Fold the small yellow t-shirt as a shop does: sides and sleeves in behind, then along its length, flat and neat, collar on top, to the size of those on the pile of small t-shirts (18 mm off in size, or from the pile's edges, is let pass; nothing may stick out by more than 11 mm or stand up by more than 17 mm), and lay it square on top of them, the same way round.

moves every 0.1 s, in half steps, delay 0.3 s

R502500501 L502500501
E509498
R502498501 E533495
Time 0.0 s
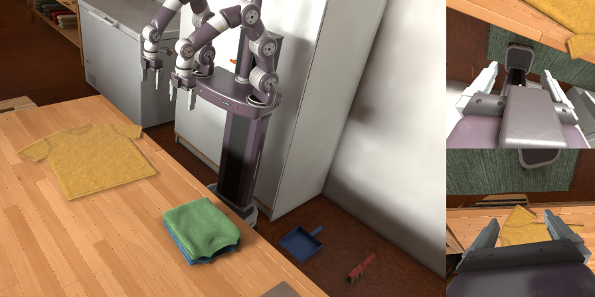C534 R438686648501600501575500434094e477580681 L479677589501600500425500566094e533586616

E566489
E599484
E623479
E635477
E631478
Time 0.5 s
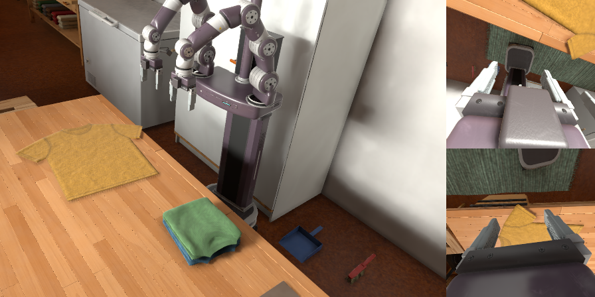C534 R438685648501600501575500434094e477580681 L479677589501600500425500566094e532586616

E612481
L503498501 E580487
hold
hold
hold
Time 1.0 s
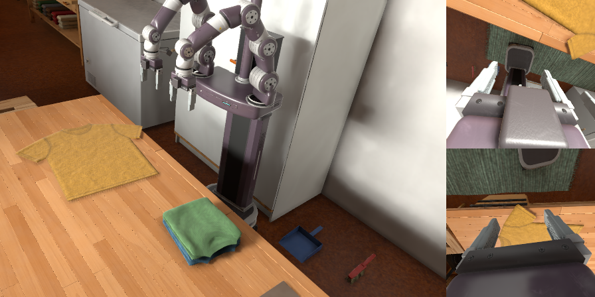C534 R438685648501600501575500434094e477580681 L479677589501600500425500566094e532586616

hold
hold
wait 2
B502499498
B511497493
B524493486
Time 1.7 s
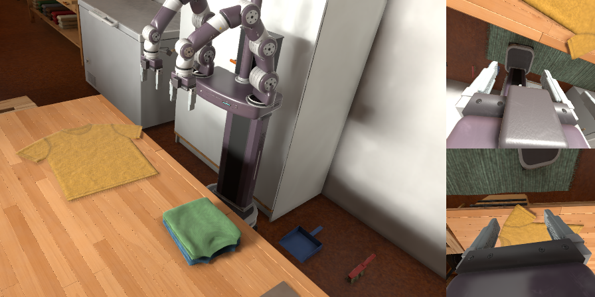C534 R438685648501600501575500434094e477580681 L479677589501600500425500566094e532586616

B536488478
B547484471
B555481465
B559480463
B559480463
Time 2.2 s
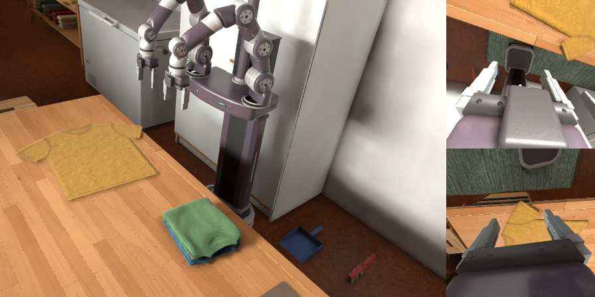C534 R428685648500600501572500431094e465581677 L466676586500600500428500569094e516586609

B558480464
B554481466
B545485471
B535489477
B522493486
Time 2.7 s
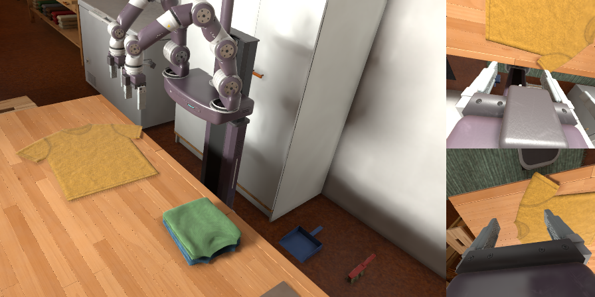C534 R395685647501600501562500422094e437580672 L425677581501600500438500578094e479586598

hold
hold
hold
hold
hold
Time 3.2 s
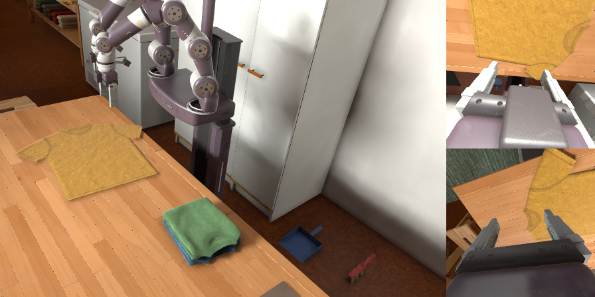C534 R382686649501600500557500418094e429580671 L407677581501600500442500582094e467585595

hold
hold
hold
hold
R497500495500494500460 L503502492500506500460
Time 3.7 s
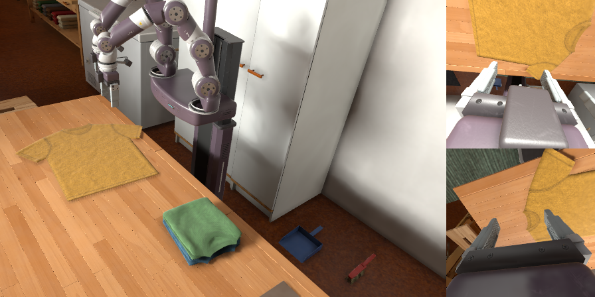C534 R382686649501600501558500418094e428580671 L408677581501600500442500582094e467586595

R490502487500488500460 L500504482500512500460
R483506482500480500475 L500508471500520500472
R478508477500474500500 L500512462500526500500
R474510473498470501500 L501516455500530500500
R472514469499468503500 L502518453500532500500
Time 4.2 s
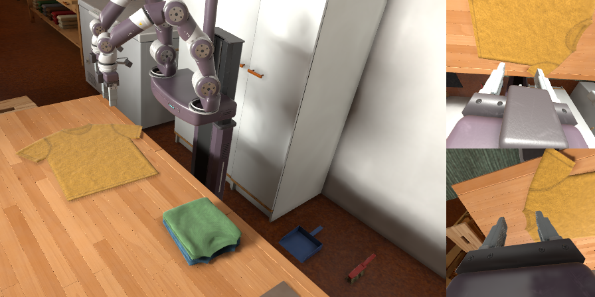C534 R381686647501600501562500422051e426581669 L408677579501600500447500585052e466586593

R472516469499468503500 L500522453498532501500
R472518469498466501500 L499524452498534501500
R470522470498466501500 L499528452498534501500
R471524472501468502500 L500528453499532503500
R471526472501468502500 L500532453500532500500
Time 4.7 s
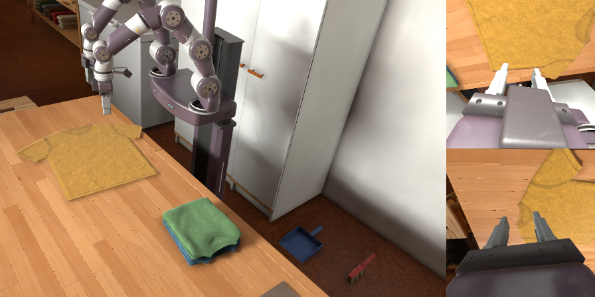C534 R373690639501600500582500443051e417585663 L408682567501600500474500596052e462590587

R472526469498468501500 L498534454500532500500
R472528469498468501500 L497534455498532501500
R471530472499468503500 L498536454498532501500
R471532472499468503500 L499538456498532501500
R473532471498470501500 L497540457498532501500
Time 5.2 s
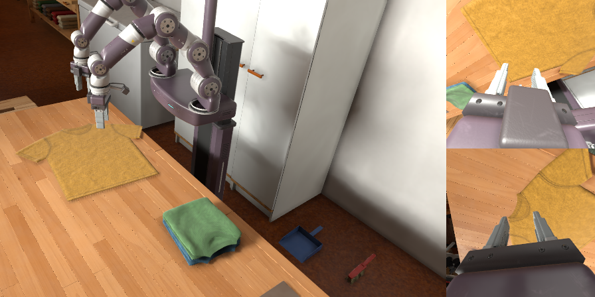C534 R365697631501600500595499470051e408592656 L407691554501600501504499600052e457595580

R473534471498470501500 L497542457498530501500
R471536472499468503500 L497542455498530501500
R471536472499468503500 L497542455498532501500
R471536472501470502500 L497542457500530500500
R471538472500470500500 L497544457500530500500
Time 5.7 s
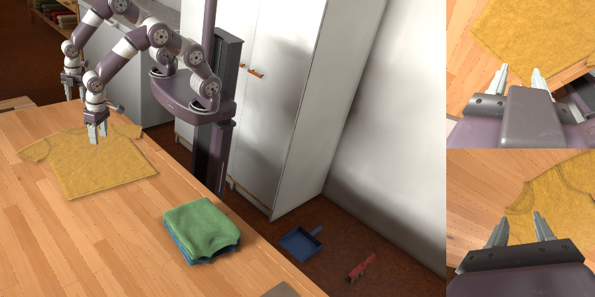C534 R358705624501600500600499495051e401599651 L406701543500600500530500595052e453602573

R473538471498470501500 L496546458498530501500
R474542473498470501500 L496550460499530503500
R472544473499470503500 L495552461499530503500
R472550473499470503500 L495556461498530501500
R472554473499472503500 L495560461498528501500
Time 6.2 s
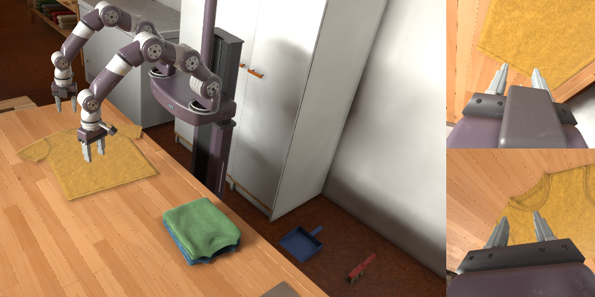C534 R349716615501600500596499527051e392613643 L404714530501600500558499581052e448615562

R475554474500476500500 L496560462498526501500
R479548479500478500500 L496556469498522501500
R483538483498482501500 L496544478498518501500
R489528490499486503500 L497530484498512501500
R496514495 L500514491498506501500
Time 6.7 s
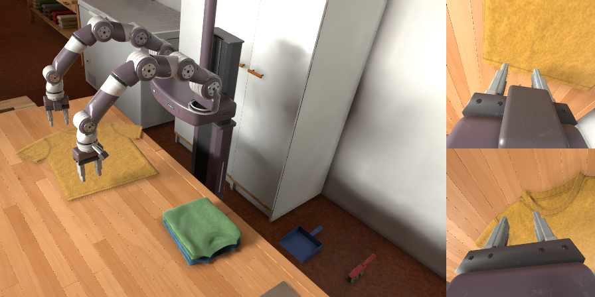C534 R342729609501600500587499549051e386626638 L403728520500600501576499565052e445627556

hold
hold
R501498502 L501498502500500500500
hold
hold
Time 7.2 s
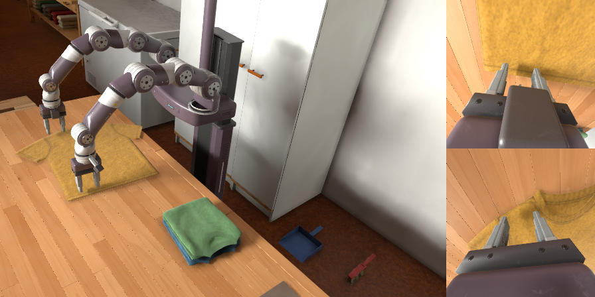C534 R340735606500600500582500558051e384633636 L403736516500600500582500558052e443635553

hold
hold
R504498503 L502498504
L504498505
hold
hold
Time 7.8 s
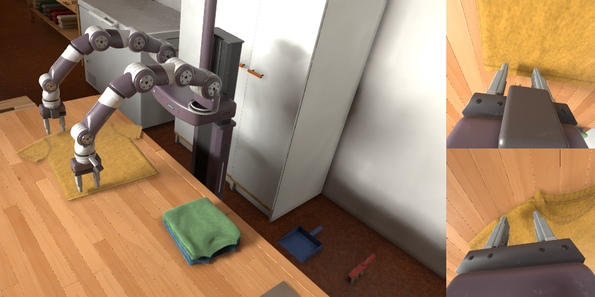C534 R340735606500600500582500557051e384633636 L402735516500600500582500557052e443635553

hold
R503502501 L500502500
R503508501 L500506500
R504510500 L500510500
R504510500 L502510499
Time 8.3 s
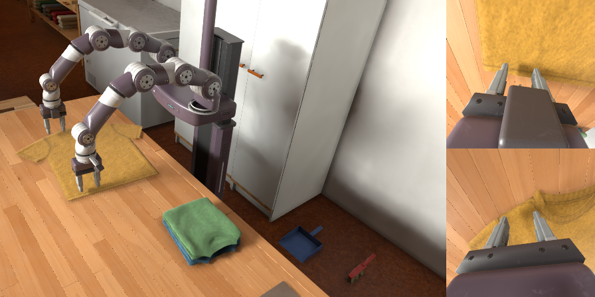C534 R340736606500600500582500557051e384633636 L403736516500600500582500557052e443635553

R503510501 L501510497
R503510501 L499508498
L500506500
R504502503
hold
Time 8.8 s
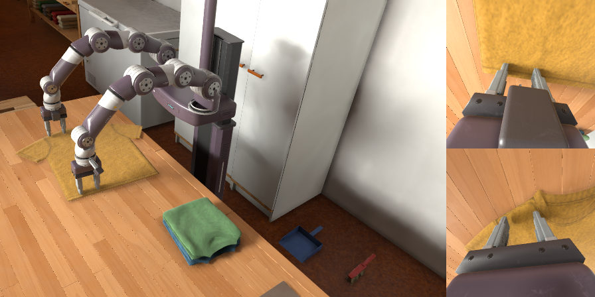C534 R340739606500600500582500557051e384635636 L402738516500600500582500557052e443638552

hold
hold
R503502501 L501502502
R503504501 L501504502
R501504502 L503504501
R501504502 L503506501
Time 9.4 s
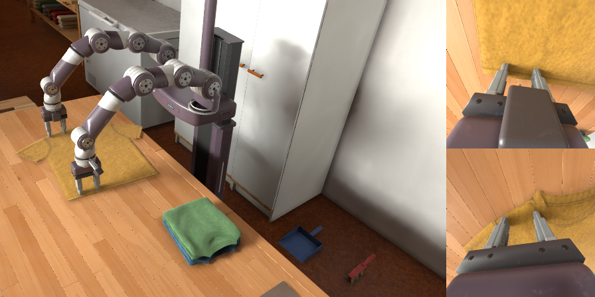C534 R340739606500600500582500557051e384635636 L402739516500600500582500557052e443638552

R500506500
R500506500
R500506500
hold
hold
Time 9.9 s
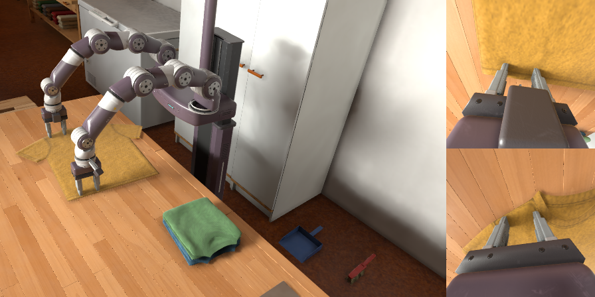C534 R340740606500600500582500557052e384637636 L402739516500600500582500557052e443639552

hold
hold
R501504502
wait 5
R500504500498500501492 L501504502500500500492
hold
R501504502500500500492 L503506501500500500492
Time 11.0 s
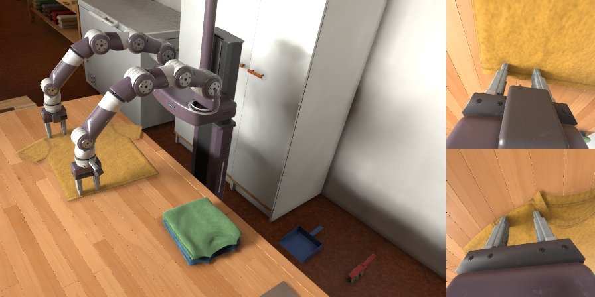C534 R340740606500600500582500557051e384637636 L402739516500600500582500558052e443639552

hold
R502504499500500500492 L503504501500500500492
hold
R501504502501500502492 L501506502500500500492
hold
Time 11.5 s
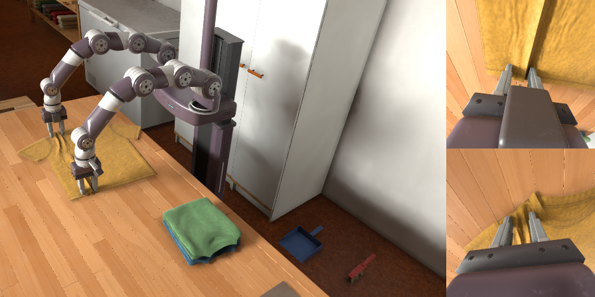C534 R340740606501600500582500557036e384637636 L402739516500600500582500558036e443639552

R501506502500500500492 L503506501501500502492
hold
R501504502500500500495 L504504503500500500495
hold
R503504501500500500497 L501506502500500500497
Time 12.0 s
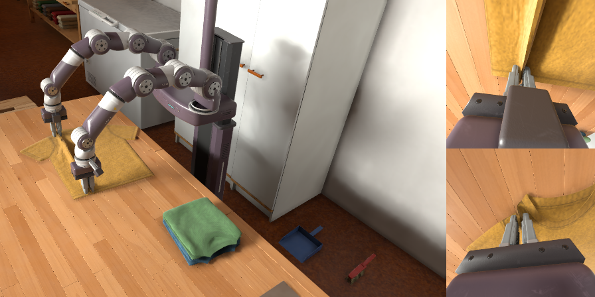C534 R340740606500600500582500557012e384637636 L402739516499600500582501558012e443639552

hold
hold
hold
R501506502
L504504503
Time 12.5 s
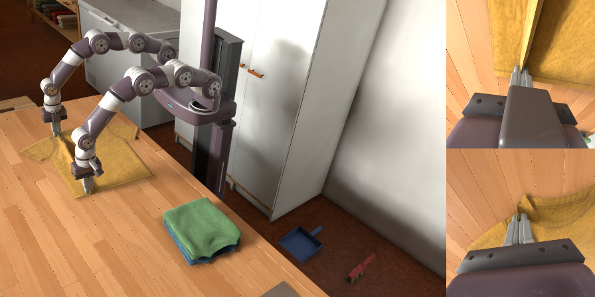C534 R340740606500600500582500557005e384637636 L402739516499600500582501558004e443639552

hold
L501506502
R503504501
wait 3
R501506502
hold
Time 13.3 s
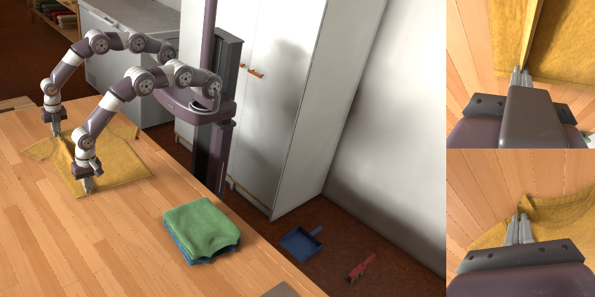C534 R340740606500600500582500557005e384637636 L402739516499600500582501558004e443639552

L501504502
hold
R503504501
L501506502
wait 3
R501496502498500501500 L503496501
R501484502 L503486501
R501468502497500504500 L501470502497500504500
R504456503496500506500 L502456504495500504500
R504448503496500506500 L504446503496502506500
R502444504496500506500 L503444501496502506500
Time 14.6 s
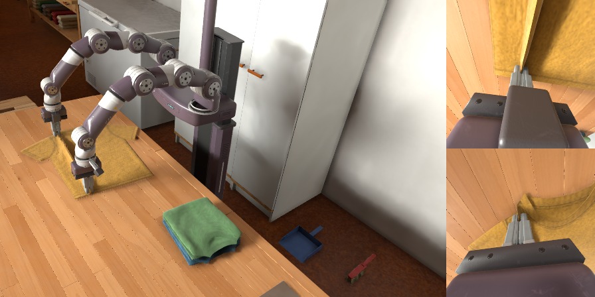C534 R340738606500600499582501557005e384633636 L402738516499600500582501558004e444635553

R501444502496500506500 L500444500496500506500
R500442500495500509500 L499442498494500507500
R500444500495500509500 L500444500494500507500
R500442500494500507500 L501444502494500507500
R500442500494500507500 L500444500494500507500
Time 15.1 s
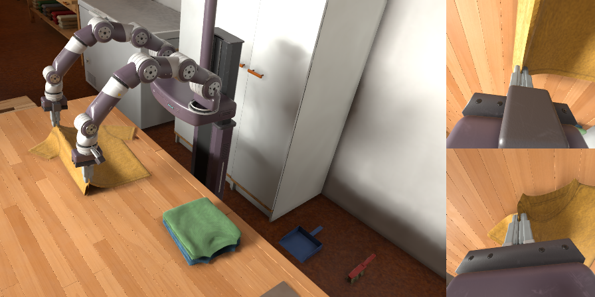C534 R340724606493600495581508557005e389620639 L402724516494600496582508557004e447623556

R498444501494500507500 L499442498495500509500
R497444499494500510500 L499444498495500509500
R497444499494500510500 L497444499494500510500
R497444499494500510500 L496444497494500510500
R495442498494500510500 L495442498494500510500
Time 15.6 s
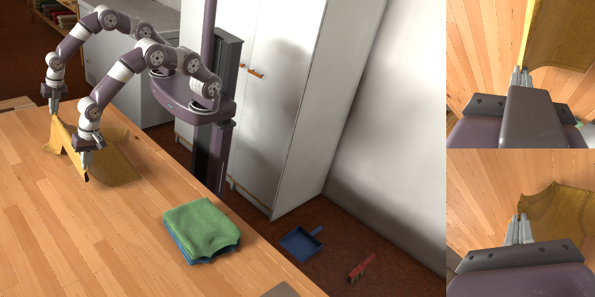C534 R340710605486599490581517557004e395609643 L402709515486599491581516557004e453611560

R495444498494500510500 L495444498493500508500
R494444496494500510500 L494444496494500510500
R494442496494500510500 L493442494494500510500
R494442496494500510500 L495442494494500510500
R494444496494500510500 L494444496494500510500
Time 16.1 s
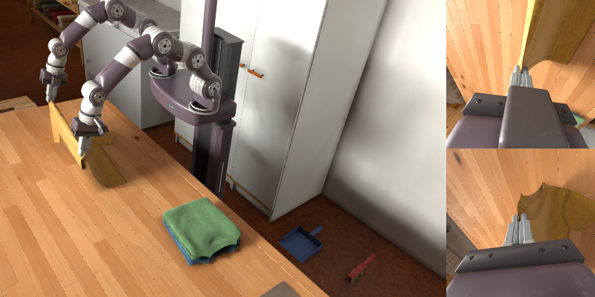C534 R338695604477596484578527556004e400601647 L400694514479596485579526555004e458603564

R493446494494500510500 L494444496494500510500
R493444494494500510500 L491444495492500511500
R491444495492500511500 L490444494492500511500
R491446495492500511500 L490446494494500510500
R490446494494500510500 L490444494494500510500
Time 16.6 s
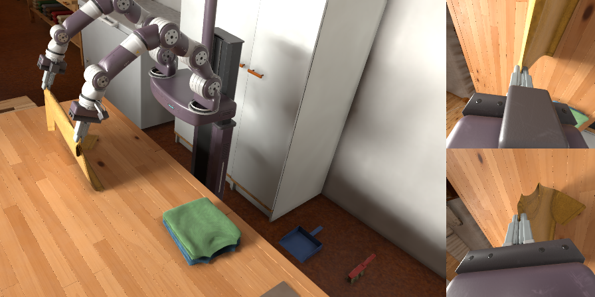C534 R336680603469593479576537554004e406595651 L398679513470593479576536553004e463596568

R488446493494500510500 L489446492494500510500
R487446491492500511500 L487446491494500510500
R487446491492500511500 L484446490492500511500
R484446490494500510500 L484446490492500511500
R484446490494500510500 L484446490493500512500
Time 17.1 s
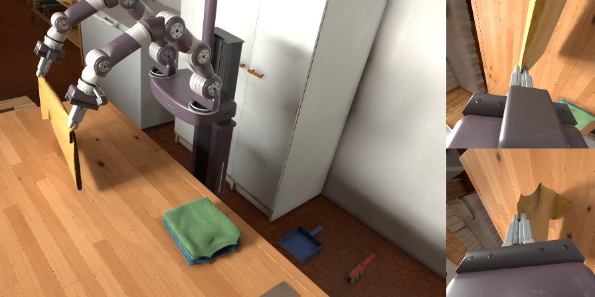C534 R333665600461588473572547551004e410591654 L395665510462589474573546551004e466593571

R484448490494500510500 L484448490494500511500
R484450490494500510500 L484450490494500510500
R487456491494500510500 L487458491493500508500
R489466492494500507500 L489466492494500507500
R493476494495500504500 L493474494
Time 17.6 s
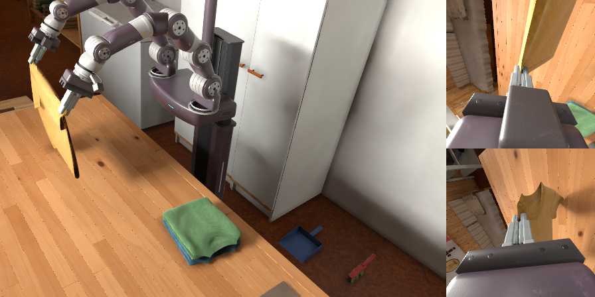C534 R328652597454583468568556548004e411589655 L390651507454583468568555548004e467591572

R496486497497500504500 L496484497497500504500
hold
hold
R502498504
hold
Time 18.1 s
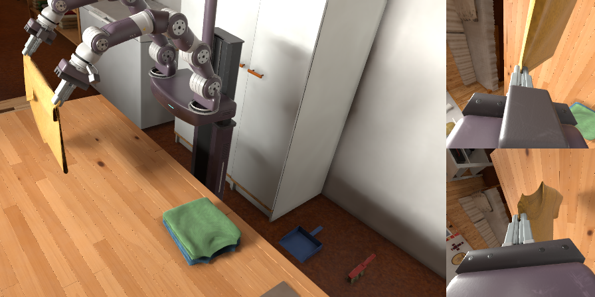C534 R325645595451580465565560546004e411589655 L388644505451580465566560546004e467591572

L503500501500500500500
hold
hold
hold
hold
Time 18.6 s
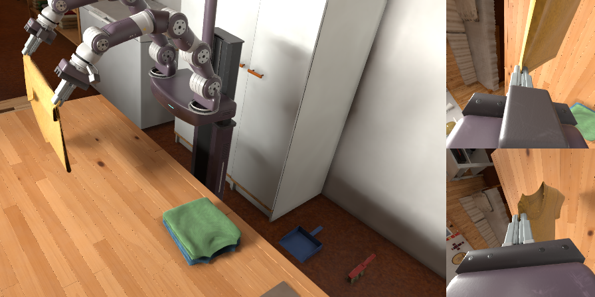C534 R325645595451580465565561546004e411589655 L388645505451580466566560546004e467591572

hold
hold
L501498502
hold
hold
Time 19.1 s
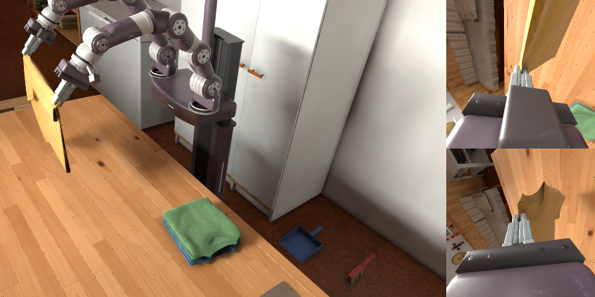C534 R325645595451580465565561546004e411589655 L388644505451580466566560546004e467591572

hold
hold
hold
hold
hold
hold
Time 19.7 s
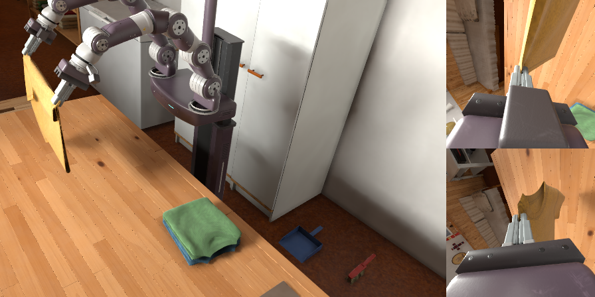C534 R325645595451580465565561546004e411589655 L388644505451580466566560546004e467591572

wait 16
R507504506502500499500 L510502506502500499500
R514508511503500496500 L516508510503500496500
R523514516504500494500 L523514516503500496500
R527520520506500493500 L526520519504500494500
R531526523506502493500 L533524522505500491500
R533528524506502490500 L533530524506500490500
R533530524506500490500 L533530524506500490500
R533534524508500489500 L533532522508500489500
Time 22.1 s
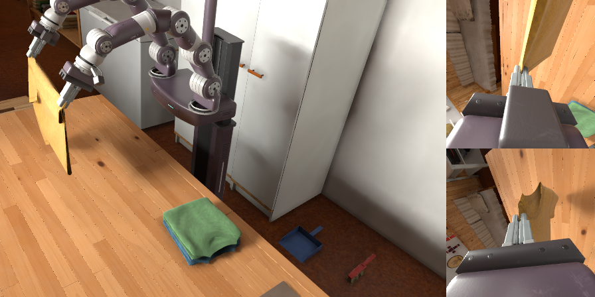C534 R330649599454583468568556548004e414587657 L392648509454583468568556547004e469589574

R533534522508500489500 L533534522508500489500
R531534523507500488500 L533536522508500489500
R531536523507500488500 L533536522506500490500
R531536523506500490500 L530536521506500489500
R531536523506500490500 L530534521507500488500
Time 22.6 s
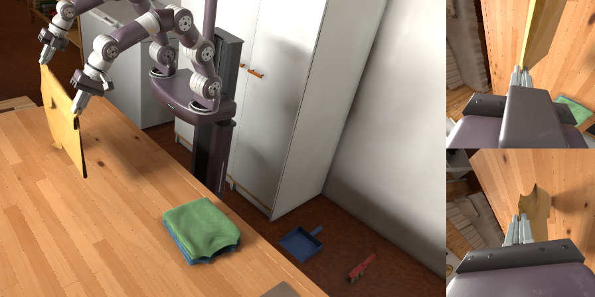C534 R338658604462589474572546551004e416586658 L401657514462589474573546551004e472588576

R530536521508500489500 L533534522508500489500
R532536520508500489500 L533536522508500489500
R533534522508500489500 L533536522507500488500
R531534523506500490500 L532534520506500489500
R531536523508500489500 L533534522506500490500
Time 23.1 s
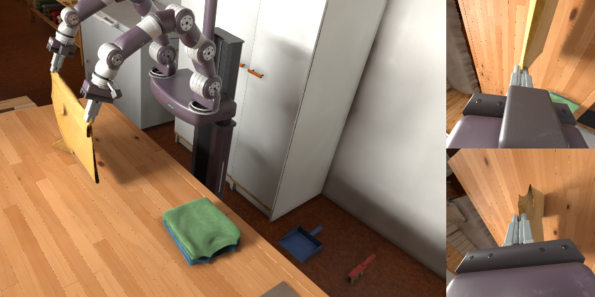C534 R346668610471594480576535554004e416586658 L408667520471593480577536554004e472588576

R531536523508500489500 L533534522508500489500
R533536522506500490500 L533536522508500489500
R531534523506500490500 L530536521506500490500
R531534523506500490500 L530534521505500491500
R530534521505500491500 L533534522505500491500
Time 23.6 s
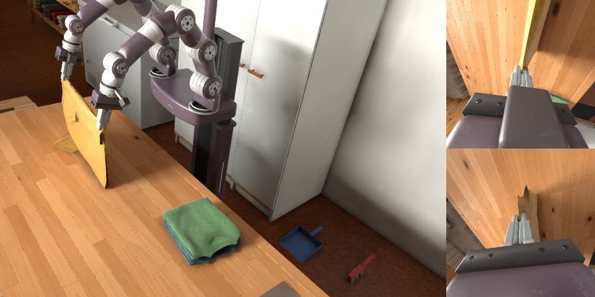C534 R354677616479597486579525556004e416587658 L416676525480597486579525556004e473588576

R531536523506500493500 L533534522505500491500
R531536523506500493500 L533534522506500493500
R530534521504500494500 L532536520504500494500
R532536520504500494500 L532536520504500494500
R531536523504500494500 L532534520504500494500
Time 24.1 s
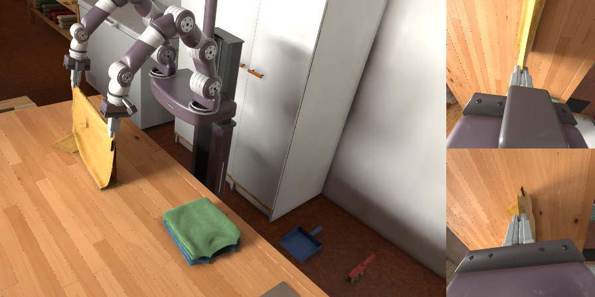C534 R362687621487599491581516557004e416588658 L424686531487599491581516557004e473589576

R531536523506500493500 L530534521504500494500
R531536523 L531536523504500494500
R530536521505500496500 L533536522504500494500
R530534521505500496500 L532534520504500494500
R533534522504500494500 L532536520
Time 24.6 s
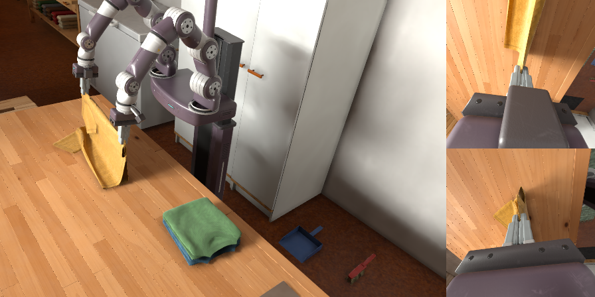C534 R370697627492600495581509557004e415589658 L432696536492600495582510557004e472591575

R531536523 L530536521503500496500
R530536521503500496500 L531534523503500496500
R530536521 L533534522503500496500
R531534523501500497500 L532534520501500497500
R531534523501500497500 L532536520501500497500
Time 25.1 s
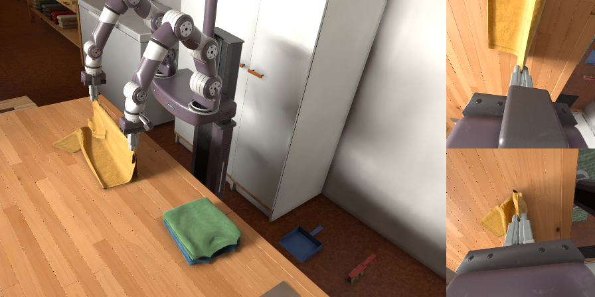C534 R377705632496600497582505558004e413591657 L439705541495600497582505557004e472593574

R531536523503500496500 L532536520501500497500
R530536521 L533536522503500496500
R530536521 L530534521
R530534521502500499500 L530534521501500497500
R531534523 L533534522
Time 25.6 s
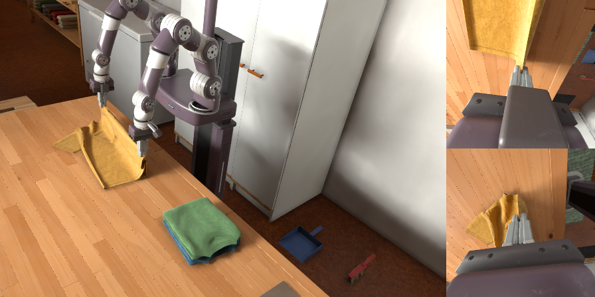C534 R386716638499600499582502558004e410595655 L448715547498600499582502557004e470597571

R531536523 L532534520
R530536521 L532536520
R531534523501500497500 L533536522
R533534522 L533534522
R531534523 L533532522
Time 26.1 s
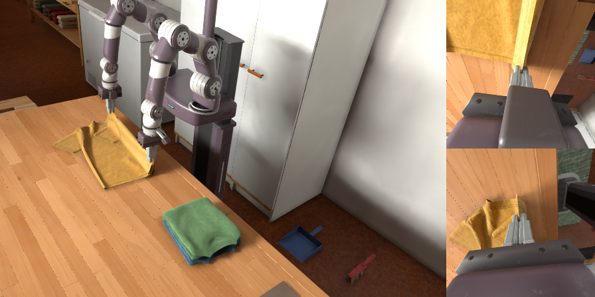C534 R393726643499600500582501558004e407601652 L456725553499600500582500557004e469602567

R530530521 L530530521499500498500
R527526520 L527528520
R521522517 L523522516
R514514511 L516514510
R510506506 L510506506
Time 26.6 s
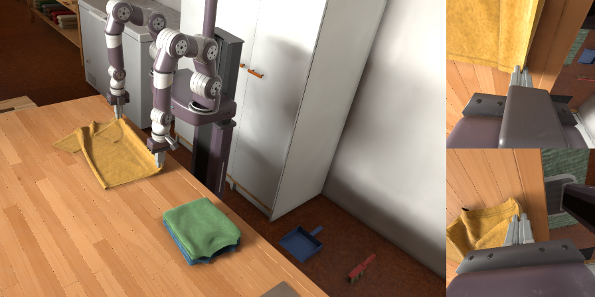C534 R401735649500600500582500558004e403608650 L463734558500600500582500557004e468608564

R504502503
hold
hold
hold
hold
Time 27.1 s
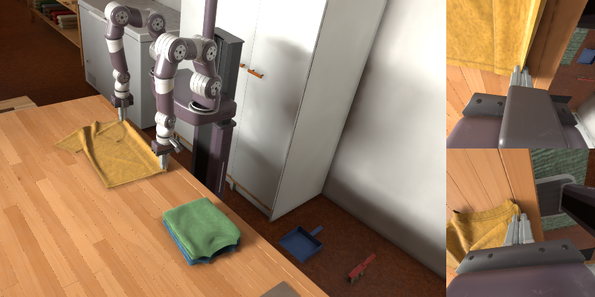C534 R404737650500600500582500558004e402610649 L466737560500600500582500557004e468610563

L500500500
R501502502 L500502500
hold
R501500502
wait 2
R501500502500500500531 L503500501502500499531
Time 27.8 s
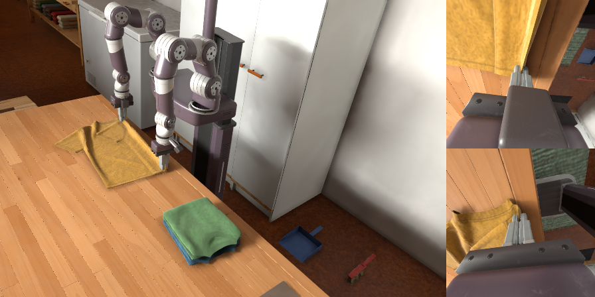C534 R404738650500600500582500558004e402610649 L466737560500600500582500557004e467610563

hold
hold
hold
hold
hold
L501498502
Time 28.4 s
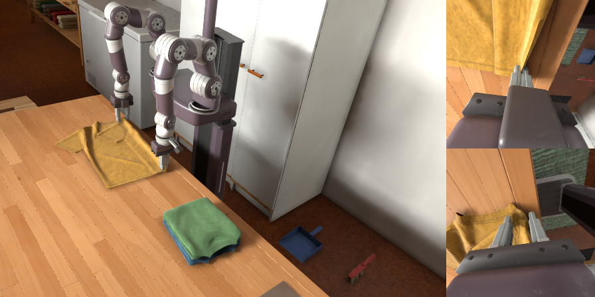C534 R403738650500600500582500558035e402610649 L466737560500600500582499557004e468610563

hold
hold
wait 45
Re499500498 Le510502513
hold
Re491500491 Le510502513
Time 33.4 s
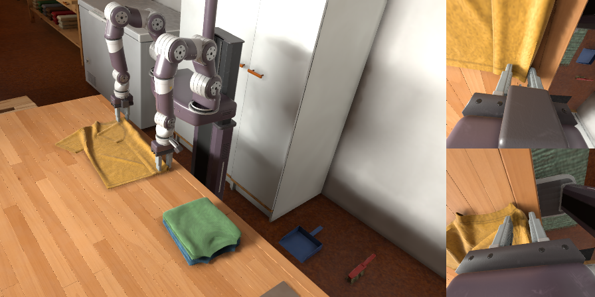C534 R403738650500600500582500558035e402610649 L466737560501600501582499557035e468610563

hold
R503498501e490500489
R503490501e497492495 L503490501e513492514
R504480503501502502500e507480501 L504478503e528484531
R501466502 L502466504
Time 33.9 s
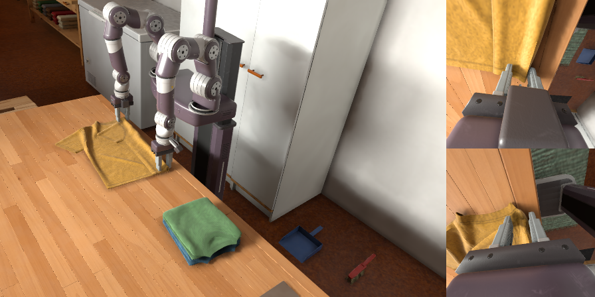C534 R404737650500600500582500558035e400610648 L466737560501600501582499557035e469610565

R499454498500498500500 L498456501501498502500
R490452487500494500500 L488456493
R481454478500494500500 L480460485500500500500
R476466472500492500500 L474472481
R477482469500492500500 L472484482
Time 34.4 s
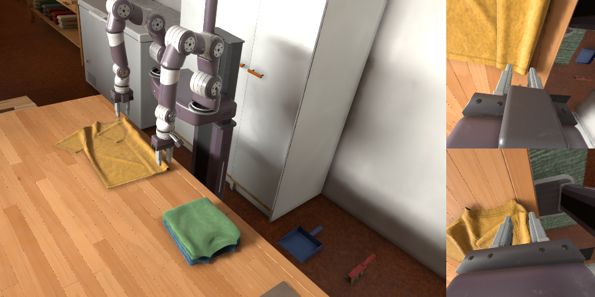C534 R403728649500600500581500559035e406601651 L465728560500600501581500558035e475603572

R478492473500492500500 L475494485
R484496475500494500500 L481496487
R488496475500494500500 L484496490
R486494476500494500500 L483496488
R478492466501492502500 L477496484
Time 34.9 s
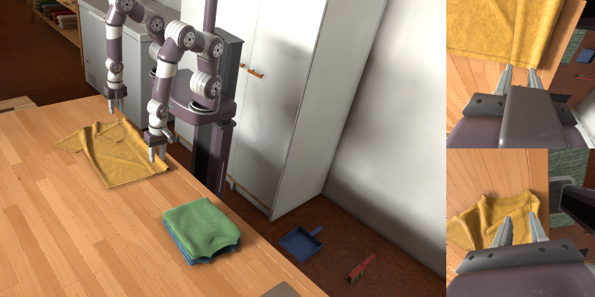C534 R397723642500600500577500564035e407597649 L458724555500600501582499558035e474601573

R470494455501490502500 L468496480
R466494447500488500500 L462496476
R467494445500488500500 L461496474
R467496445500488500500 L464496475
R467496445498488501500 L464496475
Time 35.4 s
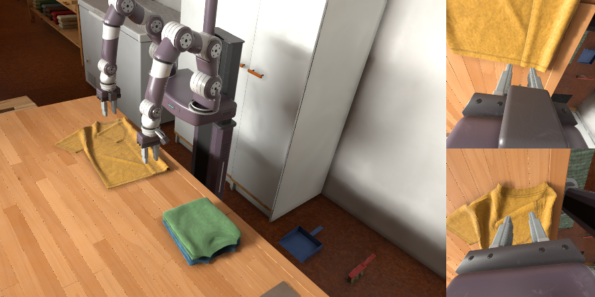C534 R391722633500600501572500569035e408597647 L452723551500600501582499558035e472602572

R466496447498488501500 L465498477
R466496447498488501500 L465498477
R467498449498488501500 L465498477
R469500453500490500500 L466500479
R470504455500490500500 L466504480
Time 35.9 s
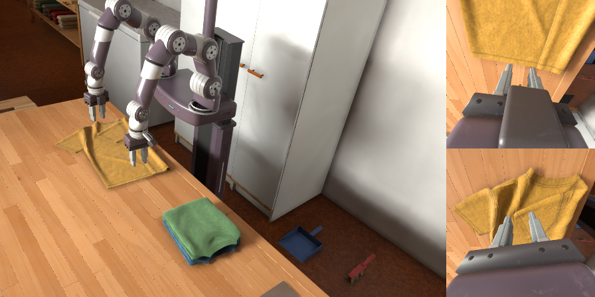C534 R381721616500600501563500578035e406602639 L441722543500600501582499558035e466605568

R470508455498488501500 L468506480
R469510453498488501500 L468508480
R469512453498490501500 L468512480
R470516455498490501500 L468514480
R468518455498488501500 L468514480
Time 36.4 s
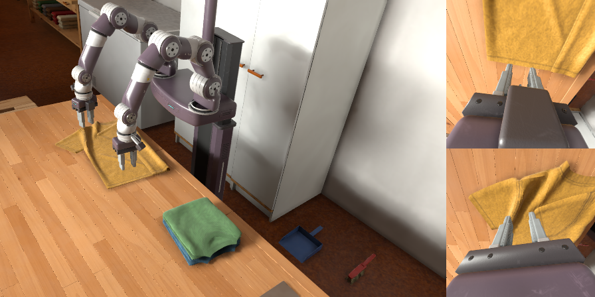C534 R372723604500600501555499584035e402609633 L432724537500600501582499558035e461610565

R468518455498488501500 L470516479
R471520456500490500500 L470518479
R471520458498490501500 L472518482
R475520465498492501500 L475516485
R482514475499494503500 L482512491
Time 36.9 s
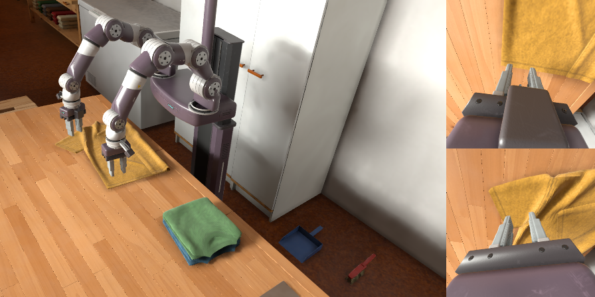C534 R364728591500600501546499589035e398621627 L424728531500600501582499558035e456617561

R488510484499494503500 L489508494
R494504492
L500500500
hold
hold
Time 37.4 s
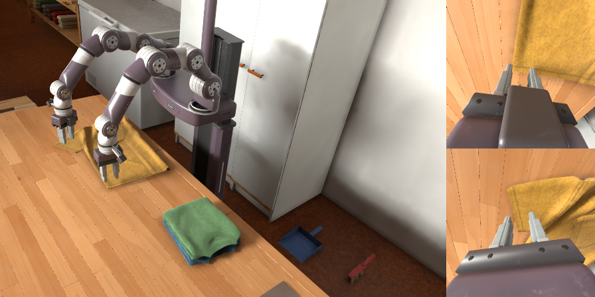C534 R359732584499600501541500591035e396629624 L419731528500600501582499558035e453621559

R502502504 L503504501
R504508505 L504508503
R506516508499500498500 L504512505
R505520511 L506516504
R506524513 L506520504
R508524512 L506520504
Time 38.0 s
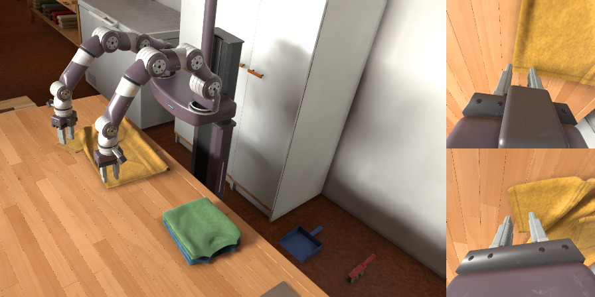C534 R359732585499600500541500591035e396629624 L420732527500600501582500558035e453622559

R507518510 L506516504
R503510507 L504510503498500501500
R503504505
hold
hold
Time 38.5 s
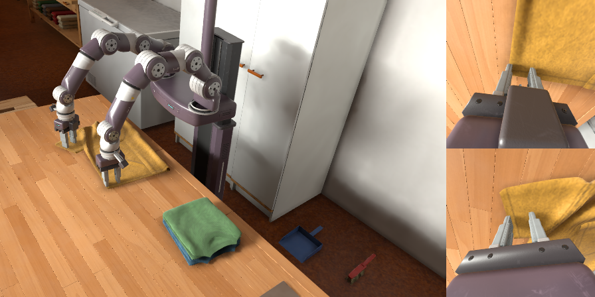C534 R361739587500600500541500591035e395632624 L421738528500600501582500558035e452625558

hold
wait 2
R501502502 L503502501
R501504502 L503504501
R501506502 L501504502
R501506502 L501504502
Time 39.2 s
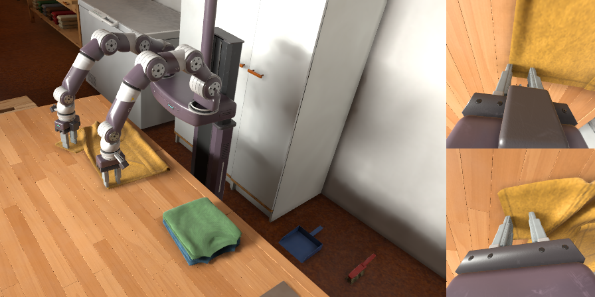C534 R361739587500600500541500591035e395632624 L421738528500600500582500558035e452625558

R501506502 L501504502
R503506501500500500497 L501506502
R501506502500500500509
hold
L501506502
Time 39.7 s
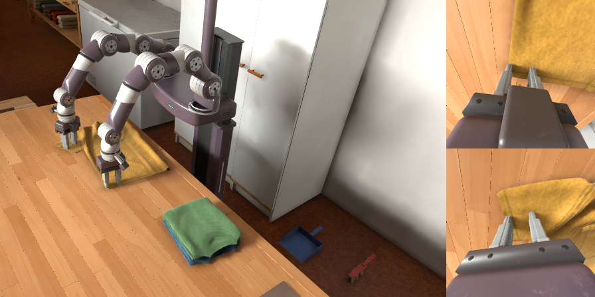C534 R361740587500600500541500591034e395633623 L421739528500600500582500558035e452626557

hold
hold
L501504502
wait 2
R501504502500500500492 L502504504500500500492
hold
R501504502500500500492 L501504502500500500492
L501506502500500500492
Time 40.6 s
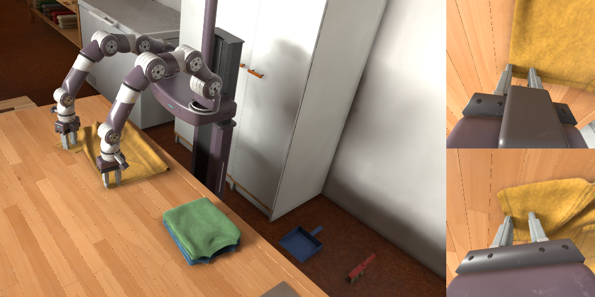C534 R361740587500600500541500591034e395633623 L421739528500600500582500558035e451627557

R504506503500500500492 L501504502500500500492
L502504504500500500492
R502506504502500499496 L502504504500500500493
hold
R501504502499500498497 L503506501500502500497
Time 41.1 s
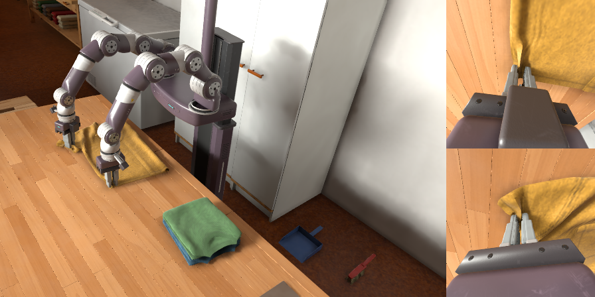C534 R361740587500600500541500591011e395633623 L421739528500600500582500558012e451627557

hold
R501506502
L503504501
L503504501500500500497
hold
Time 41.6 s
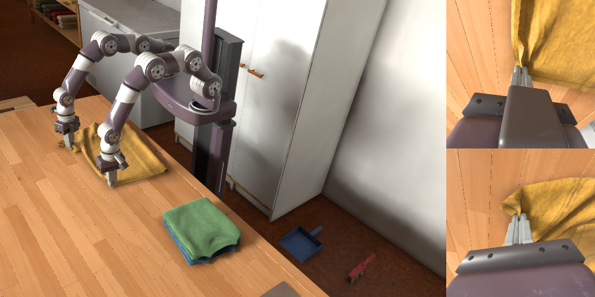C534 R361740587501600500541500591003e394634624 L421739528500600500582500557003e451627557

L502506504
hold
hold
hold
L503504501
hold
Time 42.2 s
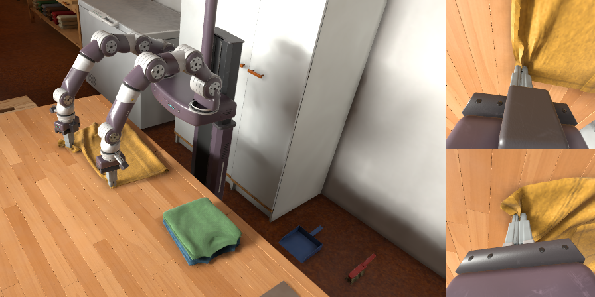C534 R361740587501600500541500591003e394634624 L421739528500600499582500557003e451626557

R504504503
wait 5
R501498502 L502502504
R498490501502502499500 L502500504
R497480499501504502500 L503496501
R497470499501504502500 L503492501499498503500
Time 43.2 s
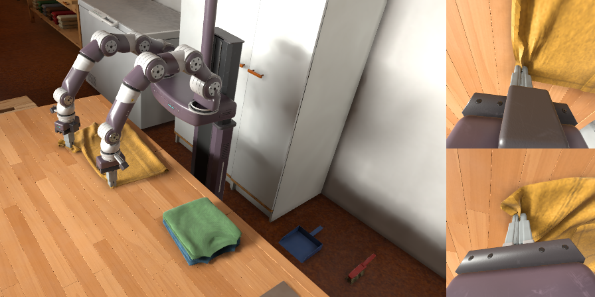C534 R361740587501600500541500591003e395633624 L421739528500600500582500557003e451626557

R500464500500504500500 L504488503
R501462502500506500500 L502486504497500504500
R502462504500508500500 L502486504497500504500
R504464505502510499500 L502486504495500504500
R511464508500512500500 L504484503495500504500
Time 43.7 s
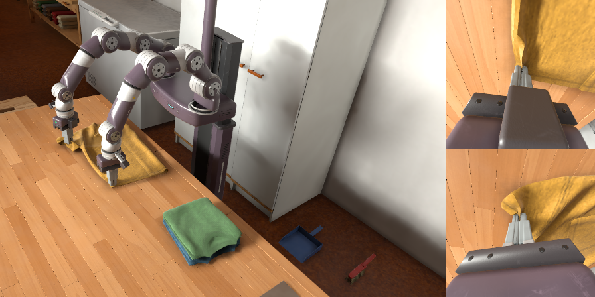C534 R360732587500600500544500590003e396628625 L421737528498600499582502558003e453624558

R517464512500514500500 L507486506494500505500
R520464515500516500500 L507486506493500508500
R523468516500518500500 L508486507493500508500
R524470518500518500500 L508488507493498508500
R524474518501516497500 L507490506493498508500
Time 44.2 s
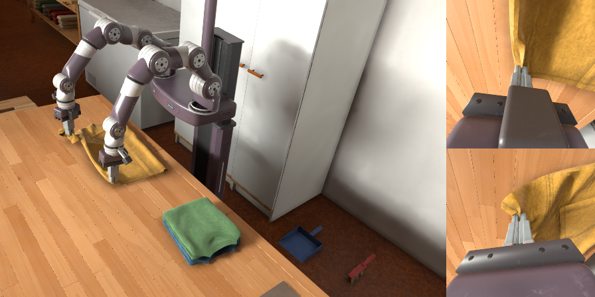C534 R363723589500600500554500584003e399619627 L422734529493600494582509557003e455619561

R525476519501518497500 L510490506493500508500
R525478521500518500500 L510488506493500508500
R528478522500518500500 L511490508492500511500
R531480523500518500500 L511490508492500511500
R531482523502520499500 L513492509491500509500
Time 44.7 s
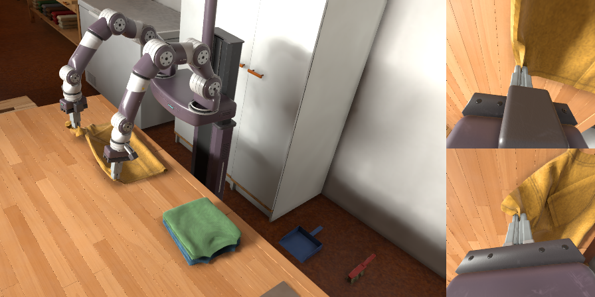C534 R369716593500600500567500574003e403610631 L424731530486598487580519557003e459615563

R531484523502520499500 L513492509491498509500
R533490522499520498500e510486506 L511494510493498508500e516496515
R533494522499520498500e507488506 L511496508493500508500e522502518
R531498523500520500500 L512498507493500508500
R531502523500518500500 L512500507493500508500
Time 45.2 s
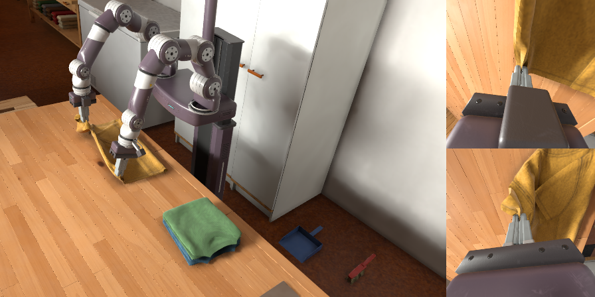C534 R377712599500600501579500561003e408603635 L427729532478595479578530555003e462612567

R533508524500518500500 L511500508493500508500
R531510523500520500500 L511502508493500508500
R532514525500520500500 L512502507493500508500
R531514523499520498500 L513502509493498508500
R533516522499520498500 L511502508493498508500
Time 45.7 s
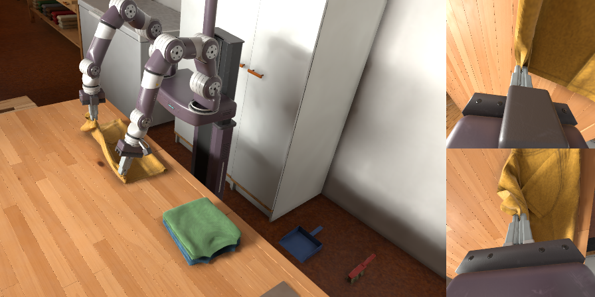C534 R385713604500600500589500546003e412599637 L429729534471592473575539553003e466612570

R530518521500518500500 L511502508494500507500
R527520520502516499500 L510502506494500507500
R524520518500516500500 L508504507494500507500
R524522518500516500500 L507506506494498505500
R524524518500516500500 L507506506492498506500
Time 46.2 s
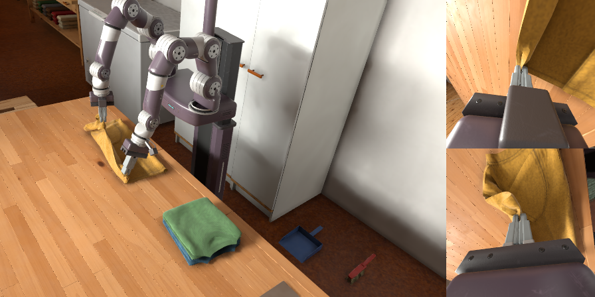C534 R393718610500600501595500531003e414599636 L432730536466588468572547551003e468613571

R521526517499514498500 L507506506493500508500
R520530515499514498500 L507506506494500507500
R518530514500514500500 L507506506494500507500
R517528512500510500500 L504506505495500504500
R513522509500508500500 L504504503497500504500
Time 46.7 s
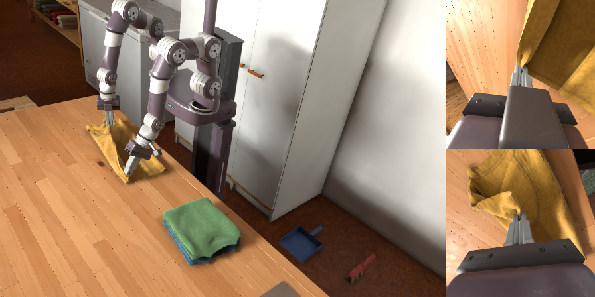C534 R399725614501600500599499517003e413602634 L434732537461584462569554549003e468616571

R508514507500506500500 L504502503497500504500
R505508506
L501500502
hold
hold
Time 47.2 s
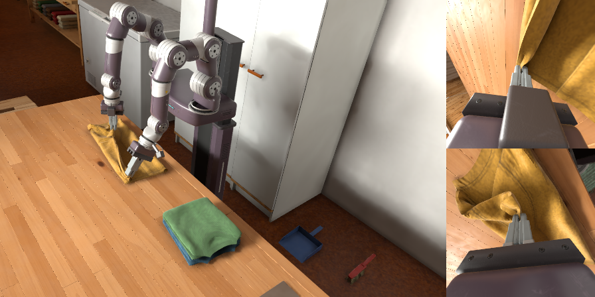C534 R401730616501600501599499511003e413605632 L434733538458582460567557547003e468618570

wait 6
R501502502498502501500 L502500504498498501500
R504508503 L504502503
R504514505 L504504505495500504500
R507518506500504500500 L504506505494500507500
R507520506 L506508504494498507500
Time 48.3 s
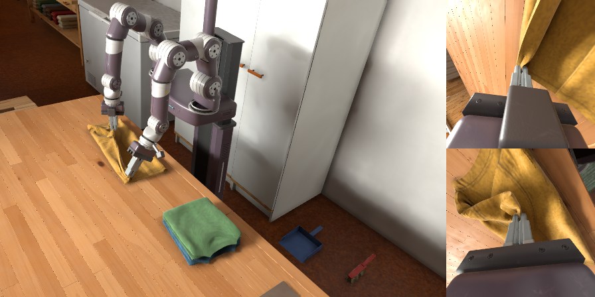C534 R401731616501600500599499510003e413606632 L434733538458581459567558547003e468618571

R505520506499504503500 L506508504494498507500
R505516506 L504508505495500504500
R504510505498502501500 L504504503495500504500
L504502503
hold
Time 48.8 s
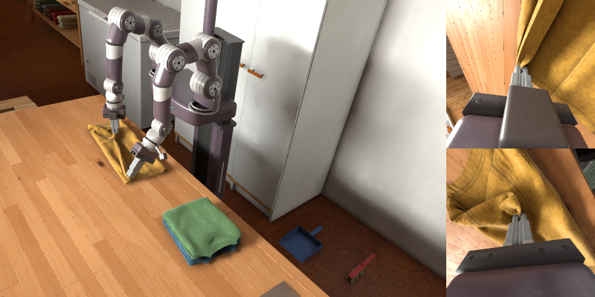C534 R403736617500600500600500508003e412609629 L435735538455577456563563545003e467621570

hold
R501500502500500500527 L501498502500500500521
hold
hold
hold
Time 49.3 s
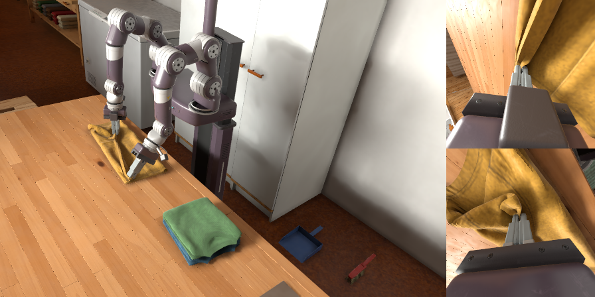C534 R403737617500600499600500507003e411610629 L436736539454576455562564544017e467623570

hold
hold
hold
hold
hold
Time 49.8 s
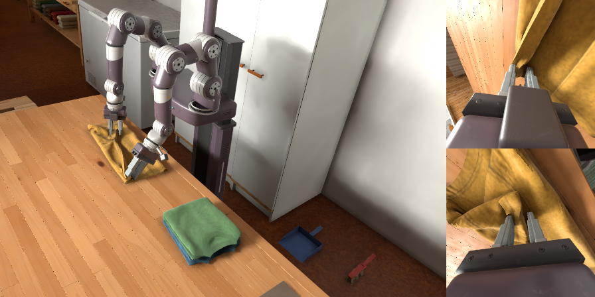C534 R403737617500600499600500507030e411610629 L436736539454576455562565544023e467623570

hold
R501500502501500497500 L502500504503500496500
R504500503 L504500503506500493500
R504500503500500496500 L504500505508502489500
R505500502501500493500 L507500506509502487500
R507500501502500490500 L508500507511502486500
R510500502501500488500 L509500509513502485500
R510500502501502488500 L511502508515502484500
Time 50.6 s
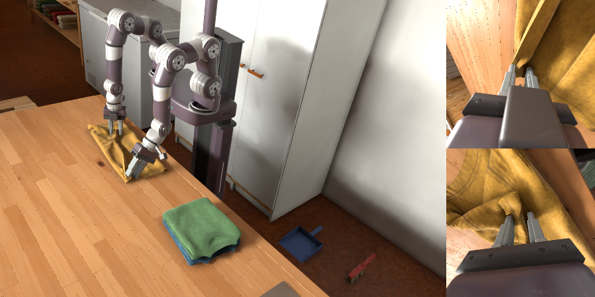C534 R404737617503600500600497507030e411611629 L437736539459582459567557547024e467620570

R510500502499502489500 L511500508514500482500
R510500502499500489500 L511500508514500482500
R510500502501500488500 L511500510515502484500
R512500503501500488500 L512502507515502484500
R512498501499500489500 L512502507515500484500
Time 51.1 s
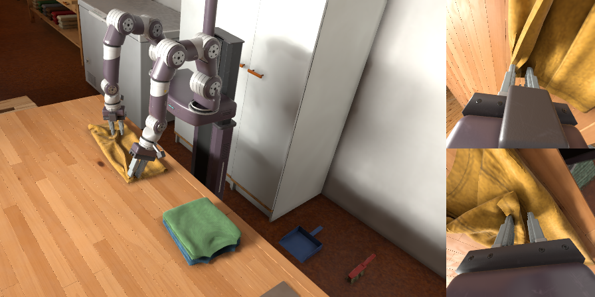C534 R406737617513599501599487506030e409612631 L439736541471591471575541553024e467616570

R512498501499502489500 L513502509515500484500
R512498503501502488500e497504504 L514500511515502484500e486492484
R515500504502502490500e498504505 L514500511515502484500e479492479
R517500503502500490500 L514502511515500484500e487498486
R519500502501500488500 L517502512517500483500e494504492
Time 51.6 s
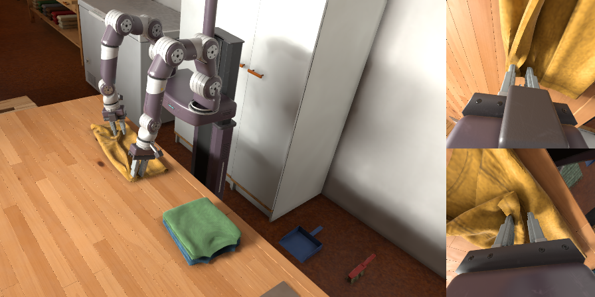C534 R409737617523597502597477505030e408613632 L442737543484597484580522556024e465614567

R521500503501502488500 L519500513517500483500
R521500503501502488500 L519500513515500484500
R523500502500502491500 L519500513515500484500
R521496503501500493500 L519498513515500484500
R521494503501500493500 L519494513514500487500
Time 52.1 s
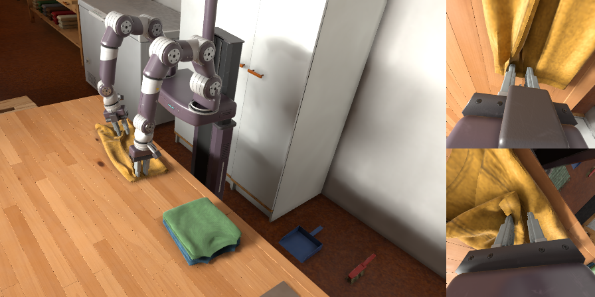C534 R413736618533595503594467504030e407615632 L446737546499600499582502557024e463614564

R517490503 L518490514511500490500
R515484504 L515486513507500492500
R511482504 L511482510
R508482503 L510480506
R505478502 L507480506
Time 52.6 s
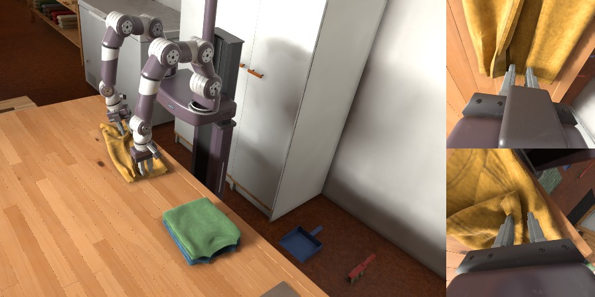C534 R418734618536593503593463503030e409613632 L451735549510599510581486557024e463614563

R504476503 L505478506
R504478503499500503500 L504476505
R503480501500500504500 L504478503
R503484501 L504482503
R501488502499500503500 L502486504
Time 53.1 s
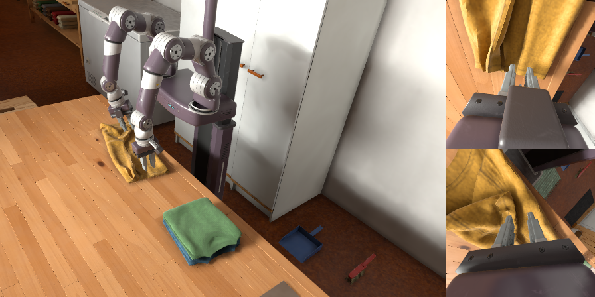C534 R419729618536593503593464503030e412609634 L452730551510599510581486557024e465609565

R499492503 L501492502
hold
hold
hold
R499502503500498500500 L496500500502500499509
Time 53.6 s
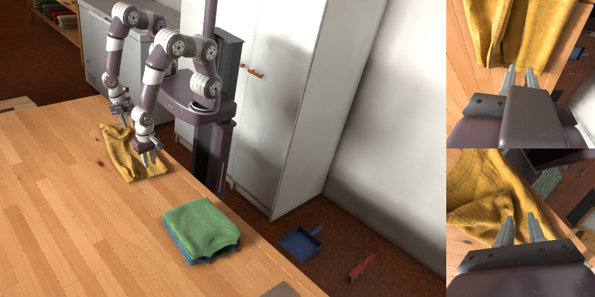C534 R419726618534594503594466503030e414606636 L453727551510599510581486557024e466607566

R496502506501496497500 L491502495505500496500
R492504511501496497500e479502492 L481504489506500490500e493508494
R486506513500496496500e486500493 L474504483508500489500e474526481
R486508518500494496500e476510500 L472506482509500487500e482514486
R485508516500494496500e488506503 L472508482511498486500e467534476
R486506518500494496500e479512503 L472506482512498488500e480522485
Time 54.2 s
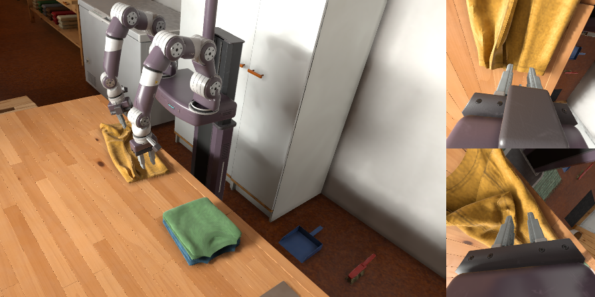C534 R418726620535593504593464505030e410607635 L450727549514598514580480556033e463610564

R485506516500494496500e488506503 L473506484510500489500e469536477
R486508518502494495500e479514503 L470506483509500487500e467540478
R486508518502494495500e478514501 L472506482509500487500
R488506512500496496500 L478504486507500492500
R494504507 L488504493505498496500
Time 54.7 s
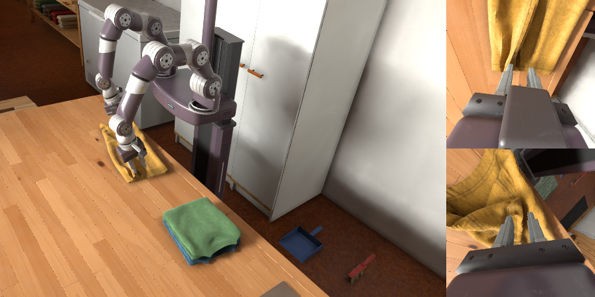C534 R414728623539592506591460510030e405610636 L442729544526594524577465554033e455620558

R500500504500498500500 Le477496480
L501500502500500500500
R501498502
L501498502
Le489496492
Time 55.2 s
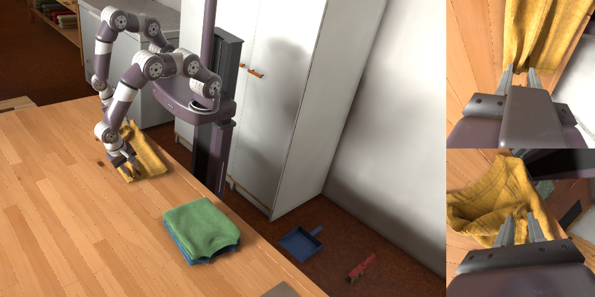C534 R412730625542590508590457513030e403611636 L438730541531591529574458553033e450623554

Le489496492
Le492498493
R501500502e501500502 Le493498494
hold
R504504503 L504504503
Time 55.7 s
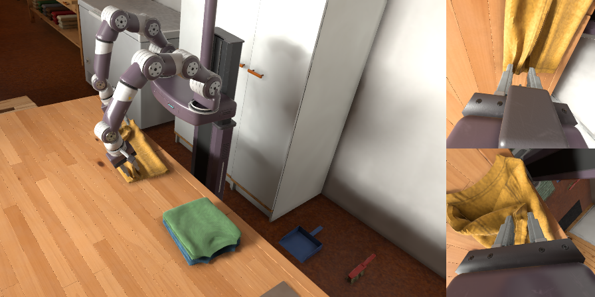C534 R411730625542591508590458513030e403611636 L438730541531591529574458552033e450623554

R505512502 L507510506
R506518504 L510514506
R508520503500502500500 L511518508
R508520503 L511518508
R506518504 L511514508
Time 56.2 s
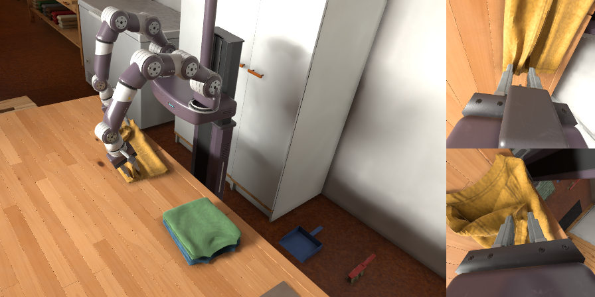C534 R412731626542591508590458513030e403613636 L439732541531591529574458552033e449623553

R505512502 L507510506
R504506503 L504508505
hold
hold
R503502501
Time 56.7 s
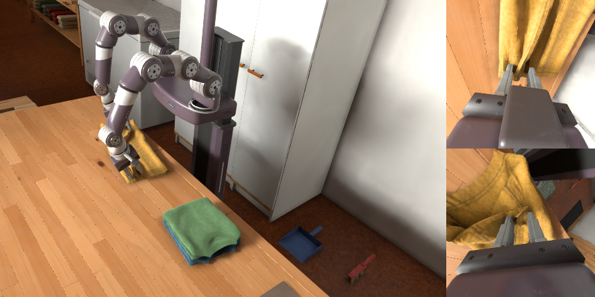C534 R413736626542591508590458512030e402616634 L441736543531591529574458552033e449625553

hold
R501500502500500500492 L503500501501500497492
hold
R501500502500500500492 L501500502500500500492
hold
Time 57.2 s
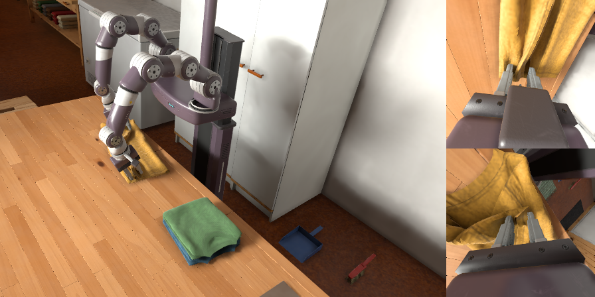C534 R413736626542591507590458512022e402616634 L441736543532590529574458552025e449625552

R503500501500500500494 L501498502500500500493
hold
R501500502500500500497 L501498502500500500496
hold
L501500502500500500497
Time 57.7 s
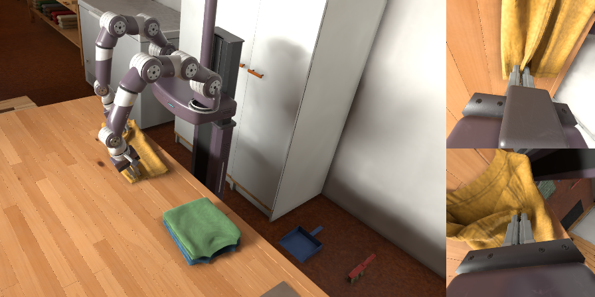C534 R413736626542591508590458512006e402616634 L441736543532590529574457552009e449625552

hold
R501498502500500500497
hold
hold
hold
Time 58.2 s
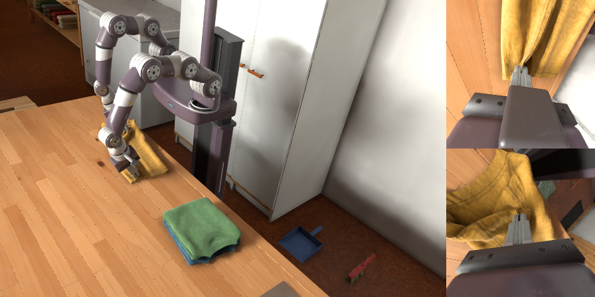C534 R413736626542591508590458512002e402616634 L441736543532590529574457552003e448625552

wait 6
R501492502499498503500 L501496502499500503500
R500482500497496504500 L501492502497502504500
R498472501496494506500 L503486501497502504500
R496464500497492508500 L500482500495500504500
R493456499496490511500 L497482499495500504500
R490454498496490511500 L496482497495500504500
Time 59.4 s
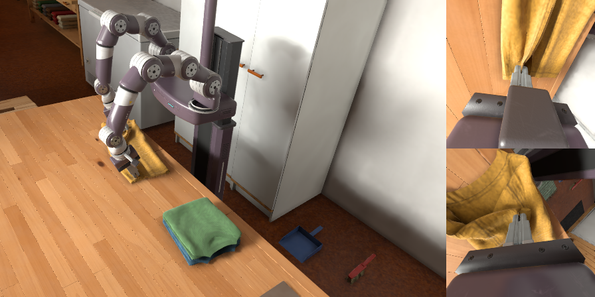C534 R413734626540591507590460514002e404612635 L441735543531591528575459552003e449623553

R488456497495488509500 L496482497495500504500
R487458495495486509500 L494482496494500505500
R486460493496486511500 L494486496494502507500
R481460491496488511500 L494488496494502507500
R478460491498486510500 L493488494494500507500
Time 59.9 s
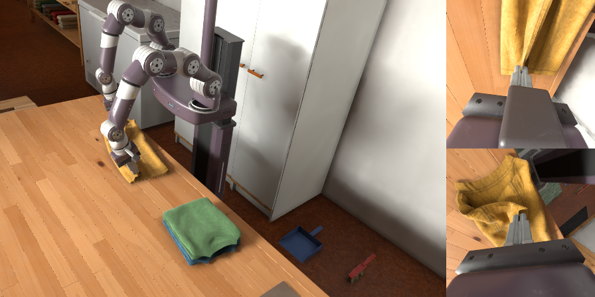C534 R410722625530595507592469524002e411601640 L440730542527593524576464554003e451618555

R474460488498486510500 L490488494494500505500
R472462487496484511500 L488490493495500504500
R468462484496484511500 L488490493496500506500
R466466483498484510500 L487490491494500507500
R465468481498484510500 L487492491494500507500
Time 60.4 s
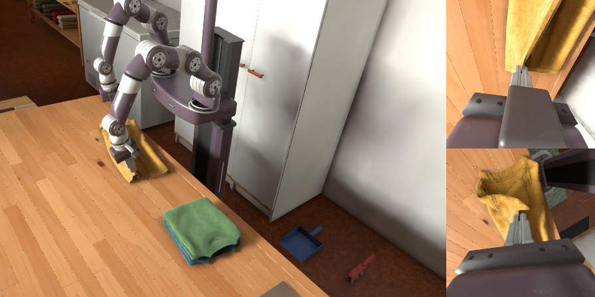C534 R405713622521597507591477535002e415596644 L438728540523596519578471555003e452615556

R465476481496484511500 L487494491494500505500
R465482481495486509500 L487494491495500504500
R465490481496486506500 L486496493495500504500
R464494479496486506500 L486498493496500506500
R464498479496486506500 L487500491496500506500
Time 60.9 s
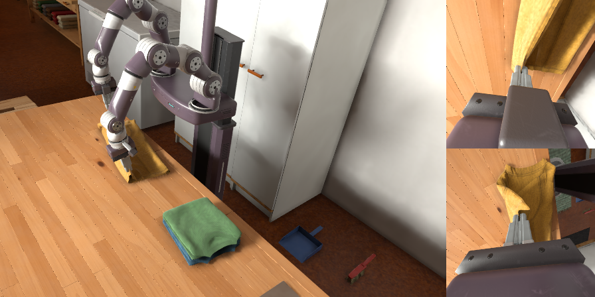C534 R394704617511599507585487550002e417592646 L434726537517597514580477556003e453613557

R464500479495486504500 L489500490495500504500
R461502478495484504500 L488500493495500504500
R461502478495484504500 L486500493495502504500
R460502477495486504500 L487502491495502504500
R460504477495486504500 L487502491495500504500
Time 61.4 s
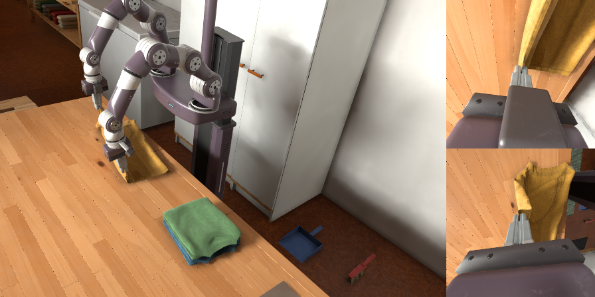C534 R384703611506600504579492561002e413595643 L430726534514598511581483557003e452614557

R458504476495486504500 L487502491
R458504476495486504500 L487502491497500504500
R460504477495486504500 L488502493495500504500
R463504478496486506500 L488502493
R465504477498486505500 L485502492497500504500
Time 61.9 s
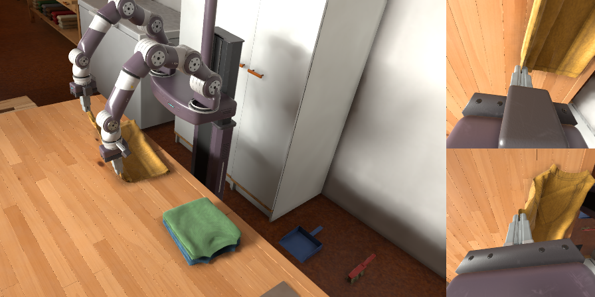C534 R373704604503600502570497571002e407600640 L426726531511599508581487557003e451615557

R464506475498486505500 L485502492497500504500
R465510477495488504500 L487504491497500504500
R465512477495488504500 L487504491497500504500
R465514477496488506500 L487504491497500504500
R465516477496488506500 L488504493497500504500
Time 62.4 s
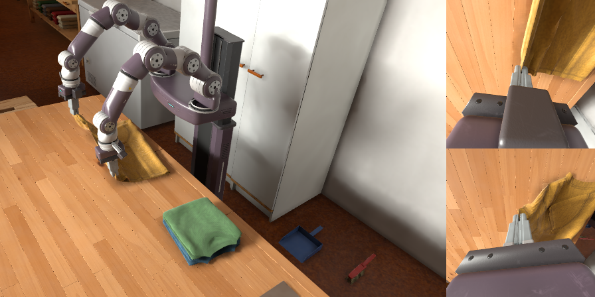C534 R363706597499600500560501580002e403606636 L422727529508600505582490557003e450617557

R466520479496488506500 L488506493
R466522479496488506500 L487506491497500504500
R468520480498490505500 L488506493
R474518481497490504500 L489504494
R481516487497492504500 L491504495
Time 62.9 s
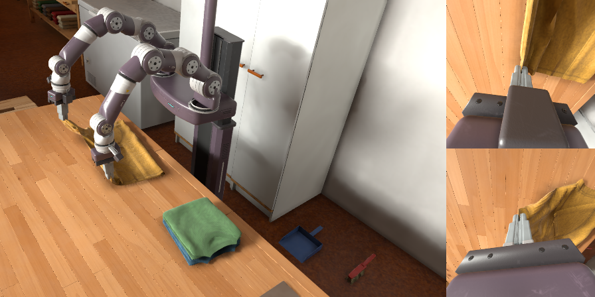C534 R355710591496600497552505585002e399613633 L419729526506600504582493557003e449619556

R485510492497496504500 L494502496499500503500
R494504496499498503500
hold
hold
hold
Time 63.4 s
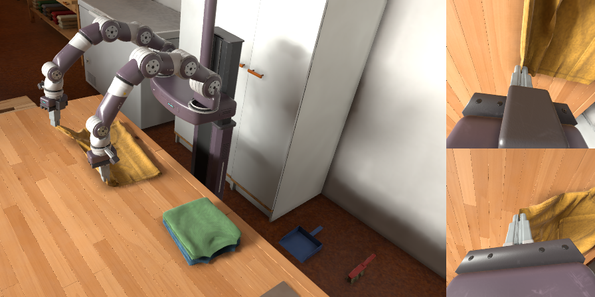C534 R347715586493600495545508589002e395621630 L416730524504600503582495557003e448621555

hold
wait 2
R504492505498502501500 L503496501
R507484506498504501500 L504494503498500501500
R513476509498506501500 L504490505497500504500
R517470512498508501500 L504488505495500504500
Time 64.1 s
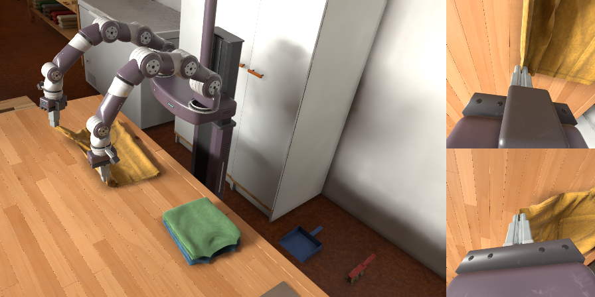C534 R348715586493600495545508589002e395620630 L416730524504600503582495557003e448621555

R520468515498512501500 L506488504495500504500
R523468516497514499500 L507488506495500504500
R526470517499514498500 L507488506496500506500
R526472517499514498500 L507488506496500506500
R528476518499514498500 L508490507495500504500
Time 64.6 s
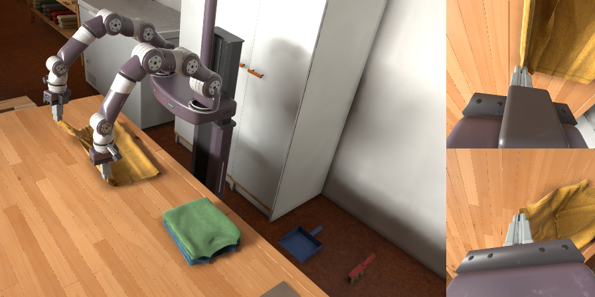C534 R352708589491599493553510584002e399612634 L417728525501600500582500557003e450617556

R528480518499514498500 L507492506494500505500
R529484519499514498500 L508492507494500507500
R530486521499516498500 L511494508494500507500
R533488522501516497500 L513494509494500507500
R535488523500516496500 L513494509494500505500
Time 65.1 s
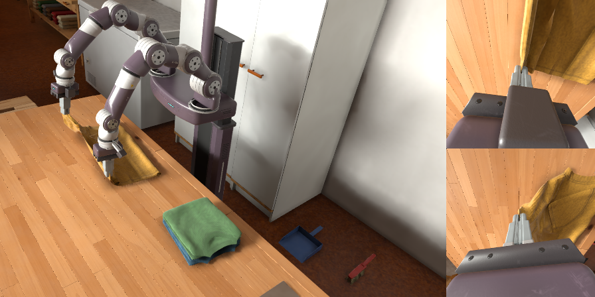C534 R359702593492599494564510576002e404604637 L419725526495600495582507557003e452613558

R537490522500516496500 L513494509494500505500
R537490522502516495500 L511496510494500507500
R535492523502516495500 L511496510494500507500
R535494523502516495500 L513498509494500507500
R535498523503516496500 L513498509494500507500
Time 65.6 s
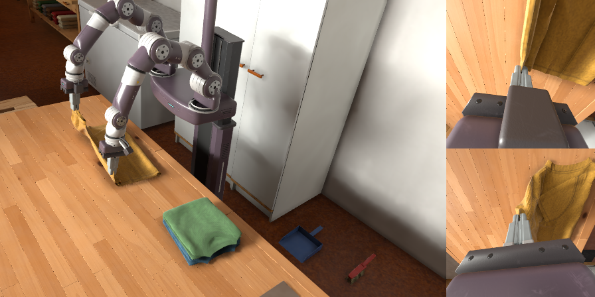C534 R368699599494600495575508566002e410598641 L422724528490599490581514557003e455609561

R536502525503516496500 L511500508494498505500
R535504523501514497500 L511502508494500505500
R535508523500514496500 L511502508493500508500
R535510523502516495500 L511502508493500508500
R535512523503516496500 L511502508494500507500
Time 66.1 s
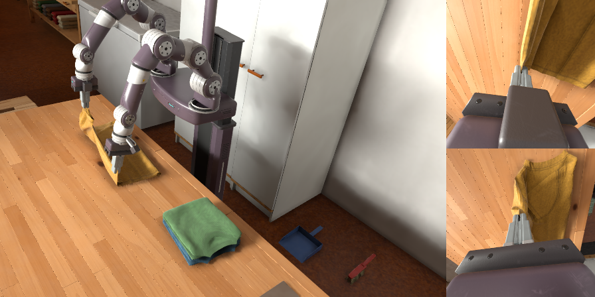C534 R377699605496600497584505555002e414594644 L424724530484598485580522556003e457607562

R533514522501514497500 L511504508494500507500
R533516522501514497500 L511506508494500507500
R533516522501514497500 L510506506494498505500
R531516519501514497500 L510506506494498505500
R529518519501512497500 L510504506494500507500
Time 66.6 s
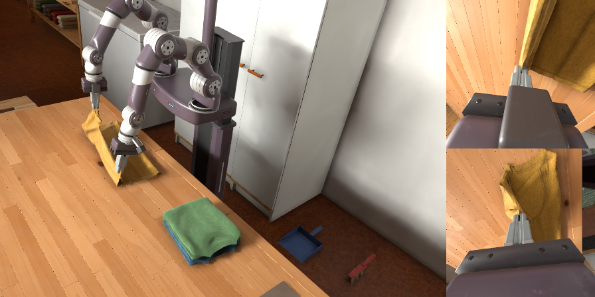C534 R386703610499600499590502543002e417592646 L427726532478595479578530555003e459606563

R529520519500512500500 L507504506494500507500
R528522518500512500500 L507506506494500507500
R528526518500512500500 L508506507494500505500
R526528517500512500500 L507506506494500505500
R524530518500512500500 L507506506494500505500
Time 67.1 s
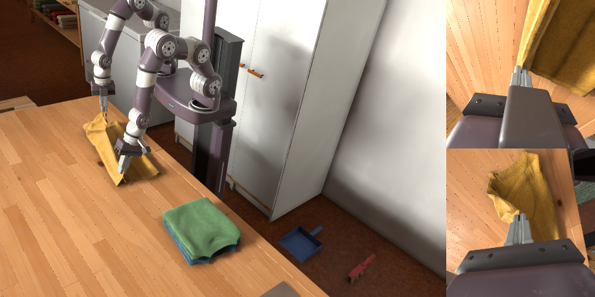C534 R393707615499600500594501533002e419592646 L429727533474593475576536554003e459607563

R524530518499512498500 L507508506494500507500
R523532516499510498500 L507508506496498506500
R522534514500510500500 L507508506495498504500
R519534513500510500500 L506508504495500504500
R516532510500510500500 L506508504495500504500
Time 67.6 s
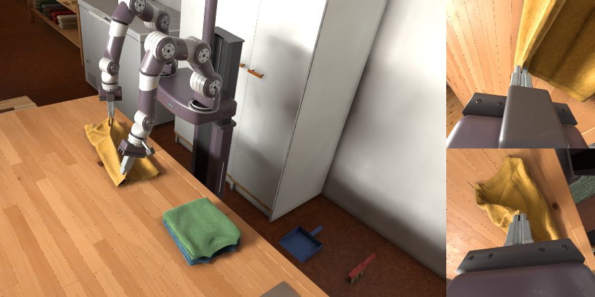C534 R399715619500600500597500523002e419595644 L430729535469590470574543552003e459609563

R516534510500508500500 L507508506495500504500
R516534510498508501500 L505508506495500504500
R514534511498508501500 L504508505497500504500
R511534508500506500500 L504508505497500504500
R510532506500506500500 L504508503
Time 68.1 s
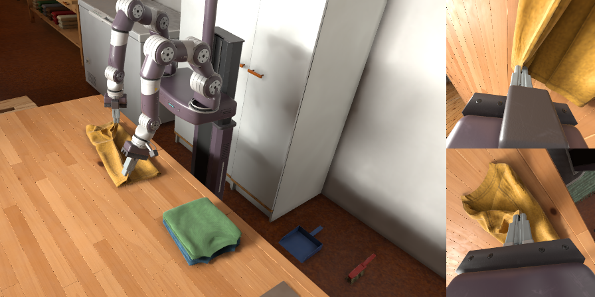C534 R404725621500600500599500515002e417600640 L432732535466588467572547550003e458612562

R507524506 L504506503
R506516504 L504504503499498503500
R504508503500502500500
L501500502498500501500
hold
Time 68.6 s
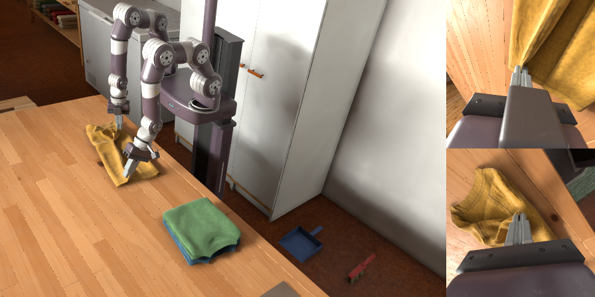C534 R406733623500600500600500510002e415606635 L432734536464587465571549550003e458615561

hold
hold
R500504500 L503500501497500504500
R497508499 L504502503493500508500
R495508498 L504502503492500511500
R495508498 L502502504492498511500
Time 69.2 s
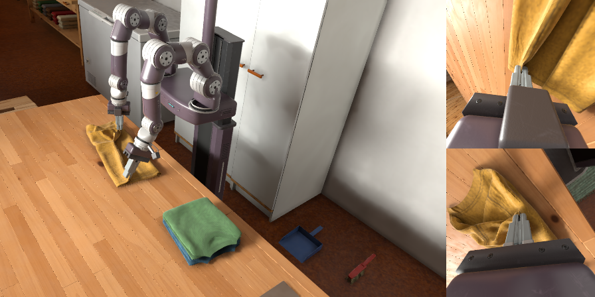C534 R406733623500600500600500509002e415608635 L433734536464586464571550550003e457616561

R497508499 L501502502492498511500
R497508499 L502502504492500511500
R497504499 L503500501494500507500
hold
R501500502 L501498502
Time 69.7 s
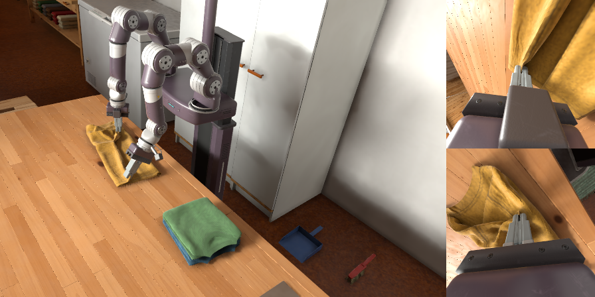C534 R405736622500600500600500509002e413610633 L433735536457580458566560546003e457620560

hold
hold
hold
R501500502500500500513 L501500502500500500513
hold
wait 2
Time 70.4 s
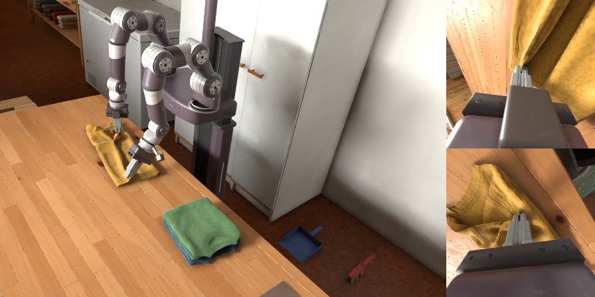C534 R405736622500600500600500509008e413610633 L433735536455579457565561545003e457621560

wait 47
R505498502 L504498505
R512496503 L510496506
R522494505500502500500 L517496512
R531494505 L524496518499500498500
R530492503 L527494520502500495500
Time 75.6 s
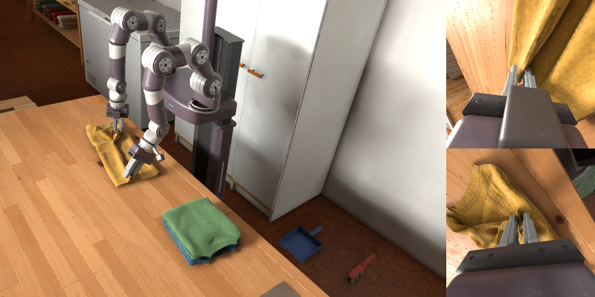C534 R406736622500600500600500509015e414610633 L434735537455579457565561545016e457621560

R526492503 L524492518504500494500
R514488502499500498500 L518490514507500492500
R505484502 L511486510508500489500
R499476503500502500500 L506482508509500487500
R497470504 L503476507511502486500
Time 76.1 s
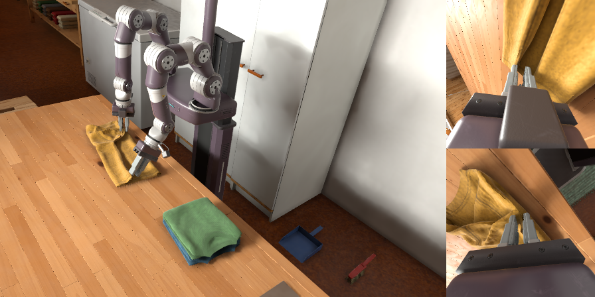C534 R412734623500600500600500508015e418607633 L440733541459582459567557547016e459617561

R495464503500504500500 L503472507514502487500
R492460502 L503470507516502486500
R493466503500502500500 L503474505512502488500
R495476503500502500500 L502482504508500489500
R496486502 L499490503
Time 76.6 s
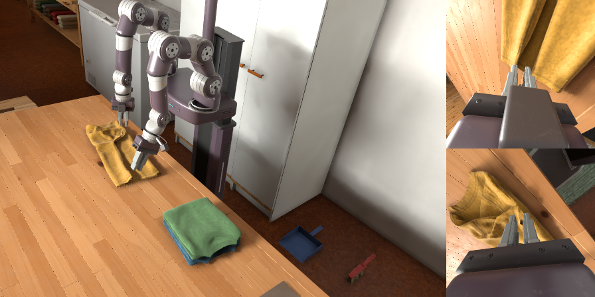C534 R410725623500600500600500506015e420600638 L441727543469590469574543552016e463606565

L499496503
L501498502
hold
R501500502500500500509 L503498501502500499517
R499498503499498498500 L501500502505502496500
R497498504499496498500 L498498505509502491500
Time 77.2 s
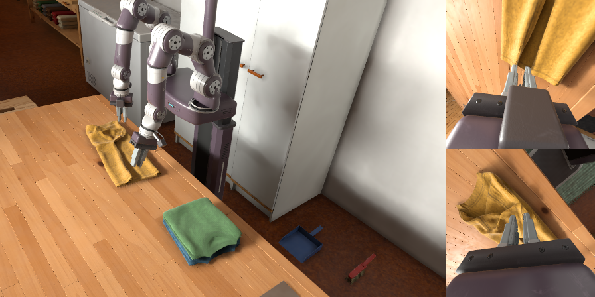C534 R410722623500600500600500505015e421598641 L441725543473592473576538553016e464603567

R495498504498494496500 L494496510514502487500
R494498505499492494500 L493496512517502481500
R491496504498490492500 L491496518520500477500
R490498502496488491500 L488496521521500479500
R489498501496486491500 L487496524517500483500
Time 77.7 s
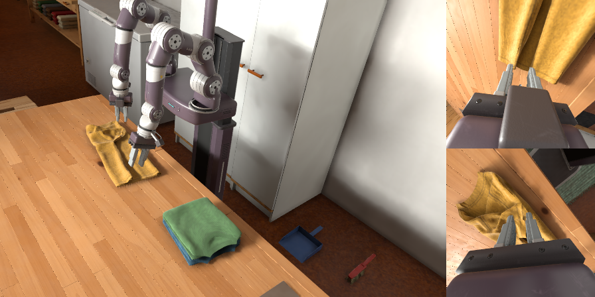C534 R409722623503600499600497509024e419598642 L440724544480596481579527555033e463601567

R489498501496484491500 L484496527512500488500
R488498499495482489500 L481498531507502492500
R488500497493482490500 L481498535505500496500
R487500495493482490500 L479500541503500496500
R484500494493480490500 L477500544503500496500
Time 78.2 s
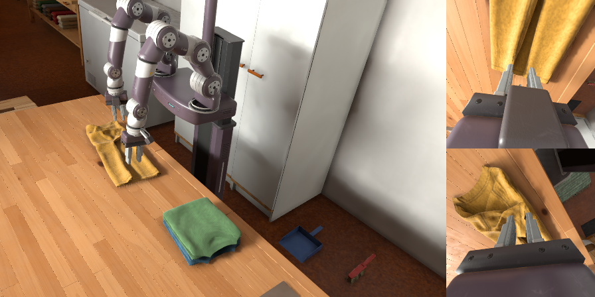C534 R406721623512599497597489521024e415599645 L436723550495600496582506557033e458601569

R483500492490480489500 L475500549503500496500
R483502492490480489500 L474498552504500498500
R485502492489480492500 L474498552504500498500
R485500492489480492500 L474500552
R486500493489480492500 L474500552
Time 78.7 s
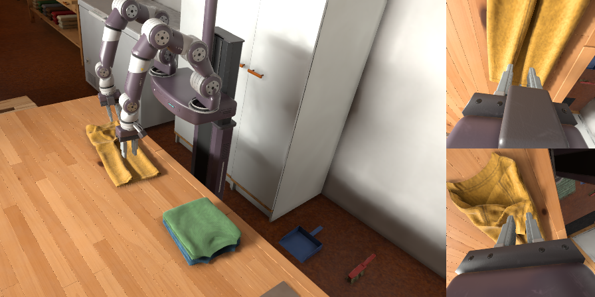C534 R401722621523597493590482539024e410603646 L429724561499600498582502557033e452602576

R485502492489482492500 L475500549503500501500
R489504490488482493500 L475500549
R490504489486482493500 L475500549505500502500
R490504489485482492500 L475502554507500506500
R491504486485482492500 L473504555508500507500
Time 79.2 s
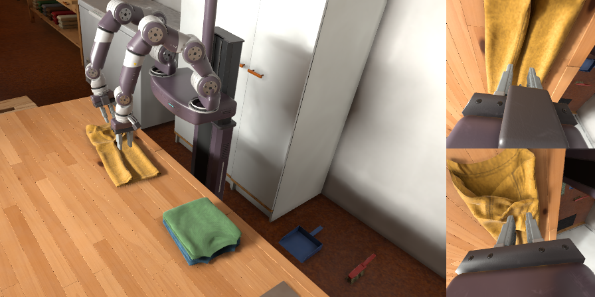C534 R397722619532594488580479556024e404607646 L422724574500600500582500557033e448602585

R493506486484482494500 L473504555510500506500
R494508483484482494500 L475506554512500507500
R495510485487484495500 L478508548510500506500
R495510485488488497500 L481510540508500507500
R498510486491490500500 L483512530
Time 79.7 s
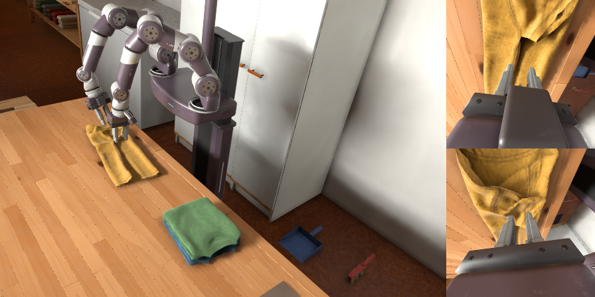C534 R394724615542589482568483572024e399613646 L414725588496600506582500558033e445604591

R499512487494490501500 L488516521504500503500
R501514488496492500500 L493524514
R499512489496496502500 L497534508
R501510493496498502500 L500534504
R502508495498498501500 L501528502
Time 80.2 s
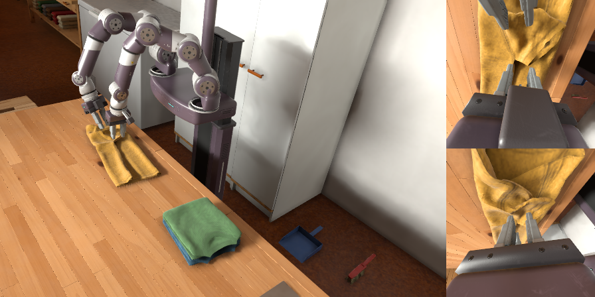C534 R393727611546587479559488580024e396618644 L410729597492599511582500558033e442609595

L501514502
R502502499
L503500501
hold
hold
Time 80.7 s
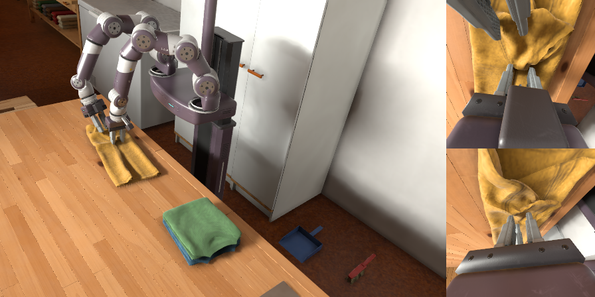C534 R393729609546586479557490581024e396620643 L409735597492599511582500558033e439614595

L500500500
L500502500
L503504501
L503504501
L503504501
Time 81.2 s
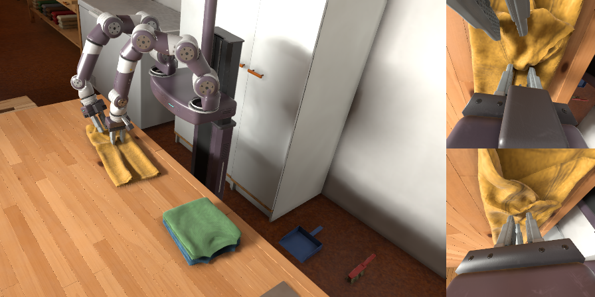C534 R393730609546586479557490581024e396620643 L409736597492599511582500558033e439614595

L503504501
L501504502
L501504502
L501504502
L502504499
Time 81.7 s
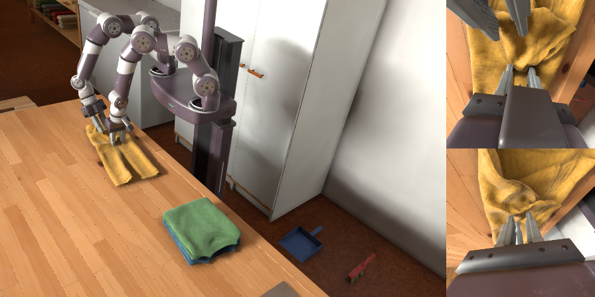C534 R393730609546586479557490581024e396620643 L409737598492599511582500558033e439615595

L502504499
L501504502
L501504502
hold
hold
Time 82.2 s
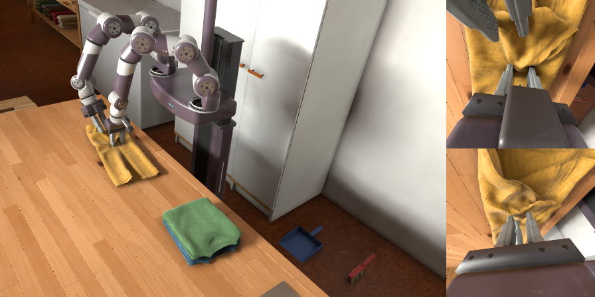C534 R393730610546586479557490581024e396620643 L409738598492599511582500558033e438616595

L503504501
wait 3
R503504501
R501510502498500501500
R500516500
R498518501499500503500
R499520503499500503500
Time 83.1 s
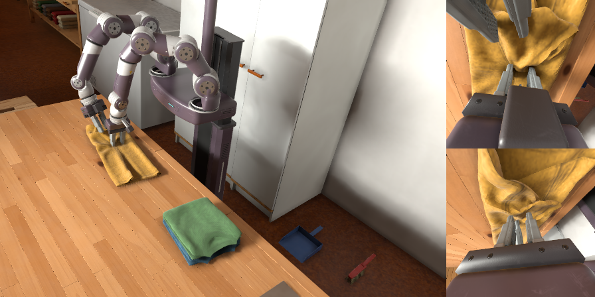C534 R393730610546586479557490581024e395621643 L409738598492599511582500558033e438616595

R499518503
R496512506498500501500
R493506508
R489504510499498503500
R486502513499496503500
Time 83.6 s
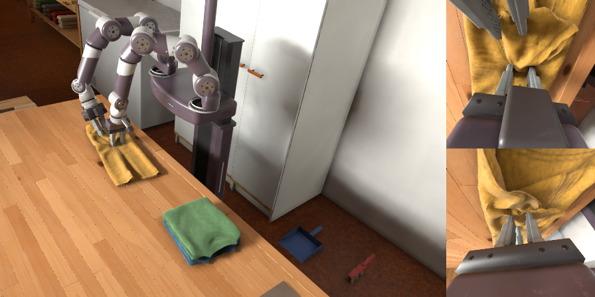C534 R392735610545587478557491582024e394624643 L409738598492599511582500558033e438616595

R483500517499496503500
R482500517499496503500
R480502518499494503500
R479502516499494503500
R480500514499496503500
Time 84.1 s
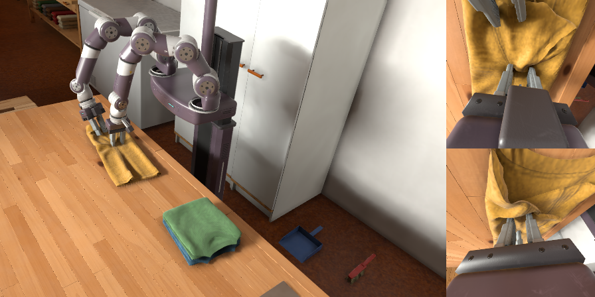C534 R388736613544587478555493583024e392625645 L409738598492599511582500558033e438616595

R480500514499494503500
R482500513500494504500
R481500511500494504500
R480500509500494504500
R480502509502494504500
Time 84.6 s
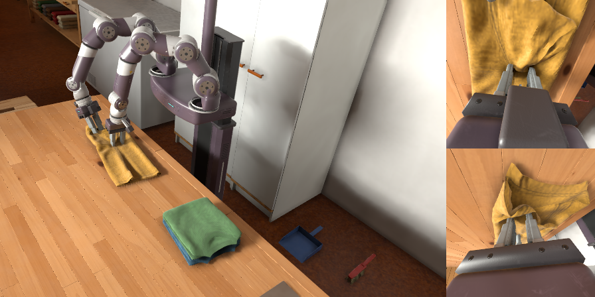C534 R383736617543588479551495586024e389626647 L409738598492599511582500558033e438616595

R479502508503494505500
R479500508501492506500
R480500505501492506500
R480500505500494504500
R479500503500494504500
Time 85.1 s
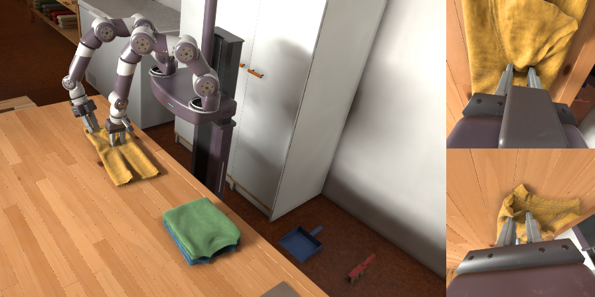C534 R377737620541589482546497589024e387627648 L409738598492599511582500558033e438616595

R478500501501492506500
R478502499503492507500
R477500498503494505500
R479500499503496505500
R478498499503496507500
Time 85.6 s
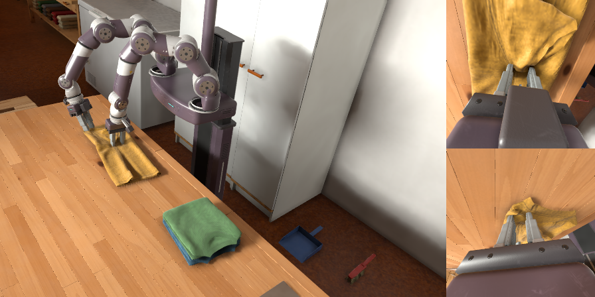C534 R371737621538591485540498592024e386629648 L409738598492599511582500558033e438616595

R477496498502498508500
R477494498502498510500
R482490500502498510500
R488486499502498510500
R496484500502500510500
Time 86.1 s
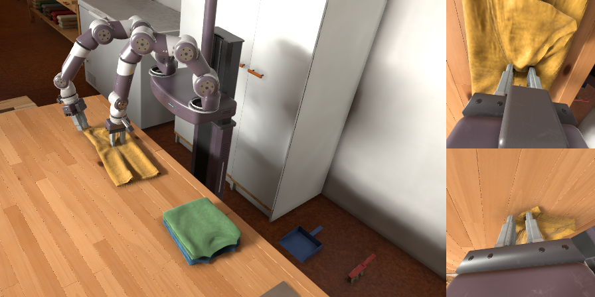C534 R364737620533594488537499593024e385630647 L409738598492599511582500558033e438616595

R499482503502502510500
R502480504502504508500
R503478501503506507500
R503476501503508507500
R501476502503508505500
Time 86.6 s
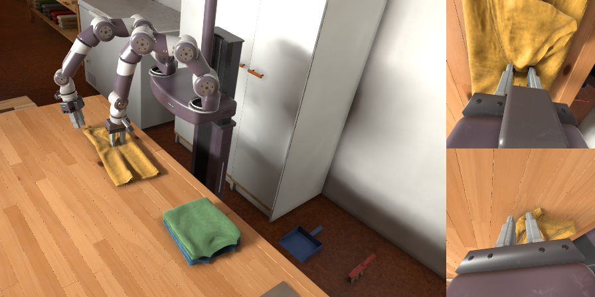C534 R362733620525596491537500593024e388624648 L409738598492599511582500558033e438616595

R500480500502506504500
R502486499502504504500
R502490499
hold
hold
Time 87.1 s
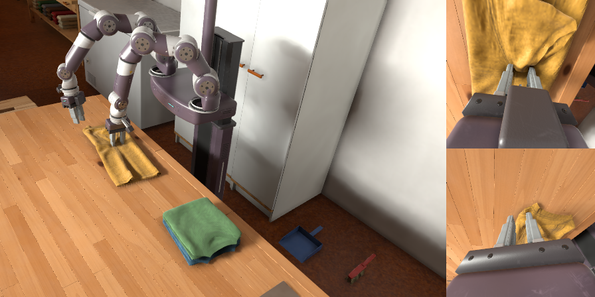C534 R362728621519598491542500591024e391619648 L409738598492599511582500558033e438616595

hold
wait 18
R509498500499502498500
R515498499499504498500
R522496499498504496500
R528496498498506496500
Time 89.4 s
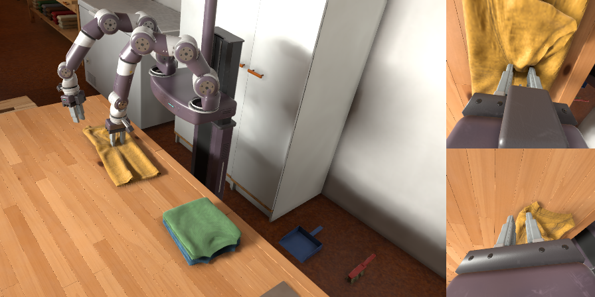C534 R362727620519598491543500590024e392618648 L409738598492599511582500558033e438616595

R534496497499508494500
R538496496499510494500
R536496496497510495500
R539498497497510493500
R539496497497508493500
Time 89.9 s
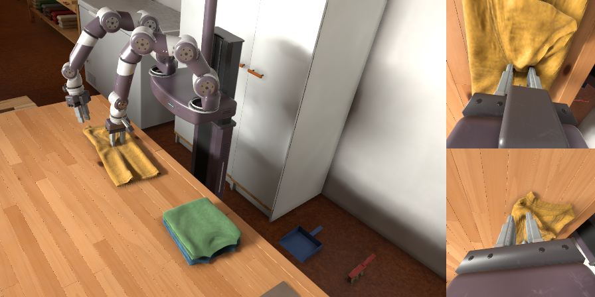C534 R369726620522597489548499588024e393616648 L409738598492599511582500558033e438616595

R538496496497508495500
R538498496499510494500
R538500496498510492500
R538500496497510493500
R539500497497510493500
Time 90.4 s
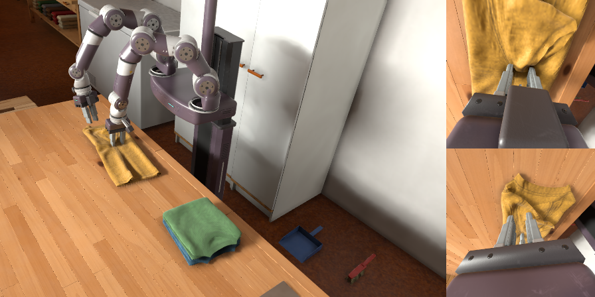C534 R379726619526595485556498583024e398613649 L409738598492599511582500558033e438616595

R538498496496510495500
R539500495495510494500
R540502492495510494500
R543504493495510494500
R543504493495510494500
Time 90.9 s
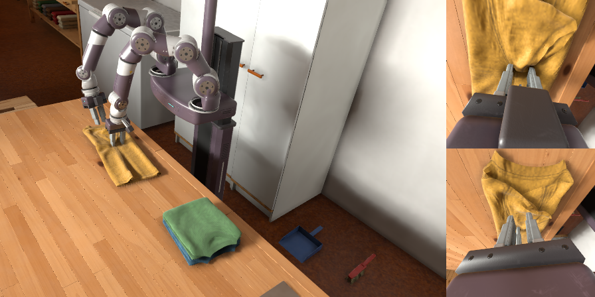C534 R389726617530593479564497577024e401612649 L409738598492599511582500558033e438616595

R545504492494512492500
R543508493494512492500
R537508494495510494500
R534508497496508495500
R530510499496508497500
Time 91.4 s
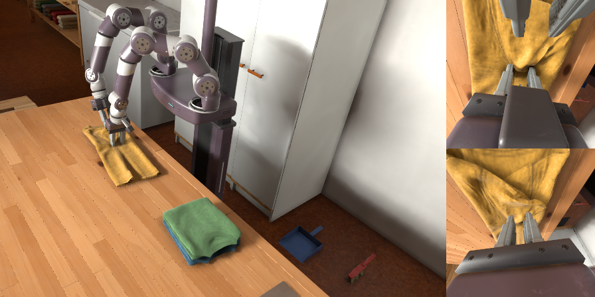C534 R400727615533590471571496570024e405612649 L409738598492599511582500558033e438616595

R523514502496508497500
R516518506499508498500
R512526507499506498500e489516494 Le502504499
R511532510500506500500
R504524514
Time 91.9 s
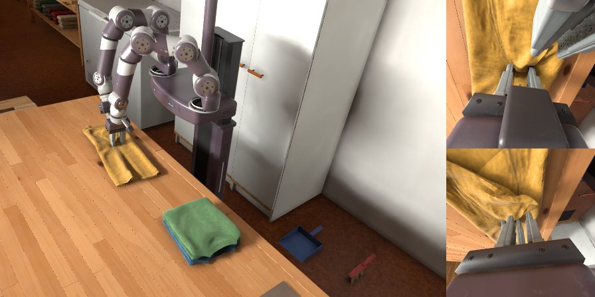C534 R406731615533588467576496564024e407614649 L409738598492599511582500558033e438616595

R498514519500504500500
R493506528500504500500
R488504535
R483504539501502502500
R483504539
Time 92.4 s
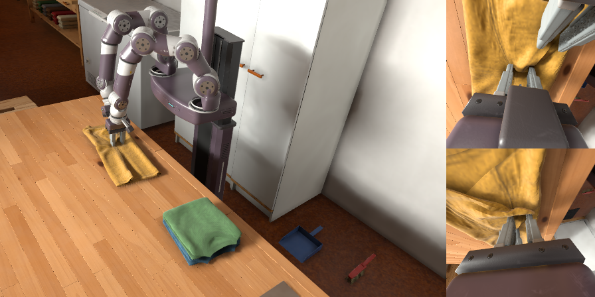C534 R407736620532588465579496561024e404618651 L409738598492599511582500558033e439617595

R485502538
R487502537
R488502535501502502500
R487502533504500503500
R487502533504500503500
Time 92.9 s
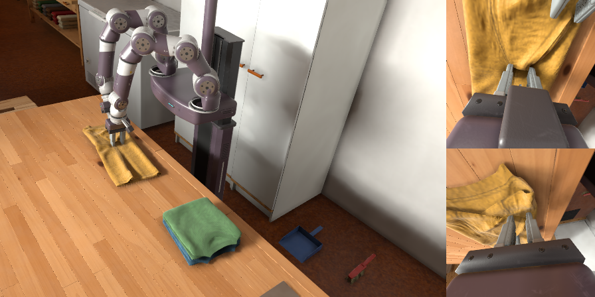C534 R402737630531588464580496560024e400619658 L409738598492599511582500558033e439617595

R488502535504500503500
R488502536504500503500
R488500536504500503500
R488500536504500505500
R488500535504500505500
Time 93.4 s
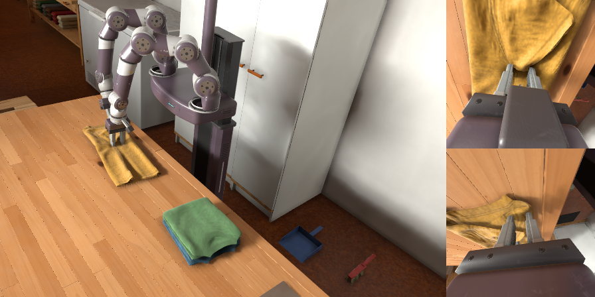C534 R399737638529589466580497560024e398618662 L409738598492599511582500558033e439617595

R491498528506498504500
R491494519506498504500
R493484512506500504500
R494474507509500505500
R493466503510500506500
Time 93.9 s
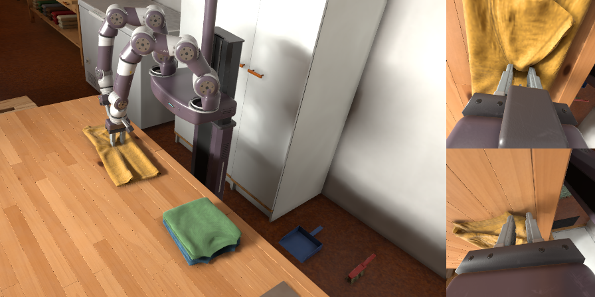C534 R395737647526592470580497560024e397617668 L409738598492599511582500558033e439617595

R496464500509500505500
R497470499508500503500
R497478499505500502500
R499486498
hold
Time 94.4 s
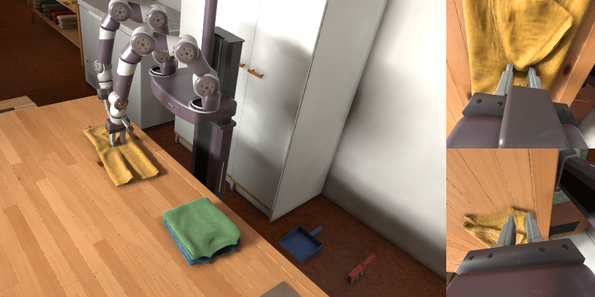C534 R393729648522595477580496560024e401608667 L409738598492599511582500558033e438617595

hold
hold
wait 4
R505496491498500501540 L504492498504502503540
R506492480496502502540 L507480497506502504540
R509490467493504503540 L510468493509500505540
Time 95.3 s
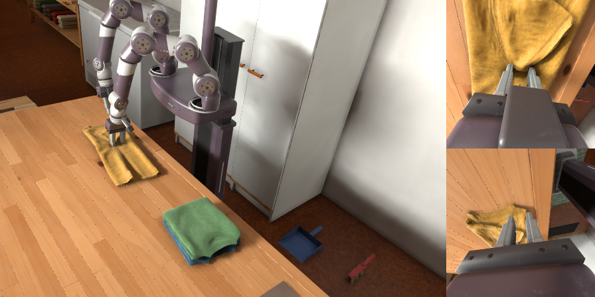C534 R393727648522595478580496560024e401607667 L409738598492599511582500558033e439617595

R510490460493504503534 L513462490510500506521
R513492452494502501500 L516468486510500506500
R513496443493502499500e507502472 L518480483510500506500
R515498438494500496500e502506466 L519488480509500505500
R515498438494500496500e502506466 L520490477509500505500
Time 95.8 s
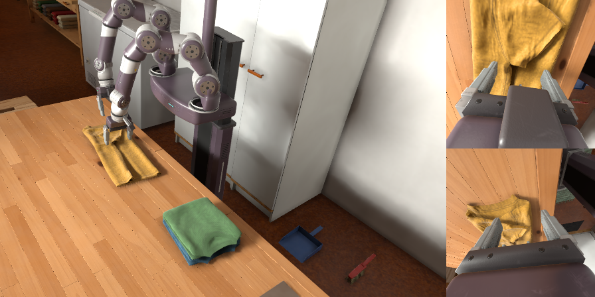C534 R394726642520594474581499558094e405606665 L410733597488598517582500557094e445613592

R518498439495500498500e507506468 L520490477507500506500e514500487
R520498440495500498500 L523492478506500504500e516496477
R520498440495500498500 L523494478506500504500
R518500439495500498500 L521498479506500504500
R519500438496500497500 L519498480506500504500
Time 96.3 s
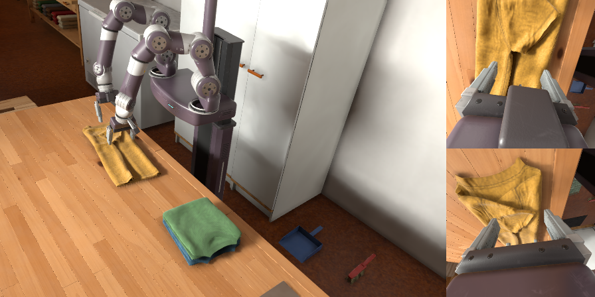C534 R398725624522593469582500558094e407607654 L415728591483595525582500557094e454610585

R521502437496500497500 L519500480507500506500
R523506436 L519504480507500506500
R524510438497500499500 L518506478507500506500
R523514441497500499500 L517508481506500504500
R521518446 L515510484506500504500
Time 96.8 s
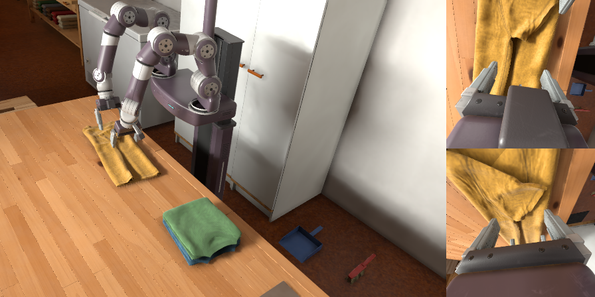C534 R403726608524591467582500558094e410610645 L421728585478593531582500557094e459612580

R518522458497500499500 L511514490
R513526472 L508514494
R510528484 L505514497
R507526492 L502514499
R504514498
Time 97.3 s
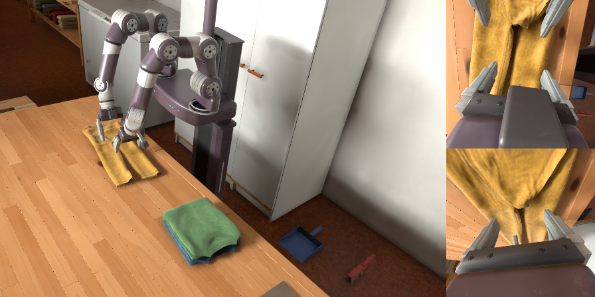C534 R408731594524591466581500558094e412616636 L424731580476590536582500557094e461615575

hold
R501500502
hold
hold
R503500501
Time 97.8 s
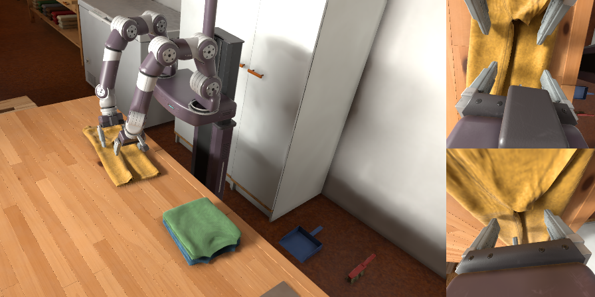C534 R409736592524591466582500558094e412619635 L424733580476590535582500557094e460617575

R502502499
R502504499
R502504499
R502504499
R502504499
R504504500
R504504500
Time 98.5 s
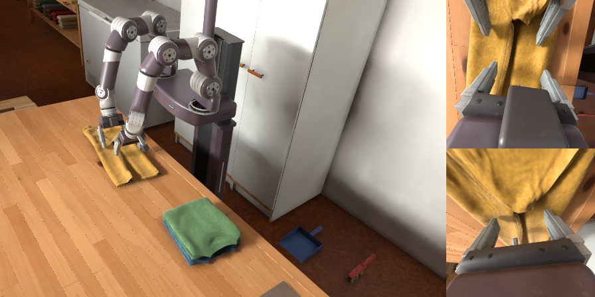C534 R409736592524591466582500558094e412620634 L424733580476590535582500557094e460617575

R502504499
R502504499
R502504499
R503504501
R503504501
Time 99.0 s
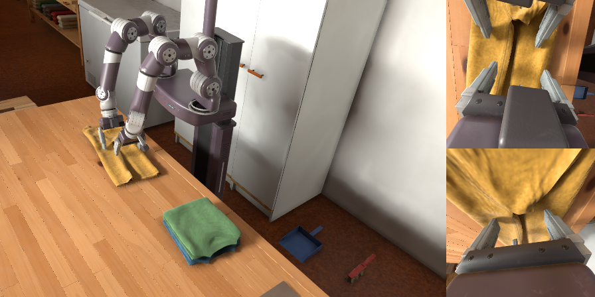C534 R410738592524591466582500558094e412621634 L424733580476590535582500557094e460617575

hold
hold
hold
R502504499
hold
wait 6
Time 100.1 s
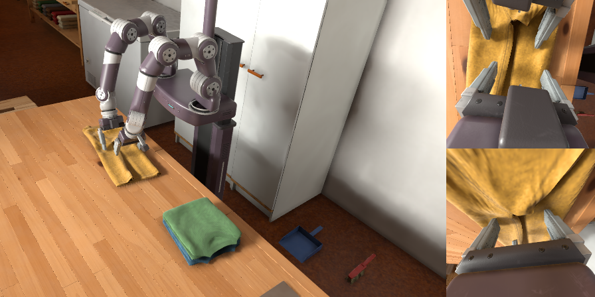C534 R410738591524591466581500558094e412622633 L424733580476590535582500557094e460617575

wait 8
L504504498
L505510497
L508514494
L511514490497498499500
L511508486
L514504482
L516502477
L518500476
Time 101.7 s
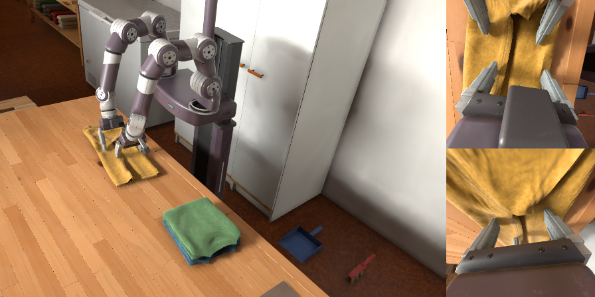C534 R410738591525591466581500558094e412622633 L426736578476591534582500558094e460619573

L518500476
L518502476
L519500474
L520500473
L519500474
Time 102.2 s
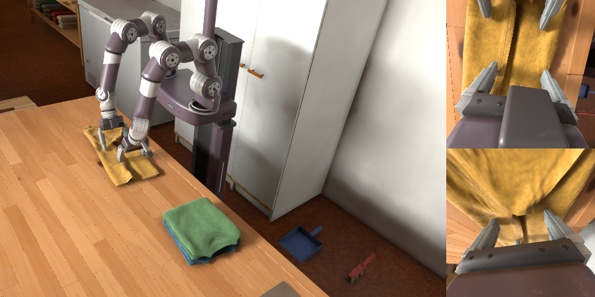C534 R410738591524591466581500558094e412622633 L430736572476591534582500558094e463620569

L519500475
L518500476
L518500476
L517500474
L517500474
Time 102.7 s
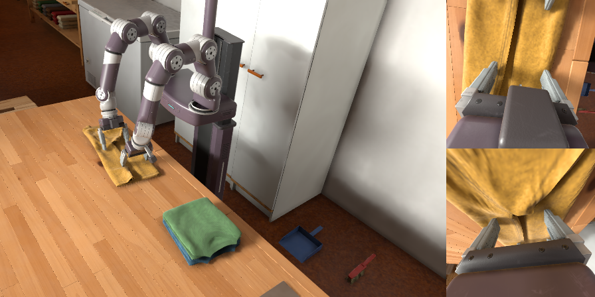C534 R410738591524591466581500558094e412622633 L435736565476591534582500558094e466620564

L515500475
L516500477
L518500476499500498500
L517500474
L517500474497500499500
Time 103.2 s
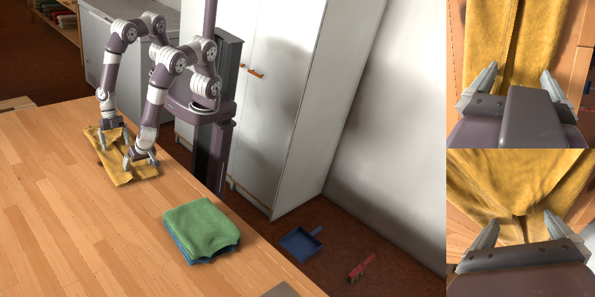C534 R410738591524591466581500558094e412622633 L439737558476591534582500558094e469621560

L516500477
L515498475
L517498474499500498500
L519500474
L519500475497500499500
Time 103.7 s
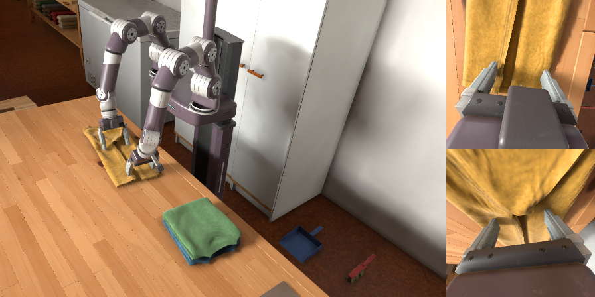C534 R410738591524591466581500558094e412622633 L443737552476591534582500558094e472621556

L519500474
L519498474496500497500
L517500474496500497500
L514500478496500497500
L512496483496498495500
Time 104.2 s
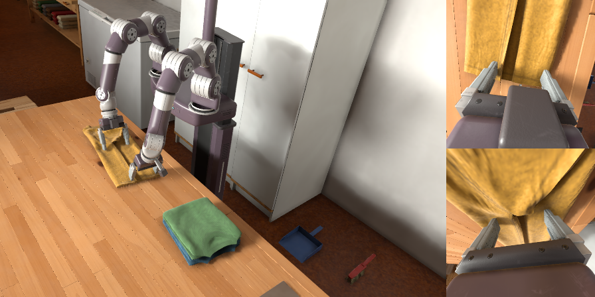C534 R410738591524591466581500558094e412622633 L448737544477592533582500558094e475622552

L507490486495494494500
L504482489494488492500
L501476493492484488500
L500476496492486488500
L499482498494488492500
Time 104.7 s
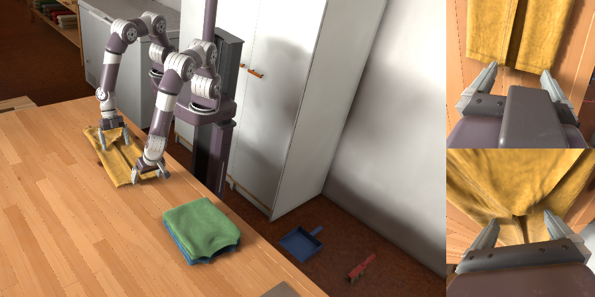C534 R410738591524591466581500558094e412622633 L451735539480594529580499560094e476620552

L500490500
hold
hold
hold
L499498503499494498492
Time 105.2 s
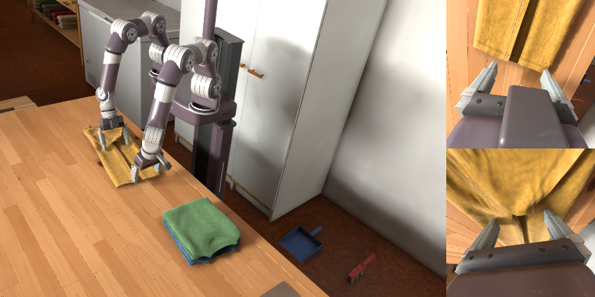C534 R410738591524591466581500558094e412622633 L451731537484596522573496568094e476615555

L499496503497488495500
L497496504498482492492
L495494504498478490500
L494494505498472490492
L494494505495470489500
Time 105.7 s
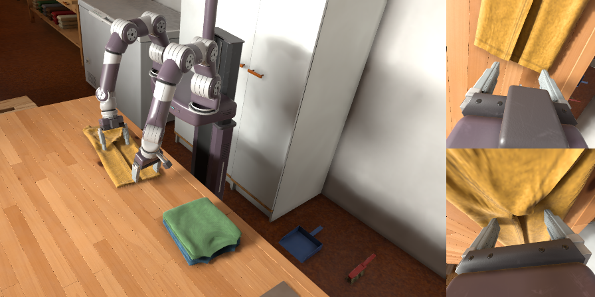C534 R410738591524591466581500558094e412622633 L451731538486597520568495574078e475614556

L493494503495468489492
L492496506496468491500
L492496506496466491496
L491496504496466491500
L492498506497466493500
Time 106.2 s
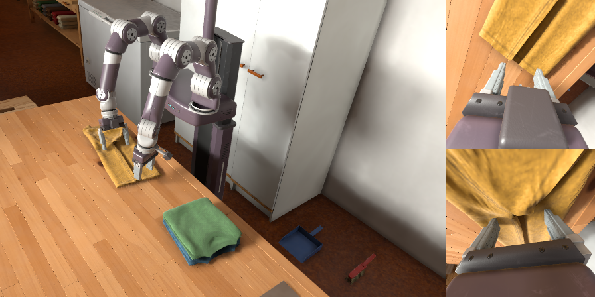C534 R410738591524591466581500558094e412622633 L449729538491599514544492589062e472612559

L492500506497466493500
L492500506497466495500
L490500507497468495500
L490500507497468495500
L490500507497466495500
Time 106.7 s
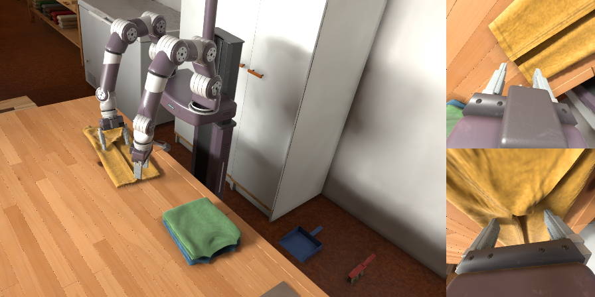C534 R410738591524591466581500558094e412622633 L446729539494600508514493599058e468610561

L490502507497466495500
L490504507496466497500
L490504507496466497500
L491504509498466496500
L489506510498466496500
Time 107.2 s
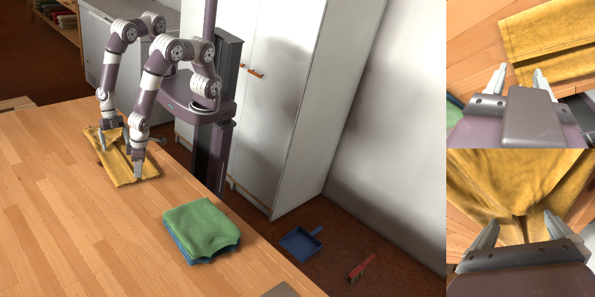C534 R410738591524591466581500558094e412622633 L443730541497600504482496598058e465610562

L488508508496466497500
L488506508497468499500
L490506507497472499500
L492504506497478499500
L495504504500484500500
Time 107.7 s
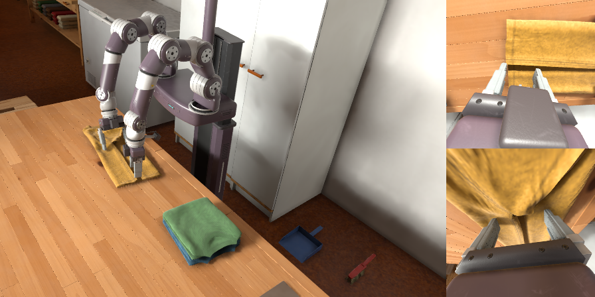C534 R410738591524591466581500558094e412622633 L440732543500600501453499588058e461611564

hold
L500500500500498500500
hold
hold
L504506503
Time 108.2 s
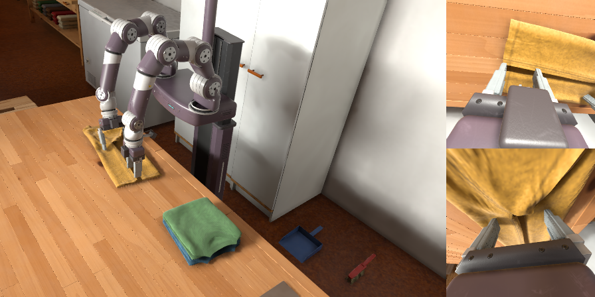C534 R410738591524591466581500558094e412622633 L439733543500600501443499582058e460612564

L506512504
L509516505
L509516505498498501500
L509516505
L506512504
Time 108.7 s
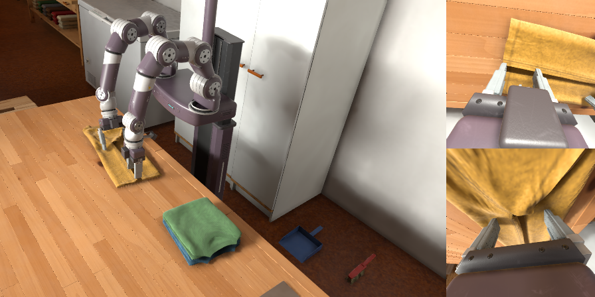C534 R410738591524591466581500558094e412622633 L440735544500600501443500582058e459614563

L504508503
L503502501
hold
hold
hold
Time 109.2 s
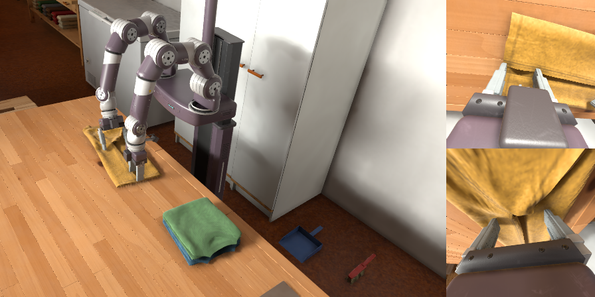C534 R410738591524591466581500558094e412622633 L441738544500600500442500581058e459616563

L501502502
L501504502
L501504502
L501504502
L501504502
L501504502
L501504502
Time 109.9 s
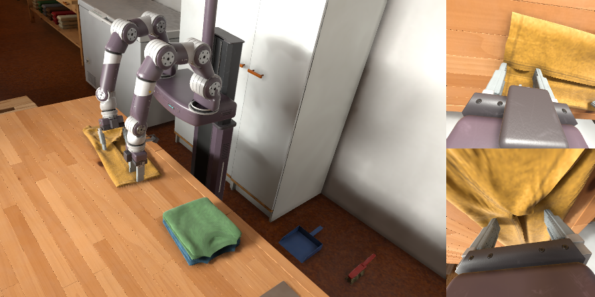C534 R410738591524591466581500558094e412622633 L441738544500600500442500581058e459616562

hold
L501504502
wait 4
L501504502500500500492
hold
L501504502500500500492
hold
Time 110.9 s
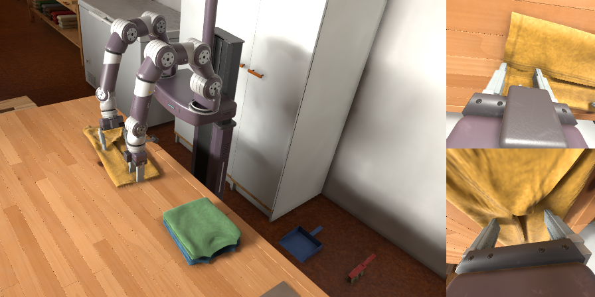C534 R410738591524591466581500558094e412622633 L441739544500600499442500581050e459616562

L503504501500500500492
hold
L503504501502500499492
hold
L503504501500500500492
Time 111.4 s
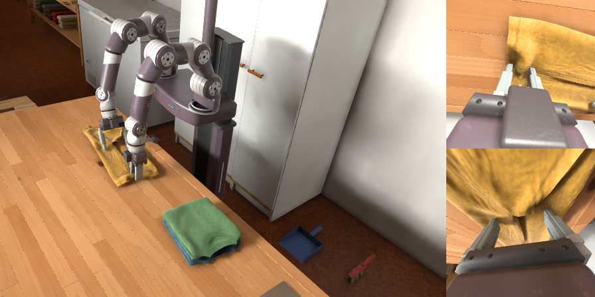C534 R410738591525591466581500558094e412622633 L441739544500600499442500582034e459616562

hold
L501504502500500500492
hold
L503504501500500500495
hold
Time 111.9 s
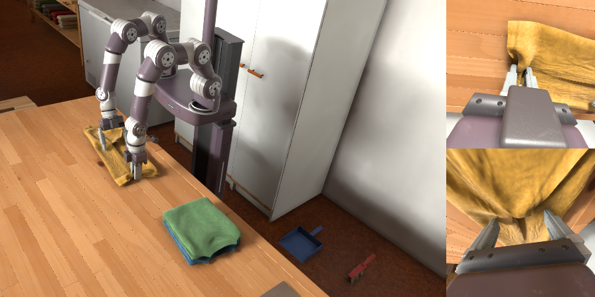C534 R410738591525591466581500558094e412622633 L441739544500600500442500582012e459616562

L503504501500500500497
hold
R501506502
hold
R501504502
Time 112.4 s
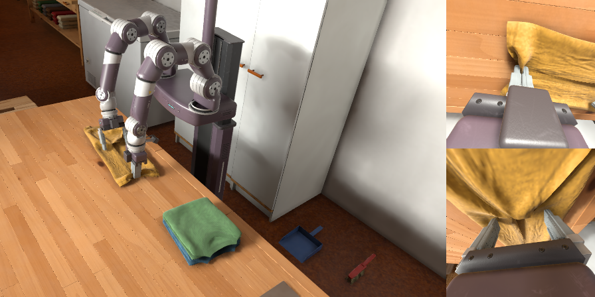C534 R410738591525591466581500558094e412622633 L441739544499600500442500582005e459616562

L500504504
L499504507
L499506507
L499504507
L499504507
L499504507
L497504508
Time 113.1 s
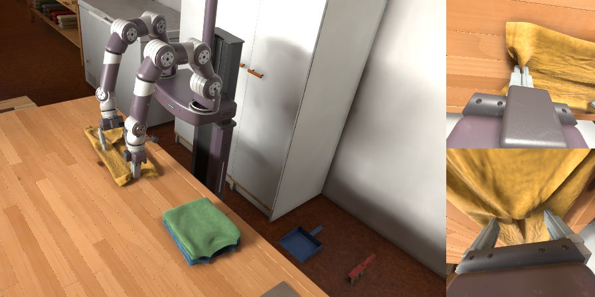C534 R410738591525591466581500558094e412622633 L440739545499600499442500582005e458616563

hold
L501504506
hold
hold
hold
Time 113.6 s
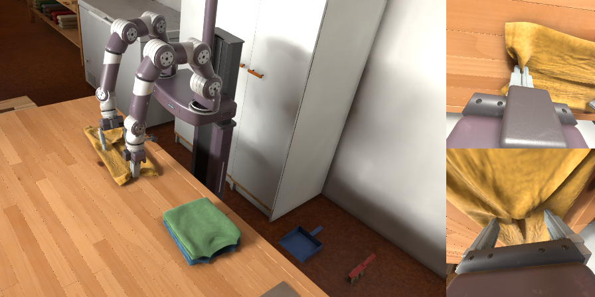C534 R410738591525591466581500558094e412622633 L439739546499600499442500582005e458616563

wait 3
L502494504
L502486504504500500500
L500476504507502501500
L500466504508502503500
L499456507507500506500
L498452510509500505500
L496452511511500506500
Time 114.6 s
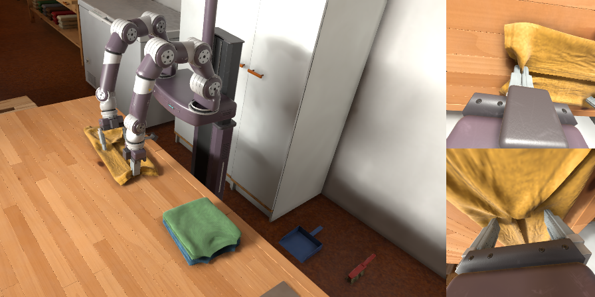C534 R410738591525591466581500558094e412622634 L439735546499600503443497582005e460613564

L494452511512500507500
L493454512511500508500
L490454516510500506500
L489454519510500506500
L489456519509500505500
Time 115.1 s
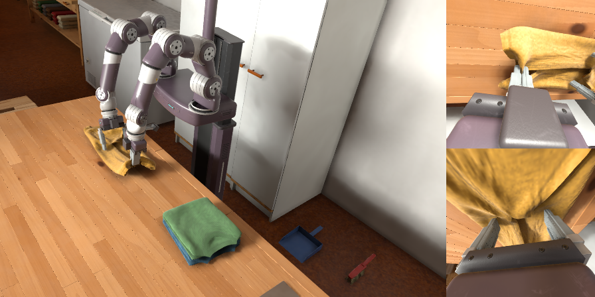C534 R410738591525591466581500558094e412622633 L438723549493599511443487581005e466604567

L488458521506500504500
L487458524504500503500
L485458525504500503500
L484460527504502503500
L482462528502502504500
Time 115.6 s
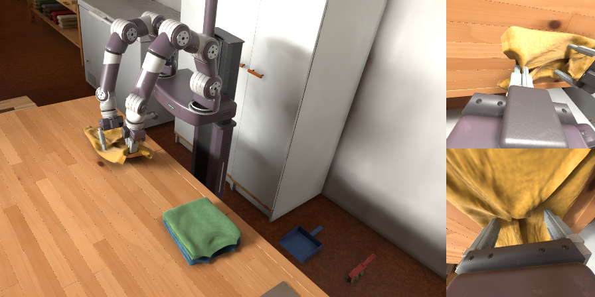C534 R410738591525591466581500558094e412622633 L435711553488598517444479580005e470598573

L481464531500500504500
L480466534502500504500
L479468534502500504500
L478472533500500504500
L479476534499500503500
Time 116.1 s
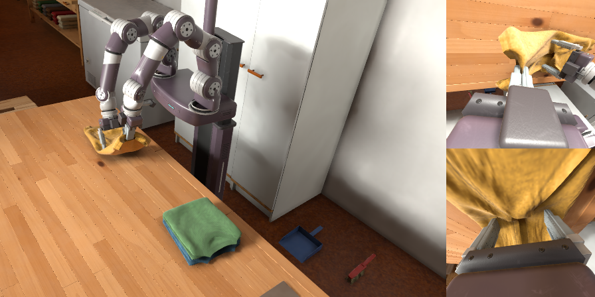C534 R410738591525591466581500558094e412622633 L430701560485597518445477580005e473592580

L479476534496500502500
L477476535496500500500
L476480538496500500500
L475482541494500501500
L473482541493500499500
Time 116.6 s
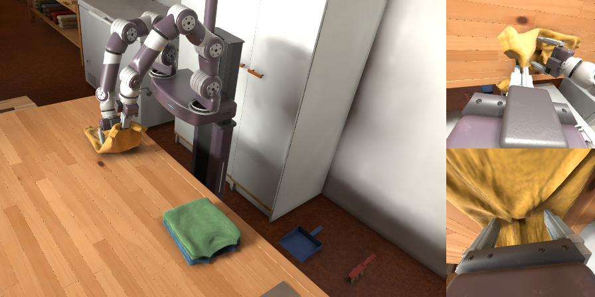C534 R410738591525591466581500558094e412622633 L424694569484597516445478581005e475589587

L475482541492500497500
L476486538492500497500
L477490535492500497500
L482494528493500499500
L488494521496500500500
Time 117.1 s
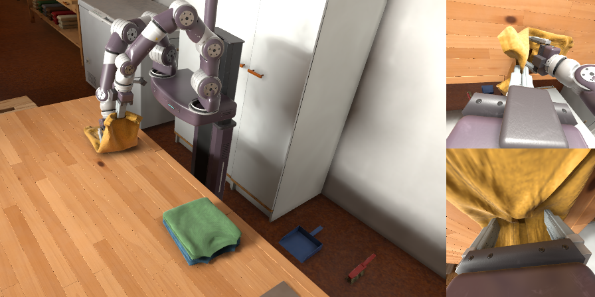C534 R410738591525591466581500558094e412622633 L418690578486598510445484582005e474587592

L494496511
hold
L501500502500500500500
hold
hold
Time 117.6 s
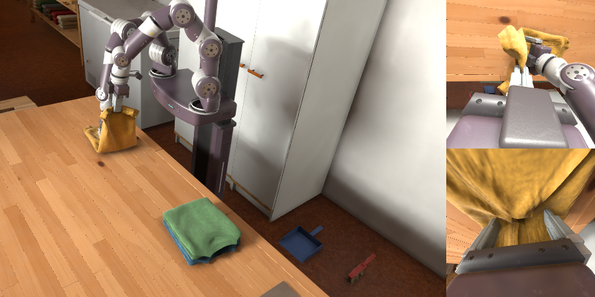C534 R410738591525591466581500558094e412622633 L413688584487599504444489582005e472587595

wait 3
R500494504
R497484508 L501498502498498501500
R494472511 L500496504497498499500
R491462518498502501500 L500496509496500500500
R486468527 L497498512496500500500
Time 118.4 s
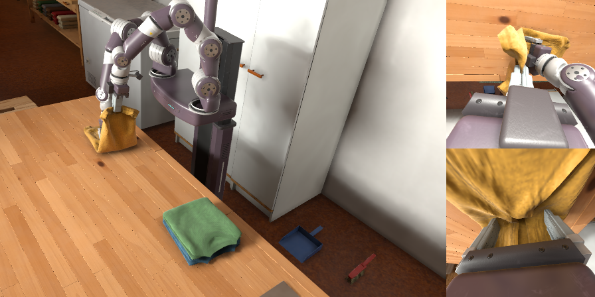C534 R410737592524591466582500558094e412621634 L413688584487599504444489582005e472587595

R480482532 L494500516496500497500
R474490539 L490502520496498497500
R470494545 L486502522496498497500
R468496548 L486502527496500497500
R467496551 L485502529
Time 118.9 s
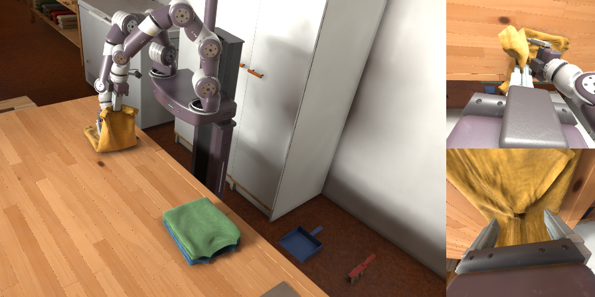C534 R405730597524591465582501557094e411615641 L412688587489599501443493582005e471587597

R467496551 L484502532497500499500
R468496550 L484502532497500499500
R469498548503500501500 L482504533497500499500
R469498548 L482510533499500498500
R469498548 L481512531499500498500
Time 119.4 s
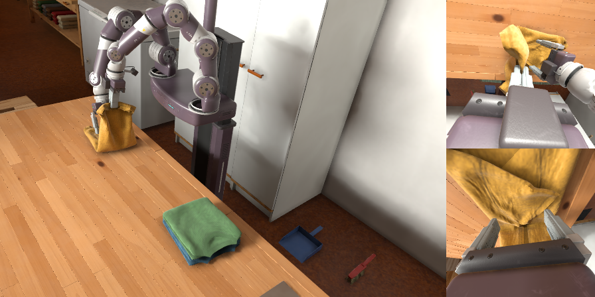C534 R396729610524590464582500557094e405613649 L407689594491600497443497582005e466589600

R469496548 L480514534499500498500
R471496547 L481516535
R471498547 L481518535499500498500
R470498545501500502500 L481520535
R470498545 L479522534
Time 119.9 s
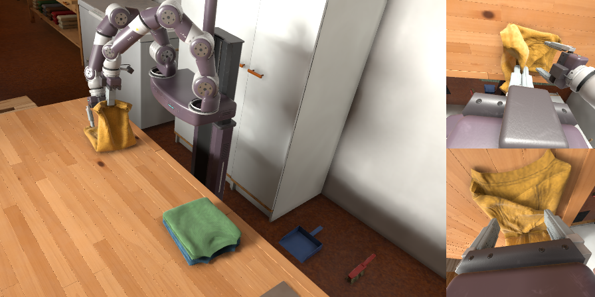C534 R388728623524590465582500557094e400613657 L401692602493600496442499582005e460593604

R471498547 L480524534502500499500
R472498549e477498526 L480526534e484516508
R471498547 L480532534502500499500
R471498547503500501500 L481538535
R471498547 L483542534502500499500
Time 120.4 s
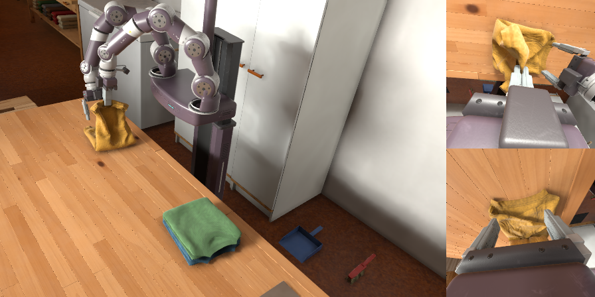C534 R380728635524590465582501557094e395613665 L395698612495600496442501582005e452599609

R473496546 L484544532502500499500
R477498540504500503500 L484544527504500498500
R480498534 L487546524
R483496526 L490546520502500499500
R489496523503500501500 L491548518502500499500
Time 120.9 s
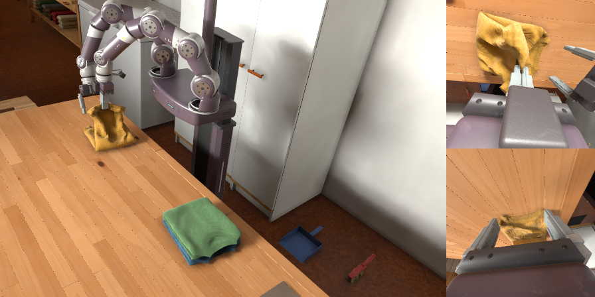C534 R371727648523591465582501557094e391614672 L390709621497600497442501582005e443608613

R490498520504500503500 L492550517501500497500
R491498518 L493550514
R493498514503500501500 L494548511502500499500
R496498511503500501500 L495544509
R499498507 L499534507502500499500
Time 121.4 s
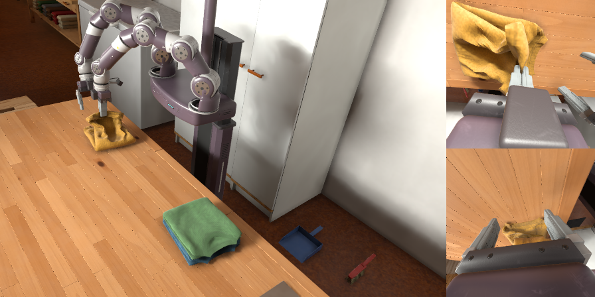C534 R367727654522592467582501557094e390614676 L386722626499600498442501582005e436619617

R500498504501500502500 L502524504
L503512501
hold
hold
hold
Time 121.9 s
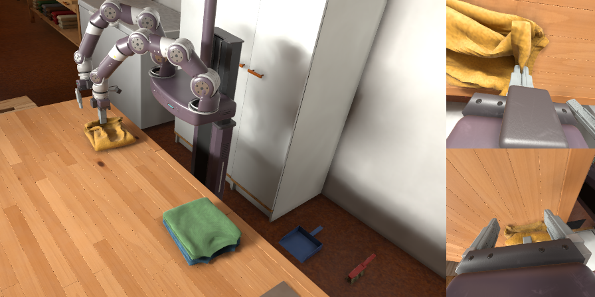C534 R366727657521593469582501557094e390614676 L385732628500600499442501581005e433625618

hold
hold
L504498498
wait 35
L505502496
L507504492
L510506489
L510506489502502499500
L508506489
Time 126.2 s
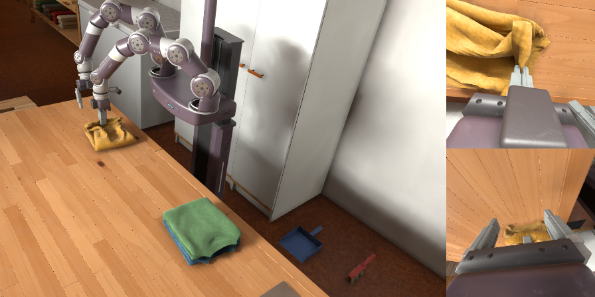C534 R366727657521593469582501557094e390614676 L385732627500600499442500582005e433625617

L508506489
hold
hold
hold
hold
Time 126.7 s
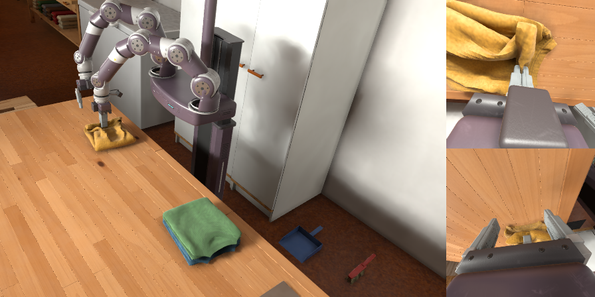C534 R366727657521593469582501557094e390614676 L387734624500600501443500582005e433625616

hold
R504498498501500502492 L504500498500500500540
L504500498500500500540
R502498499500500500492 L502498499500500500536
hold
R503500501500500500492
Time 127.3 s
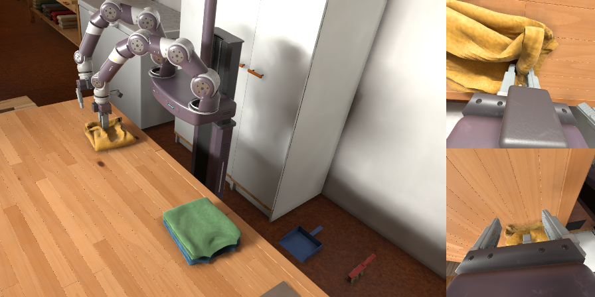C534 R366727656521593469582501557086e390613676 L387734624500600500443500582045e433625616

hold
R504498498500500500492
hold
R502498499500500500492
hold
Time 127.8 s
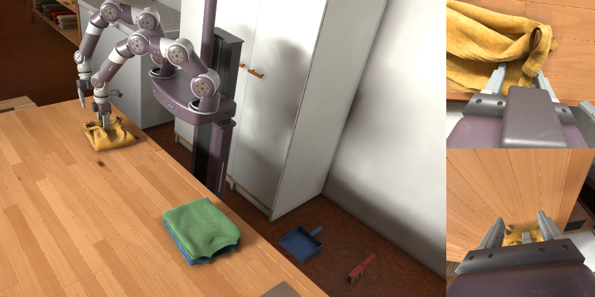C534 R366727657521593469582501557061e390614676 L387734624501600500443500582062e433625616

R503500501500500500492
hold
R502498499501500502492
hold
R504498498500500500492
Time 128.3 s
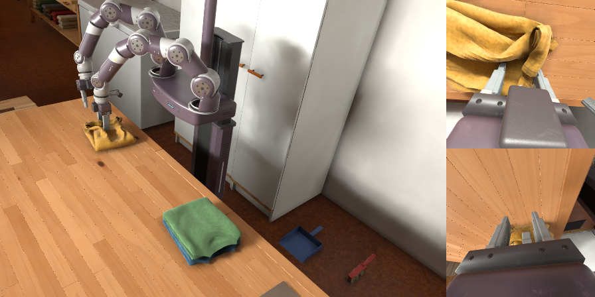C534 R366727657521593469582500557045e390614676 L387734624501600500443500582062e433625616

hold
hold
hold
L503494501
R504494498 L504484500
R506490495 L504474498
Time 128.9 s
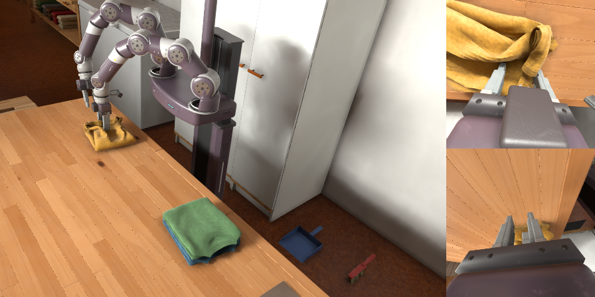C534 R366727656521593469582501557029e390613676 L387734624501600500443500582062e433625616

R507488492502500499500 L502466499498500501500
R509486491 L504462498499502503500
R510484489500498500500 L508464494502508504500
R513486485497496499500 L511468486506518504500
R512488483 L515472480507528506500
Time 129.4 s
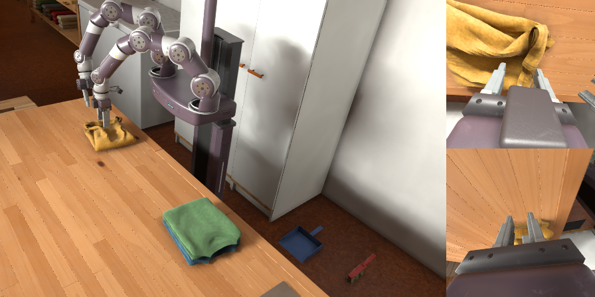C534 R367725655521593470582500557029e391612675 L387727624500600500443500582062e436620616

R512488483496498500500 L518476476507534506500
R512488483496496500500 L519482475507536506500
R514490482496496500500 L518488476506534508500
R511492481 L517494479504532509500
R511494481497498499500 L515498480503530507500
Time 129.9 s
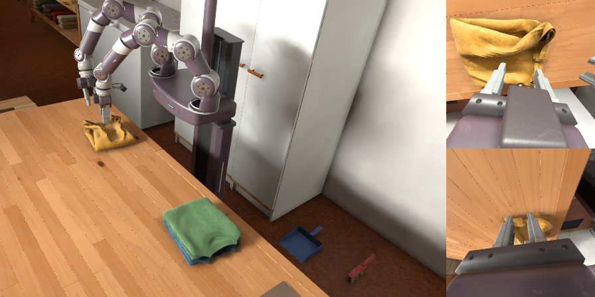C534 R369722651523592468580501560029e393610674 L391720619495600507466492594062e441612610

R512494483497498499500 L517500481503530505500
R512494483498496501500 L515500480503530505500
R512494483498496501500 L516500482503530507500
R512494483 L515500480502530508500
R514494482498498501500 L515502480502530508500
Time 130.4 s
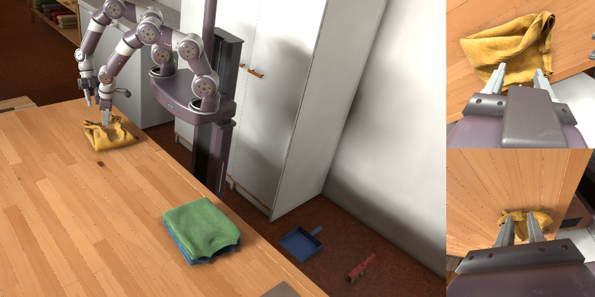C534 R372720647524591467579502562029e395608671 L394720614492599512494487599062e444610605

R514496482498496501500 L516502482502528508500
R512496483498496501500 L516502482502530508500
R513496481498496501500 L515504480500530509500
R513496481 L515502480500530509500
R513496481498498501500 L515502480500528509500
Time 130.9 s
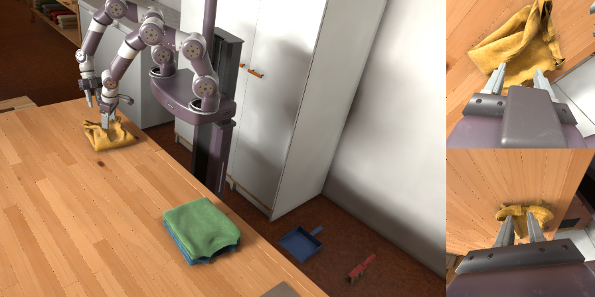C534 R374719642524591466577503564029e397607669 L398720609488598517522486596062e447609601

R515496480496496502500 L516504482500528509500
R515498480496496502500 L516504482500530509500
R513498481498496501500 L514504482500530509500
R514498478497496499500 L513506481500530509500
R516498477497496499500 L514510482501532511500
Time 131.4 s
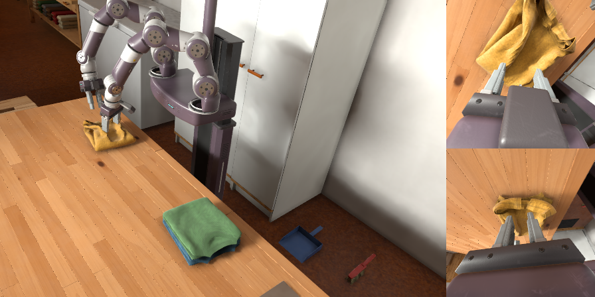C534 R377719637525590465575505566029e398607667 L401722605485597520546488588062e450609598

R517500474498496496500 L514514482500534513500
R519500474501496493500 L514518482498536514500
R518498472501494493500 L514522482500532513500
R518498472501494493500 L514526482499526512500
R515498475500494496500 L514528482499518507500
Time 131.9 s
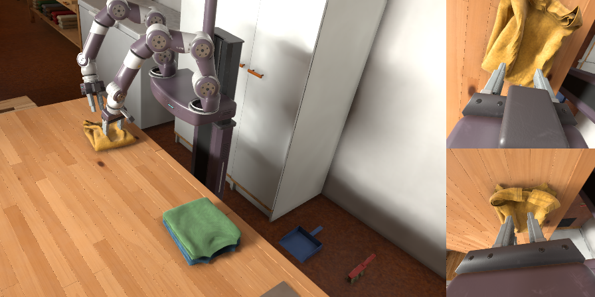C534 R381719631528589465572504569029e399607663 L404725600482595526573495568062e453613593

R513498481501494497500 L515530480
R510498484499494498500 L514528482
R507500488500496500500 L511522486498500501500
R506500493500498500500 L508514494
L505506497
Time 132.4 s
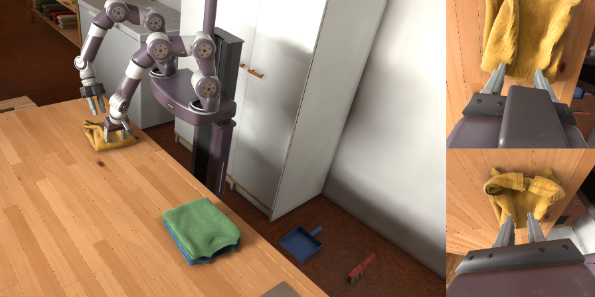C534 R384718625534589468569500573029e399608659 L407732595481594528582499558062e454618590

L504500498500500500500
hold
hold
L503500501
L503502501
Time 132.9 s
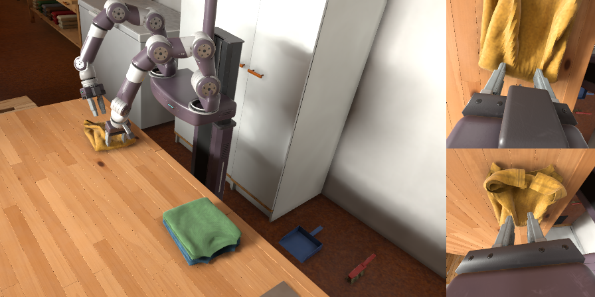C534 R385718624534588468568500574029e399609658 L408734594480594528582500557062e454621588

L501504502
L501504502
L501504502
L501504502
L501504502
hold
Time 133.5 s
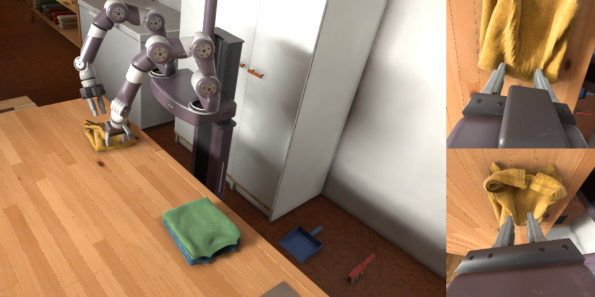C534 R385718624534588468568500574029e399609658 L408735594481594528582500557062e454622588

L501502502
L501502502
hold
L501502502
hold
L503504501
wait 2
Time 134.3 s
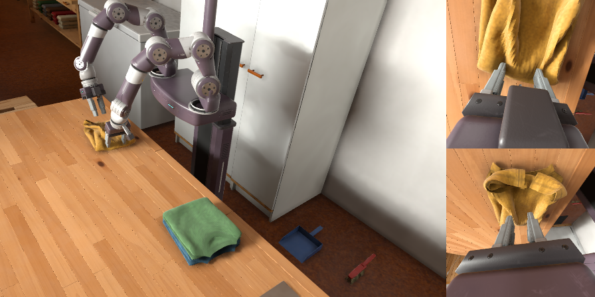C534 R385718624534588468568500574029e399609658 L408736594481594528582500557062e453622588

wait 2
R506500495 L501502502
R512500488500498500500
R517500481 L501502502
R522502476500498500500 L501504502
R525504473499498498500
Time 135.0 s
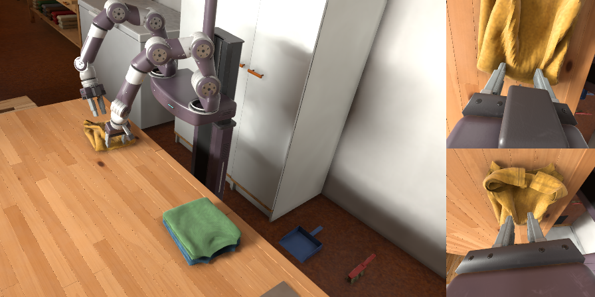C534 R386719622534588469567500574029e399609657 L408736594481594528582500557062e453623589

R527506472499496498500
R527508472499496498500
R526510475
R524512476499498498500 L501504502
R523512478498498496500
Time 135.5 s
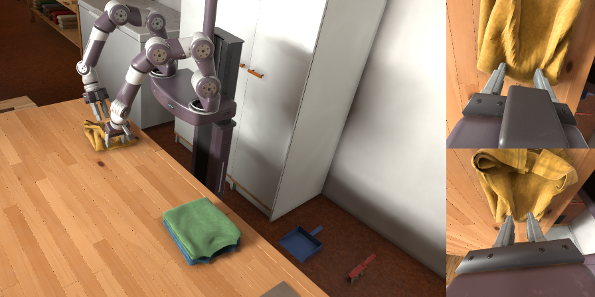C534 R392720615536588470565499576029e402610652 L408736594481594528582500557062e453623589

R519514480498496496500
R520516482498496496500
R520518482498498496500
R519522484500498496500
R517528485500498496500
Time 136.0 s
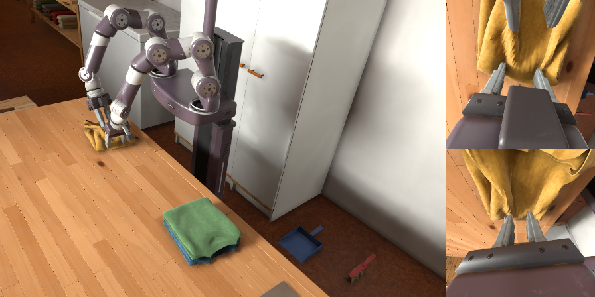C534 R397724609540587470563498578029e402613647 L407737594481594528582500557062e453623589

R514530487500498496500
R508530494500496496500
R500528500499496498500
R486522509498496501500
R474516515498494501500
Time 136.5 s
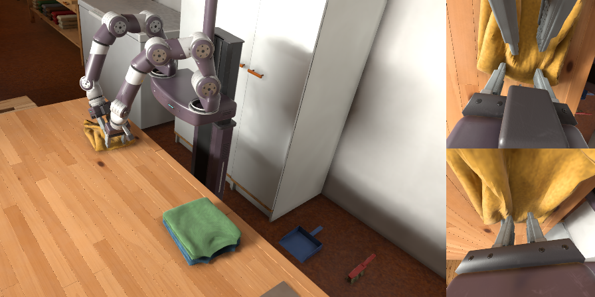C534 R401731606544585471561495579029e401619643 L407737594481594528582500557062e453623589

R470508516
R470504516499498503500 L501504502
R468502517500498504500
R469500519
R468500517503498501500
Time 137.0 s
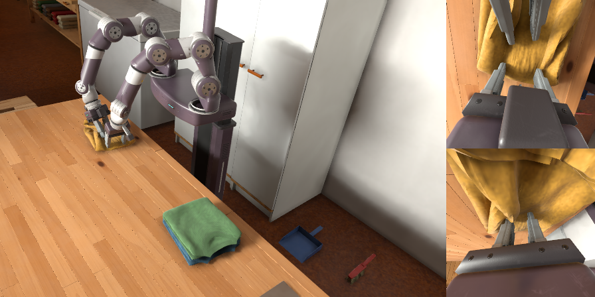C534 R396735608545585472558496581029e396624643 L407737594481594528582500557062e453623589

R466500518
R468502517
R468500517501500502500
R468500517502502504500
R471500518
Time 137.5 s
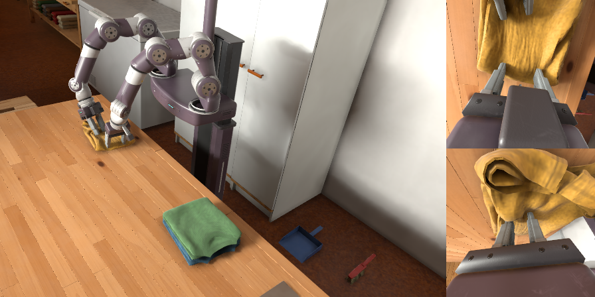C534 R386735613545585474557496582029e391626647 L407737594481594528582500557062e453623589

R470500516
R469500519501502502500
R470502521502502504500
R472500520
R472502520500502504500
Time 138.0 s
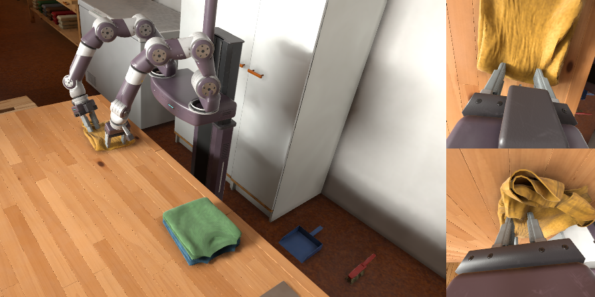C534 R378735617543586474557496582029e388628650 L407737594481594528582500557062e453623589

R472502520
R473502522502502504500
R472500524502502504500
R472500524502502504500
R472500524503504505500
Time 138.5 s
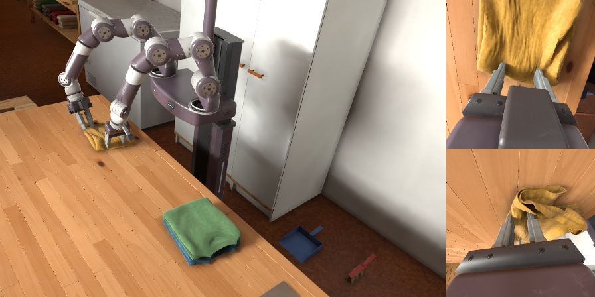C534 R370736623541587473559497581029e385629653 L407737594481594528582500557062e453623589

R474500525503504505500
R476498524503504505500
R484494518503504505500
R494488510503504507500
R499478507505504506500 L503504501
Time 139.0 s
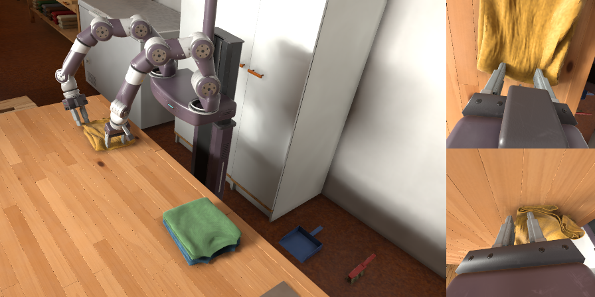C534 R362736630536589473562498579029e382630658 L407737594481594528582500557062e453623589

R501468506506504508500
R502464504506504508500
R504462503505504506500
R505466502504504505500
R505474502504502503500
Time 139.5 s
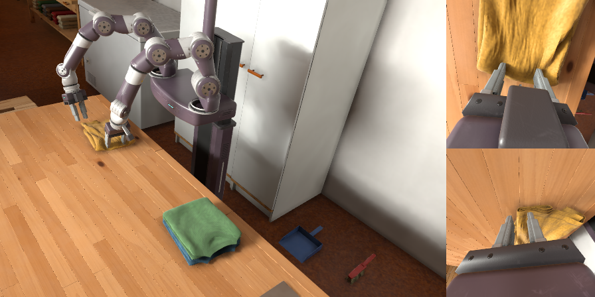C534 R361730632529593476565500576029e386622659 L407737594481594528582500557062e453623588

R505486502
hold
R502500499500500500500
R500500500
hold
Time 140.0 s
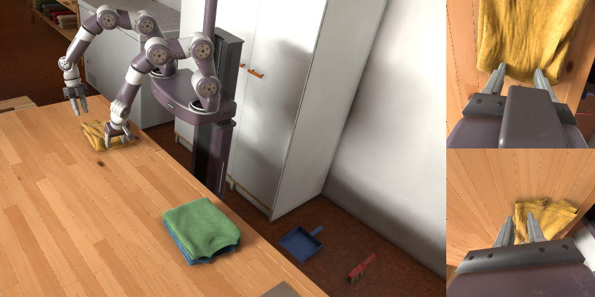C534 R361725632526594478566499575029e389617660 L407737594481594528582500557062e453623588

hold
R504496494502502504492 L503498501
R508496485505506506500 L504490503497500499500
R512494474509510509492 L504482503495500498500
R517494466512512512500 L501476502495500498500
R517498461513512514494 L497480504495500498500
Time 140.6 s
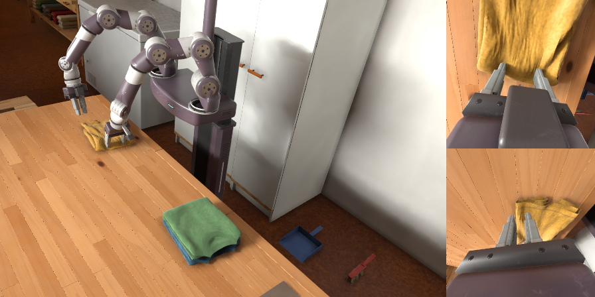C534 R361724631523595479568500574021e390616658 L408736595481594527582500558062e453622589

R519502460511512515500 L496486506494500496500
R518504458510512513497 L492492511494500496500
R517506461510512511500 L491494513494500496500
R517510466511512510500 L491496513494500496500
R516514468511510510500 L491498513
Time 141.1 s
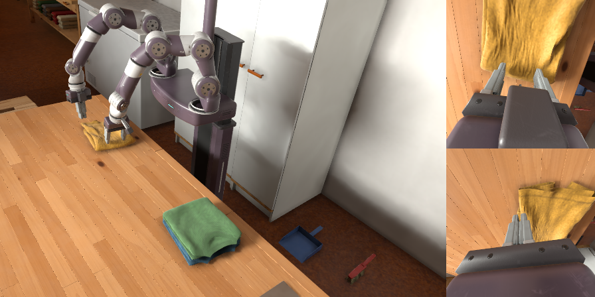C534 R365724622511599487575500567000e396613652 L407732596483596523582501557062e452618591

R513522472511508508500 L492502511496500497500
R511528477510508506500 L493506508496500497500
R509526482507506506500 L494506507496500497500
R506520490504504503500 L496504506
R505510496501502502500
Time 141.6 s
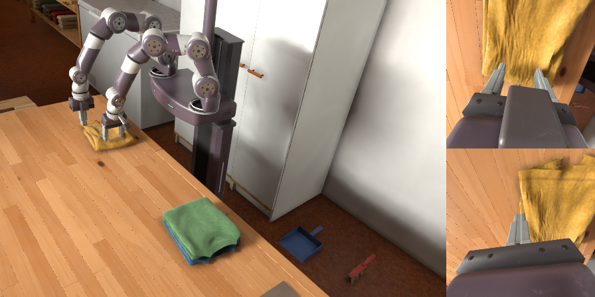C534 R369730613501600498581500559000e400616641 L404732599487597518582500557062e448617594

hold
hold
hold
R503502501 L502502499
R503506501 L500504500
R503512501 L501506502
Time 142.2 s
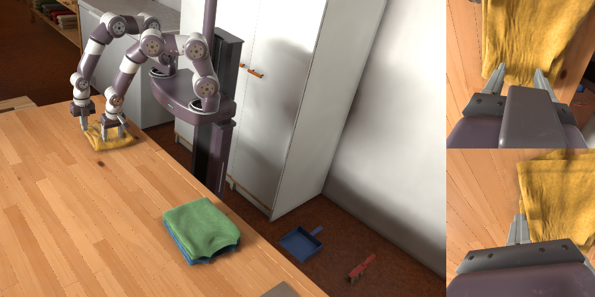C534 R370732611500600500582500557000e401618639 L403732599488598517582500558062e447618595

R504516503 L501508502
R504516503 L503510501
R504516503 L503510501499500498500
R503514501502500499500 L500506500
R503510501 L500504500
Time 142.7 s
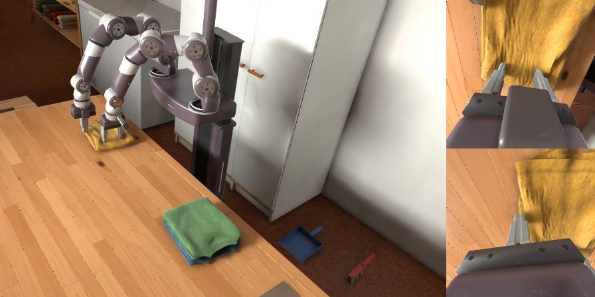C534 R370736612500600500582500557000e400620638 L403734600488598517582500557062e446619595

hold
hold
hold
hold
hold
L501502502
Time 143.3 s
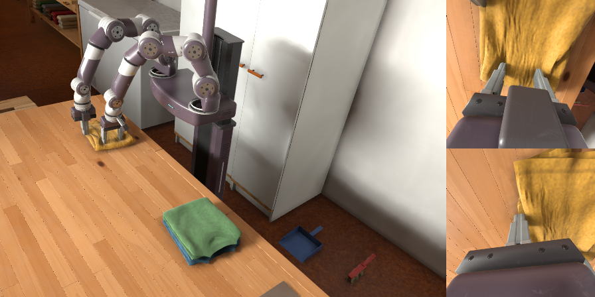C534 R370738612500600500582499557000e399622637 L403736599488598517582500557062e445620595

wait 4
R501502502
R501504502
R502506499
R502506499
R502508499
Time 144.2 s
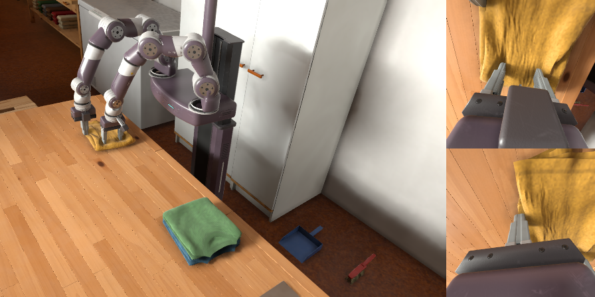C534 R370739612500600500582499557000e399622637 L403736600488598517582500558062e445620595

R503508501
R503508501
hold
R503506501
hold
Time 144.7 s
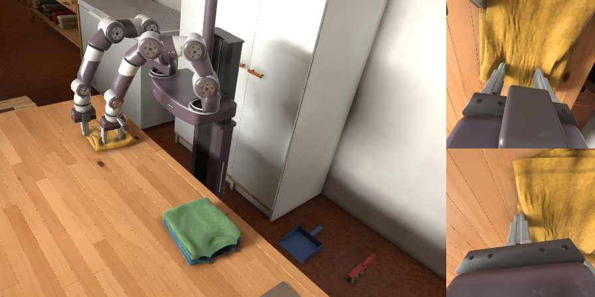C534 R370740612500600500582500557000e399623637 L403736600488598517582500557062e445620595

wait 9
L501502502
hold
hold
L504500498
L505500496
L506502493
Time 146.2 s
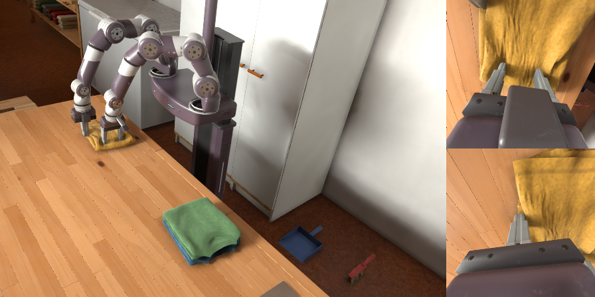C534 R370740612500600501582499557000e398624637 L403736600488598517582500558062e445620595

L507502492
L507502492
L507502492
L507502492
L507502492
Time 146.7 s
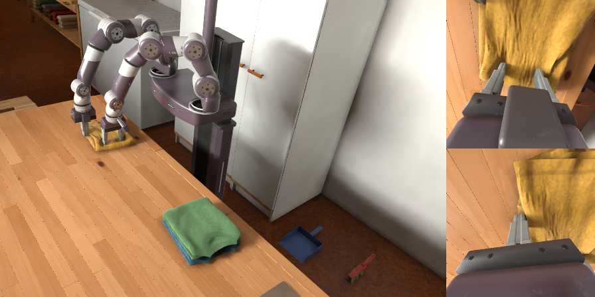C534 R370740612500600500582499557000e398624637 L404736598488598517582500557062e446620594

L507502492
L507504492
hold
L503502496
hold
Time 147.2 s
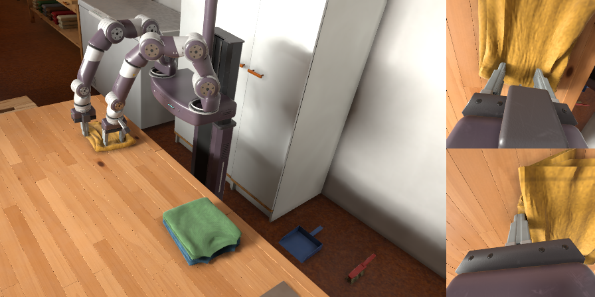C534 R370740612500600500582499557000e398624637 L405737596488598517582500557062e447620593

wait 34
L504502498
L505502496
L506502493
L507504492
L506504490
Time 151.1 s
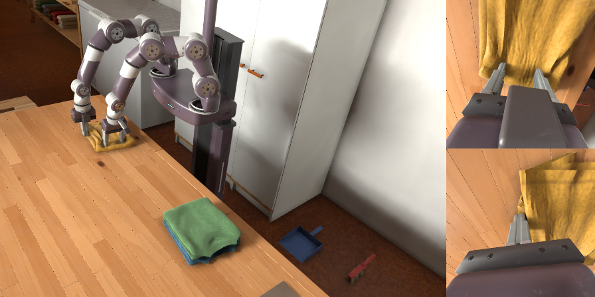C534 R370740612500600500582499557000e398624637 L405737595488598517582500557062e447620592

L506502490
L506504490
L506504490
L506504490
L507504492
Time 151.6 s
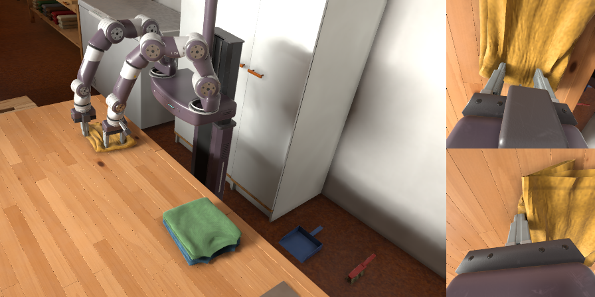C534 R370740612500600500582499557000e398624637 L406737593488598517582500558062e447621591

L507502492
L506502490
L505504491
hold
hold
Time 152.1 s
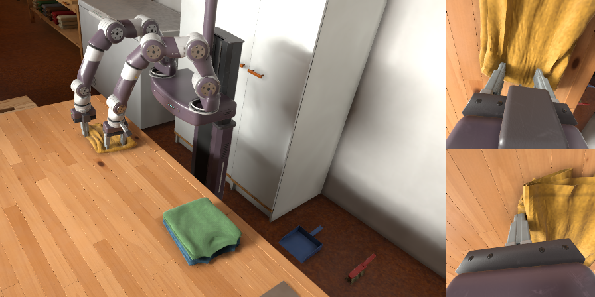C534 R370740612500600500582499557000e398624637 L408737591488598517582500558062e448621590

hold
hold
hold
L502504499
hold
L503504501
L503506501
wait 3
R503494501497500499530
R503488501
R501478502495500498500
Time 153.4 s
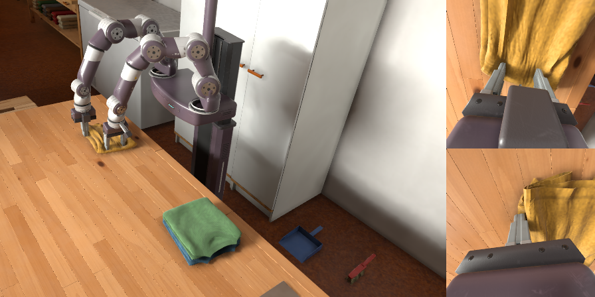C534 R370740612500600500582499557000e398624637 L408737591488598517582500558061e448621589

R503466501491500495500
R503462501490500494500
R504466500488500493500
R510472498487500491500
R518478496487500491500
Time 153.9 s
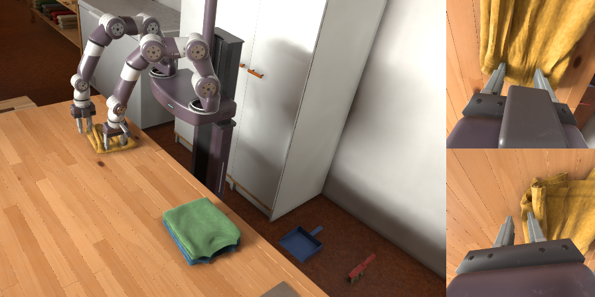C534 R370733612504600494582500557030e399618640 L408737591488598517582499558062e448621589

R529480491484500490500
R537482489483502488500
R545484488483502488500
R550488488483502488500
R551490487484502490500
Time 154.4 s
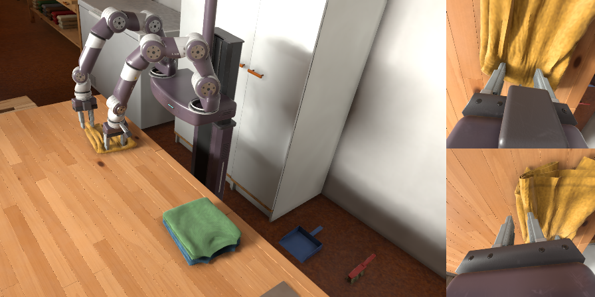C534 R376727610512597481582501557030e401614645 L408737591488598517582499558062e448621589

R549494486487502491500
R547498487487504491500
R547502487488504493500
R547506487490504494500
R549510486490506494500
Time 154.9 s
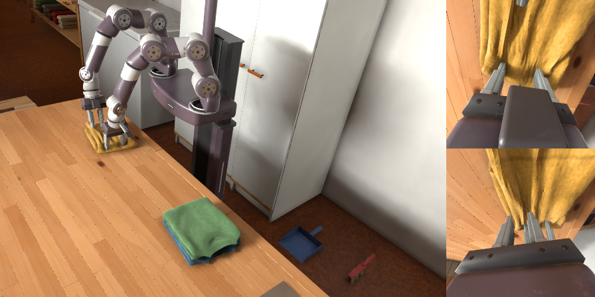C534 R388725607520592468584501554030e405612648 L408737591488598517582500558062e448621589

R547514487490506494500
R544516490491506495500
R535518495492506497500
R526522499492508497500
R518530505495508498500
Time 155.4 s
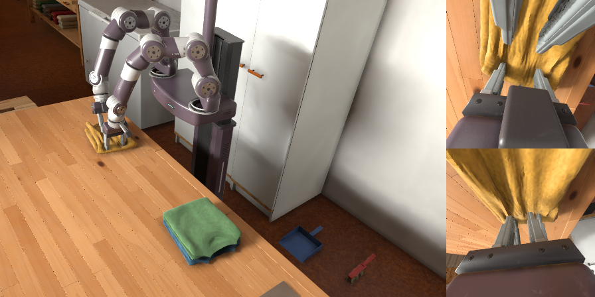C534 R400728603523588459587501550030e411615648 L408737591488598517582499558062e448621589

R510536513495506498500
R505528520497504499500
R501514526
R496504535
R494504545
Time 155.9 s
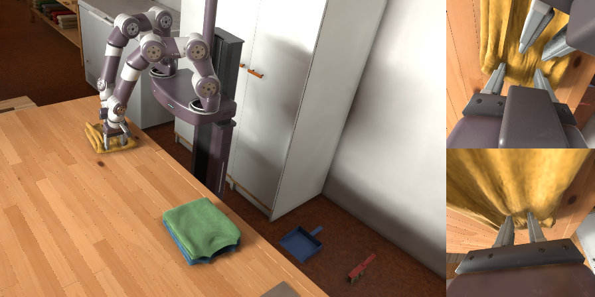C534 R404736605522586453589502545030e412622650 L408737591488598517582499558062e448621589

R493504550
R493504550
R492504548503498501500
R493504545503496501500
R493502545503496501500
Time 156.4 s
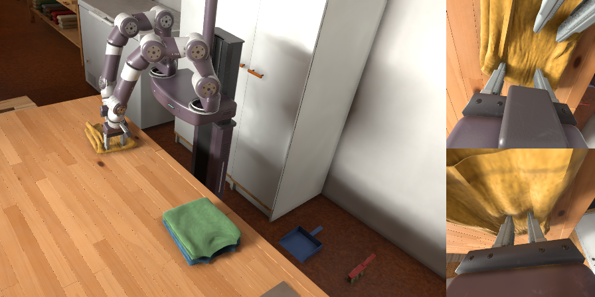C534 R402736616522585452590502544030e410622656 L408737591488598517582500558062e448621589

R493502545504494500500
R492504544504492500500
R489504543504492500500
R487504544505494502500
R487504544505494502500
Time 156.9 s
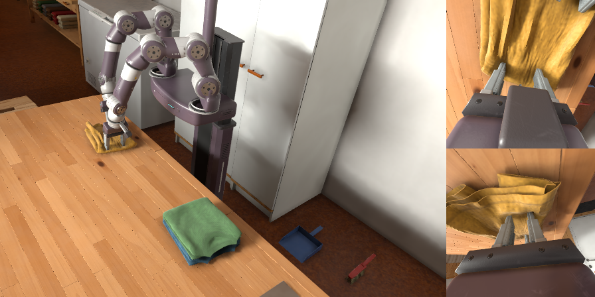C534 R400736627524586454588501548030e407621663 L408737591488598517582500558062e448621589

R487504544505494502500
R485504543505494502500
R481502540505494502500
R480502538506492504500
R478500537506492504500
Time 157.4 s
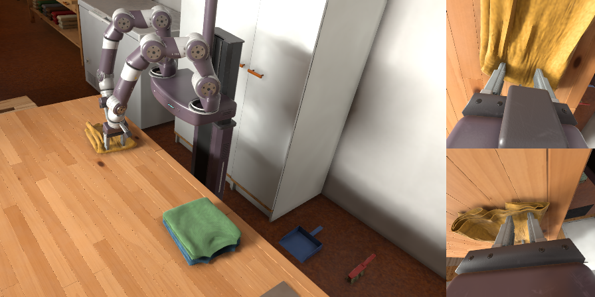C534 R396737638525587458585501553030e403621668 L408737591488598517582500558062e448621589

R477498535506494504500
R478496533506496504500
R478496528
R475492523
R471486518
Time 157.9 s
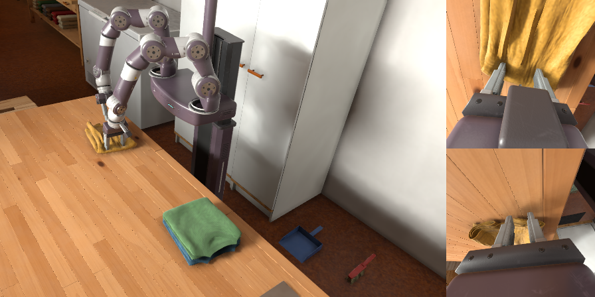C534 R390737648525589463582501557030e400620673 L408737591488598517582500558062e448621589

R468480513
R467476509499500498500
R467474505
R470476501496500497500
R475480499
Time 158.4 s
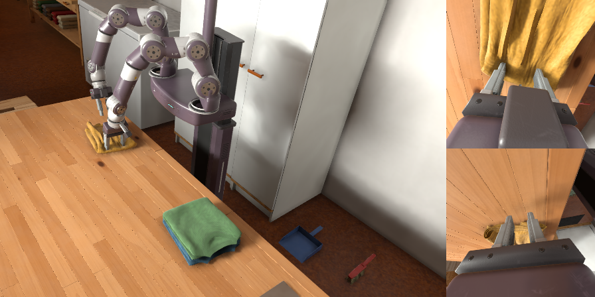C534 R381733652525589463582500557030e397619676 L408737591488598517582500558062e448621589

R483484497497500499500
R492490497
hold
hold
hold
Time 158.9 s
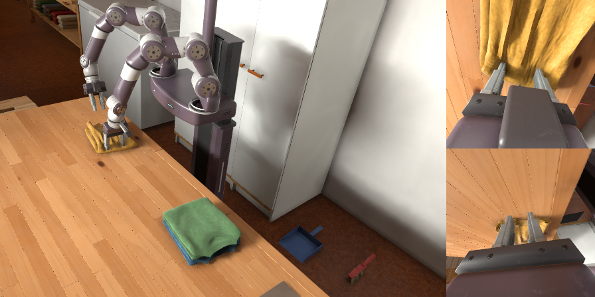C534 R375728652527588461582500557030e395617677 L408737591489598517582500558062e448621589

R506496495
R511490486500498500500
R516484477
R517478470499496503500
R521476466499496503500
R524476462499496503500
R525482459498496501500
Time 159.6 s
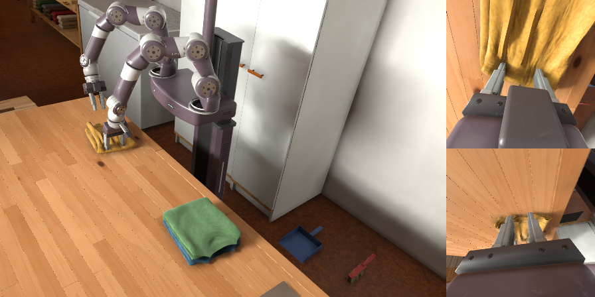C534 R377726650527588462581500558030e397616675 L408737591489598517582499558062e448621589

R523486460496494502500
R522492458496494502500
R524496458498494501500
R525500455500494500500
R523500456499494498500
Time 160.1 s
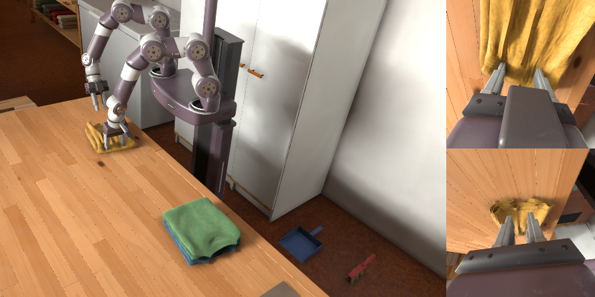C534 R383721639527588462578503562030e403611669 L408737591489598517582500558062e448621589

R523500454499494498500
R523500454499494498500
R524500453500494496500
R523500456500494496500
R521500455500492496500
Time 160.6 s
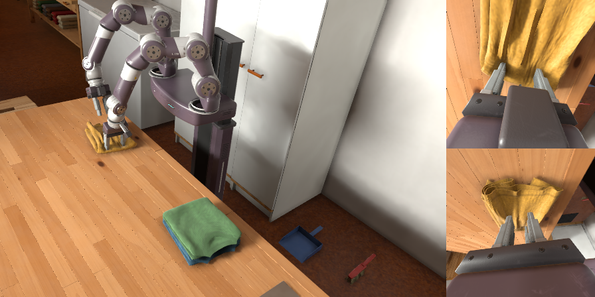C534 R388721627529588463575503566030e405611661 L408737591488598517582500558062e448621589

R521502455500492496500
R522502457498492496500
R522504458498492496500
R523506460498492496500
R523512460499492498500
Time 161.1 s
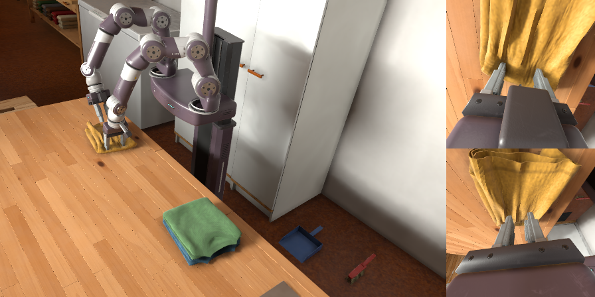C534 R394722615535587467570499571030e406613654 L408737591488598517582500558062e448621589

R522522461499492498500
R519532465499490498500
R511540473499490498500
R502542486499490498500
R492536497500492500500
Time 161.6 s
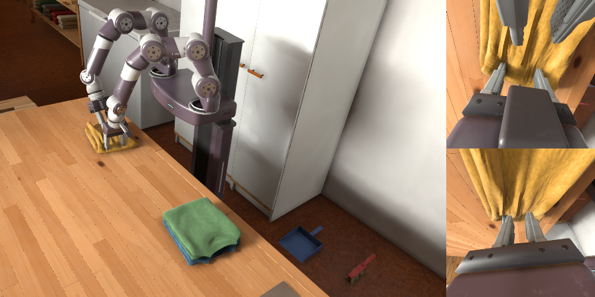C534 R400726605540586469564497577030e406619645 L408737591488598517582500558062e448621589

R483528506498494501500
R474514515498496501500
R464504521500496500500
R457500527501496502500
R455502530
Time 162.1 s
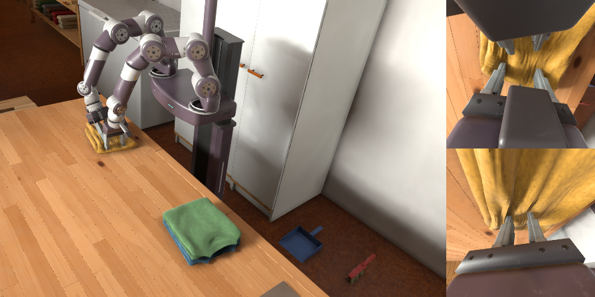C534 R398735603544585472558497582030e401627643 L408737591488598517582500558062e448621589

R456502529
R457502527
R458502524503500501500
R459500526502500504500
R461500525502500504500
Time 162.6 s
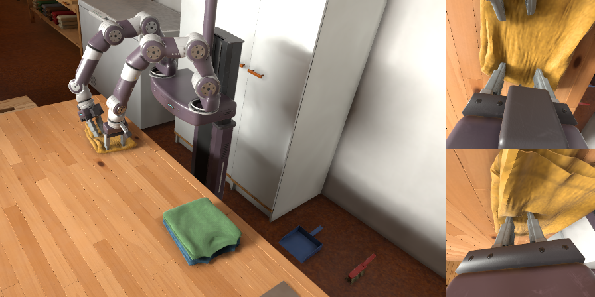C534 R386735610544586473556497583030e394630647 L408737591488598517582500558062e448621589

R461500525e475502512 Le500504500
R462502527502500504500e472500511 Le502506499
R462502527503500505500e479502512
R463502529503502505500
R463500529503504505500
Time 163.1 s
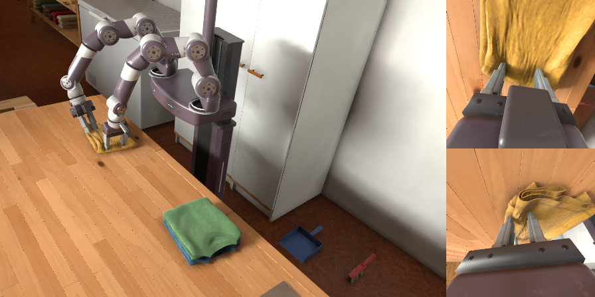C534 R375736617543586474556497583030e388631651 L408737591488598517582500558062e448621590

R463500529503504505500
R463500530503504505500
R468500531503506505500
R472496531503506507500
R482490528503506507500
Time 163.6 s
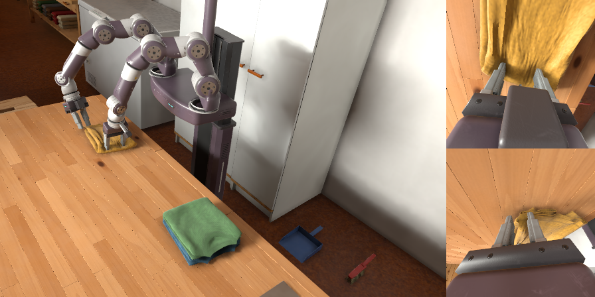C534 R365736624539589475558498581030e384632656 L408737591488598517582500558062e449621590

R489482529504508505500
R496470529504510505500
R503462530504512505500
R511456528503512505500
R515456526502512504500
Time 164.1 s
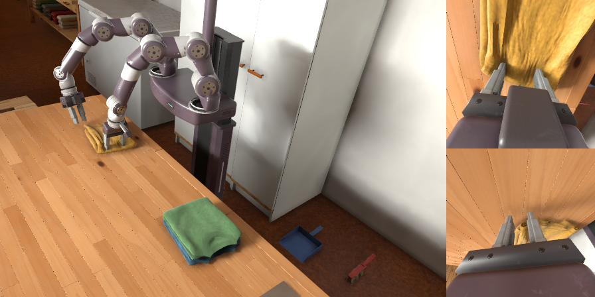C534 R359734632533591475563499577030e384628661 L408737591489598517582499558062e449621590

R514462520503510501500
R513472514503506501500
hold
hold
R502498499
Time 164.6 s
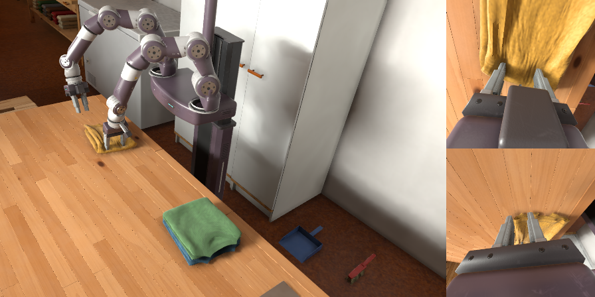C534 R361723639527593474571500571030e390617665 L408737591488598517582500558061e448621590

hold
hold
hold
hold
R510498498502506499516 L502500499498500501492
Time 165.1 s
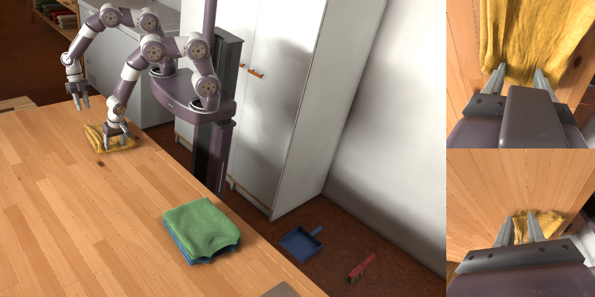C534 R361722639527593474571499570030e391616665 L408737591489598517582500558062e448621590

R519498493504510500500 L504496498
R531496490507516501500 L504490498497502499492
R539494488509520500500 L504482498496502500500
R547492487511524499500 L501476497496502500497
R550494485511528499500 L501476497496504500500
R550496483511528499500 L501480497496504497500
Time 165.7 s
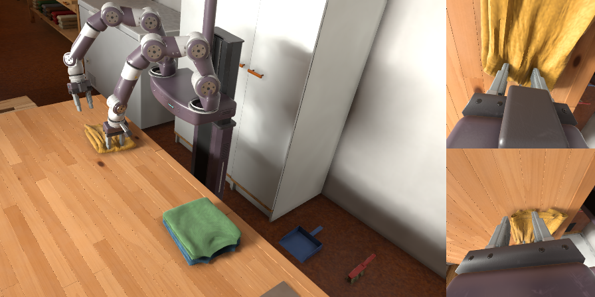C534 R364722638525594475576498565046e393614665 L408736591489598516582500557049e449620590

R549498481511528499500 L503482496496504497500
R549498481509528500500 L499484494496508500500
R551498481509528500500 L499488494496512500500
R555498481508530498500 L499488494495516498500
R556500483508530498500 L498488492493520499500
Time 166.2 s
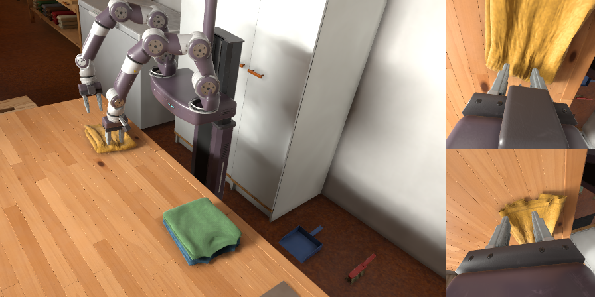C534 R378721634518596480591492541046e404607660 L408730590491599512584501554046e450615591

R558500482508530498500 L497488488494526501500
R558498482508530498500 L495488489494530501500
R555498481508532498500 L494490487494532501500
R552500480505532497500 L494492487494534501500
R552500478505530497500 L494492487493536499500
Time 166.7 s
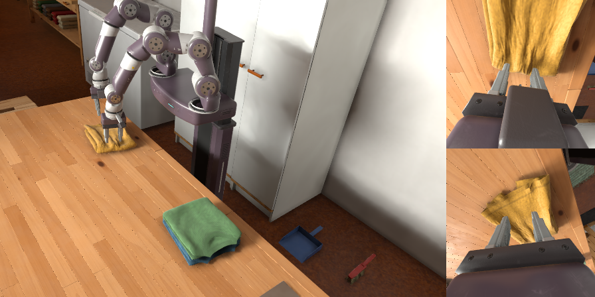C534 R392721629513598484598489514046e413602656 L407727587493599509593503537046e450613591

R550500479506530499500 L492492488493538499500
R546498476505530497500 L493494490496538500500
R541498474505530497500 L493496490496536500500
R536498472504528498500 L494496492495534498500
R530500470504528498500 L493498494495532498500
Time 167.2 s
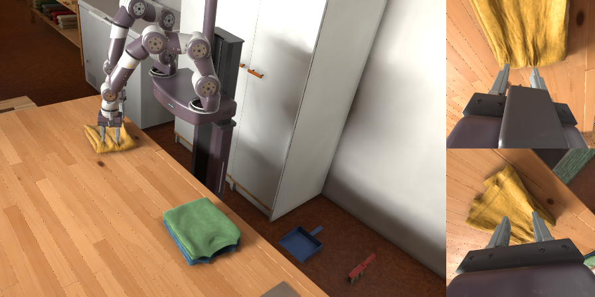C534 R404721624509599487599489488046e418600651 L405725584496600505600504508046e449613591

R528500469504528498500 L493498494496532500500
R524500471504526498500e513504476 L494500496496530500500
R524502471504526498500 L494500496496530500500
R523502469504526498500 L494500496496530497500
R521504470504526498500 L494500496496530497500
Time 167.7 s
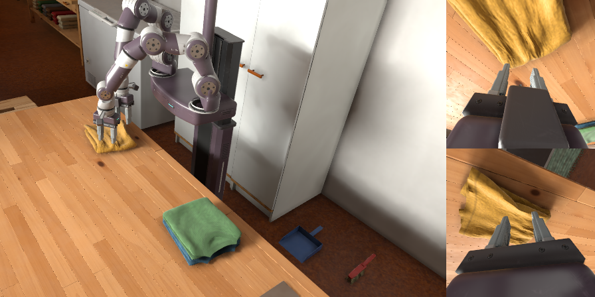C534 R413721615507599490591490459046e423599642 L402725582498600502597502474046e447614591

R521506470504526498500 L496502495496530497500
R522508472504526498500 L494502496497530499500
R521508475502526499500 L494502496497532499500
R520508473502524499500 L494504496496532497500
R519508474502524499500 L495504498496530497500
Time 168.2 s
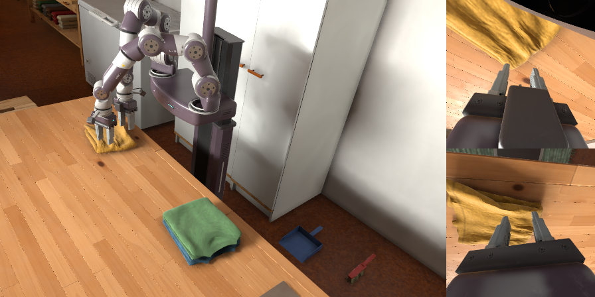C534 R419722608505600493578491438046e426600634 L401725580501600499586499448046e445616591

R519508475502524499500 L495506498496530497500
R519508475502522499500 L494504496498532496500
R518510478502520499500 L495506498499528498500
R515508480499518498500 L497504499499520498500
R511506486499514498500 L498504501499514498500
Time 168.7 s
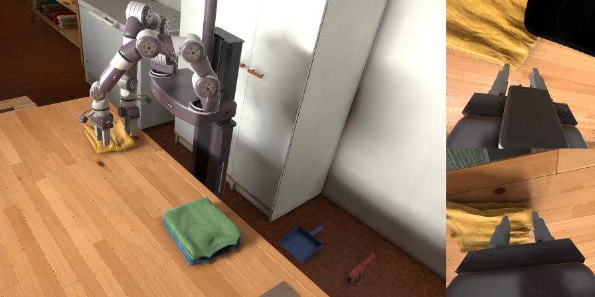C534 R424725601504600494563493422046e430602627 L399726579503600496567495426046e443618591

R507504492500510500500 L499502503499510498500
R505502496500506500500 L501500502498506501500
hold
hold
hold
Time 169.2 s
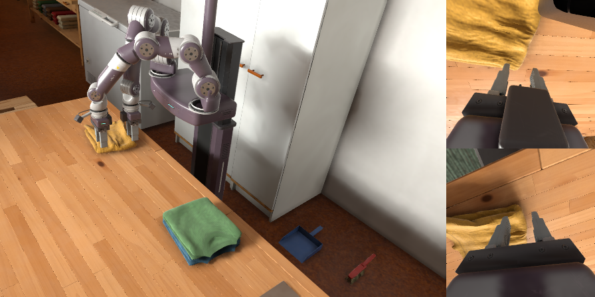C534 R426727596504600495552493415046e431604624 L398728579504600495554494416046e442619591

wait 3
R501498502
hold
hold
R501500502
hold
hold
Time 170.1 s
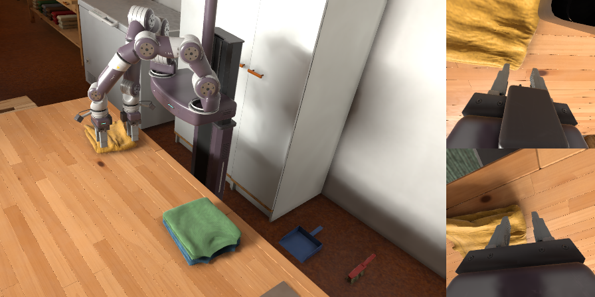C534 R426727596504600494551493414046e431604624 L398728579503600495554494416046e442619591

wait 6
R501504502503500501494 L501504502503500501494
R503508501506500504500 L501508502504498503500
R503516501510500506500 L502514499507498506500
R502524499511500510500 L502518499510498506500
R503528501513500509500 L503520501512498507500
R501498502500500500500 L501498502500500500500
hold
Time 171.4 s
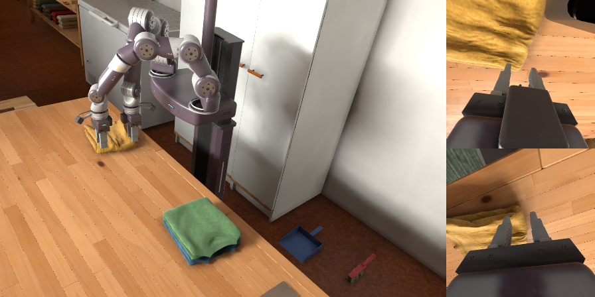C534 R426729596501600499551499414040e432607621 L398730578501600499555498417040e442621589

hold
hold
hold
hold
R501502502 L501500502
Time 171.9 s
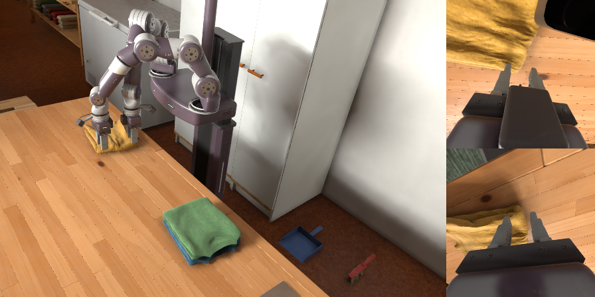C534 R426730596500600500551500414040e432607621 L398731578501600500556499417040e442621589

L501502502
R501504502 L501504502
R503504501 L501504502
R503504501 L501504502
R503504501 L501504502
R503504501 L502504504
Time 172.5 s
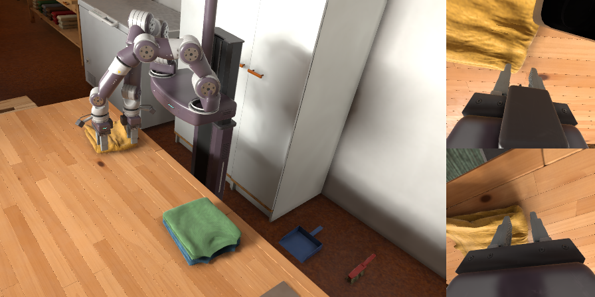C534 R426730596500600500551500414040e432607620 L398731578501600500556499417040e442621589

R503504501 L502504504
R504504500
L500502504
hold
R501498502500500500500 L501498502500500500500
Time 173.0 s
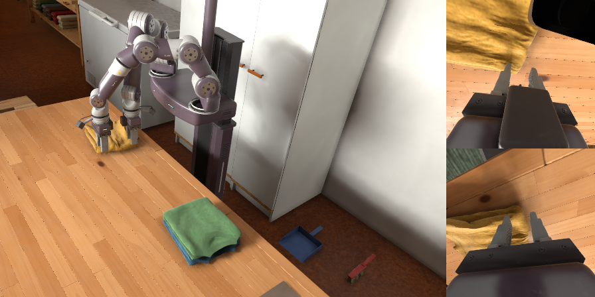C534 R425731596500600500551500414040e432608620 L399732578501600500556499417040e442622589

hold
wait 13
R502500499
hold
hold
hold
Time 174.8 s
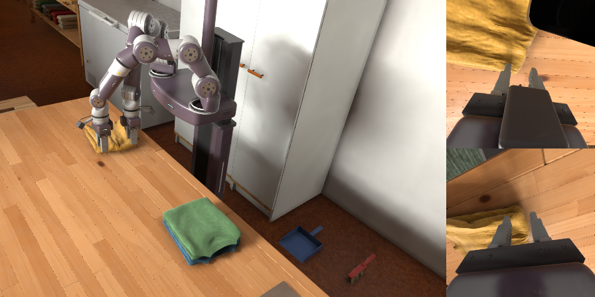C534 R425731596500600500550500414040e432608620 L399733578501600500556499417040e442622589

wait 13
R502498504 L502498504501500502500
R502496504497498499500 L502498504504500503500
R502494504494498496500 L499498503507498506500
R502494504493500494500 L499496503508496507500
R503494505494500496500 L500496504510496506500
R503494505492498497500 L500496504510498506500
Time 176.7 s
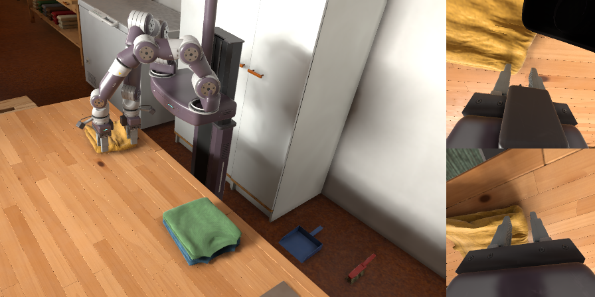C534 R426731596502600498551498414040e431607621 L398732578499600502557503418040e442622588

R502494504494498496500 L499498503507498506500
L501498502504498505500
R501498502 L501498502
R502500504498500501500
hold
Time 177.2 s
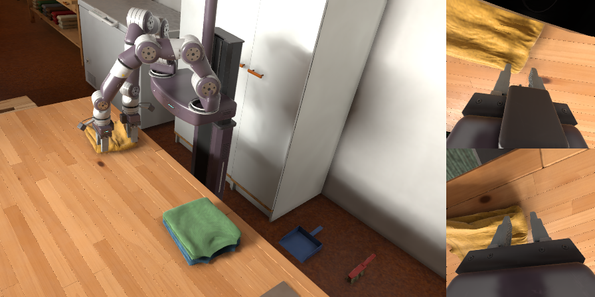C534 R426729597505600493552491415040e430606624 L398732578493599509558511420040e444621586

R501498502500500500500
hold
hold
hold
R503500501
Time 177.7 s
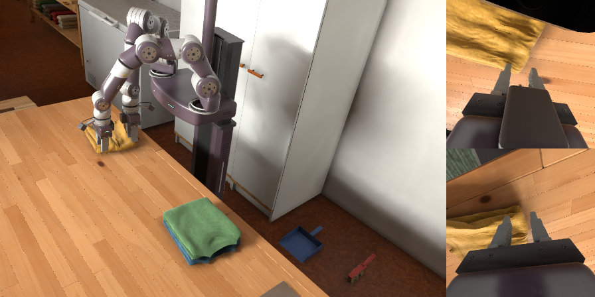C534 R426729597505600493552491415040e430606624 L398732578493599509558512420040e444621586

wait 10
R501498502
hold
hold
hold
hold
R506500499
R512498497502498499500
R517498494504498498500
R521498492504498500500
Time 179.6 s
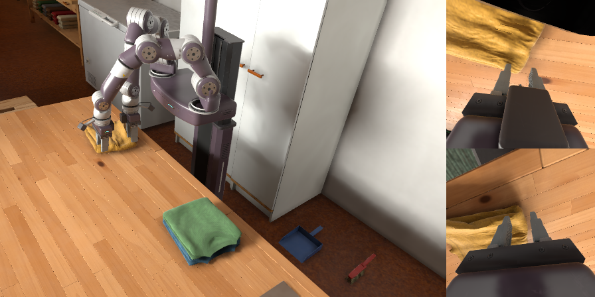C534 R426729597505600493552491415040e430606624 L398732578493599509558512420040e444621586

R520498495506498504500
R515498499508498507500
R508500503509498514500
R501500506507500519500
R492498506506504522500
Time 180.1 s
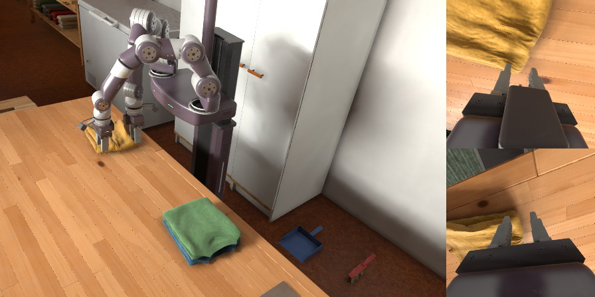C534 R430729595503600498554497416040e434606621 L398732578493599509558512420040e444621586

R486498504502504523500
R486498502499504522500
R487496501498504519500
R501500502500500500500 L501500502
hold
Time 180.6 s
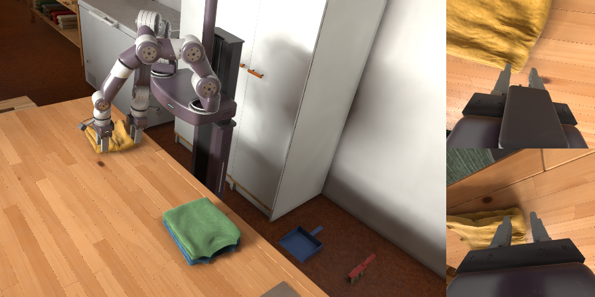C534 R428729597484599503551511415040e440607620 L398732578493599509559512420040e444621586

hold
hold
hold
hold
R501498502497500499500
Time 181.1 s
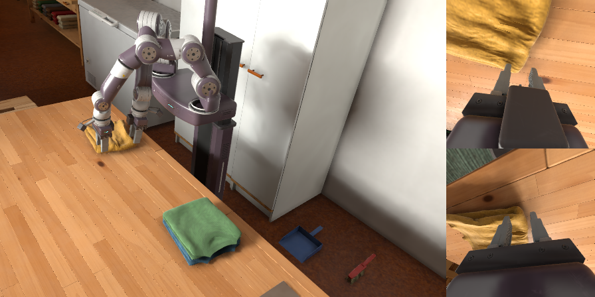C534 R428729597484599503551511415040e440607620 L398732578493599509558512420040e444621586

R500498500494500496500
R498498501489500496500 L501498502
R496496502487500495500
R496496500485500496500
R496498500486498498500
R496500502488498499500
R499500503492498502500
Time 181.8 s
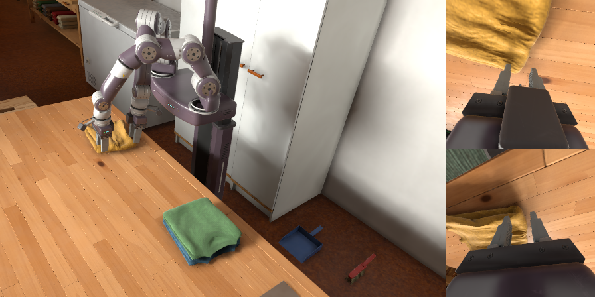C534 R427729596487599495551502414040e438606624 L398732578493599510558512420040e444621586

hold
R501498502498500501500
hold
hold
hold
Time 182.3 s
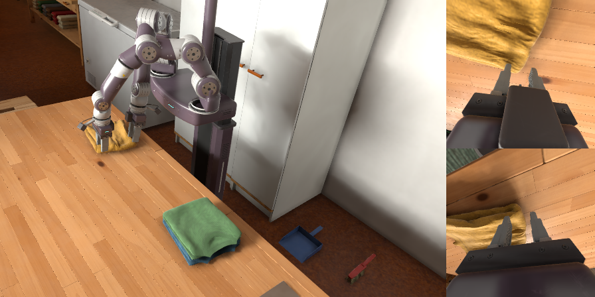C534 R426729596487598487552495415040e438606628 L398732578493599509558512420040e444621586

R499500503
R498500505 L498500505 B500502500
R497500508 L495500509 B500504500
R495500509 L495498509 B499506500
R494498510 L494498510 B499507500
R491498513 L493498512 B499508500
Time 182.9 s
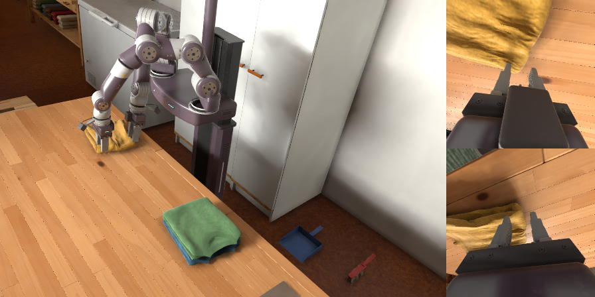C534 R426729597488598487552495415040e438606628 L398732578493599509558512420040e444621586

R489500514 L490500516 B499509500
R486500518 L486500518 B499511500
R487500519 L485498520 B499512500
R487500519 L487498519 B499513500
R483500521 L486500522 B499514500
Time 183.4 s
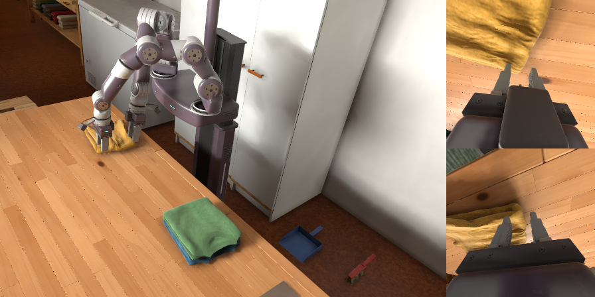C534 R426729596488598487552495415040e439606628 L398732578493599509558511420040e446622584

R482500524 L482500524 B499514500
R482500524 L482498524 B499515500
R479498525 L481500526 B498516500
R479498525 L479498525 B498517500
R481500526 L481498525 B498517500
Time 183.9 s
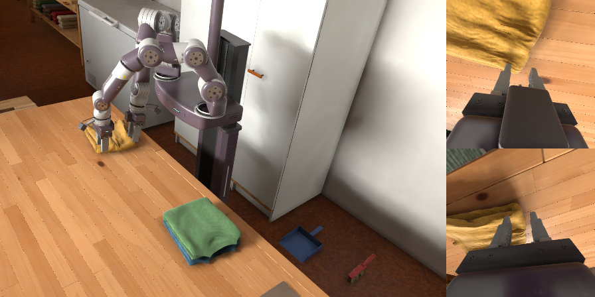C534 R426729596488598486552495415040e441606626 L398732578493599509558511420040e448623582

R481500526 L481498526 B499517500
R480500527 L480500527 B499517500
R478500528 L480500527 B499517500
R480500527 L480500527 B498517500
R481498526 L481498526 B498516500
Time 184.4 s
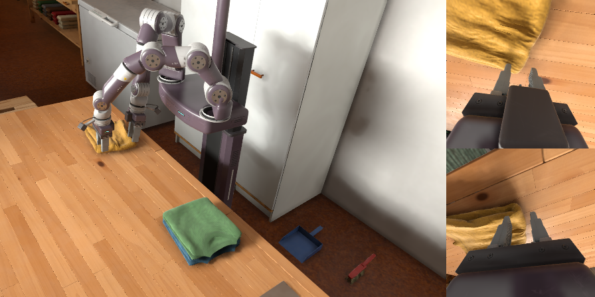C534 R426729596488598486552495415040e443606625 L398732578493599509558511420040e451626579

R482498524 L483498526 B498516500
R481500525 L482498524 B499516500
R482500522 L482498522 B499515500
R483500519 L485500520 B499513500
R485500520 L485500520 B499513500
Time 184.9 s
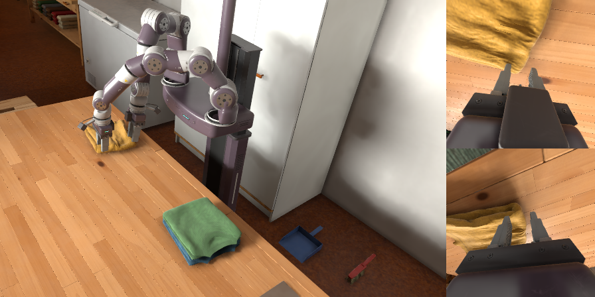C534 R427729596488598486552494415040e445606623 L398732578493599509558511420040e454628576

R487498519 L487498519 B499512500
R488498517 L488498517 B499511500
R491500513 L491500513 B499509501
R493500512 L493500512 B499508500
R493500510 L494500511 B499506500
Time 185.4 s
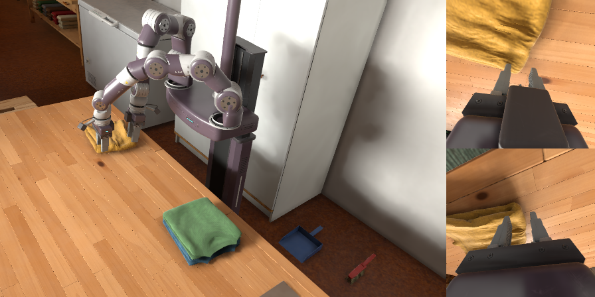C534 R426729596488598486552494415040e447605621 L398732578493599509558511420040e456631574

R495498509 L495498509 B499505500
R496498506 L496498506 B500504500
hold
R501500502
L501500502
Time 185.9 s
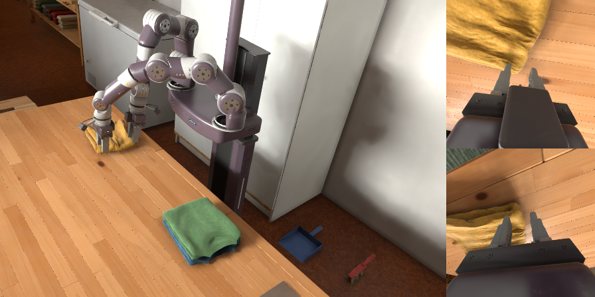C534 R427729596488598486552495415040e448605620 L398732578493599509559511420040e457632573

hold
L503498501
hold
hold
hold
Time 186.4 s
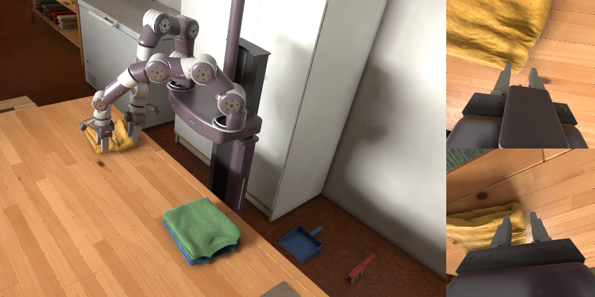C534 R426729596488598486552495415040e448605620 L398732578493599509558511420040e457632573

R502502499501500502500 L502500499
R502508499504500503500 L502504499
R504514498506502504500 L502508499501502502500
R504518498508502503500 L502510499
R503520496509502505500 L504512498503502501500
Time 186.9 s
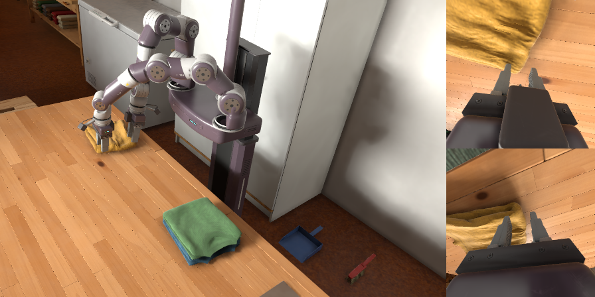C534 R426729596487598487552496415040e448606620 L398732578493599509558511420040e457632573

R501520497509502505500 L502512499503502501500
R501520497509502505500 L502512499501502502500
R502520499509502505500 L503510501501502502500
R504516498506500504500 L503508501
R504510498504500503500 L502506499500502500500
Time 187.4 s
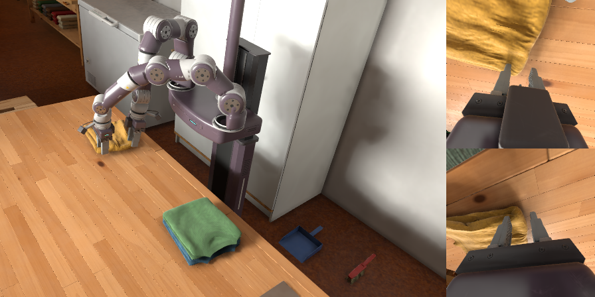C534 R426735595484599496551505414040e449611615 L398735578492599511557513419040e457635572

R502504499
hold
hold
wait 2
R504500498
hold
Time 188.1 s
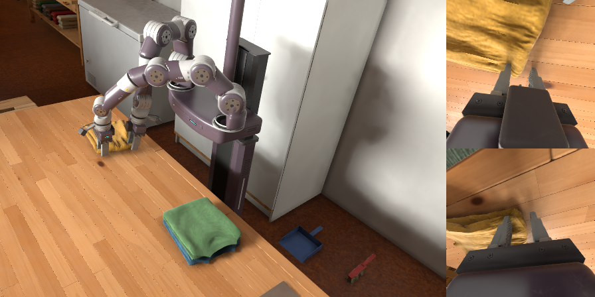C534 R426737595482598499550509414040e449614613 L398737578492599511556514418040e456636572

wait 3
L503502501
R503502501
R501504502 L503504501
R500504500 L502504499
hold
R502502499 L501502502
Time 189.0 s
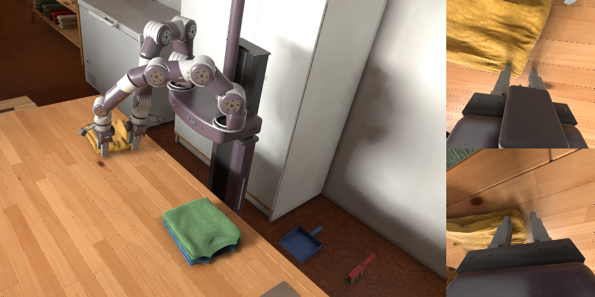C534 R426738595482598499550509414040e449615613 L398737578492599511556514418040e456636572

hold
R502502499 L503502501
hold
hold
hold
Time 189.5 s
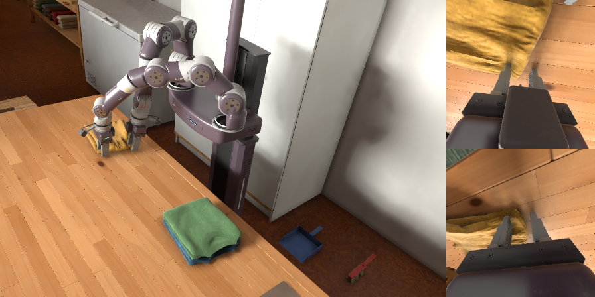C534 R426738595481598499550509414040e449615613 L398738578492599511556514418040e456637572

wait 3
R502502499500500500492 L502500499500500500492
hold
R502500499500500500492 L502500499500500500492
R503500501500500500492
R503502501500500500492 L502502499500500500492
R502502499500500500492
R502502499500500500492 L503502501500500500493
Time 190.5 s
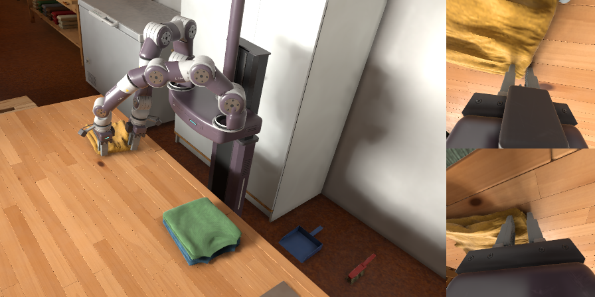C534 R426738595481598500550509414024e449615612 L398738578492599512556514418024e456637572

R500502500500500500492
R501502502500500500495 L502502499500500500496
R501502502500500500496
L501504502498500501497
R501502502500500500497
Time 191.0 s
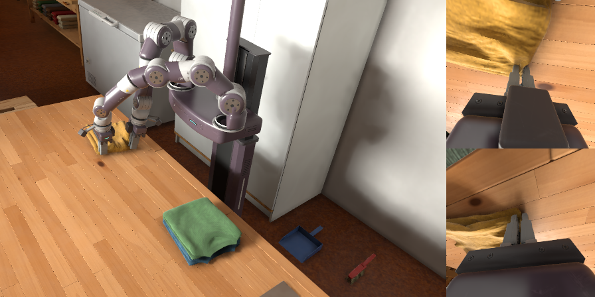C534 R426738595481598500550510414007e449615612 L398738578492599512556514418005e456637572

L503502501
hold
hold
hold
hold
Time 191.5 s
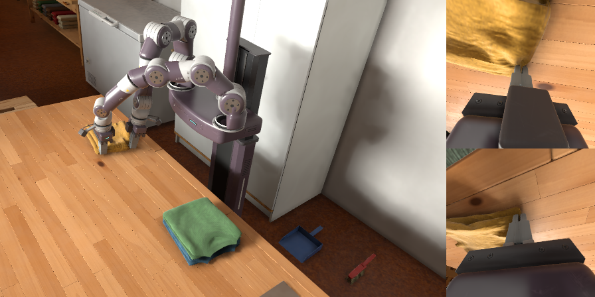C534 R426738595481598500550509414003e449615612 L398738578492599511555514418004e456637572

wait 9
L500504500
hold
hold
L503502501
hold
hold
hold
hold
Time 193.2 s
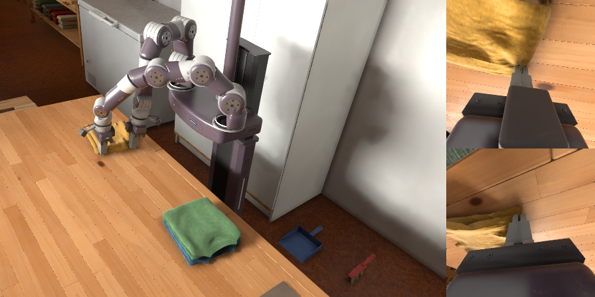C534 R426738595481598500550509414003e449615613 L398738578492599511555514418004e456637572

hold
R503496501e500496500 L500494500e499496498
R503480501e500480500 L500480500e499480498
R500462500e500464500 L501462502e500464500
R500448500e498450501 L503448501e502452499
R503446501e500448500 L503444501e502450499
R504448500e500450500 L502448499e499450498
R503454501e499454498 L503454501e497456499
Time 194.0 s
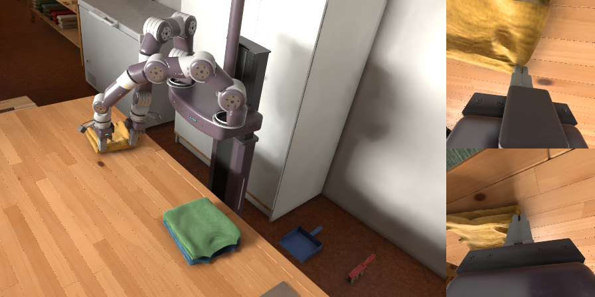C534 R426731595481598500550509414003e449608613 L398731578492599511555514418004e456630572

R502458499e497458499 L502458499e499458498
R503468501e497468499 L502466499e497466499
R503484501e496482497 L504484500e495480498
L503494501e496492500
R502498499 Le498500501
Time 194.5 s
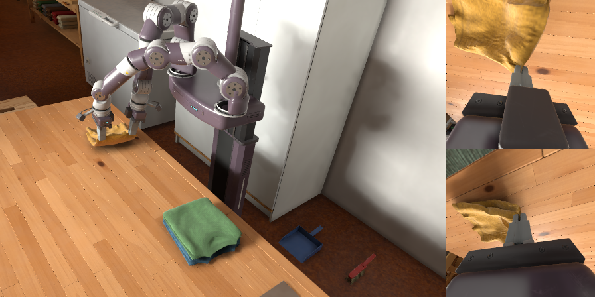C534 R426719595481598500550509414003e449596613 L398719578492599511555514418004e456618572

hold
hold
hold
hold
R503490501 L504490498
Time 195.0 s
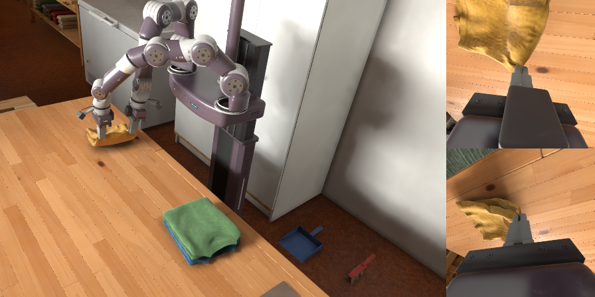C534 R426719595481598500550509414003e449596612 L398719578492599511556514418004e456617572

R504480500 L505480497
R508470498497500499500 L509470496499498498500
R511464495497498499500 L511464495498498496500
R513458494499498498500 L512456492496498497500
R513454494499498498500 L513452490496498497500
R514454491496498497500 L516452486496498497500
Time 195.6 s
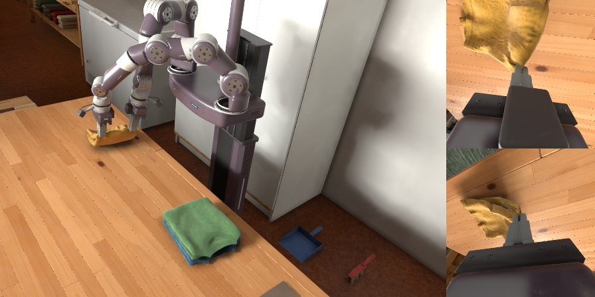C534 R427714595482598498551508414003e450590614 L399714577492599511556513418004e457612572

R515456489496496497500 L517454485496498497500
R516456488 L517456485496496495500
R516456488499498498500 L517456485496496495500
R518460487498498496500 L519458484496498495500
R519460484496496497500 L520456482496498497500
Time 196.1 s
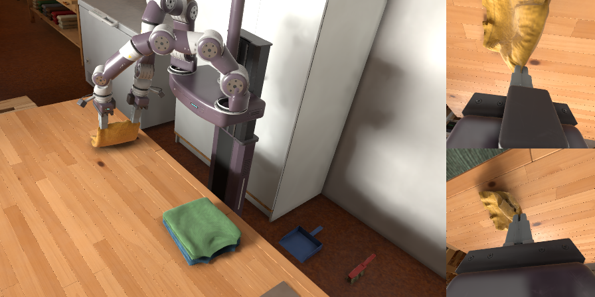C534 R430702592483599495553505415003e452578614 L402702574494600507558509419004e462603571

R520460482496496497500 L521458479496498497500
R524458480 L525456477494498496500
R526460479496498497500 L527458476494498496500
R527462476496496497500 L526460475496498495500
R527464474496496497500 L525464473496498495500
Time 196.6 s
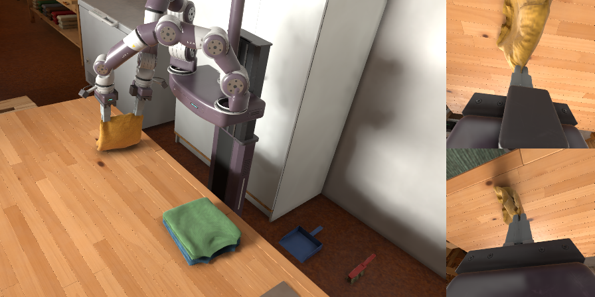C534 R434691588486599493555502417003e456568615 L407691569497600504560505420004e467594570

R527468474496498497500e513492509 L527466472494498496500e515468491
R527472474496498495500e517488512 L528468471494498496500
R529474473e517490512 L528472471496498495500
R528476471496498497500e508498507 L528478469496500495500e515476489
R528478469496498497500e513494505 L528478469495500498500
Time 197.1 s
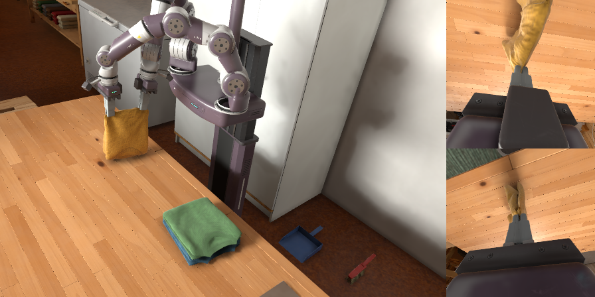C534 R441681581488599490557499418003e461563619 L414681562500600499561499421004e472586567

R529480469494500496500e512498503 L529480469495500498500
R531482468 L530482466496500495500
R533482467496500497500 L532482465496500495500
R534484464496498495500 L532482465496500495500
R533486462494498496500 L533484462495500498500
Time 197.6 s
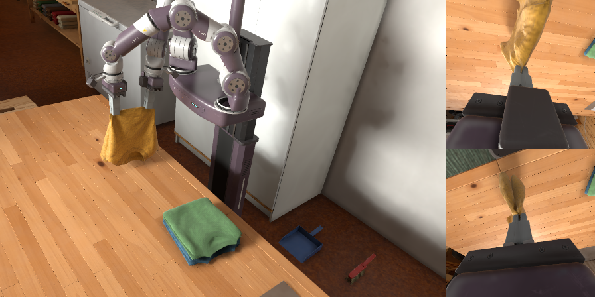C534 R447676574490599487558495419003e464562620 L420676554502600496562495421004e476581565

R533488462 L533488462495500498500
R532490465496500497500 L530490466496500497500
R529492469496500497500 L527492468496500497500
R524494476496498497500 L523496474496498497500
R517496481 L517496483
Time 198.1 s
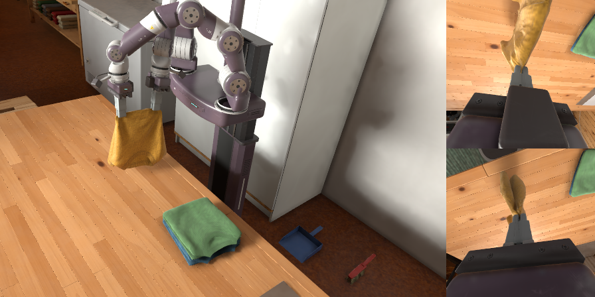C534 R455672564492598483558491419003e468562618 L428672545505600492561491422004e482577562

R509498491497500499500 L510498493
hold
hold
L501498502
hold
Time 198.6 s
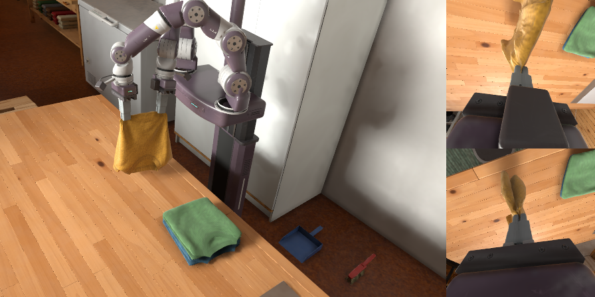C534 R460671557494598481558488420003e469563616 L433671538507599491562489422004e485575560

hold
hold
R502498504
hold
hold
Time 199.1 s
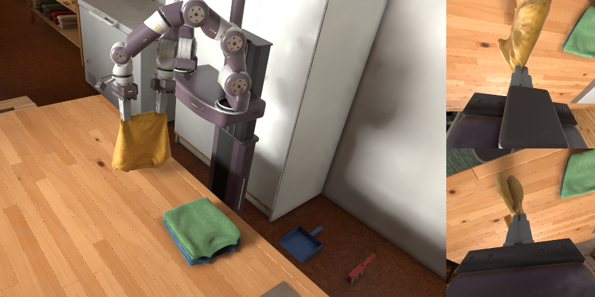C534 R460671557494598481558488420003e469563616 L433671538507599491562489422004e485575560

hold
hold
hold
hold
hold
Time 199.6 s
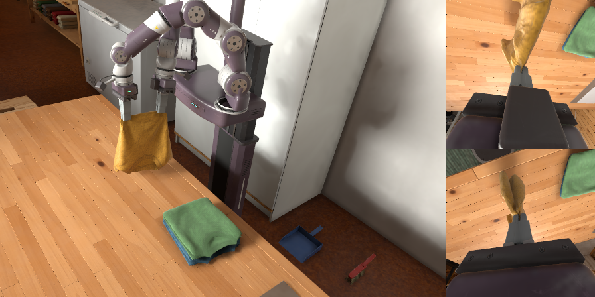C534 R460671558494598481558488420003e469563616 L433671538507599491562489422004e485575560

hold
hold
hold
hold
hold
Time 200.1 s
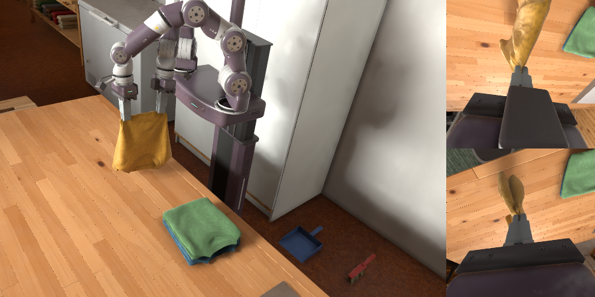C534 R460671558494598481558488420003e469563616 L433671538507599491562489422004e485575560

hold
hold
hold
hold
R495500509 L495500509
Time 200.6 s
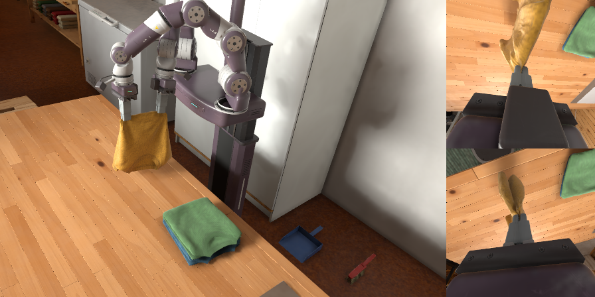C534 R460671558494598481558488420003e469563616 L433671538507599491562489422004e485575560

R491500518503500501500 L491500518501500502500
R484500527505500502500 L484500527504500503500
R479502534507500506500 L479498534506500504500
R472502540507502506500 L473500541507500506500
R471502542507502506500 L472500544508500507500
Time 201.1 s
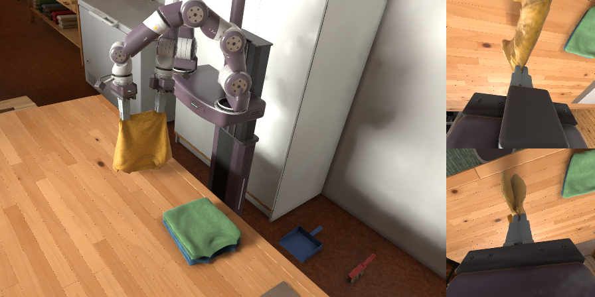C534 R459671560494598482558489419003e469563617 L432671540506599491562490422004e484576560

R470502545510502507500 L470500545508502507500
R470502545510502507500 L470500545509502505500
R470502545508502507500 L470502545509500505500
R470502545508500507500 L470502545510500507500
R470502545510500507500 L470500545508500507500
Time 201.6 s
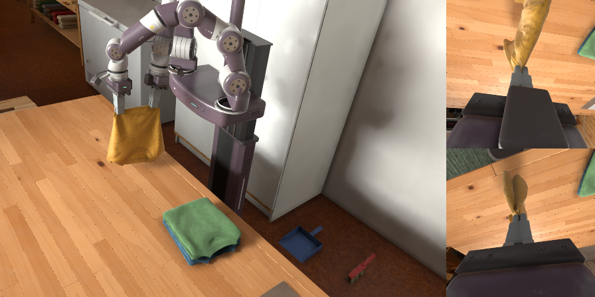C534 R450672571489599490557498418003e467561621 L423671552501600499561498421004e480577564

R472502544510502507500 L472500544508500507500
R470502545510502507500 L471502547510500507500
R471502542508502507500 L470502545510500507500
R470502545508502507500 L470500545508500507500
R470502545510502507500 L470500545508500507500
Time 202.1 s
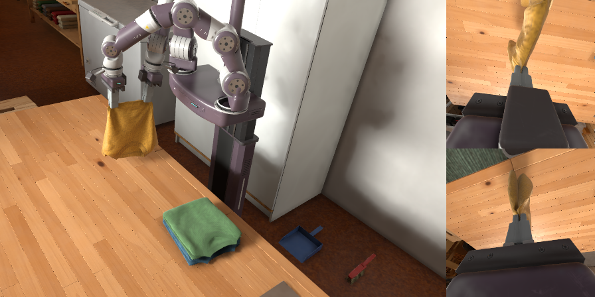C534 R442672583483599497557507418003e465560625 L415672564496600506561507421004e477580567

R468502546510502507500 L471502547510500507500
R467502548510502507500 L470502549510500507500
R465500552511502508500 L467500553510500507500
R464500555511502508500 L464500555511500508500
R463500557511502508500e495506518 L463500557512498507500e491508509
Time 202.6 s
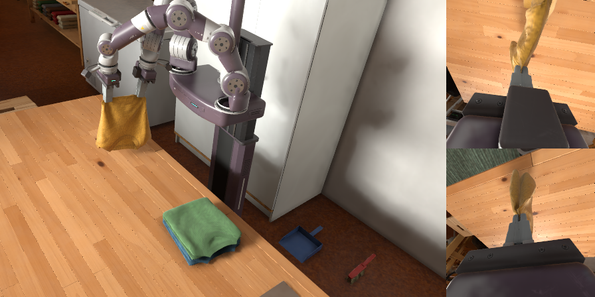C534 R433673595478598505555516418003e463560628 L406673576491599514560517422004e472583570

R463500557511502510500e498506510 L463500557512500507500e481520516
R461500558513502509500 L461500558512500507500
R461500558513504509500 L461500558511500510500
R462500555511504510500 L465502556511500510500
R465500552511502508500 L467500553511500508500
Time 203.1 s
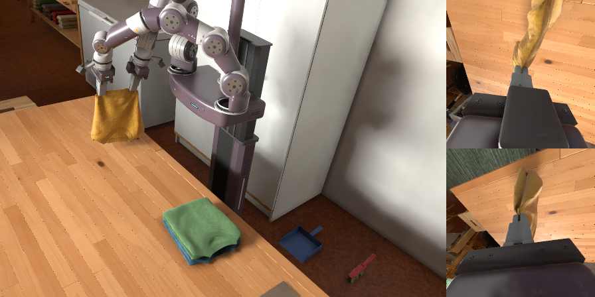C534 R422674610472595514552527419003e461560632 L395673591485596523559527424003e467589575

R467500548511502508500 L469498548511500508500
R470500545511502508500 L470500545511500508500
R474500539508502507500 L475502541510500507500
R478500533507502506500 L479502534507500506500
R483500526507500506500 L484502527506500504500
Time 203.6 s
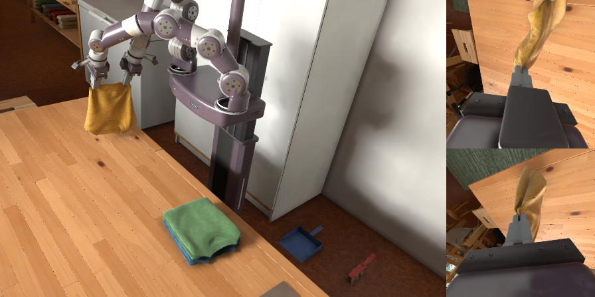C534 R413674623467591523548538421003e457561634 L385674604478592531557538427003e462595579

R491502518 L491502518
R499506507 L498506505
R506512495500500500500 L506510495
R518522476496500497500 L518522476496500500500
R527530463491500495500 L529530462491500495500
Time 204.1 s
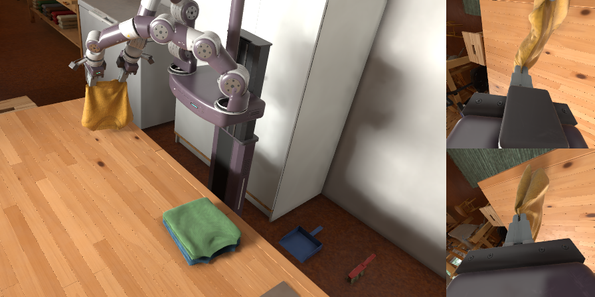C534 R408676629464589527547542422003e455562634 L381675610476591535556542429003e459599581

R531534459490498493500 L531534459490500493500
R530534461490498493500 L530534461490500493500
R528534465490498494500 L526534466490500494500
R526534466489498494500 L526534466490500494500
R526534466488498493500 L526536466490500494500
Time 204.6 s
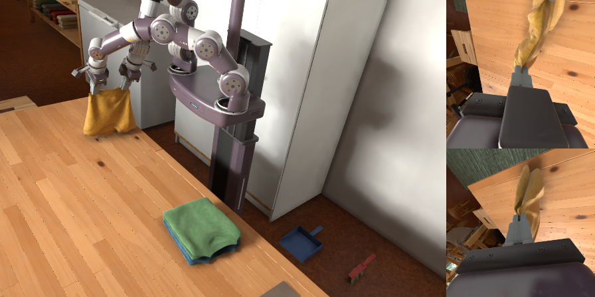C534 R414683621468592522549536421003e452566628 L387683602480593529557535426003e460599579

R527534468489498492500 L525534468490500494500
R525534468490496494500 L525534468490500494500
R525536468490498494500 L525536468490500494500
R525536468489498492500 L523536469489500494500
R525538468488498493500 L523538469489500494500
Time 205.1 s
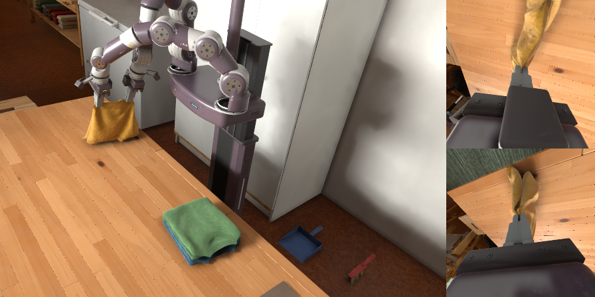C534 R420693612473595513552526419003e450572622 L393693594486597521559525424003e460600577

R520534473489498494500 L522534472490498493500
R519530475490498493500 L519532475490498493500
R516524482493498494500 L516524482491500495500
R512518488494498496500 L511518486494500496500
R508508494
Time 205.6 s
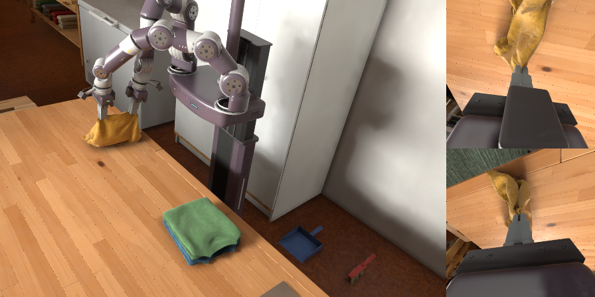C534 R425703605479598504555515418003e450579618 L398702586491599512561515422003e459604576

hold
L504498500
hold
hold
hold
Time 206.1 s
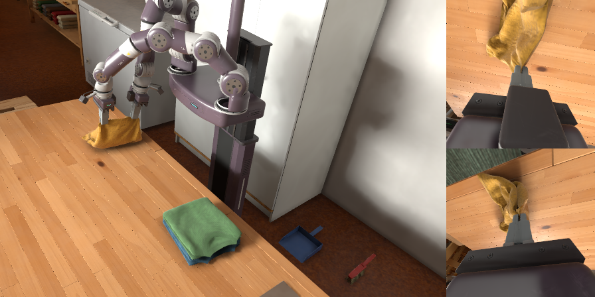C534 R427705603480598501556512418003e450581618 L399705584493599510561512422003e458605576

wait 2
R506502495497500499500 L505502496
R510506489496500497500 L510506489
R515510480496500497500 L517512479
R520514471494498496500 L522514472
R524518467493498494500 L525518468
R524516467493498494500 L523516469
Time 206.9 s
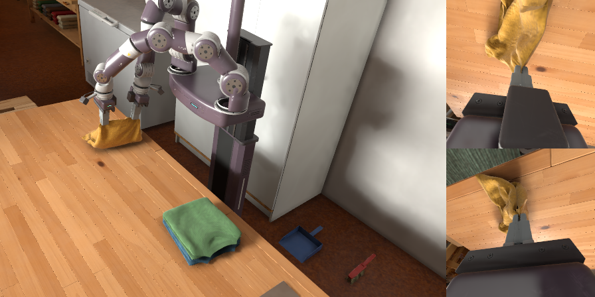C534 R428706602482598500556510418003e450583616 L401706583493599510561512422003e458605575

R523516469491498495500 L525518468
R524518471491498495500 L523516469
R524518471493500494500 L525518468
R521516470494500496500 L521516470
R518512476494500496500 L518514476
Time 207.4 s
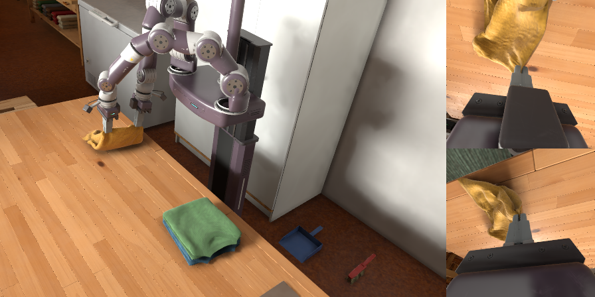C534 R433711593486599494557503418003e452588613 L406711574493599510561512422003e460604570

R513506485 L513508485
R508502494497498499500 L508502494
R504500498
hold
hold
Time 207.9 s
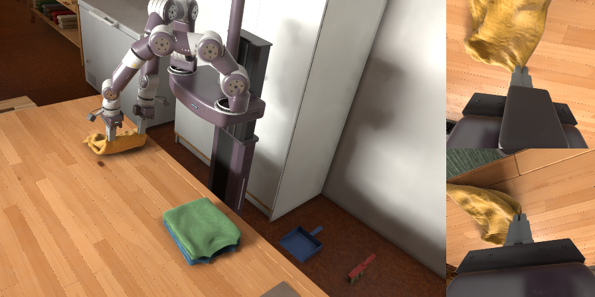C534 R437714587489599490557498418003e454591611 L410714568493599510561512422003e460605567

hold
R503502501 L502502499
R503512501e500514500 L503514501e498516501
R503528501e500530500 L503530501e500532500
R500544500e500544500 L503542501e500546500
R500554500e500554500 L500550500e498552501
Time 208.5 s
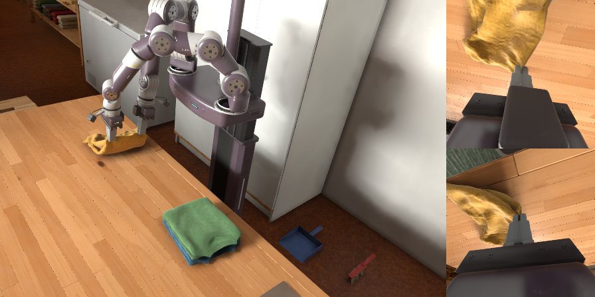C534 R437715587489599489558498418003e454591611 L411714568493599510561512422003e460605567

R503556501e500556500 L500556500e496556500
R503554501e501554502 L503554501e497554499
R503546501e501548502 L503546501e500548500
R503532501e500534500 L503532501e503538501
R503516501e500516500 L502516499e504522500
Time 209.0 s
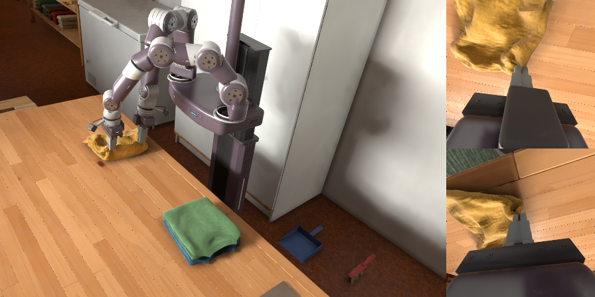C534 R437728587489599489558498418003e454606611 L410728568493599510561512422003e460620567

Re500508500 Le502510499
hold
hold
hold
R505500496 L505500497
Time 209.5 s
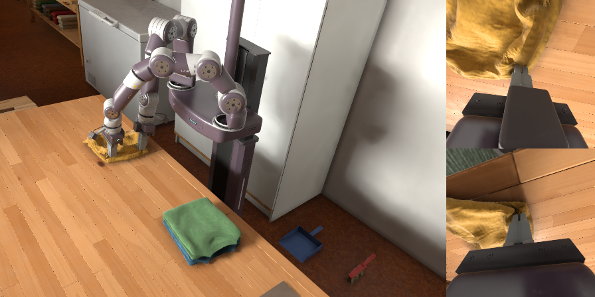C534 R437734587489599489558498418003e454610612 L411734568493599510561512422003e461625567

R508498489497500499500 L509498491
R516498482496500497500 L516498482
R521498475494500496500 L519498474499500498500
R522498472494498496500 L521498470
R522496472494498496500 L522498472
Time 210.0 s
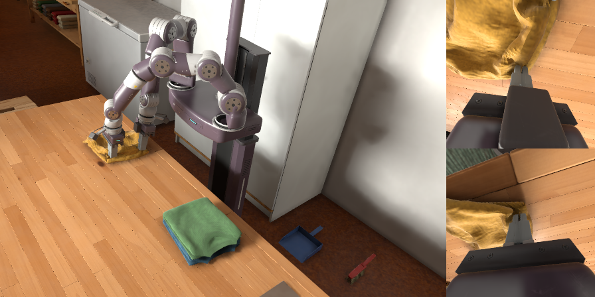C534 R438734586489599488558497418003e454610611 L412734567493599510561512422003e461624566

R517498479 L517498479
R511498486496500497500 L511498486
R506498493
hold
R503500501
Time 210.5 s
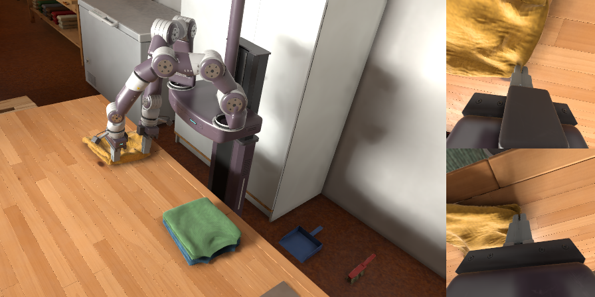C534 R443733579492598484558492419003e456610608 L416733560494599510561512422003e463622562

hold
hold
R503500501500500500527 L503500501500500500527
hold
hold
hold
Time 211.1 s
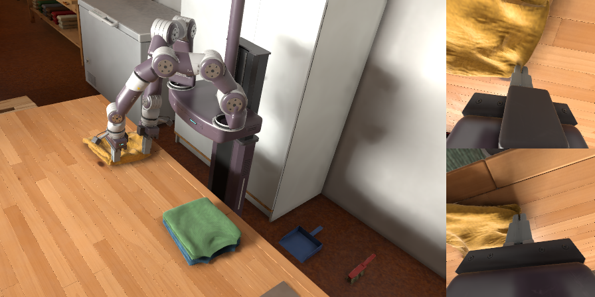C534 R444733579492598484558491419008e456610608 L416733560494599510561512422003e463622562

hold
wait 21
R497488504504500503500 L502488499
R494474507506500504500 L503478496501498502500
R493462512509500505500 L504466494501494502500
R489454519511498504500 L506460493500492500500
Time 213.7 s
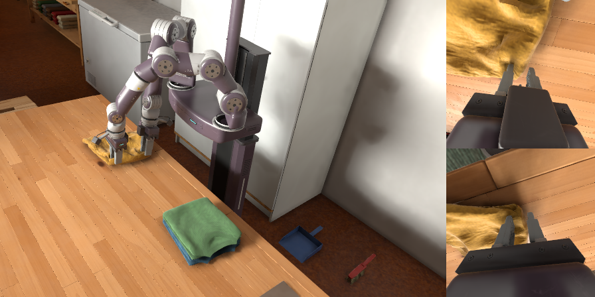C534 R444733579492598484558492419030e456609607 L417733560494599510561512422030e464622562

R483454526512496503500 L506456493500490500500
R479460530513494505500 L506460493502486499500
R474468534512492503500 L506466495501482497500
R468474539511488504500 L507470497501478497500
R463480544510484502500 L507474497501474497500
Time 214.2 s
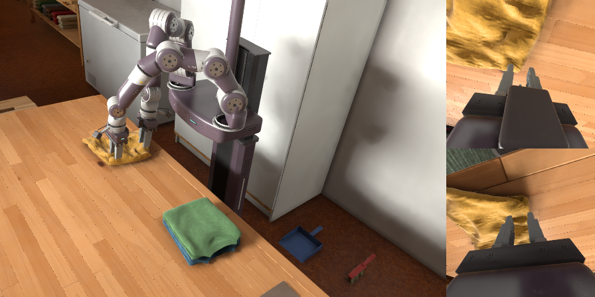C534 R440722583489599493560501420030e454597605 L417724558492599510566513426030e468614561

R460482547512480501500 L510476498502470495500
R457484549512478501500 L508478498502468495500
R452484549512476501500 L508482498500466496500
R453488551509474500500 L508484498500464496500
R453490551508472498500e473494537 L509484500501464497500
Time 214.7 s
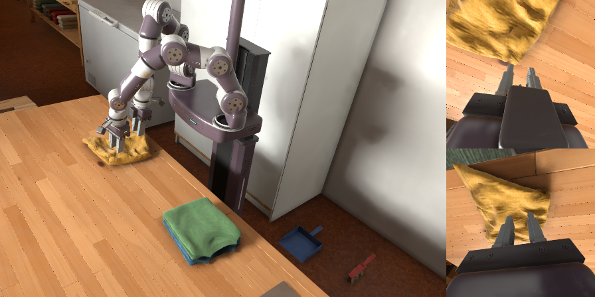C534 R432716593488599500569508428030e448592608 L419717557493599509580512441030e471610561

R454492548508472498500e475498536 L508486503503466496500
R459494544508474498500e475502532 L508488503502468495500
R459496544505474497500e472502529 L505488502500468496500
R460498541505474496500e470504530 L505490502501470497500
R460498541505474496500e472504529 L506490504501470497500
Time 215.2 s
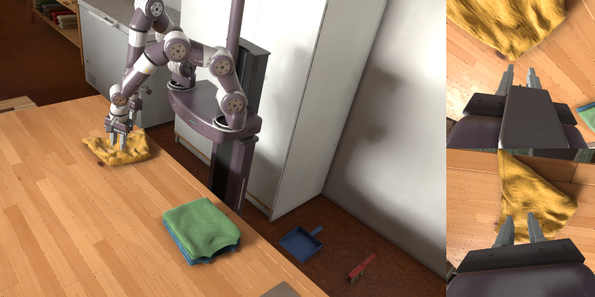C534 R418714607490599505586511449030e439590618 L421712557493599509596509473030e473606562

R461498540503474496500e474506530 L506490504501470497500
R461498540502474495500e474506530 L505490502501470497500
R461500540502474495500e472508529 L505492502500468496500
R461500538500472496500e474508530 L505492502500468496500
R462502538499472494500 L506492504501470497500
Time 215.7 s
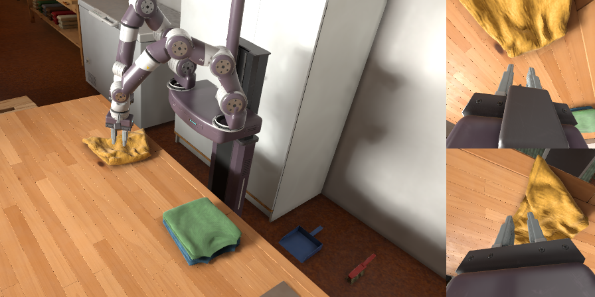C534 R408714617493600505596508471030e431590626 L422710557494600507600506501030e475604563

R462502538498470492500 L506494504501470497500
R462502538497470493500 L508494503501470497500
R464504537497470493500 L508496503501470497500
R466508536497470493500 L506496504501470497500
R468508535495472494500 L505496502501472497500
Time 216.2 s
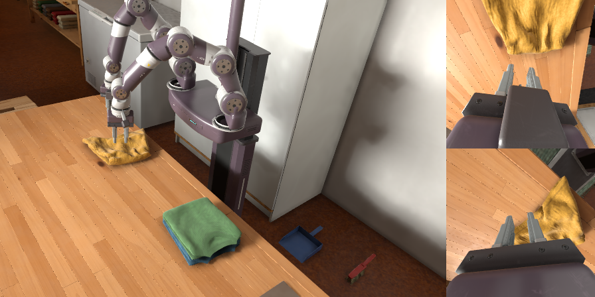C534 R397715627500600502600500497030e424593635 L423708558495600506595503530030e476603563

R472506529493476494500 L505498502499474498500
R480506523496480495500 L505498502499480498500
R487504515496486497500 L505498502499486498500
R494502507497492499500
hold
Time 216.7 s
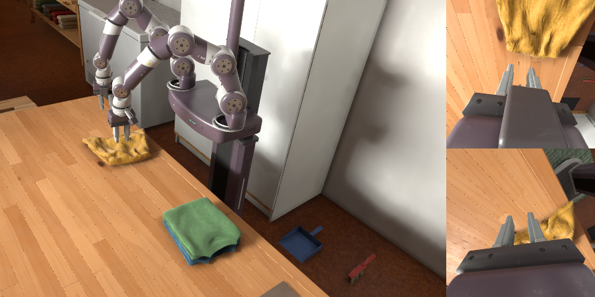C534 R388717636507600497598494521030e417598642 L423707559496600505584501554030e476602564

hold
hold
hold
hold
R504498498 L504498498
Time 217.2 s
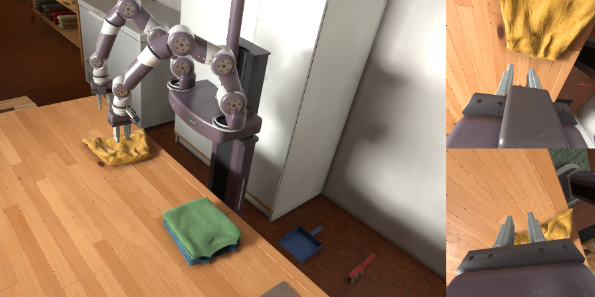C534 R387717638508600496596493526030e416599643 L424707559496600505582500557030e476602564

hold
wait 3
B500493500
B500481500
B499468500
L495500509500500500500 B498457500
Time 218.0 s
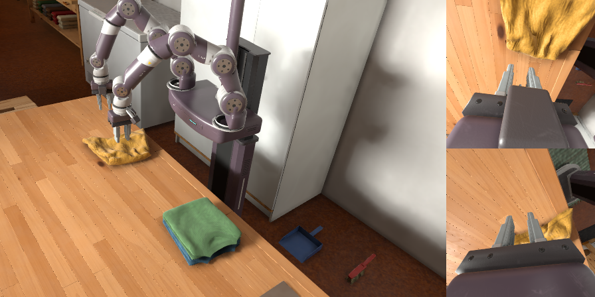C534 R387717637508600496596493526030e416598643 L424707559496600505582500557030e476602564

B498447500
B499441500
B499438501
B498440501
B498444500
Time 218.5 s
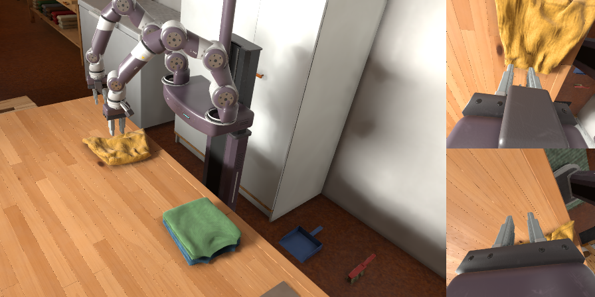C534 R376717655508600496596493526030e403598663 L412707576496600505582500557030e463602584

B499451500
B499461500
B499474500
B500487500
hold
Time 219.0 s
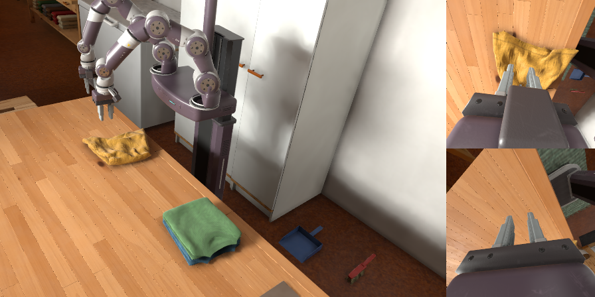C534 R359717680508600496596493526030e387598686 L396707601496600505582500557030e448602607

hold
hold
hold
hold
hold
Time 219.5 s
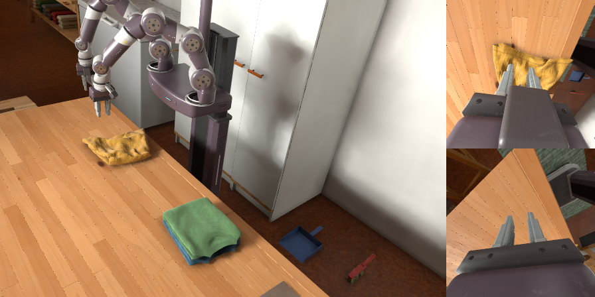C534 R357717683508600497596493526030e386598688 L394707604496600505582500557030e446602610

hold
hold
R504498489500494500512 L508500503500504500512
R506498480498488501500 L512500507498510501500
R509496467499482503500 L519502509498516501500
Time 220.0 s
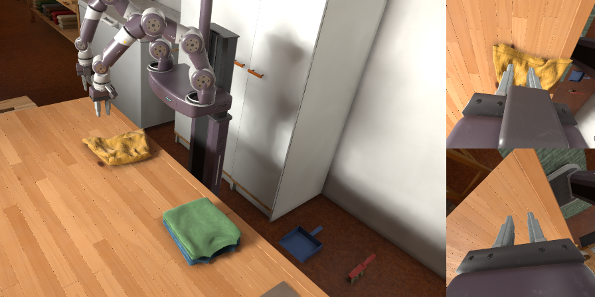C534 R356717683508600496596493526030e385598689 L393707605496600505582500557030e446602610

R512494455497476504500 L525502510498520501500
R512494446497472504500 L527504511497524499500
R514496440496470502500 L529504515497526499500
R515496442496468502500 L530506517497526499500
R513496443497468504500 L529506515498526501500
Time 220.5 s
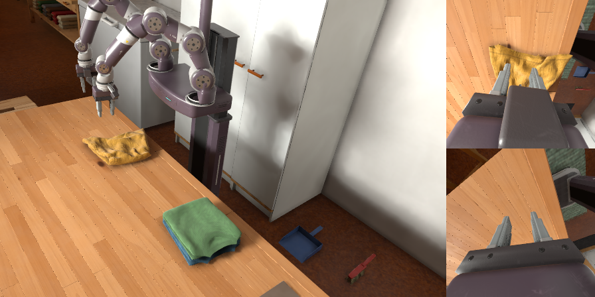C534 R358717675507600496591495541042e387598683 L397708607496600504589501546042e448601612

R513496443497468504500 L529506515497528499500
R515498442496468502500 L527506516497528499500
R514498445495468503500 L526508514497528499500
R514498445495468504500 L526508514499528498500
R514498445497468504500 L525508515499526498500
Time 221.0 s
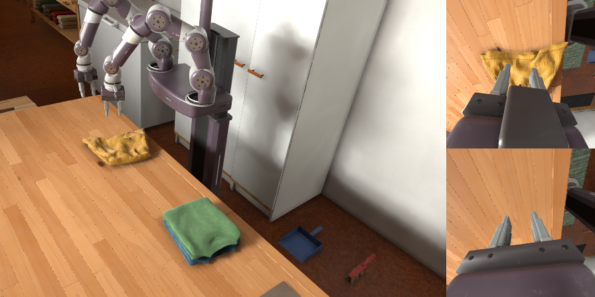C534 R361716660506600496575498566042e390598674 L404709611498600502597502523042e451599614

R514498445497468504500 L526510517497526499500
R513498448497468504500 L525510515497528499500
R514498449497468504500 L524508513497528499500
R514498449496468502500 L522508514499526498500
R516498449495468503500 L522510514499526498500
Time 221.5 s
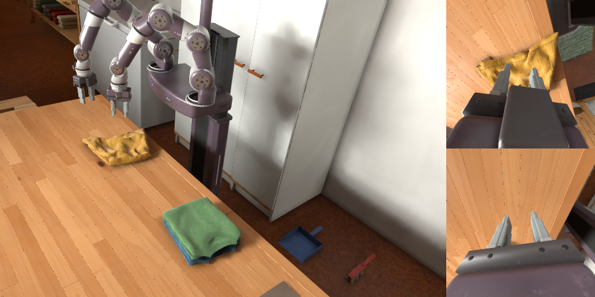C534 R364716647505600495555501584042e392598667 L410712615499600501600501500042e452599616

R515500451495470504500 L522512514499526498500
R515502451497468504500 L520512515497528499500
R514504449497468504500 L520510515497528499500
R514506449497468504500 L520512515499528498500
R516508453497468504500 L519514513499528498500
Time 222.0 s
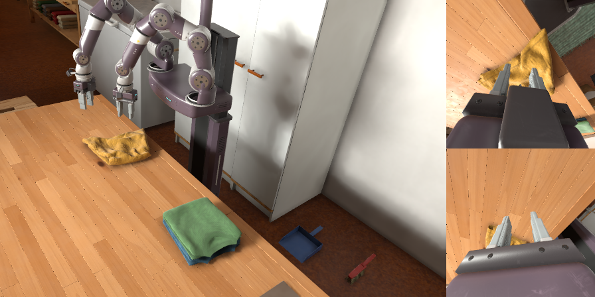C534 R367716632503600494525505597042e396600658 L415715619501600499596499473042e453599619

R516508453497468504500 L518514514499528498500
R514508454498468505500 L518514514499526498500
R514510454498468505500 L518516514499526498500
R515512456497468504500 L517516517499528498500
R515512456497468504500 L516516515499528498500
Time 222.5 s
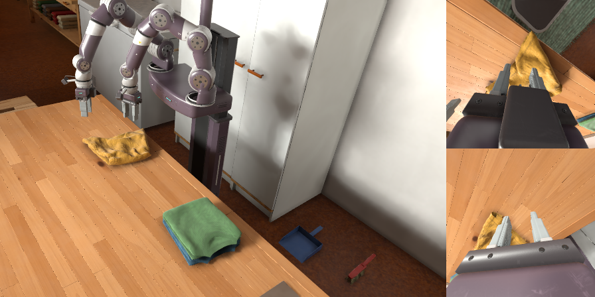C534 R370718619502600493495507600042e399604650 L420718623502600497586497449042e452600622

R515512456497468504500 L516518515499526498500
R515514457497468504500 L515518513499526498500
R513512461498472505500 L512516512499524498500
R513512465498474505500 L510514513499522498500
R510508473497480504500 L509512509499518498500
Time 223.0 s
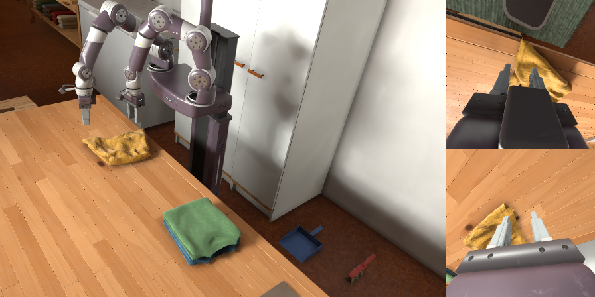C534 R373721608501600493469507595042e400608645 L423723626503600496572495431042e451602625

R508508483498486501500 L505508506499512498500
R505502491498492501500 L504504505500506500500
hold
hold
hold
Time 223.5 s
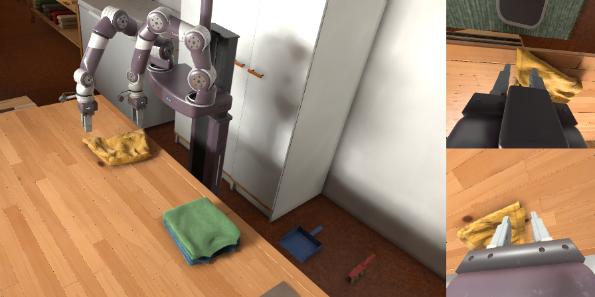C534 R376725600500600491449507586042e402612640 L425726629504600494558493419042e450605627

hold
hold
R501500502 L498500501
R499500503
L501498502
hold
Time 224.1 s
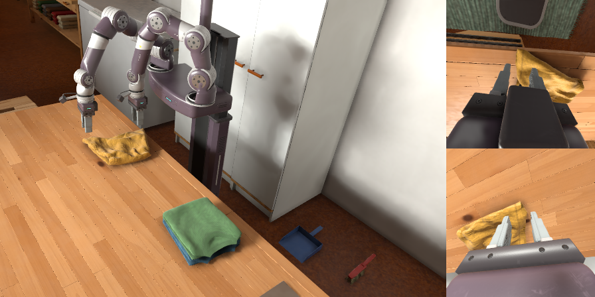C534 R376725600500600491448508585042e402612640 L425727629504600494557493418042e450605627

hold
hold
R503504501 L501504502
R501512502 L501510502
R501522502 L501518502500498500500
R501528502502500499500 L501524502
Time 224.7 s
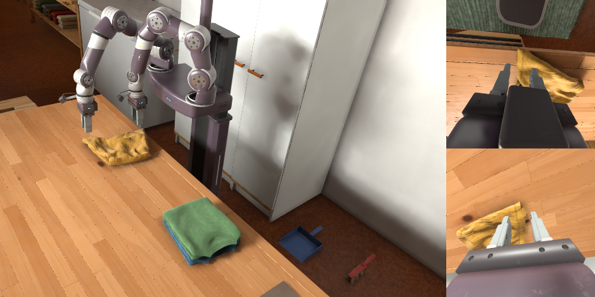C534 R376725600500600491448508585042e402612640 L425726629504600494557493418042e450605628

R501532502 L501526502500498500500
R501532502 L501526502500498500500
R501534502500502500500 L503528501500498500500
R501530502 L501526502500498500500
R501524502500500500500 L500520500
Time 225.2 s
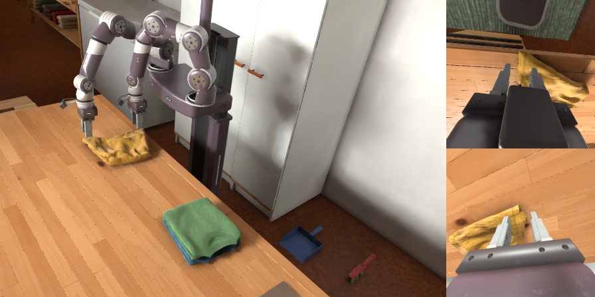C534 R376733600500600492448507585042e400618637 L425733629504600494559493419042e446610628

R503516501 L500512500
L503506501
R503500501
L503500501
hold
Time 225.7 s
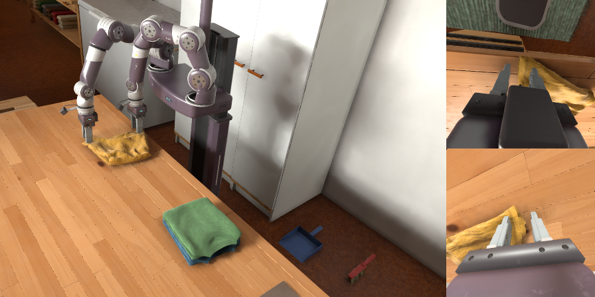C534 R376738600501600492448507585042e399622636 L425738629505600494560493420042e443614629

hold
R500502500
L503502501
R503504501 L503504501
R503504501 L500504500
R503504501 L500504500
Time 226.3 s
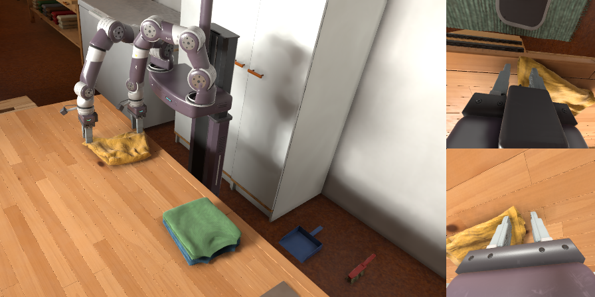C534 R376739600501600492448507585042e399623636 L425738629505600494560493420042e443614629

R500504500
R500504500 L503504501
hold
R503502501
R503504501 L500502500
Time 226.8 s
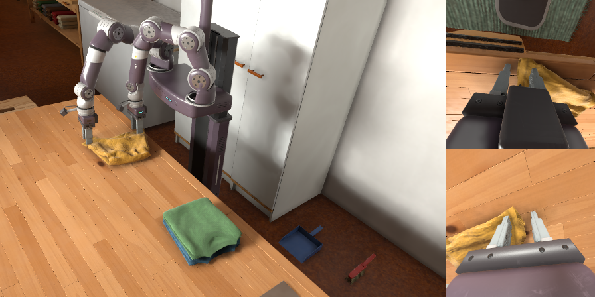C534 R376740600501600492448507585042e398623635 L425739629505600494560493420042e442615629

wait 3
R501502502502500499492 L503500501501498502492
hold
R503502501501500502492 L500500500500500500492
R503502501501500502492
R502504504501500502492 L501502502500500500492
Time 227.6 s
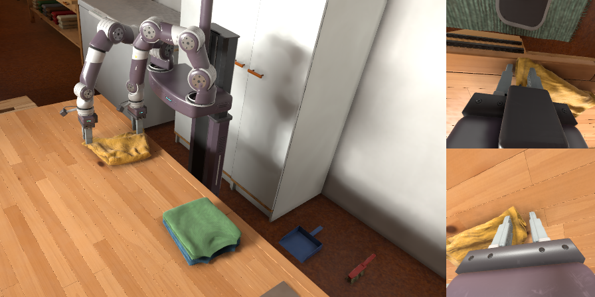C534 R376740600502600492448507585034e398624635 L425739629504600495560493420035e442615629

R502504504500500500492
R502504504500500500492 L501502502501500502492
R502504504500500500492
R502504504503500501494 L501504502500500500496
R502506504503500501495
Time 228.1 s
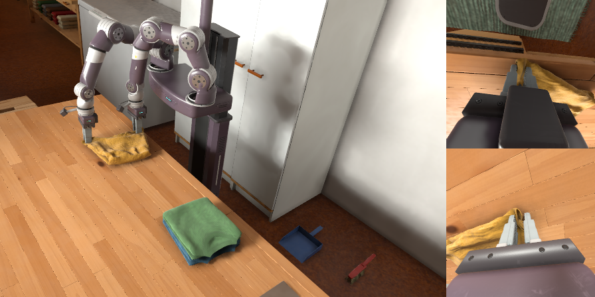C534 R376740600501600492448508585014e398624635 L425739629505600494560493420011e442615629

L500502500500500500497
R502504504500500500497
L501504502
hold
hold
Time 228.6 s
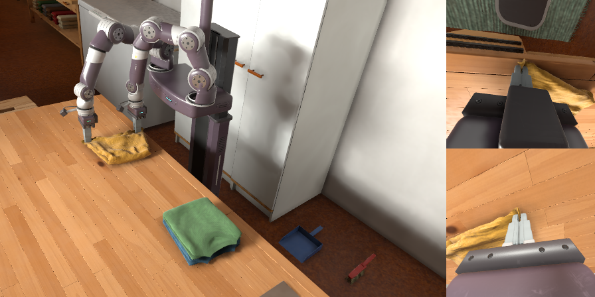C534 R376740600501600492449507585003e398624635 L425739629505600494560492420003e442615629

L501502502
hold
hold
hold
hold
L501504502
hold
hold
hold
L501502502
hold
hold
hold
L500504500
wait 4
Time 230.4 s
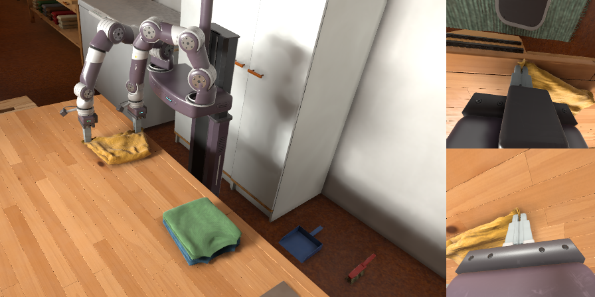C534 R376740600501600492449507585003e398624635 L425739629505600494560492420003e442615629

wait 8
R504498503 L503496501
R504490500 L504488498
R505476497 L505476497
R506464495 L507464497498500501500
R507458492 L506458495
R507458492499498498500 L508458494
R507458492 L506458495
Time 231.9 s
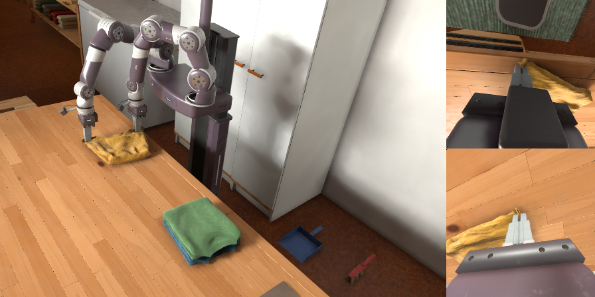C534 R376736599501600492449507585003e400620636 L425735629504600494560493420003e445611628

R506460493499500498500 L506460495
R506470495 L505470497498500501500
R505480497 L505480497
R504490498 L502490499
hold
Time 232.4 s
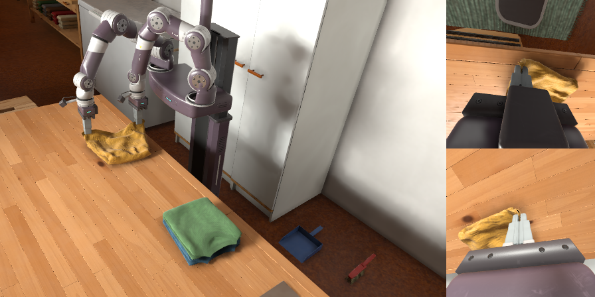C534 R377726597502600492448508585003e402614638 L427725627504600494560493420003e452603626

L501500502
R501500502
hold
hold
hold
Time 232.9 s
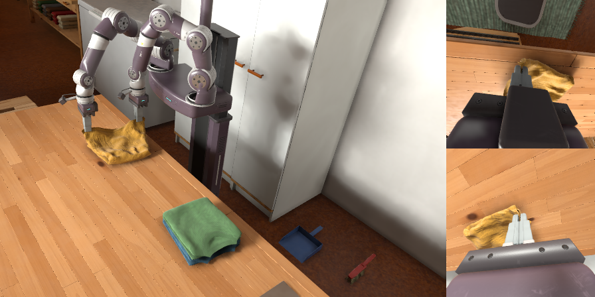C534 R378724597502600492448508585003e403613639 L427723627504600493560492420003e452602626

hold
R503492496 L504492498
R505484491 L507484492
R508472483 L511474486
R510462478500498500500 L512466483
R510458473 L513460481502498499500
R510458473501498502500 L513460481
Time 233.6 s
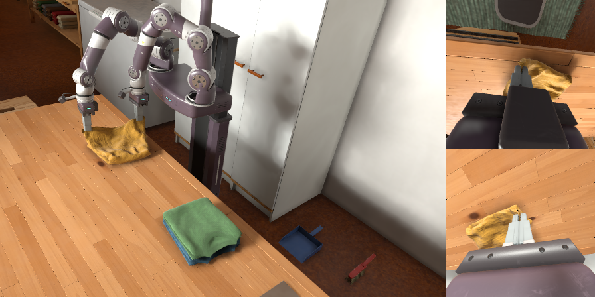C534 R378722595502600492448508585003e404613639 L428721626504600493560492420003e454600626

R510458475 L513460481
R509460476 L514462482
R509468481 L511470486
R505478487 L507480492
R502490495 L503490496
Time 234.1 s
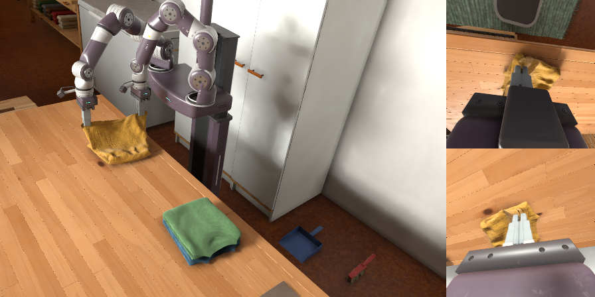C534 R380710588501600492447507585003e408609639 L431709620504600494561493421003e464592621

hold
hold
hold
hold
B500502500
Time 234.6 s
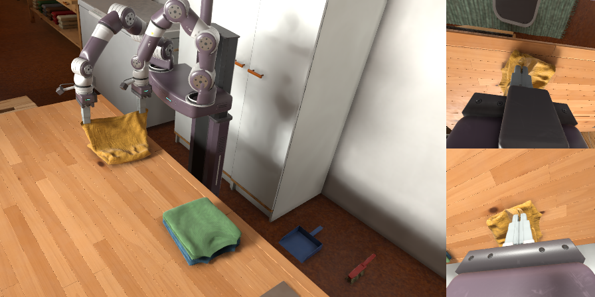C534 R381707586501600492447507585003e409608638 L432706619504600494561493421003e466590620

B500508500
B499519500
B498532500
R508498494 B497543500
B497551500
B497558500
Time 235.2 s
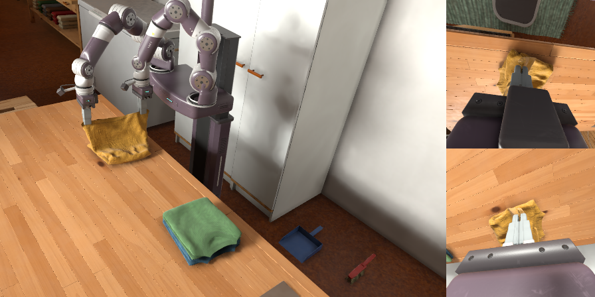C534 R385707581502600492447508585003e413608633 L436706614505600493560492421003e471590614

B497563500
B496566499
B496568499
B496567500
B497563500
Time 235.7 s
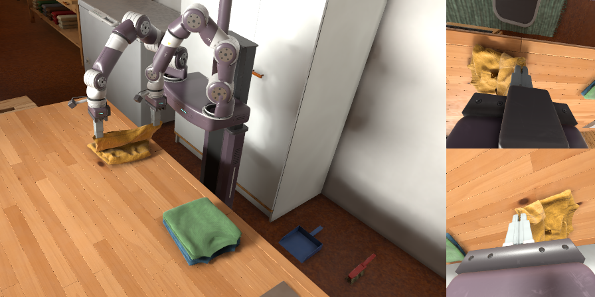C534 R405707556501600492447508585003e433608609 L456707589504600494560493421003e490590590

B497557500
B497551500
B498541500
B498531500
B499519500
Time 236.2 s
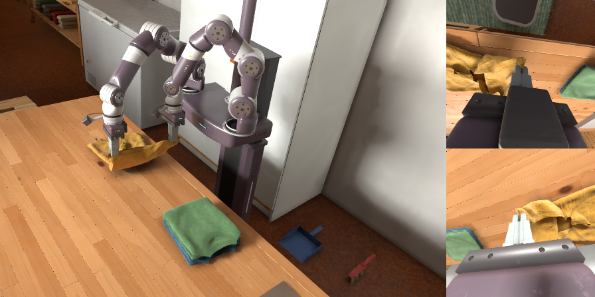C534 R424707532501600492447507585003e450608587 L475707565504600494560493421003e507590569

B499508500
hold
hold
hold
hold
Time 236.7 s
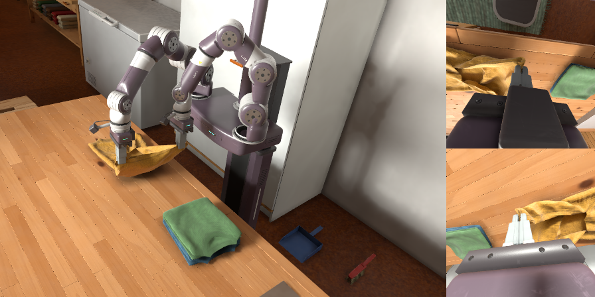C534 R431707523501600492447507585003e458608576 L482707556504600494560493421003e516590558

hold
hold
hold
hold
hold
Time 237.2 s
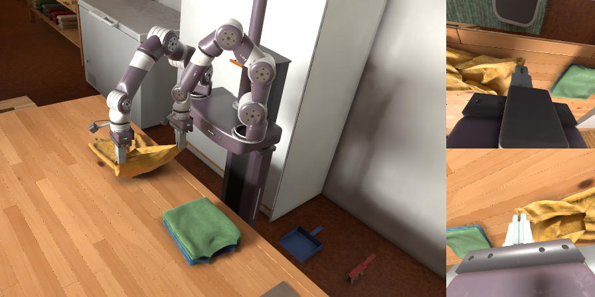C534 R431707523501600492447507585003e459608576 L482707556504600494560493421003e516590558

R505502496 L505502496
R509504487 L507506488
R513508481501498502500 L513510481503500501500
R517512474499498503500 L515512475
R519516469499500503500 L517516470503498501500
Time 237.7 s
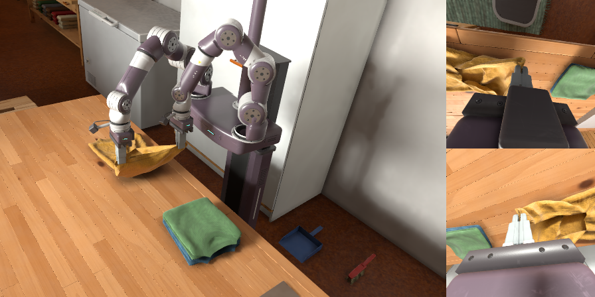C534 R431708522501600492447507585003e459609575 L482707555504600494560493421003e516590557

R520520466499500503500 L517518470502498499500
R518522467499498503500 L517520470502500499500
R517522470499498503500 L515522471503500501500
R516522473497498504500 L516524473
R514524474 L515524475502498499500
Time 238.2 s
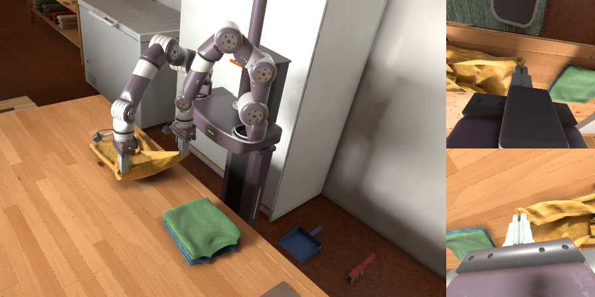C534 R435713514499600492446506584003e461615570 L486712547504600497561495421003e514592552

R515526475499500503500 L513526476
R513526476499500503500 L511528477
R511528477499498503500 L512528479499500498500
R512530479 L510530480
R510532480496498502500 L510532480501498497500
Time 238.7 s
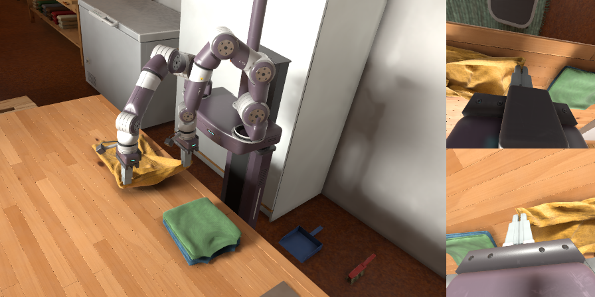C534 R439719507497600492445505584003e463622565 L490719540505600500562497421003e510596547

R511532481 L509534482
R509536482 L508536483
R508536483499500503500 L508536485500500500500
R507534486 L507534486
R507532488 L506532489499498498500
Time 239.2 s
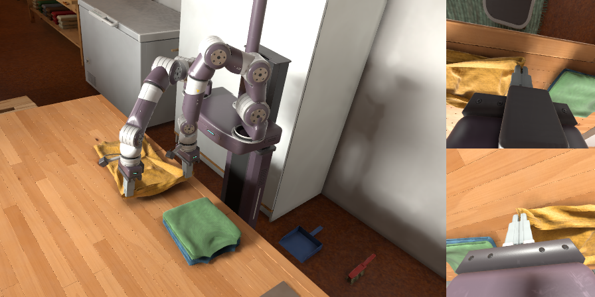C534 R442727501496599490444506583003e464630561 L492727535507600501562496422003e505601542

R506526493498498501500 L503524492
R503518496 L503518496500500500500
R502508499 L502508499
L501502502500500500500
hold
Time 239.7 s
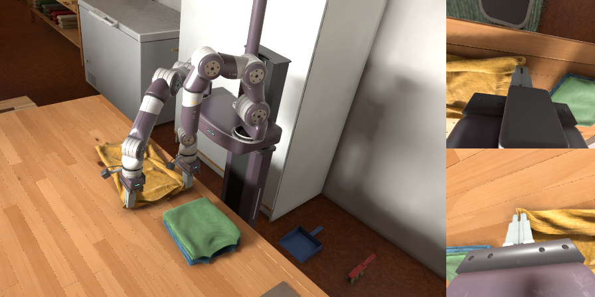C534 R443736498495599490444506582003e465640558 L493736532508600501563496422003e500610536

hold
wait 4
R501498502500500500522 L501500502500500500523
hold
hold
hold
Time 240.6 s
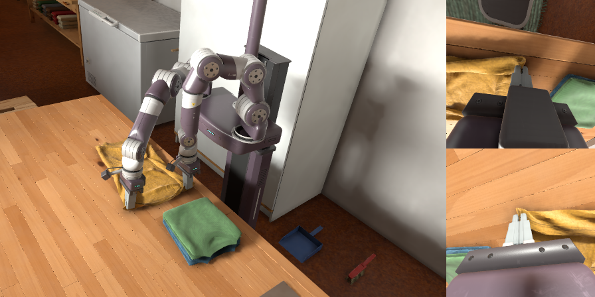C534 R443737497495599490444506582005e466640558 L493736532508600501563496422003e499610536

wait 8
R503486501498500501500 L503484501500498500500
R505470497498502501500 L504470498500496500500
R507452497496504502500 L505456497500494500500
R507444497496504502500 L506448495499492498500
R504448503497506499500 L506454493497488499500
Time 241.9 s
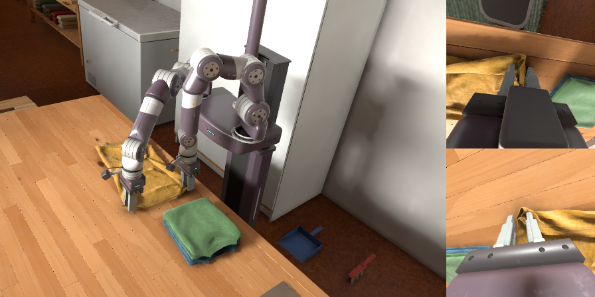C534 R443735497495599489444506582025e466638558 L493734531507600501563496423026e501607536

R500458509499508498500 L504466494497486499500
R493464519499514498500 L502476495500484500500
R488468530501516497500 L499480494500482500500
R484470545501520497500 L499484494498480501500
R480474556501522497500 L498484492497478499500
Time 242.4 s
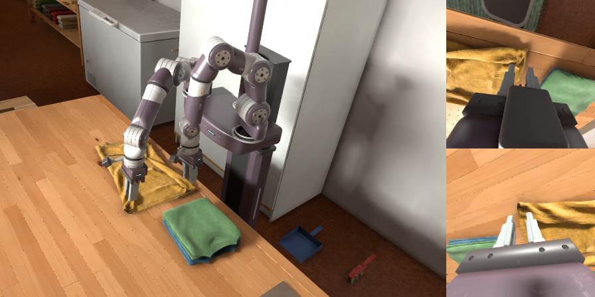C534 R444723497494599487449508585025e467628561 L495723529507600501571495430026e508599538

R475474565502524495500 L497486493500478500500
R471476571502526495500 L494488492500478500500
R466480578502530495500 L494490492498476501500
R466482582503530496500 L493490490498476501500
R466484587505530496500 L493490490498476501500
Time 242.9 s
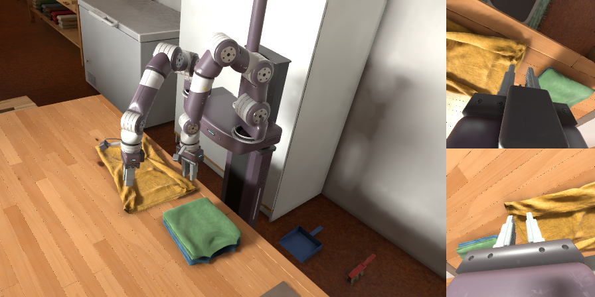C534 R439715510495599489467509594025e464615569 L494719527507600502583496444026e511596537

R465484585505532496500 L494492492498476501500
R465488585504532494500 L491494491498476501500
R463492586503530496500 L491494491500474500500
R466494582503528496500 L491494491501476502500
R469496579503528496500 L494494492499476503500
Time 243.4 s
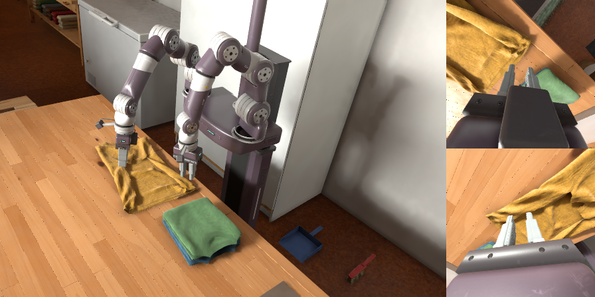C534 R429711532496600492495508600025e458604580 L492717524506600502593495464026e512596536

R470498574503526496500 L494494492498476501500
R471498569501524497500 L494494492500478500500
R472500568501524497500 L494496492500478500500
R474500567501524497500 L494496492500478500500
R474500567501524497500 L494496492500476500500
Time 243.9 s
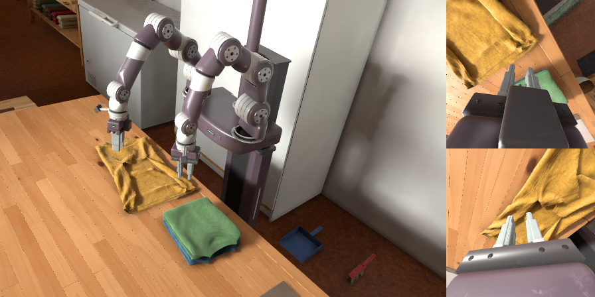C534 R421710552498600494520506598025e453599591 L490716521504600503599496486026e512595535

R473500566501524497500 L494496492498476501500
R472500568503524496500 L493496490498478501500
R472500566503524496500 L493496490501478502500
R473502566501524497500 L494496492501476502500
R474502567501524497500 L494496492500476500500
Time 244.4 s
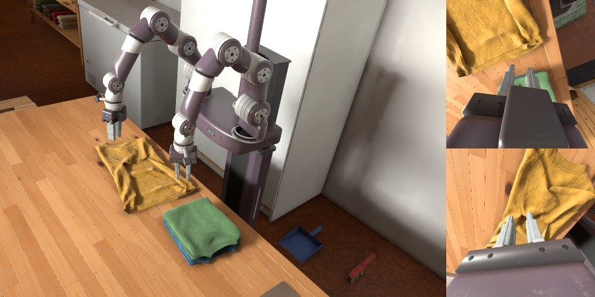C534 R413710569500600494542506591025e448597600 L488715518503600504600496508026e512595534

R475502569501522497500 L492496493500476500500
R474502567501522497500 L491496491500478500500
R472502568501524497500 L491496491500478500500
R472502568501524497500 L491498491500476500500
R475504569501522497500 L491498491501476502500
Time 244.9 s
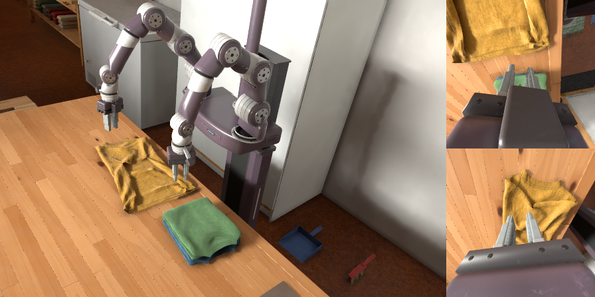C534 R406710587502600494560503580025e442597609 L485714516502600505596497529026e512596532

R476504567501522497500 L493498490501476502500
R476504562501520497500 L494498492502478499500
R478504557501518497500 L494500492502482499500
R484504545501514497500 L495500494500486500500
R490502531501510497500 L496498495500488500500
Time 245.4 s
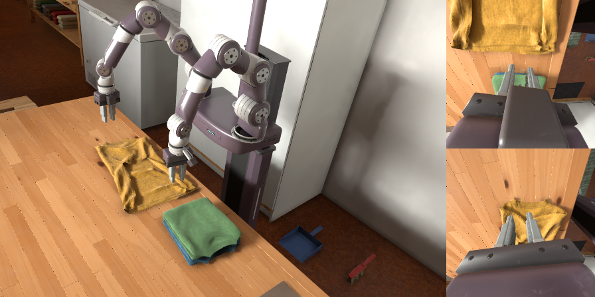C534 R399711604504600493576501565025e437598619 L483713513500600506587497549026e511596530

R494500516500506500500
hold
hold
hold
hold
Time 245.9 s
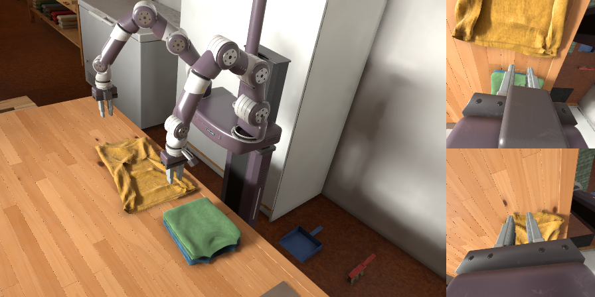C534 R395712613505600493582500557025e435600624 L481713512500600507582496558026e510597530

L503500501
L504500500
hold
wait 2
R511500495501502502510 L504502505500500500510
R521500488501506502500 L506504508
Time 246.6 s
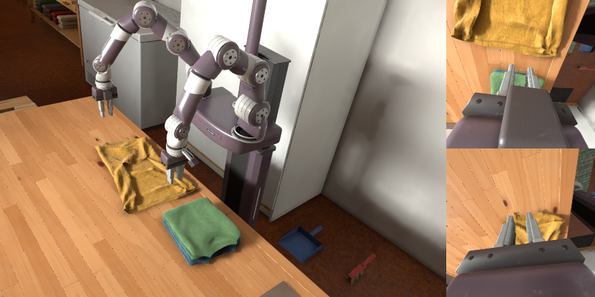C534 R395712613505600493582500557025e435600623 L482713512500600507582496558026e511597530

R532500478502508504500 L510506513
R541502470502512504500 L512506516501500497500
R547504464502514504500 L512508521
R550506461503516505500 L514510524502500495500
R550508461501518506500 L515512526
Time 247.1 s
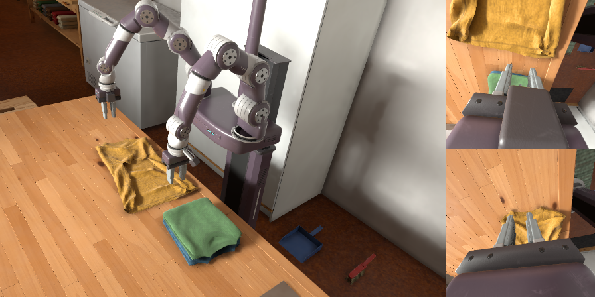C534 R400713610502600494584501554025e437598622 L483714514501600507582496558036e510597530

R550510461501520506500 L513512527503500496500
R550512461501520506500 L512512525502500495500
R550514461499520507500 L512514525
R548514462499522507500 L510514526500500496500
R548516462499524507500 L511514528502500495500
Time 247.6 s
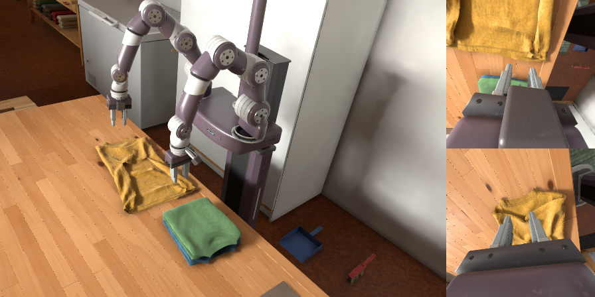C534 R414715598495600497593506537035e445595612 L486718521506599508581491557036e508598532

R548520460499524507500 L511516528502500495500
R547522458497524508500 L509516529502500495500
R544524462497524508500 L508516527502502495500
R539522471496524506500 L507514523500502496500
R530518479497520504500 L506510517500500496500
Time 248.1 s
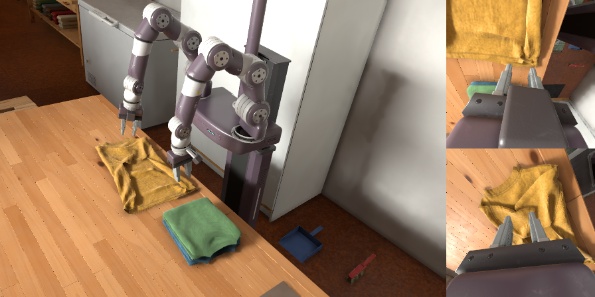C534 R424720589488599498597512520035e450596605 L488722527510599509581487557036e505600534

R522514485497514504500 L504508514
R512508492 L502504508
R505502497
hold
hold
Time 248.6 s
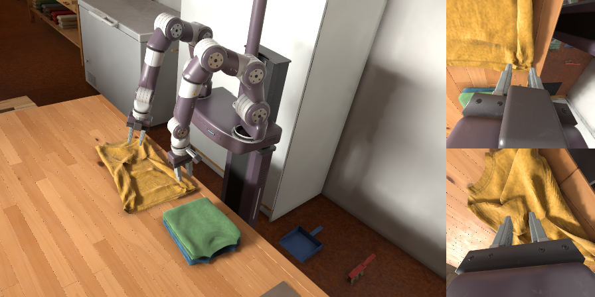C534 R432725582482598499598518503035e462603602 L489725532514599509581483557036e502602536

R501504502
R501512502
R501520502
R500528500501500502500
R499530498501502502500
R502530499
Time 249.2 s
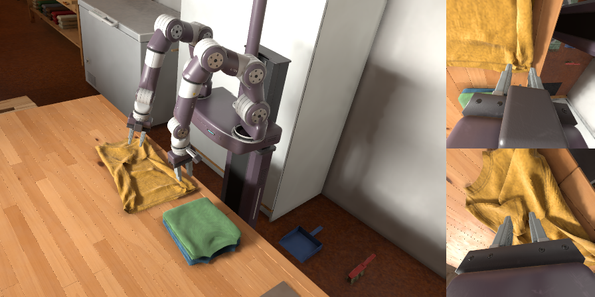C534 R432727582483598498598518503035e461606601 L489725532514599510581483557036e502602536

R502530499
R500528500501500502500
R500522500
R500514500
R501506502
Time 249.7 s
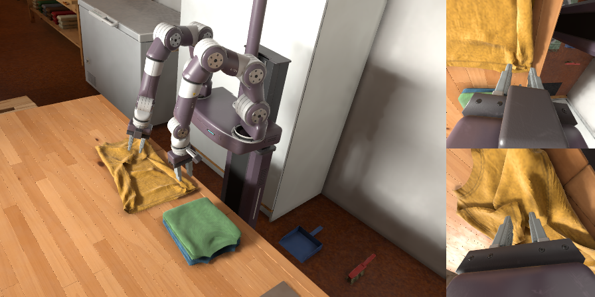C534 R432734582482598499598518503035e460612600 L489725532514599510581483557036e502602536

hold
hold
R503500501500500500492
hold
R500500500500500500492
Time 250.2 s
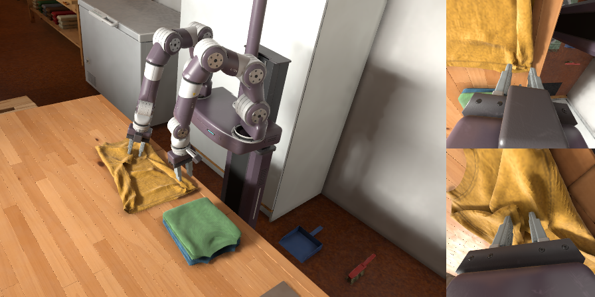C534 R432738582481598500598519503035e460616600 L489725532514599510581483557036e502602536

hold
R501498502500500500492
R503498501
R503498501500500500495
hold
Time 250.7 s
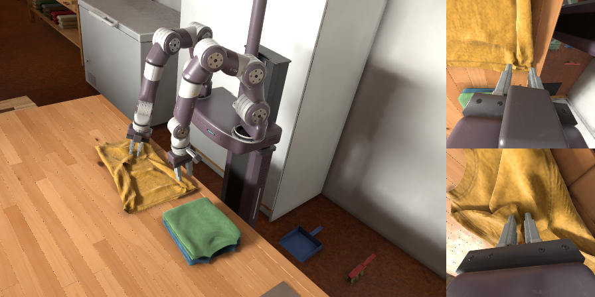C534 R432738582482598500598518503012e460616600 L489725532514599510581483557036e502602536

R501500502500500500497
hold
hold
hold
hold
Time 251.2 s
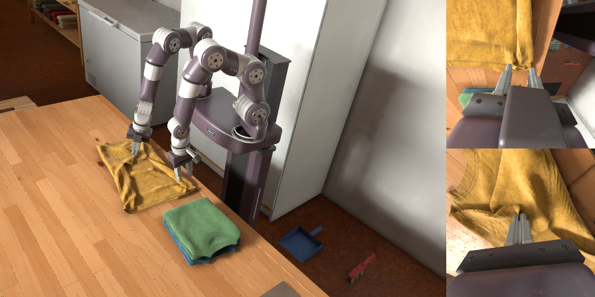C534 R432738582482598500598518503002e460616600 L489725532514599510581483557036e502602536

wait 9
R500490500500498500500
R499478498502494499500
R496466495504492498500
R490458493505488497500
R487452491505486497500
R483452488506484495500
R477456484506482495500
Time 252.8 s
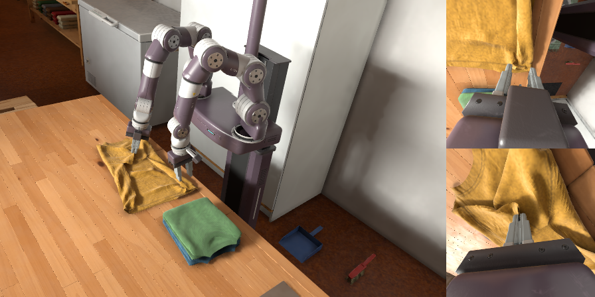C534 R431732581483599501598517507002e458609598 L489725532514599510581483557036e502602536

R474460481505480496500
R470460479505478496500
R465460477505476496500
R459462473505476496500
R457466469505476496500
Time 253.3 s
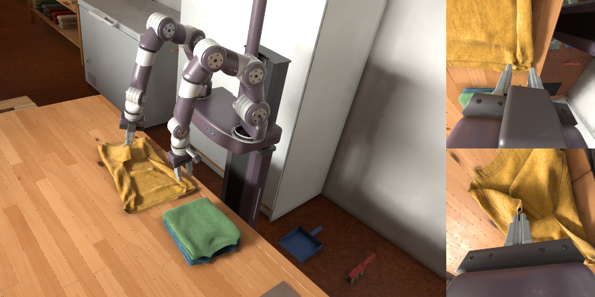C534 R425721577487599503596512524002e454600596 L489725532514599510581483557036e502602536

R456472468503476496500
R455478470503474496500
R456486472503474496500
R458494471503474496500
R457502469503474496500
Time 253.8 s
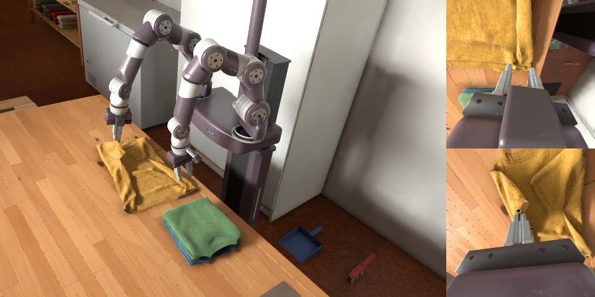C534 R413712569491599504589506545002e451600595 L489725532514599510581483557036e502602536

R455510470503474496500
R455520470503472496500
R455526470501472497500
R458530471501472497500
R460532472501472497500
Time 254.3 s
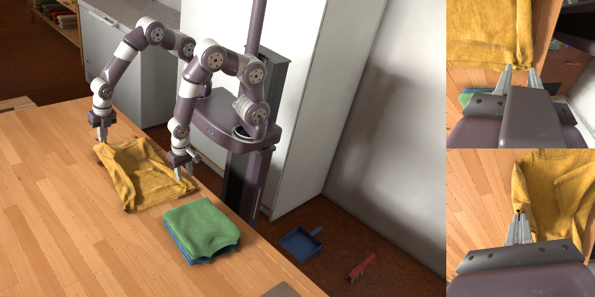C534 R401712560494600506576501565002e443609590 L489725532514599510581483557036e502602536

R464534475499474498500
R467536478497478499500
R471540480497480499500
R474542481497480499500
R477542484497482499500
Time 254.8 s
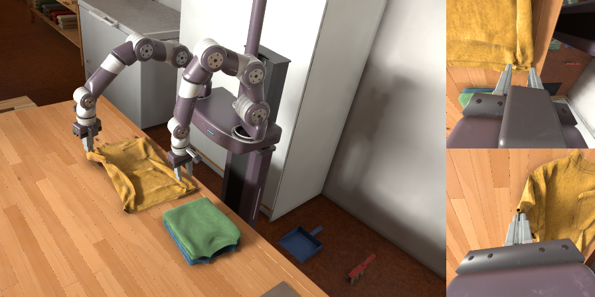C534 R390721553497600505558498582002e435624586 L489725532514599510581483557036e502602536

R481540487497486499500
R487534491498490501500
R491526495498494501500
R496512497
hold
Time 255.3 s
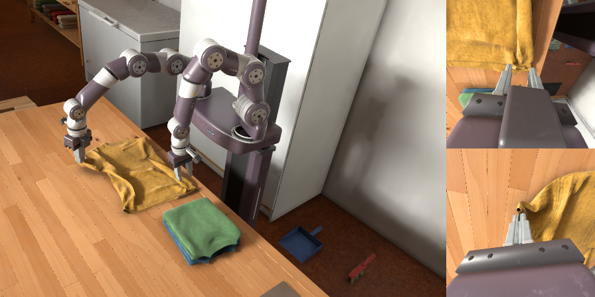C534 R384732548499600503544498590002e431638583 L489725532514599510581483557036e502602536

hold
hold
R503500501500498500532
hold
hold
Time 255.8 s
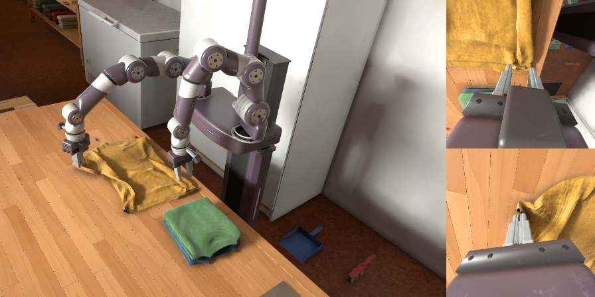C534 R383735548498600503543498590002e431640583 L489725532514599510581483557036e502602536

hold
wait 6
R502484504500502500500 L501502502
R504470503500504500500 L500504504
R504458503498504501500 L500506504
R507454506500504500500 L500508504502500499500
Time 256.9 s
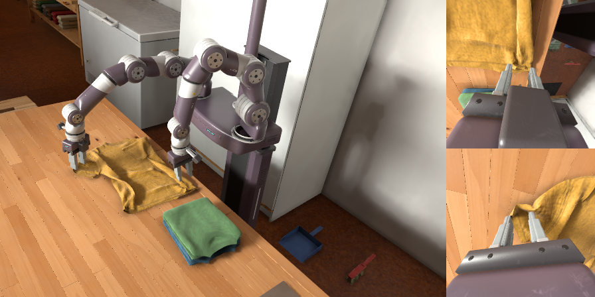C534 R383735548498600503542498591034e431640583 L489725532514599510581483557036e502602536

R511458510500506500500 L500508504
R520468515502508499500 L500508504500500500500
R532478527501508497500 L500506504
R544482537503508496500 L499506503
R554484543503506496500 L499504503
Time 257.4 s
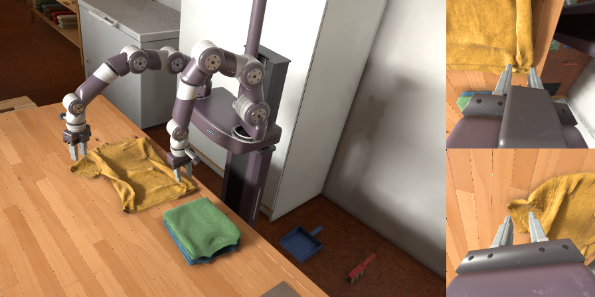C534 R385724550498600503547499588034e433629585 L488727533514598510581482556036e500604536

R561488549505506496500 L501504502
R561492551504508494500 L501504502
R561494549504508494500 L501506502
R557498546504506494500
R553504542506506495500 L502504504
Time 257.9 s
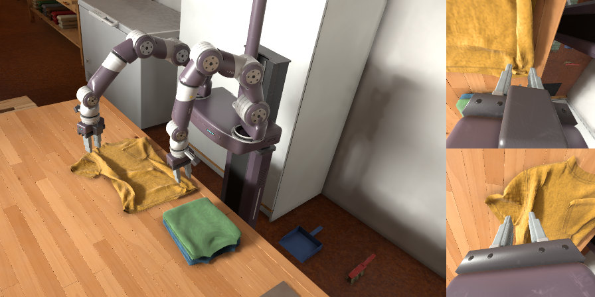C534 R399720561501600505553495585034e438615590 L488729534514598510581483556036e499605536

R549510539506508495500 L502504504
R548516537505508496500 L501506502
R546522538505506496500
R549526539505506496500 L501504502
R545528534505506496500 L501504502
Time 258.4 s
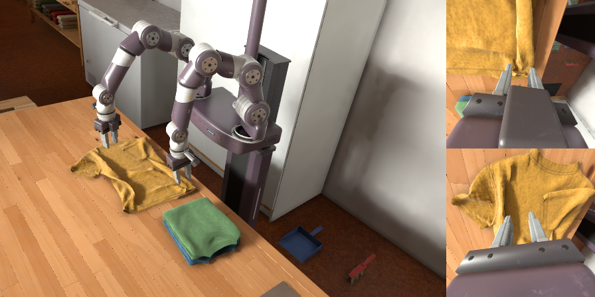C534 R412722572506599508558490581034e443609593 L488730534514598510581482556036e498607536

R539528530505506497500 L501504502
R532524525505504497500
R523518516504504498500
R513510509 L501500502
hold
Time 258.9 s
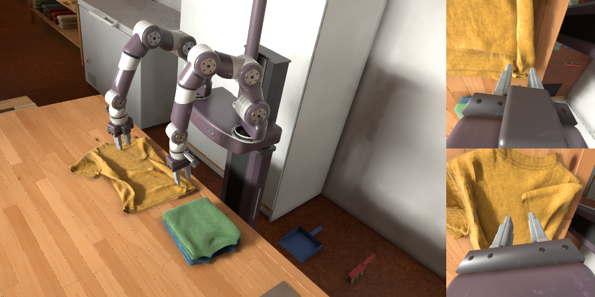C534 R422729580509599512562485577034e443610593 L488731534514598510581483556036e497607536

hold
hold
R503508501496500502500 L502506499
R504518503492500506500 L502514499
R504524503490502507500 L503518501
R504524503490502507500 L503516501
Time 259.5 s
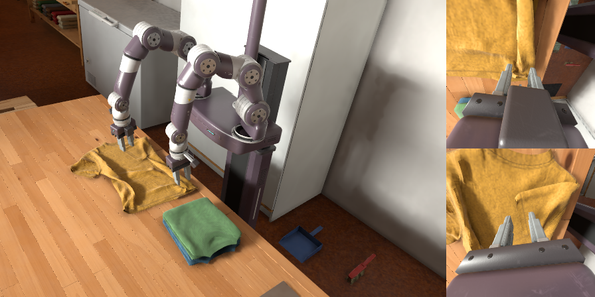C534 R424730581510599513562484577034e443611593 L488731534514598510581483556036e497608536

R504522503490500507500 L502516499
R504520503492500506500 L502516499
R503512501495502504500
hold
L503500501
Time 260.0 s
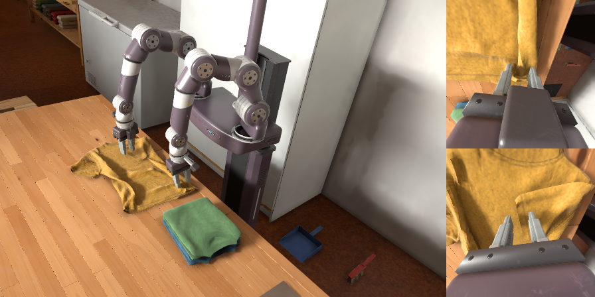C534 R424737582504600504563494577034e442614594 L488736534514598510581482556036e494612535

hold
hold
R503500501
R503502501
R503504501
hold
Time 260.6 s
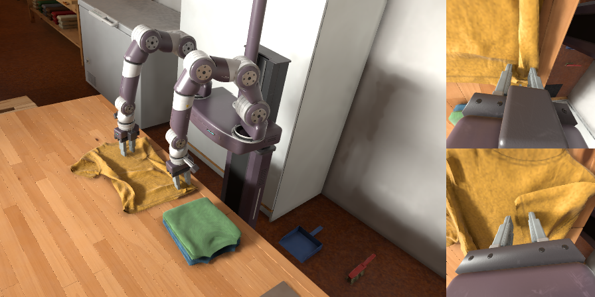C534 R425738582503600503564496577034e442614594 L488737534514598510581483556036e494612535

R501502502
R501502502
R501504502
hold
R502502499
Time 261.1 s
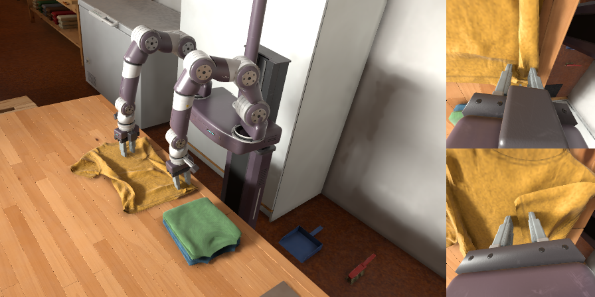C534 R425739582503600503564496577034e441615593 L488737534514598510581483556036e494612535

R502502499
R503504501498500501497
R501498502500500500509
hold
hold
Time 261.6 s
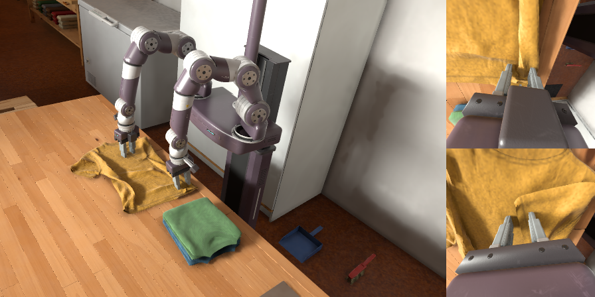C534 R425740582503600503564496577031e441615593 L488737534514598510581483556036e494612535

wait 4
R502498499
hold
hold
hold
R501498502498500501492 L503500501500500500492
hold
R503500501500500500492 L501500502500500500492
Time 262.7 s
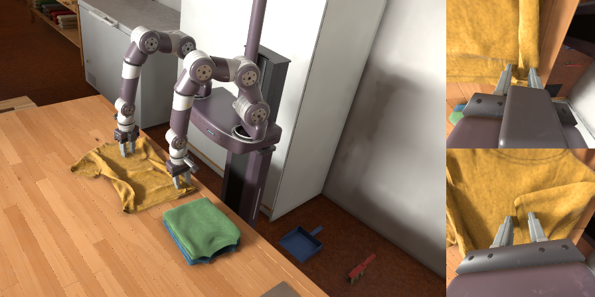C534 R425739581503600503564496577033e441615593 L488737534514598510581483556036e494612535

R503500501
R501500502500500500492 L500498500500500500492
hold
R503500501501500502497 L503500501500500500495
L503500501
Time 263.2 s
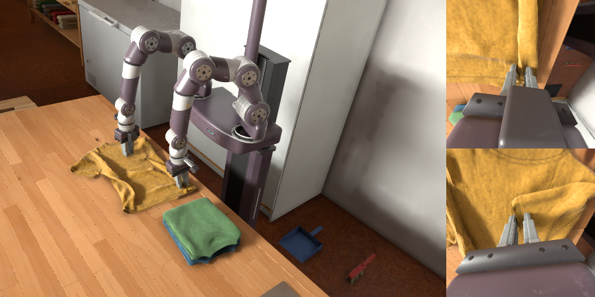C534 R425739582503600503564496577017e441615593 L488737534514598510581482556020e494612535

R502500499500500500497 L503500501500500500497
hold
hold
hold
hold
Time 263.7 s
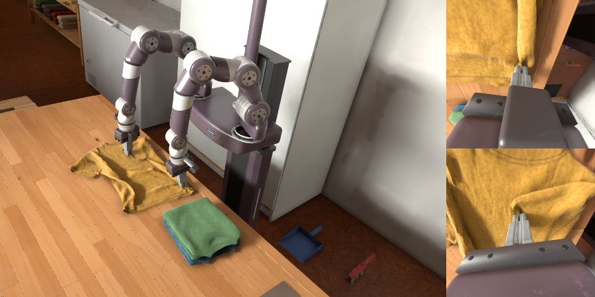C534 R425739582502600503564496577002e441615593 L488737534514598510581482556002e494612535

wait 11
R500492500499498498500 L499490498
R496482497501496497500 L496482495
R496478497502496495500 L496480495
R498478496502496495500 L495480494
R496480495 L495478494
R496480495503498496500 L496480495498500501500
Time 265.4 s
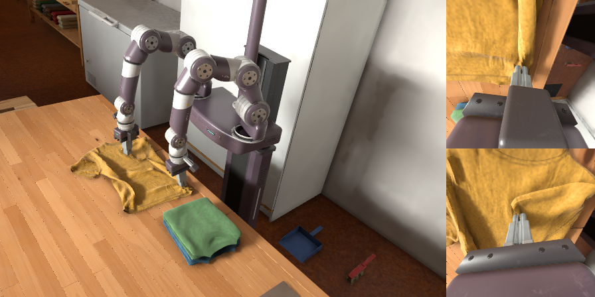C534 R424737581504600503563495578002e442613594 L487734534515598510581482556002e495610535

R499486498 L499488498
hold
hold
hold
hold
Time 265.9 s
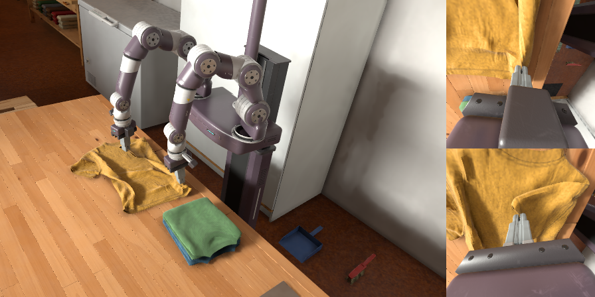C534 R423732580507600505561492579002e442611594 L486730532514599509581483557002e497607535

hold
R501496502500498500500 L502490499
R500490500 L501480497
R499484498501496497500 L501470497
R498480496500494496500 L502464495
R496480495502492495500 L501466493502500499500
R495484494503490496500 L495474489
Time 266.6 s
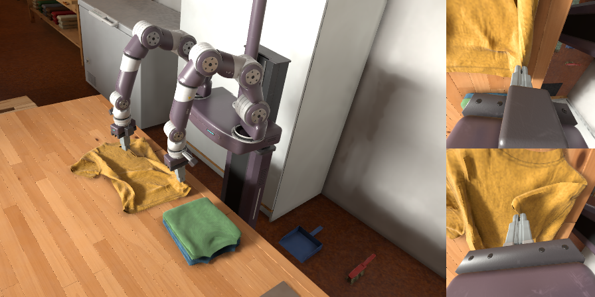C534 R423731580507600505560491580002e443610595 L486727532514599509581483557002e499604536

R491488491502488495500 L487484486503500496500
R490492487502488495500 L483492483
R490496489502490495500 L483496483503500496500
R492498493503492496500 L486498489
R496498497 L493500494
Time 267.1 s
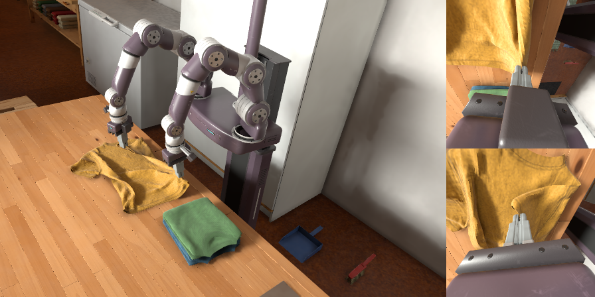C534 R421727578512599508552487585002e442610595 L484721528515598511580481556002e501601535

L500500500500500500500
hold
hold
hold
hold
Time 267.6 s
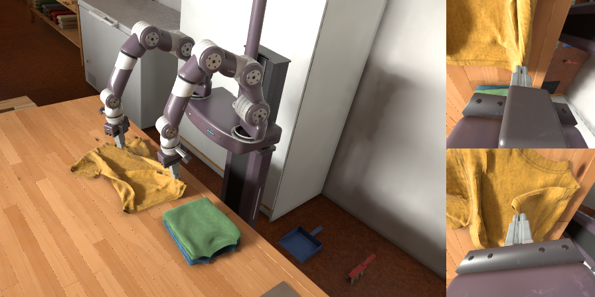C534 R419727576513599509549486586002e442611594 L482721527517598512580479556002e500602534

hold
R504502505498502501500 L506500504
R508504507499504503500 L511502510498500501500
R511504510499508503500 L518506516496500502500
R514506511498510505500 L523512520497500504500
R514510511498510505500 L523516520497500504500
R511512508498508505500 L519520517497500504500
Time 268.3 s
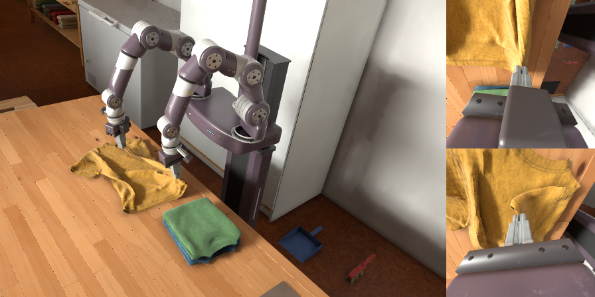C534 R420727577512599508552487585002e442610594 L483721528516598511580481556002e501602535

R508512507497508504500 L514526516497500504500
R508512507497506504500 L510530513498500505500
R508512507499504503500 L510530513496500506500
R507512506499504503500 L510530511496500506500
R507512506499504503500 L511532510494500507500
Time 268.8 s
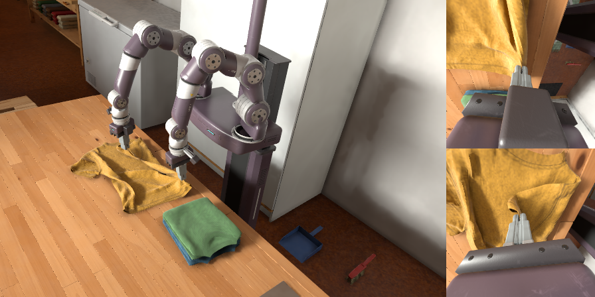C534 R423731580508600505558491581002e443610595 L487728533513599509581485557002e500605536

R506512504499504503500 L509530509494500507500
R506508504499502503500 L508522507496500506500
R504504503 L507514506498500505500
R503502501 L504506503
R503500501
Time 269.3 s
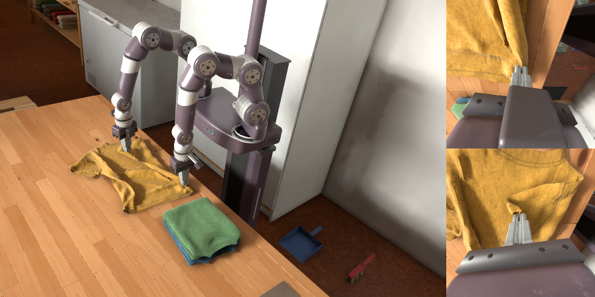C534 R424734581506600504561493579002e442612594 L490735535507600505582491557002e497610537

hold
hold
R503500501500502500500
L503500501500500500522
hold
R500498500
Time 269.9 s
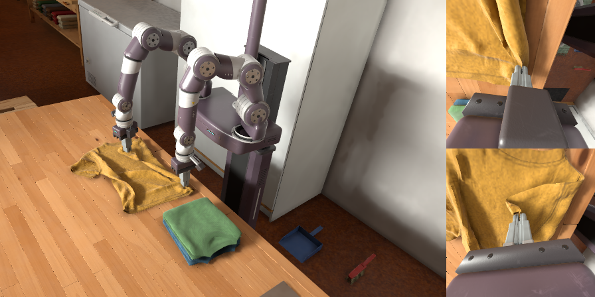C534 R424734581506600504561493579002e442612594 L490736536506600504582493557002e497610538

L500500500
hold
hold
hold
hold
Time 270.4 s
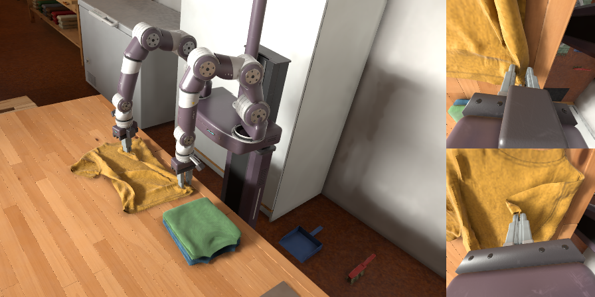C534 R424734581506600504562493579002e442612594 L490736535506600504582492557024e497610537

L503492501498500501516
L505482502497498504500
L511472504498498505500
L520466504496500506500
L529468504494500507500
L532476507493500510500
L529484506494500507500
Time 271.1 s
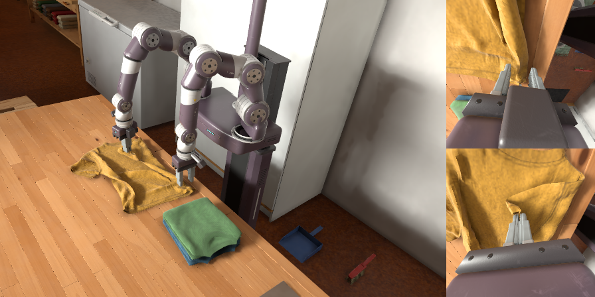C534 R424734581506600504561493579002e442612594 L491732536503600503581496558040e501605539

L525492506495500504500
Re501500502 L515498504e480496494
Le481498493
hold
hold
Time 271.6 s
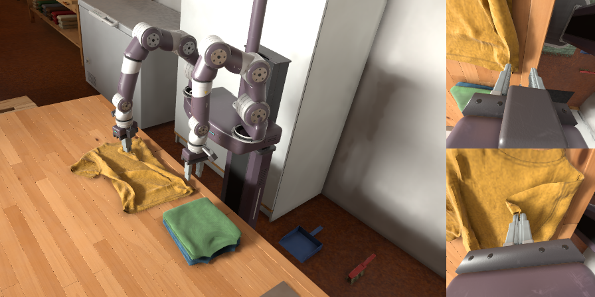C534 R424734581506600504562493579002e442612594 L497727537497600498581503558040e505601541

hold
L499502498501500502493
L497508495
L496516491500502500500
L498522490
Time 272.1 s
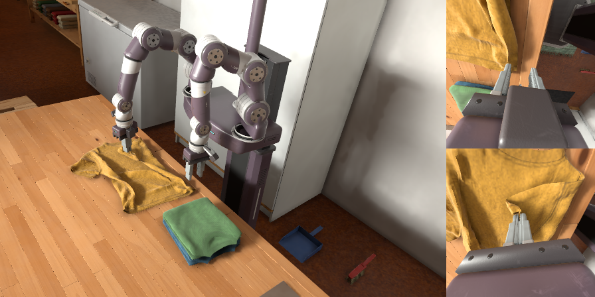C534 R424734581506600504562493579002e442612595 L498727537497600498581503558040e502601540

L498524492
L500524496
L501524497
L502524499
L500520500
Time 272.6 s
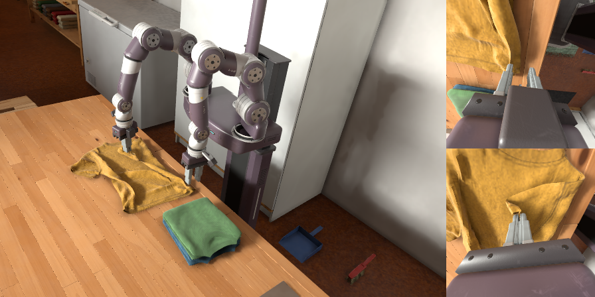C534 R424734581506600504562493579002e442612595 L497733535497600498582503557033e499606536

L500514500
hold
L503502501
hold
hold
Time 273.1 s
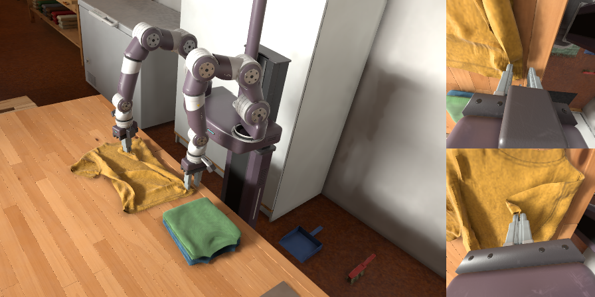C534 R424734581506600504562493579002e442612595 L497738534497600498582503557033e496611535

L501498502500500500492
hold
L500500500500500500492
L502500499
L503500501500500500492
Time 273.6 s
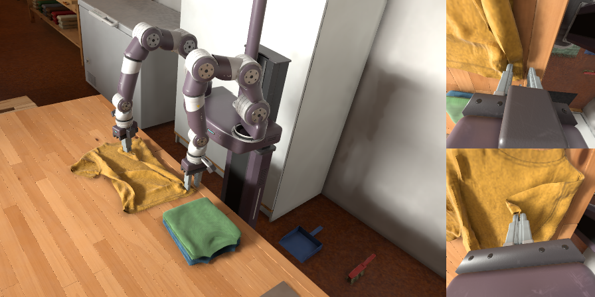C534 R424734581506600504562493579002e442612595 L497738535497600498582503557026e496611535

hold
L501498502500500500496
hold
L502500499500500500497
hold
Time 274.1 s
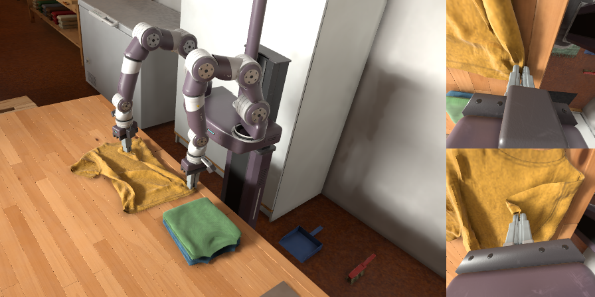C534 R424734581506600504562493579002e442612595 L497738535497600498582503557002e496611535

hold
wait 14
L501492502
R500496500 L501486502
R500492500500498500500 L499476498
R499488498 L498470496501500497500
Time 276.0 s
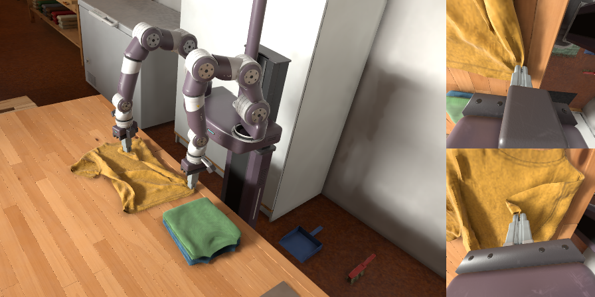C534 R424734581506600504562493579002e442612595 L497738534497600498582503557002e496610535

R498488496502496499500 L497466495503500496500
R496488497503496496500 L495468494505500496500
R496488495503496496500 L493468490504500494500
R495488494501496497500 L490472489503500492500
R495486494502494495500 L486472489506500493500
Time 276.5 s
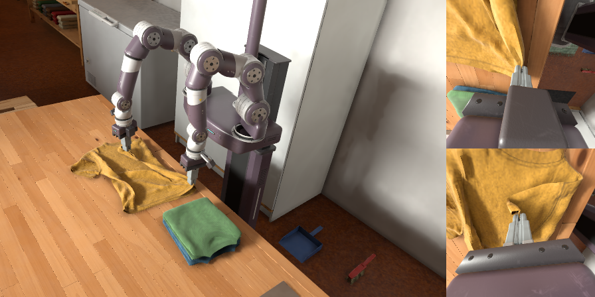C534 R424732580506600505560492580002e443611595 L496731533499600500582501557002e501603536

R493486494502492495500 L482474486506500493500
R495488494503492496500 L486480489504500494500
R498494496 L491488491503500496500
R499496498501498497500 L496494495
R500498500 L500498500502500499500
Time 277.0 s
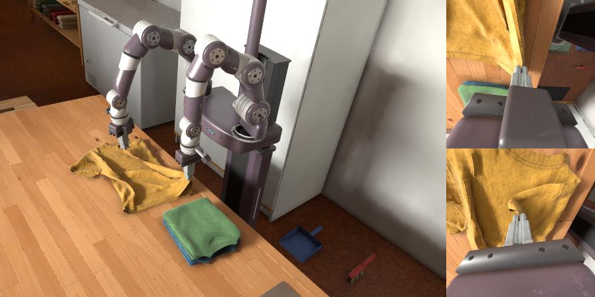C534 R422728578510599507555489583002e443610594 L492723530505600504582494557002e502598535

hold
hold
hold
hold
L496500497499500498500
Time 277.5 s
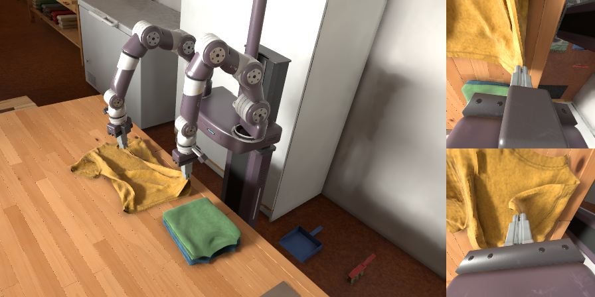C534 R421728578512599508554487583002e442610594 L491722529507600505582492557002e502597534

R500500500502498499500 L492500493501500497500
R496502497502496499500 L489502490503500496500
R496504495502496499500 L485504487504500494500
R496504495504496498500 L482506484505500491500
R496504495504496498500 L479508483505500491500
R496506495504496498500 L479510483506500493500
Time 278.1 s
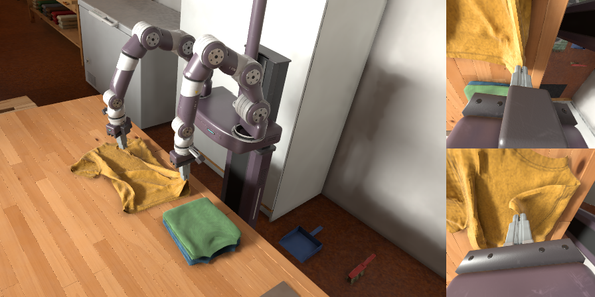C534 R420729577512599509552486584002e442611594 L489723527510599507581488557002e500599532

R496506495505496497500 L482512484506500493500
R498506496505496497500 L482512484506500493500
R497508495504496498500 L482512486504500494500
R496510497504494498500 L483514488504500494500
R496510497505494497500 L483518488506500493500
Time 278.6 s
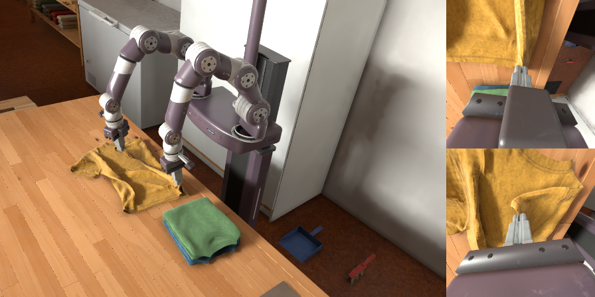C534 R419730576514598514548481585002e441615591 L483726522517598512580479556002e495605528

R498510496505496497500 L484520490505500491500
R497512495506496499500 L486522489505500491500
R498512496505496497500 L487522491504500494500
R498510496504496498500 L490520493505500496500
R499508498 L493516494505500496500
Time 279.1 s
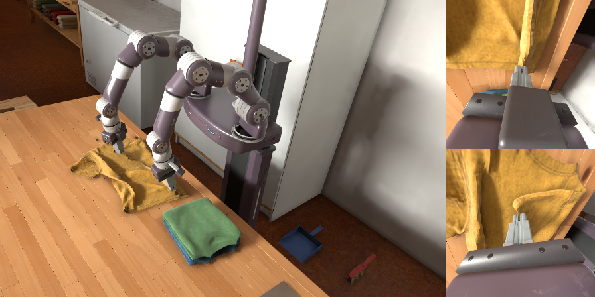C534 R418733574515597518545477586002e439618589 L479730519524596516578471555002e491611525

R500506500502498499500 L494512496
R503504501
hold
hold
L503498501499500498500
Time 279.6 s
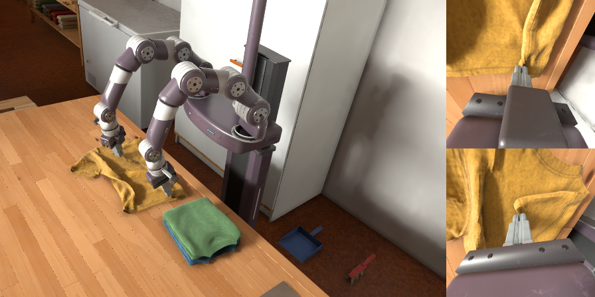C534 R417736574516596522542474587002e438622587 L476735517527594519577466554002e487618522

hold
hold
hold
hold
hold
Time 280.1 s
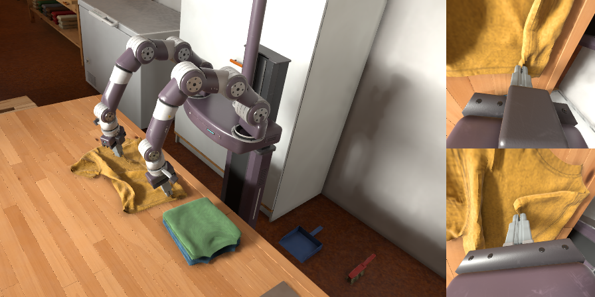C534 R417736574516596521542474587002e438622587 L476734517528594519577466554002e487618522

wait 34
R500500496502496499500 L500502500502500499500
R498502492504492498500 L500504500504500498500
R498502490505492497500 L502504499
R498502490503492496500 L502504499503500496500
R498502490503490496500 L502504499
R500502491503492496500 L500502500504500498500
R499500494502494499500 L501502502502500499500
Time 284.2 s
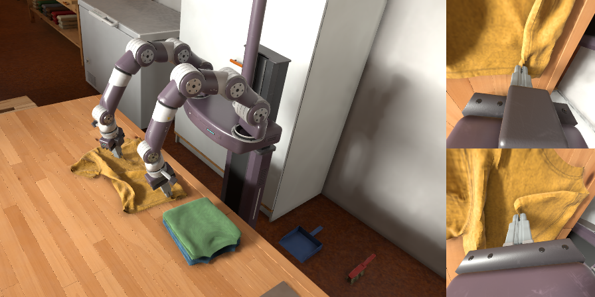C534 R417736572516595525538471588002e438624585 L476735517529593521577464554002e486619521

L503500501
hold
hold
hold
hold
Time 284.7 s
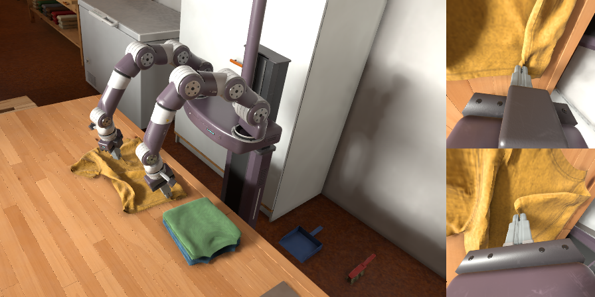C534 R416736570516595527532469589002e438626583 L476736517530593522576462553002e486621521

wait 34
R503500501500500500514 L501500502500500500514
hold
hold
hold
hold
hold
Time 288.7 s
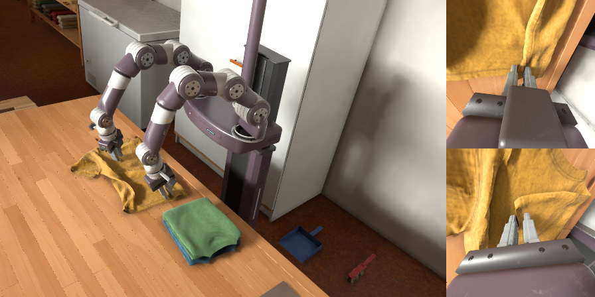C534 R416737570517595527533469589016e438626583 L476736517530593522576462553016e486621521

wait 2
R497498495 L496498495
R496498486 L489498490
R493498481500502500500 L482500484
R493498481 L479498483498500501500
R492488482496502502500 L477488484495500504500
R493474486493500503500 L481478487494500507500
R493464490491500504500 L481468489493500510500
R493460490489502505500 L482462491493500512500
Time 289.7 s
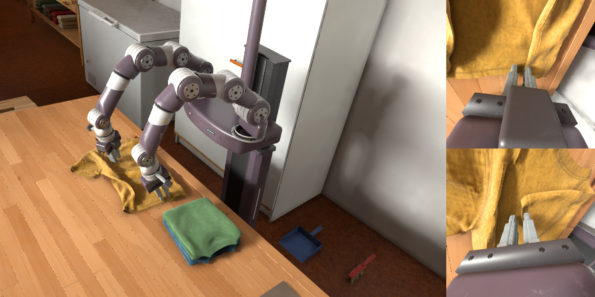C534 R414736566517595527533469589016e438628582 L472736513530593521576463553016e485622520

R486464489489502505500 L477466489491500513500
R481474487489502505500 L474474486492500511500
R475480485489502505500 L470480483493500510500
R471480480487500506500 L467482482493500510500
R467482478487500506500 L467482482493500510500
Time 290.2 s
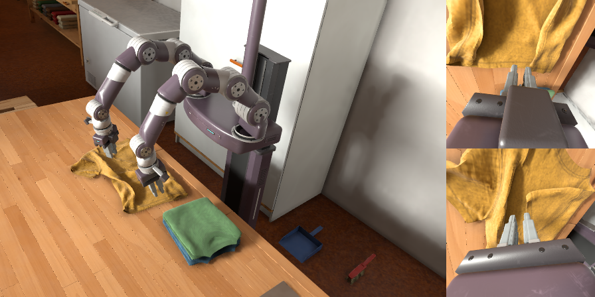C534 R412728563513597519535477591016e440621584 L467728510522596515579473555016e488615522

R465484477487500506500 L467482482493500510500
R464488479490502507500 L466486483493500510500
R463490478490502507500 L465492481493500508500
R466494479491500509500 L467496482494500507500
R468500480493500508500 L468498484495500509500
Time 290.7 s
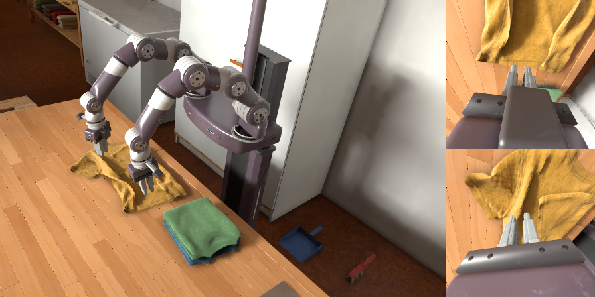C534 R403723557508599507537490592016e438620586 L457723505513599509581485557016e488613523

R469502481494500507500 L468500484495500509500
R469506481495500509500 L467502482494500507500
R467510482493500510500 L467504482494502507500
R468516484494500507500 L470506483494504507500
R469516486494500507500 L474510486496504506500
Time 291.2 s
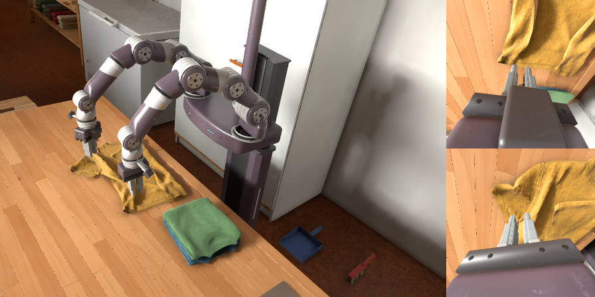C534 R393723551502600501538498593016e436624586 L448722500506600504582493557016e486616522

R473516489494500507500 L475508490498502505500
R480514490 L481508491498502505500
R489512494497500504500 L486506493
R495506498
hold
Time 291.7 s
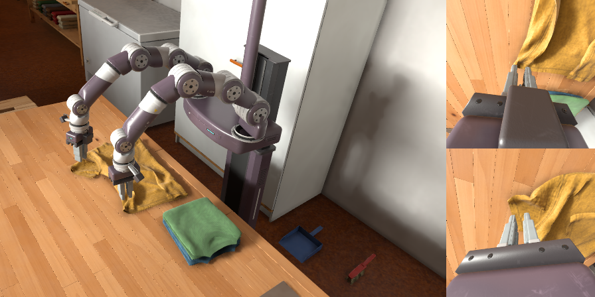C534 R385727547496600496538505593016e433631585 L440725495501600501583499555016e484621521

L503498501
hold
R502498499500500500518 L503500501498502501518
R501500497503498501500 L503502501498508501500
R503502496505496502500 L503504501499514498500
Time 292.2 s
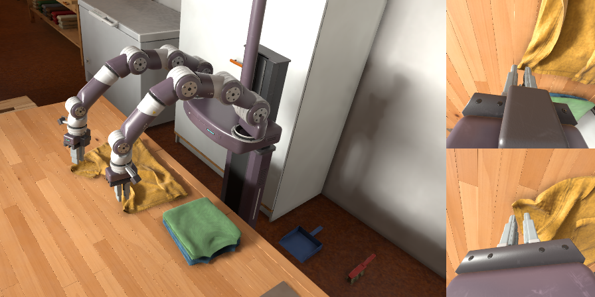C534 R383729546495600496538506592016e432632585 L438725495500600500584500555016e483621521

R506508493509496500500 L502510499499524498500
R507512490511494499500 L504516498499532498500
R507516490509494500500 L504520500499534498500
R507516492507494501500 L504522500499530498500
R506518495504494500500 L505522502499524498500
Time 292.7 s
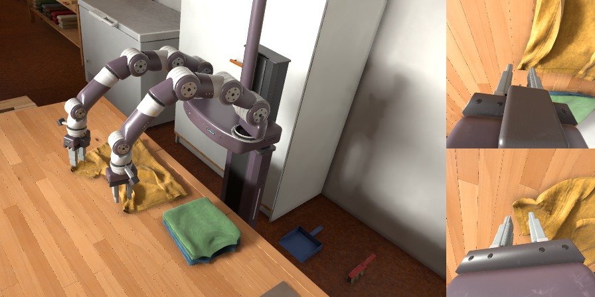C534 R384729545494600499536503593034e433635583 L439727494501600500589500546034e483622521

R505520496 L505524502499518498500
R503522496500496500500 L504526503502514499500
R504522498 L504526503502512499500
R502518499 L505522502502508499500
R503512501 L504514500
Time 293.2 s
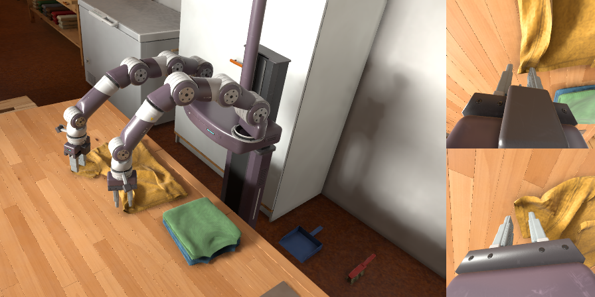C534 R385735542495600505531497595034e433643580 L439734494503600499598498521034e481628520

L503508501
L501502502500500500500
L501498502
hold
hold
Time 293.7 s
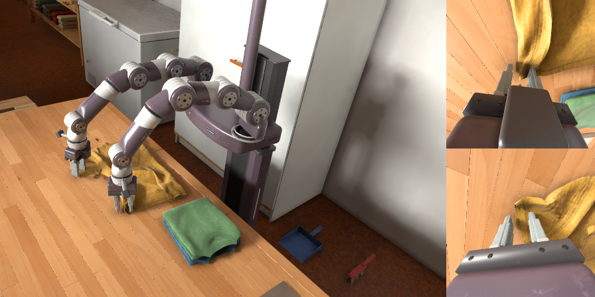C534 R385739542494600505530497595034e433645579 L440738494503600500599497516034e480631519

hold
R503500501
R503502501
R502504504
R502504504
R501504502
R503504501
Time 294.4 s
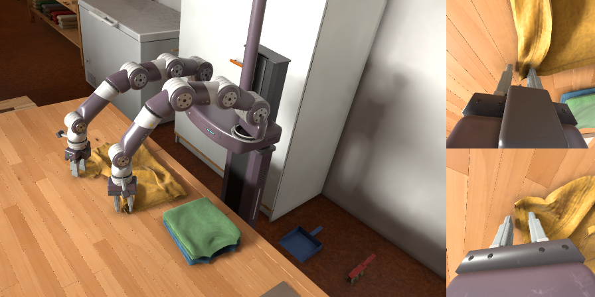C534 R385739542494600505530497595034e433646579 L440738494503600500599497516034e480631519

hold
R501502502
R501502502
hold
hold
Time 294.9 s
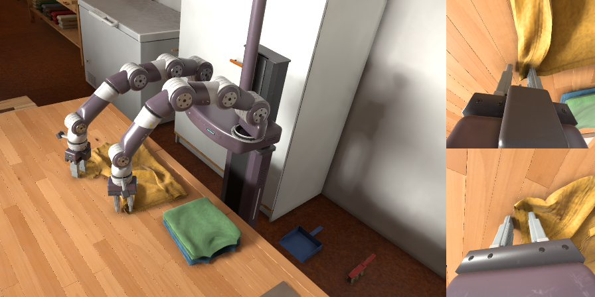C534 R385740542494600505530497595034e433646579 L440738494503600500599497516034e480631519

R501502502500498500492 L503500501500500500492
hold
R503502501500500500492 L501498502500500500492
L500498500
R501502502498500501492 L500500500500500500492
hold
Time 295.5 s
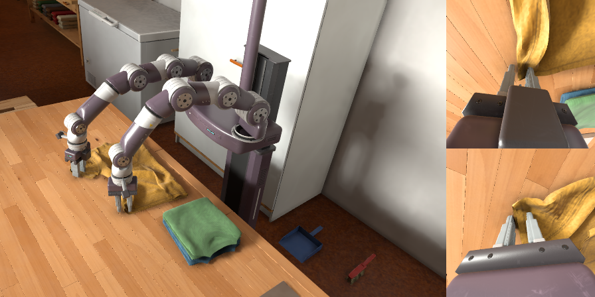C534 R385740542495600505529497596019e433647579 L440738494503600500599497516017e480631519

R503502501501500502495 L503498501500500500496
hold
R503502501500500500497 L501498502500500500497
hold
R502502504
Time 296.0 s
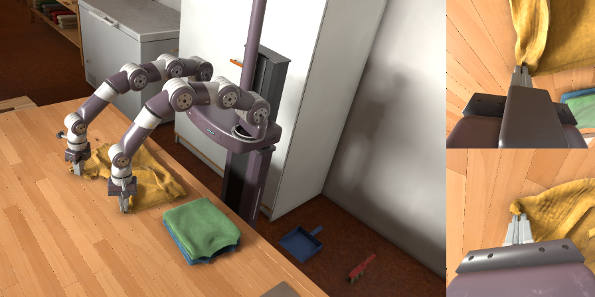C534 R385740542494600505529497596004e433647579 L440738494503600500599497516003e480631519

hold
hold
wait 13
R498494501495502504500 L497494499498496501500
R496484500491504509500 L496488497499490503500
R491466500485508511500 L495480494500484504500
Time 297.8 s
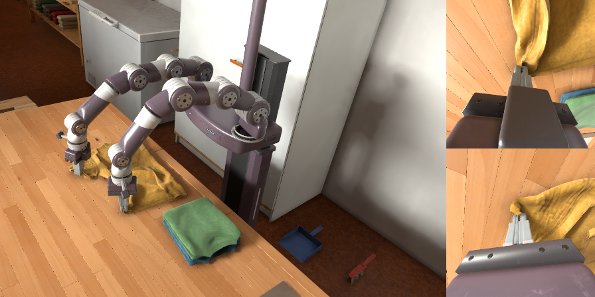C534 R385740542494600505529497596003e433647579 L440738494503600501599496516003e480631519

R492450502482512513500 L497474493498478505500
R496444506482514513500 L500472496496476506500
R502446510483516510500 L504472498496478506500
R505446511486518507500 L506476499497478508500
R508450512486518504500 L505478502496480506500
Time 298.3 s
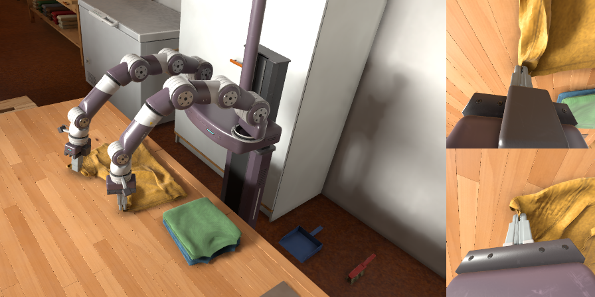C534 R383733542485599494535511593003e435632583 L438734493500600499596500529003e482627519

R510460511490514502500 L505482502496486506500
R509472509494510501500 L504488503497492504500
R507486506
L501498502
hold
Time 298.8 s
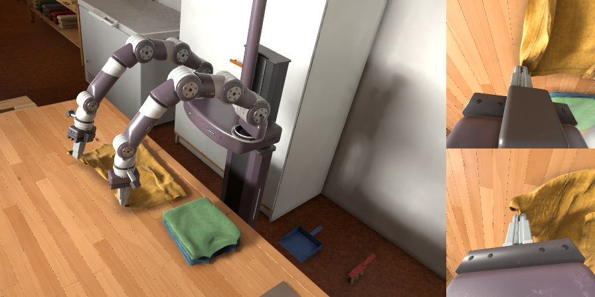C534 R384720545478597485547524585003e438619588 L440728493495600496589507544003e485621520

hold
R501498502500502500500
hold
hold
R503500501
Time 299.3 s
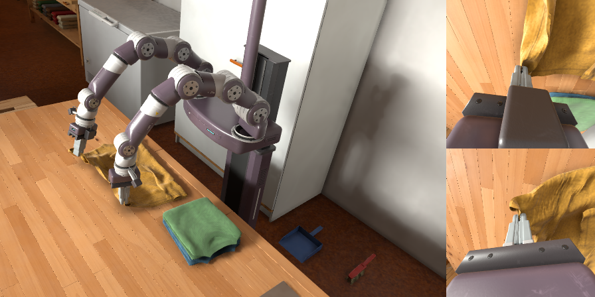C534 R385719545479597485548524584003e439619588 L439728493495600496589506545003e485620521

hold
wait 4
R507492506497504499500 L505496502499498503500
R513482509497508499500 L509490505499496503500
R521472517496514497500 L512486507500494504500
R527466520496520497500 L516484510498494505500
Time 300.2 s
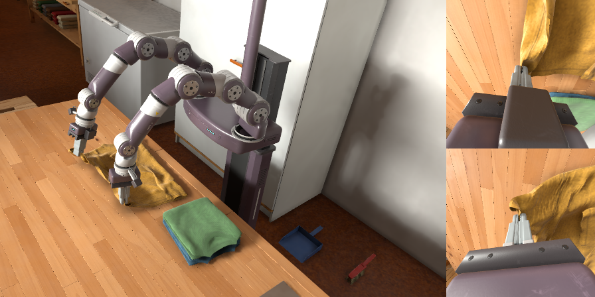C534 R385719545479597485550524583003e439618588 L440728493494600495589507545003e485620521

R534466526496524495500 L519484511498494505500
R540470530496526495500 L519484513496494506500
R540476530493526494500 L519488513496494506500
R543484531493526494500 L519494513497492508500
R544492532495528494500 L521498512497492508500
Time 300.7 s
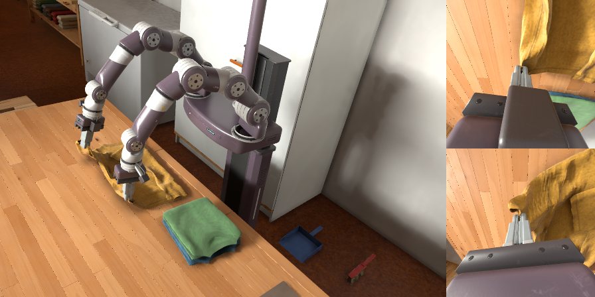C534 R391712550479597485563525574003e443610591 L443724495491599494586511549003e487615522

R547496535496528495500 L524498513495492509500
R549496534494528496500 L525498515495492509500
R550496536493526494500 L523498516495494509500
R549498534495526494500 L522500514494496507500
R547502533496524495500 L522502514496498506500
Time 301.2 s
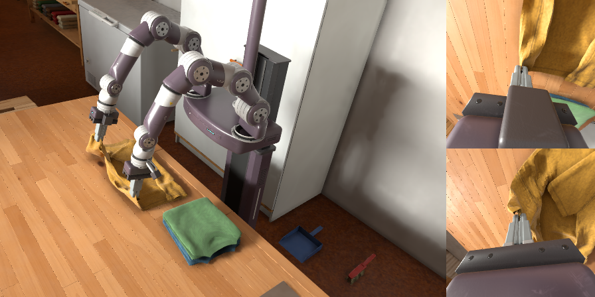C534 R404709559478596485581526552003e451600598 L449723499483598489581520555003e492609525

R546508532496522495500 L519504513496498506500
R546514532496522495500 L519506513496500506500
R546522532496520495500 L520510515496500506500
R543528531496518497500 L518514514
R542532529496518497500 L517516512497500504500
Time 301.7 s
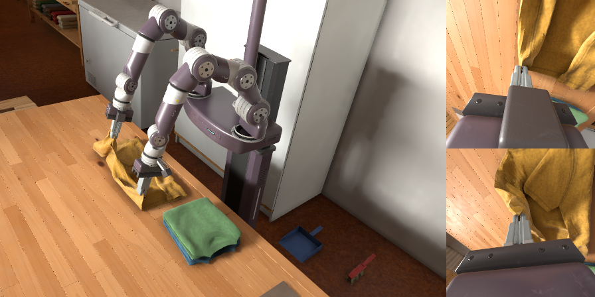C534 R415710567479597485591525534002e456596601 L454724502478596485579527556003e495607527

R540534528496520497500 L517516512497500504500
R536536525496518497500 L516514510498500505500
R535538523496518497500 L513514509498500505500
R530538521496516497500 L511512508497500504500
R526536519496512497500 L510512507497500504500
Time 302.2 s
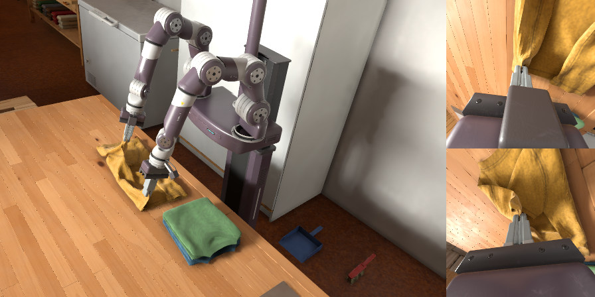C534 R426719575479597485596523515002e462601605 L458728505474595482577532555003e502613532

R519530513496510497500 L509510505
R513522509 L505506502
R507512506500504500500 L503502501498500501500
R504504503
hold
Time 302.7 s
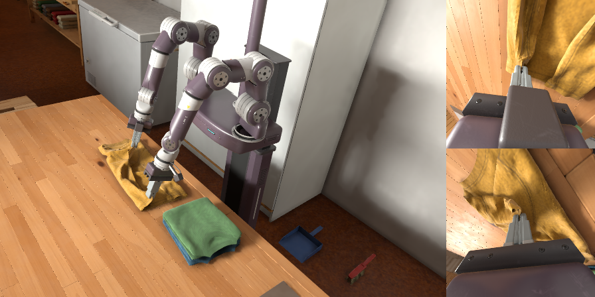C534 R432727579479597485598522504002e466609608 L460731507472594481577534554003e507617535

hold
hold
hold
hold
hold
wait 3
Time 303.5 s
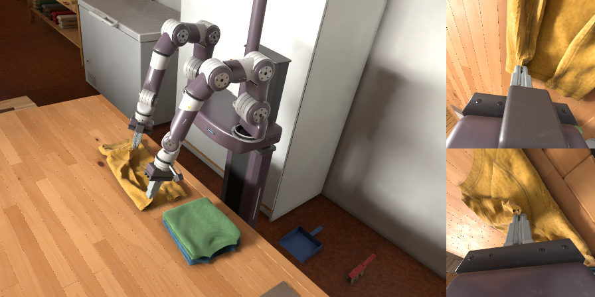C534 R432728579479597485598522503002e467610609 L460731507472594480577535554003e508618535

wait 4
Le474484488
Le474482486
Le471482485
Le468480484
Le465478481
Le462476480
R504504503 L506502504e500500500
R507512506498502501500 L511508508499500503500
R509518509496502502500 L514512511497500504500
R510520511497502504500 L516512510496500506500
R508522512497502504500 L515512508496500506500e527522516
R507522510497502504500e510524511 L514514507496498506500e495500498
R505516506e502514504 L509510505
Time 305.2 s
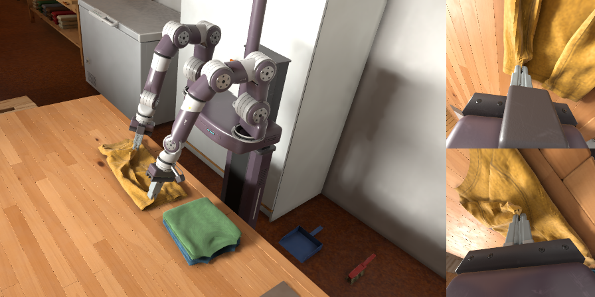C534 R433731580478596484597522502002e468612610 L462733508470593479576536554003e510620537

R502506504e501506502
R501502502500500500500 L501512506
hold
hold
hold
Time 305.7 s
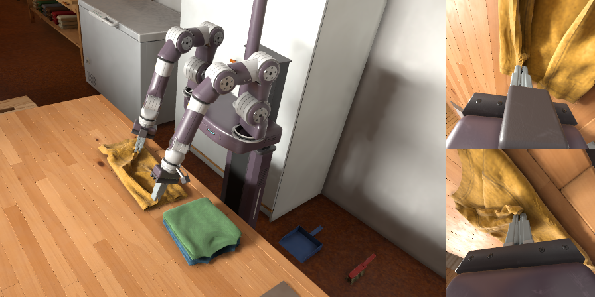C534 R434735582476596483597524501002e471617613 L464736509468592477575540553003e512622538

hold
hold
hold
R501498502500500500513 L501498502498500501513
hold
hold
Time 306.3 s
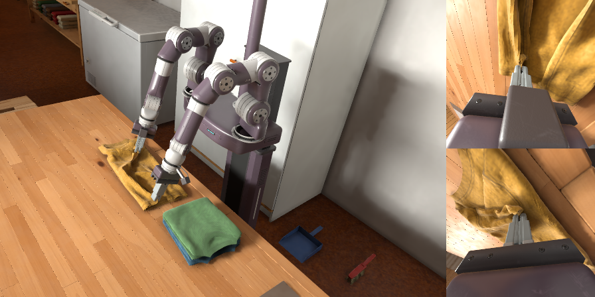C534 R435735582476596483597524501002e471617613 L464736509467592477574540553003e512622538

L500500500
hold
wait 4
R510504502504500503500e507502497 L506500504496500497500
R516504501507502506500 L511500508496498495500
R522502501510504507500 L518502514494496492500
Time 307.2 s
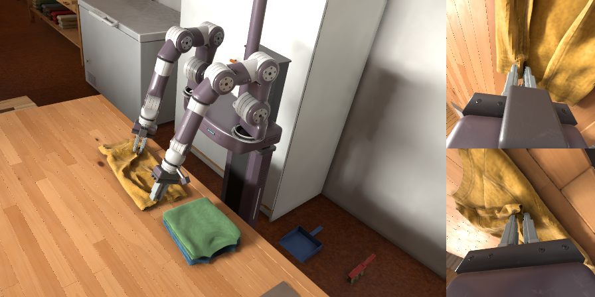C534 R435735582476596483597524501015e471617613 L464736509467591476574541553016e512622538

R528498502513504505500 L523498516492496488500
R523492502515504499500 L522494514496496482500
R517488503514502493500 L516486510503496479500
R508480503515502489500 L506476508509498476500
R504472503514502487500 L502468508511500477500
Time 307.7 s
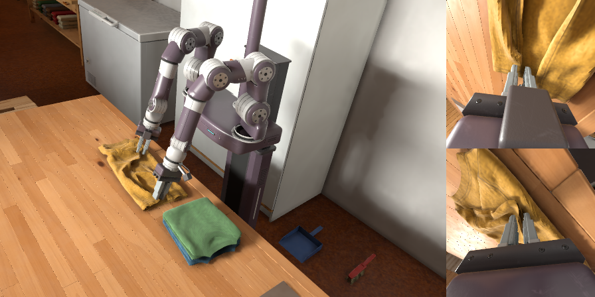C534 R439735583472596492596528502015e473616609 L468736512474592471576538553016e503617538

R501468502510500489500 L500468509511500481500
R501470502508500489500 L498468510508500485500
R500470504507498490500 L495470509509500487500
R494470505506496489500e445454453 L492472511510500489500e495486498
R487470506504496489500 L487474510511500490500e509488505
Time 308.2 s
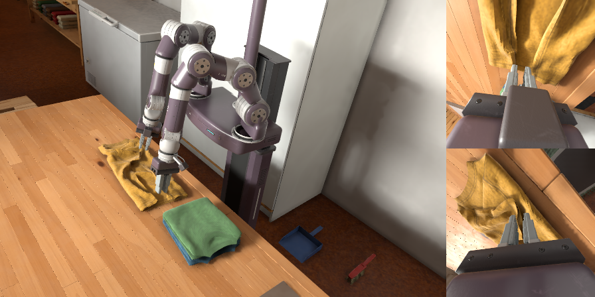C534 R441728583481598503598519503015e466605599 L469729514493597478581519556016e490604534

R482474508503494488500 L481472511511500490500
R478474510502492490500 L480474514512500492500
R476474511500492491500 L478474515512500497500
R479478508498494492500 L482480513510500498500
R483482506497494495500 L485486509508500498500
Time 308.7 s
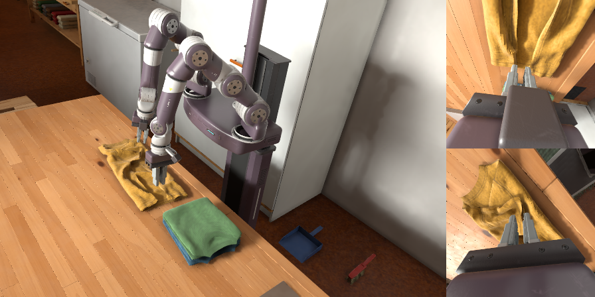C534 R438721584490599507599510507015e457596594 L466722516502599486582506557016e491601535

R488488503 L489492505
L496496502503500501500
R500498500500500500500
hold
R503500501
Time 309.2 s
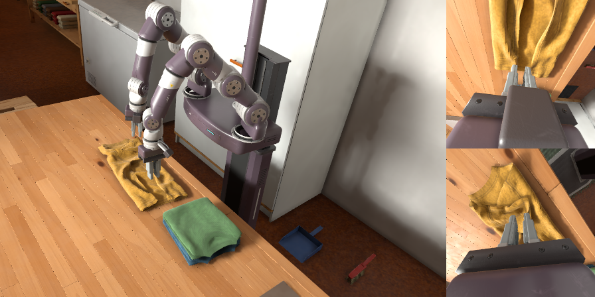C534 R433716586496600505599504512015e454593599 L461717519504600494582500557016e491600535

hold
hold
L504500498
hold
hold
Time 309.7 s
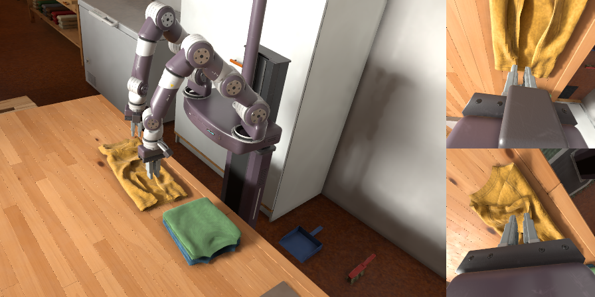C534 R433716586496600505599504512015e454593599 L461717519504600495582500557016e491600535

hold
R491500500500494500500 L493500510500500500521
R478500499499488498500 L484502518501500502500
R462500498498482496500 L473506528
R446502494498476496500 L464508537504500503500
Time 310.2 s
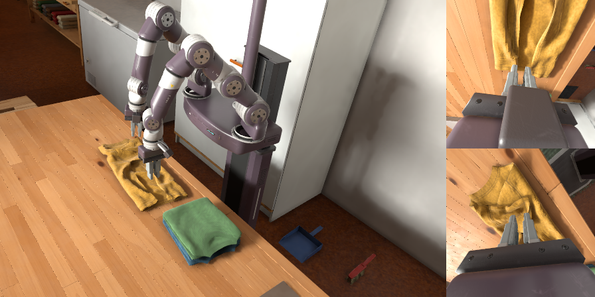C534 R432716585496600505599504514015e453593599 L461717519504600495582500557027e491600535

R441506492498472496500 L463510539
R444506489497472499500 L468514535504500503500
R447510485497474499500 L472520531504500503500
R450516484497476499500 L475524527504500503500
R451524481497476499500 L477528522504500503500
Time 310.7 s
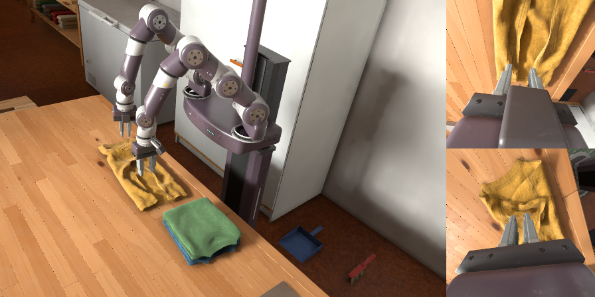C534 R418717584499600503594500535015e446597600 L452720528502600497582500557037e486603540

R453528480497478499500 L480530518504500503500
R464524484498484501500 L487526515
R477516489498490501500 L493518510502500504500
R491506495 L500508504
hold
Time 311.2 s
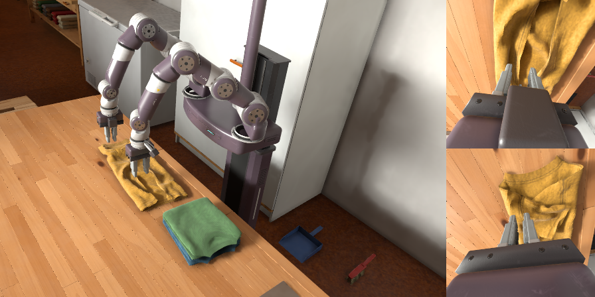C534 R406724579500600501585499553015e437607598 L446727533501600499582499557037e481610542

hold
hold
R502506499 L502504499500500500492
R501512497 L503508501
R502520495 L504514503500500500494
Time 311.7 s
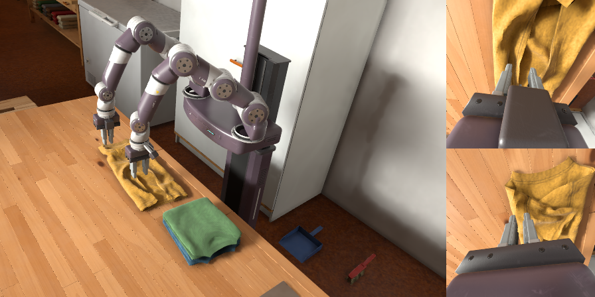C534 R404725578500600500584500554015e437608598 L446729534500600500582500557037e480611542

R502528495 L504518505
R502534495 L504520503
R499532494499498503500 L504520503
R500532496 L503522501
R500530496 L503520501
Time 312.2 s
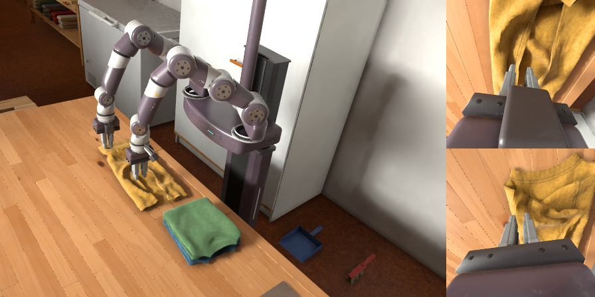C534 R404731577500600500584500554015e434613596 L446733534500600500582500557023e478614542

R503524496500500500497 L502516499
R504516498500500500496 L502510499
R502508499500500500493
L503500501
R503498501500500500510
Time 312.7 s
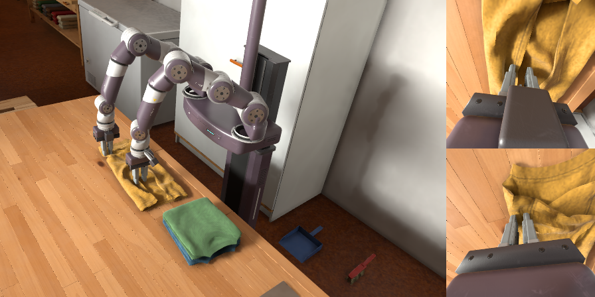C534 R404738576500600500584500555012e432618593 L446737534500600500582500557023e476617541

hold
hold
hold
hold
R502500499 L503500501502500499492
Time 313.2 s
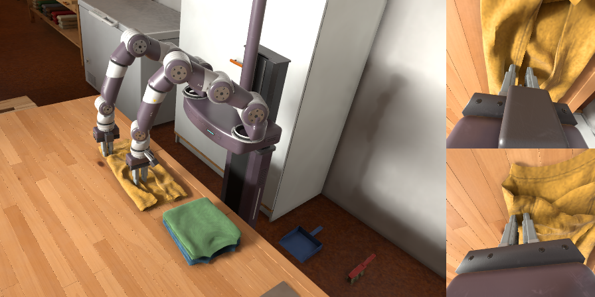C534 R404738576500600500584500555014e432619593 L446738534500600500582500557023e476618541

R502502499
L502500499500500500493
R501504502
L503500501500500500497
R503504501
hold
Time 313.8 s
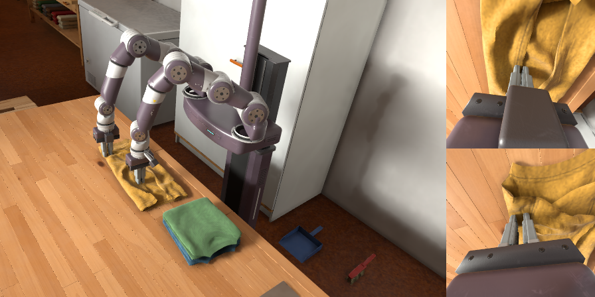C534 R404739576500600500584500555014e431619593 L446738534500600500582500557006e476618541

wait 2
L500496500500500500527
L500490500
L499488498499500503500
L496488497
L496494495
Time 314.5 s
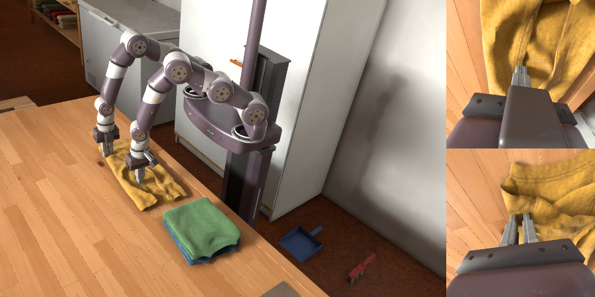C534 R404739576500600500584500555014e431619593 L446737534500600500582499557028e476617541

L494500496
L496506497
L500508500
hold
hold
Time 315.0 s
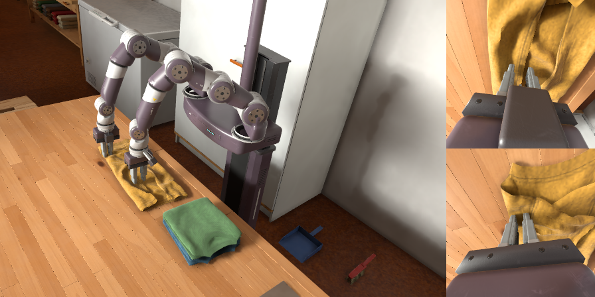C534 R404739576500600500584500555014e431619593 L444736533500600500582500557027e476617541

hold
L502500499
L502502499
hold
L501502502
L501504502
hold
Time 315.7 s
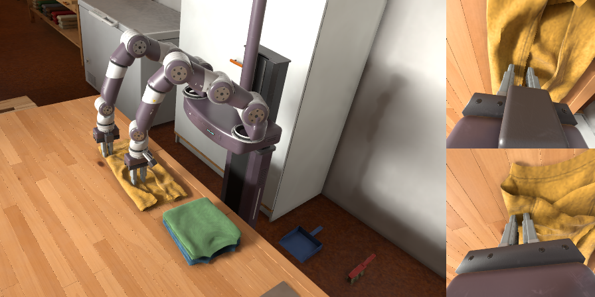C534 R404739576500600500584500555014e431619593 L444737533499600500582500557027e476618541

L502502499
L502502499
L502504499
hold
L503502501
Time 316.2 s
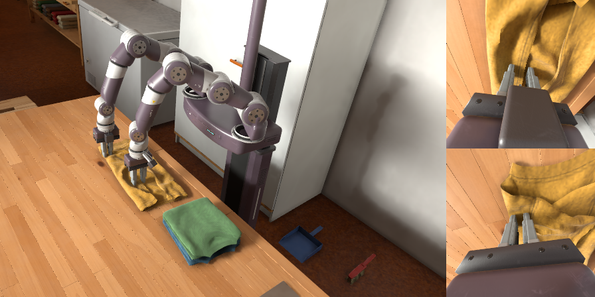C534 R404739576500600500584500555014e431619593 L444738533499600500582500557027e476619541

R502500499 L503500501
hold
hold
R503500501
hold
hold
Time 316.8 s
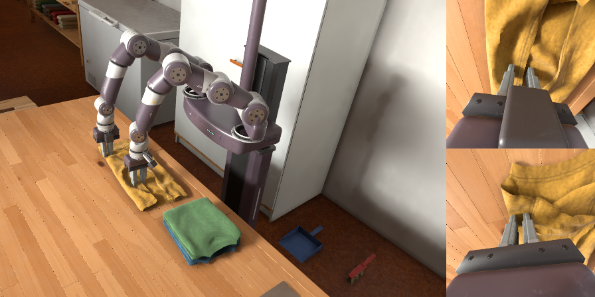C534 R404739576500600500584500555014e431619593 L444739533499600500582501557027e476619541

L502500499500500500492
hold
L503498501500500500492
hold
L503500501500500500495
hold
L502500499500500500497
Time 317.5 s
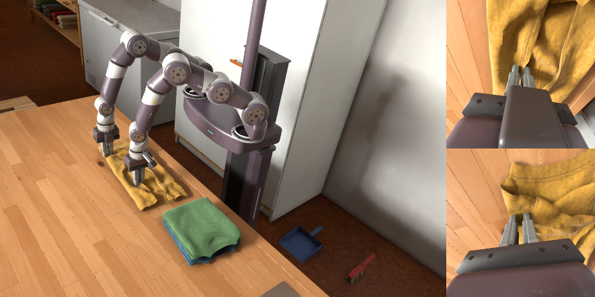C534 R404739576500600500584500555014e431619593 L445738533499600500582501557011e476619541

hold
hold
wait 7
R502494499 L504498503
R503486501 L506498504498500501500
R503476501 L510496507497500504500
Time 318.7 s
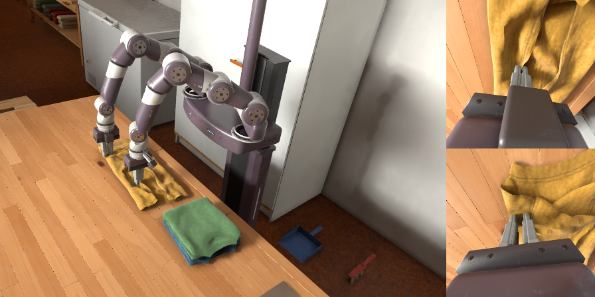C534 R404739576500600500584500555014e431619593 L444738533499600500582501557003e476619541

R504466500 L512496507496500506500
R510464498 L512496507496500506500
R514466496 L511496506497500504500
R513474494 L509498505497500504500
R512482497
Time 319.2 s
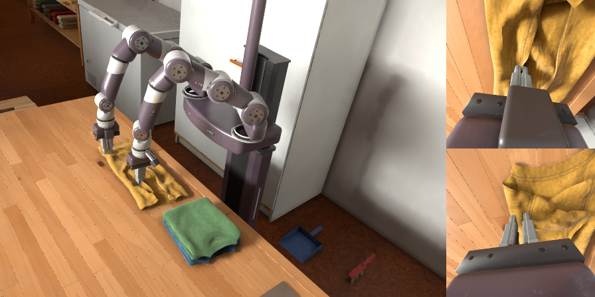C534 R404733576500600500584500555014e433615594 L446738535497600498582504557003e476617542

hold
hold
hold
hold
L503500501502500499500
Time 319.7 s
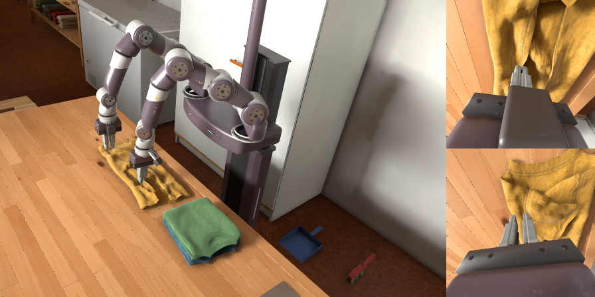C534 R407729575500600500584500555014e436610595 L447737535495600496582507557003e477616543

L503502501503500496500
L502502499504500494500
L502504499504500494500
L503504501505500496500
L502504499503500496500
L498502496
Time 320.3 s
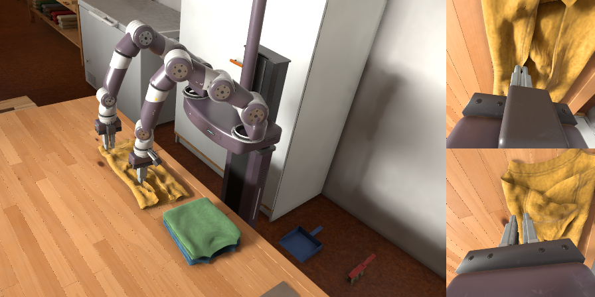C534 R406729575500600500584500555014e436611595 L447738535498600498582503557003e476617542

L495502494
L492502493
L489502492
L492502493
L496502495
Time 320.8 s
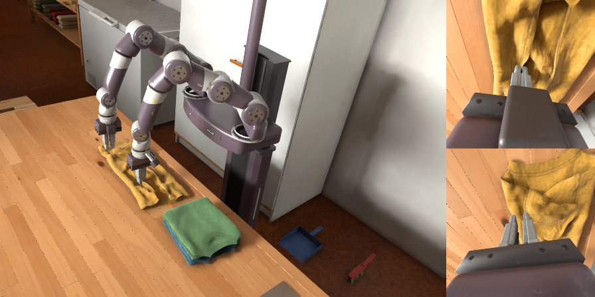C534 R407729575500600500584500555014e436611595 L446738535500600500582500557002e476618541

hold
hold
hold
L502498499500500500512
L502496499
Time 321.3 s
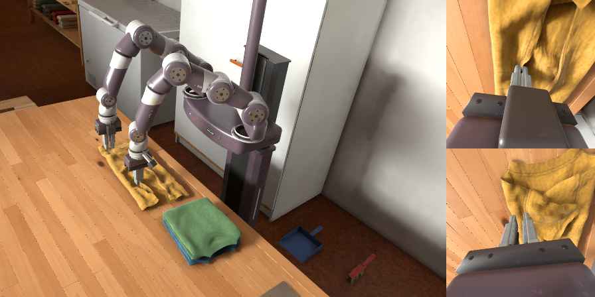C534 R407729575500600500584500555014e436611595 L444738533500600500582500557002e476619541

L502496499
L502494499
hold
L503498501
hold
hold
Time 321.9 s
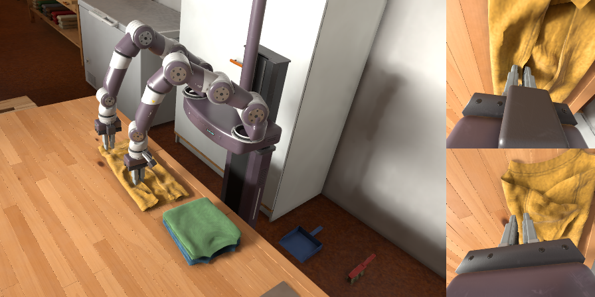C534 R406729575500600500584500555014e436611595 L444737533500600500582500557014e476618541

R504498494 L503498501
R508498485 L505498502
R513500476 L506498504
R516504468 L509498505
R517506466500502500500 L511498506
R520506466 L512500507
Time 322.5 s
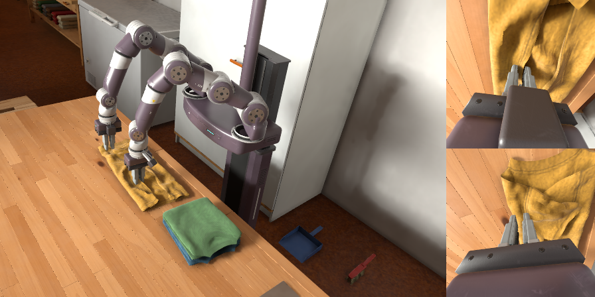C534 R407729573500600500584500555014e437611593 L445737534500600500582500557014e476618541

R520506466498500501500 L513500509
R519510469 L513498509
R520516471 L516500510
R517522474 L516502510
R511526481 L510502507
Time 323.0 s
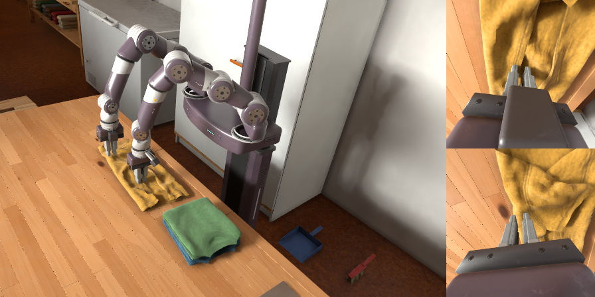C534 R412731564500600500584500554014e440613587 L447737535500600500582500557014e477617542

R506530493 L506502504
R502526499 L504504503
R503520501 L503504501
hold
R503502501
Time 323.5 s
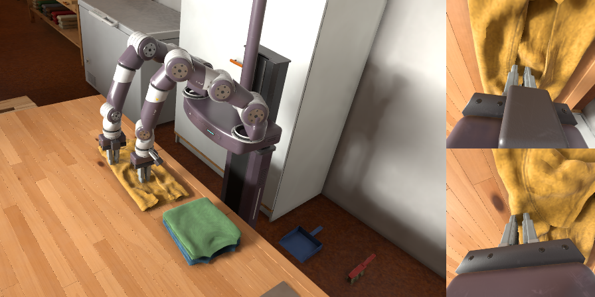C534 R414737559500600500584500554014e440619583 L450738537500600500582500557015e477616543

hold
hold
R501492502 L501490502502500499500
R501482502 L503482501
R502474504 L504472503503500496500
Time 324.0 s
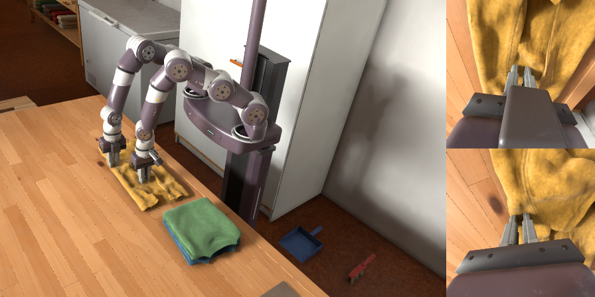C534 R414739559500600500584500554014e439620582 L450738537500600500582500557015e477617543

R503470505 L504468505504500494500
R501470511 L512466512504500494500
R498472519 L520468519504500494500
R501480526 L527476525504500494500
R502484528 L533484529504500494500
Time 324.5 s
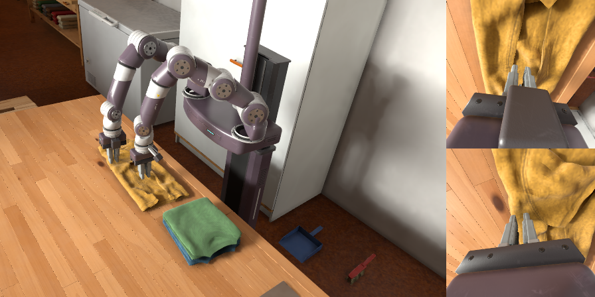C534 R414733560499600500584501555014e441615585 L451731538504600503582496557014e479612543

R505490524502500499500 L541492531504500494500
R506492522 L545500534505500496500
R509494520 L541504531505500496500
R510494522 L538506529504500494500
R511496528 L526516519504500494500
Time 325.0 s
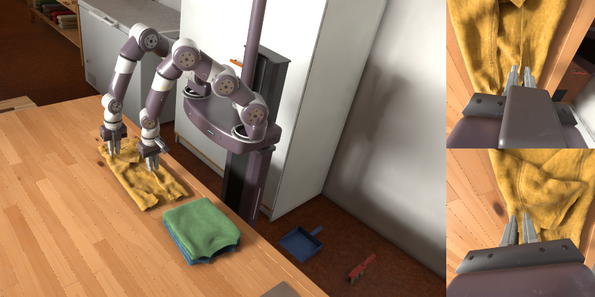C534 R414729567500600500584500554014e441611589 L459728546508599506581490557014e482607547

R510498535 L516526510506500493500
R506500537 L503530501
R504502538 L493530494
R500504533 L476520482
R498510529 L463510473499500503500
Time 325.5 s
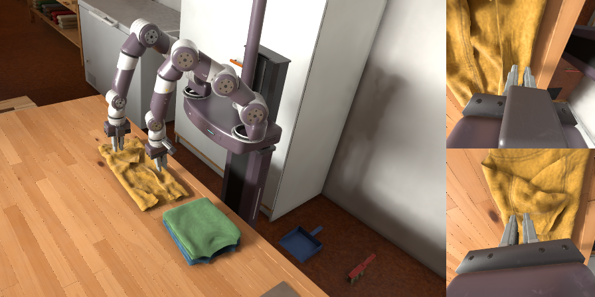C534 R416729575500600500584500554014e441608593 L465733550514599510581483557014e480611548

R499514521 L467506476496500506500
R501520517 L476506482494500507500
R501526513 L489508492492500511500
R502530508 L496506495491500513500
R502530504 L500504500491500513500
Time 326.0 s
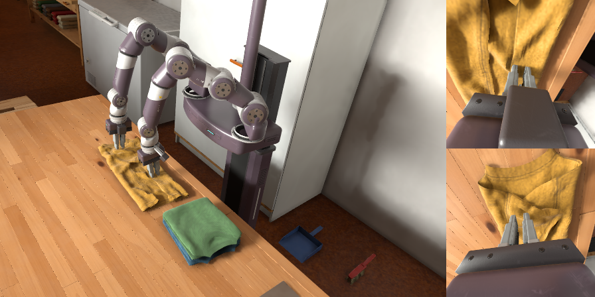C534 R416732581500600500584500554014e437609596 L457737545511599508581486557014e477615545

R501524502 L502504499494500511500
R503514501
R503504501 L503500501499500503500
hold
hold
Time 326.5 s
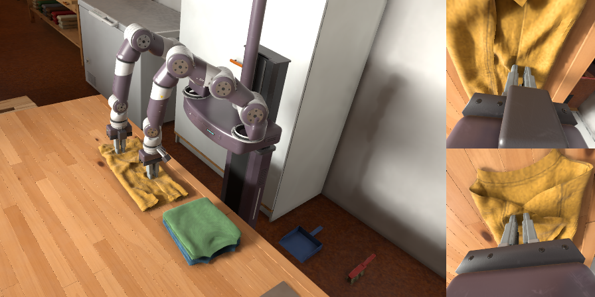C534 R416739583500600500584500554014e434614594 L457738544502600502582498557014e478615547

R502484499500498500519 L502486499498496501520
R503468496500494500500 L504470498498492501500
R505458496500490500500 L507458497498488501500
R506454493500486500500 L512456492497482504500
R506462484500482500500 L515466491497478504500
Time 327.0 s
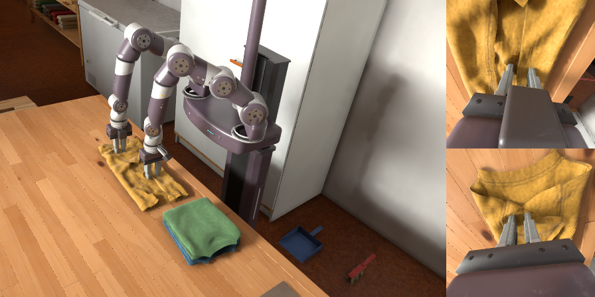C534 R416735582500600500583500556033e436612595 L457735544501600501580499560034e479612547

R509472476500478500500 L518476487499474503500
R511478466500476500500 L521482484499472503500
R514482458500476500500 L526484481499470503500
R518482449500474500500 L531486481499468503500
R521484446500472500500 L533488480499468503500
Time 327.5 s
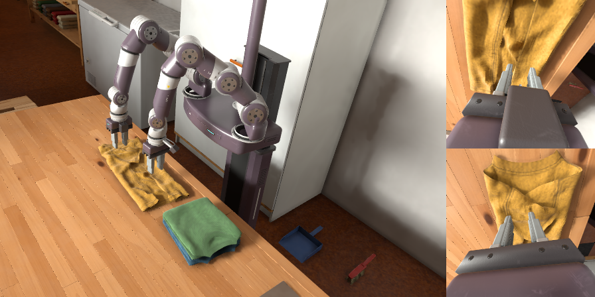C534 R417727578500600500573500568033e440606595 L460727542498600499568502573034e484605547

R526486442500470500500 L534488478499466503500
R526488437500470500500 L534490478499466503500
R528490434497470499500 L533492476499466503500
R530490433497470499500 L534492478499466503500
R530492433500472500500 L534492478499466503500
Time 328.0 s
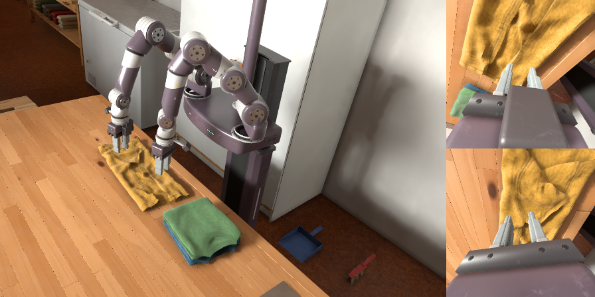C534 R422723563500600501552499586033e448605588 L469724536496600497540504591034e490600543

R533494434500470500500 L532494478500466504500
R534496436498470501500 L530498479500468504500
R535496437497472499500 L526498481499468503500
R536498441499474498500 L523498483499468503500
R535500444500474500500 L519500484500470504500
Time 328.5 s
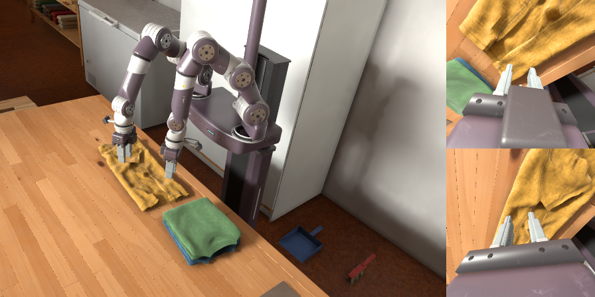C534 R430721545500600501526500596033e455608579 L477723530493600496510505599034e497598539

R536504445498474501500 L519502484500472504500
R538506445497474499500 L518502487500472504500
R539508442497474499500 L518504487500472504500
R540508439500474500500 L518508487500472504500
R542512438500474500500 L516510488500472504500
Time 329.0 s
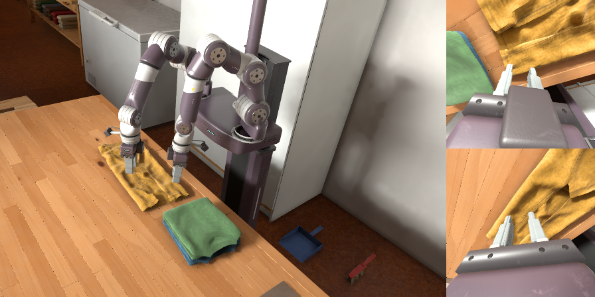C534 R440722529500600501502499600033e461613571 L482723525491599494483505598034e505599538

R542514438498474501500 L515510489501474506500
R544516438497474499500 L515512489501474506500
R544518438497474499500 L515514489502474504500
R543518440498476501500 L511514490502474504500
R537518447498480501500 L510512493500478504500
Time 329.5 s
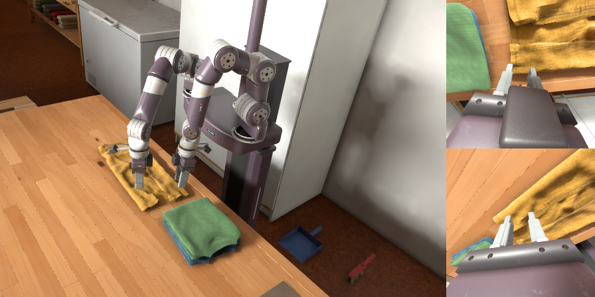C534 R450725512500600501478499598033e468623563 L486726522488599492459503591034e512603537

R530514460497484499500 L508510494500484504500
R520510473497488499500 L505506497499490503500
R511506486 L503504501501494502500
hold
hold
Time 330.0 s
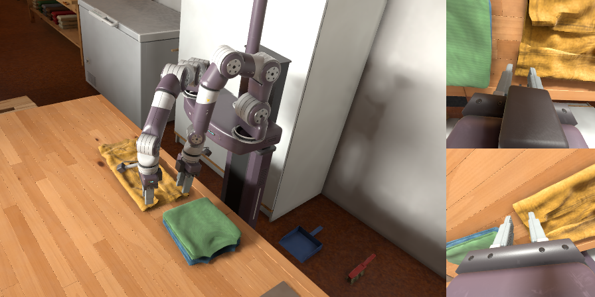C534 R459729500500600501462500593033e473634557 L489729519486599490444500583034e515606537

L499498503
hold
hold
R500498504 L500498504
L498498505
hold
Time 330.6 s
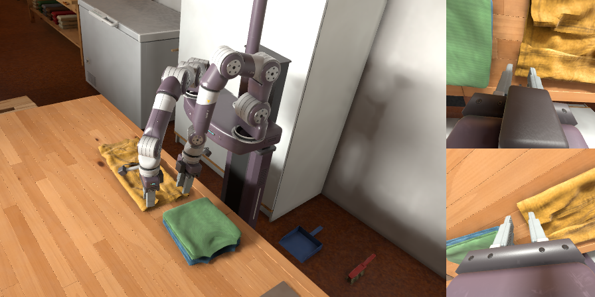C534 R460730499500600500461500592033e474636556 L489729519486599491442499582034e515606537

hold
hold
R498504505501498502500 L503504501
R498508510503498501500 L503510501
R497518512504496503500 L504516500501502502500
R495524513504494505500 L504522500504502503500
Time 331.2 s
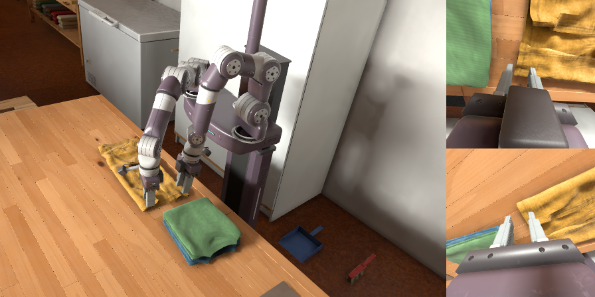C534 R460730499500600500461500592033e474636556 L489730519486599491442499582034e515607537

R497528508504492505500 L504526500504502503500
R499528503504494503500 L503526501504502503500
R501522502503496501500 L502520504
R501514502500496500500 L500512504
L499506503
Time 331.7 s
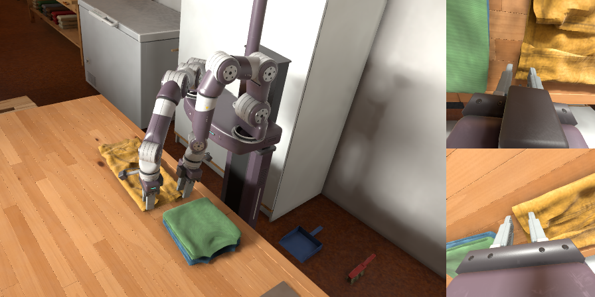C534 R459737501497600504456495590033e474641555 L489736519484598494444496582034e512611532

hold
hold
R499500503 L501498502
hold
hold
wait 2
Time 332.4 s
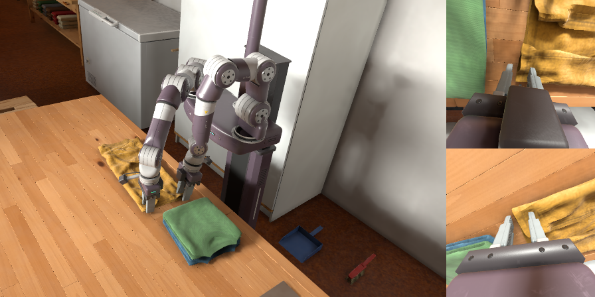C534 R459739501497600504454495589033e474643555 L489737519483598494444496583034e511613532

R501502502 L499502503
R502504504 L499504503
R500506504
R499504503 L501502502
R499504503 L501502502
L501504502
L499504503
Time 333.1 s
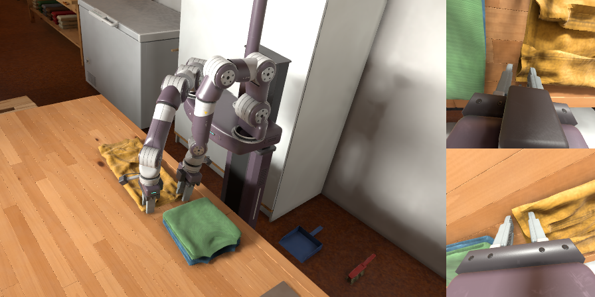C534 R459740501497600504454495589033e474643555 L489738519483598494444496583034e511614532

hold
R502504504
L499502503
hold
R499504503 L501502502
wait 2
R500504504500500500492 L501502502500500500492
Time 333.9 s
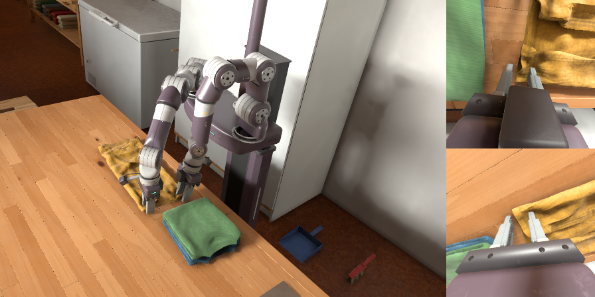C534 R459740501497600504454495589033e474644555 L489739519483598494444496583034e511614531

hold
R501504502500500500492 L501502502500500500492
L501502502500500500492
R501506502500500500492
R501504502 L500502500500500500492
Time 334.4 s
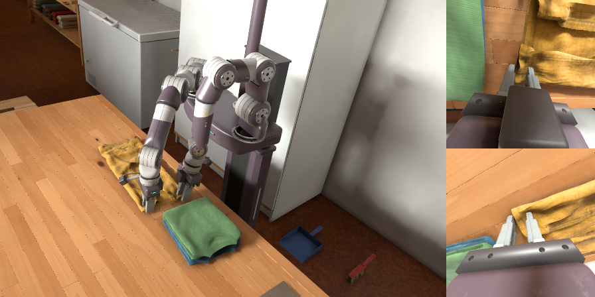C534 R459740501497600505455494589018e474644555 L489739519483598494444495582027e510614531

R501504502497500499496
L500504500497500499495
R501504502500500500497
L501502502500500500497
hold
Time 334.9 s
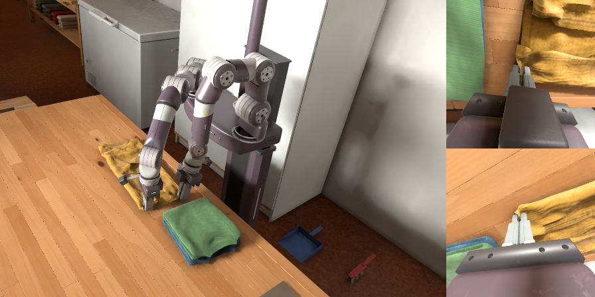C534 R459740501497600504455495589005e474643555 L489739519483598494444495583004e510614531

hold
hold
hold
hold
hold
L501504502
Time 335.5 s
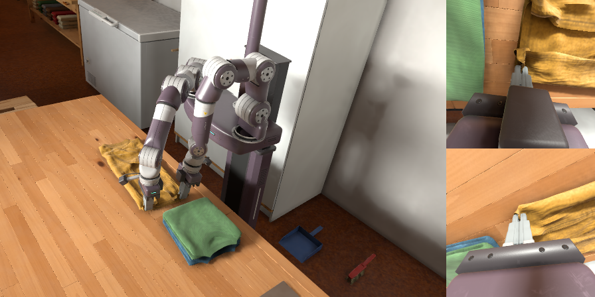C534 R459740501497600505454494589003e474644555 L489739519483598494444495582003e510614531

hold
R501506502
L503502501
R501504502
L501504502
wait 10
R499498503497502499500 L501498502497498499500
R500490504496504497500 L500490504
R497478508494504496500 L497476508496500497500
R494468511494504496500 L494466511496498497500
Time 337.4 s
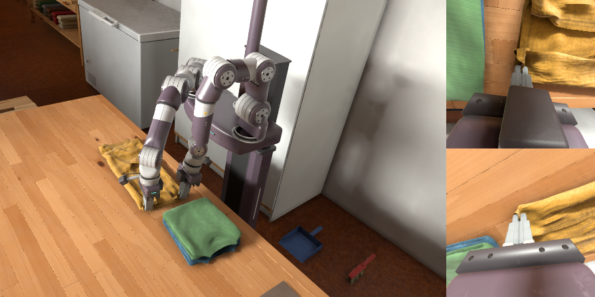C534 R459740501497600504455495589003e474643555 L489739519483598493443496582003e511614532

R492464517496504497500 L494464516496498497500
R491464519497502499500 L491468519
R488466521 L488470521499500498500
R484470523499500498500 L487472524499500498500
R487478519 L488478521e504484518
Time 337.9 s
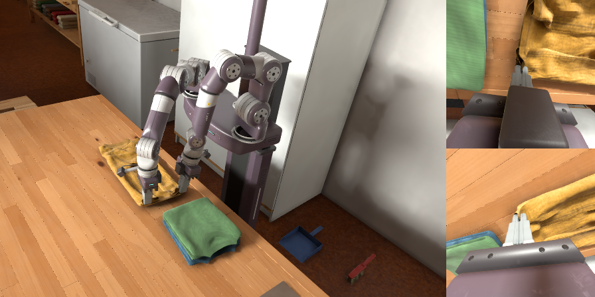C534 R457733504500600501458499591003e472635557 L488732521485598490442499582003e516610538

R492484515e495488503 L491486518e493488508
Le492494502
hold
hold
hold
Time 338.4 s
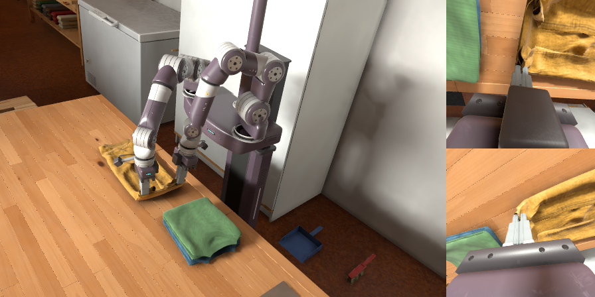C534 R454727508500600500458500591003e470627560 L485726526486599490442500582003e517605543

hold
R499490507e500498500 L498488505e498490501
R496478511e500480509 L496478511e497478504
R490460516 L492462517
R485448520 L488452521
R484446527 L486448526
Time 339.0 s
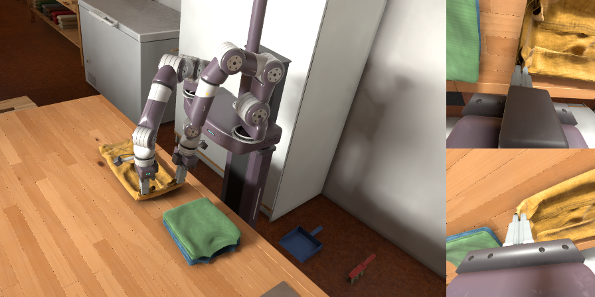C534 R454726508500600500458500591003e470625561 L484725526486598490442500582003e517603543

R485448529501500502500 L483450530
R481450531e498474514 L482452533e486454513
R480454532e494462529 L479454534e485456511
R475456536e490460531 L475460536e499470516
R476458538e491462533 L476460538e504476518
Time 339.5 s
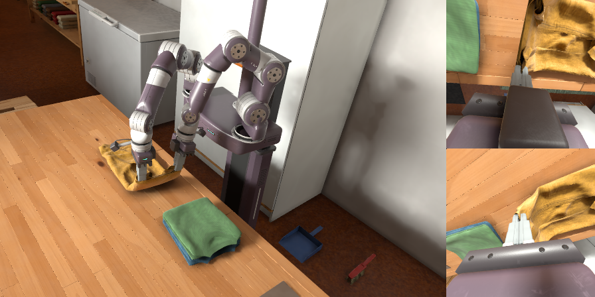C534 R450713514500600500458500591003e469614568 L480712532486598490442500582003e519592548

R482470533500500500500e494474525 L485470534
R486478522e495482518 L489480523
R494490511e497492508 L493490512
Re499498503
hold
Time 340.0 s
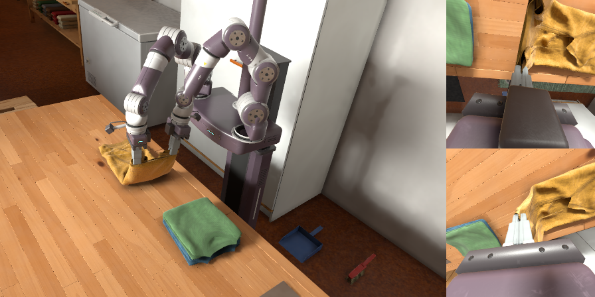C534 R444703522500600499458500591003e467605575 L475702540486598490442500582003e520587552

L503500501
hold
hold
hold
L502500499
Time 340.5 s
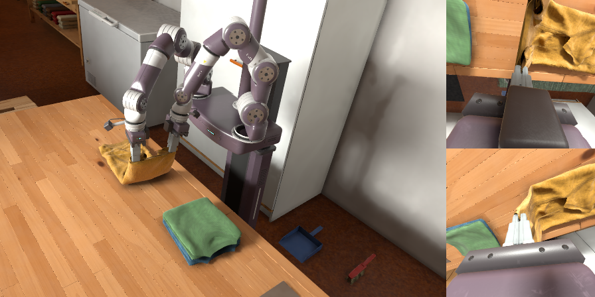C534 R444703523500600500457500591003e467605575 L474701541486598490442500582003e520587552

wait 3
B500497500
B500486500
L500500504 B500472500
B500458501
B500448501
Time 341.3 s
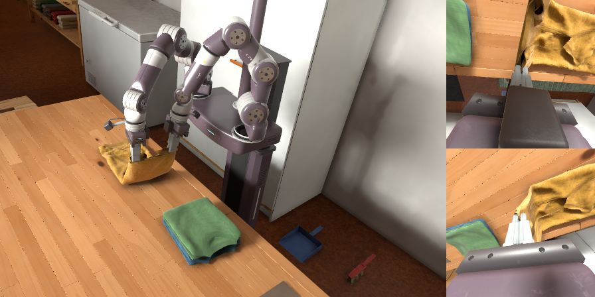C534 R444703523500600500457500591003e467605575 L474701540486599490442500582003e520587552

B500441500
B499439500
B499443500
B500449501
B500460500
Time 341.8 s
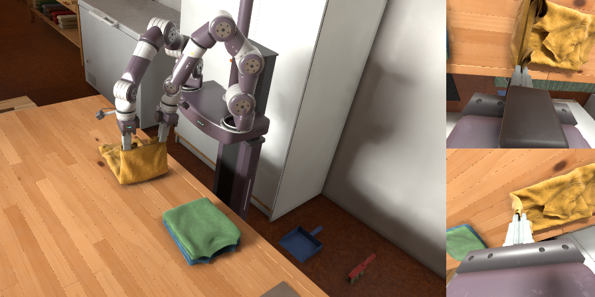C534 R428703544500600500457500590003e450605599 L459702562486599490442500582003e503587576

B500473500
B500487500
hold
hold
hold
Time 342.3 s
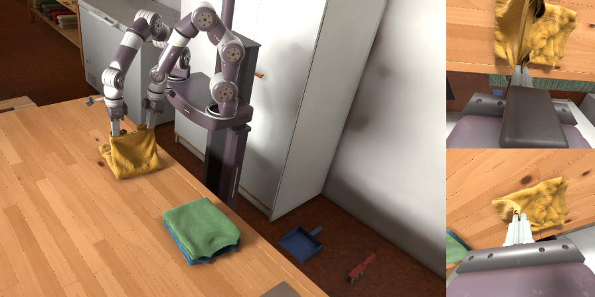C534 R416703563500600499457501590003e439605614 L446701580486599489442501581003e493587591

hold
hold
hold
hold
hold
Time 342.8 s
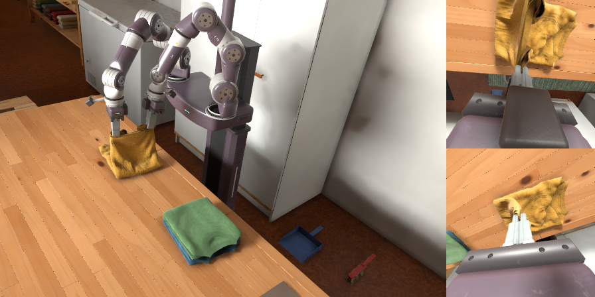C534 R417703561500600500457500590003e440605614 L447702579486599490442500581003e493587591

hold
R495500509 L495502509
R488504517500502500500 L489504518499500503500
R483508525 L481508526
R479512530500502500500 L477510531497502504500
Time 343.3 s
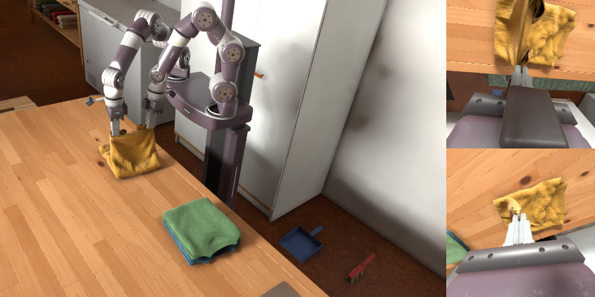C534 R416703562500600500457500590003e439605614 L447702580486599490442500581003e492587591

R474516534500502500500 L475516536
R473518537 L474520539500500504500
R475522536501502502500 L474524539
R477526535 L476526538
R478532534 L479532536
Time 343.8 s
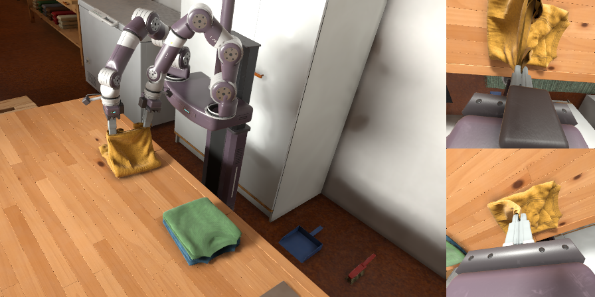C534 R411706569500600500459500591003e435604617 L441705587484598488442501582003e487591595

R478536534 L480536533
R480540529 L481540531
R483542525 L484542527
R487544524 L487544524
R488544521 L490544520
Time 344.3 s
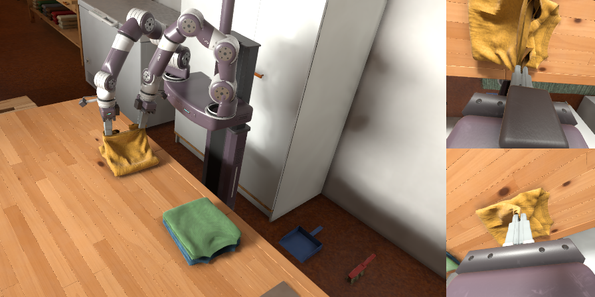C534 R404714578500600500459500591003e430607618 L435713596483598488442500582003e479598600

R490542516 L492542517
R493538512 L494538511
R497532508 L497530508
R500522504 L500522504
R501510502 L502512504
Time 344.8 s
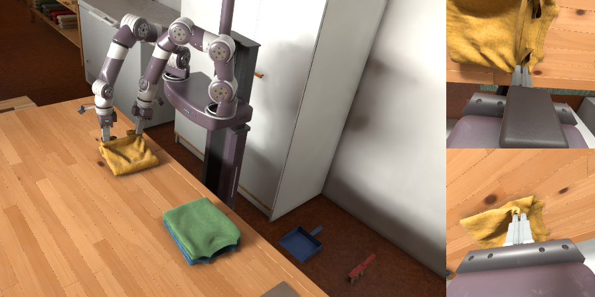C534 R401726583500600501459499591003e425613617 L431725601483598488442500582003e472608603

R501502502
hold
hold
hold
hold
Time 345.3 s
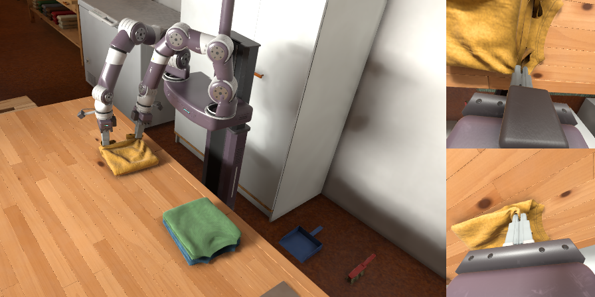C534 R400730584500600500459499591003e424615616 L430729602483598488442500582003e471611604

R502498499
R503498496
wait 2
R501500502
hold
L501500502
R500506504 L497506504
R496514511497500499500 L496512506
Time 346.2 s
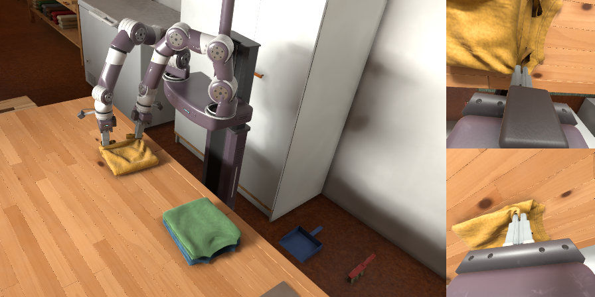C534 R400730583500600500459499591003e424615616 L430729602483598488442500582003e471611603

R494518511 L495516509
R493518510 L495516509
R495518509 L497518508
R497516508 L499518507
R500510504 L498510505500502500500
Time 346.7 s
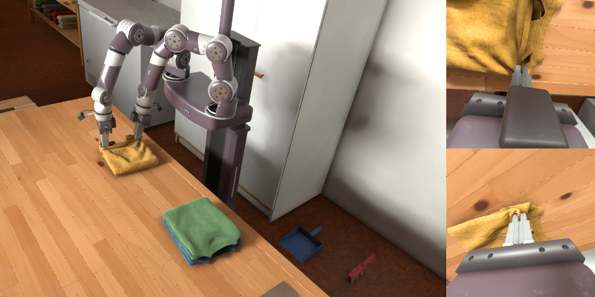C534 R399734585500600499459501591003e422617616 L429732603483598488442500582003e469614605

hold
L503500501
hold
hold
hold
R501500502500500500512 L501500502500500500512
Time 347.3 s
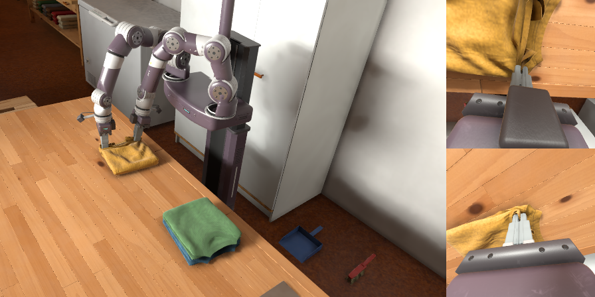C534 R399736586500600499459501591003e421619616 L429735604483598488443500582003e468616605

hold
hold
L502500499
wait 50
R494498505501500502529 L500498509498498501522
R486498509503500501500 L499498516
R481496511 L498498519
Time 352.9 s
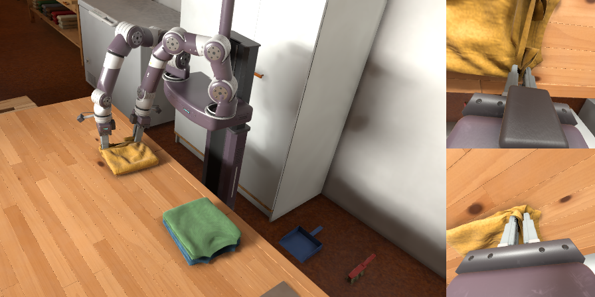C534 R398736586500600499459501591015e421619616 L428735604483598488443500582015e468616605

R481496511500502500500 L500498518
R483496510497504499500 L499496516499500498500
R485496509 L499496516497500499500
R490496507
R497498504 L502498504
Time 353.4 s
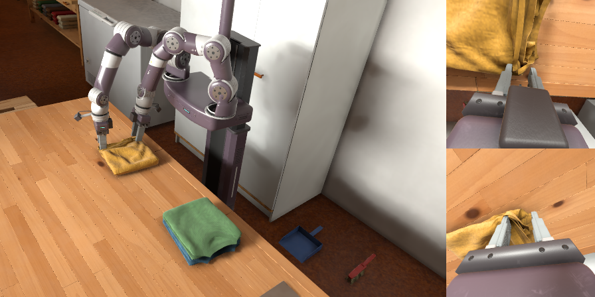C534 R394736588500600500460500592044e419619618 L428735608483598487442501582037e468616608

hold
hold
hold
hold
R503494501 L503494501500500500505
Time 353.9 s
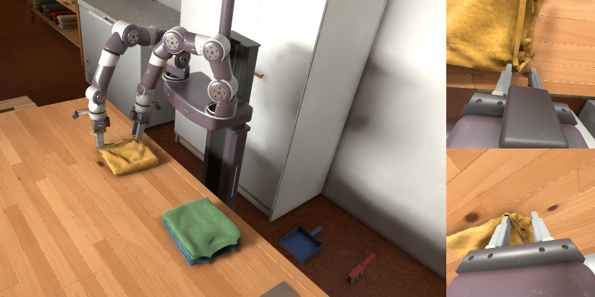C534 R392735590501600499461501592044e418619619 L427734609484598486442502582037e468616609

R505486502 L502488499502500499500
R506478504 L501480497
R508472503501502502500 L502476495503500501500
R512472497 L506476489
R516474488500500500500 L509480481
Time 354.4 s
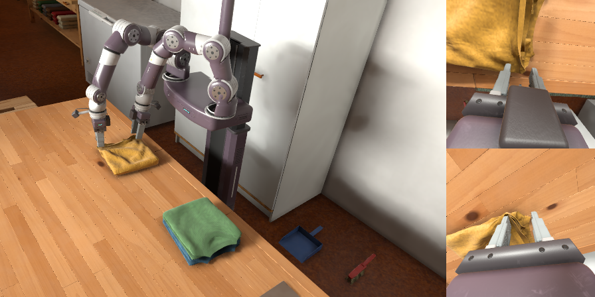C534 R393733590501600499461501592044e419617619 L427732609484598487442501582042e469614609

R520486482 L511488477
R518496478 L512498479
R516504482 L511504482
R511504486 L507504488
R506502495
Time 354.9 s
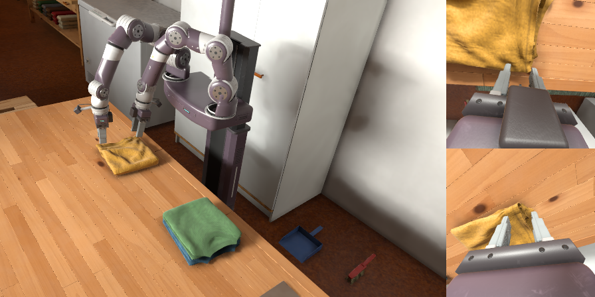C534 R396728587500600500461500592044e422614619 L429728605483598488442500582042e471610605

hold
R503500501
hold
hold
L500500504
R499500503 L496500511
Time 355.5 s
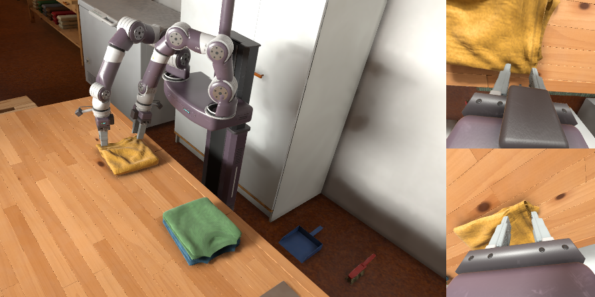C534 R398729585500600500461501592044e423615617 L430729603483598488442500582042e471611604

R497500504500498500500 L492500517
R495500504 L490500520
R494498505501496502500 L490498520
R493498508501496502500 L490500520
R493500508500494500500 L490500520
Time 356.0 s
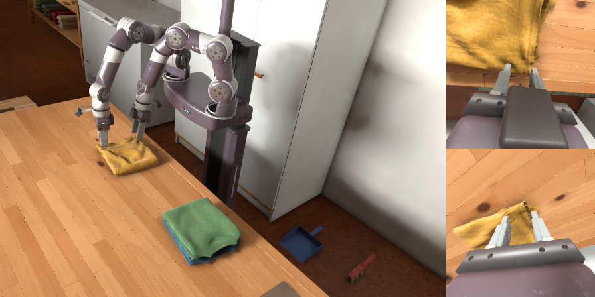C534 R397729585500600500460501592044e422615618 L428729606484598488442500582042e470611606

R491500509500494500500 L491502518
R487502510500492500500 L492506515
R485506511500490500500 L493512512
R489512510500492500500 L496520511
R492516506501494502500 L500524504
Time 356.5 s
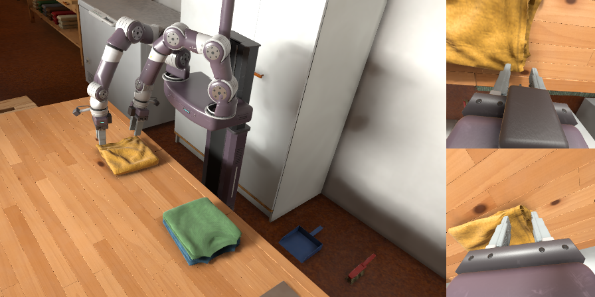C534 R394729587500600500455500589044e421615619 L425729611484598488442500582042e468613609

R497520504 L504522500
R501522502 L505516496
R502518499497500499500 L509510491
R502514499 L514506487
R503510501 L513502485
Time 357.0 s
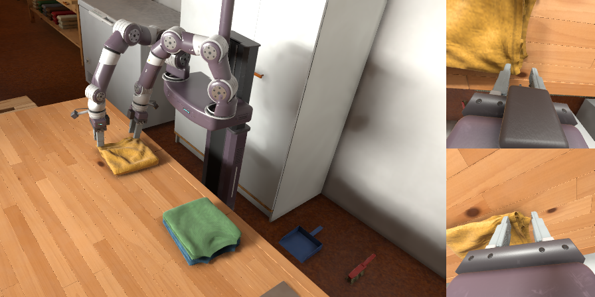C534 R392734589500600500451500587044e418619618 L424735611484598488442501582042e466617610

R503506501 L512500488
hold
L504500498
R503498501499500498500
hold
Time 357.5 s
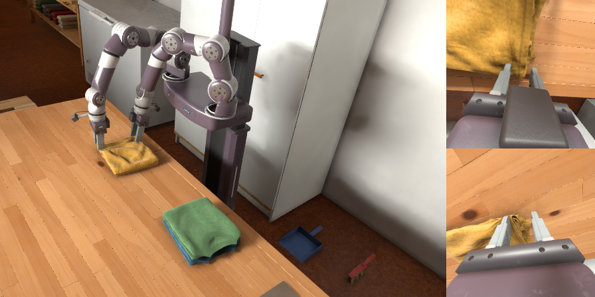C534 R392737589501600499451501587044e418621618 L427736609483598488442500582042e467618608

hold
R503502501497502499500 L503500501497500499500
R503504501495504498500 L503502501495500498500
R503506501495506498500 L503504501494498496500
R501506502495506498500 L503504501494498496500
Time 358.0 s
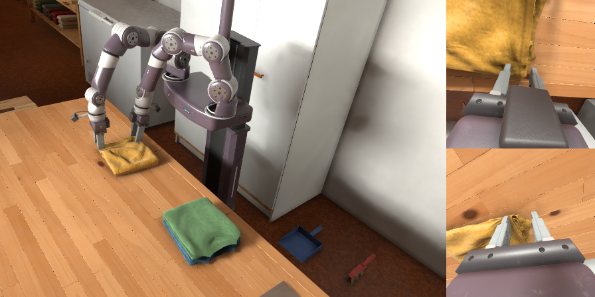C534 R392737589502600498452502588044e417621618 L427736608484598487442501582042e467618608

R503506501496504495500 L504504500494500496500
R503504501496504495500 L504504500494500496500
hold
R502500499
hold
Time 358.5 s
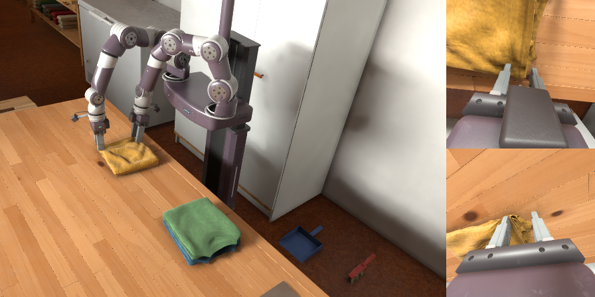C534 R392738589505600494456508589044e415622619 L427737608488598482442508581042e466620610

hold
R503500501
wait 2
R502502499 L500502500
L500504500
R503502501 L502504499
R503502501
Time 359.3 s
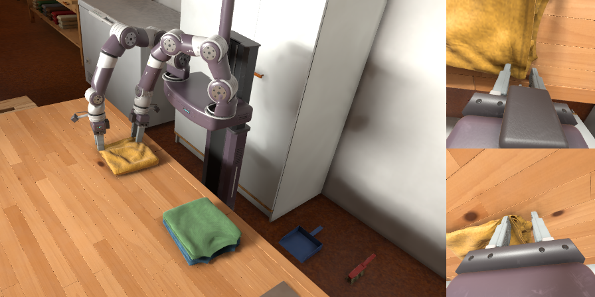C534 R392739589505600493456508590044e415622619 L427737608488597481442508581042e466620611

R503504501 L502502499
L500504500
hold
hold
R502504499
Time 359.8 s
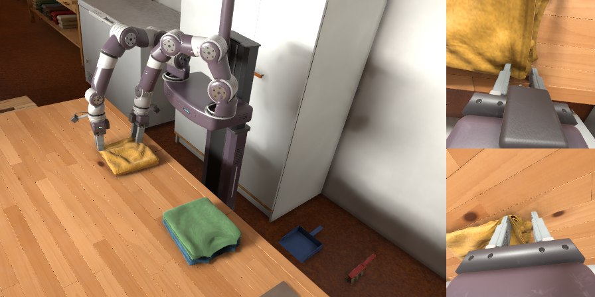C534 R392739589505600493456508590044e415622619 L427738608488597481442508581042e466620611

L502502499
L502504499
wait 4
R503504501500500500490 L502502499500500500460
R503504501500500500490 L502502499500500500460
R503504501501500502490 L502502499500500500460
hold
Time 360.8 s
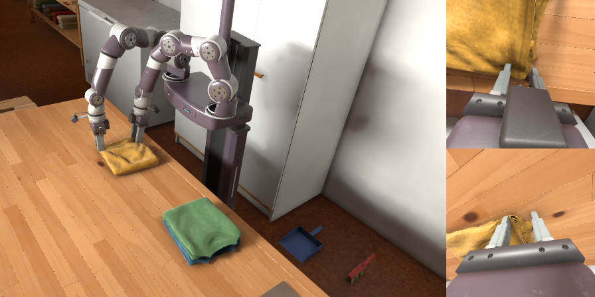C534 R392739589505600493456509589044e415623619 L427738608488597481442509581040e465621611

hold
R501504502502500499490
R501504502502500499490
R501506502501500502490
R502506504501500502490
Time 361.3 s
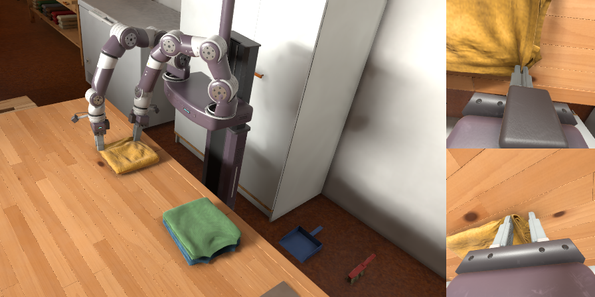C534 R392739588505600493456509589024e415622619 L427738608488597481442509581004e465621611

R502504504500500500493
R502506504500500500492
hold
R504504503
hold
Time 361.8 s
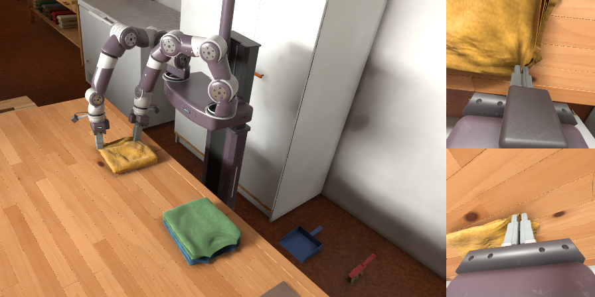C534 R392739589505600492456509589006e415622620 L427738608488597481442509581004e465621611

hold
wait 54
R503502501503500501500 L502502499501500502500
R503496501 L502496499502500504500
R504490500505500502500 L504488498504500503500
R504482498506500504500 L505482497506500504500
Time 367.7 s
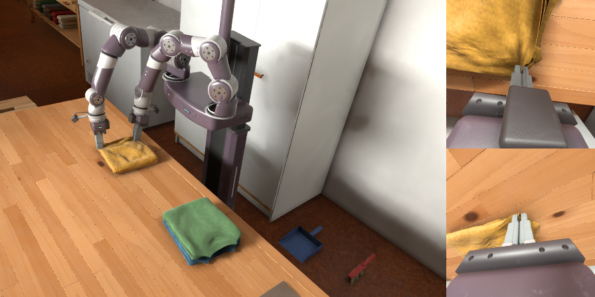C534 R392739589505600492456509589005e415622620 L427738608488597481442509581004e465621611

R505476497507500506500 L505478497506502504500
R505476497507500506500 L505478497504502505500
R505482497505502502500 L504482498504500503500
R504488498504500500500 L504488498504500503500
hold
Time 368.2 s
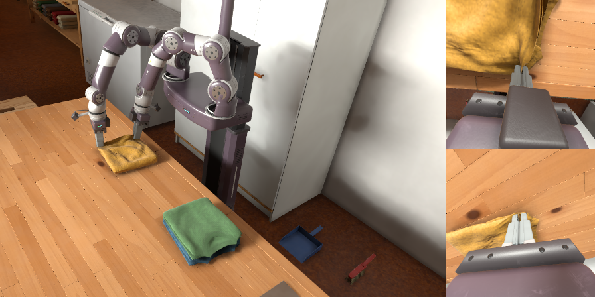C534 R393734588501600498456503590005e418619619 L428734608484598485442503582004e469616608

hold
hold
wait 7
R504498498 L504500498 B500499500
R506498495 L505500496 B500497500
R509500491 L507500492 B500495500
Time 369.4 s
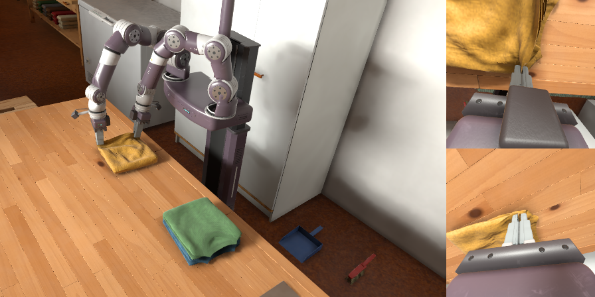C534 R393733588501600500456501590005e419618618 L428732607483598487442501582004e470615607

R510500489 L510498489 B500492500
R511500486 L511498486 B500490500
R514498482 L514500482 B500489500
R516498482 L515500480 B500488500
R518500478 L518500476 B500486500
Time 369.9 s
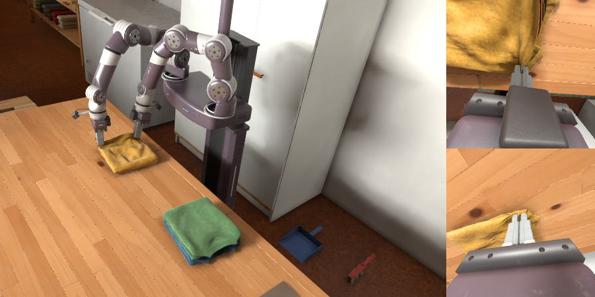C534 R393733588501600500456501590005e419619619 L428732607483598487442501582004e469614608

R519500475 L519500475 B500485500
R519500475 L519500475 B500484500
R519498475 L519500475 B500484500
R521498475 L519500475 B500484500
R520498473 L521500475 B500484500
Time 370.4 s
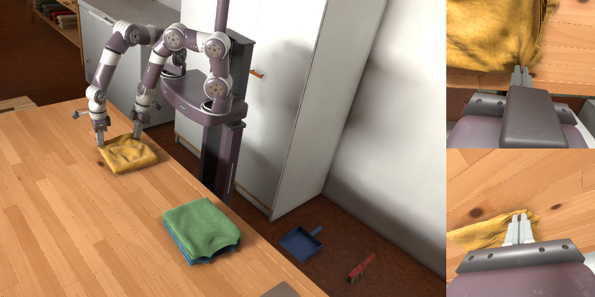C534 R393733587501600500456500590005e418620622 L428732607483598487442501582004e468613610

R519500475 L519498475 B500484500
R518500478 L518498476 B500485500
R517500479 L517500479 B500486500
R515498480 L513500481 B500488500
R514498482 L514500482 B500489500
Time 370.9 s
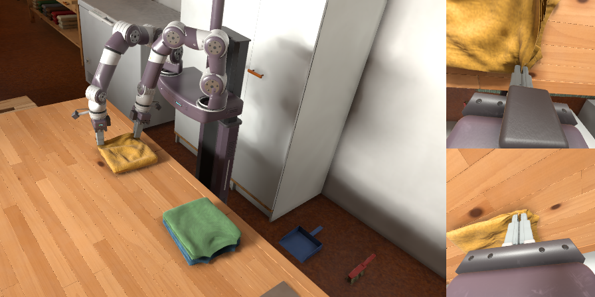C534 R393733588501600500456500590005e416622625 L428732607483598487442501582004e466612613

R513498485 L511498486 B500491500
R509500491 L511500490 B500493500
R506500495 L508500494 B500496500
B500498500
hold
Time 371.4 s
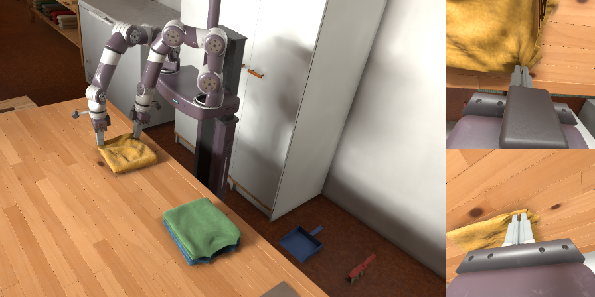C534 R393733588501600500456500590005e415623628 L428732607483598487442501582004e465612615

hold
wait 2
L503500501
R504502503500502500500 L507500497
R504504505501504502500 L512502492503500501500
R504508505 L512506492
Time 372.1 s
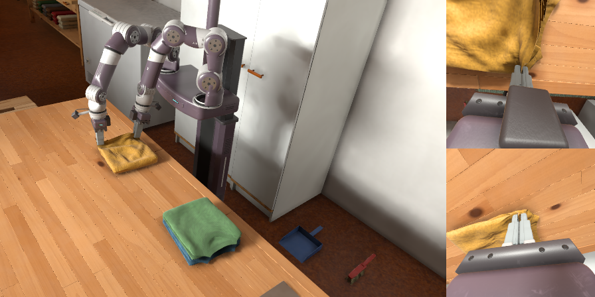C534 R393733588501600500456501590005e415623628 L428732607483598487442501582004e465612615

R502510504 L507508492
R501512502 L505512496
R499514503 L504516498
R501510502498500501500 L503510501
L503504501
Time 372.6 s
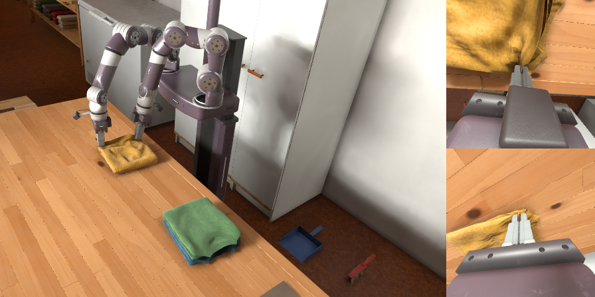C534 R394735588500600500458500591005e415624627 L430734605483598488442500582004e467614613

hold
hold
hold
R501496502500500500515 L500498500502500499516
R501494502 L500494500
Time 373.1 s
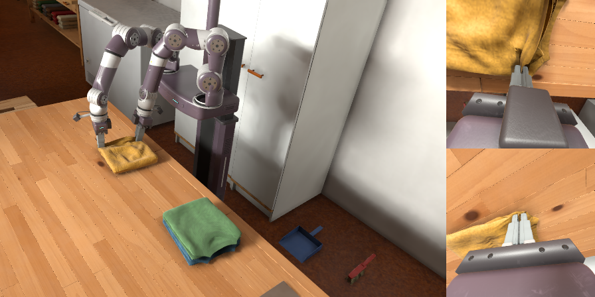C534 R394737588500600500458500591005e415625627 L430736605483598488442500582004e467615613

R501490502 L499490503
R502486504 L500488504
R501484502 L500486504
R501484502 L500486504500502500500
R501486502 L497486504497504499500
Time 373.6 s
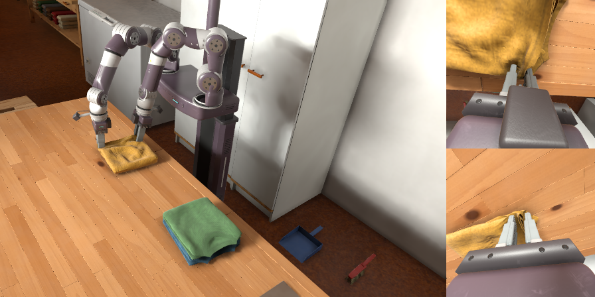C534 R393735588500600500458500591020e415624628 L430734605483598489442500582020e466614613

R501486502499500498500 L498488505496504497500
R501490502 L496490506496504497500
R501492502 L497492504
hold
R503498501 L501498502
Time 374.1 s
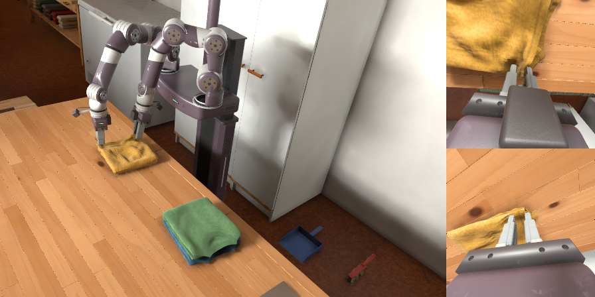C534 R393732588501600499458501591020e415621629 L429731606484598487445502583020e465610614

hold
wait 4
R502500504
hold
hold
R501498502
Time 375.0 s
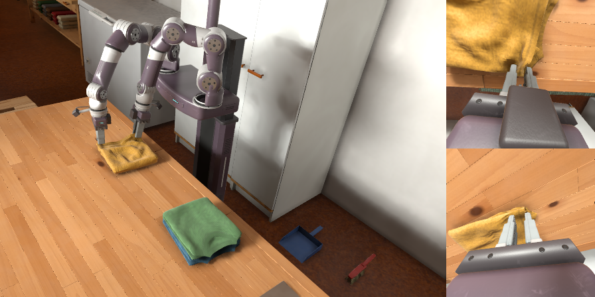C534 R394731589501600499458501591020e416621629 L429730606484598487445502583020e465610614

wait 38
R500500504497500499515 L500500504497502499516
R499500507494502496500 L497502508496506495500
R497502508490502493500 L494504511492508493500
R497506508488502493500 L493506512489510490500
R501512506487504491500 L493512512487510486500
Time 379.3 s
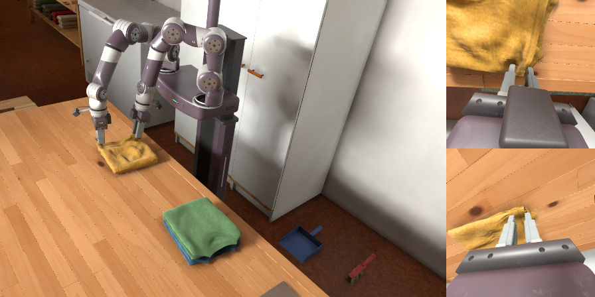C534 R394731589501600499458502591031e415621629 L429730606485598487445503584036e465610615

R502518504487504491500 L494520511487508486500
R500524500490502493500 L497524508491506491500
R500524500494502496500 L501522502495506494500
R502518499 L503518501
R503512501 L503512501
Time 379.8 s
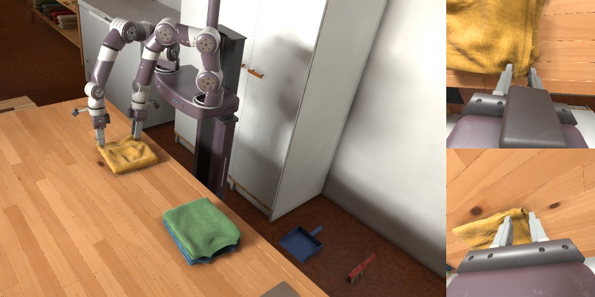C534 R393735590509599487461515591035e411622632 L427734609494597477454518587036e456614620

hold
R503500501
hold
hold
hold
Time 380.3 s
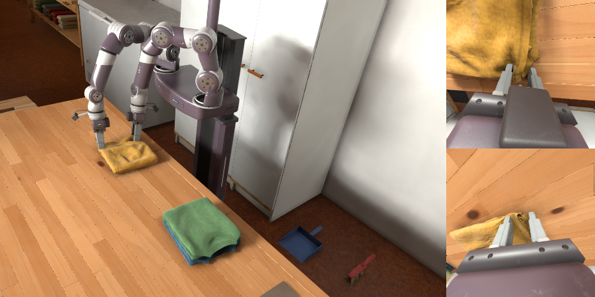C534 R393738590510598486462517591035e410624632 L427737609496597476456520588036e455617621

hold
R502502499 L502502499
R502504499 L502504499
R502504499 L502504499
R503504501 L500504500
R503504501 L500504500
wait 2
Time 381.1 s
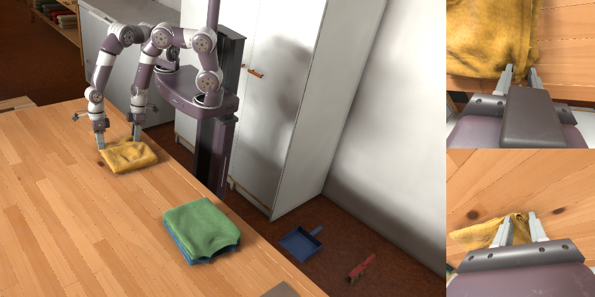C534 R393739590510598485462517591035e410625631 L427738609496597476456520588035e454617621

hold
R503506501
hold
R503504501
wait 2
R503504501499500498490 L502504499498500501486
R503504501499500498490
R503504501500500500490 L502502499
R501504502500500500496
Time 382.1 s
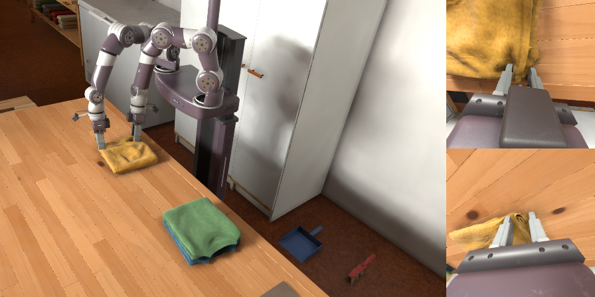C534 R393739590510598486462517591035e410625631 L427738609496597476456519588035e454617620

L501502502
L501504502
R503506501500500500497
hold
R501504502
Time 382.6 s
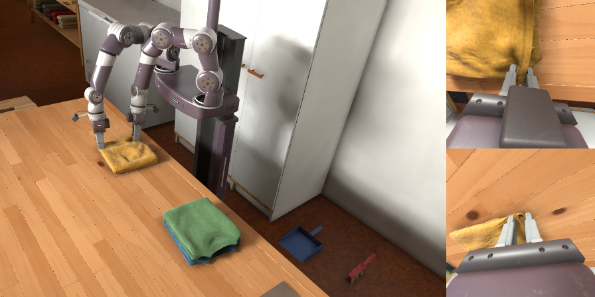C534 R393739590511598485462518591022e409625631 L427738609496597476456520588021e454618621

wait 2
R502506504
R502506504501500502503
hold
R501506502500500500497
hold
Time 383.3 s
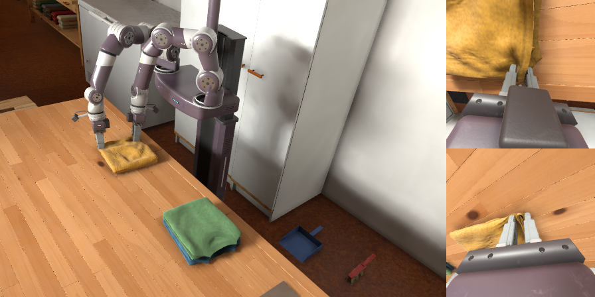C534 R393739590511598485462518591020e409625631 L427738609495597476456520588021e454618621

hold
R502504504
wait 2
R501506502
R501506502501500502503
hold
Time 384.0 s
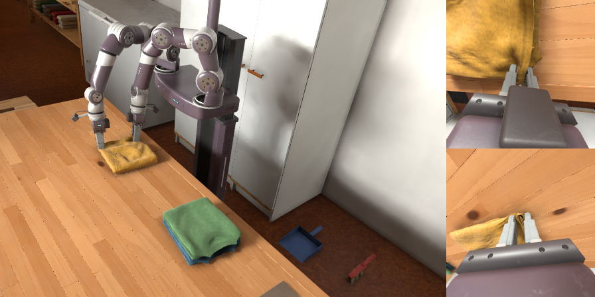C534 R393739590510598485462518591019e409625631 L427738609496597476456520588021e454618621

hold
R502506504500500500497 L500506500
L500504500
hold
hold
hold
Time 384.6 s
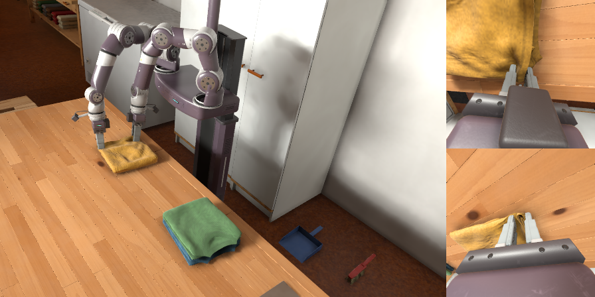C534 R393739590510598485462518591019e410625631 L427738609495597476456520588021e454618621

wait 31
R503506501502498499490 L501502502500500500490
R503506501502498499490 L501504502500500500490
R502506504500500500495 L500504500500500500494
R502506504501500502495 L502504499500500500494
L500504500500500500494
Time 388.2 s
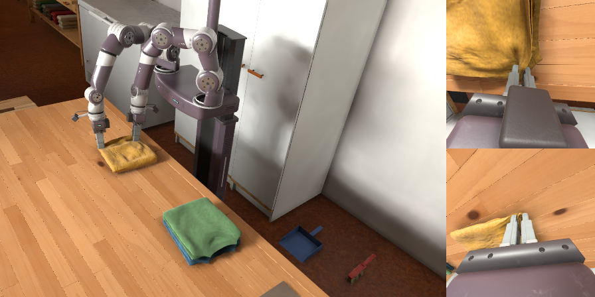C534 R393739589510598485462518591010e410625631 L427738609496597476456520588013e454618621

R503508505502500499500
hold
R502508504502500499490 L501504502
hold
R503506505
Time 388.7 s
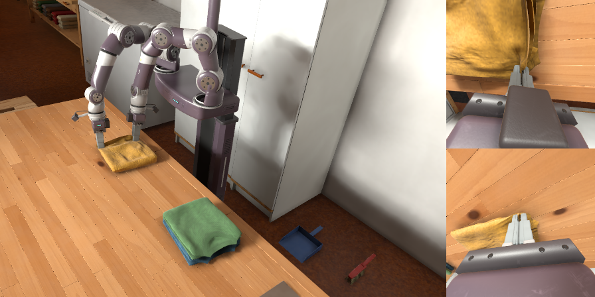C534 R393739589510598485462518591004e410625631 L427738609496597475456520587006e454618621

L500504500500500500490
hold
hold
hold
hold
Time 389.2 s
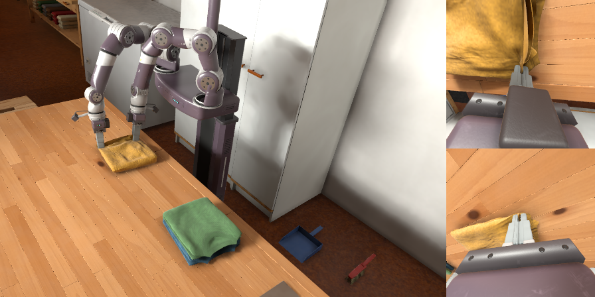C534 R393739589510598485462518591004e410625631 L427738609496597475456521587004e454618621

hold
hold
hold
L501502502
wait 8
R502504504503500501500 L500500500503500501500
R502498504504500503500 L502494499504500505500
R504490503506498504500 L502488499505498506500
R504482503509496505500 L504480500506496508500
R504476503510496507500 L504476500507496510500
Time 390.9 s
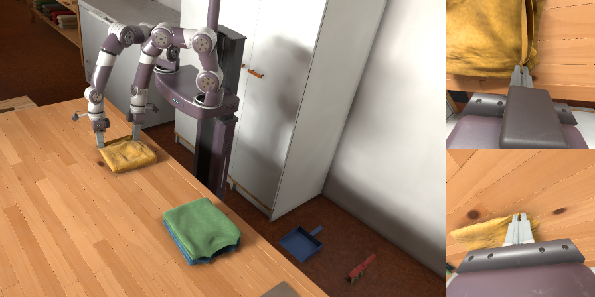C534 R393739590510599486461517591004e410625631 L427737609495597477456519588004e455617620

R503476501508498507500 L503476501507498510500
R503482501507498506500 L502482499506498508500
R501490502506500504500 L502488499504498505500
R498494501
hold
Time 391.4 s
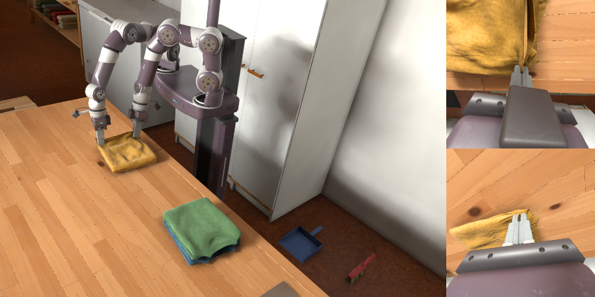C534 R394734590505600493458508590004e413621631 L427732608488598482452510587004e461612618

hold
hold
hold
hold
R502504499
R504508498503500501500
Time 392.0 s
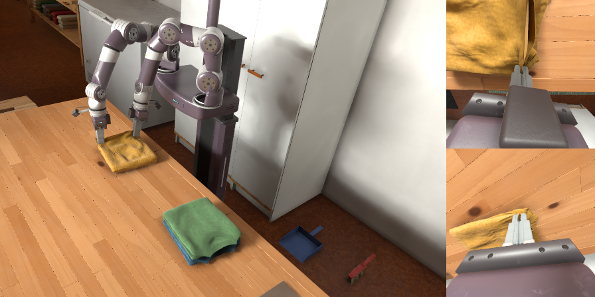C534 R393733590504600495458506591004e414621630 L427731608487598483452509587004e462611617

R504510498
R501510497503500501500
R501510497503500501500
R503510496503502501500
hold
hold
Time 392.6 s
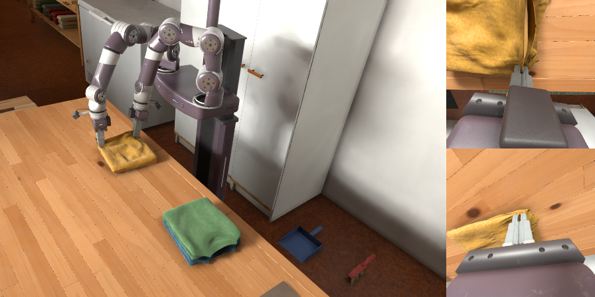C534 R393735589503600497458504591004e414624629 L427731608487598483452509587004e462611617

R501500502
hold
hold
R499496503502500499533
R499492503
R499484503500502496500
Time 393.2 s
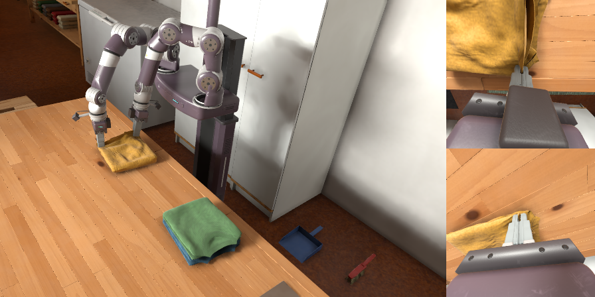C534 R394737589503600498459504591004e414625628 L427732608487598483452509587004e462611617

R501480502496502491500
R499484503495504489500
R498490505494506487500
R496496506493506485500
R496500506491506486500
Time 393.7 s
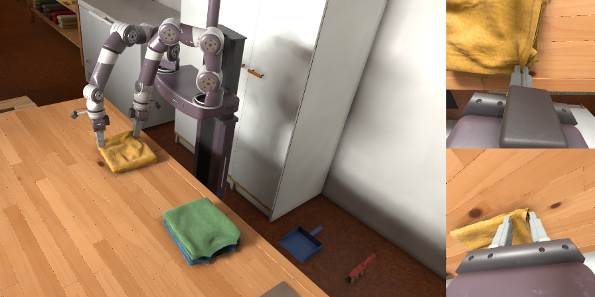C534 R393733589509600496461507592037e412623630 L427732608487598483452509587004e462611617

R496506506492506488500
R497512504496506491500
R501514502497504495500
R503512501
hold
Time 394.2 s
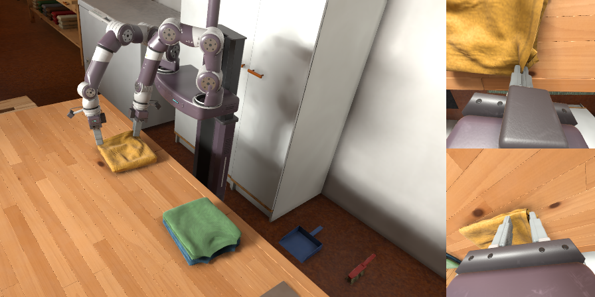C534 R392734590519598490467516593037e407624632 L427732608487598483452509587004e462611617

hold
hold
R497502504
R496504506
R498506505499500498500
R501508502
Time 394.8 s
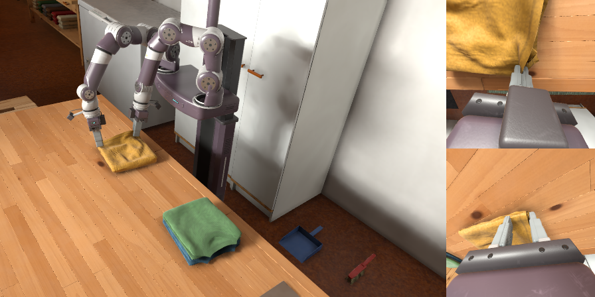C534 R392736590520597489468517593037e407626632 L427732608487598483452509587004e462611617

R503508501500500500500
R502508499
hold
hold
hold
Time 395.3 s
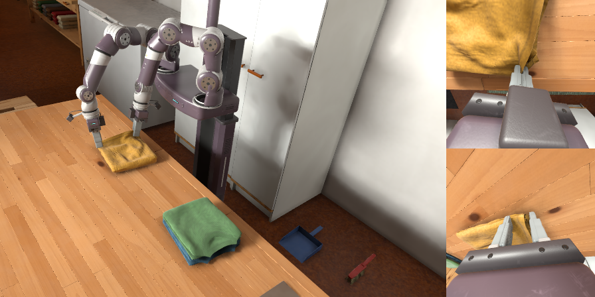C534 R392738591521597489468518593037e406627632 L427732608487598483452509587004e462611617

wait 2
R503502501
R503504501
R503504501
hold
R503502501
R503504501
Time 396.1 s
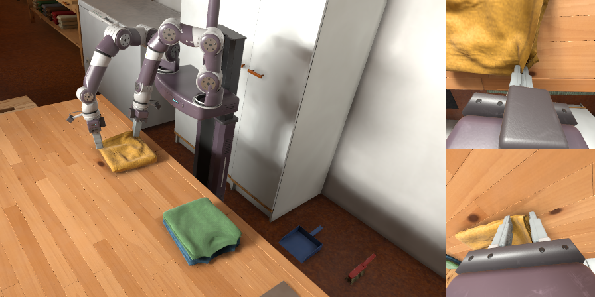C534 R392739590521597489468517593037e406628632 L427732608487598483452509587004e462611617

hold
hold
hold
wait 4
R503504501500500500490
R503506501500500500490
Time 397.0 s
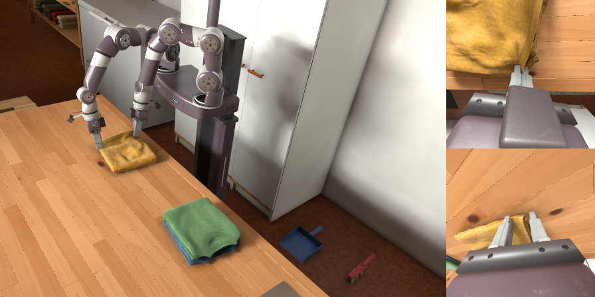C534 R392739590520597489468517593037e406628632 L427732608487598483452509587004e462611617

R503504501499500498495
hold
R503504501500500500500
hold
hold
hold
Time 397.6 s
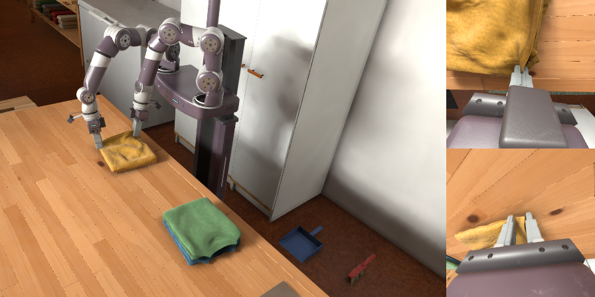C534 R392739590521597489469517593024e406629632 L427732608487598483452509587004e462611617

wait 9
R503506501497502499500
R503504501496506497500
R504504500496508495500
R504504500496508495500
R505506502494508496500
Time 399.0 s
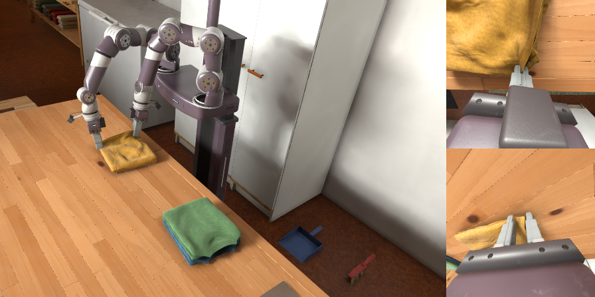C534 R392739590521597488470518594024e406628632 L427731608487598483452509587004e462611617

R507506501494508496500
R507506501
R508506503
R508504503501502497500
hold
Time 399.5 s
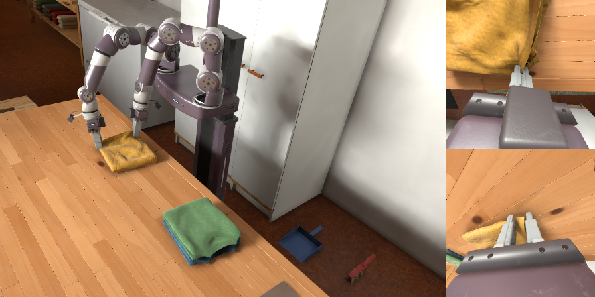C534 R391739590522596482477523594024e405628633 L427732608487598483452509587004e462611617

hold
R506504504499500498490
R505506502
R504504500
hold
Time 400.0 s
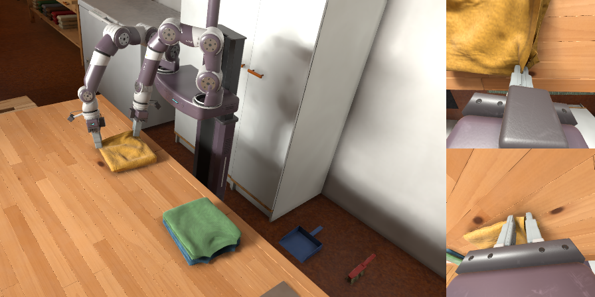C534 R392739590522596482477523595024e405628633 L427732608487598483452509587004e462611617

hold
hold
hold
R504506500
hold
R504504500
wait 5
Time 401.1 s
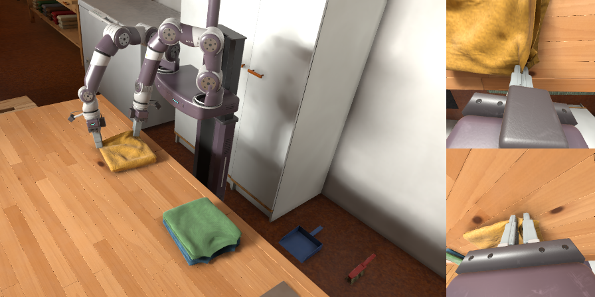C534 R392739590522596482477523595015e405628633 L427731608487598483452509587004e462611617

hold
R504504500499500498493
R504504500499500498493
R503504501502500499495
R503504501
R503506501500500500500
R504506503
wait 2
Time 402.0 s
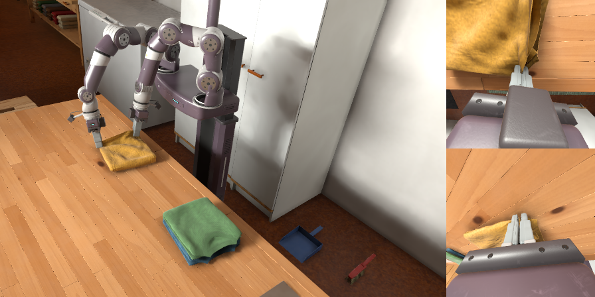C534 R392739590523596482478523595006e404628633 L427732608487598483452509587004e462611617

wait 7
R501498502
R504498503502498504500
R504496503505496506490
R506488504507494510500
R505478502509492514500
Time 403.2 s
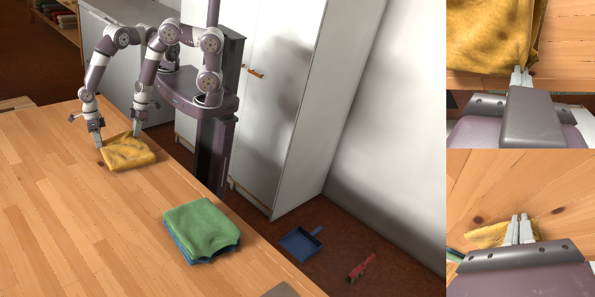C534 R392739590523596482477524595005e405628633 L427732608487598483452509587004e462611617

R504472503511490515500
R504474503511490515500
R503478501510492511500
R503486501506494508500
hold
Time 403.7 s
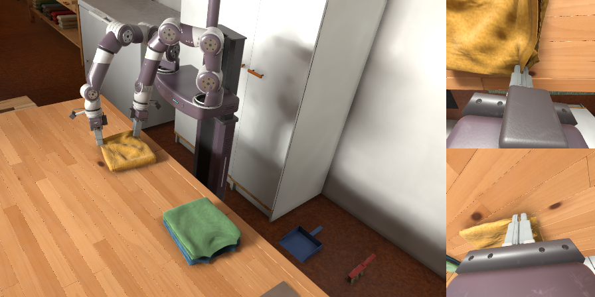C534 R393735590515598489470515594005e409624632 L427731608487598483452509587004e462611617

hold
R501498502
hold
hold
hold
hold
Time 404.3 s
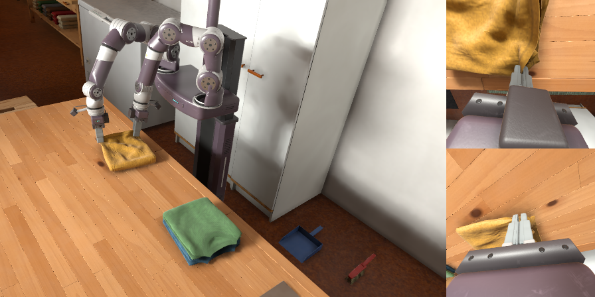C534 R393732590509599494465509593005e412621632 L427732608487598483452509587004e462611617

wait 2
R501490502504498503500 L500488504503500501500
R498478501505498506500 L501476506504500503500
R496464502507496510500 L498464510504500505500
R495454504507494510500 L497456512507502506500
R494446507507496510500 L494446516506502504500
R492442511506498508500 L491442518504500503500
R490442516 L490442520503500501500
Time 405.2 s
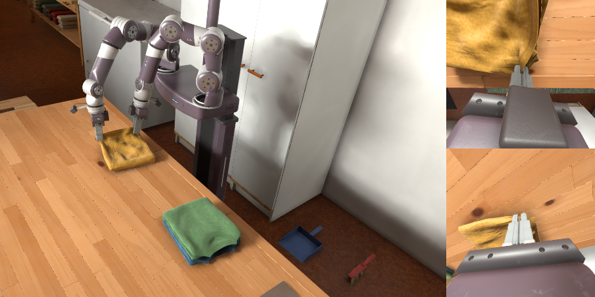C534 R392727591504600497462504593005e414616632 L427726610485598485452506588004e464605617

R489442518 L488442521
R487442524 L486444522
R485444525 L485446525
R484444527 L486446526
R483444530 L484446527
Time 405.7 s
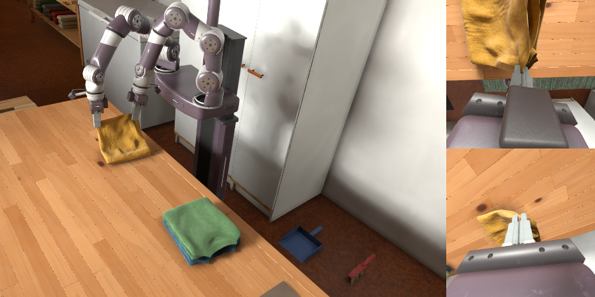C534 R389712594500600500461500592005e417606639 L424710614483598488452502588004e468593618

R483446530 L482446528
R481448531 L481448531
R482452528 L483452530
R483458525 L484458527
R488468521 L486468522
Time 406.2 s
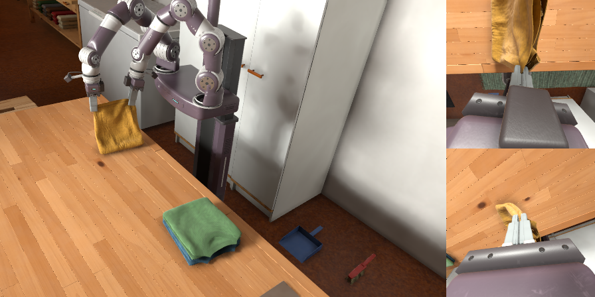C534 R385698600500600500461500592005e417599646 L419697620483598488453502588004e473588620

R491476518 L490478516
L497490508
L502496504
hold
R503498501
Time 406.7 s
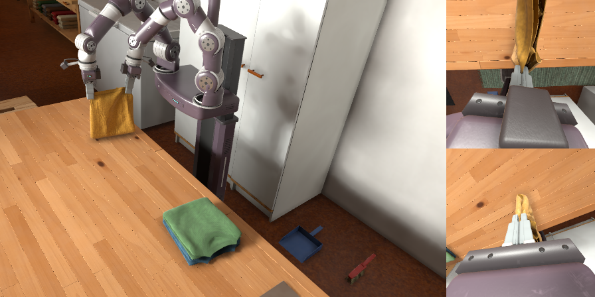C534 R380688607500600500461500592005e418594652 L415687627483598488453502588004e475585622

hold
hold
hold
hold
hold
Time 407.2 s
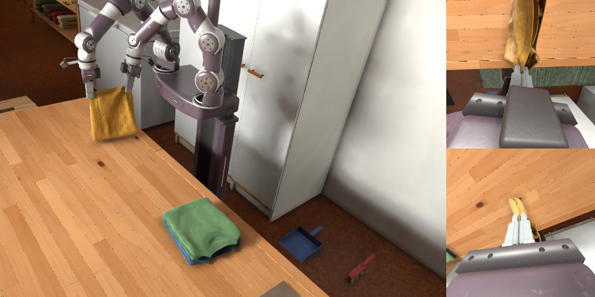C534 R380688607500600500461500592005e418594652 L415687627483598488453502588004e476585622

hold
hold
hold
hold
hold
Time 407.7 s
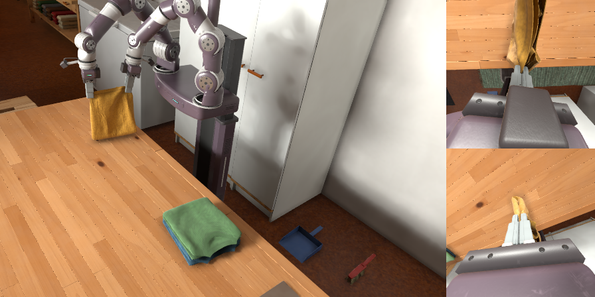C534 R380688607500600500461500592005e418594652 L415687627483598488453502588004e476585622

hold
hold
hold
hold
hold
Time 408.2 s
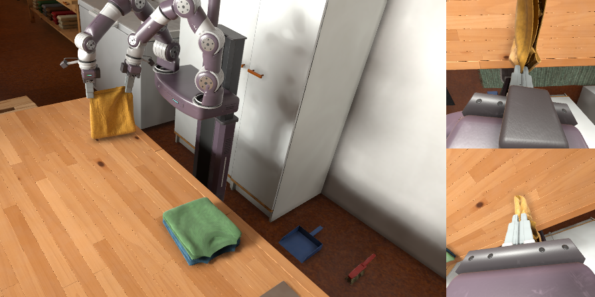C534 R380688607500600500461500592005e418594652 L415687627483598488453502588004e476585622

hold
hold
hold
hold
hold
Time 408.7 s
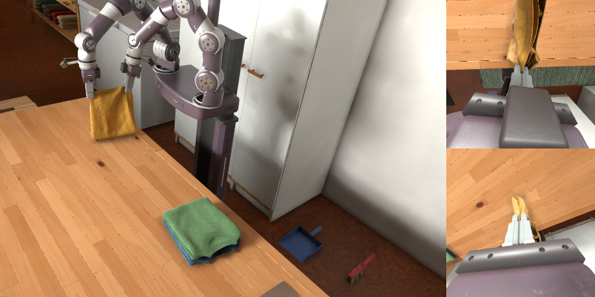C534 R380688607500600500461500592005e418594652 L415687627483598488453502588004e476585622

R503490501e499492498 L502490499e500490500
R503474501e499476498 L502474499e500476500
R502458499e499460498 L503460501e500460500
R503448501e500454500 L503448501e502452499
R503444501e501452502 L501444502e504452500
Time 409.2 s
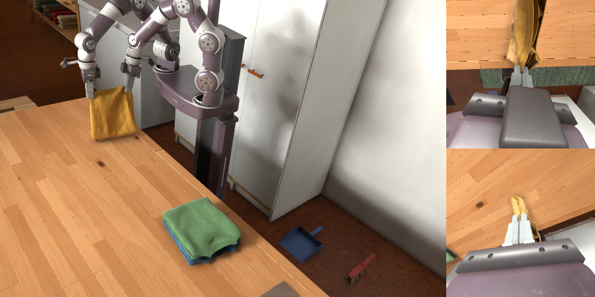C534 R380687607500600500461500592005e418591652 L415686627483598488453502588004e476583622

R503448501e501454502 L503450501e502454499
R503456501e499456498 L503456501e498456501
R501468502e496462495 L503468501e492460502
Re496478495
hold
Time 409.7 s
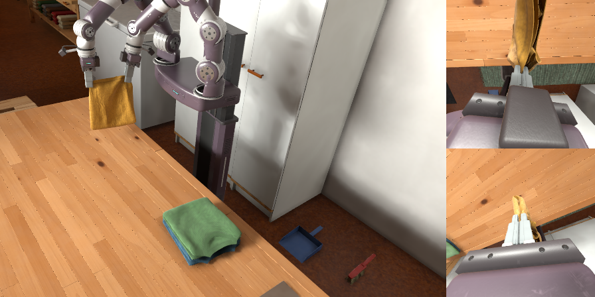C534 R380675607500600500461500592005e418581653 L415674627483598488453502588004e477573621

R503500501
hold
hold
hold
hold
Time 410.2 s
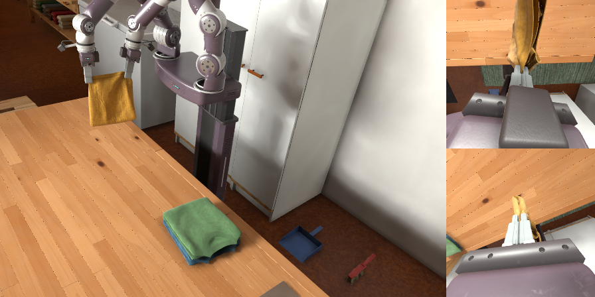C534 R380671607500600500461500592005e418576652 L415670627483598488453502588004e475568622

B500504500
B499511500
L504498498 B499519500
B498526500
B498534499
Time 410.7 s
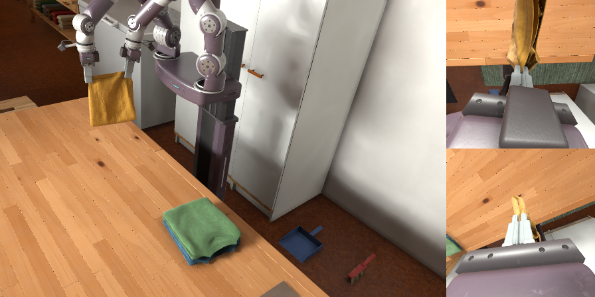C534 R380671606500600500461500592005e418576652 L415670627483598488453502588004e476568621

B497541499
B497546499
B497552499
B497557499
B496561500
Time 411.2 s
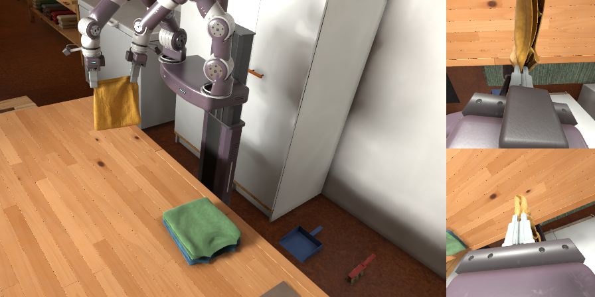C534 R391671593500600500461500592005e431576636 L426670613483598488453502588004e488567606

B496565500
B496569499
B496570499
B495573499
B495573499
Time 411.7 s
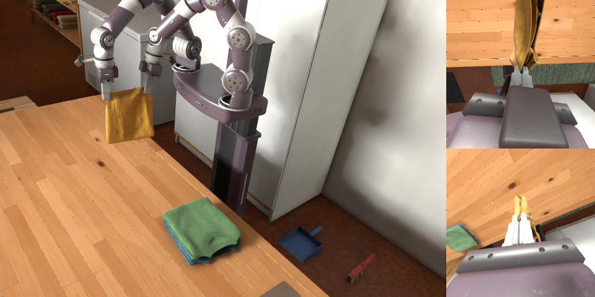C534 R411671568500600500461500592005e451576611 L446670588483598488453502588004e509568580

B495574499
B495574499
B496571499
B496569499
B496567499
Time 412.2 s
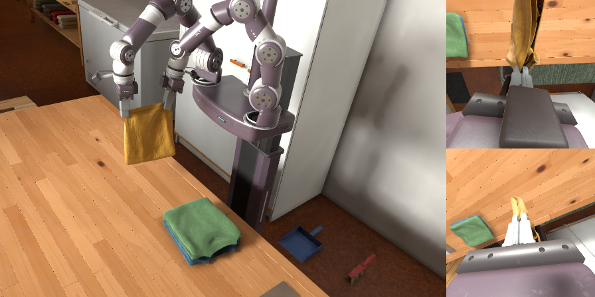C534 R435671538500600500462500592005e476576580 L470670558483598488453502588004e533568549

B496565498
B496560499
B496554500
B497548500
B498541500
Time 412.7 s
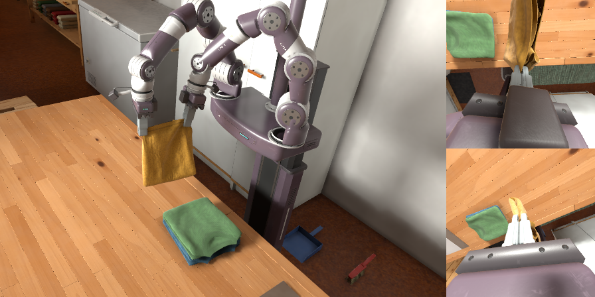C534 R456670513500600499462501593005e498576553 L491670532483598488454503589004e555567522

B498533499
B498527499
B499519499
B499512500
B499506500
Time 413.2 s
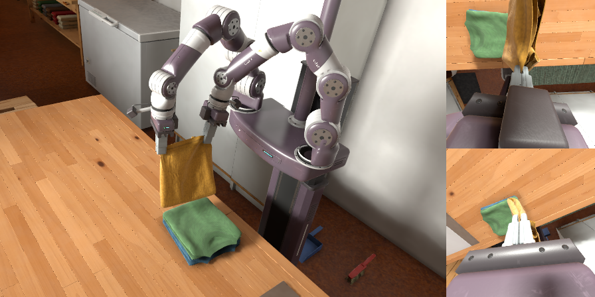C534 R471671492500600501462499593005e510576537 L506670511483598489454502589004e567568506

hold
hold
hold
hold
hold
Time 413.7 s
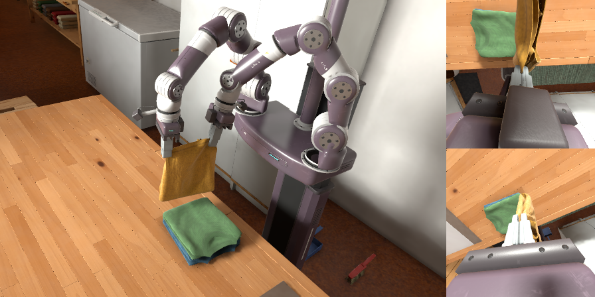C534 R474671489500600500462500593005e512576535 L509670508483598489454502589004e569568503

hold
hold
hold
hold
hold
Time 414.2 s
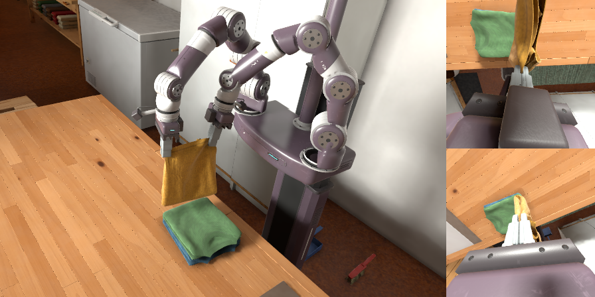C534 R474671489500600500462500593005e512576534 L509670509483598489454502589004e569568503

hold
hold
hold
hold
hold
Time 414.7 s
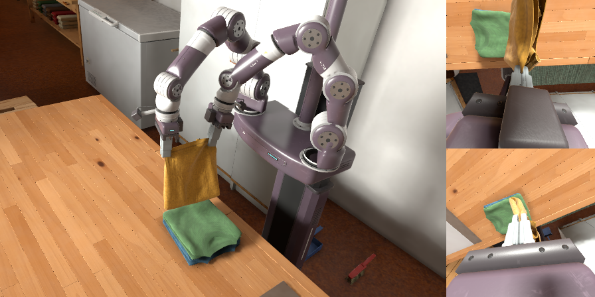C534 R474671489500600500462500593005e512576534 L509670509483598489454502589004e569568503

hold
hold
hold
hold
hold
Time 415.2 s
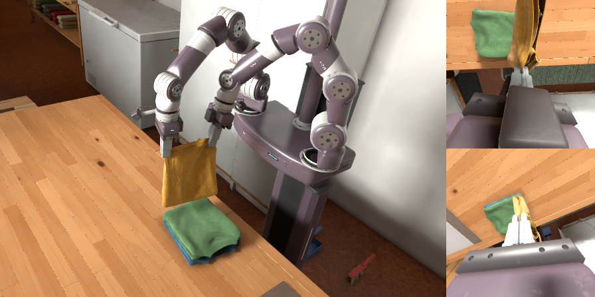C534 R474671489500600500462500593005e512576534 L509670509483598489454502589004e569568503

hold
hold
R497500508 L496500511501500502500
R494502514500498500500 L491502518
R490506520 L485506529504500503500
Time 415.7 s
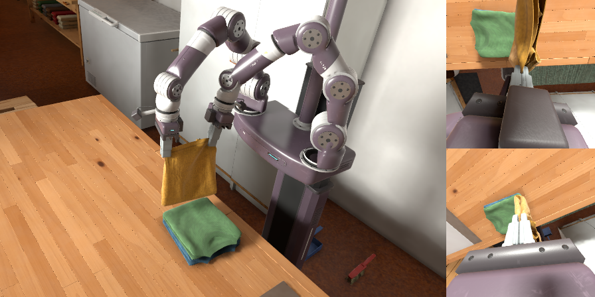C534 R474671489500600500462500593005e512576534 L509670509483598489454502589004e569568503

R485510525500498500500 L478512537506500504500
R485516523 L478516537506500504500
R488520521 L479520535
R493528517 L484528530504500503500
R494532514 L486532527504500503500
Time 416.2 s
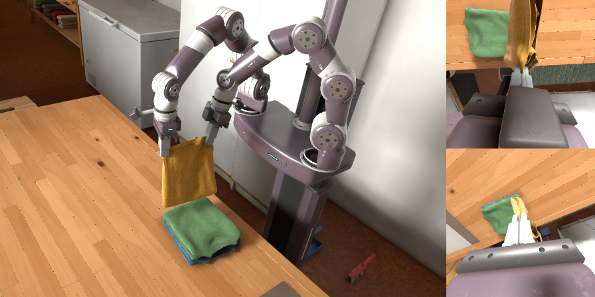C534 R471673493500600500461500592005e510577536 L505672514481598491454499589004e565570506

R495530509 L490528520
R496520506 L493520512
R500508504 L499510507
R502502504 L502502504501500502500
hold
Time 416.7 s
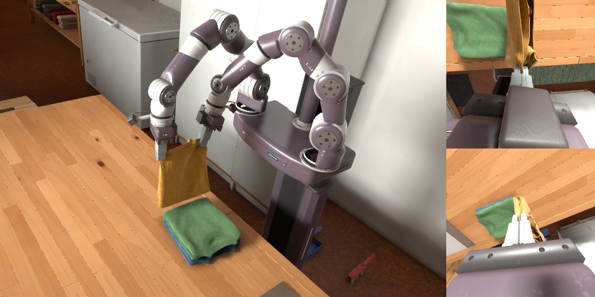C534 R469680496501600500461500592005e508579535 L501679520480598493454496589004e560574509

hold
hold
hold
hold
hold
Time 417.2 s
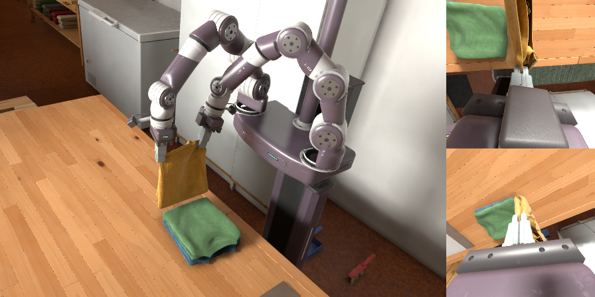C534 R469681496500600500461500592005e507579535 L501680521479598494454496589004e559574509

hold
hold
hold
hold
hold
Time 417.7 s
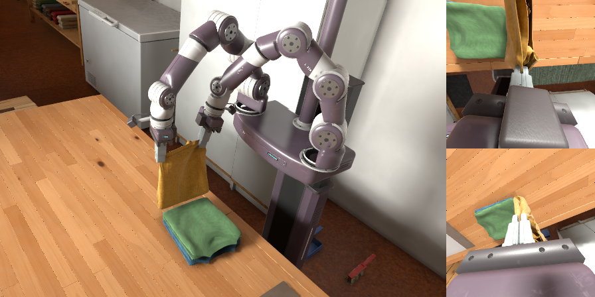C534 R469681496500600500461500592005e507579535 L501680521479598494454496589004e559574509

hold
hold
hold
hold
hold
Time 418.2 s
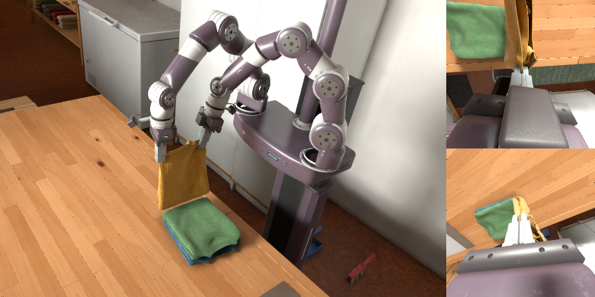C534 R469681496500600500461500592005e507579535 L501680521479598494454496589004e559574509

hold
hold
hold
hold
R504502498 L505502497
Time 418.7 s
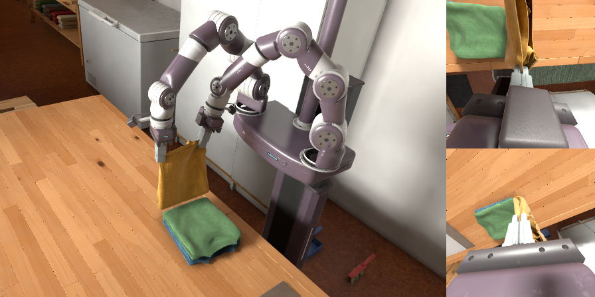C534 R469681496500600500461500592005e507579535 L501680521479598494454496589004e559574509

R506506495 L509504491
R509508491499498503500 L514508482
R511512486 L519510475
R515514481 L523514469
R518514478 L524514466
R522510472 L525512465
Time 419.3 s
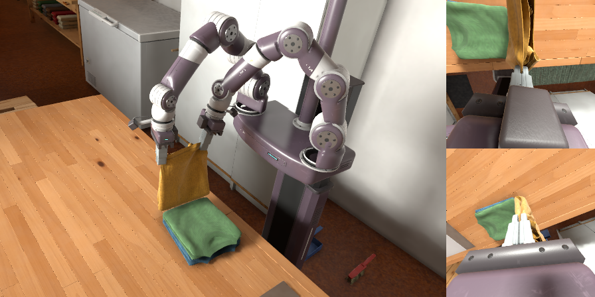C534 R471683494499600500460500592005e508580533 L503682517479598494454496589004e560574508

R523508469500498500500 L527510465499500498500
R525508468 L527508465501500497500
R526508467500498500500 L526508467502498499500
R526510467 L526510467
R525510468501498502500 L526512467499498498500
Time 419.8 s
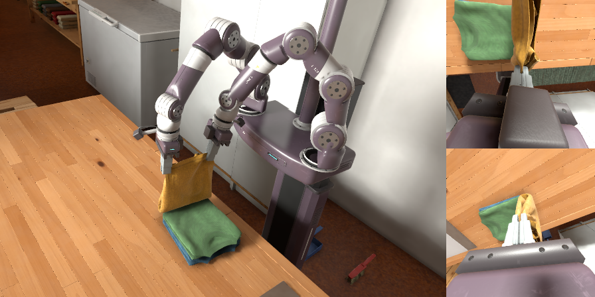C534 R476686486499600500460499592005e509583528 L510685507480598495454495589004e562573503

R525512470 L525512468
R524516471501498502500 L523516469502498499500
R522520472 L523520469
R522524472503500501500 L522522472
R523526473 L522524472
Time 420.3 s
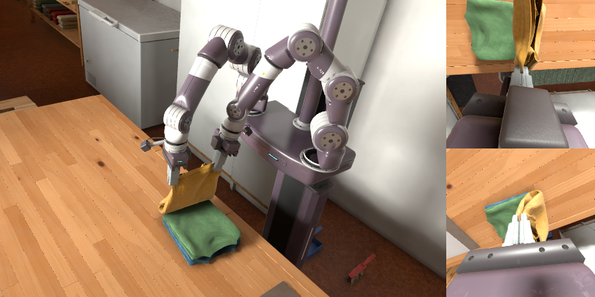C534 R483690477498600502458498591005e512587521 L517689498480598495452495588004e563573499

R523526473501498502500 L522526472502498499500
R521526474 L523528473
R519528475501498502500 L521528474
R519530475503498501500 L520528477503500501500
R520532477 L520530477
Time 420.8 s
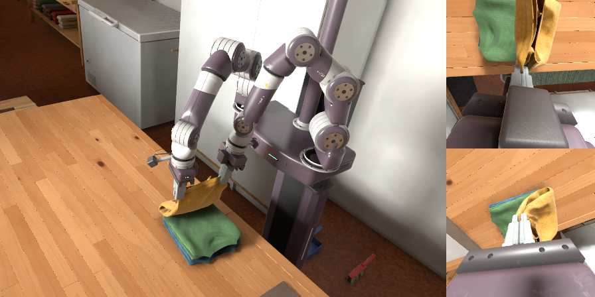C534 R488697469497600503458496590005e515594514 L523696490481598497451493587004e560575494

R518532478501498502500 L517534476502498499500
R517534481501498502500 L518534478
R515534481501498502500 L519534480500498500500
R515536481503500501500 L517534481503498501500
R515536481503498501500 L515536481
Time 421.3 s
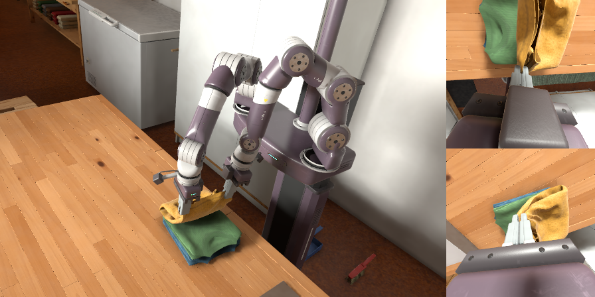C534 R493706462496600505456493590005e517603508 L528705483481598499451492587004e556581488

R514536482501498502500 L514536482
R513534485501498502500 L513534485499500498500
R513530489501498502500 L512530488
R510524493501498502500e505520493 L507524492501500497500e496524487
R505516496501498502500e505520491 L507516497e497518490
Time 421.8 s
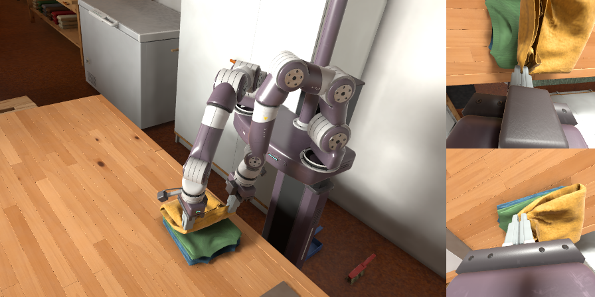C534 R497716457495600508455491589005e519613502 L532715478482598500450490586004e552589482

R502508499 L504508500
R501502502
hold
hold
hold
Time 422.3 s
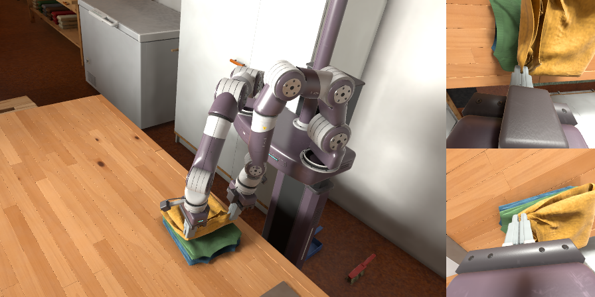C534 R498720455494599508454490588005e520618501 L533719476483599501450491586004e551593479

hold
L499498503
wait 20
R503502501 L503502501
R504504498503498501500 L504506500501498502500
R505508496503496501500 L505510497502498504500
R505512491504496503500 L508514494502498504500
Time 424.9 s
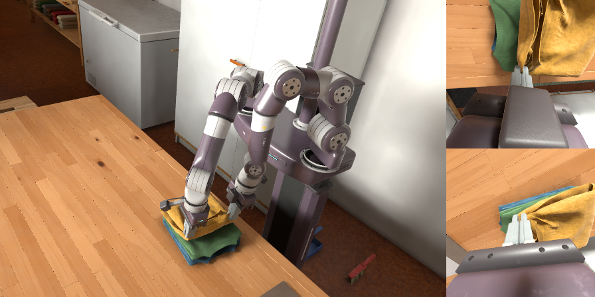C534 R498720455494599508454490588005e520618500 L533719476483599501450491586004e551593479

R506514490504496503500 L510516493502498504500
R506516490503496501500 L510516493503498505500
R505516493503496501500 L508516494504498505500
R504516494 L507516497504498503500
R502512495501498502500 L505514497503498501500
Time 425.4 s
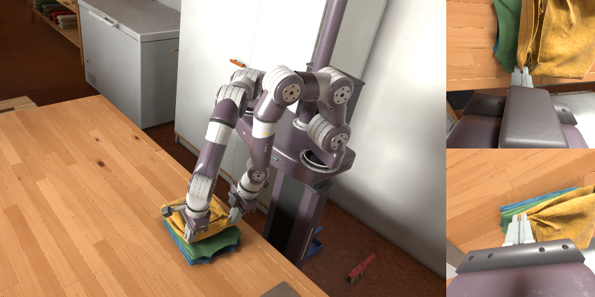C534 R499723453492599511452486587005e521623499 L534722474480598502449488585004e551596476

R501508497 L504508500503500501500
hold
L503502501
hold
L501500502
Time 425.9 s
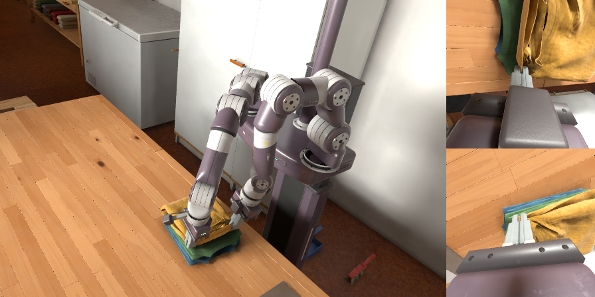C534 R500727451491599513451484586005e522629497 L536726473477597505449483584004e550600471

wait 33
R501502502
hold
hold
hold
hold
R502498499498500501513 L502498499500500500514
R504498494496500502500 L505496496
R508498489496500500500 L508496489
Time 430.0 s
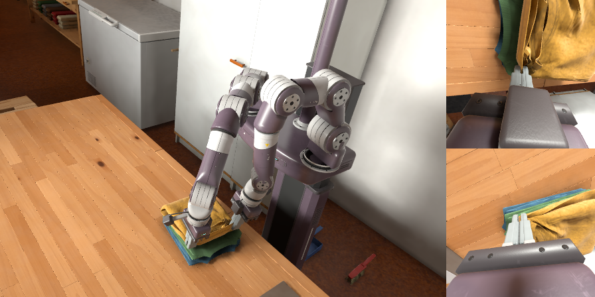C534 R500727451491599513451484586005e522629497 L536726473477597505449483584004e550600471

R510496488494500501500 L509498487497498499500
R514496487494498501500 L513498485
R515498484494498501500 L515500484499500498500
R515500481493500499500 L515500481498500496500
R515502481493500499500 L515502480497500495500
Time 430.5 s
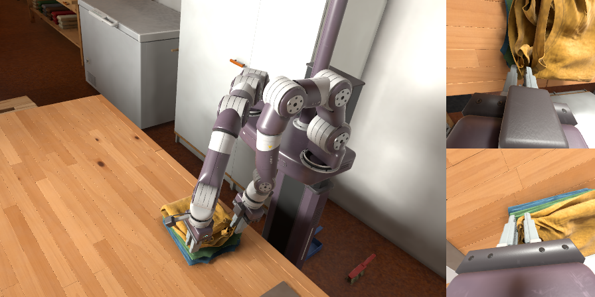C534 R502727447490599509450487586018e523629497 L538725469478597505448484584018e552600468

R515500484493500499500 L514500482496500495500
R513494485493500499500 L513496485496498495500
R512486488493500499500 L512486488494498496500
R511480490492500497500 L510480488491500495500
R507476497492500497500 L506478495493500495500
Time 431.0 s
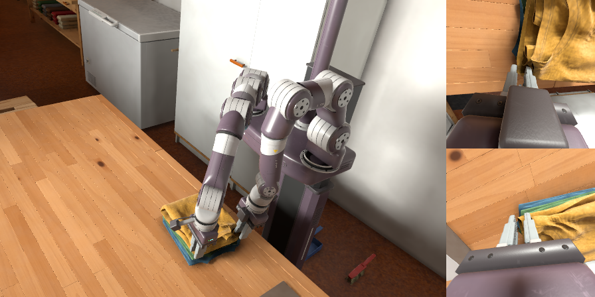C534 R505727442491599504450492586018e525630496 L542726464481598503447487584018e554600465

R503476501492500497500 L502478499494498496500
R501476502494500496500 L501476502494498496500
R500476504496500495500 L500476504494498496500
R499474507496498497500 L498476505494500496500
R499474507496498497500 L496476506496500495500
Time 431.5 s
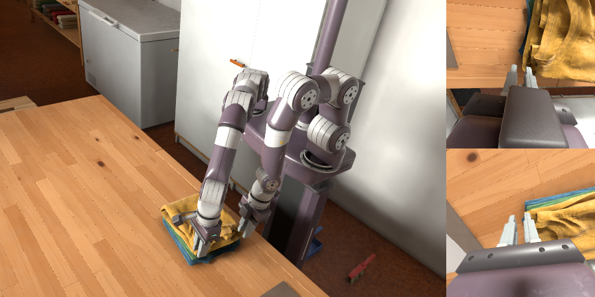C534 R507721440493600497450499587018e525623497 L543720462485599497446494584018e559594470

R500476509496500497500 L497476508496500495500
R498478510 L496478511
R498480510497500499500 L496482511497500499500
R497486508 L498488510497498499500
R496492506 L498494505
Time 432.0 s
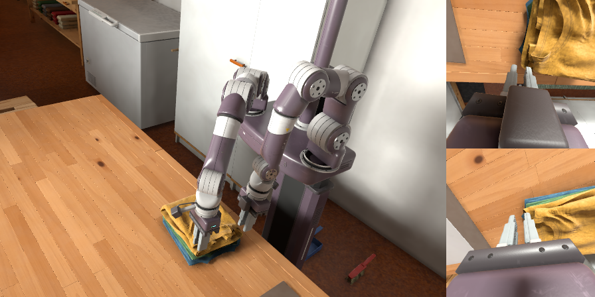C534 R507715441496600494450503586018e525616499 L542714463488599493446499584018e567590478

hold
hold
hold
R503500505500500500514 L499502507500500500491e492500497
R503502510 L496508511e485506496
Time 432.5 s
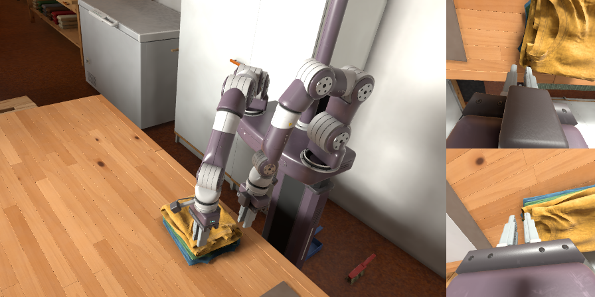C534 R506714442496600493449504586018e524614500 L542712464488599492445501583018e570590481

R500506513502498499500 L494516514500502500500e481514498
R499508516 L494524516
R500510518502498499500 L494526514
R501510520502498499500 L494526512500500500500
R501510520 L498528510
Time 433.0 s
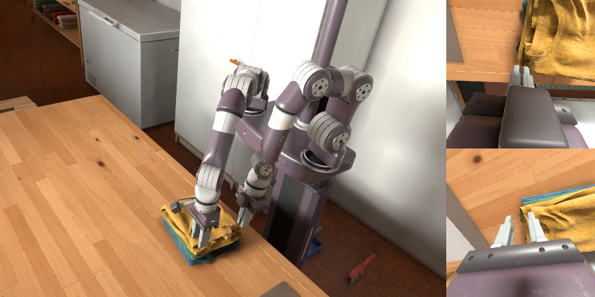C534 R506715444497600494449503586032e524614500 L541716466489599492446501584008e568593481

R499510516504498498500 L499530507
R499512516504498500500 L498530505e483526493
R499512516e500506496 L500528504e486524494
R499510512 L500522504e491520495
R500504509502500499500e499504498 L502514504e499516498
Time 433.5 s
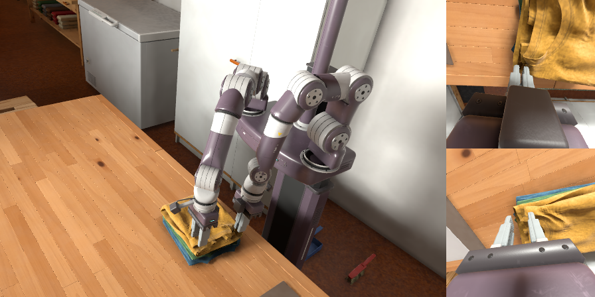C534 R506718448497600497447501585032e523615501 L540724467489599492446501584008e566601481

R501500506e497502499 Le502508499
Re499502498
hold
hold
L499500503
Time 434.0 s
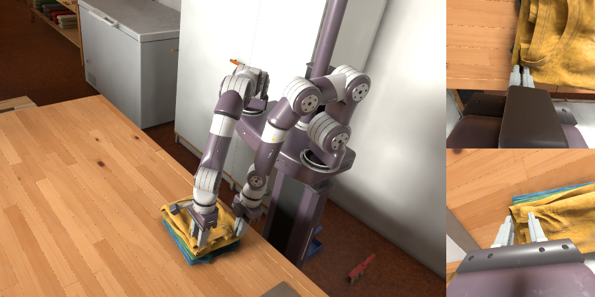C534 R506720450498600498447500585032e523615500 L540727467489599492446501584008e565604481

L499504503
hold
L502504504
L502506504
L501506502
L501498502
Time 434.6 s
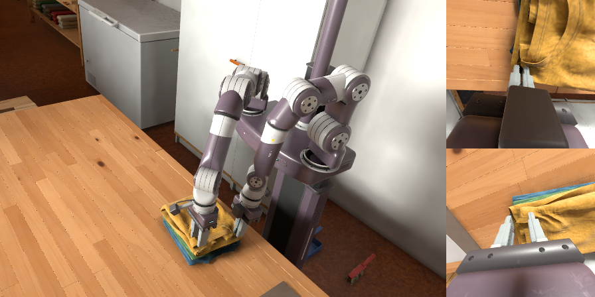C534 R506720449498600498447500585032e523615500 L540728467489599492446501584008e565605481

hold
hold
hold
hold
hold
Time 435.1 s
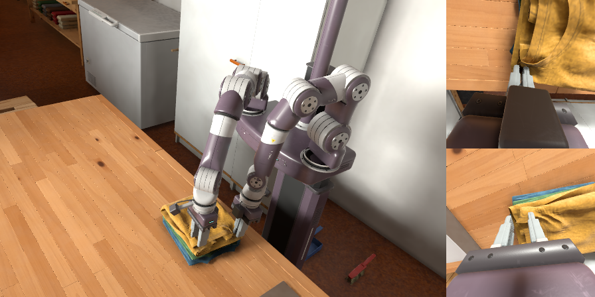C534 R506720449498600498447500585032e523615500 L540728467489599492446501584008e565605481

R499498503500500500497 L501494502
L502486504
R500500504 L500478504
L499470503
R498500505 L495468503
R498502505 L489472505498498501500
R498504505 L482482509
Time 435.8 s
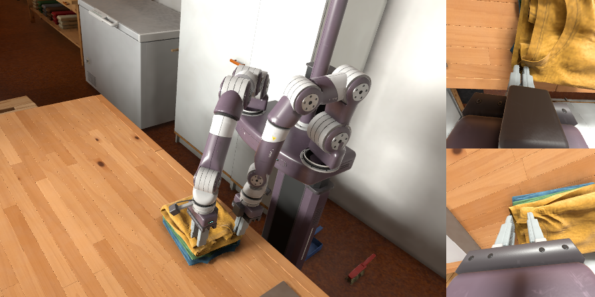C534 R506720450498600498447500585029e522615500 L540725467489599492446501584008e565601481

R499504507 L477490511499500503500
R498504505 L478498510
R498502505 L485504510
hold
hold
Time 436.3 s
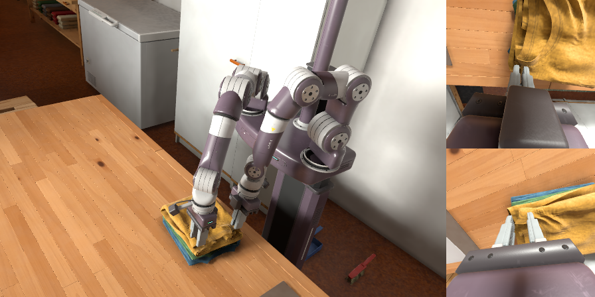C534 R505721450498600498447500585029e522616500 L535720468487599491445501584008e564597483

hold
L501498502500500500522
hold
R499500503
L500500504
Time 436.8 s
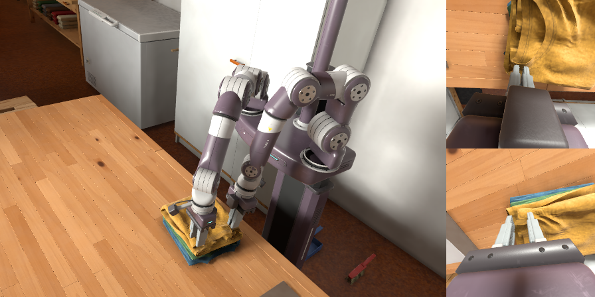C534 R505721451498600498447500585029e522616500 L534720469487599491445500584016e563598483

hold
hold
hold
hold
R502502504 L501502502
R502506504 L501506502
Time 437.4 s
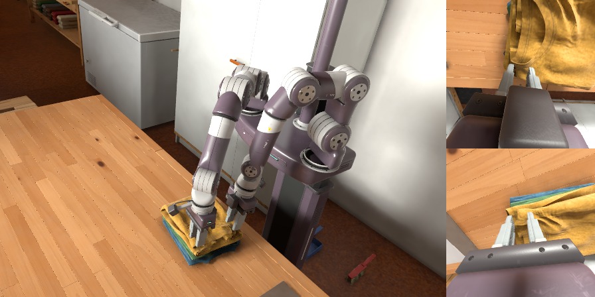C534 R505722451498600498447500585029e522616500 L534721469487599491445500584030e563598483

R502512504 L502512504
R502516504498498501500 L502518504
R502518504 L502518504
R503518505 L502518504498500501500
R502514504 L502514504
R500510504 L502508504
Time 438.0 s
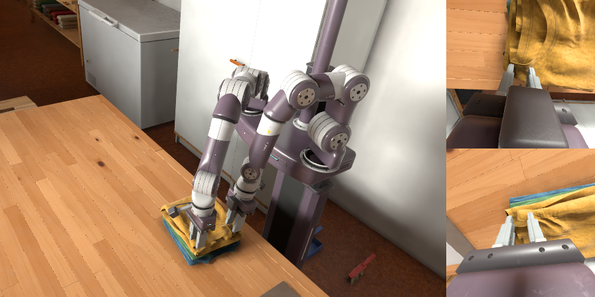C534 R505725451497600498446501584029e522618500 L534724469487599491445500584030e563602483

hold
L499500503
hold
hold
hold
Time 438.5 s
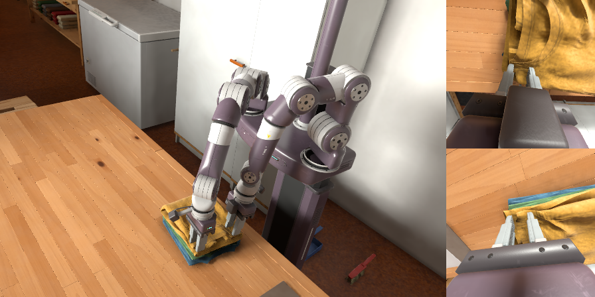C534 R505728451497600498446501584029e522620499 L534727469487599491445501584030e564604484

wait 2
R503500501501500502490 L503500501500500500490
R504500498501500502490 L504500498500500500490
R505498496500502500494 L505500496500500500496
R503498496 L505500496
R502500499 L504500498
hold
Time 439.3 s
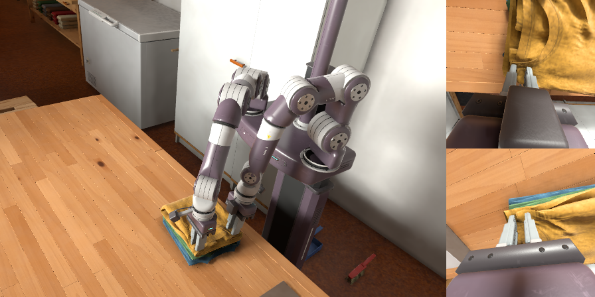C534 R506728451497600498447500585015e522620499 L535727469487599491445501584015e564604483

hold
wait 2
R502500504500500500492 L501498502499502498492
R502500504499498498492 L503498501499502498492
R502500504499498498495 L503500501500500500495
L501500502
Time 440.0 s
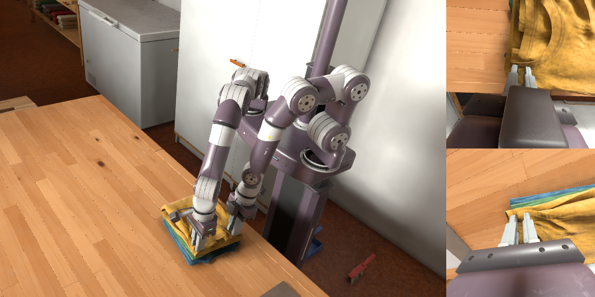C534 R506728450497600498447500585015e522621499 L535727468487599491445501584011e564604482

hold
hold
hold
hold
R501498502
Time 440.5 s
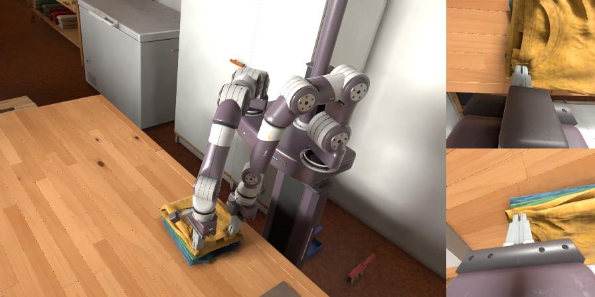C534 R506728450498600498446500584003e522621499 L535727468487599491446501584002e563604482

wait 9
R500494500 L501496502
R500490500498502501500 L503492501
R499488498 L504490498
R501490497 L504490498
R504492494 L503492496
R505494493 L505494496
hold
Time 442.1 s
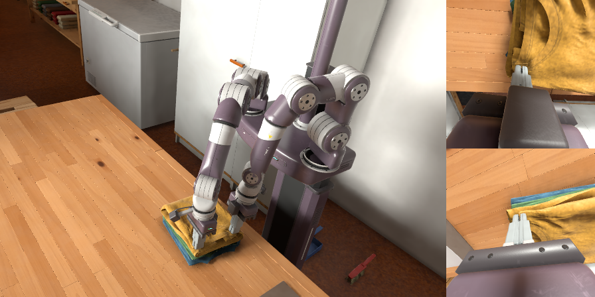C534 R506726449497600497447501585003e522620499 L536725467487599491446501584002e564602482

hold
hold
hold
hold
hold
hold
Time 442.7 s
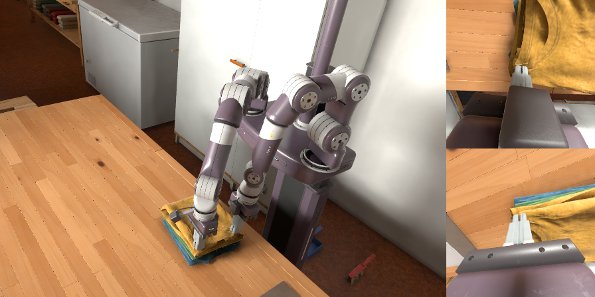C534 R507725448497600497447501585003e523620499 L536724466487599491446501584002e564602481

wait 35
R502498499 L503498501
R501498497497500499500 L504498498497498499500
R502498495496498495500 L505498496496498497500
R504498494493498495500 L507498497494498496500e504502503
R501500493491500495500e498498501 L506500495494498496500e504506505
R500502496491500495500 L505504497493498495500e503510505
R501504497494500496500 L504506500494500496500
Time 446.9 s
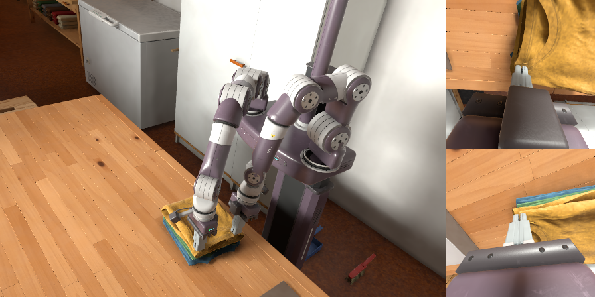C534 R507725447499600496447503584003e523621499 L537724465489599489445503583002e565602482

R502504499496500497500 L503504501495500498500
hold
hold
hold
hold
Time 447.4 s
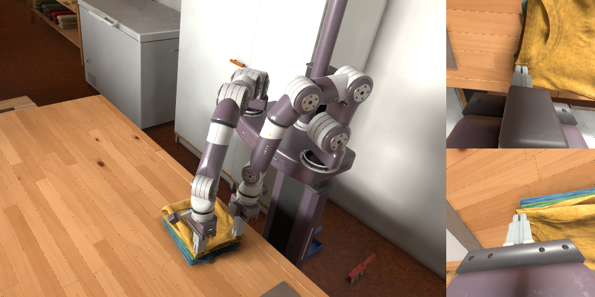C534 R507726445502599490447510584003e521621499 L538725464492598484444509583002e567604484

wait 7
R501498502499500498512 L503500501499500498513
R502498499 L504500498
R505500497497500499500 L505500496e493496490
R508500494 L505498493
R509500491 L509500491
R508502494 L509502491
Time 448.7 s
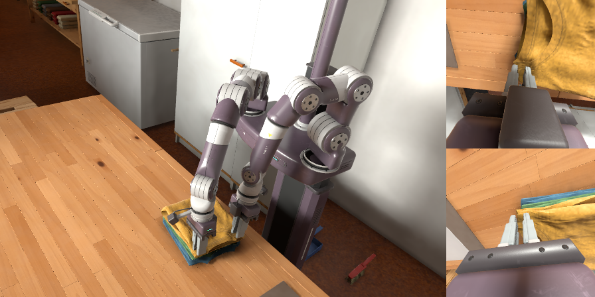C534 R507726444503599490447510584015e521621499 L539726464492598484444509583015e566604483

R507504497 L506504495
R504506498 L502506499
R501506502e502508499 L501508502e488504493
R501506502e500510500 L499506503e488504493
Le498502496
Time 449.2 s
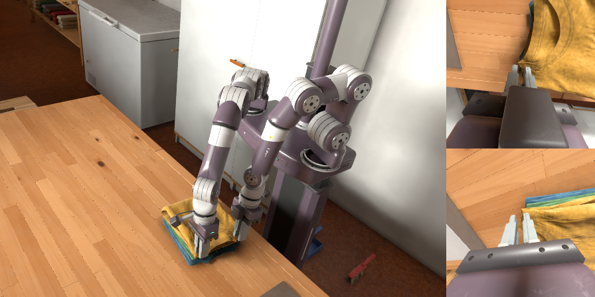C534 R509727442503599489447511584015e522623498 L540726461492598484444509582015e566605481

hold
hold
L501500502
hold
hold
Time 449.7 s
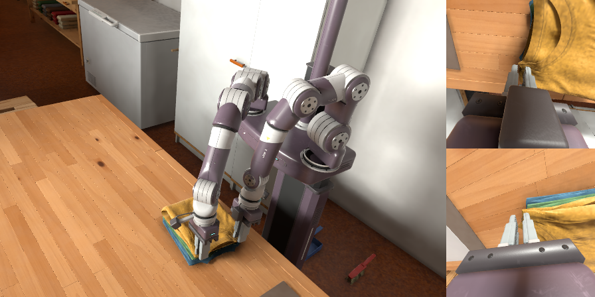C534 R509728442503599489447511584015e522624498 L540727461492598484444509583015e565605481

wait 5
R501492502500500500540 L501490502500500500540
R501482502500500500540 L501480502502500499540
R501472502501500502528 L501470502503502501540
R500462504 L502462504503502501540
R497454512504500503500 L496456511504500503540
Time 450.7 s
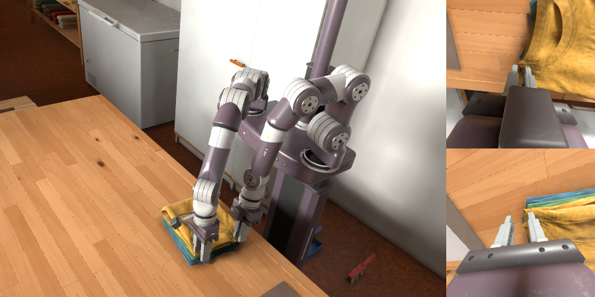C534 R509727442503599490447511584055e523623498 L540726461492598484444509582015e565603480

R490452520506500504500 L490454520504500505540
R484458530506500504500 L482458531504502505522
R480466536506500504500 L479466539505502502500
R475474541506500504500 L476478543505500502500
R475482541 L476484543
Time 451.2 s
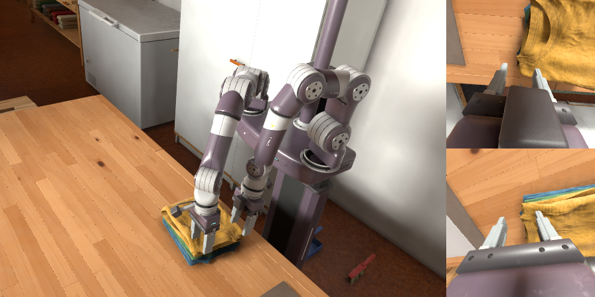C534 R507716445500600493447506584060e523613501 L538715464489599488445504583059e565592481

R476490543504500503500 L476490543
R475492545504500503500 L474492544503502501500
R476492547 L474492544
R479494544503500501500 L475494541
R482496536 L481498534
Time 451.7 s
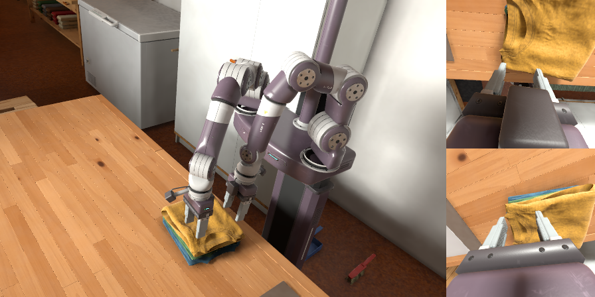C534 R501712456498600496447502585060e520605505 L532710475488599490445502584060e560588487

R488498526 L486500527
R494498514
L499498507
hold
hold
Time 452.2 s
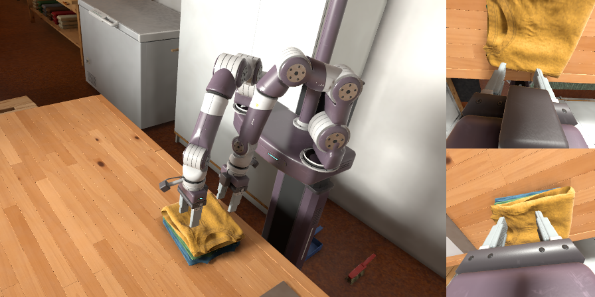C534 R497711463498600497447501585060e517602508 L527710482488599491446501584060e557587491

R499502503500500500465 L503504501500500500465
R499506503 L508510498
R500512500 L514516497
R499518498 L516522497499498503500
R499522498499500503500 L516526497
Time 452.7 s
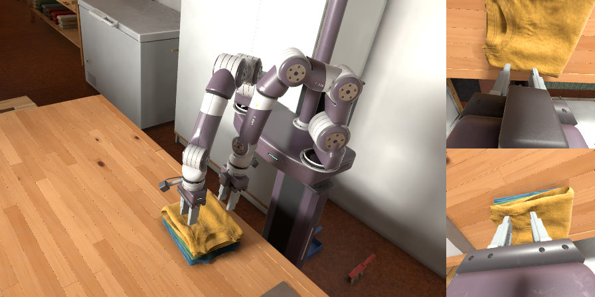C534 R496712463498600498447501585025e517602508 L528711482488599491446501584025e557588491

R497524499 L517526498
R497524499 L513526500
R498524501500502500500 L509526500
R499528503 L506526499
R498530501 L506526499
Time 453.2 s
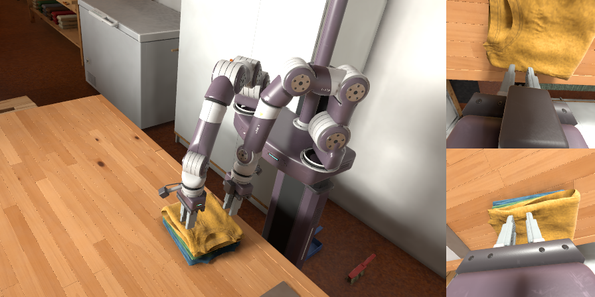C534 R496718462497600498447500585025e516607506 L532718481487599491445500584025e561595490

R499532503 L505526502
R501528502 L504526503
R501522502 L501520502
R502514504 L499512503
R502508504
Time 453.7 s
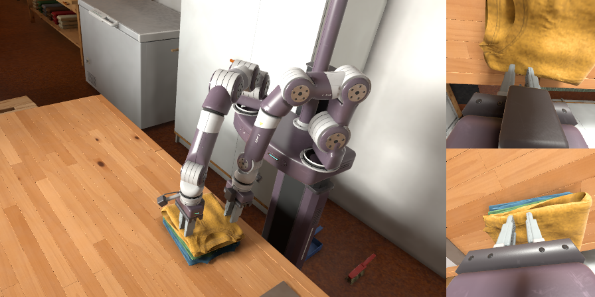C534 R496726462497600498447500585025e515614504 L533725480487599491445500583025e562603490

hold
L501500502
R499500503
hold
hold
hold
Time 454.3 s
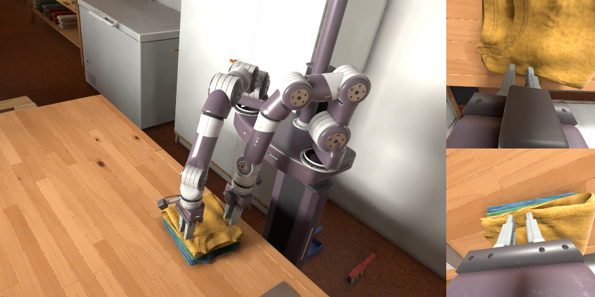C534 R496728462497600498447500585025e515616504 L533727480487599491445500583025e562604490

R501504502499498498500 L502504504
R501506502 L502508504502502499500
hold
R500504504
hold
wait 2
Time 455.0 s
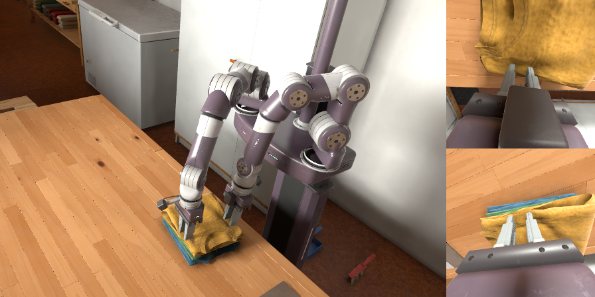C534 R496728462497600498447501585025e515616504 L533728480487599492446500584025e561605490

hold
R500494504 L499494503499500498500
R500484504 L499484503
R500476504 L500476504497500499500
R498468505 L498470505
R495470513 L494472512
R488478521 L487480520
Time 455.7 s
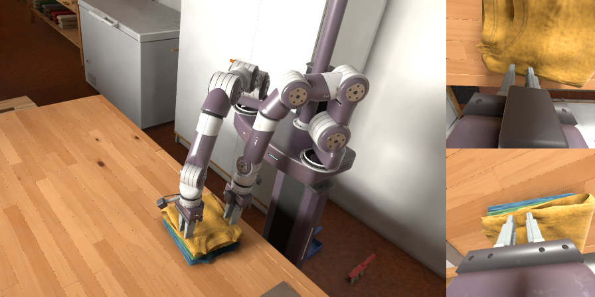C534 R495725462498600498447501585025e515614504 L533725480488599491445501584025e561602490

R479486530 L479488530
R472492538 L475492536
R470496543 L473496540
R472502543 L473502540e473504522
R480510532 L482510531e476512514
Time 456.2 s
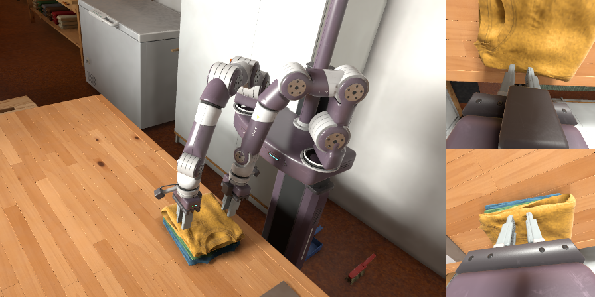C534 R491720468498600498447501585025e512608508 L529720486488599490445502584025e559598494

R488518521 L489518519
R494528512 L495526509
R497532504 L498528505
R499528503 L502526504
R502520504 L500520504
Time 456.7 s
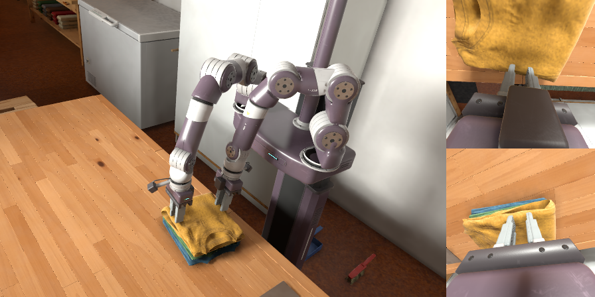C534 R487724475498600498447501585025e508609510 L524724492488599490445502584025e554601497

R502510504
L501504502
hold
hold
hold
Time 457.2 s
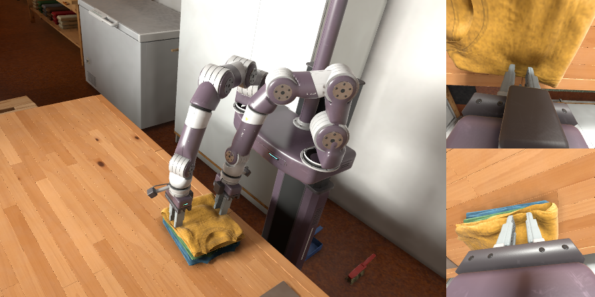C534 R486728475497600498447501585025e507612509 L524728492488599490445501584025e554605498

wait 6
R502496504 L502496504
R502488504 L502486504
R500478504501502502500 L499478503502500499500
R500468504 L500470504
R501468506 L499470507
R498474510 L496474511
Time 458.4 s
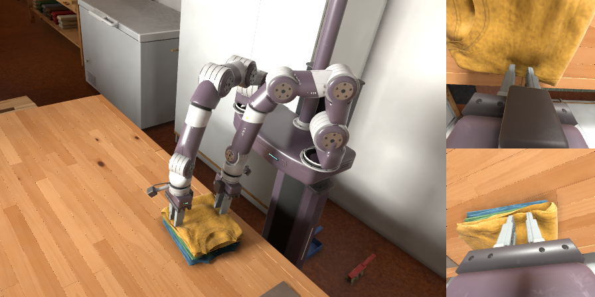C534 R486726475497600498447500585025e508610510 L524725492488599491445501584025e554603497

R490480516 L489482519500500500500
R483486524502500499500 L481488529
R479492530 L476492538
R480498532 L477496540
R481502529 L478502537
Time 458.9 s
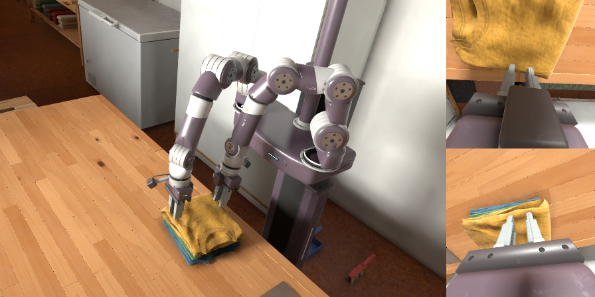C534 R485720477497600498447500585025e508605512 L522719494488599491445501584025e554598498

R482506527 L480506532
R489514519 L488514521
R496524511 L493522512
R498530505 L498530505
R499530503 L501532502
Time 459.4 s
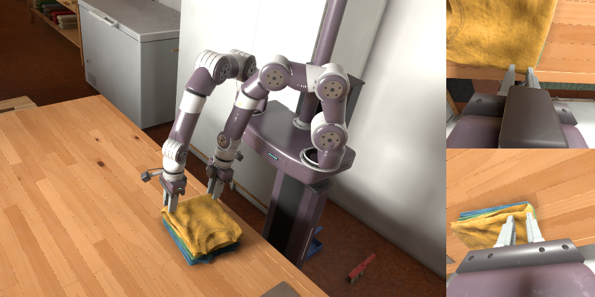C534 R480721484497600499447500585025e504604515 L516720504488599491445501584025e549599505

R501526502 L501524502
R501518502 L502516504
L502508504
hold
hold
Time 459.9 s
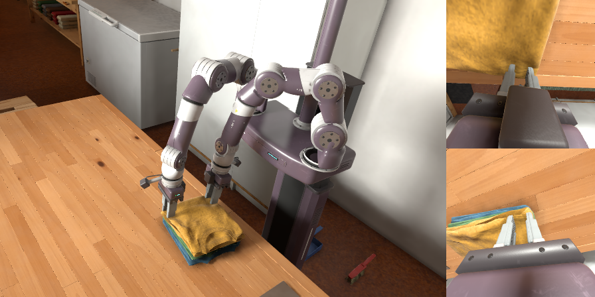C534 R479728484497600499447499585025e502610514 L515727504488599491445501584025e547605505

hold
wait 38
R500496504 L501492502
R500488504 L501482502
R502478504497498499500 L501470502
R502472504 L504462498
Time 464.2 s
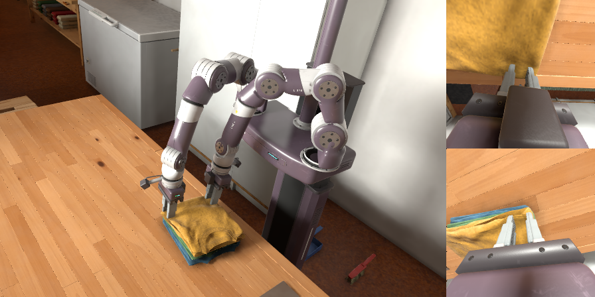C534 R479728484497600499447499585025e502610514 L516727504487599491445500584025e548605505

R505472506 L511462486
R511476508 L520466473
R520482513 L527474465
R528490522 L528484462
R532496525 L530488461
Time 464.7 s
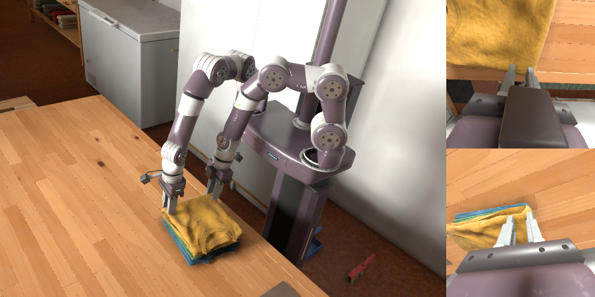C534 R480722485498600498447501585025e503604516 L517719502487599491446500584025e551596503

R530504525 L530490461498500501500
R522514518 L529492459
R512520510 L528494457
R504528505 L529496459
R501528502 L527498465
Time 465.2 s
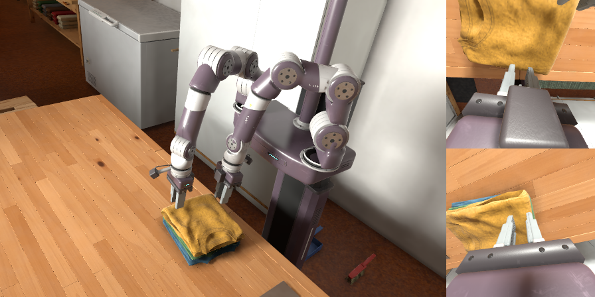C534 R487721490497600498447501585025e506601517 L525715491487599492446500584025e557593495

R499524503 L520498473
R499516503498500501500 L517498481
L509498491
hold
hold
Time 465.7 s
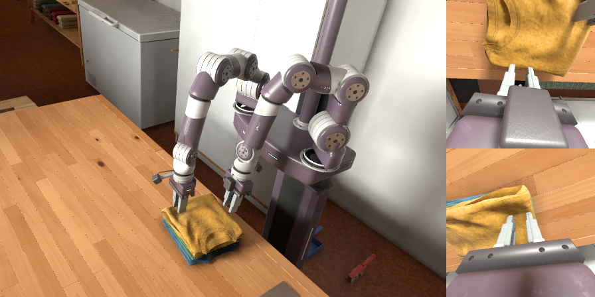C534 R488728490498600498447500585025e505606515 L532714481487599492446500584025e562591490

hold
hold
R502496504502500499500 L505498496
R502488504 L511496486
R501480502503500496500 L515496477
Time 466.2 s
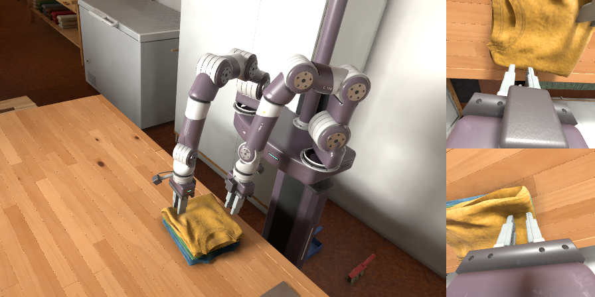C534 R488728490497600497447501585025e505606515 L532714480487599491446500584025e562591490

R504474503503500496500 L521494470
R507472505503502496500 L525492464
R512476510 L527492460
R520484515 L525494459
R527490520 L526496456
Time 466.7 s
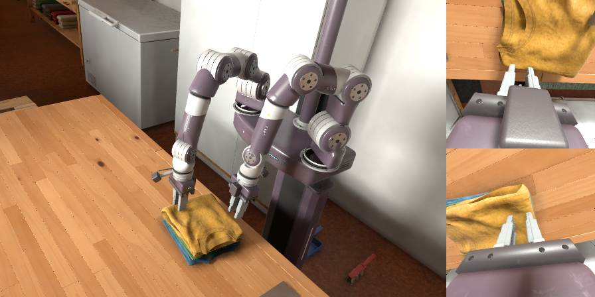C534 R489723491500600500447500585025e506602516 L537713473487599492446500584025e565590485

R531496523 L526498456
R530504521 L525498455
R523514515 L522498454
R511520508 L520498455
R503526507 L517498458
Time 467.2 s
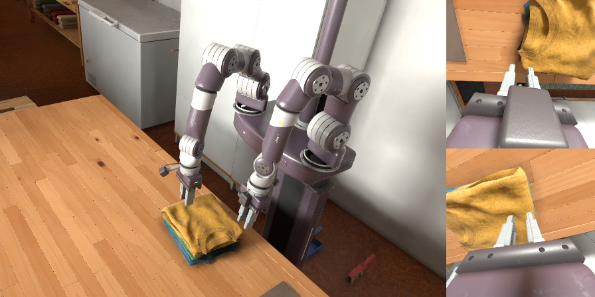C534 R495721495500600500447500585025e509598517 L544712461487599492446499584025e568589477

R500528504 L515498462
R502522504 L510498471
R501514502 L508498480
L505498491497500499500
hold
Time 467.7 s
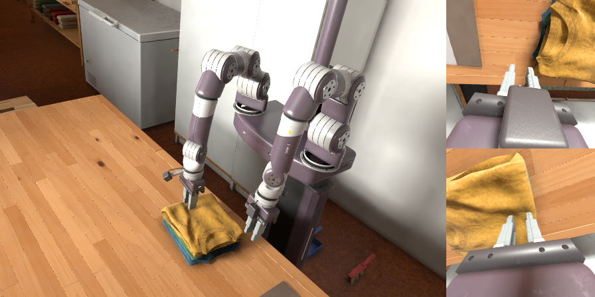C534 R497727496500600500447500585025e509602515 L548712451487599492446499584025e569588469

hold
R499502503
L501500502
hold
hold
R499494503502498499500
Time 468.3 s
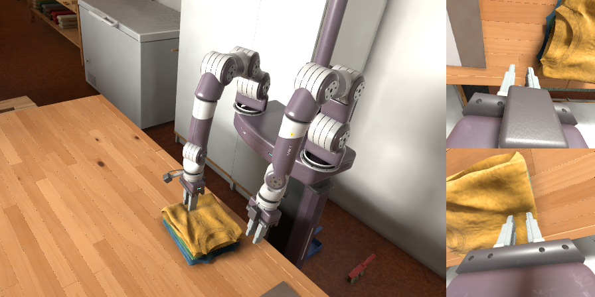C534 R497728496500600500447500585025e508604515 L549712448487599491446501584025e569588468

R502484504505498496500
R502474504505498493500
R504468505505500491500
R512470507504500494500
R521476512
R531488518
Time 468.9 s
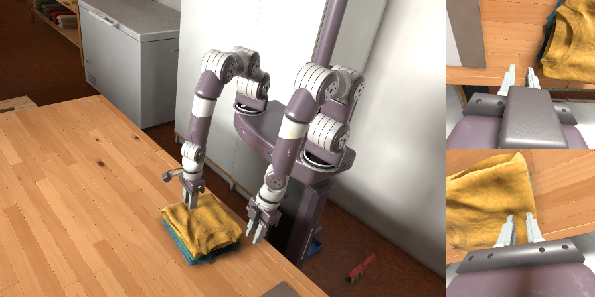C534 R497724496504600503446499584025e508601516 L549712448487599491446501584025e569588468

R535496521
R531506518
R524514513
R513526509
R505534506
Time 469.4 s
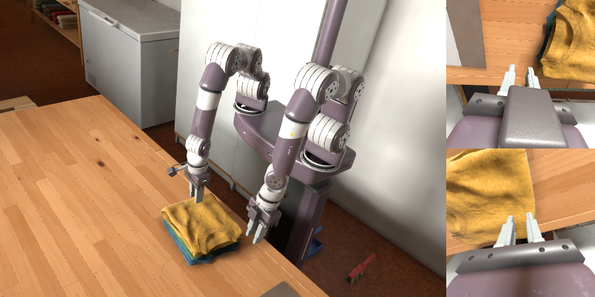C534 R504721499505600504447499585025e512597517 L549712448487599491446501584025e569588468

R501530502
R501518502
R501508502
hold
hold
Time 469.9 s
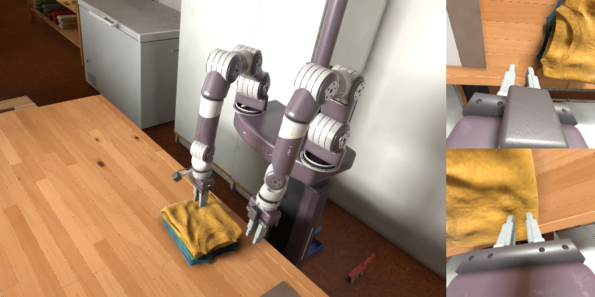C534 R506728500506600504447499585025e512603514 L549712448487599491446501584025e569588468

hold
R500490504500500500540
R500476504500500500540
R495460507500500500540
R487450511498500501536
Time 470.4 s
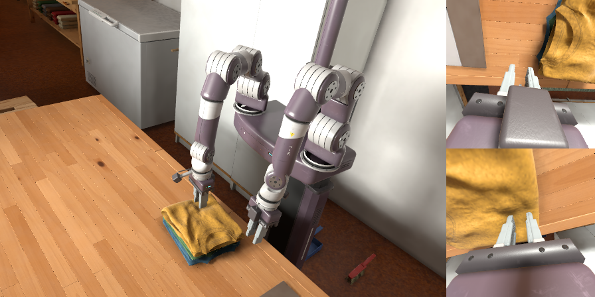C534 R506728500506600504447499585025e512602514 L549712448487599491446501584025e569588467

R469454519497500504500
R451466528496500506500
R443482530496500506500
R442494526496500506500
R441500524496500506500
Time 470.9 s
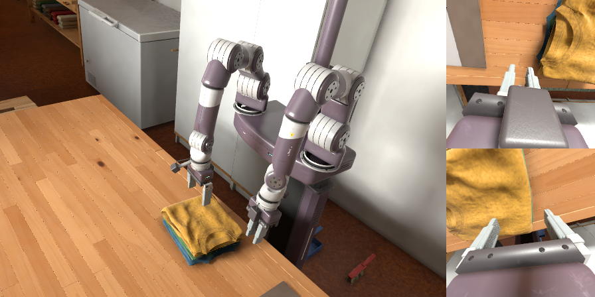C534 R501717503504600503447500585094e510593522 L549712449487599491446501584025e569588468

R438500523498500505500
R435500522498500505500
R435500522498500505500
R446502517
R464502513499500503500
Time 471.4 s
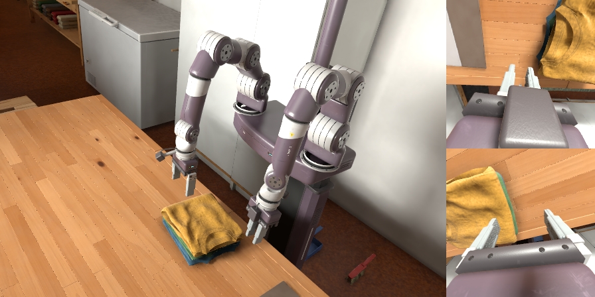C534 R487716508500600500447500585094e503593527 L549712448487599491446501584025e569588467

R483500506
R495498504
hold
hold
hold
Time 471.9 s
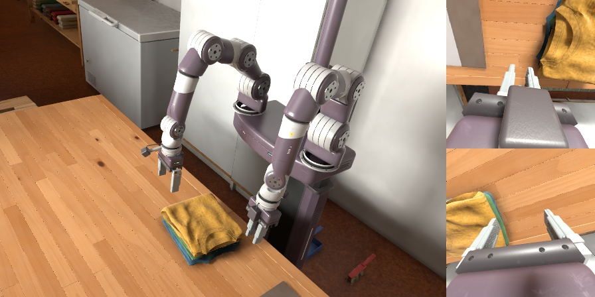C534 R475717512498600498446500584094e497594531 L549712448487599491446501584025e569588467

R505492493
R511484481
R518476464498500501500
R525470450
R529472441
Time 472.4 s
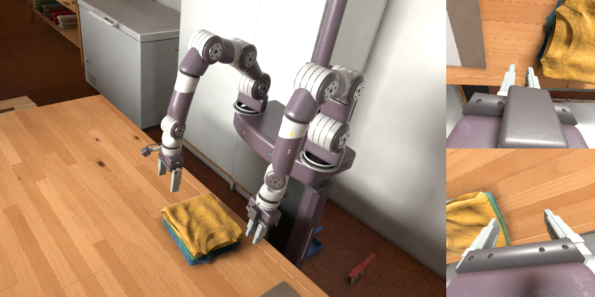C534 R476715510497600498447500584094e499593530 L548712449487599491446501584025e569588467

R530480439
R530486439
R531490440
R532492438
R530494439
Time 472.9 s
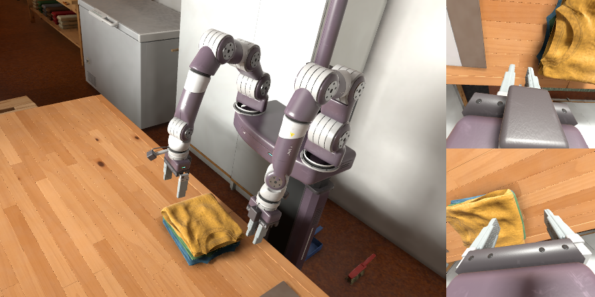C534 R483709494496600498447500585094e507591524 L549712448487599491446501584025e569588468

R526498452
R516498468
R506498486
R502498499
hold
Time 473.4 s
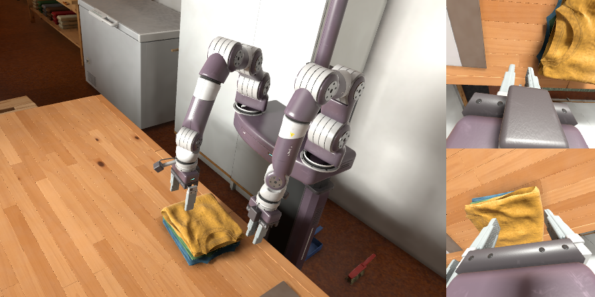C534 R490708481496600498447499585094e512593518 L549712448487599491446501584025e569588468

hold
hold
R512500488
R520500473
R525500465499500498500
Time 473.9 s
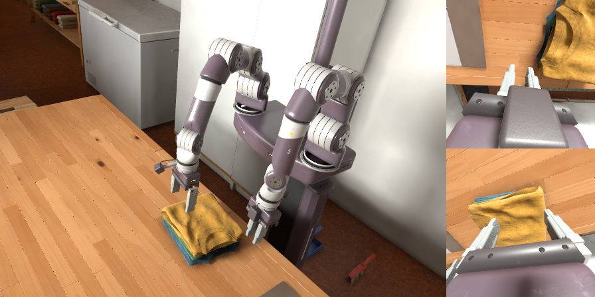C534 R490708480497600498447500585094e513594517 L549712449487599491446501584025e569588468

R525500465499502498500
R524498466
R522500472
R515500484
R506498495
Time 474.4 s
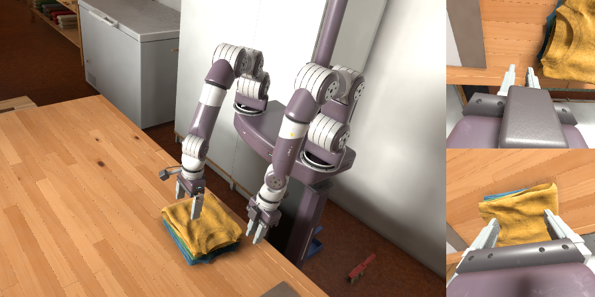C534 R496708471497600498447500585094e517597513 L549712448487599491446501584025e569588468

hold
hold
hold
R495504509500500500486
R491510513
R483518519
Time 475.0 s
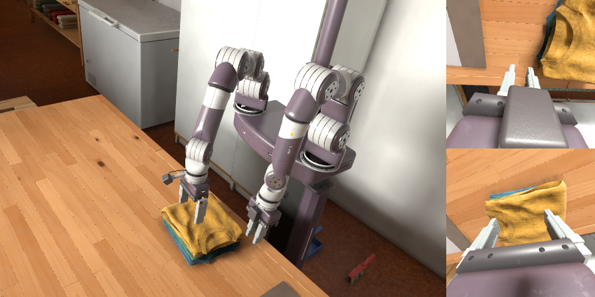C534 R498708468497600498447500585094e518598511 L549712449487599491446501584025e569588468

R478524524500498500500
R478530524
R483532519
R485534516
R488536512
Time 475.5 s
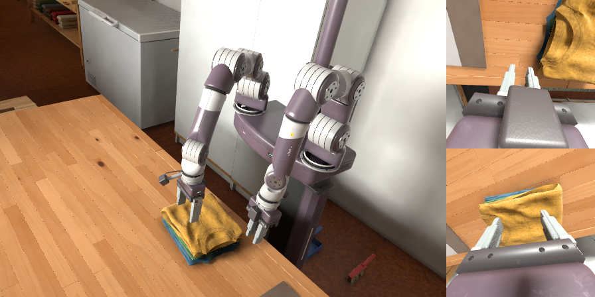C534 R494713472498600498447500585080e514601512 L549712448487599491446501584025e569588468

R491540509
R494538505
R497530504
R499518503
R501508502
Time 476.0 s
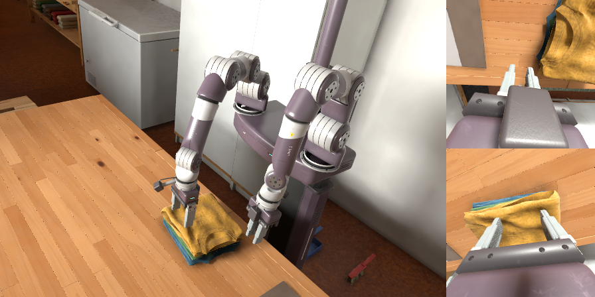C534 R491723475498600498447500585080e511608510 L549712448487599491446501584025e569588468

hold
hold
hold
hold
R499500503 L495500513500498500505
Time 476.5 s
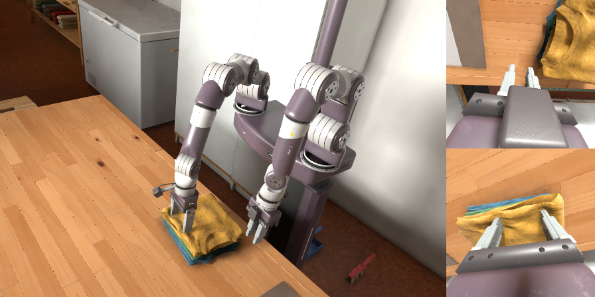C534 R491727475497600498447500584080e510610509 L549712448487599491446501584025e569588468

R498500501 L489500523
R497500499 L482502536499500498500
R496500500 L478506546
R495500498 L475512550497500499500
R495498498 L477516549
R495498498 L478524546
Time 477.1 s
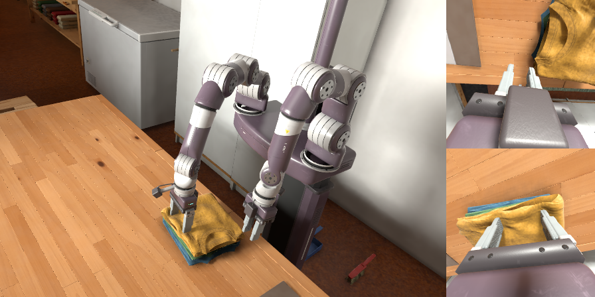C534 R490727474497600498447500585080e510611509 L545713455488599490445502584030e567590473

R495500498 L480528541500500500500
R497500499 L486526531497500499500
R497500499 L491518522
L497510512
hold
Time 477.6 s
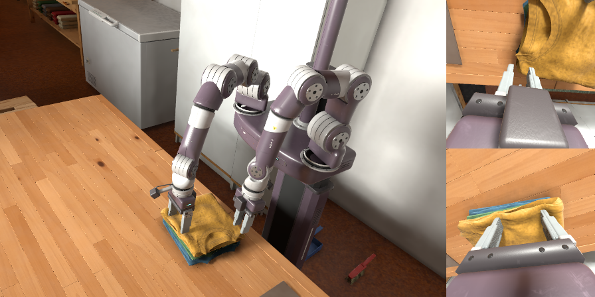C534 R489727473498600498447500585080e509611509 L540719465489599489445504583030e566595481

hold
hold
hold
hold
hold
hold
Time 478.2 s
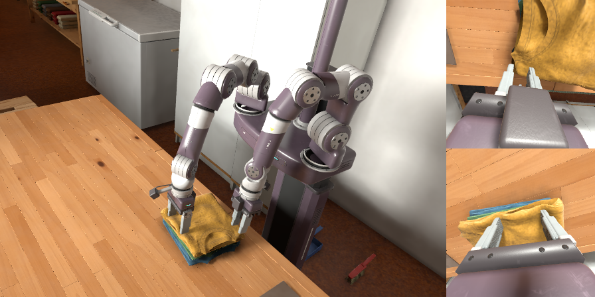C534 R488727473497600498447500585080e509612509 L539721467489599488445504583030e566598483

hold
L501502502
L502506499
L503510496
L503516496
L502518499
L503518501
L501514502
L501508502
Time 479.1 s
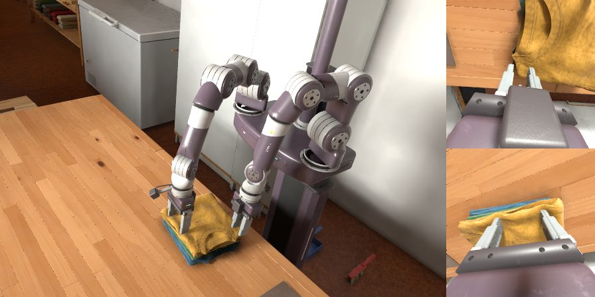C534 R488727473497600498447500585080e509612509 L539724465489599488445504583030e566602482

L499502503
hold
hold
hold
hold
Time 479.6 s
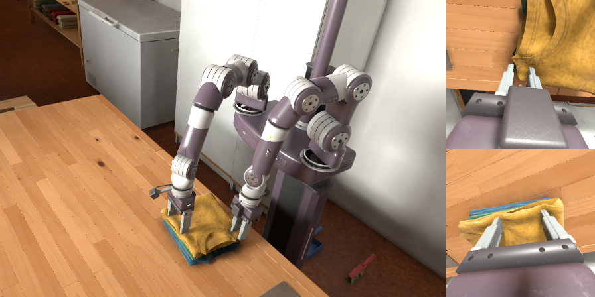C534 R488727473497600498447500585080e509612509 L539727465489599488445504583030e566604482

R501498502 L503500501
L504500500
R503498501 L505500497
R503498501498502501500 L507500497
R502498499 L508498494
R502498499 L508498494500500500500
hold
L504500498
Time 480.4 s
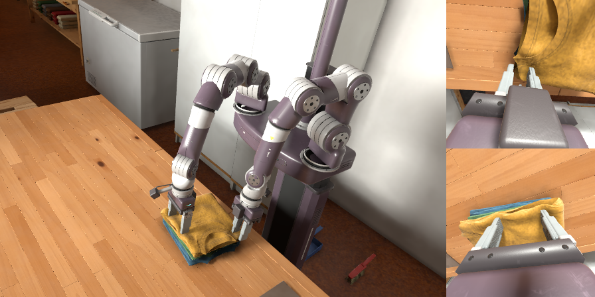C534 R489727473497600498447501585080e510611509 L541727464489599488445504583030e567604481

R501498502
hold
hold
hold
hold
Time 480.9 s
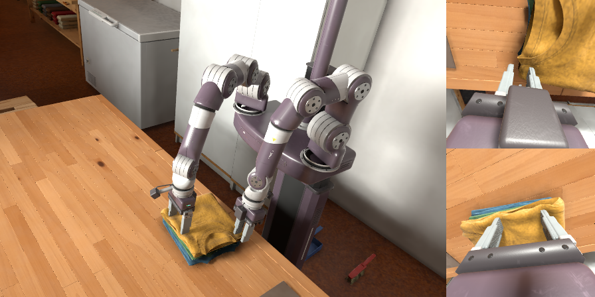C534 R489727472497600498447501585080e510611509 L542727463489599488445504583030e567604480

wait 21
R501502502
R498504501
R498506501502498499500
R498506501
hold
R501500502
R501492502
R501484502 L501502502
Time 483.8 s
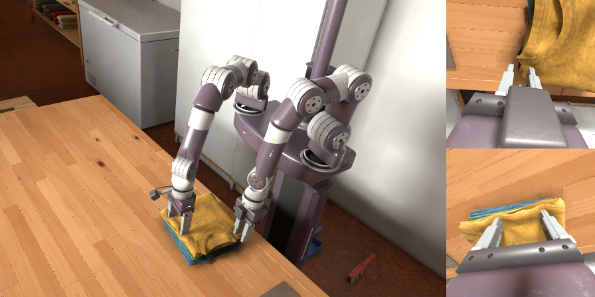C534 R489728472498600499447500585080e509613508 L542727463489599488445504583030e567604480

R501476502
R501470502
R499468503
R500470504 L503500501
R500474504 L504500498
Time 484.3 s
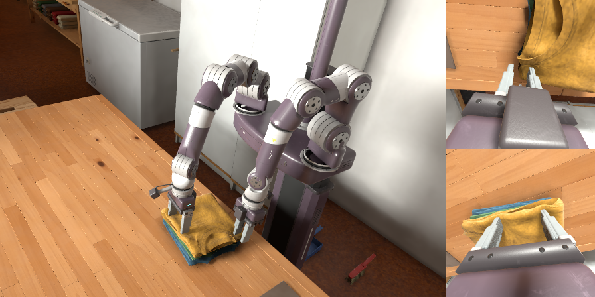C534 R489725472498600499447500585080e510611509 L542727463489599488445504583030e567604480

R501480502 L505500497
R501486502 L505498497
R501494502 L504498498
hold
L500500500
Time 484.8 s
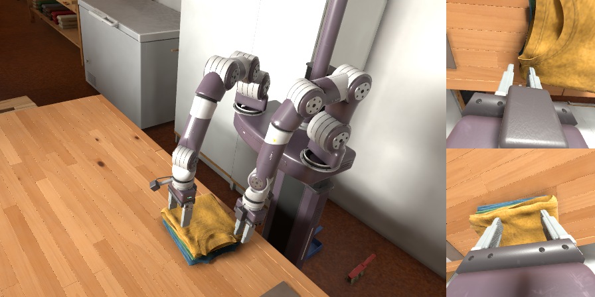C534 R489718472497600498447500585080e511605511 L542727462489599489445504583031e568604480

hold
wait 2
L501502502
L499504503
hold
L501502502
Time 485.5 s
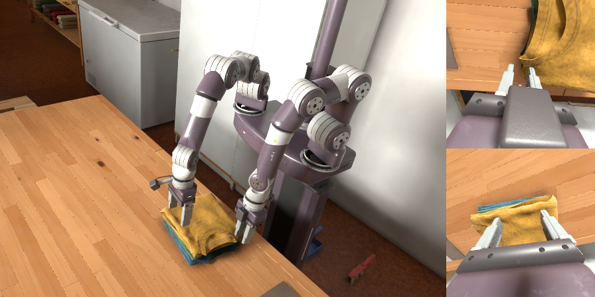C534 R489717472498600498447500585080e511605511 L543728462489599488445504583031e568605479

hold
hold
R502496504500500500514 L501496502499500498540
R504492505 L501488502499500498540
R508486507498500501500 L501478502498500501540
R510482511 L501468502498500501524
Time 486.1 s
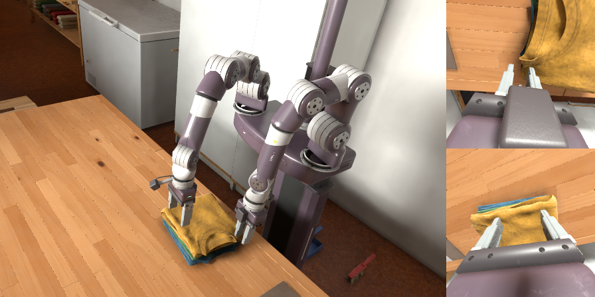C534 R489717472498600498447500585081e511605511 L543727462489599489445504583048e567604479

R512478510 L501462502
R510480511500502500500 L501464502
R509480509 L499464498
R509480509 L498466496503500501500
R506478508 L497466495
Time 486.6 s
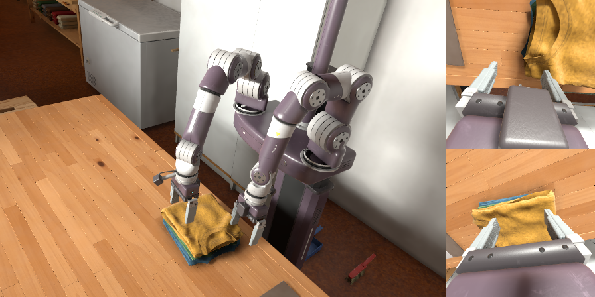C534 R491713474497600498447500585094e513600513 L543720461489599488445504583094e568597480

R506478508 L497466493504500503500
R505482506 L495474494
R504488505 L496484497
R502494504 L497490499
hold
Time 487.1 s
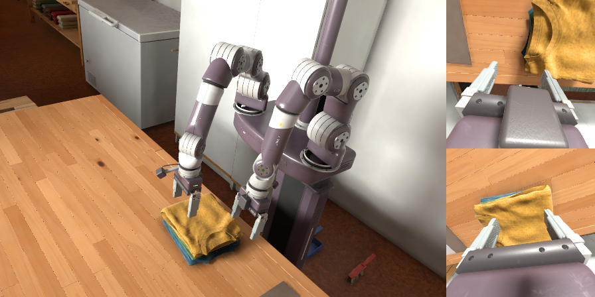C534 R493708475497600498447500585094e515595515 L542711459488599491445501584094e566588476

hold
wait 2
L499504507500500500460
L498508514500500500460
L495516522497500499460
L494524525496500497466
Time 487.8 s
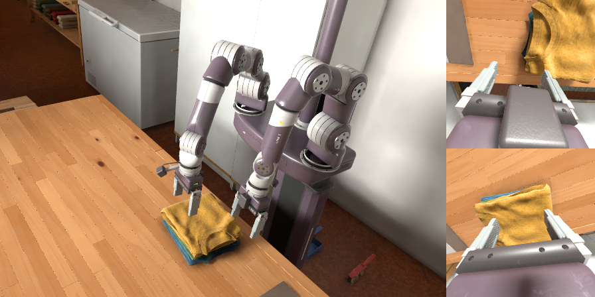C534 R493707475497600498447500585094e515595515 L541710459488599490445501584094e566587476

L496528524
L496530520
L496532515498500501500
L497532512
L501534511
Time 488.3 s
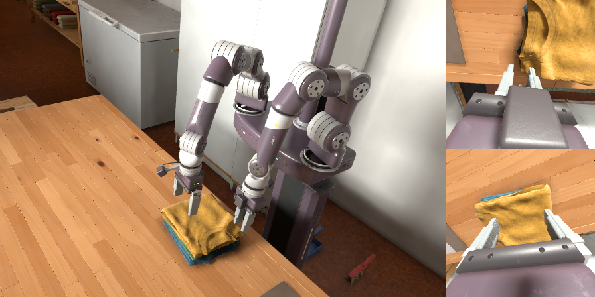C534 R493707475497600498447500585094e515595515 L540717464489599489445503584030e566594481

L501532506
L500526504
L499516503
L501506502
hold
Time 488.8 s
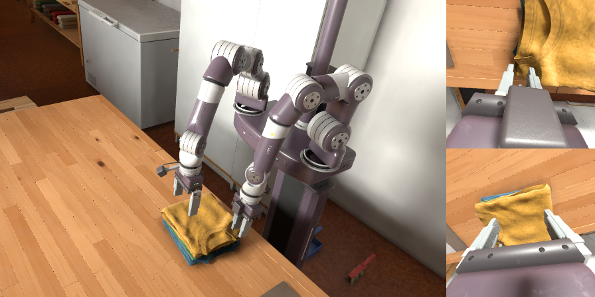C534 R493707475497600498447500585094e515595515 L540726466489599488445504583030e566603482

hold
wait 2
L501500502
L503500501
Re501500502 L505500497e491498491
L506500495e492498488
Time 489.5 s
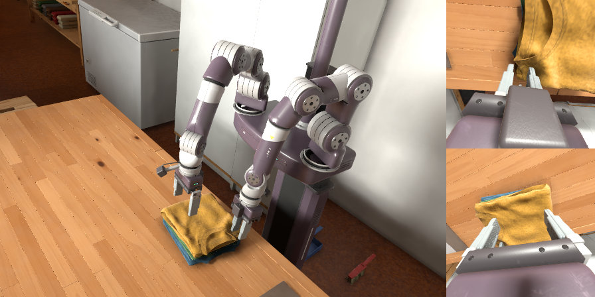C534 R493707475497600498447500585094e515595515 L540727466489599488445504584031e567604482

L506500495e498500492
L507500492e504502494
L508500494e504502494
L506500495e504502494
L505498496e503502496
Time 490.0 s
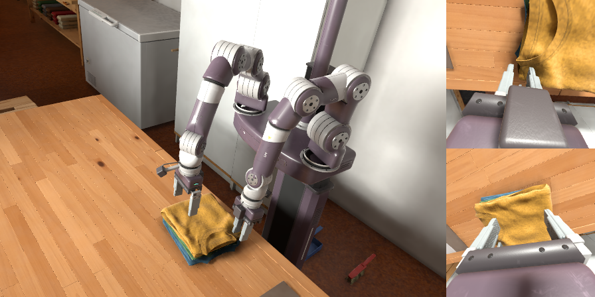C534 R493707475497600498447500585094e515595515 L541727464489599488445504584031e566604480

L504498498e503500496
L503500501e498502496
Le499502498
hold
L501498502
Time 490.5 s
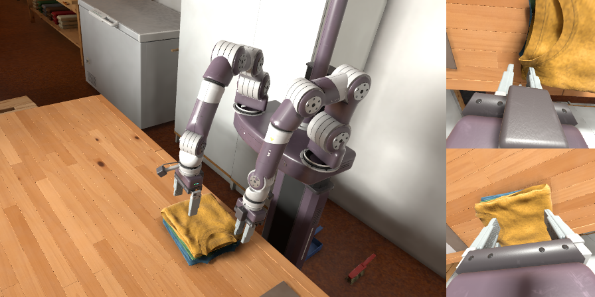C534 R493707475497600498447500585094e515595515 L542727462489599488445504584031e567604479

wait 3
L501500502
L501502502499500498500
hold
L503500501
L504502500
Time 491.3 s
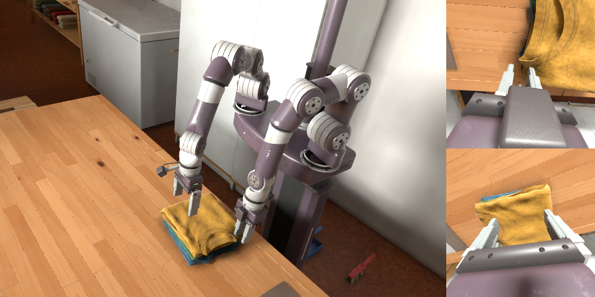C534 R493707475497600498447500585094e515595515 L542728462489599488445504584031e566604479

L505502497
L505500497
L504500498
hold
hold
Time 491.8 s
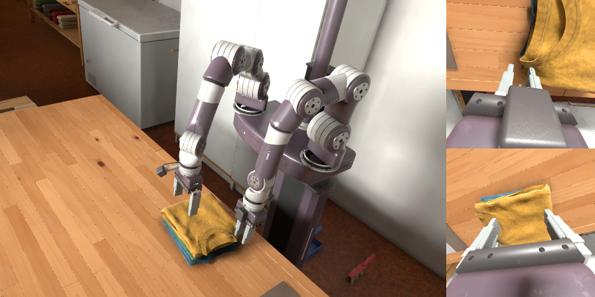C534 R493707475497600498447500585094e515595515 L543728462489599488445504584031e567604479

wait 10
L501494502
L501486502
L500476500
L502466499
L502462499
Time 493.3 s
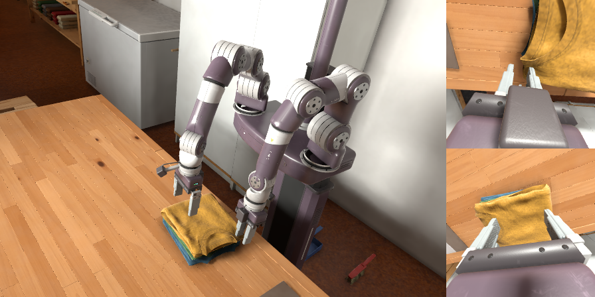C534 R493707475497600498447500585094e515595515 L543727461490599488445504584031e567604479

L501464497500498500500
L501466493
L502464490501500502500
L503466488504502503500
L504468485
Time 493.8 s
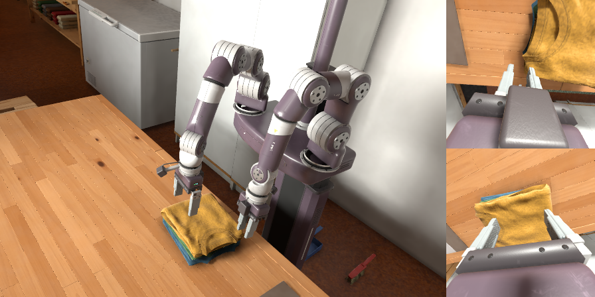C534 R493707475497600498447500585094e515595515 L543717460489599488444504583030e567594478

L503476488503500501500
L501484493
L501492497
L501496502
hold
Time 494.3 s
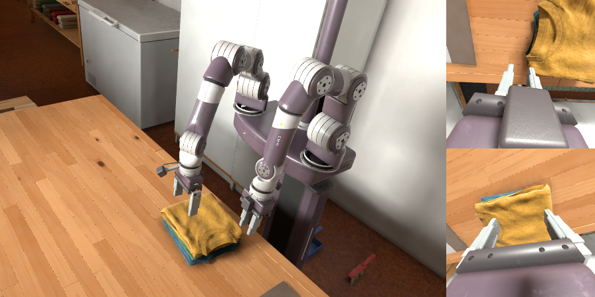C534 R493707475497600498447500585094e515595515 L544710456487599491445501584030e567587474

hold
hold
R496498511 L505498496500500500540
R491498518 L507496488500500500540
R483498528 L515492475500500500540
R475498536 L520490468500502500528
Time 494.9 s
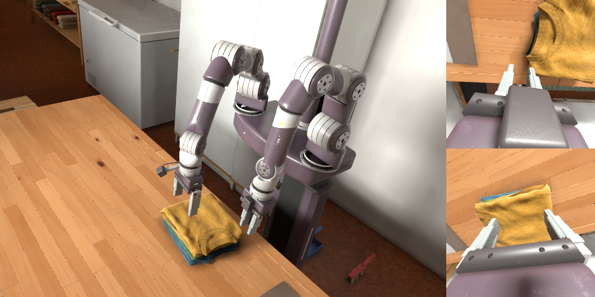C534 R493707475497600498447500585094e515595515 L544710456488599491445501583030e567586473

R473498540 L522490463
R474498539 L520492464
R479498530501498502500 L517492472
R488498521 L512494483
R495498513 L505496493
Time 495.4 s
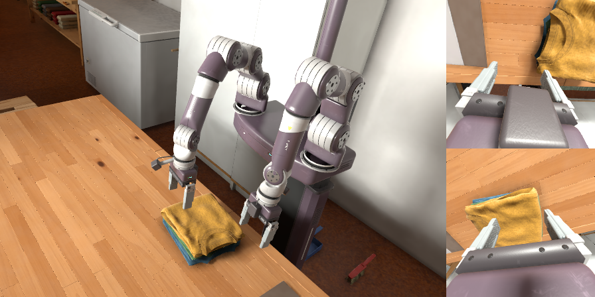C534 R486707484497600497447501585094e511593520 L549708446487599492446500584094e569584465

hold
hold
hold
hold
hold
hold
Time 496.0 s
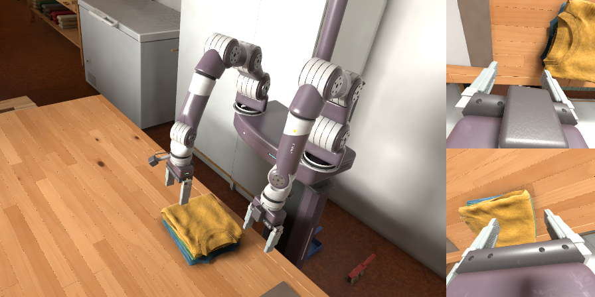C534 R485707486497600498447500585094e510592521 L550707444487599491446500584094e570583464

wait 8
R496496511500504500500 L502496499
R490492520500506500500 L502492495
R482488531499510498500 L501486488
R476484543499514498500 L503482483
R473482549500516500500 L504480480
R473482549500516500500 L505480482
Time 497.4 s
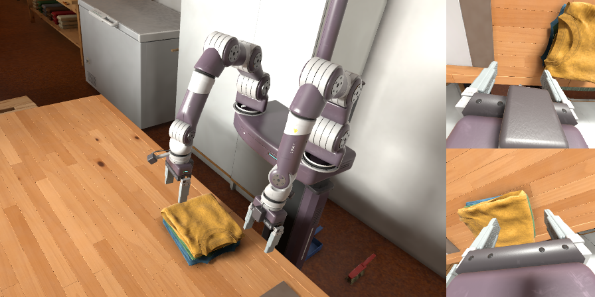C534 R483706490497600498450500587094e508591524 L551706442487599491446500584094e570582462

R472482547500516500500 L504482480
R472482547500518500500 L504482480
R474482546500516500500 L504480480498498501500
R473482549500516500500 L504480480
R473480549500516500500 L504480480
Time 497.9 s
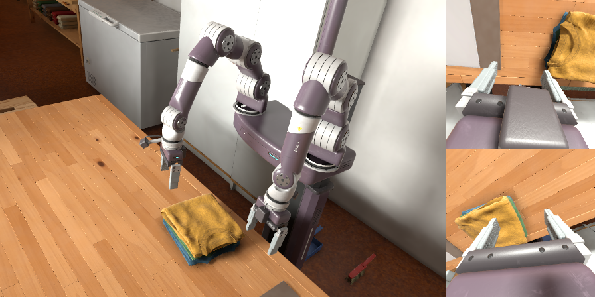C534 R475701501497600498464501593094e505586532 L552701436487599491446500584094e569577457

R474482546500516500500 L502482481
R480486536500512500500e493490521 L501484484e509494500
R487492524500508500500 L501488488e510498506
R494496514
hold
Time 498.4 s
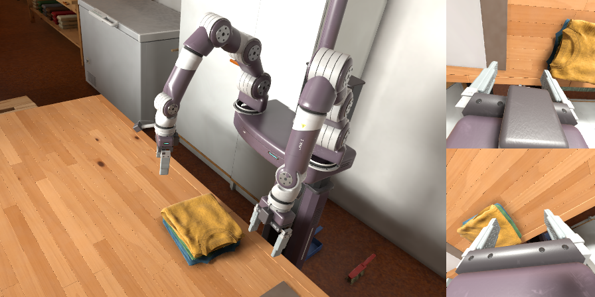C534 R468697512497600497477502597094e502582539 L552697431487599491445500584094e571573454

hold
hold
hold
hold
R502498504
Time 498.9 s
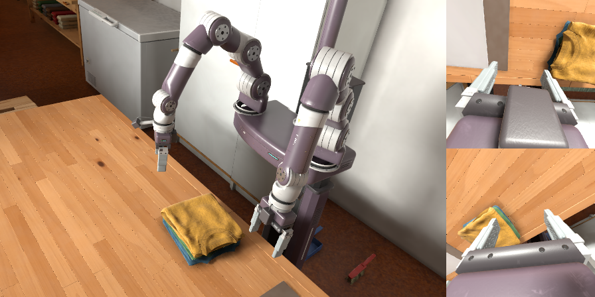C534 R468696514497600498479502598094e502582540 L553696430487599491445501583094e572573455

L502498504
hold
hold
hold
hold
hold
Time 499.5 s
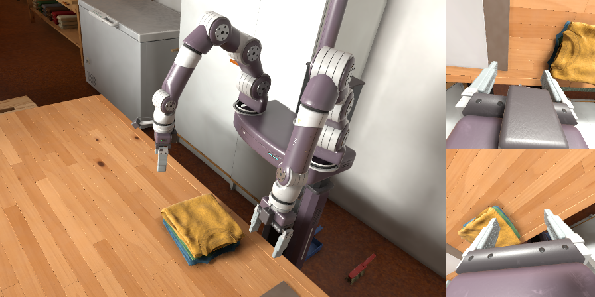C534 R468696514497600498479501598094e502582540 L553696430487599491445501583094e572573455

hold
hold
hold
hold
hold
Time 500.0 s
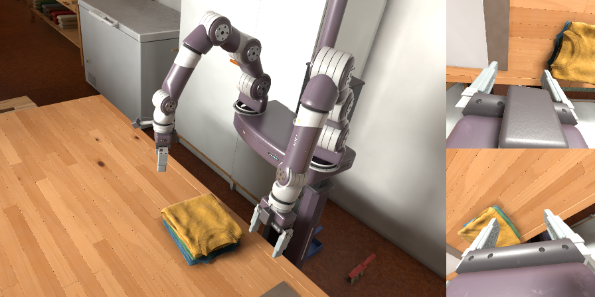C534 R468696514497600498479501598094e502582540 L553696430487599491445501583094e572573455

done
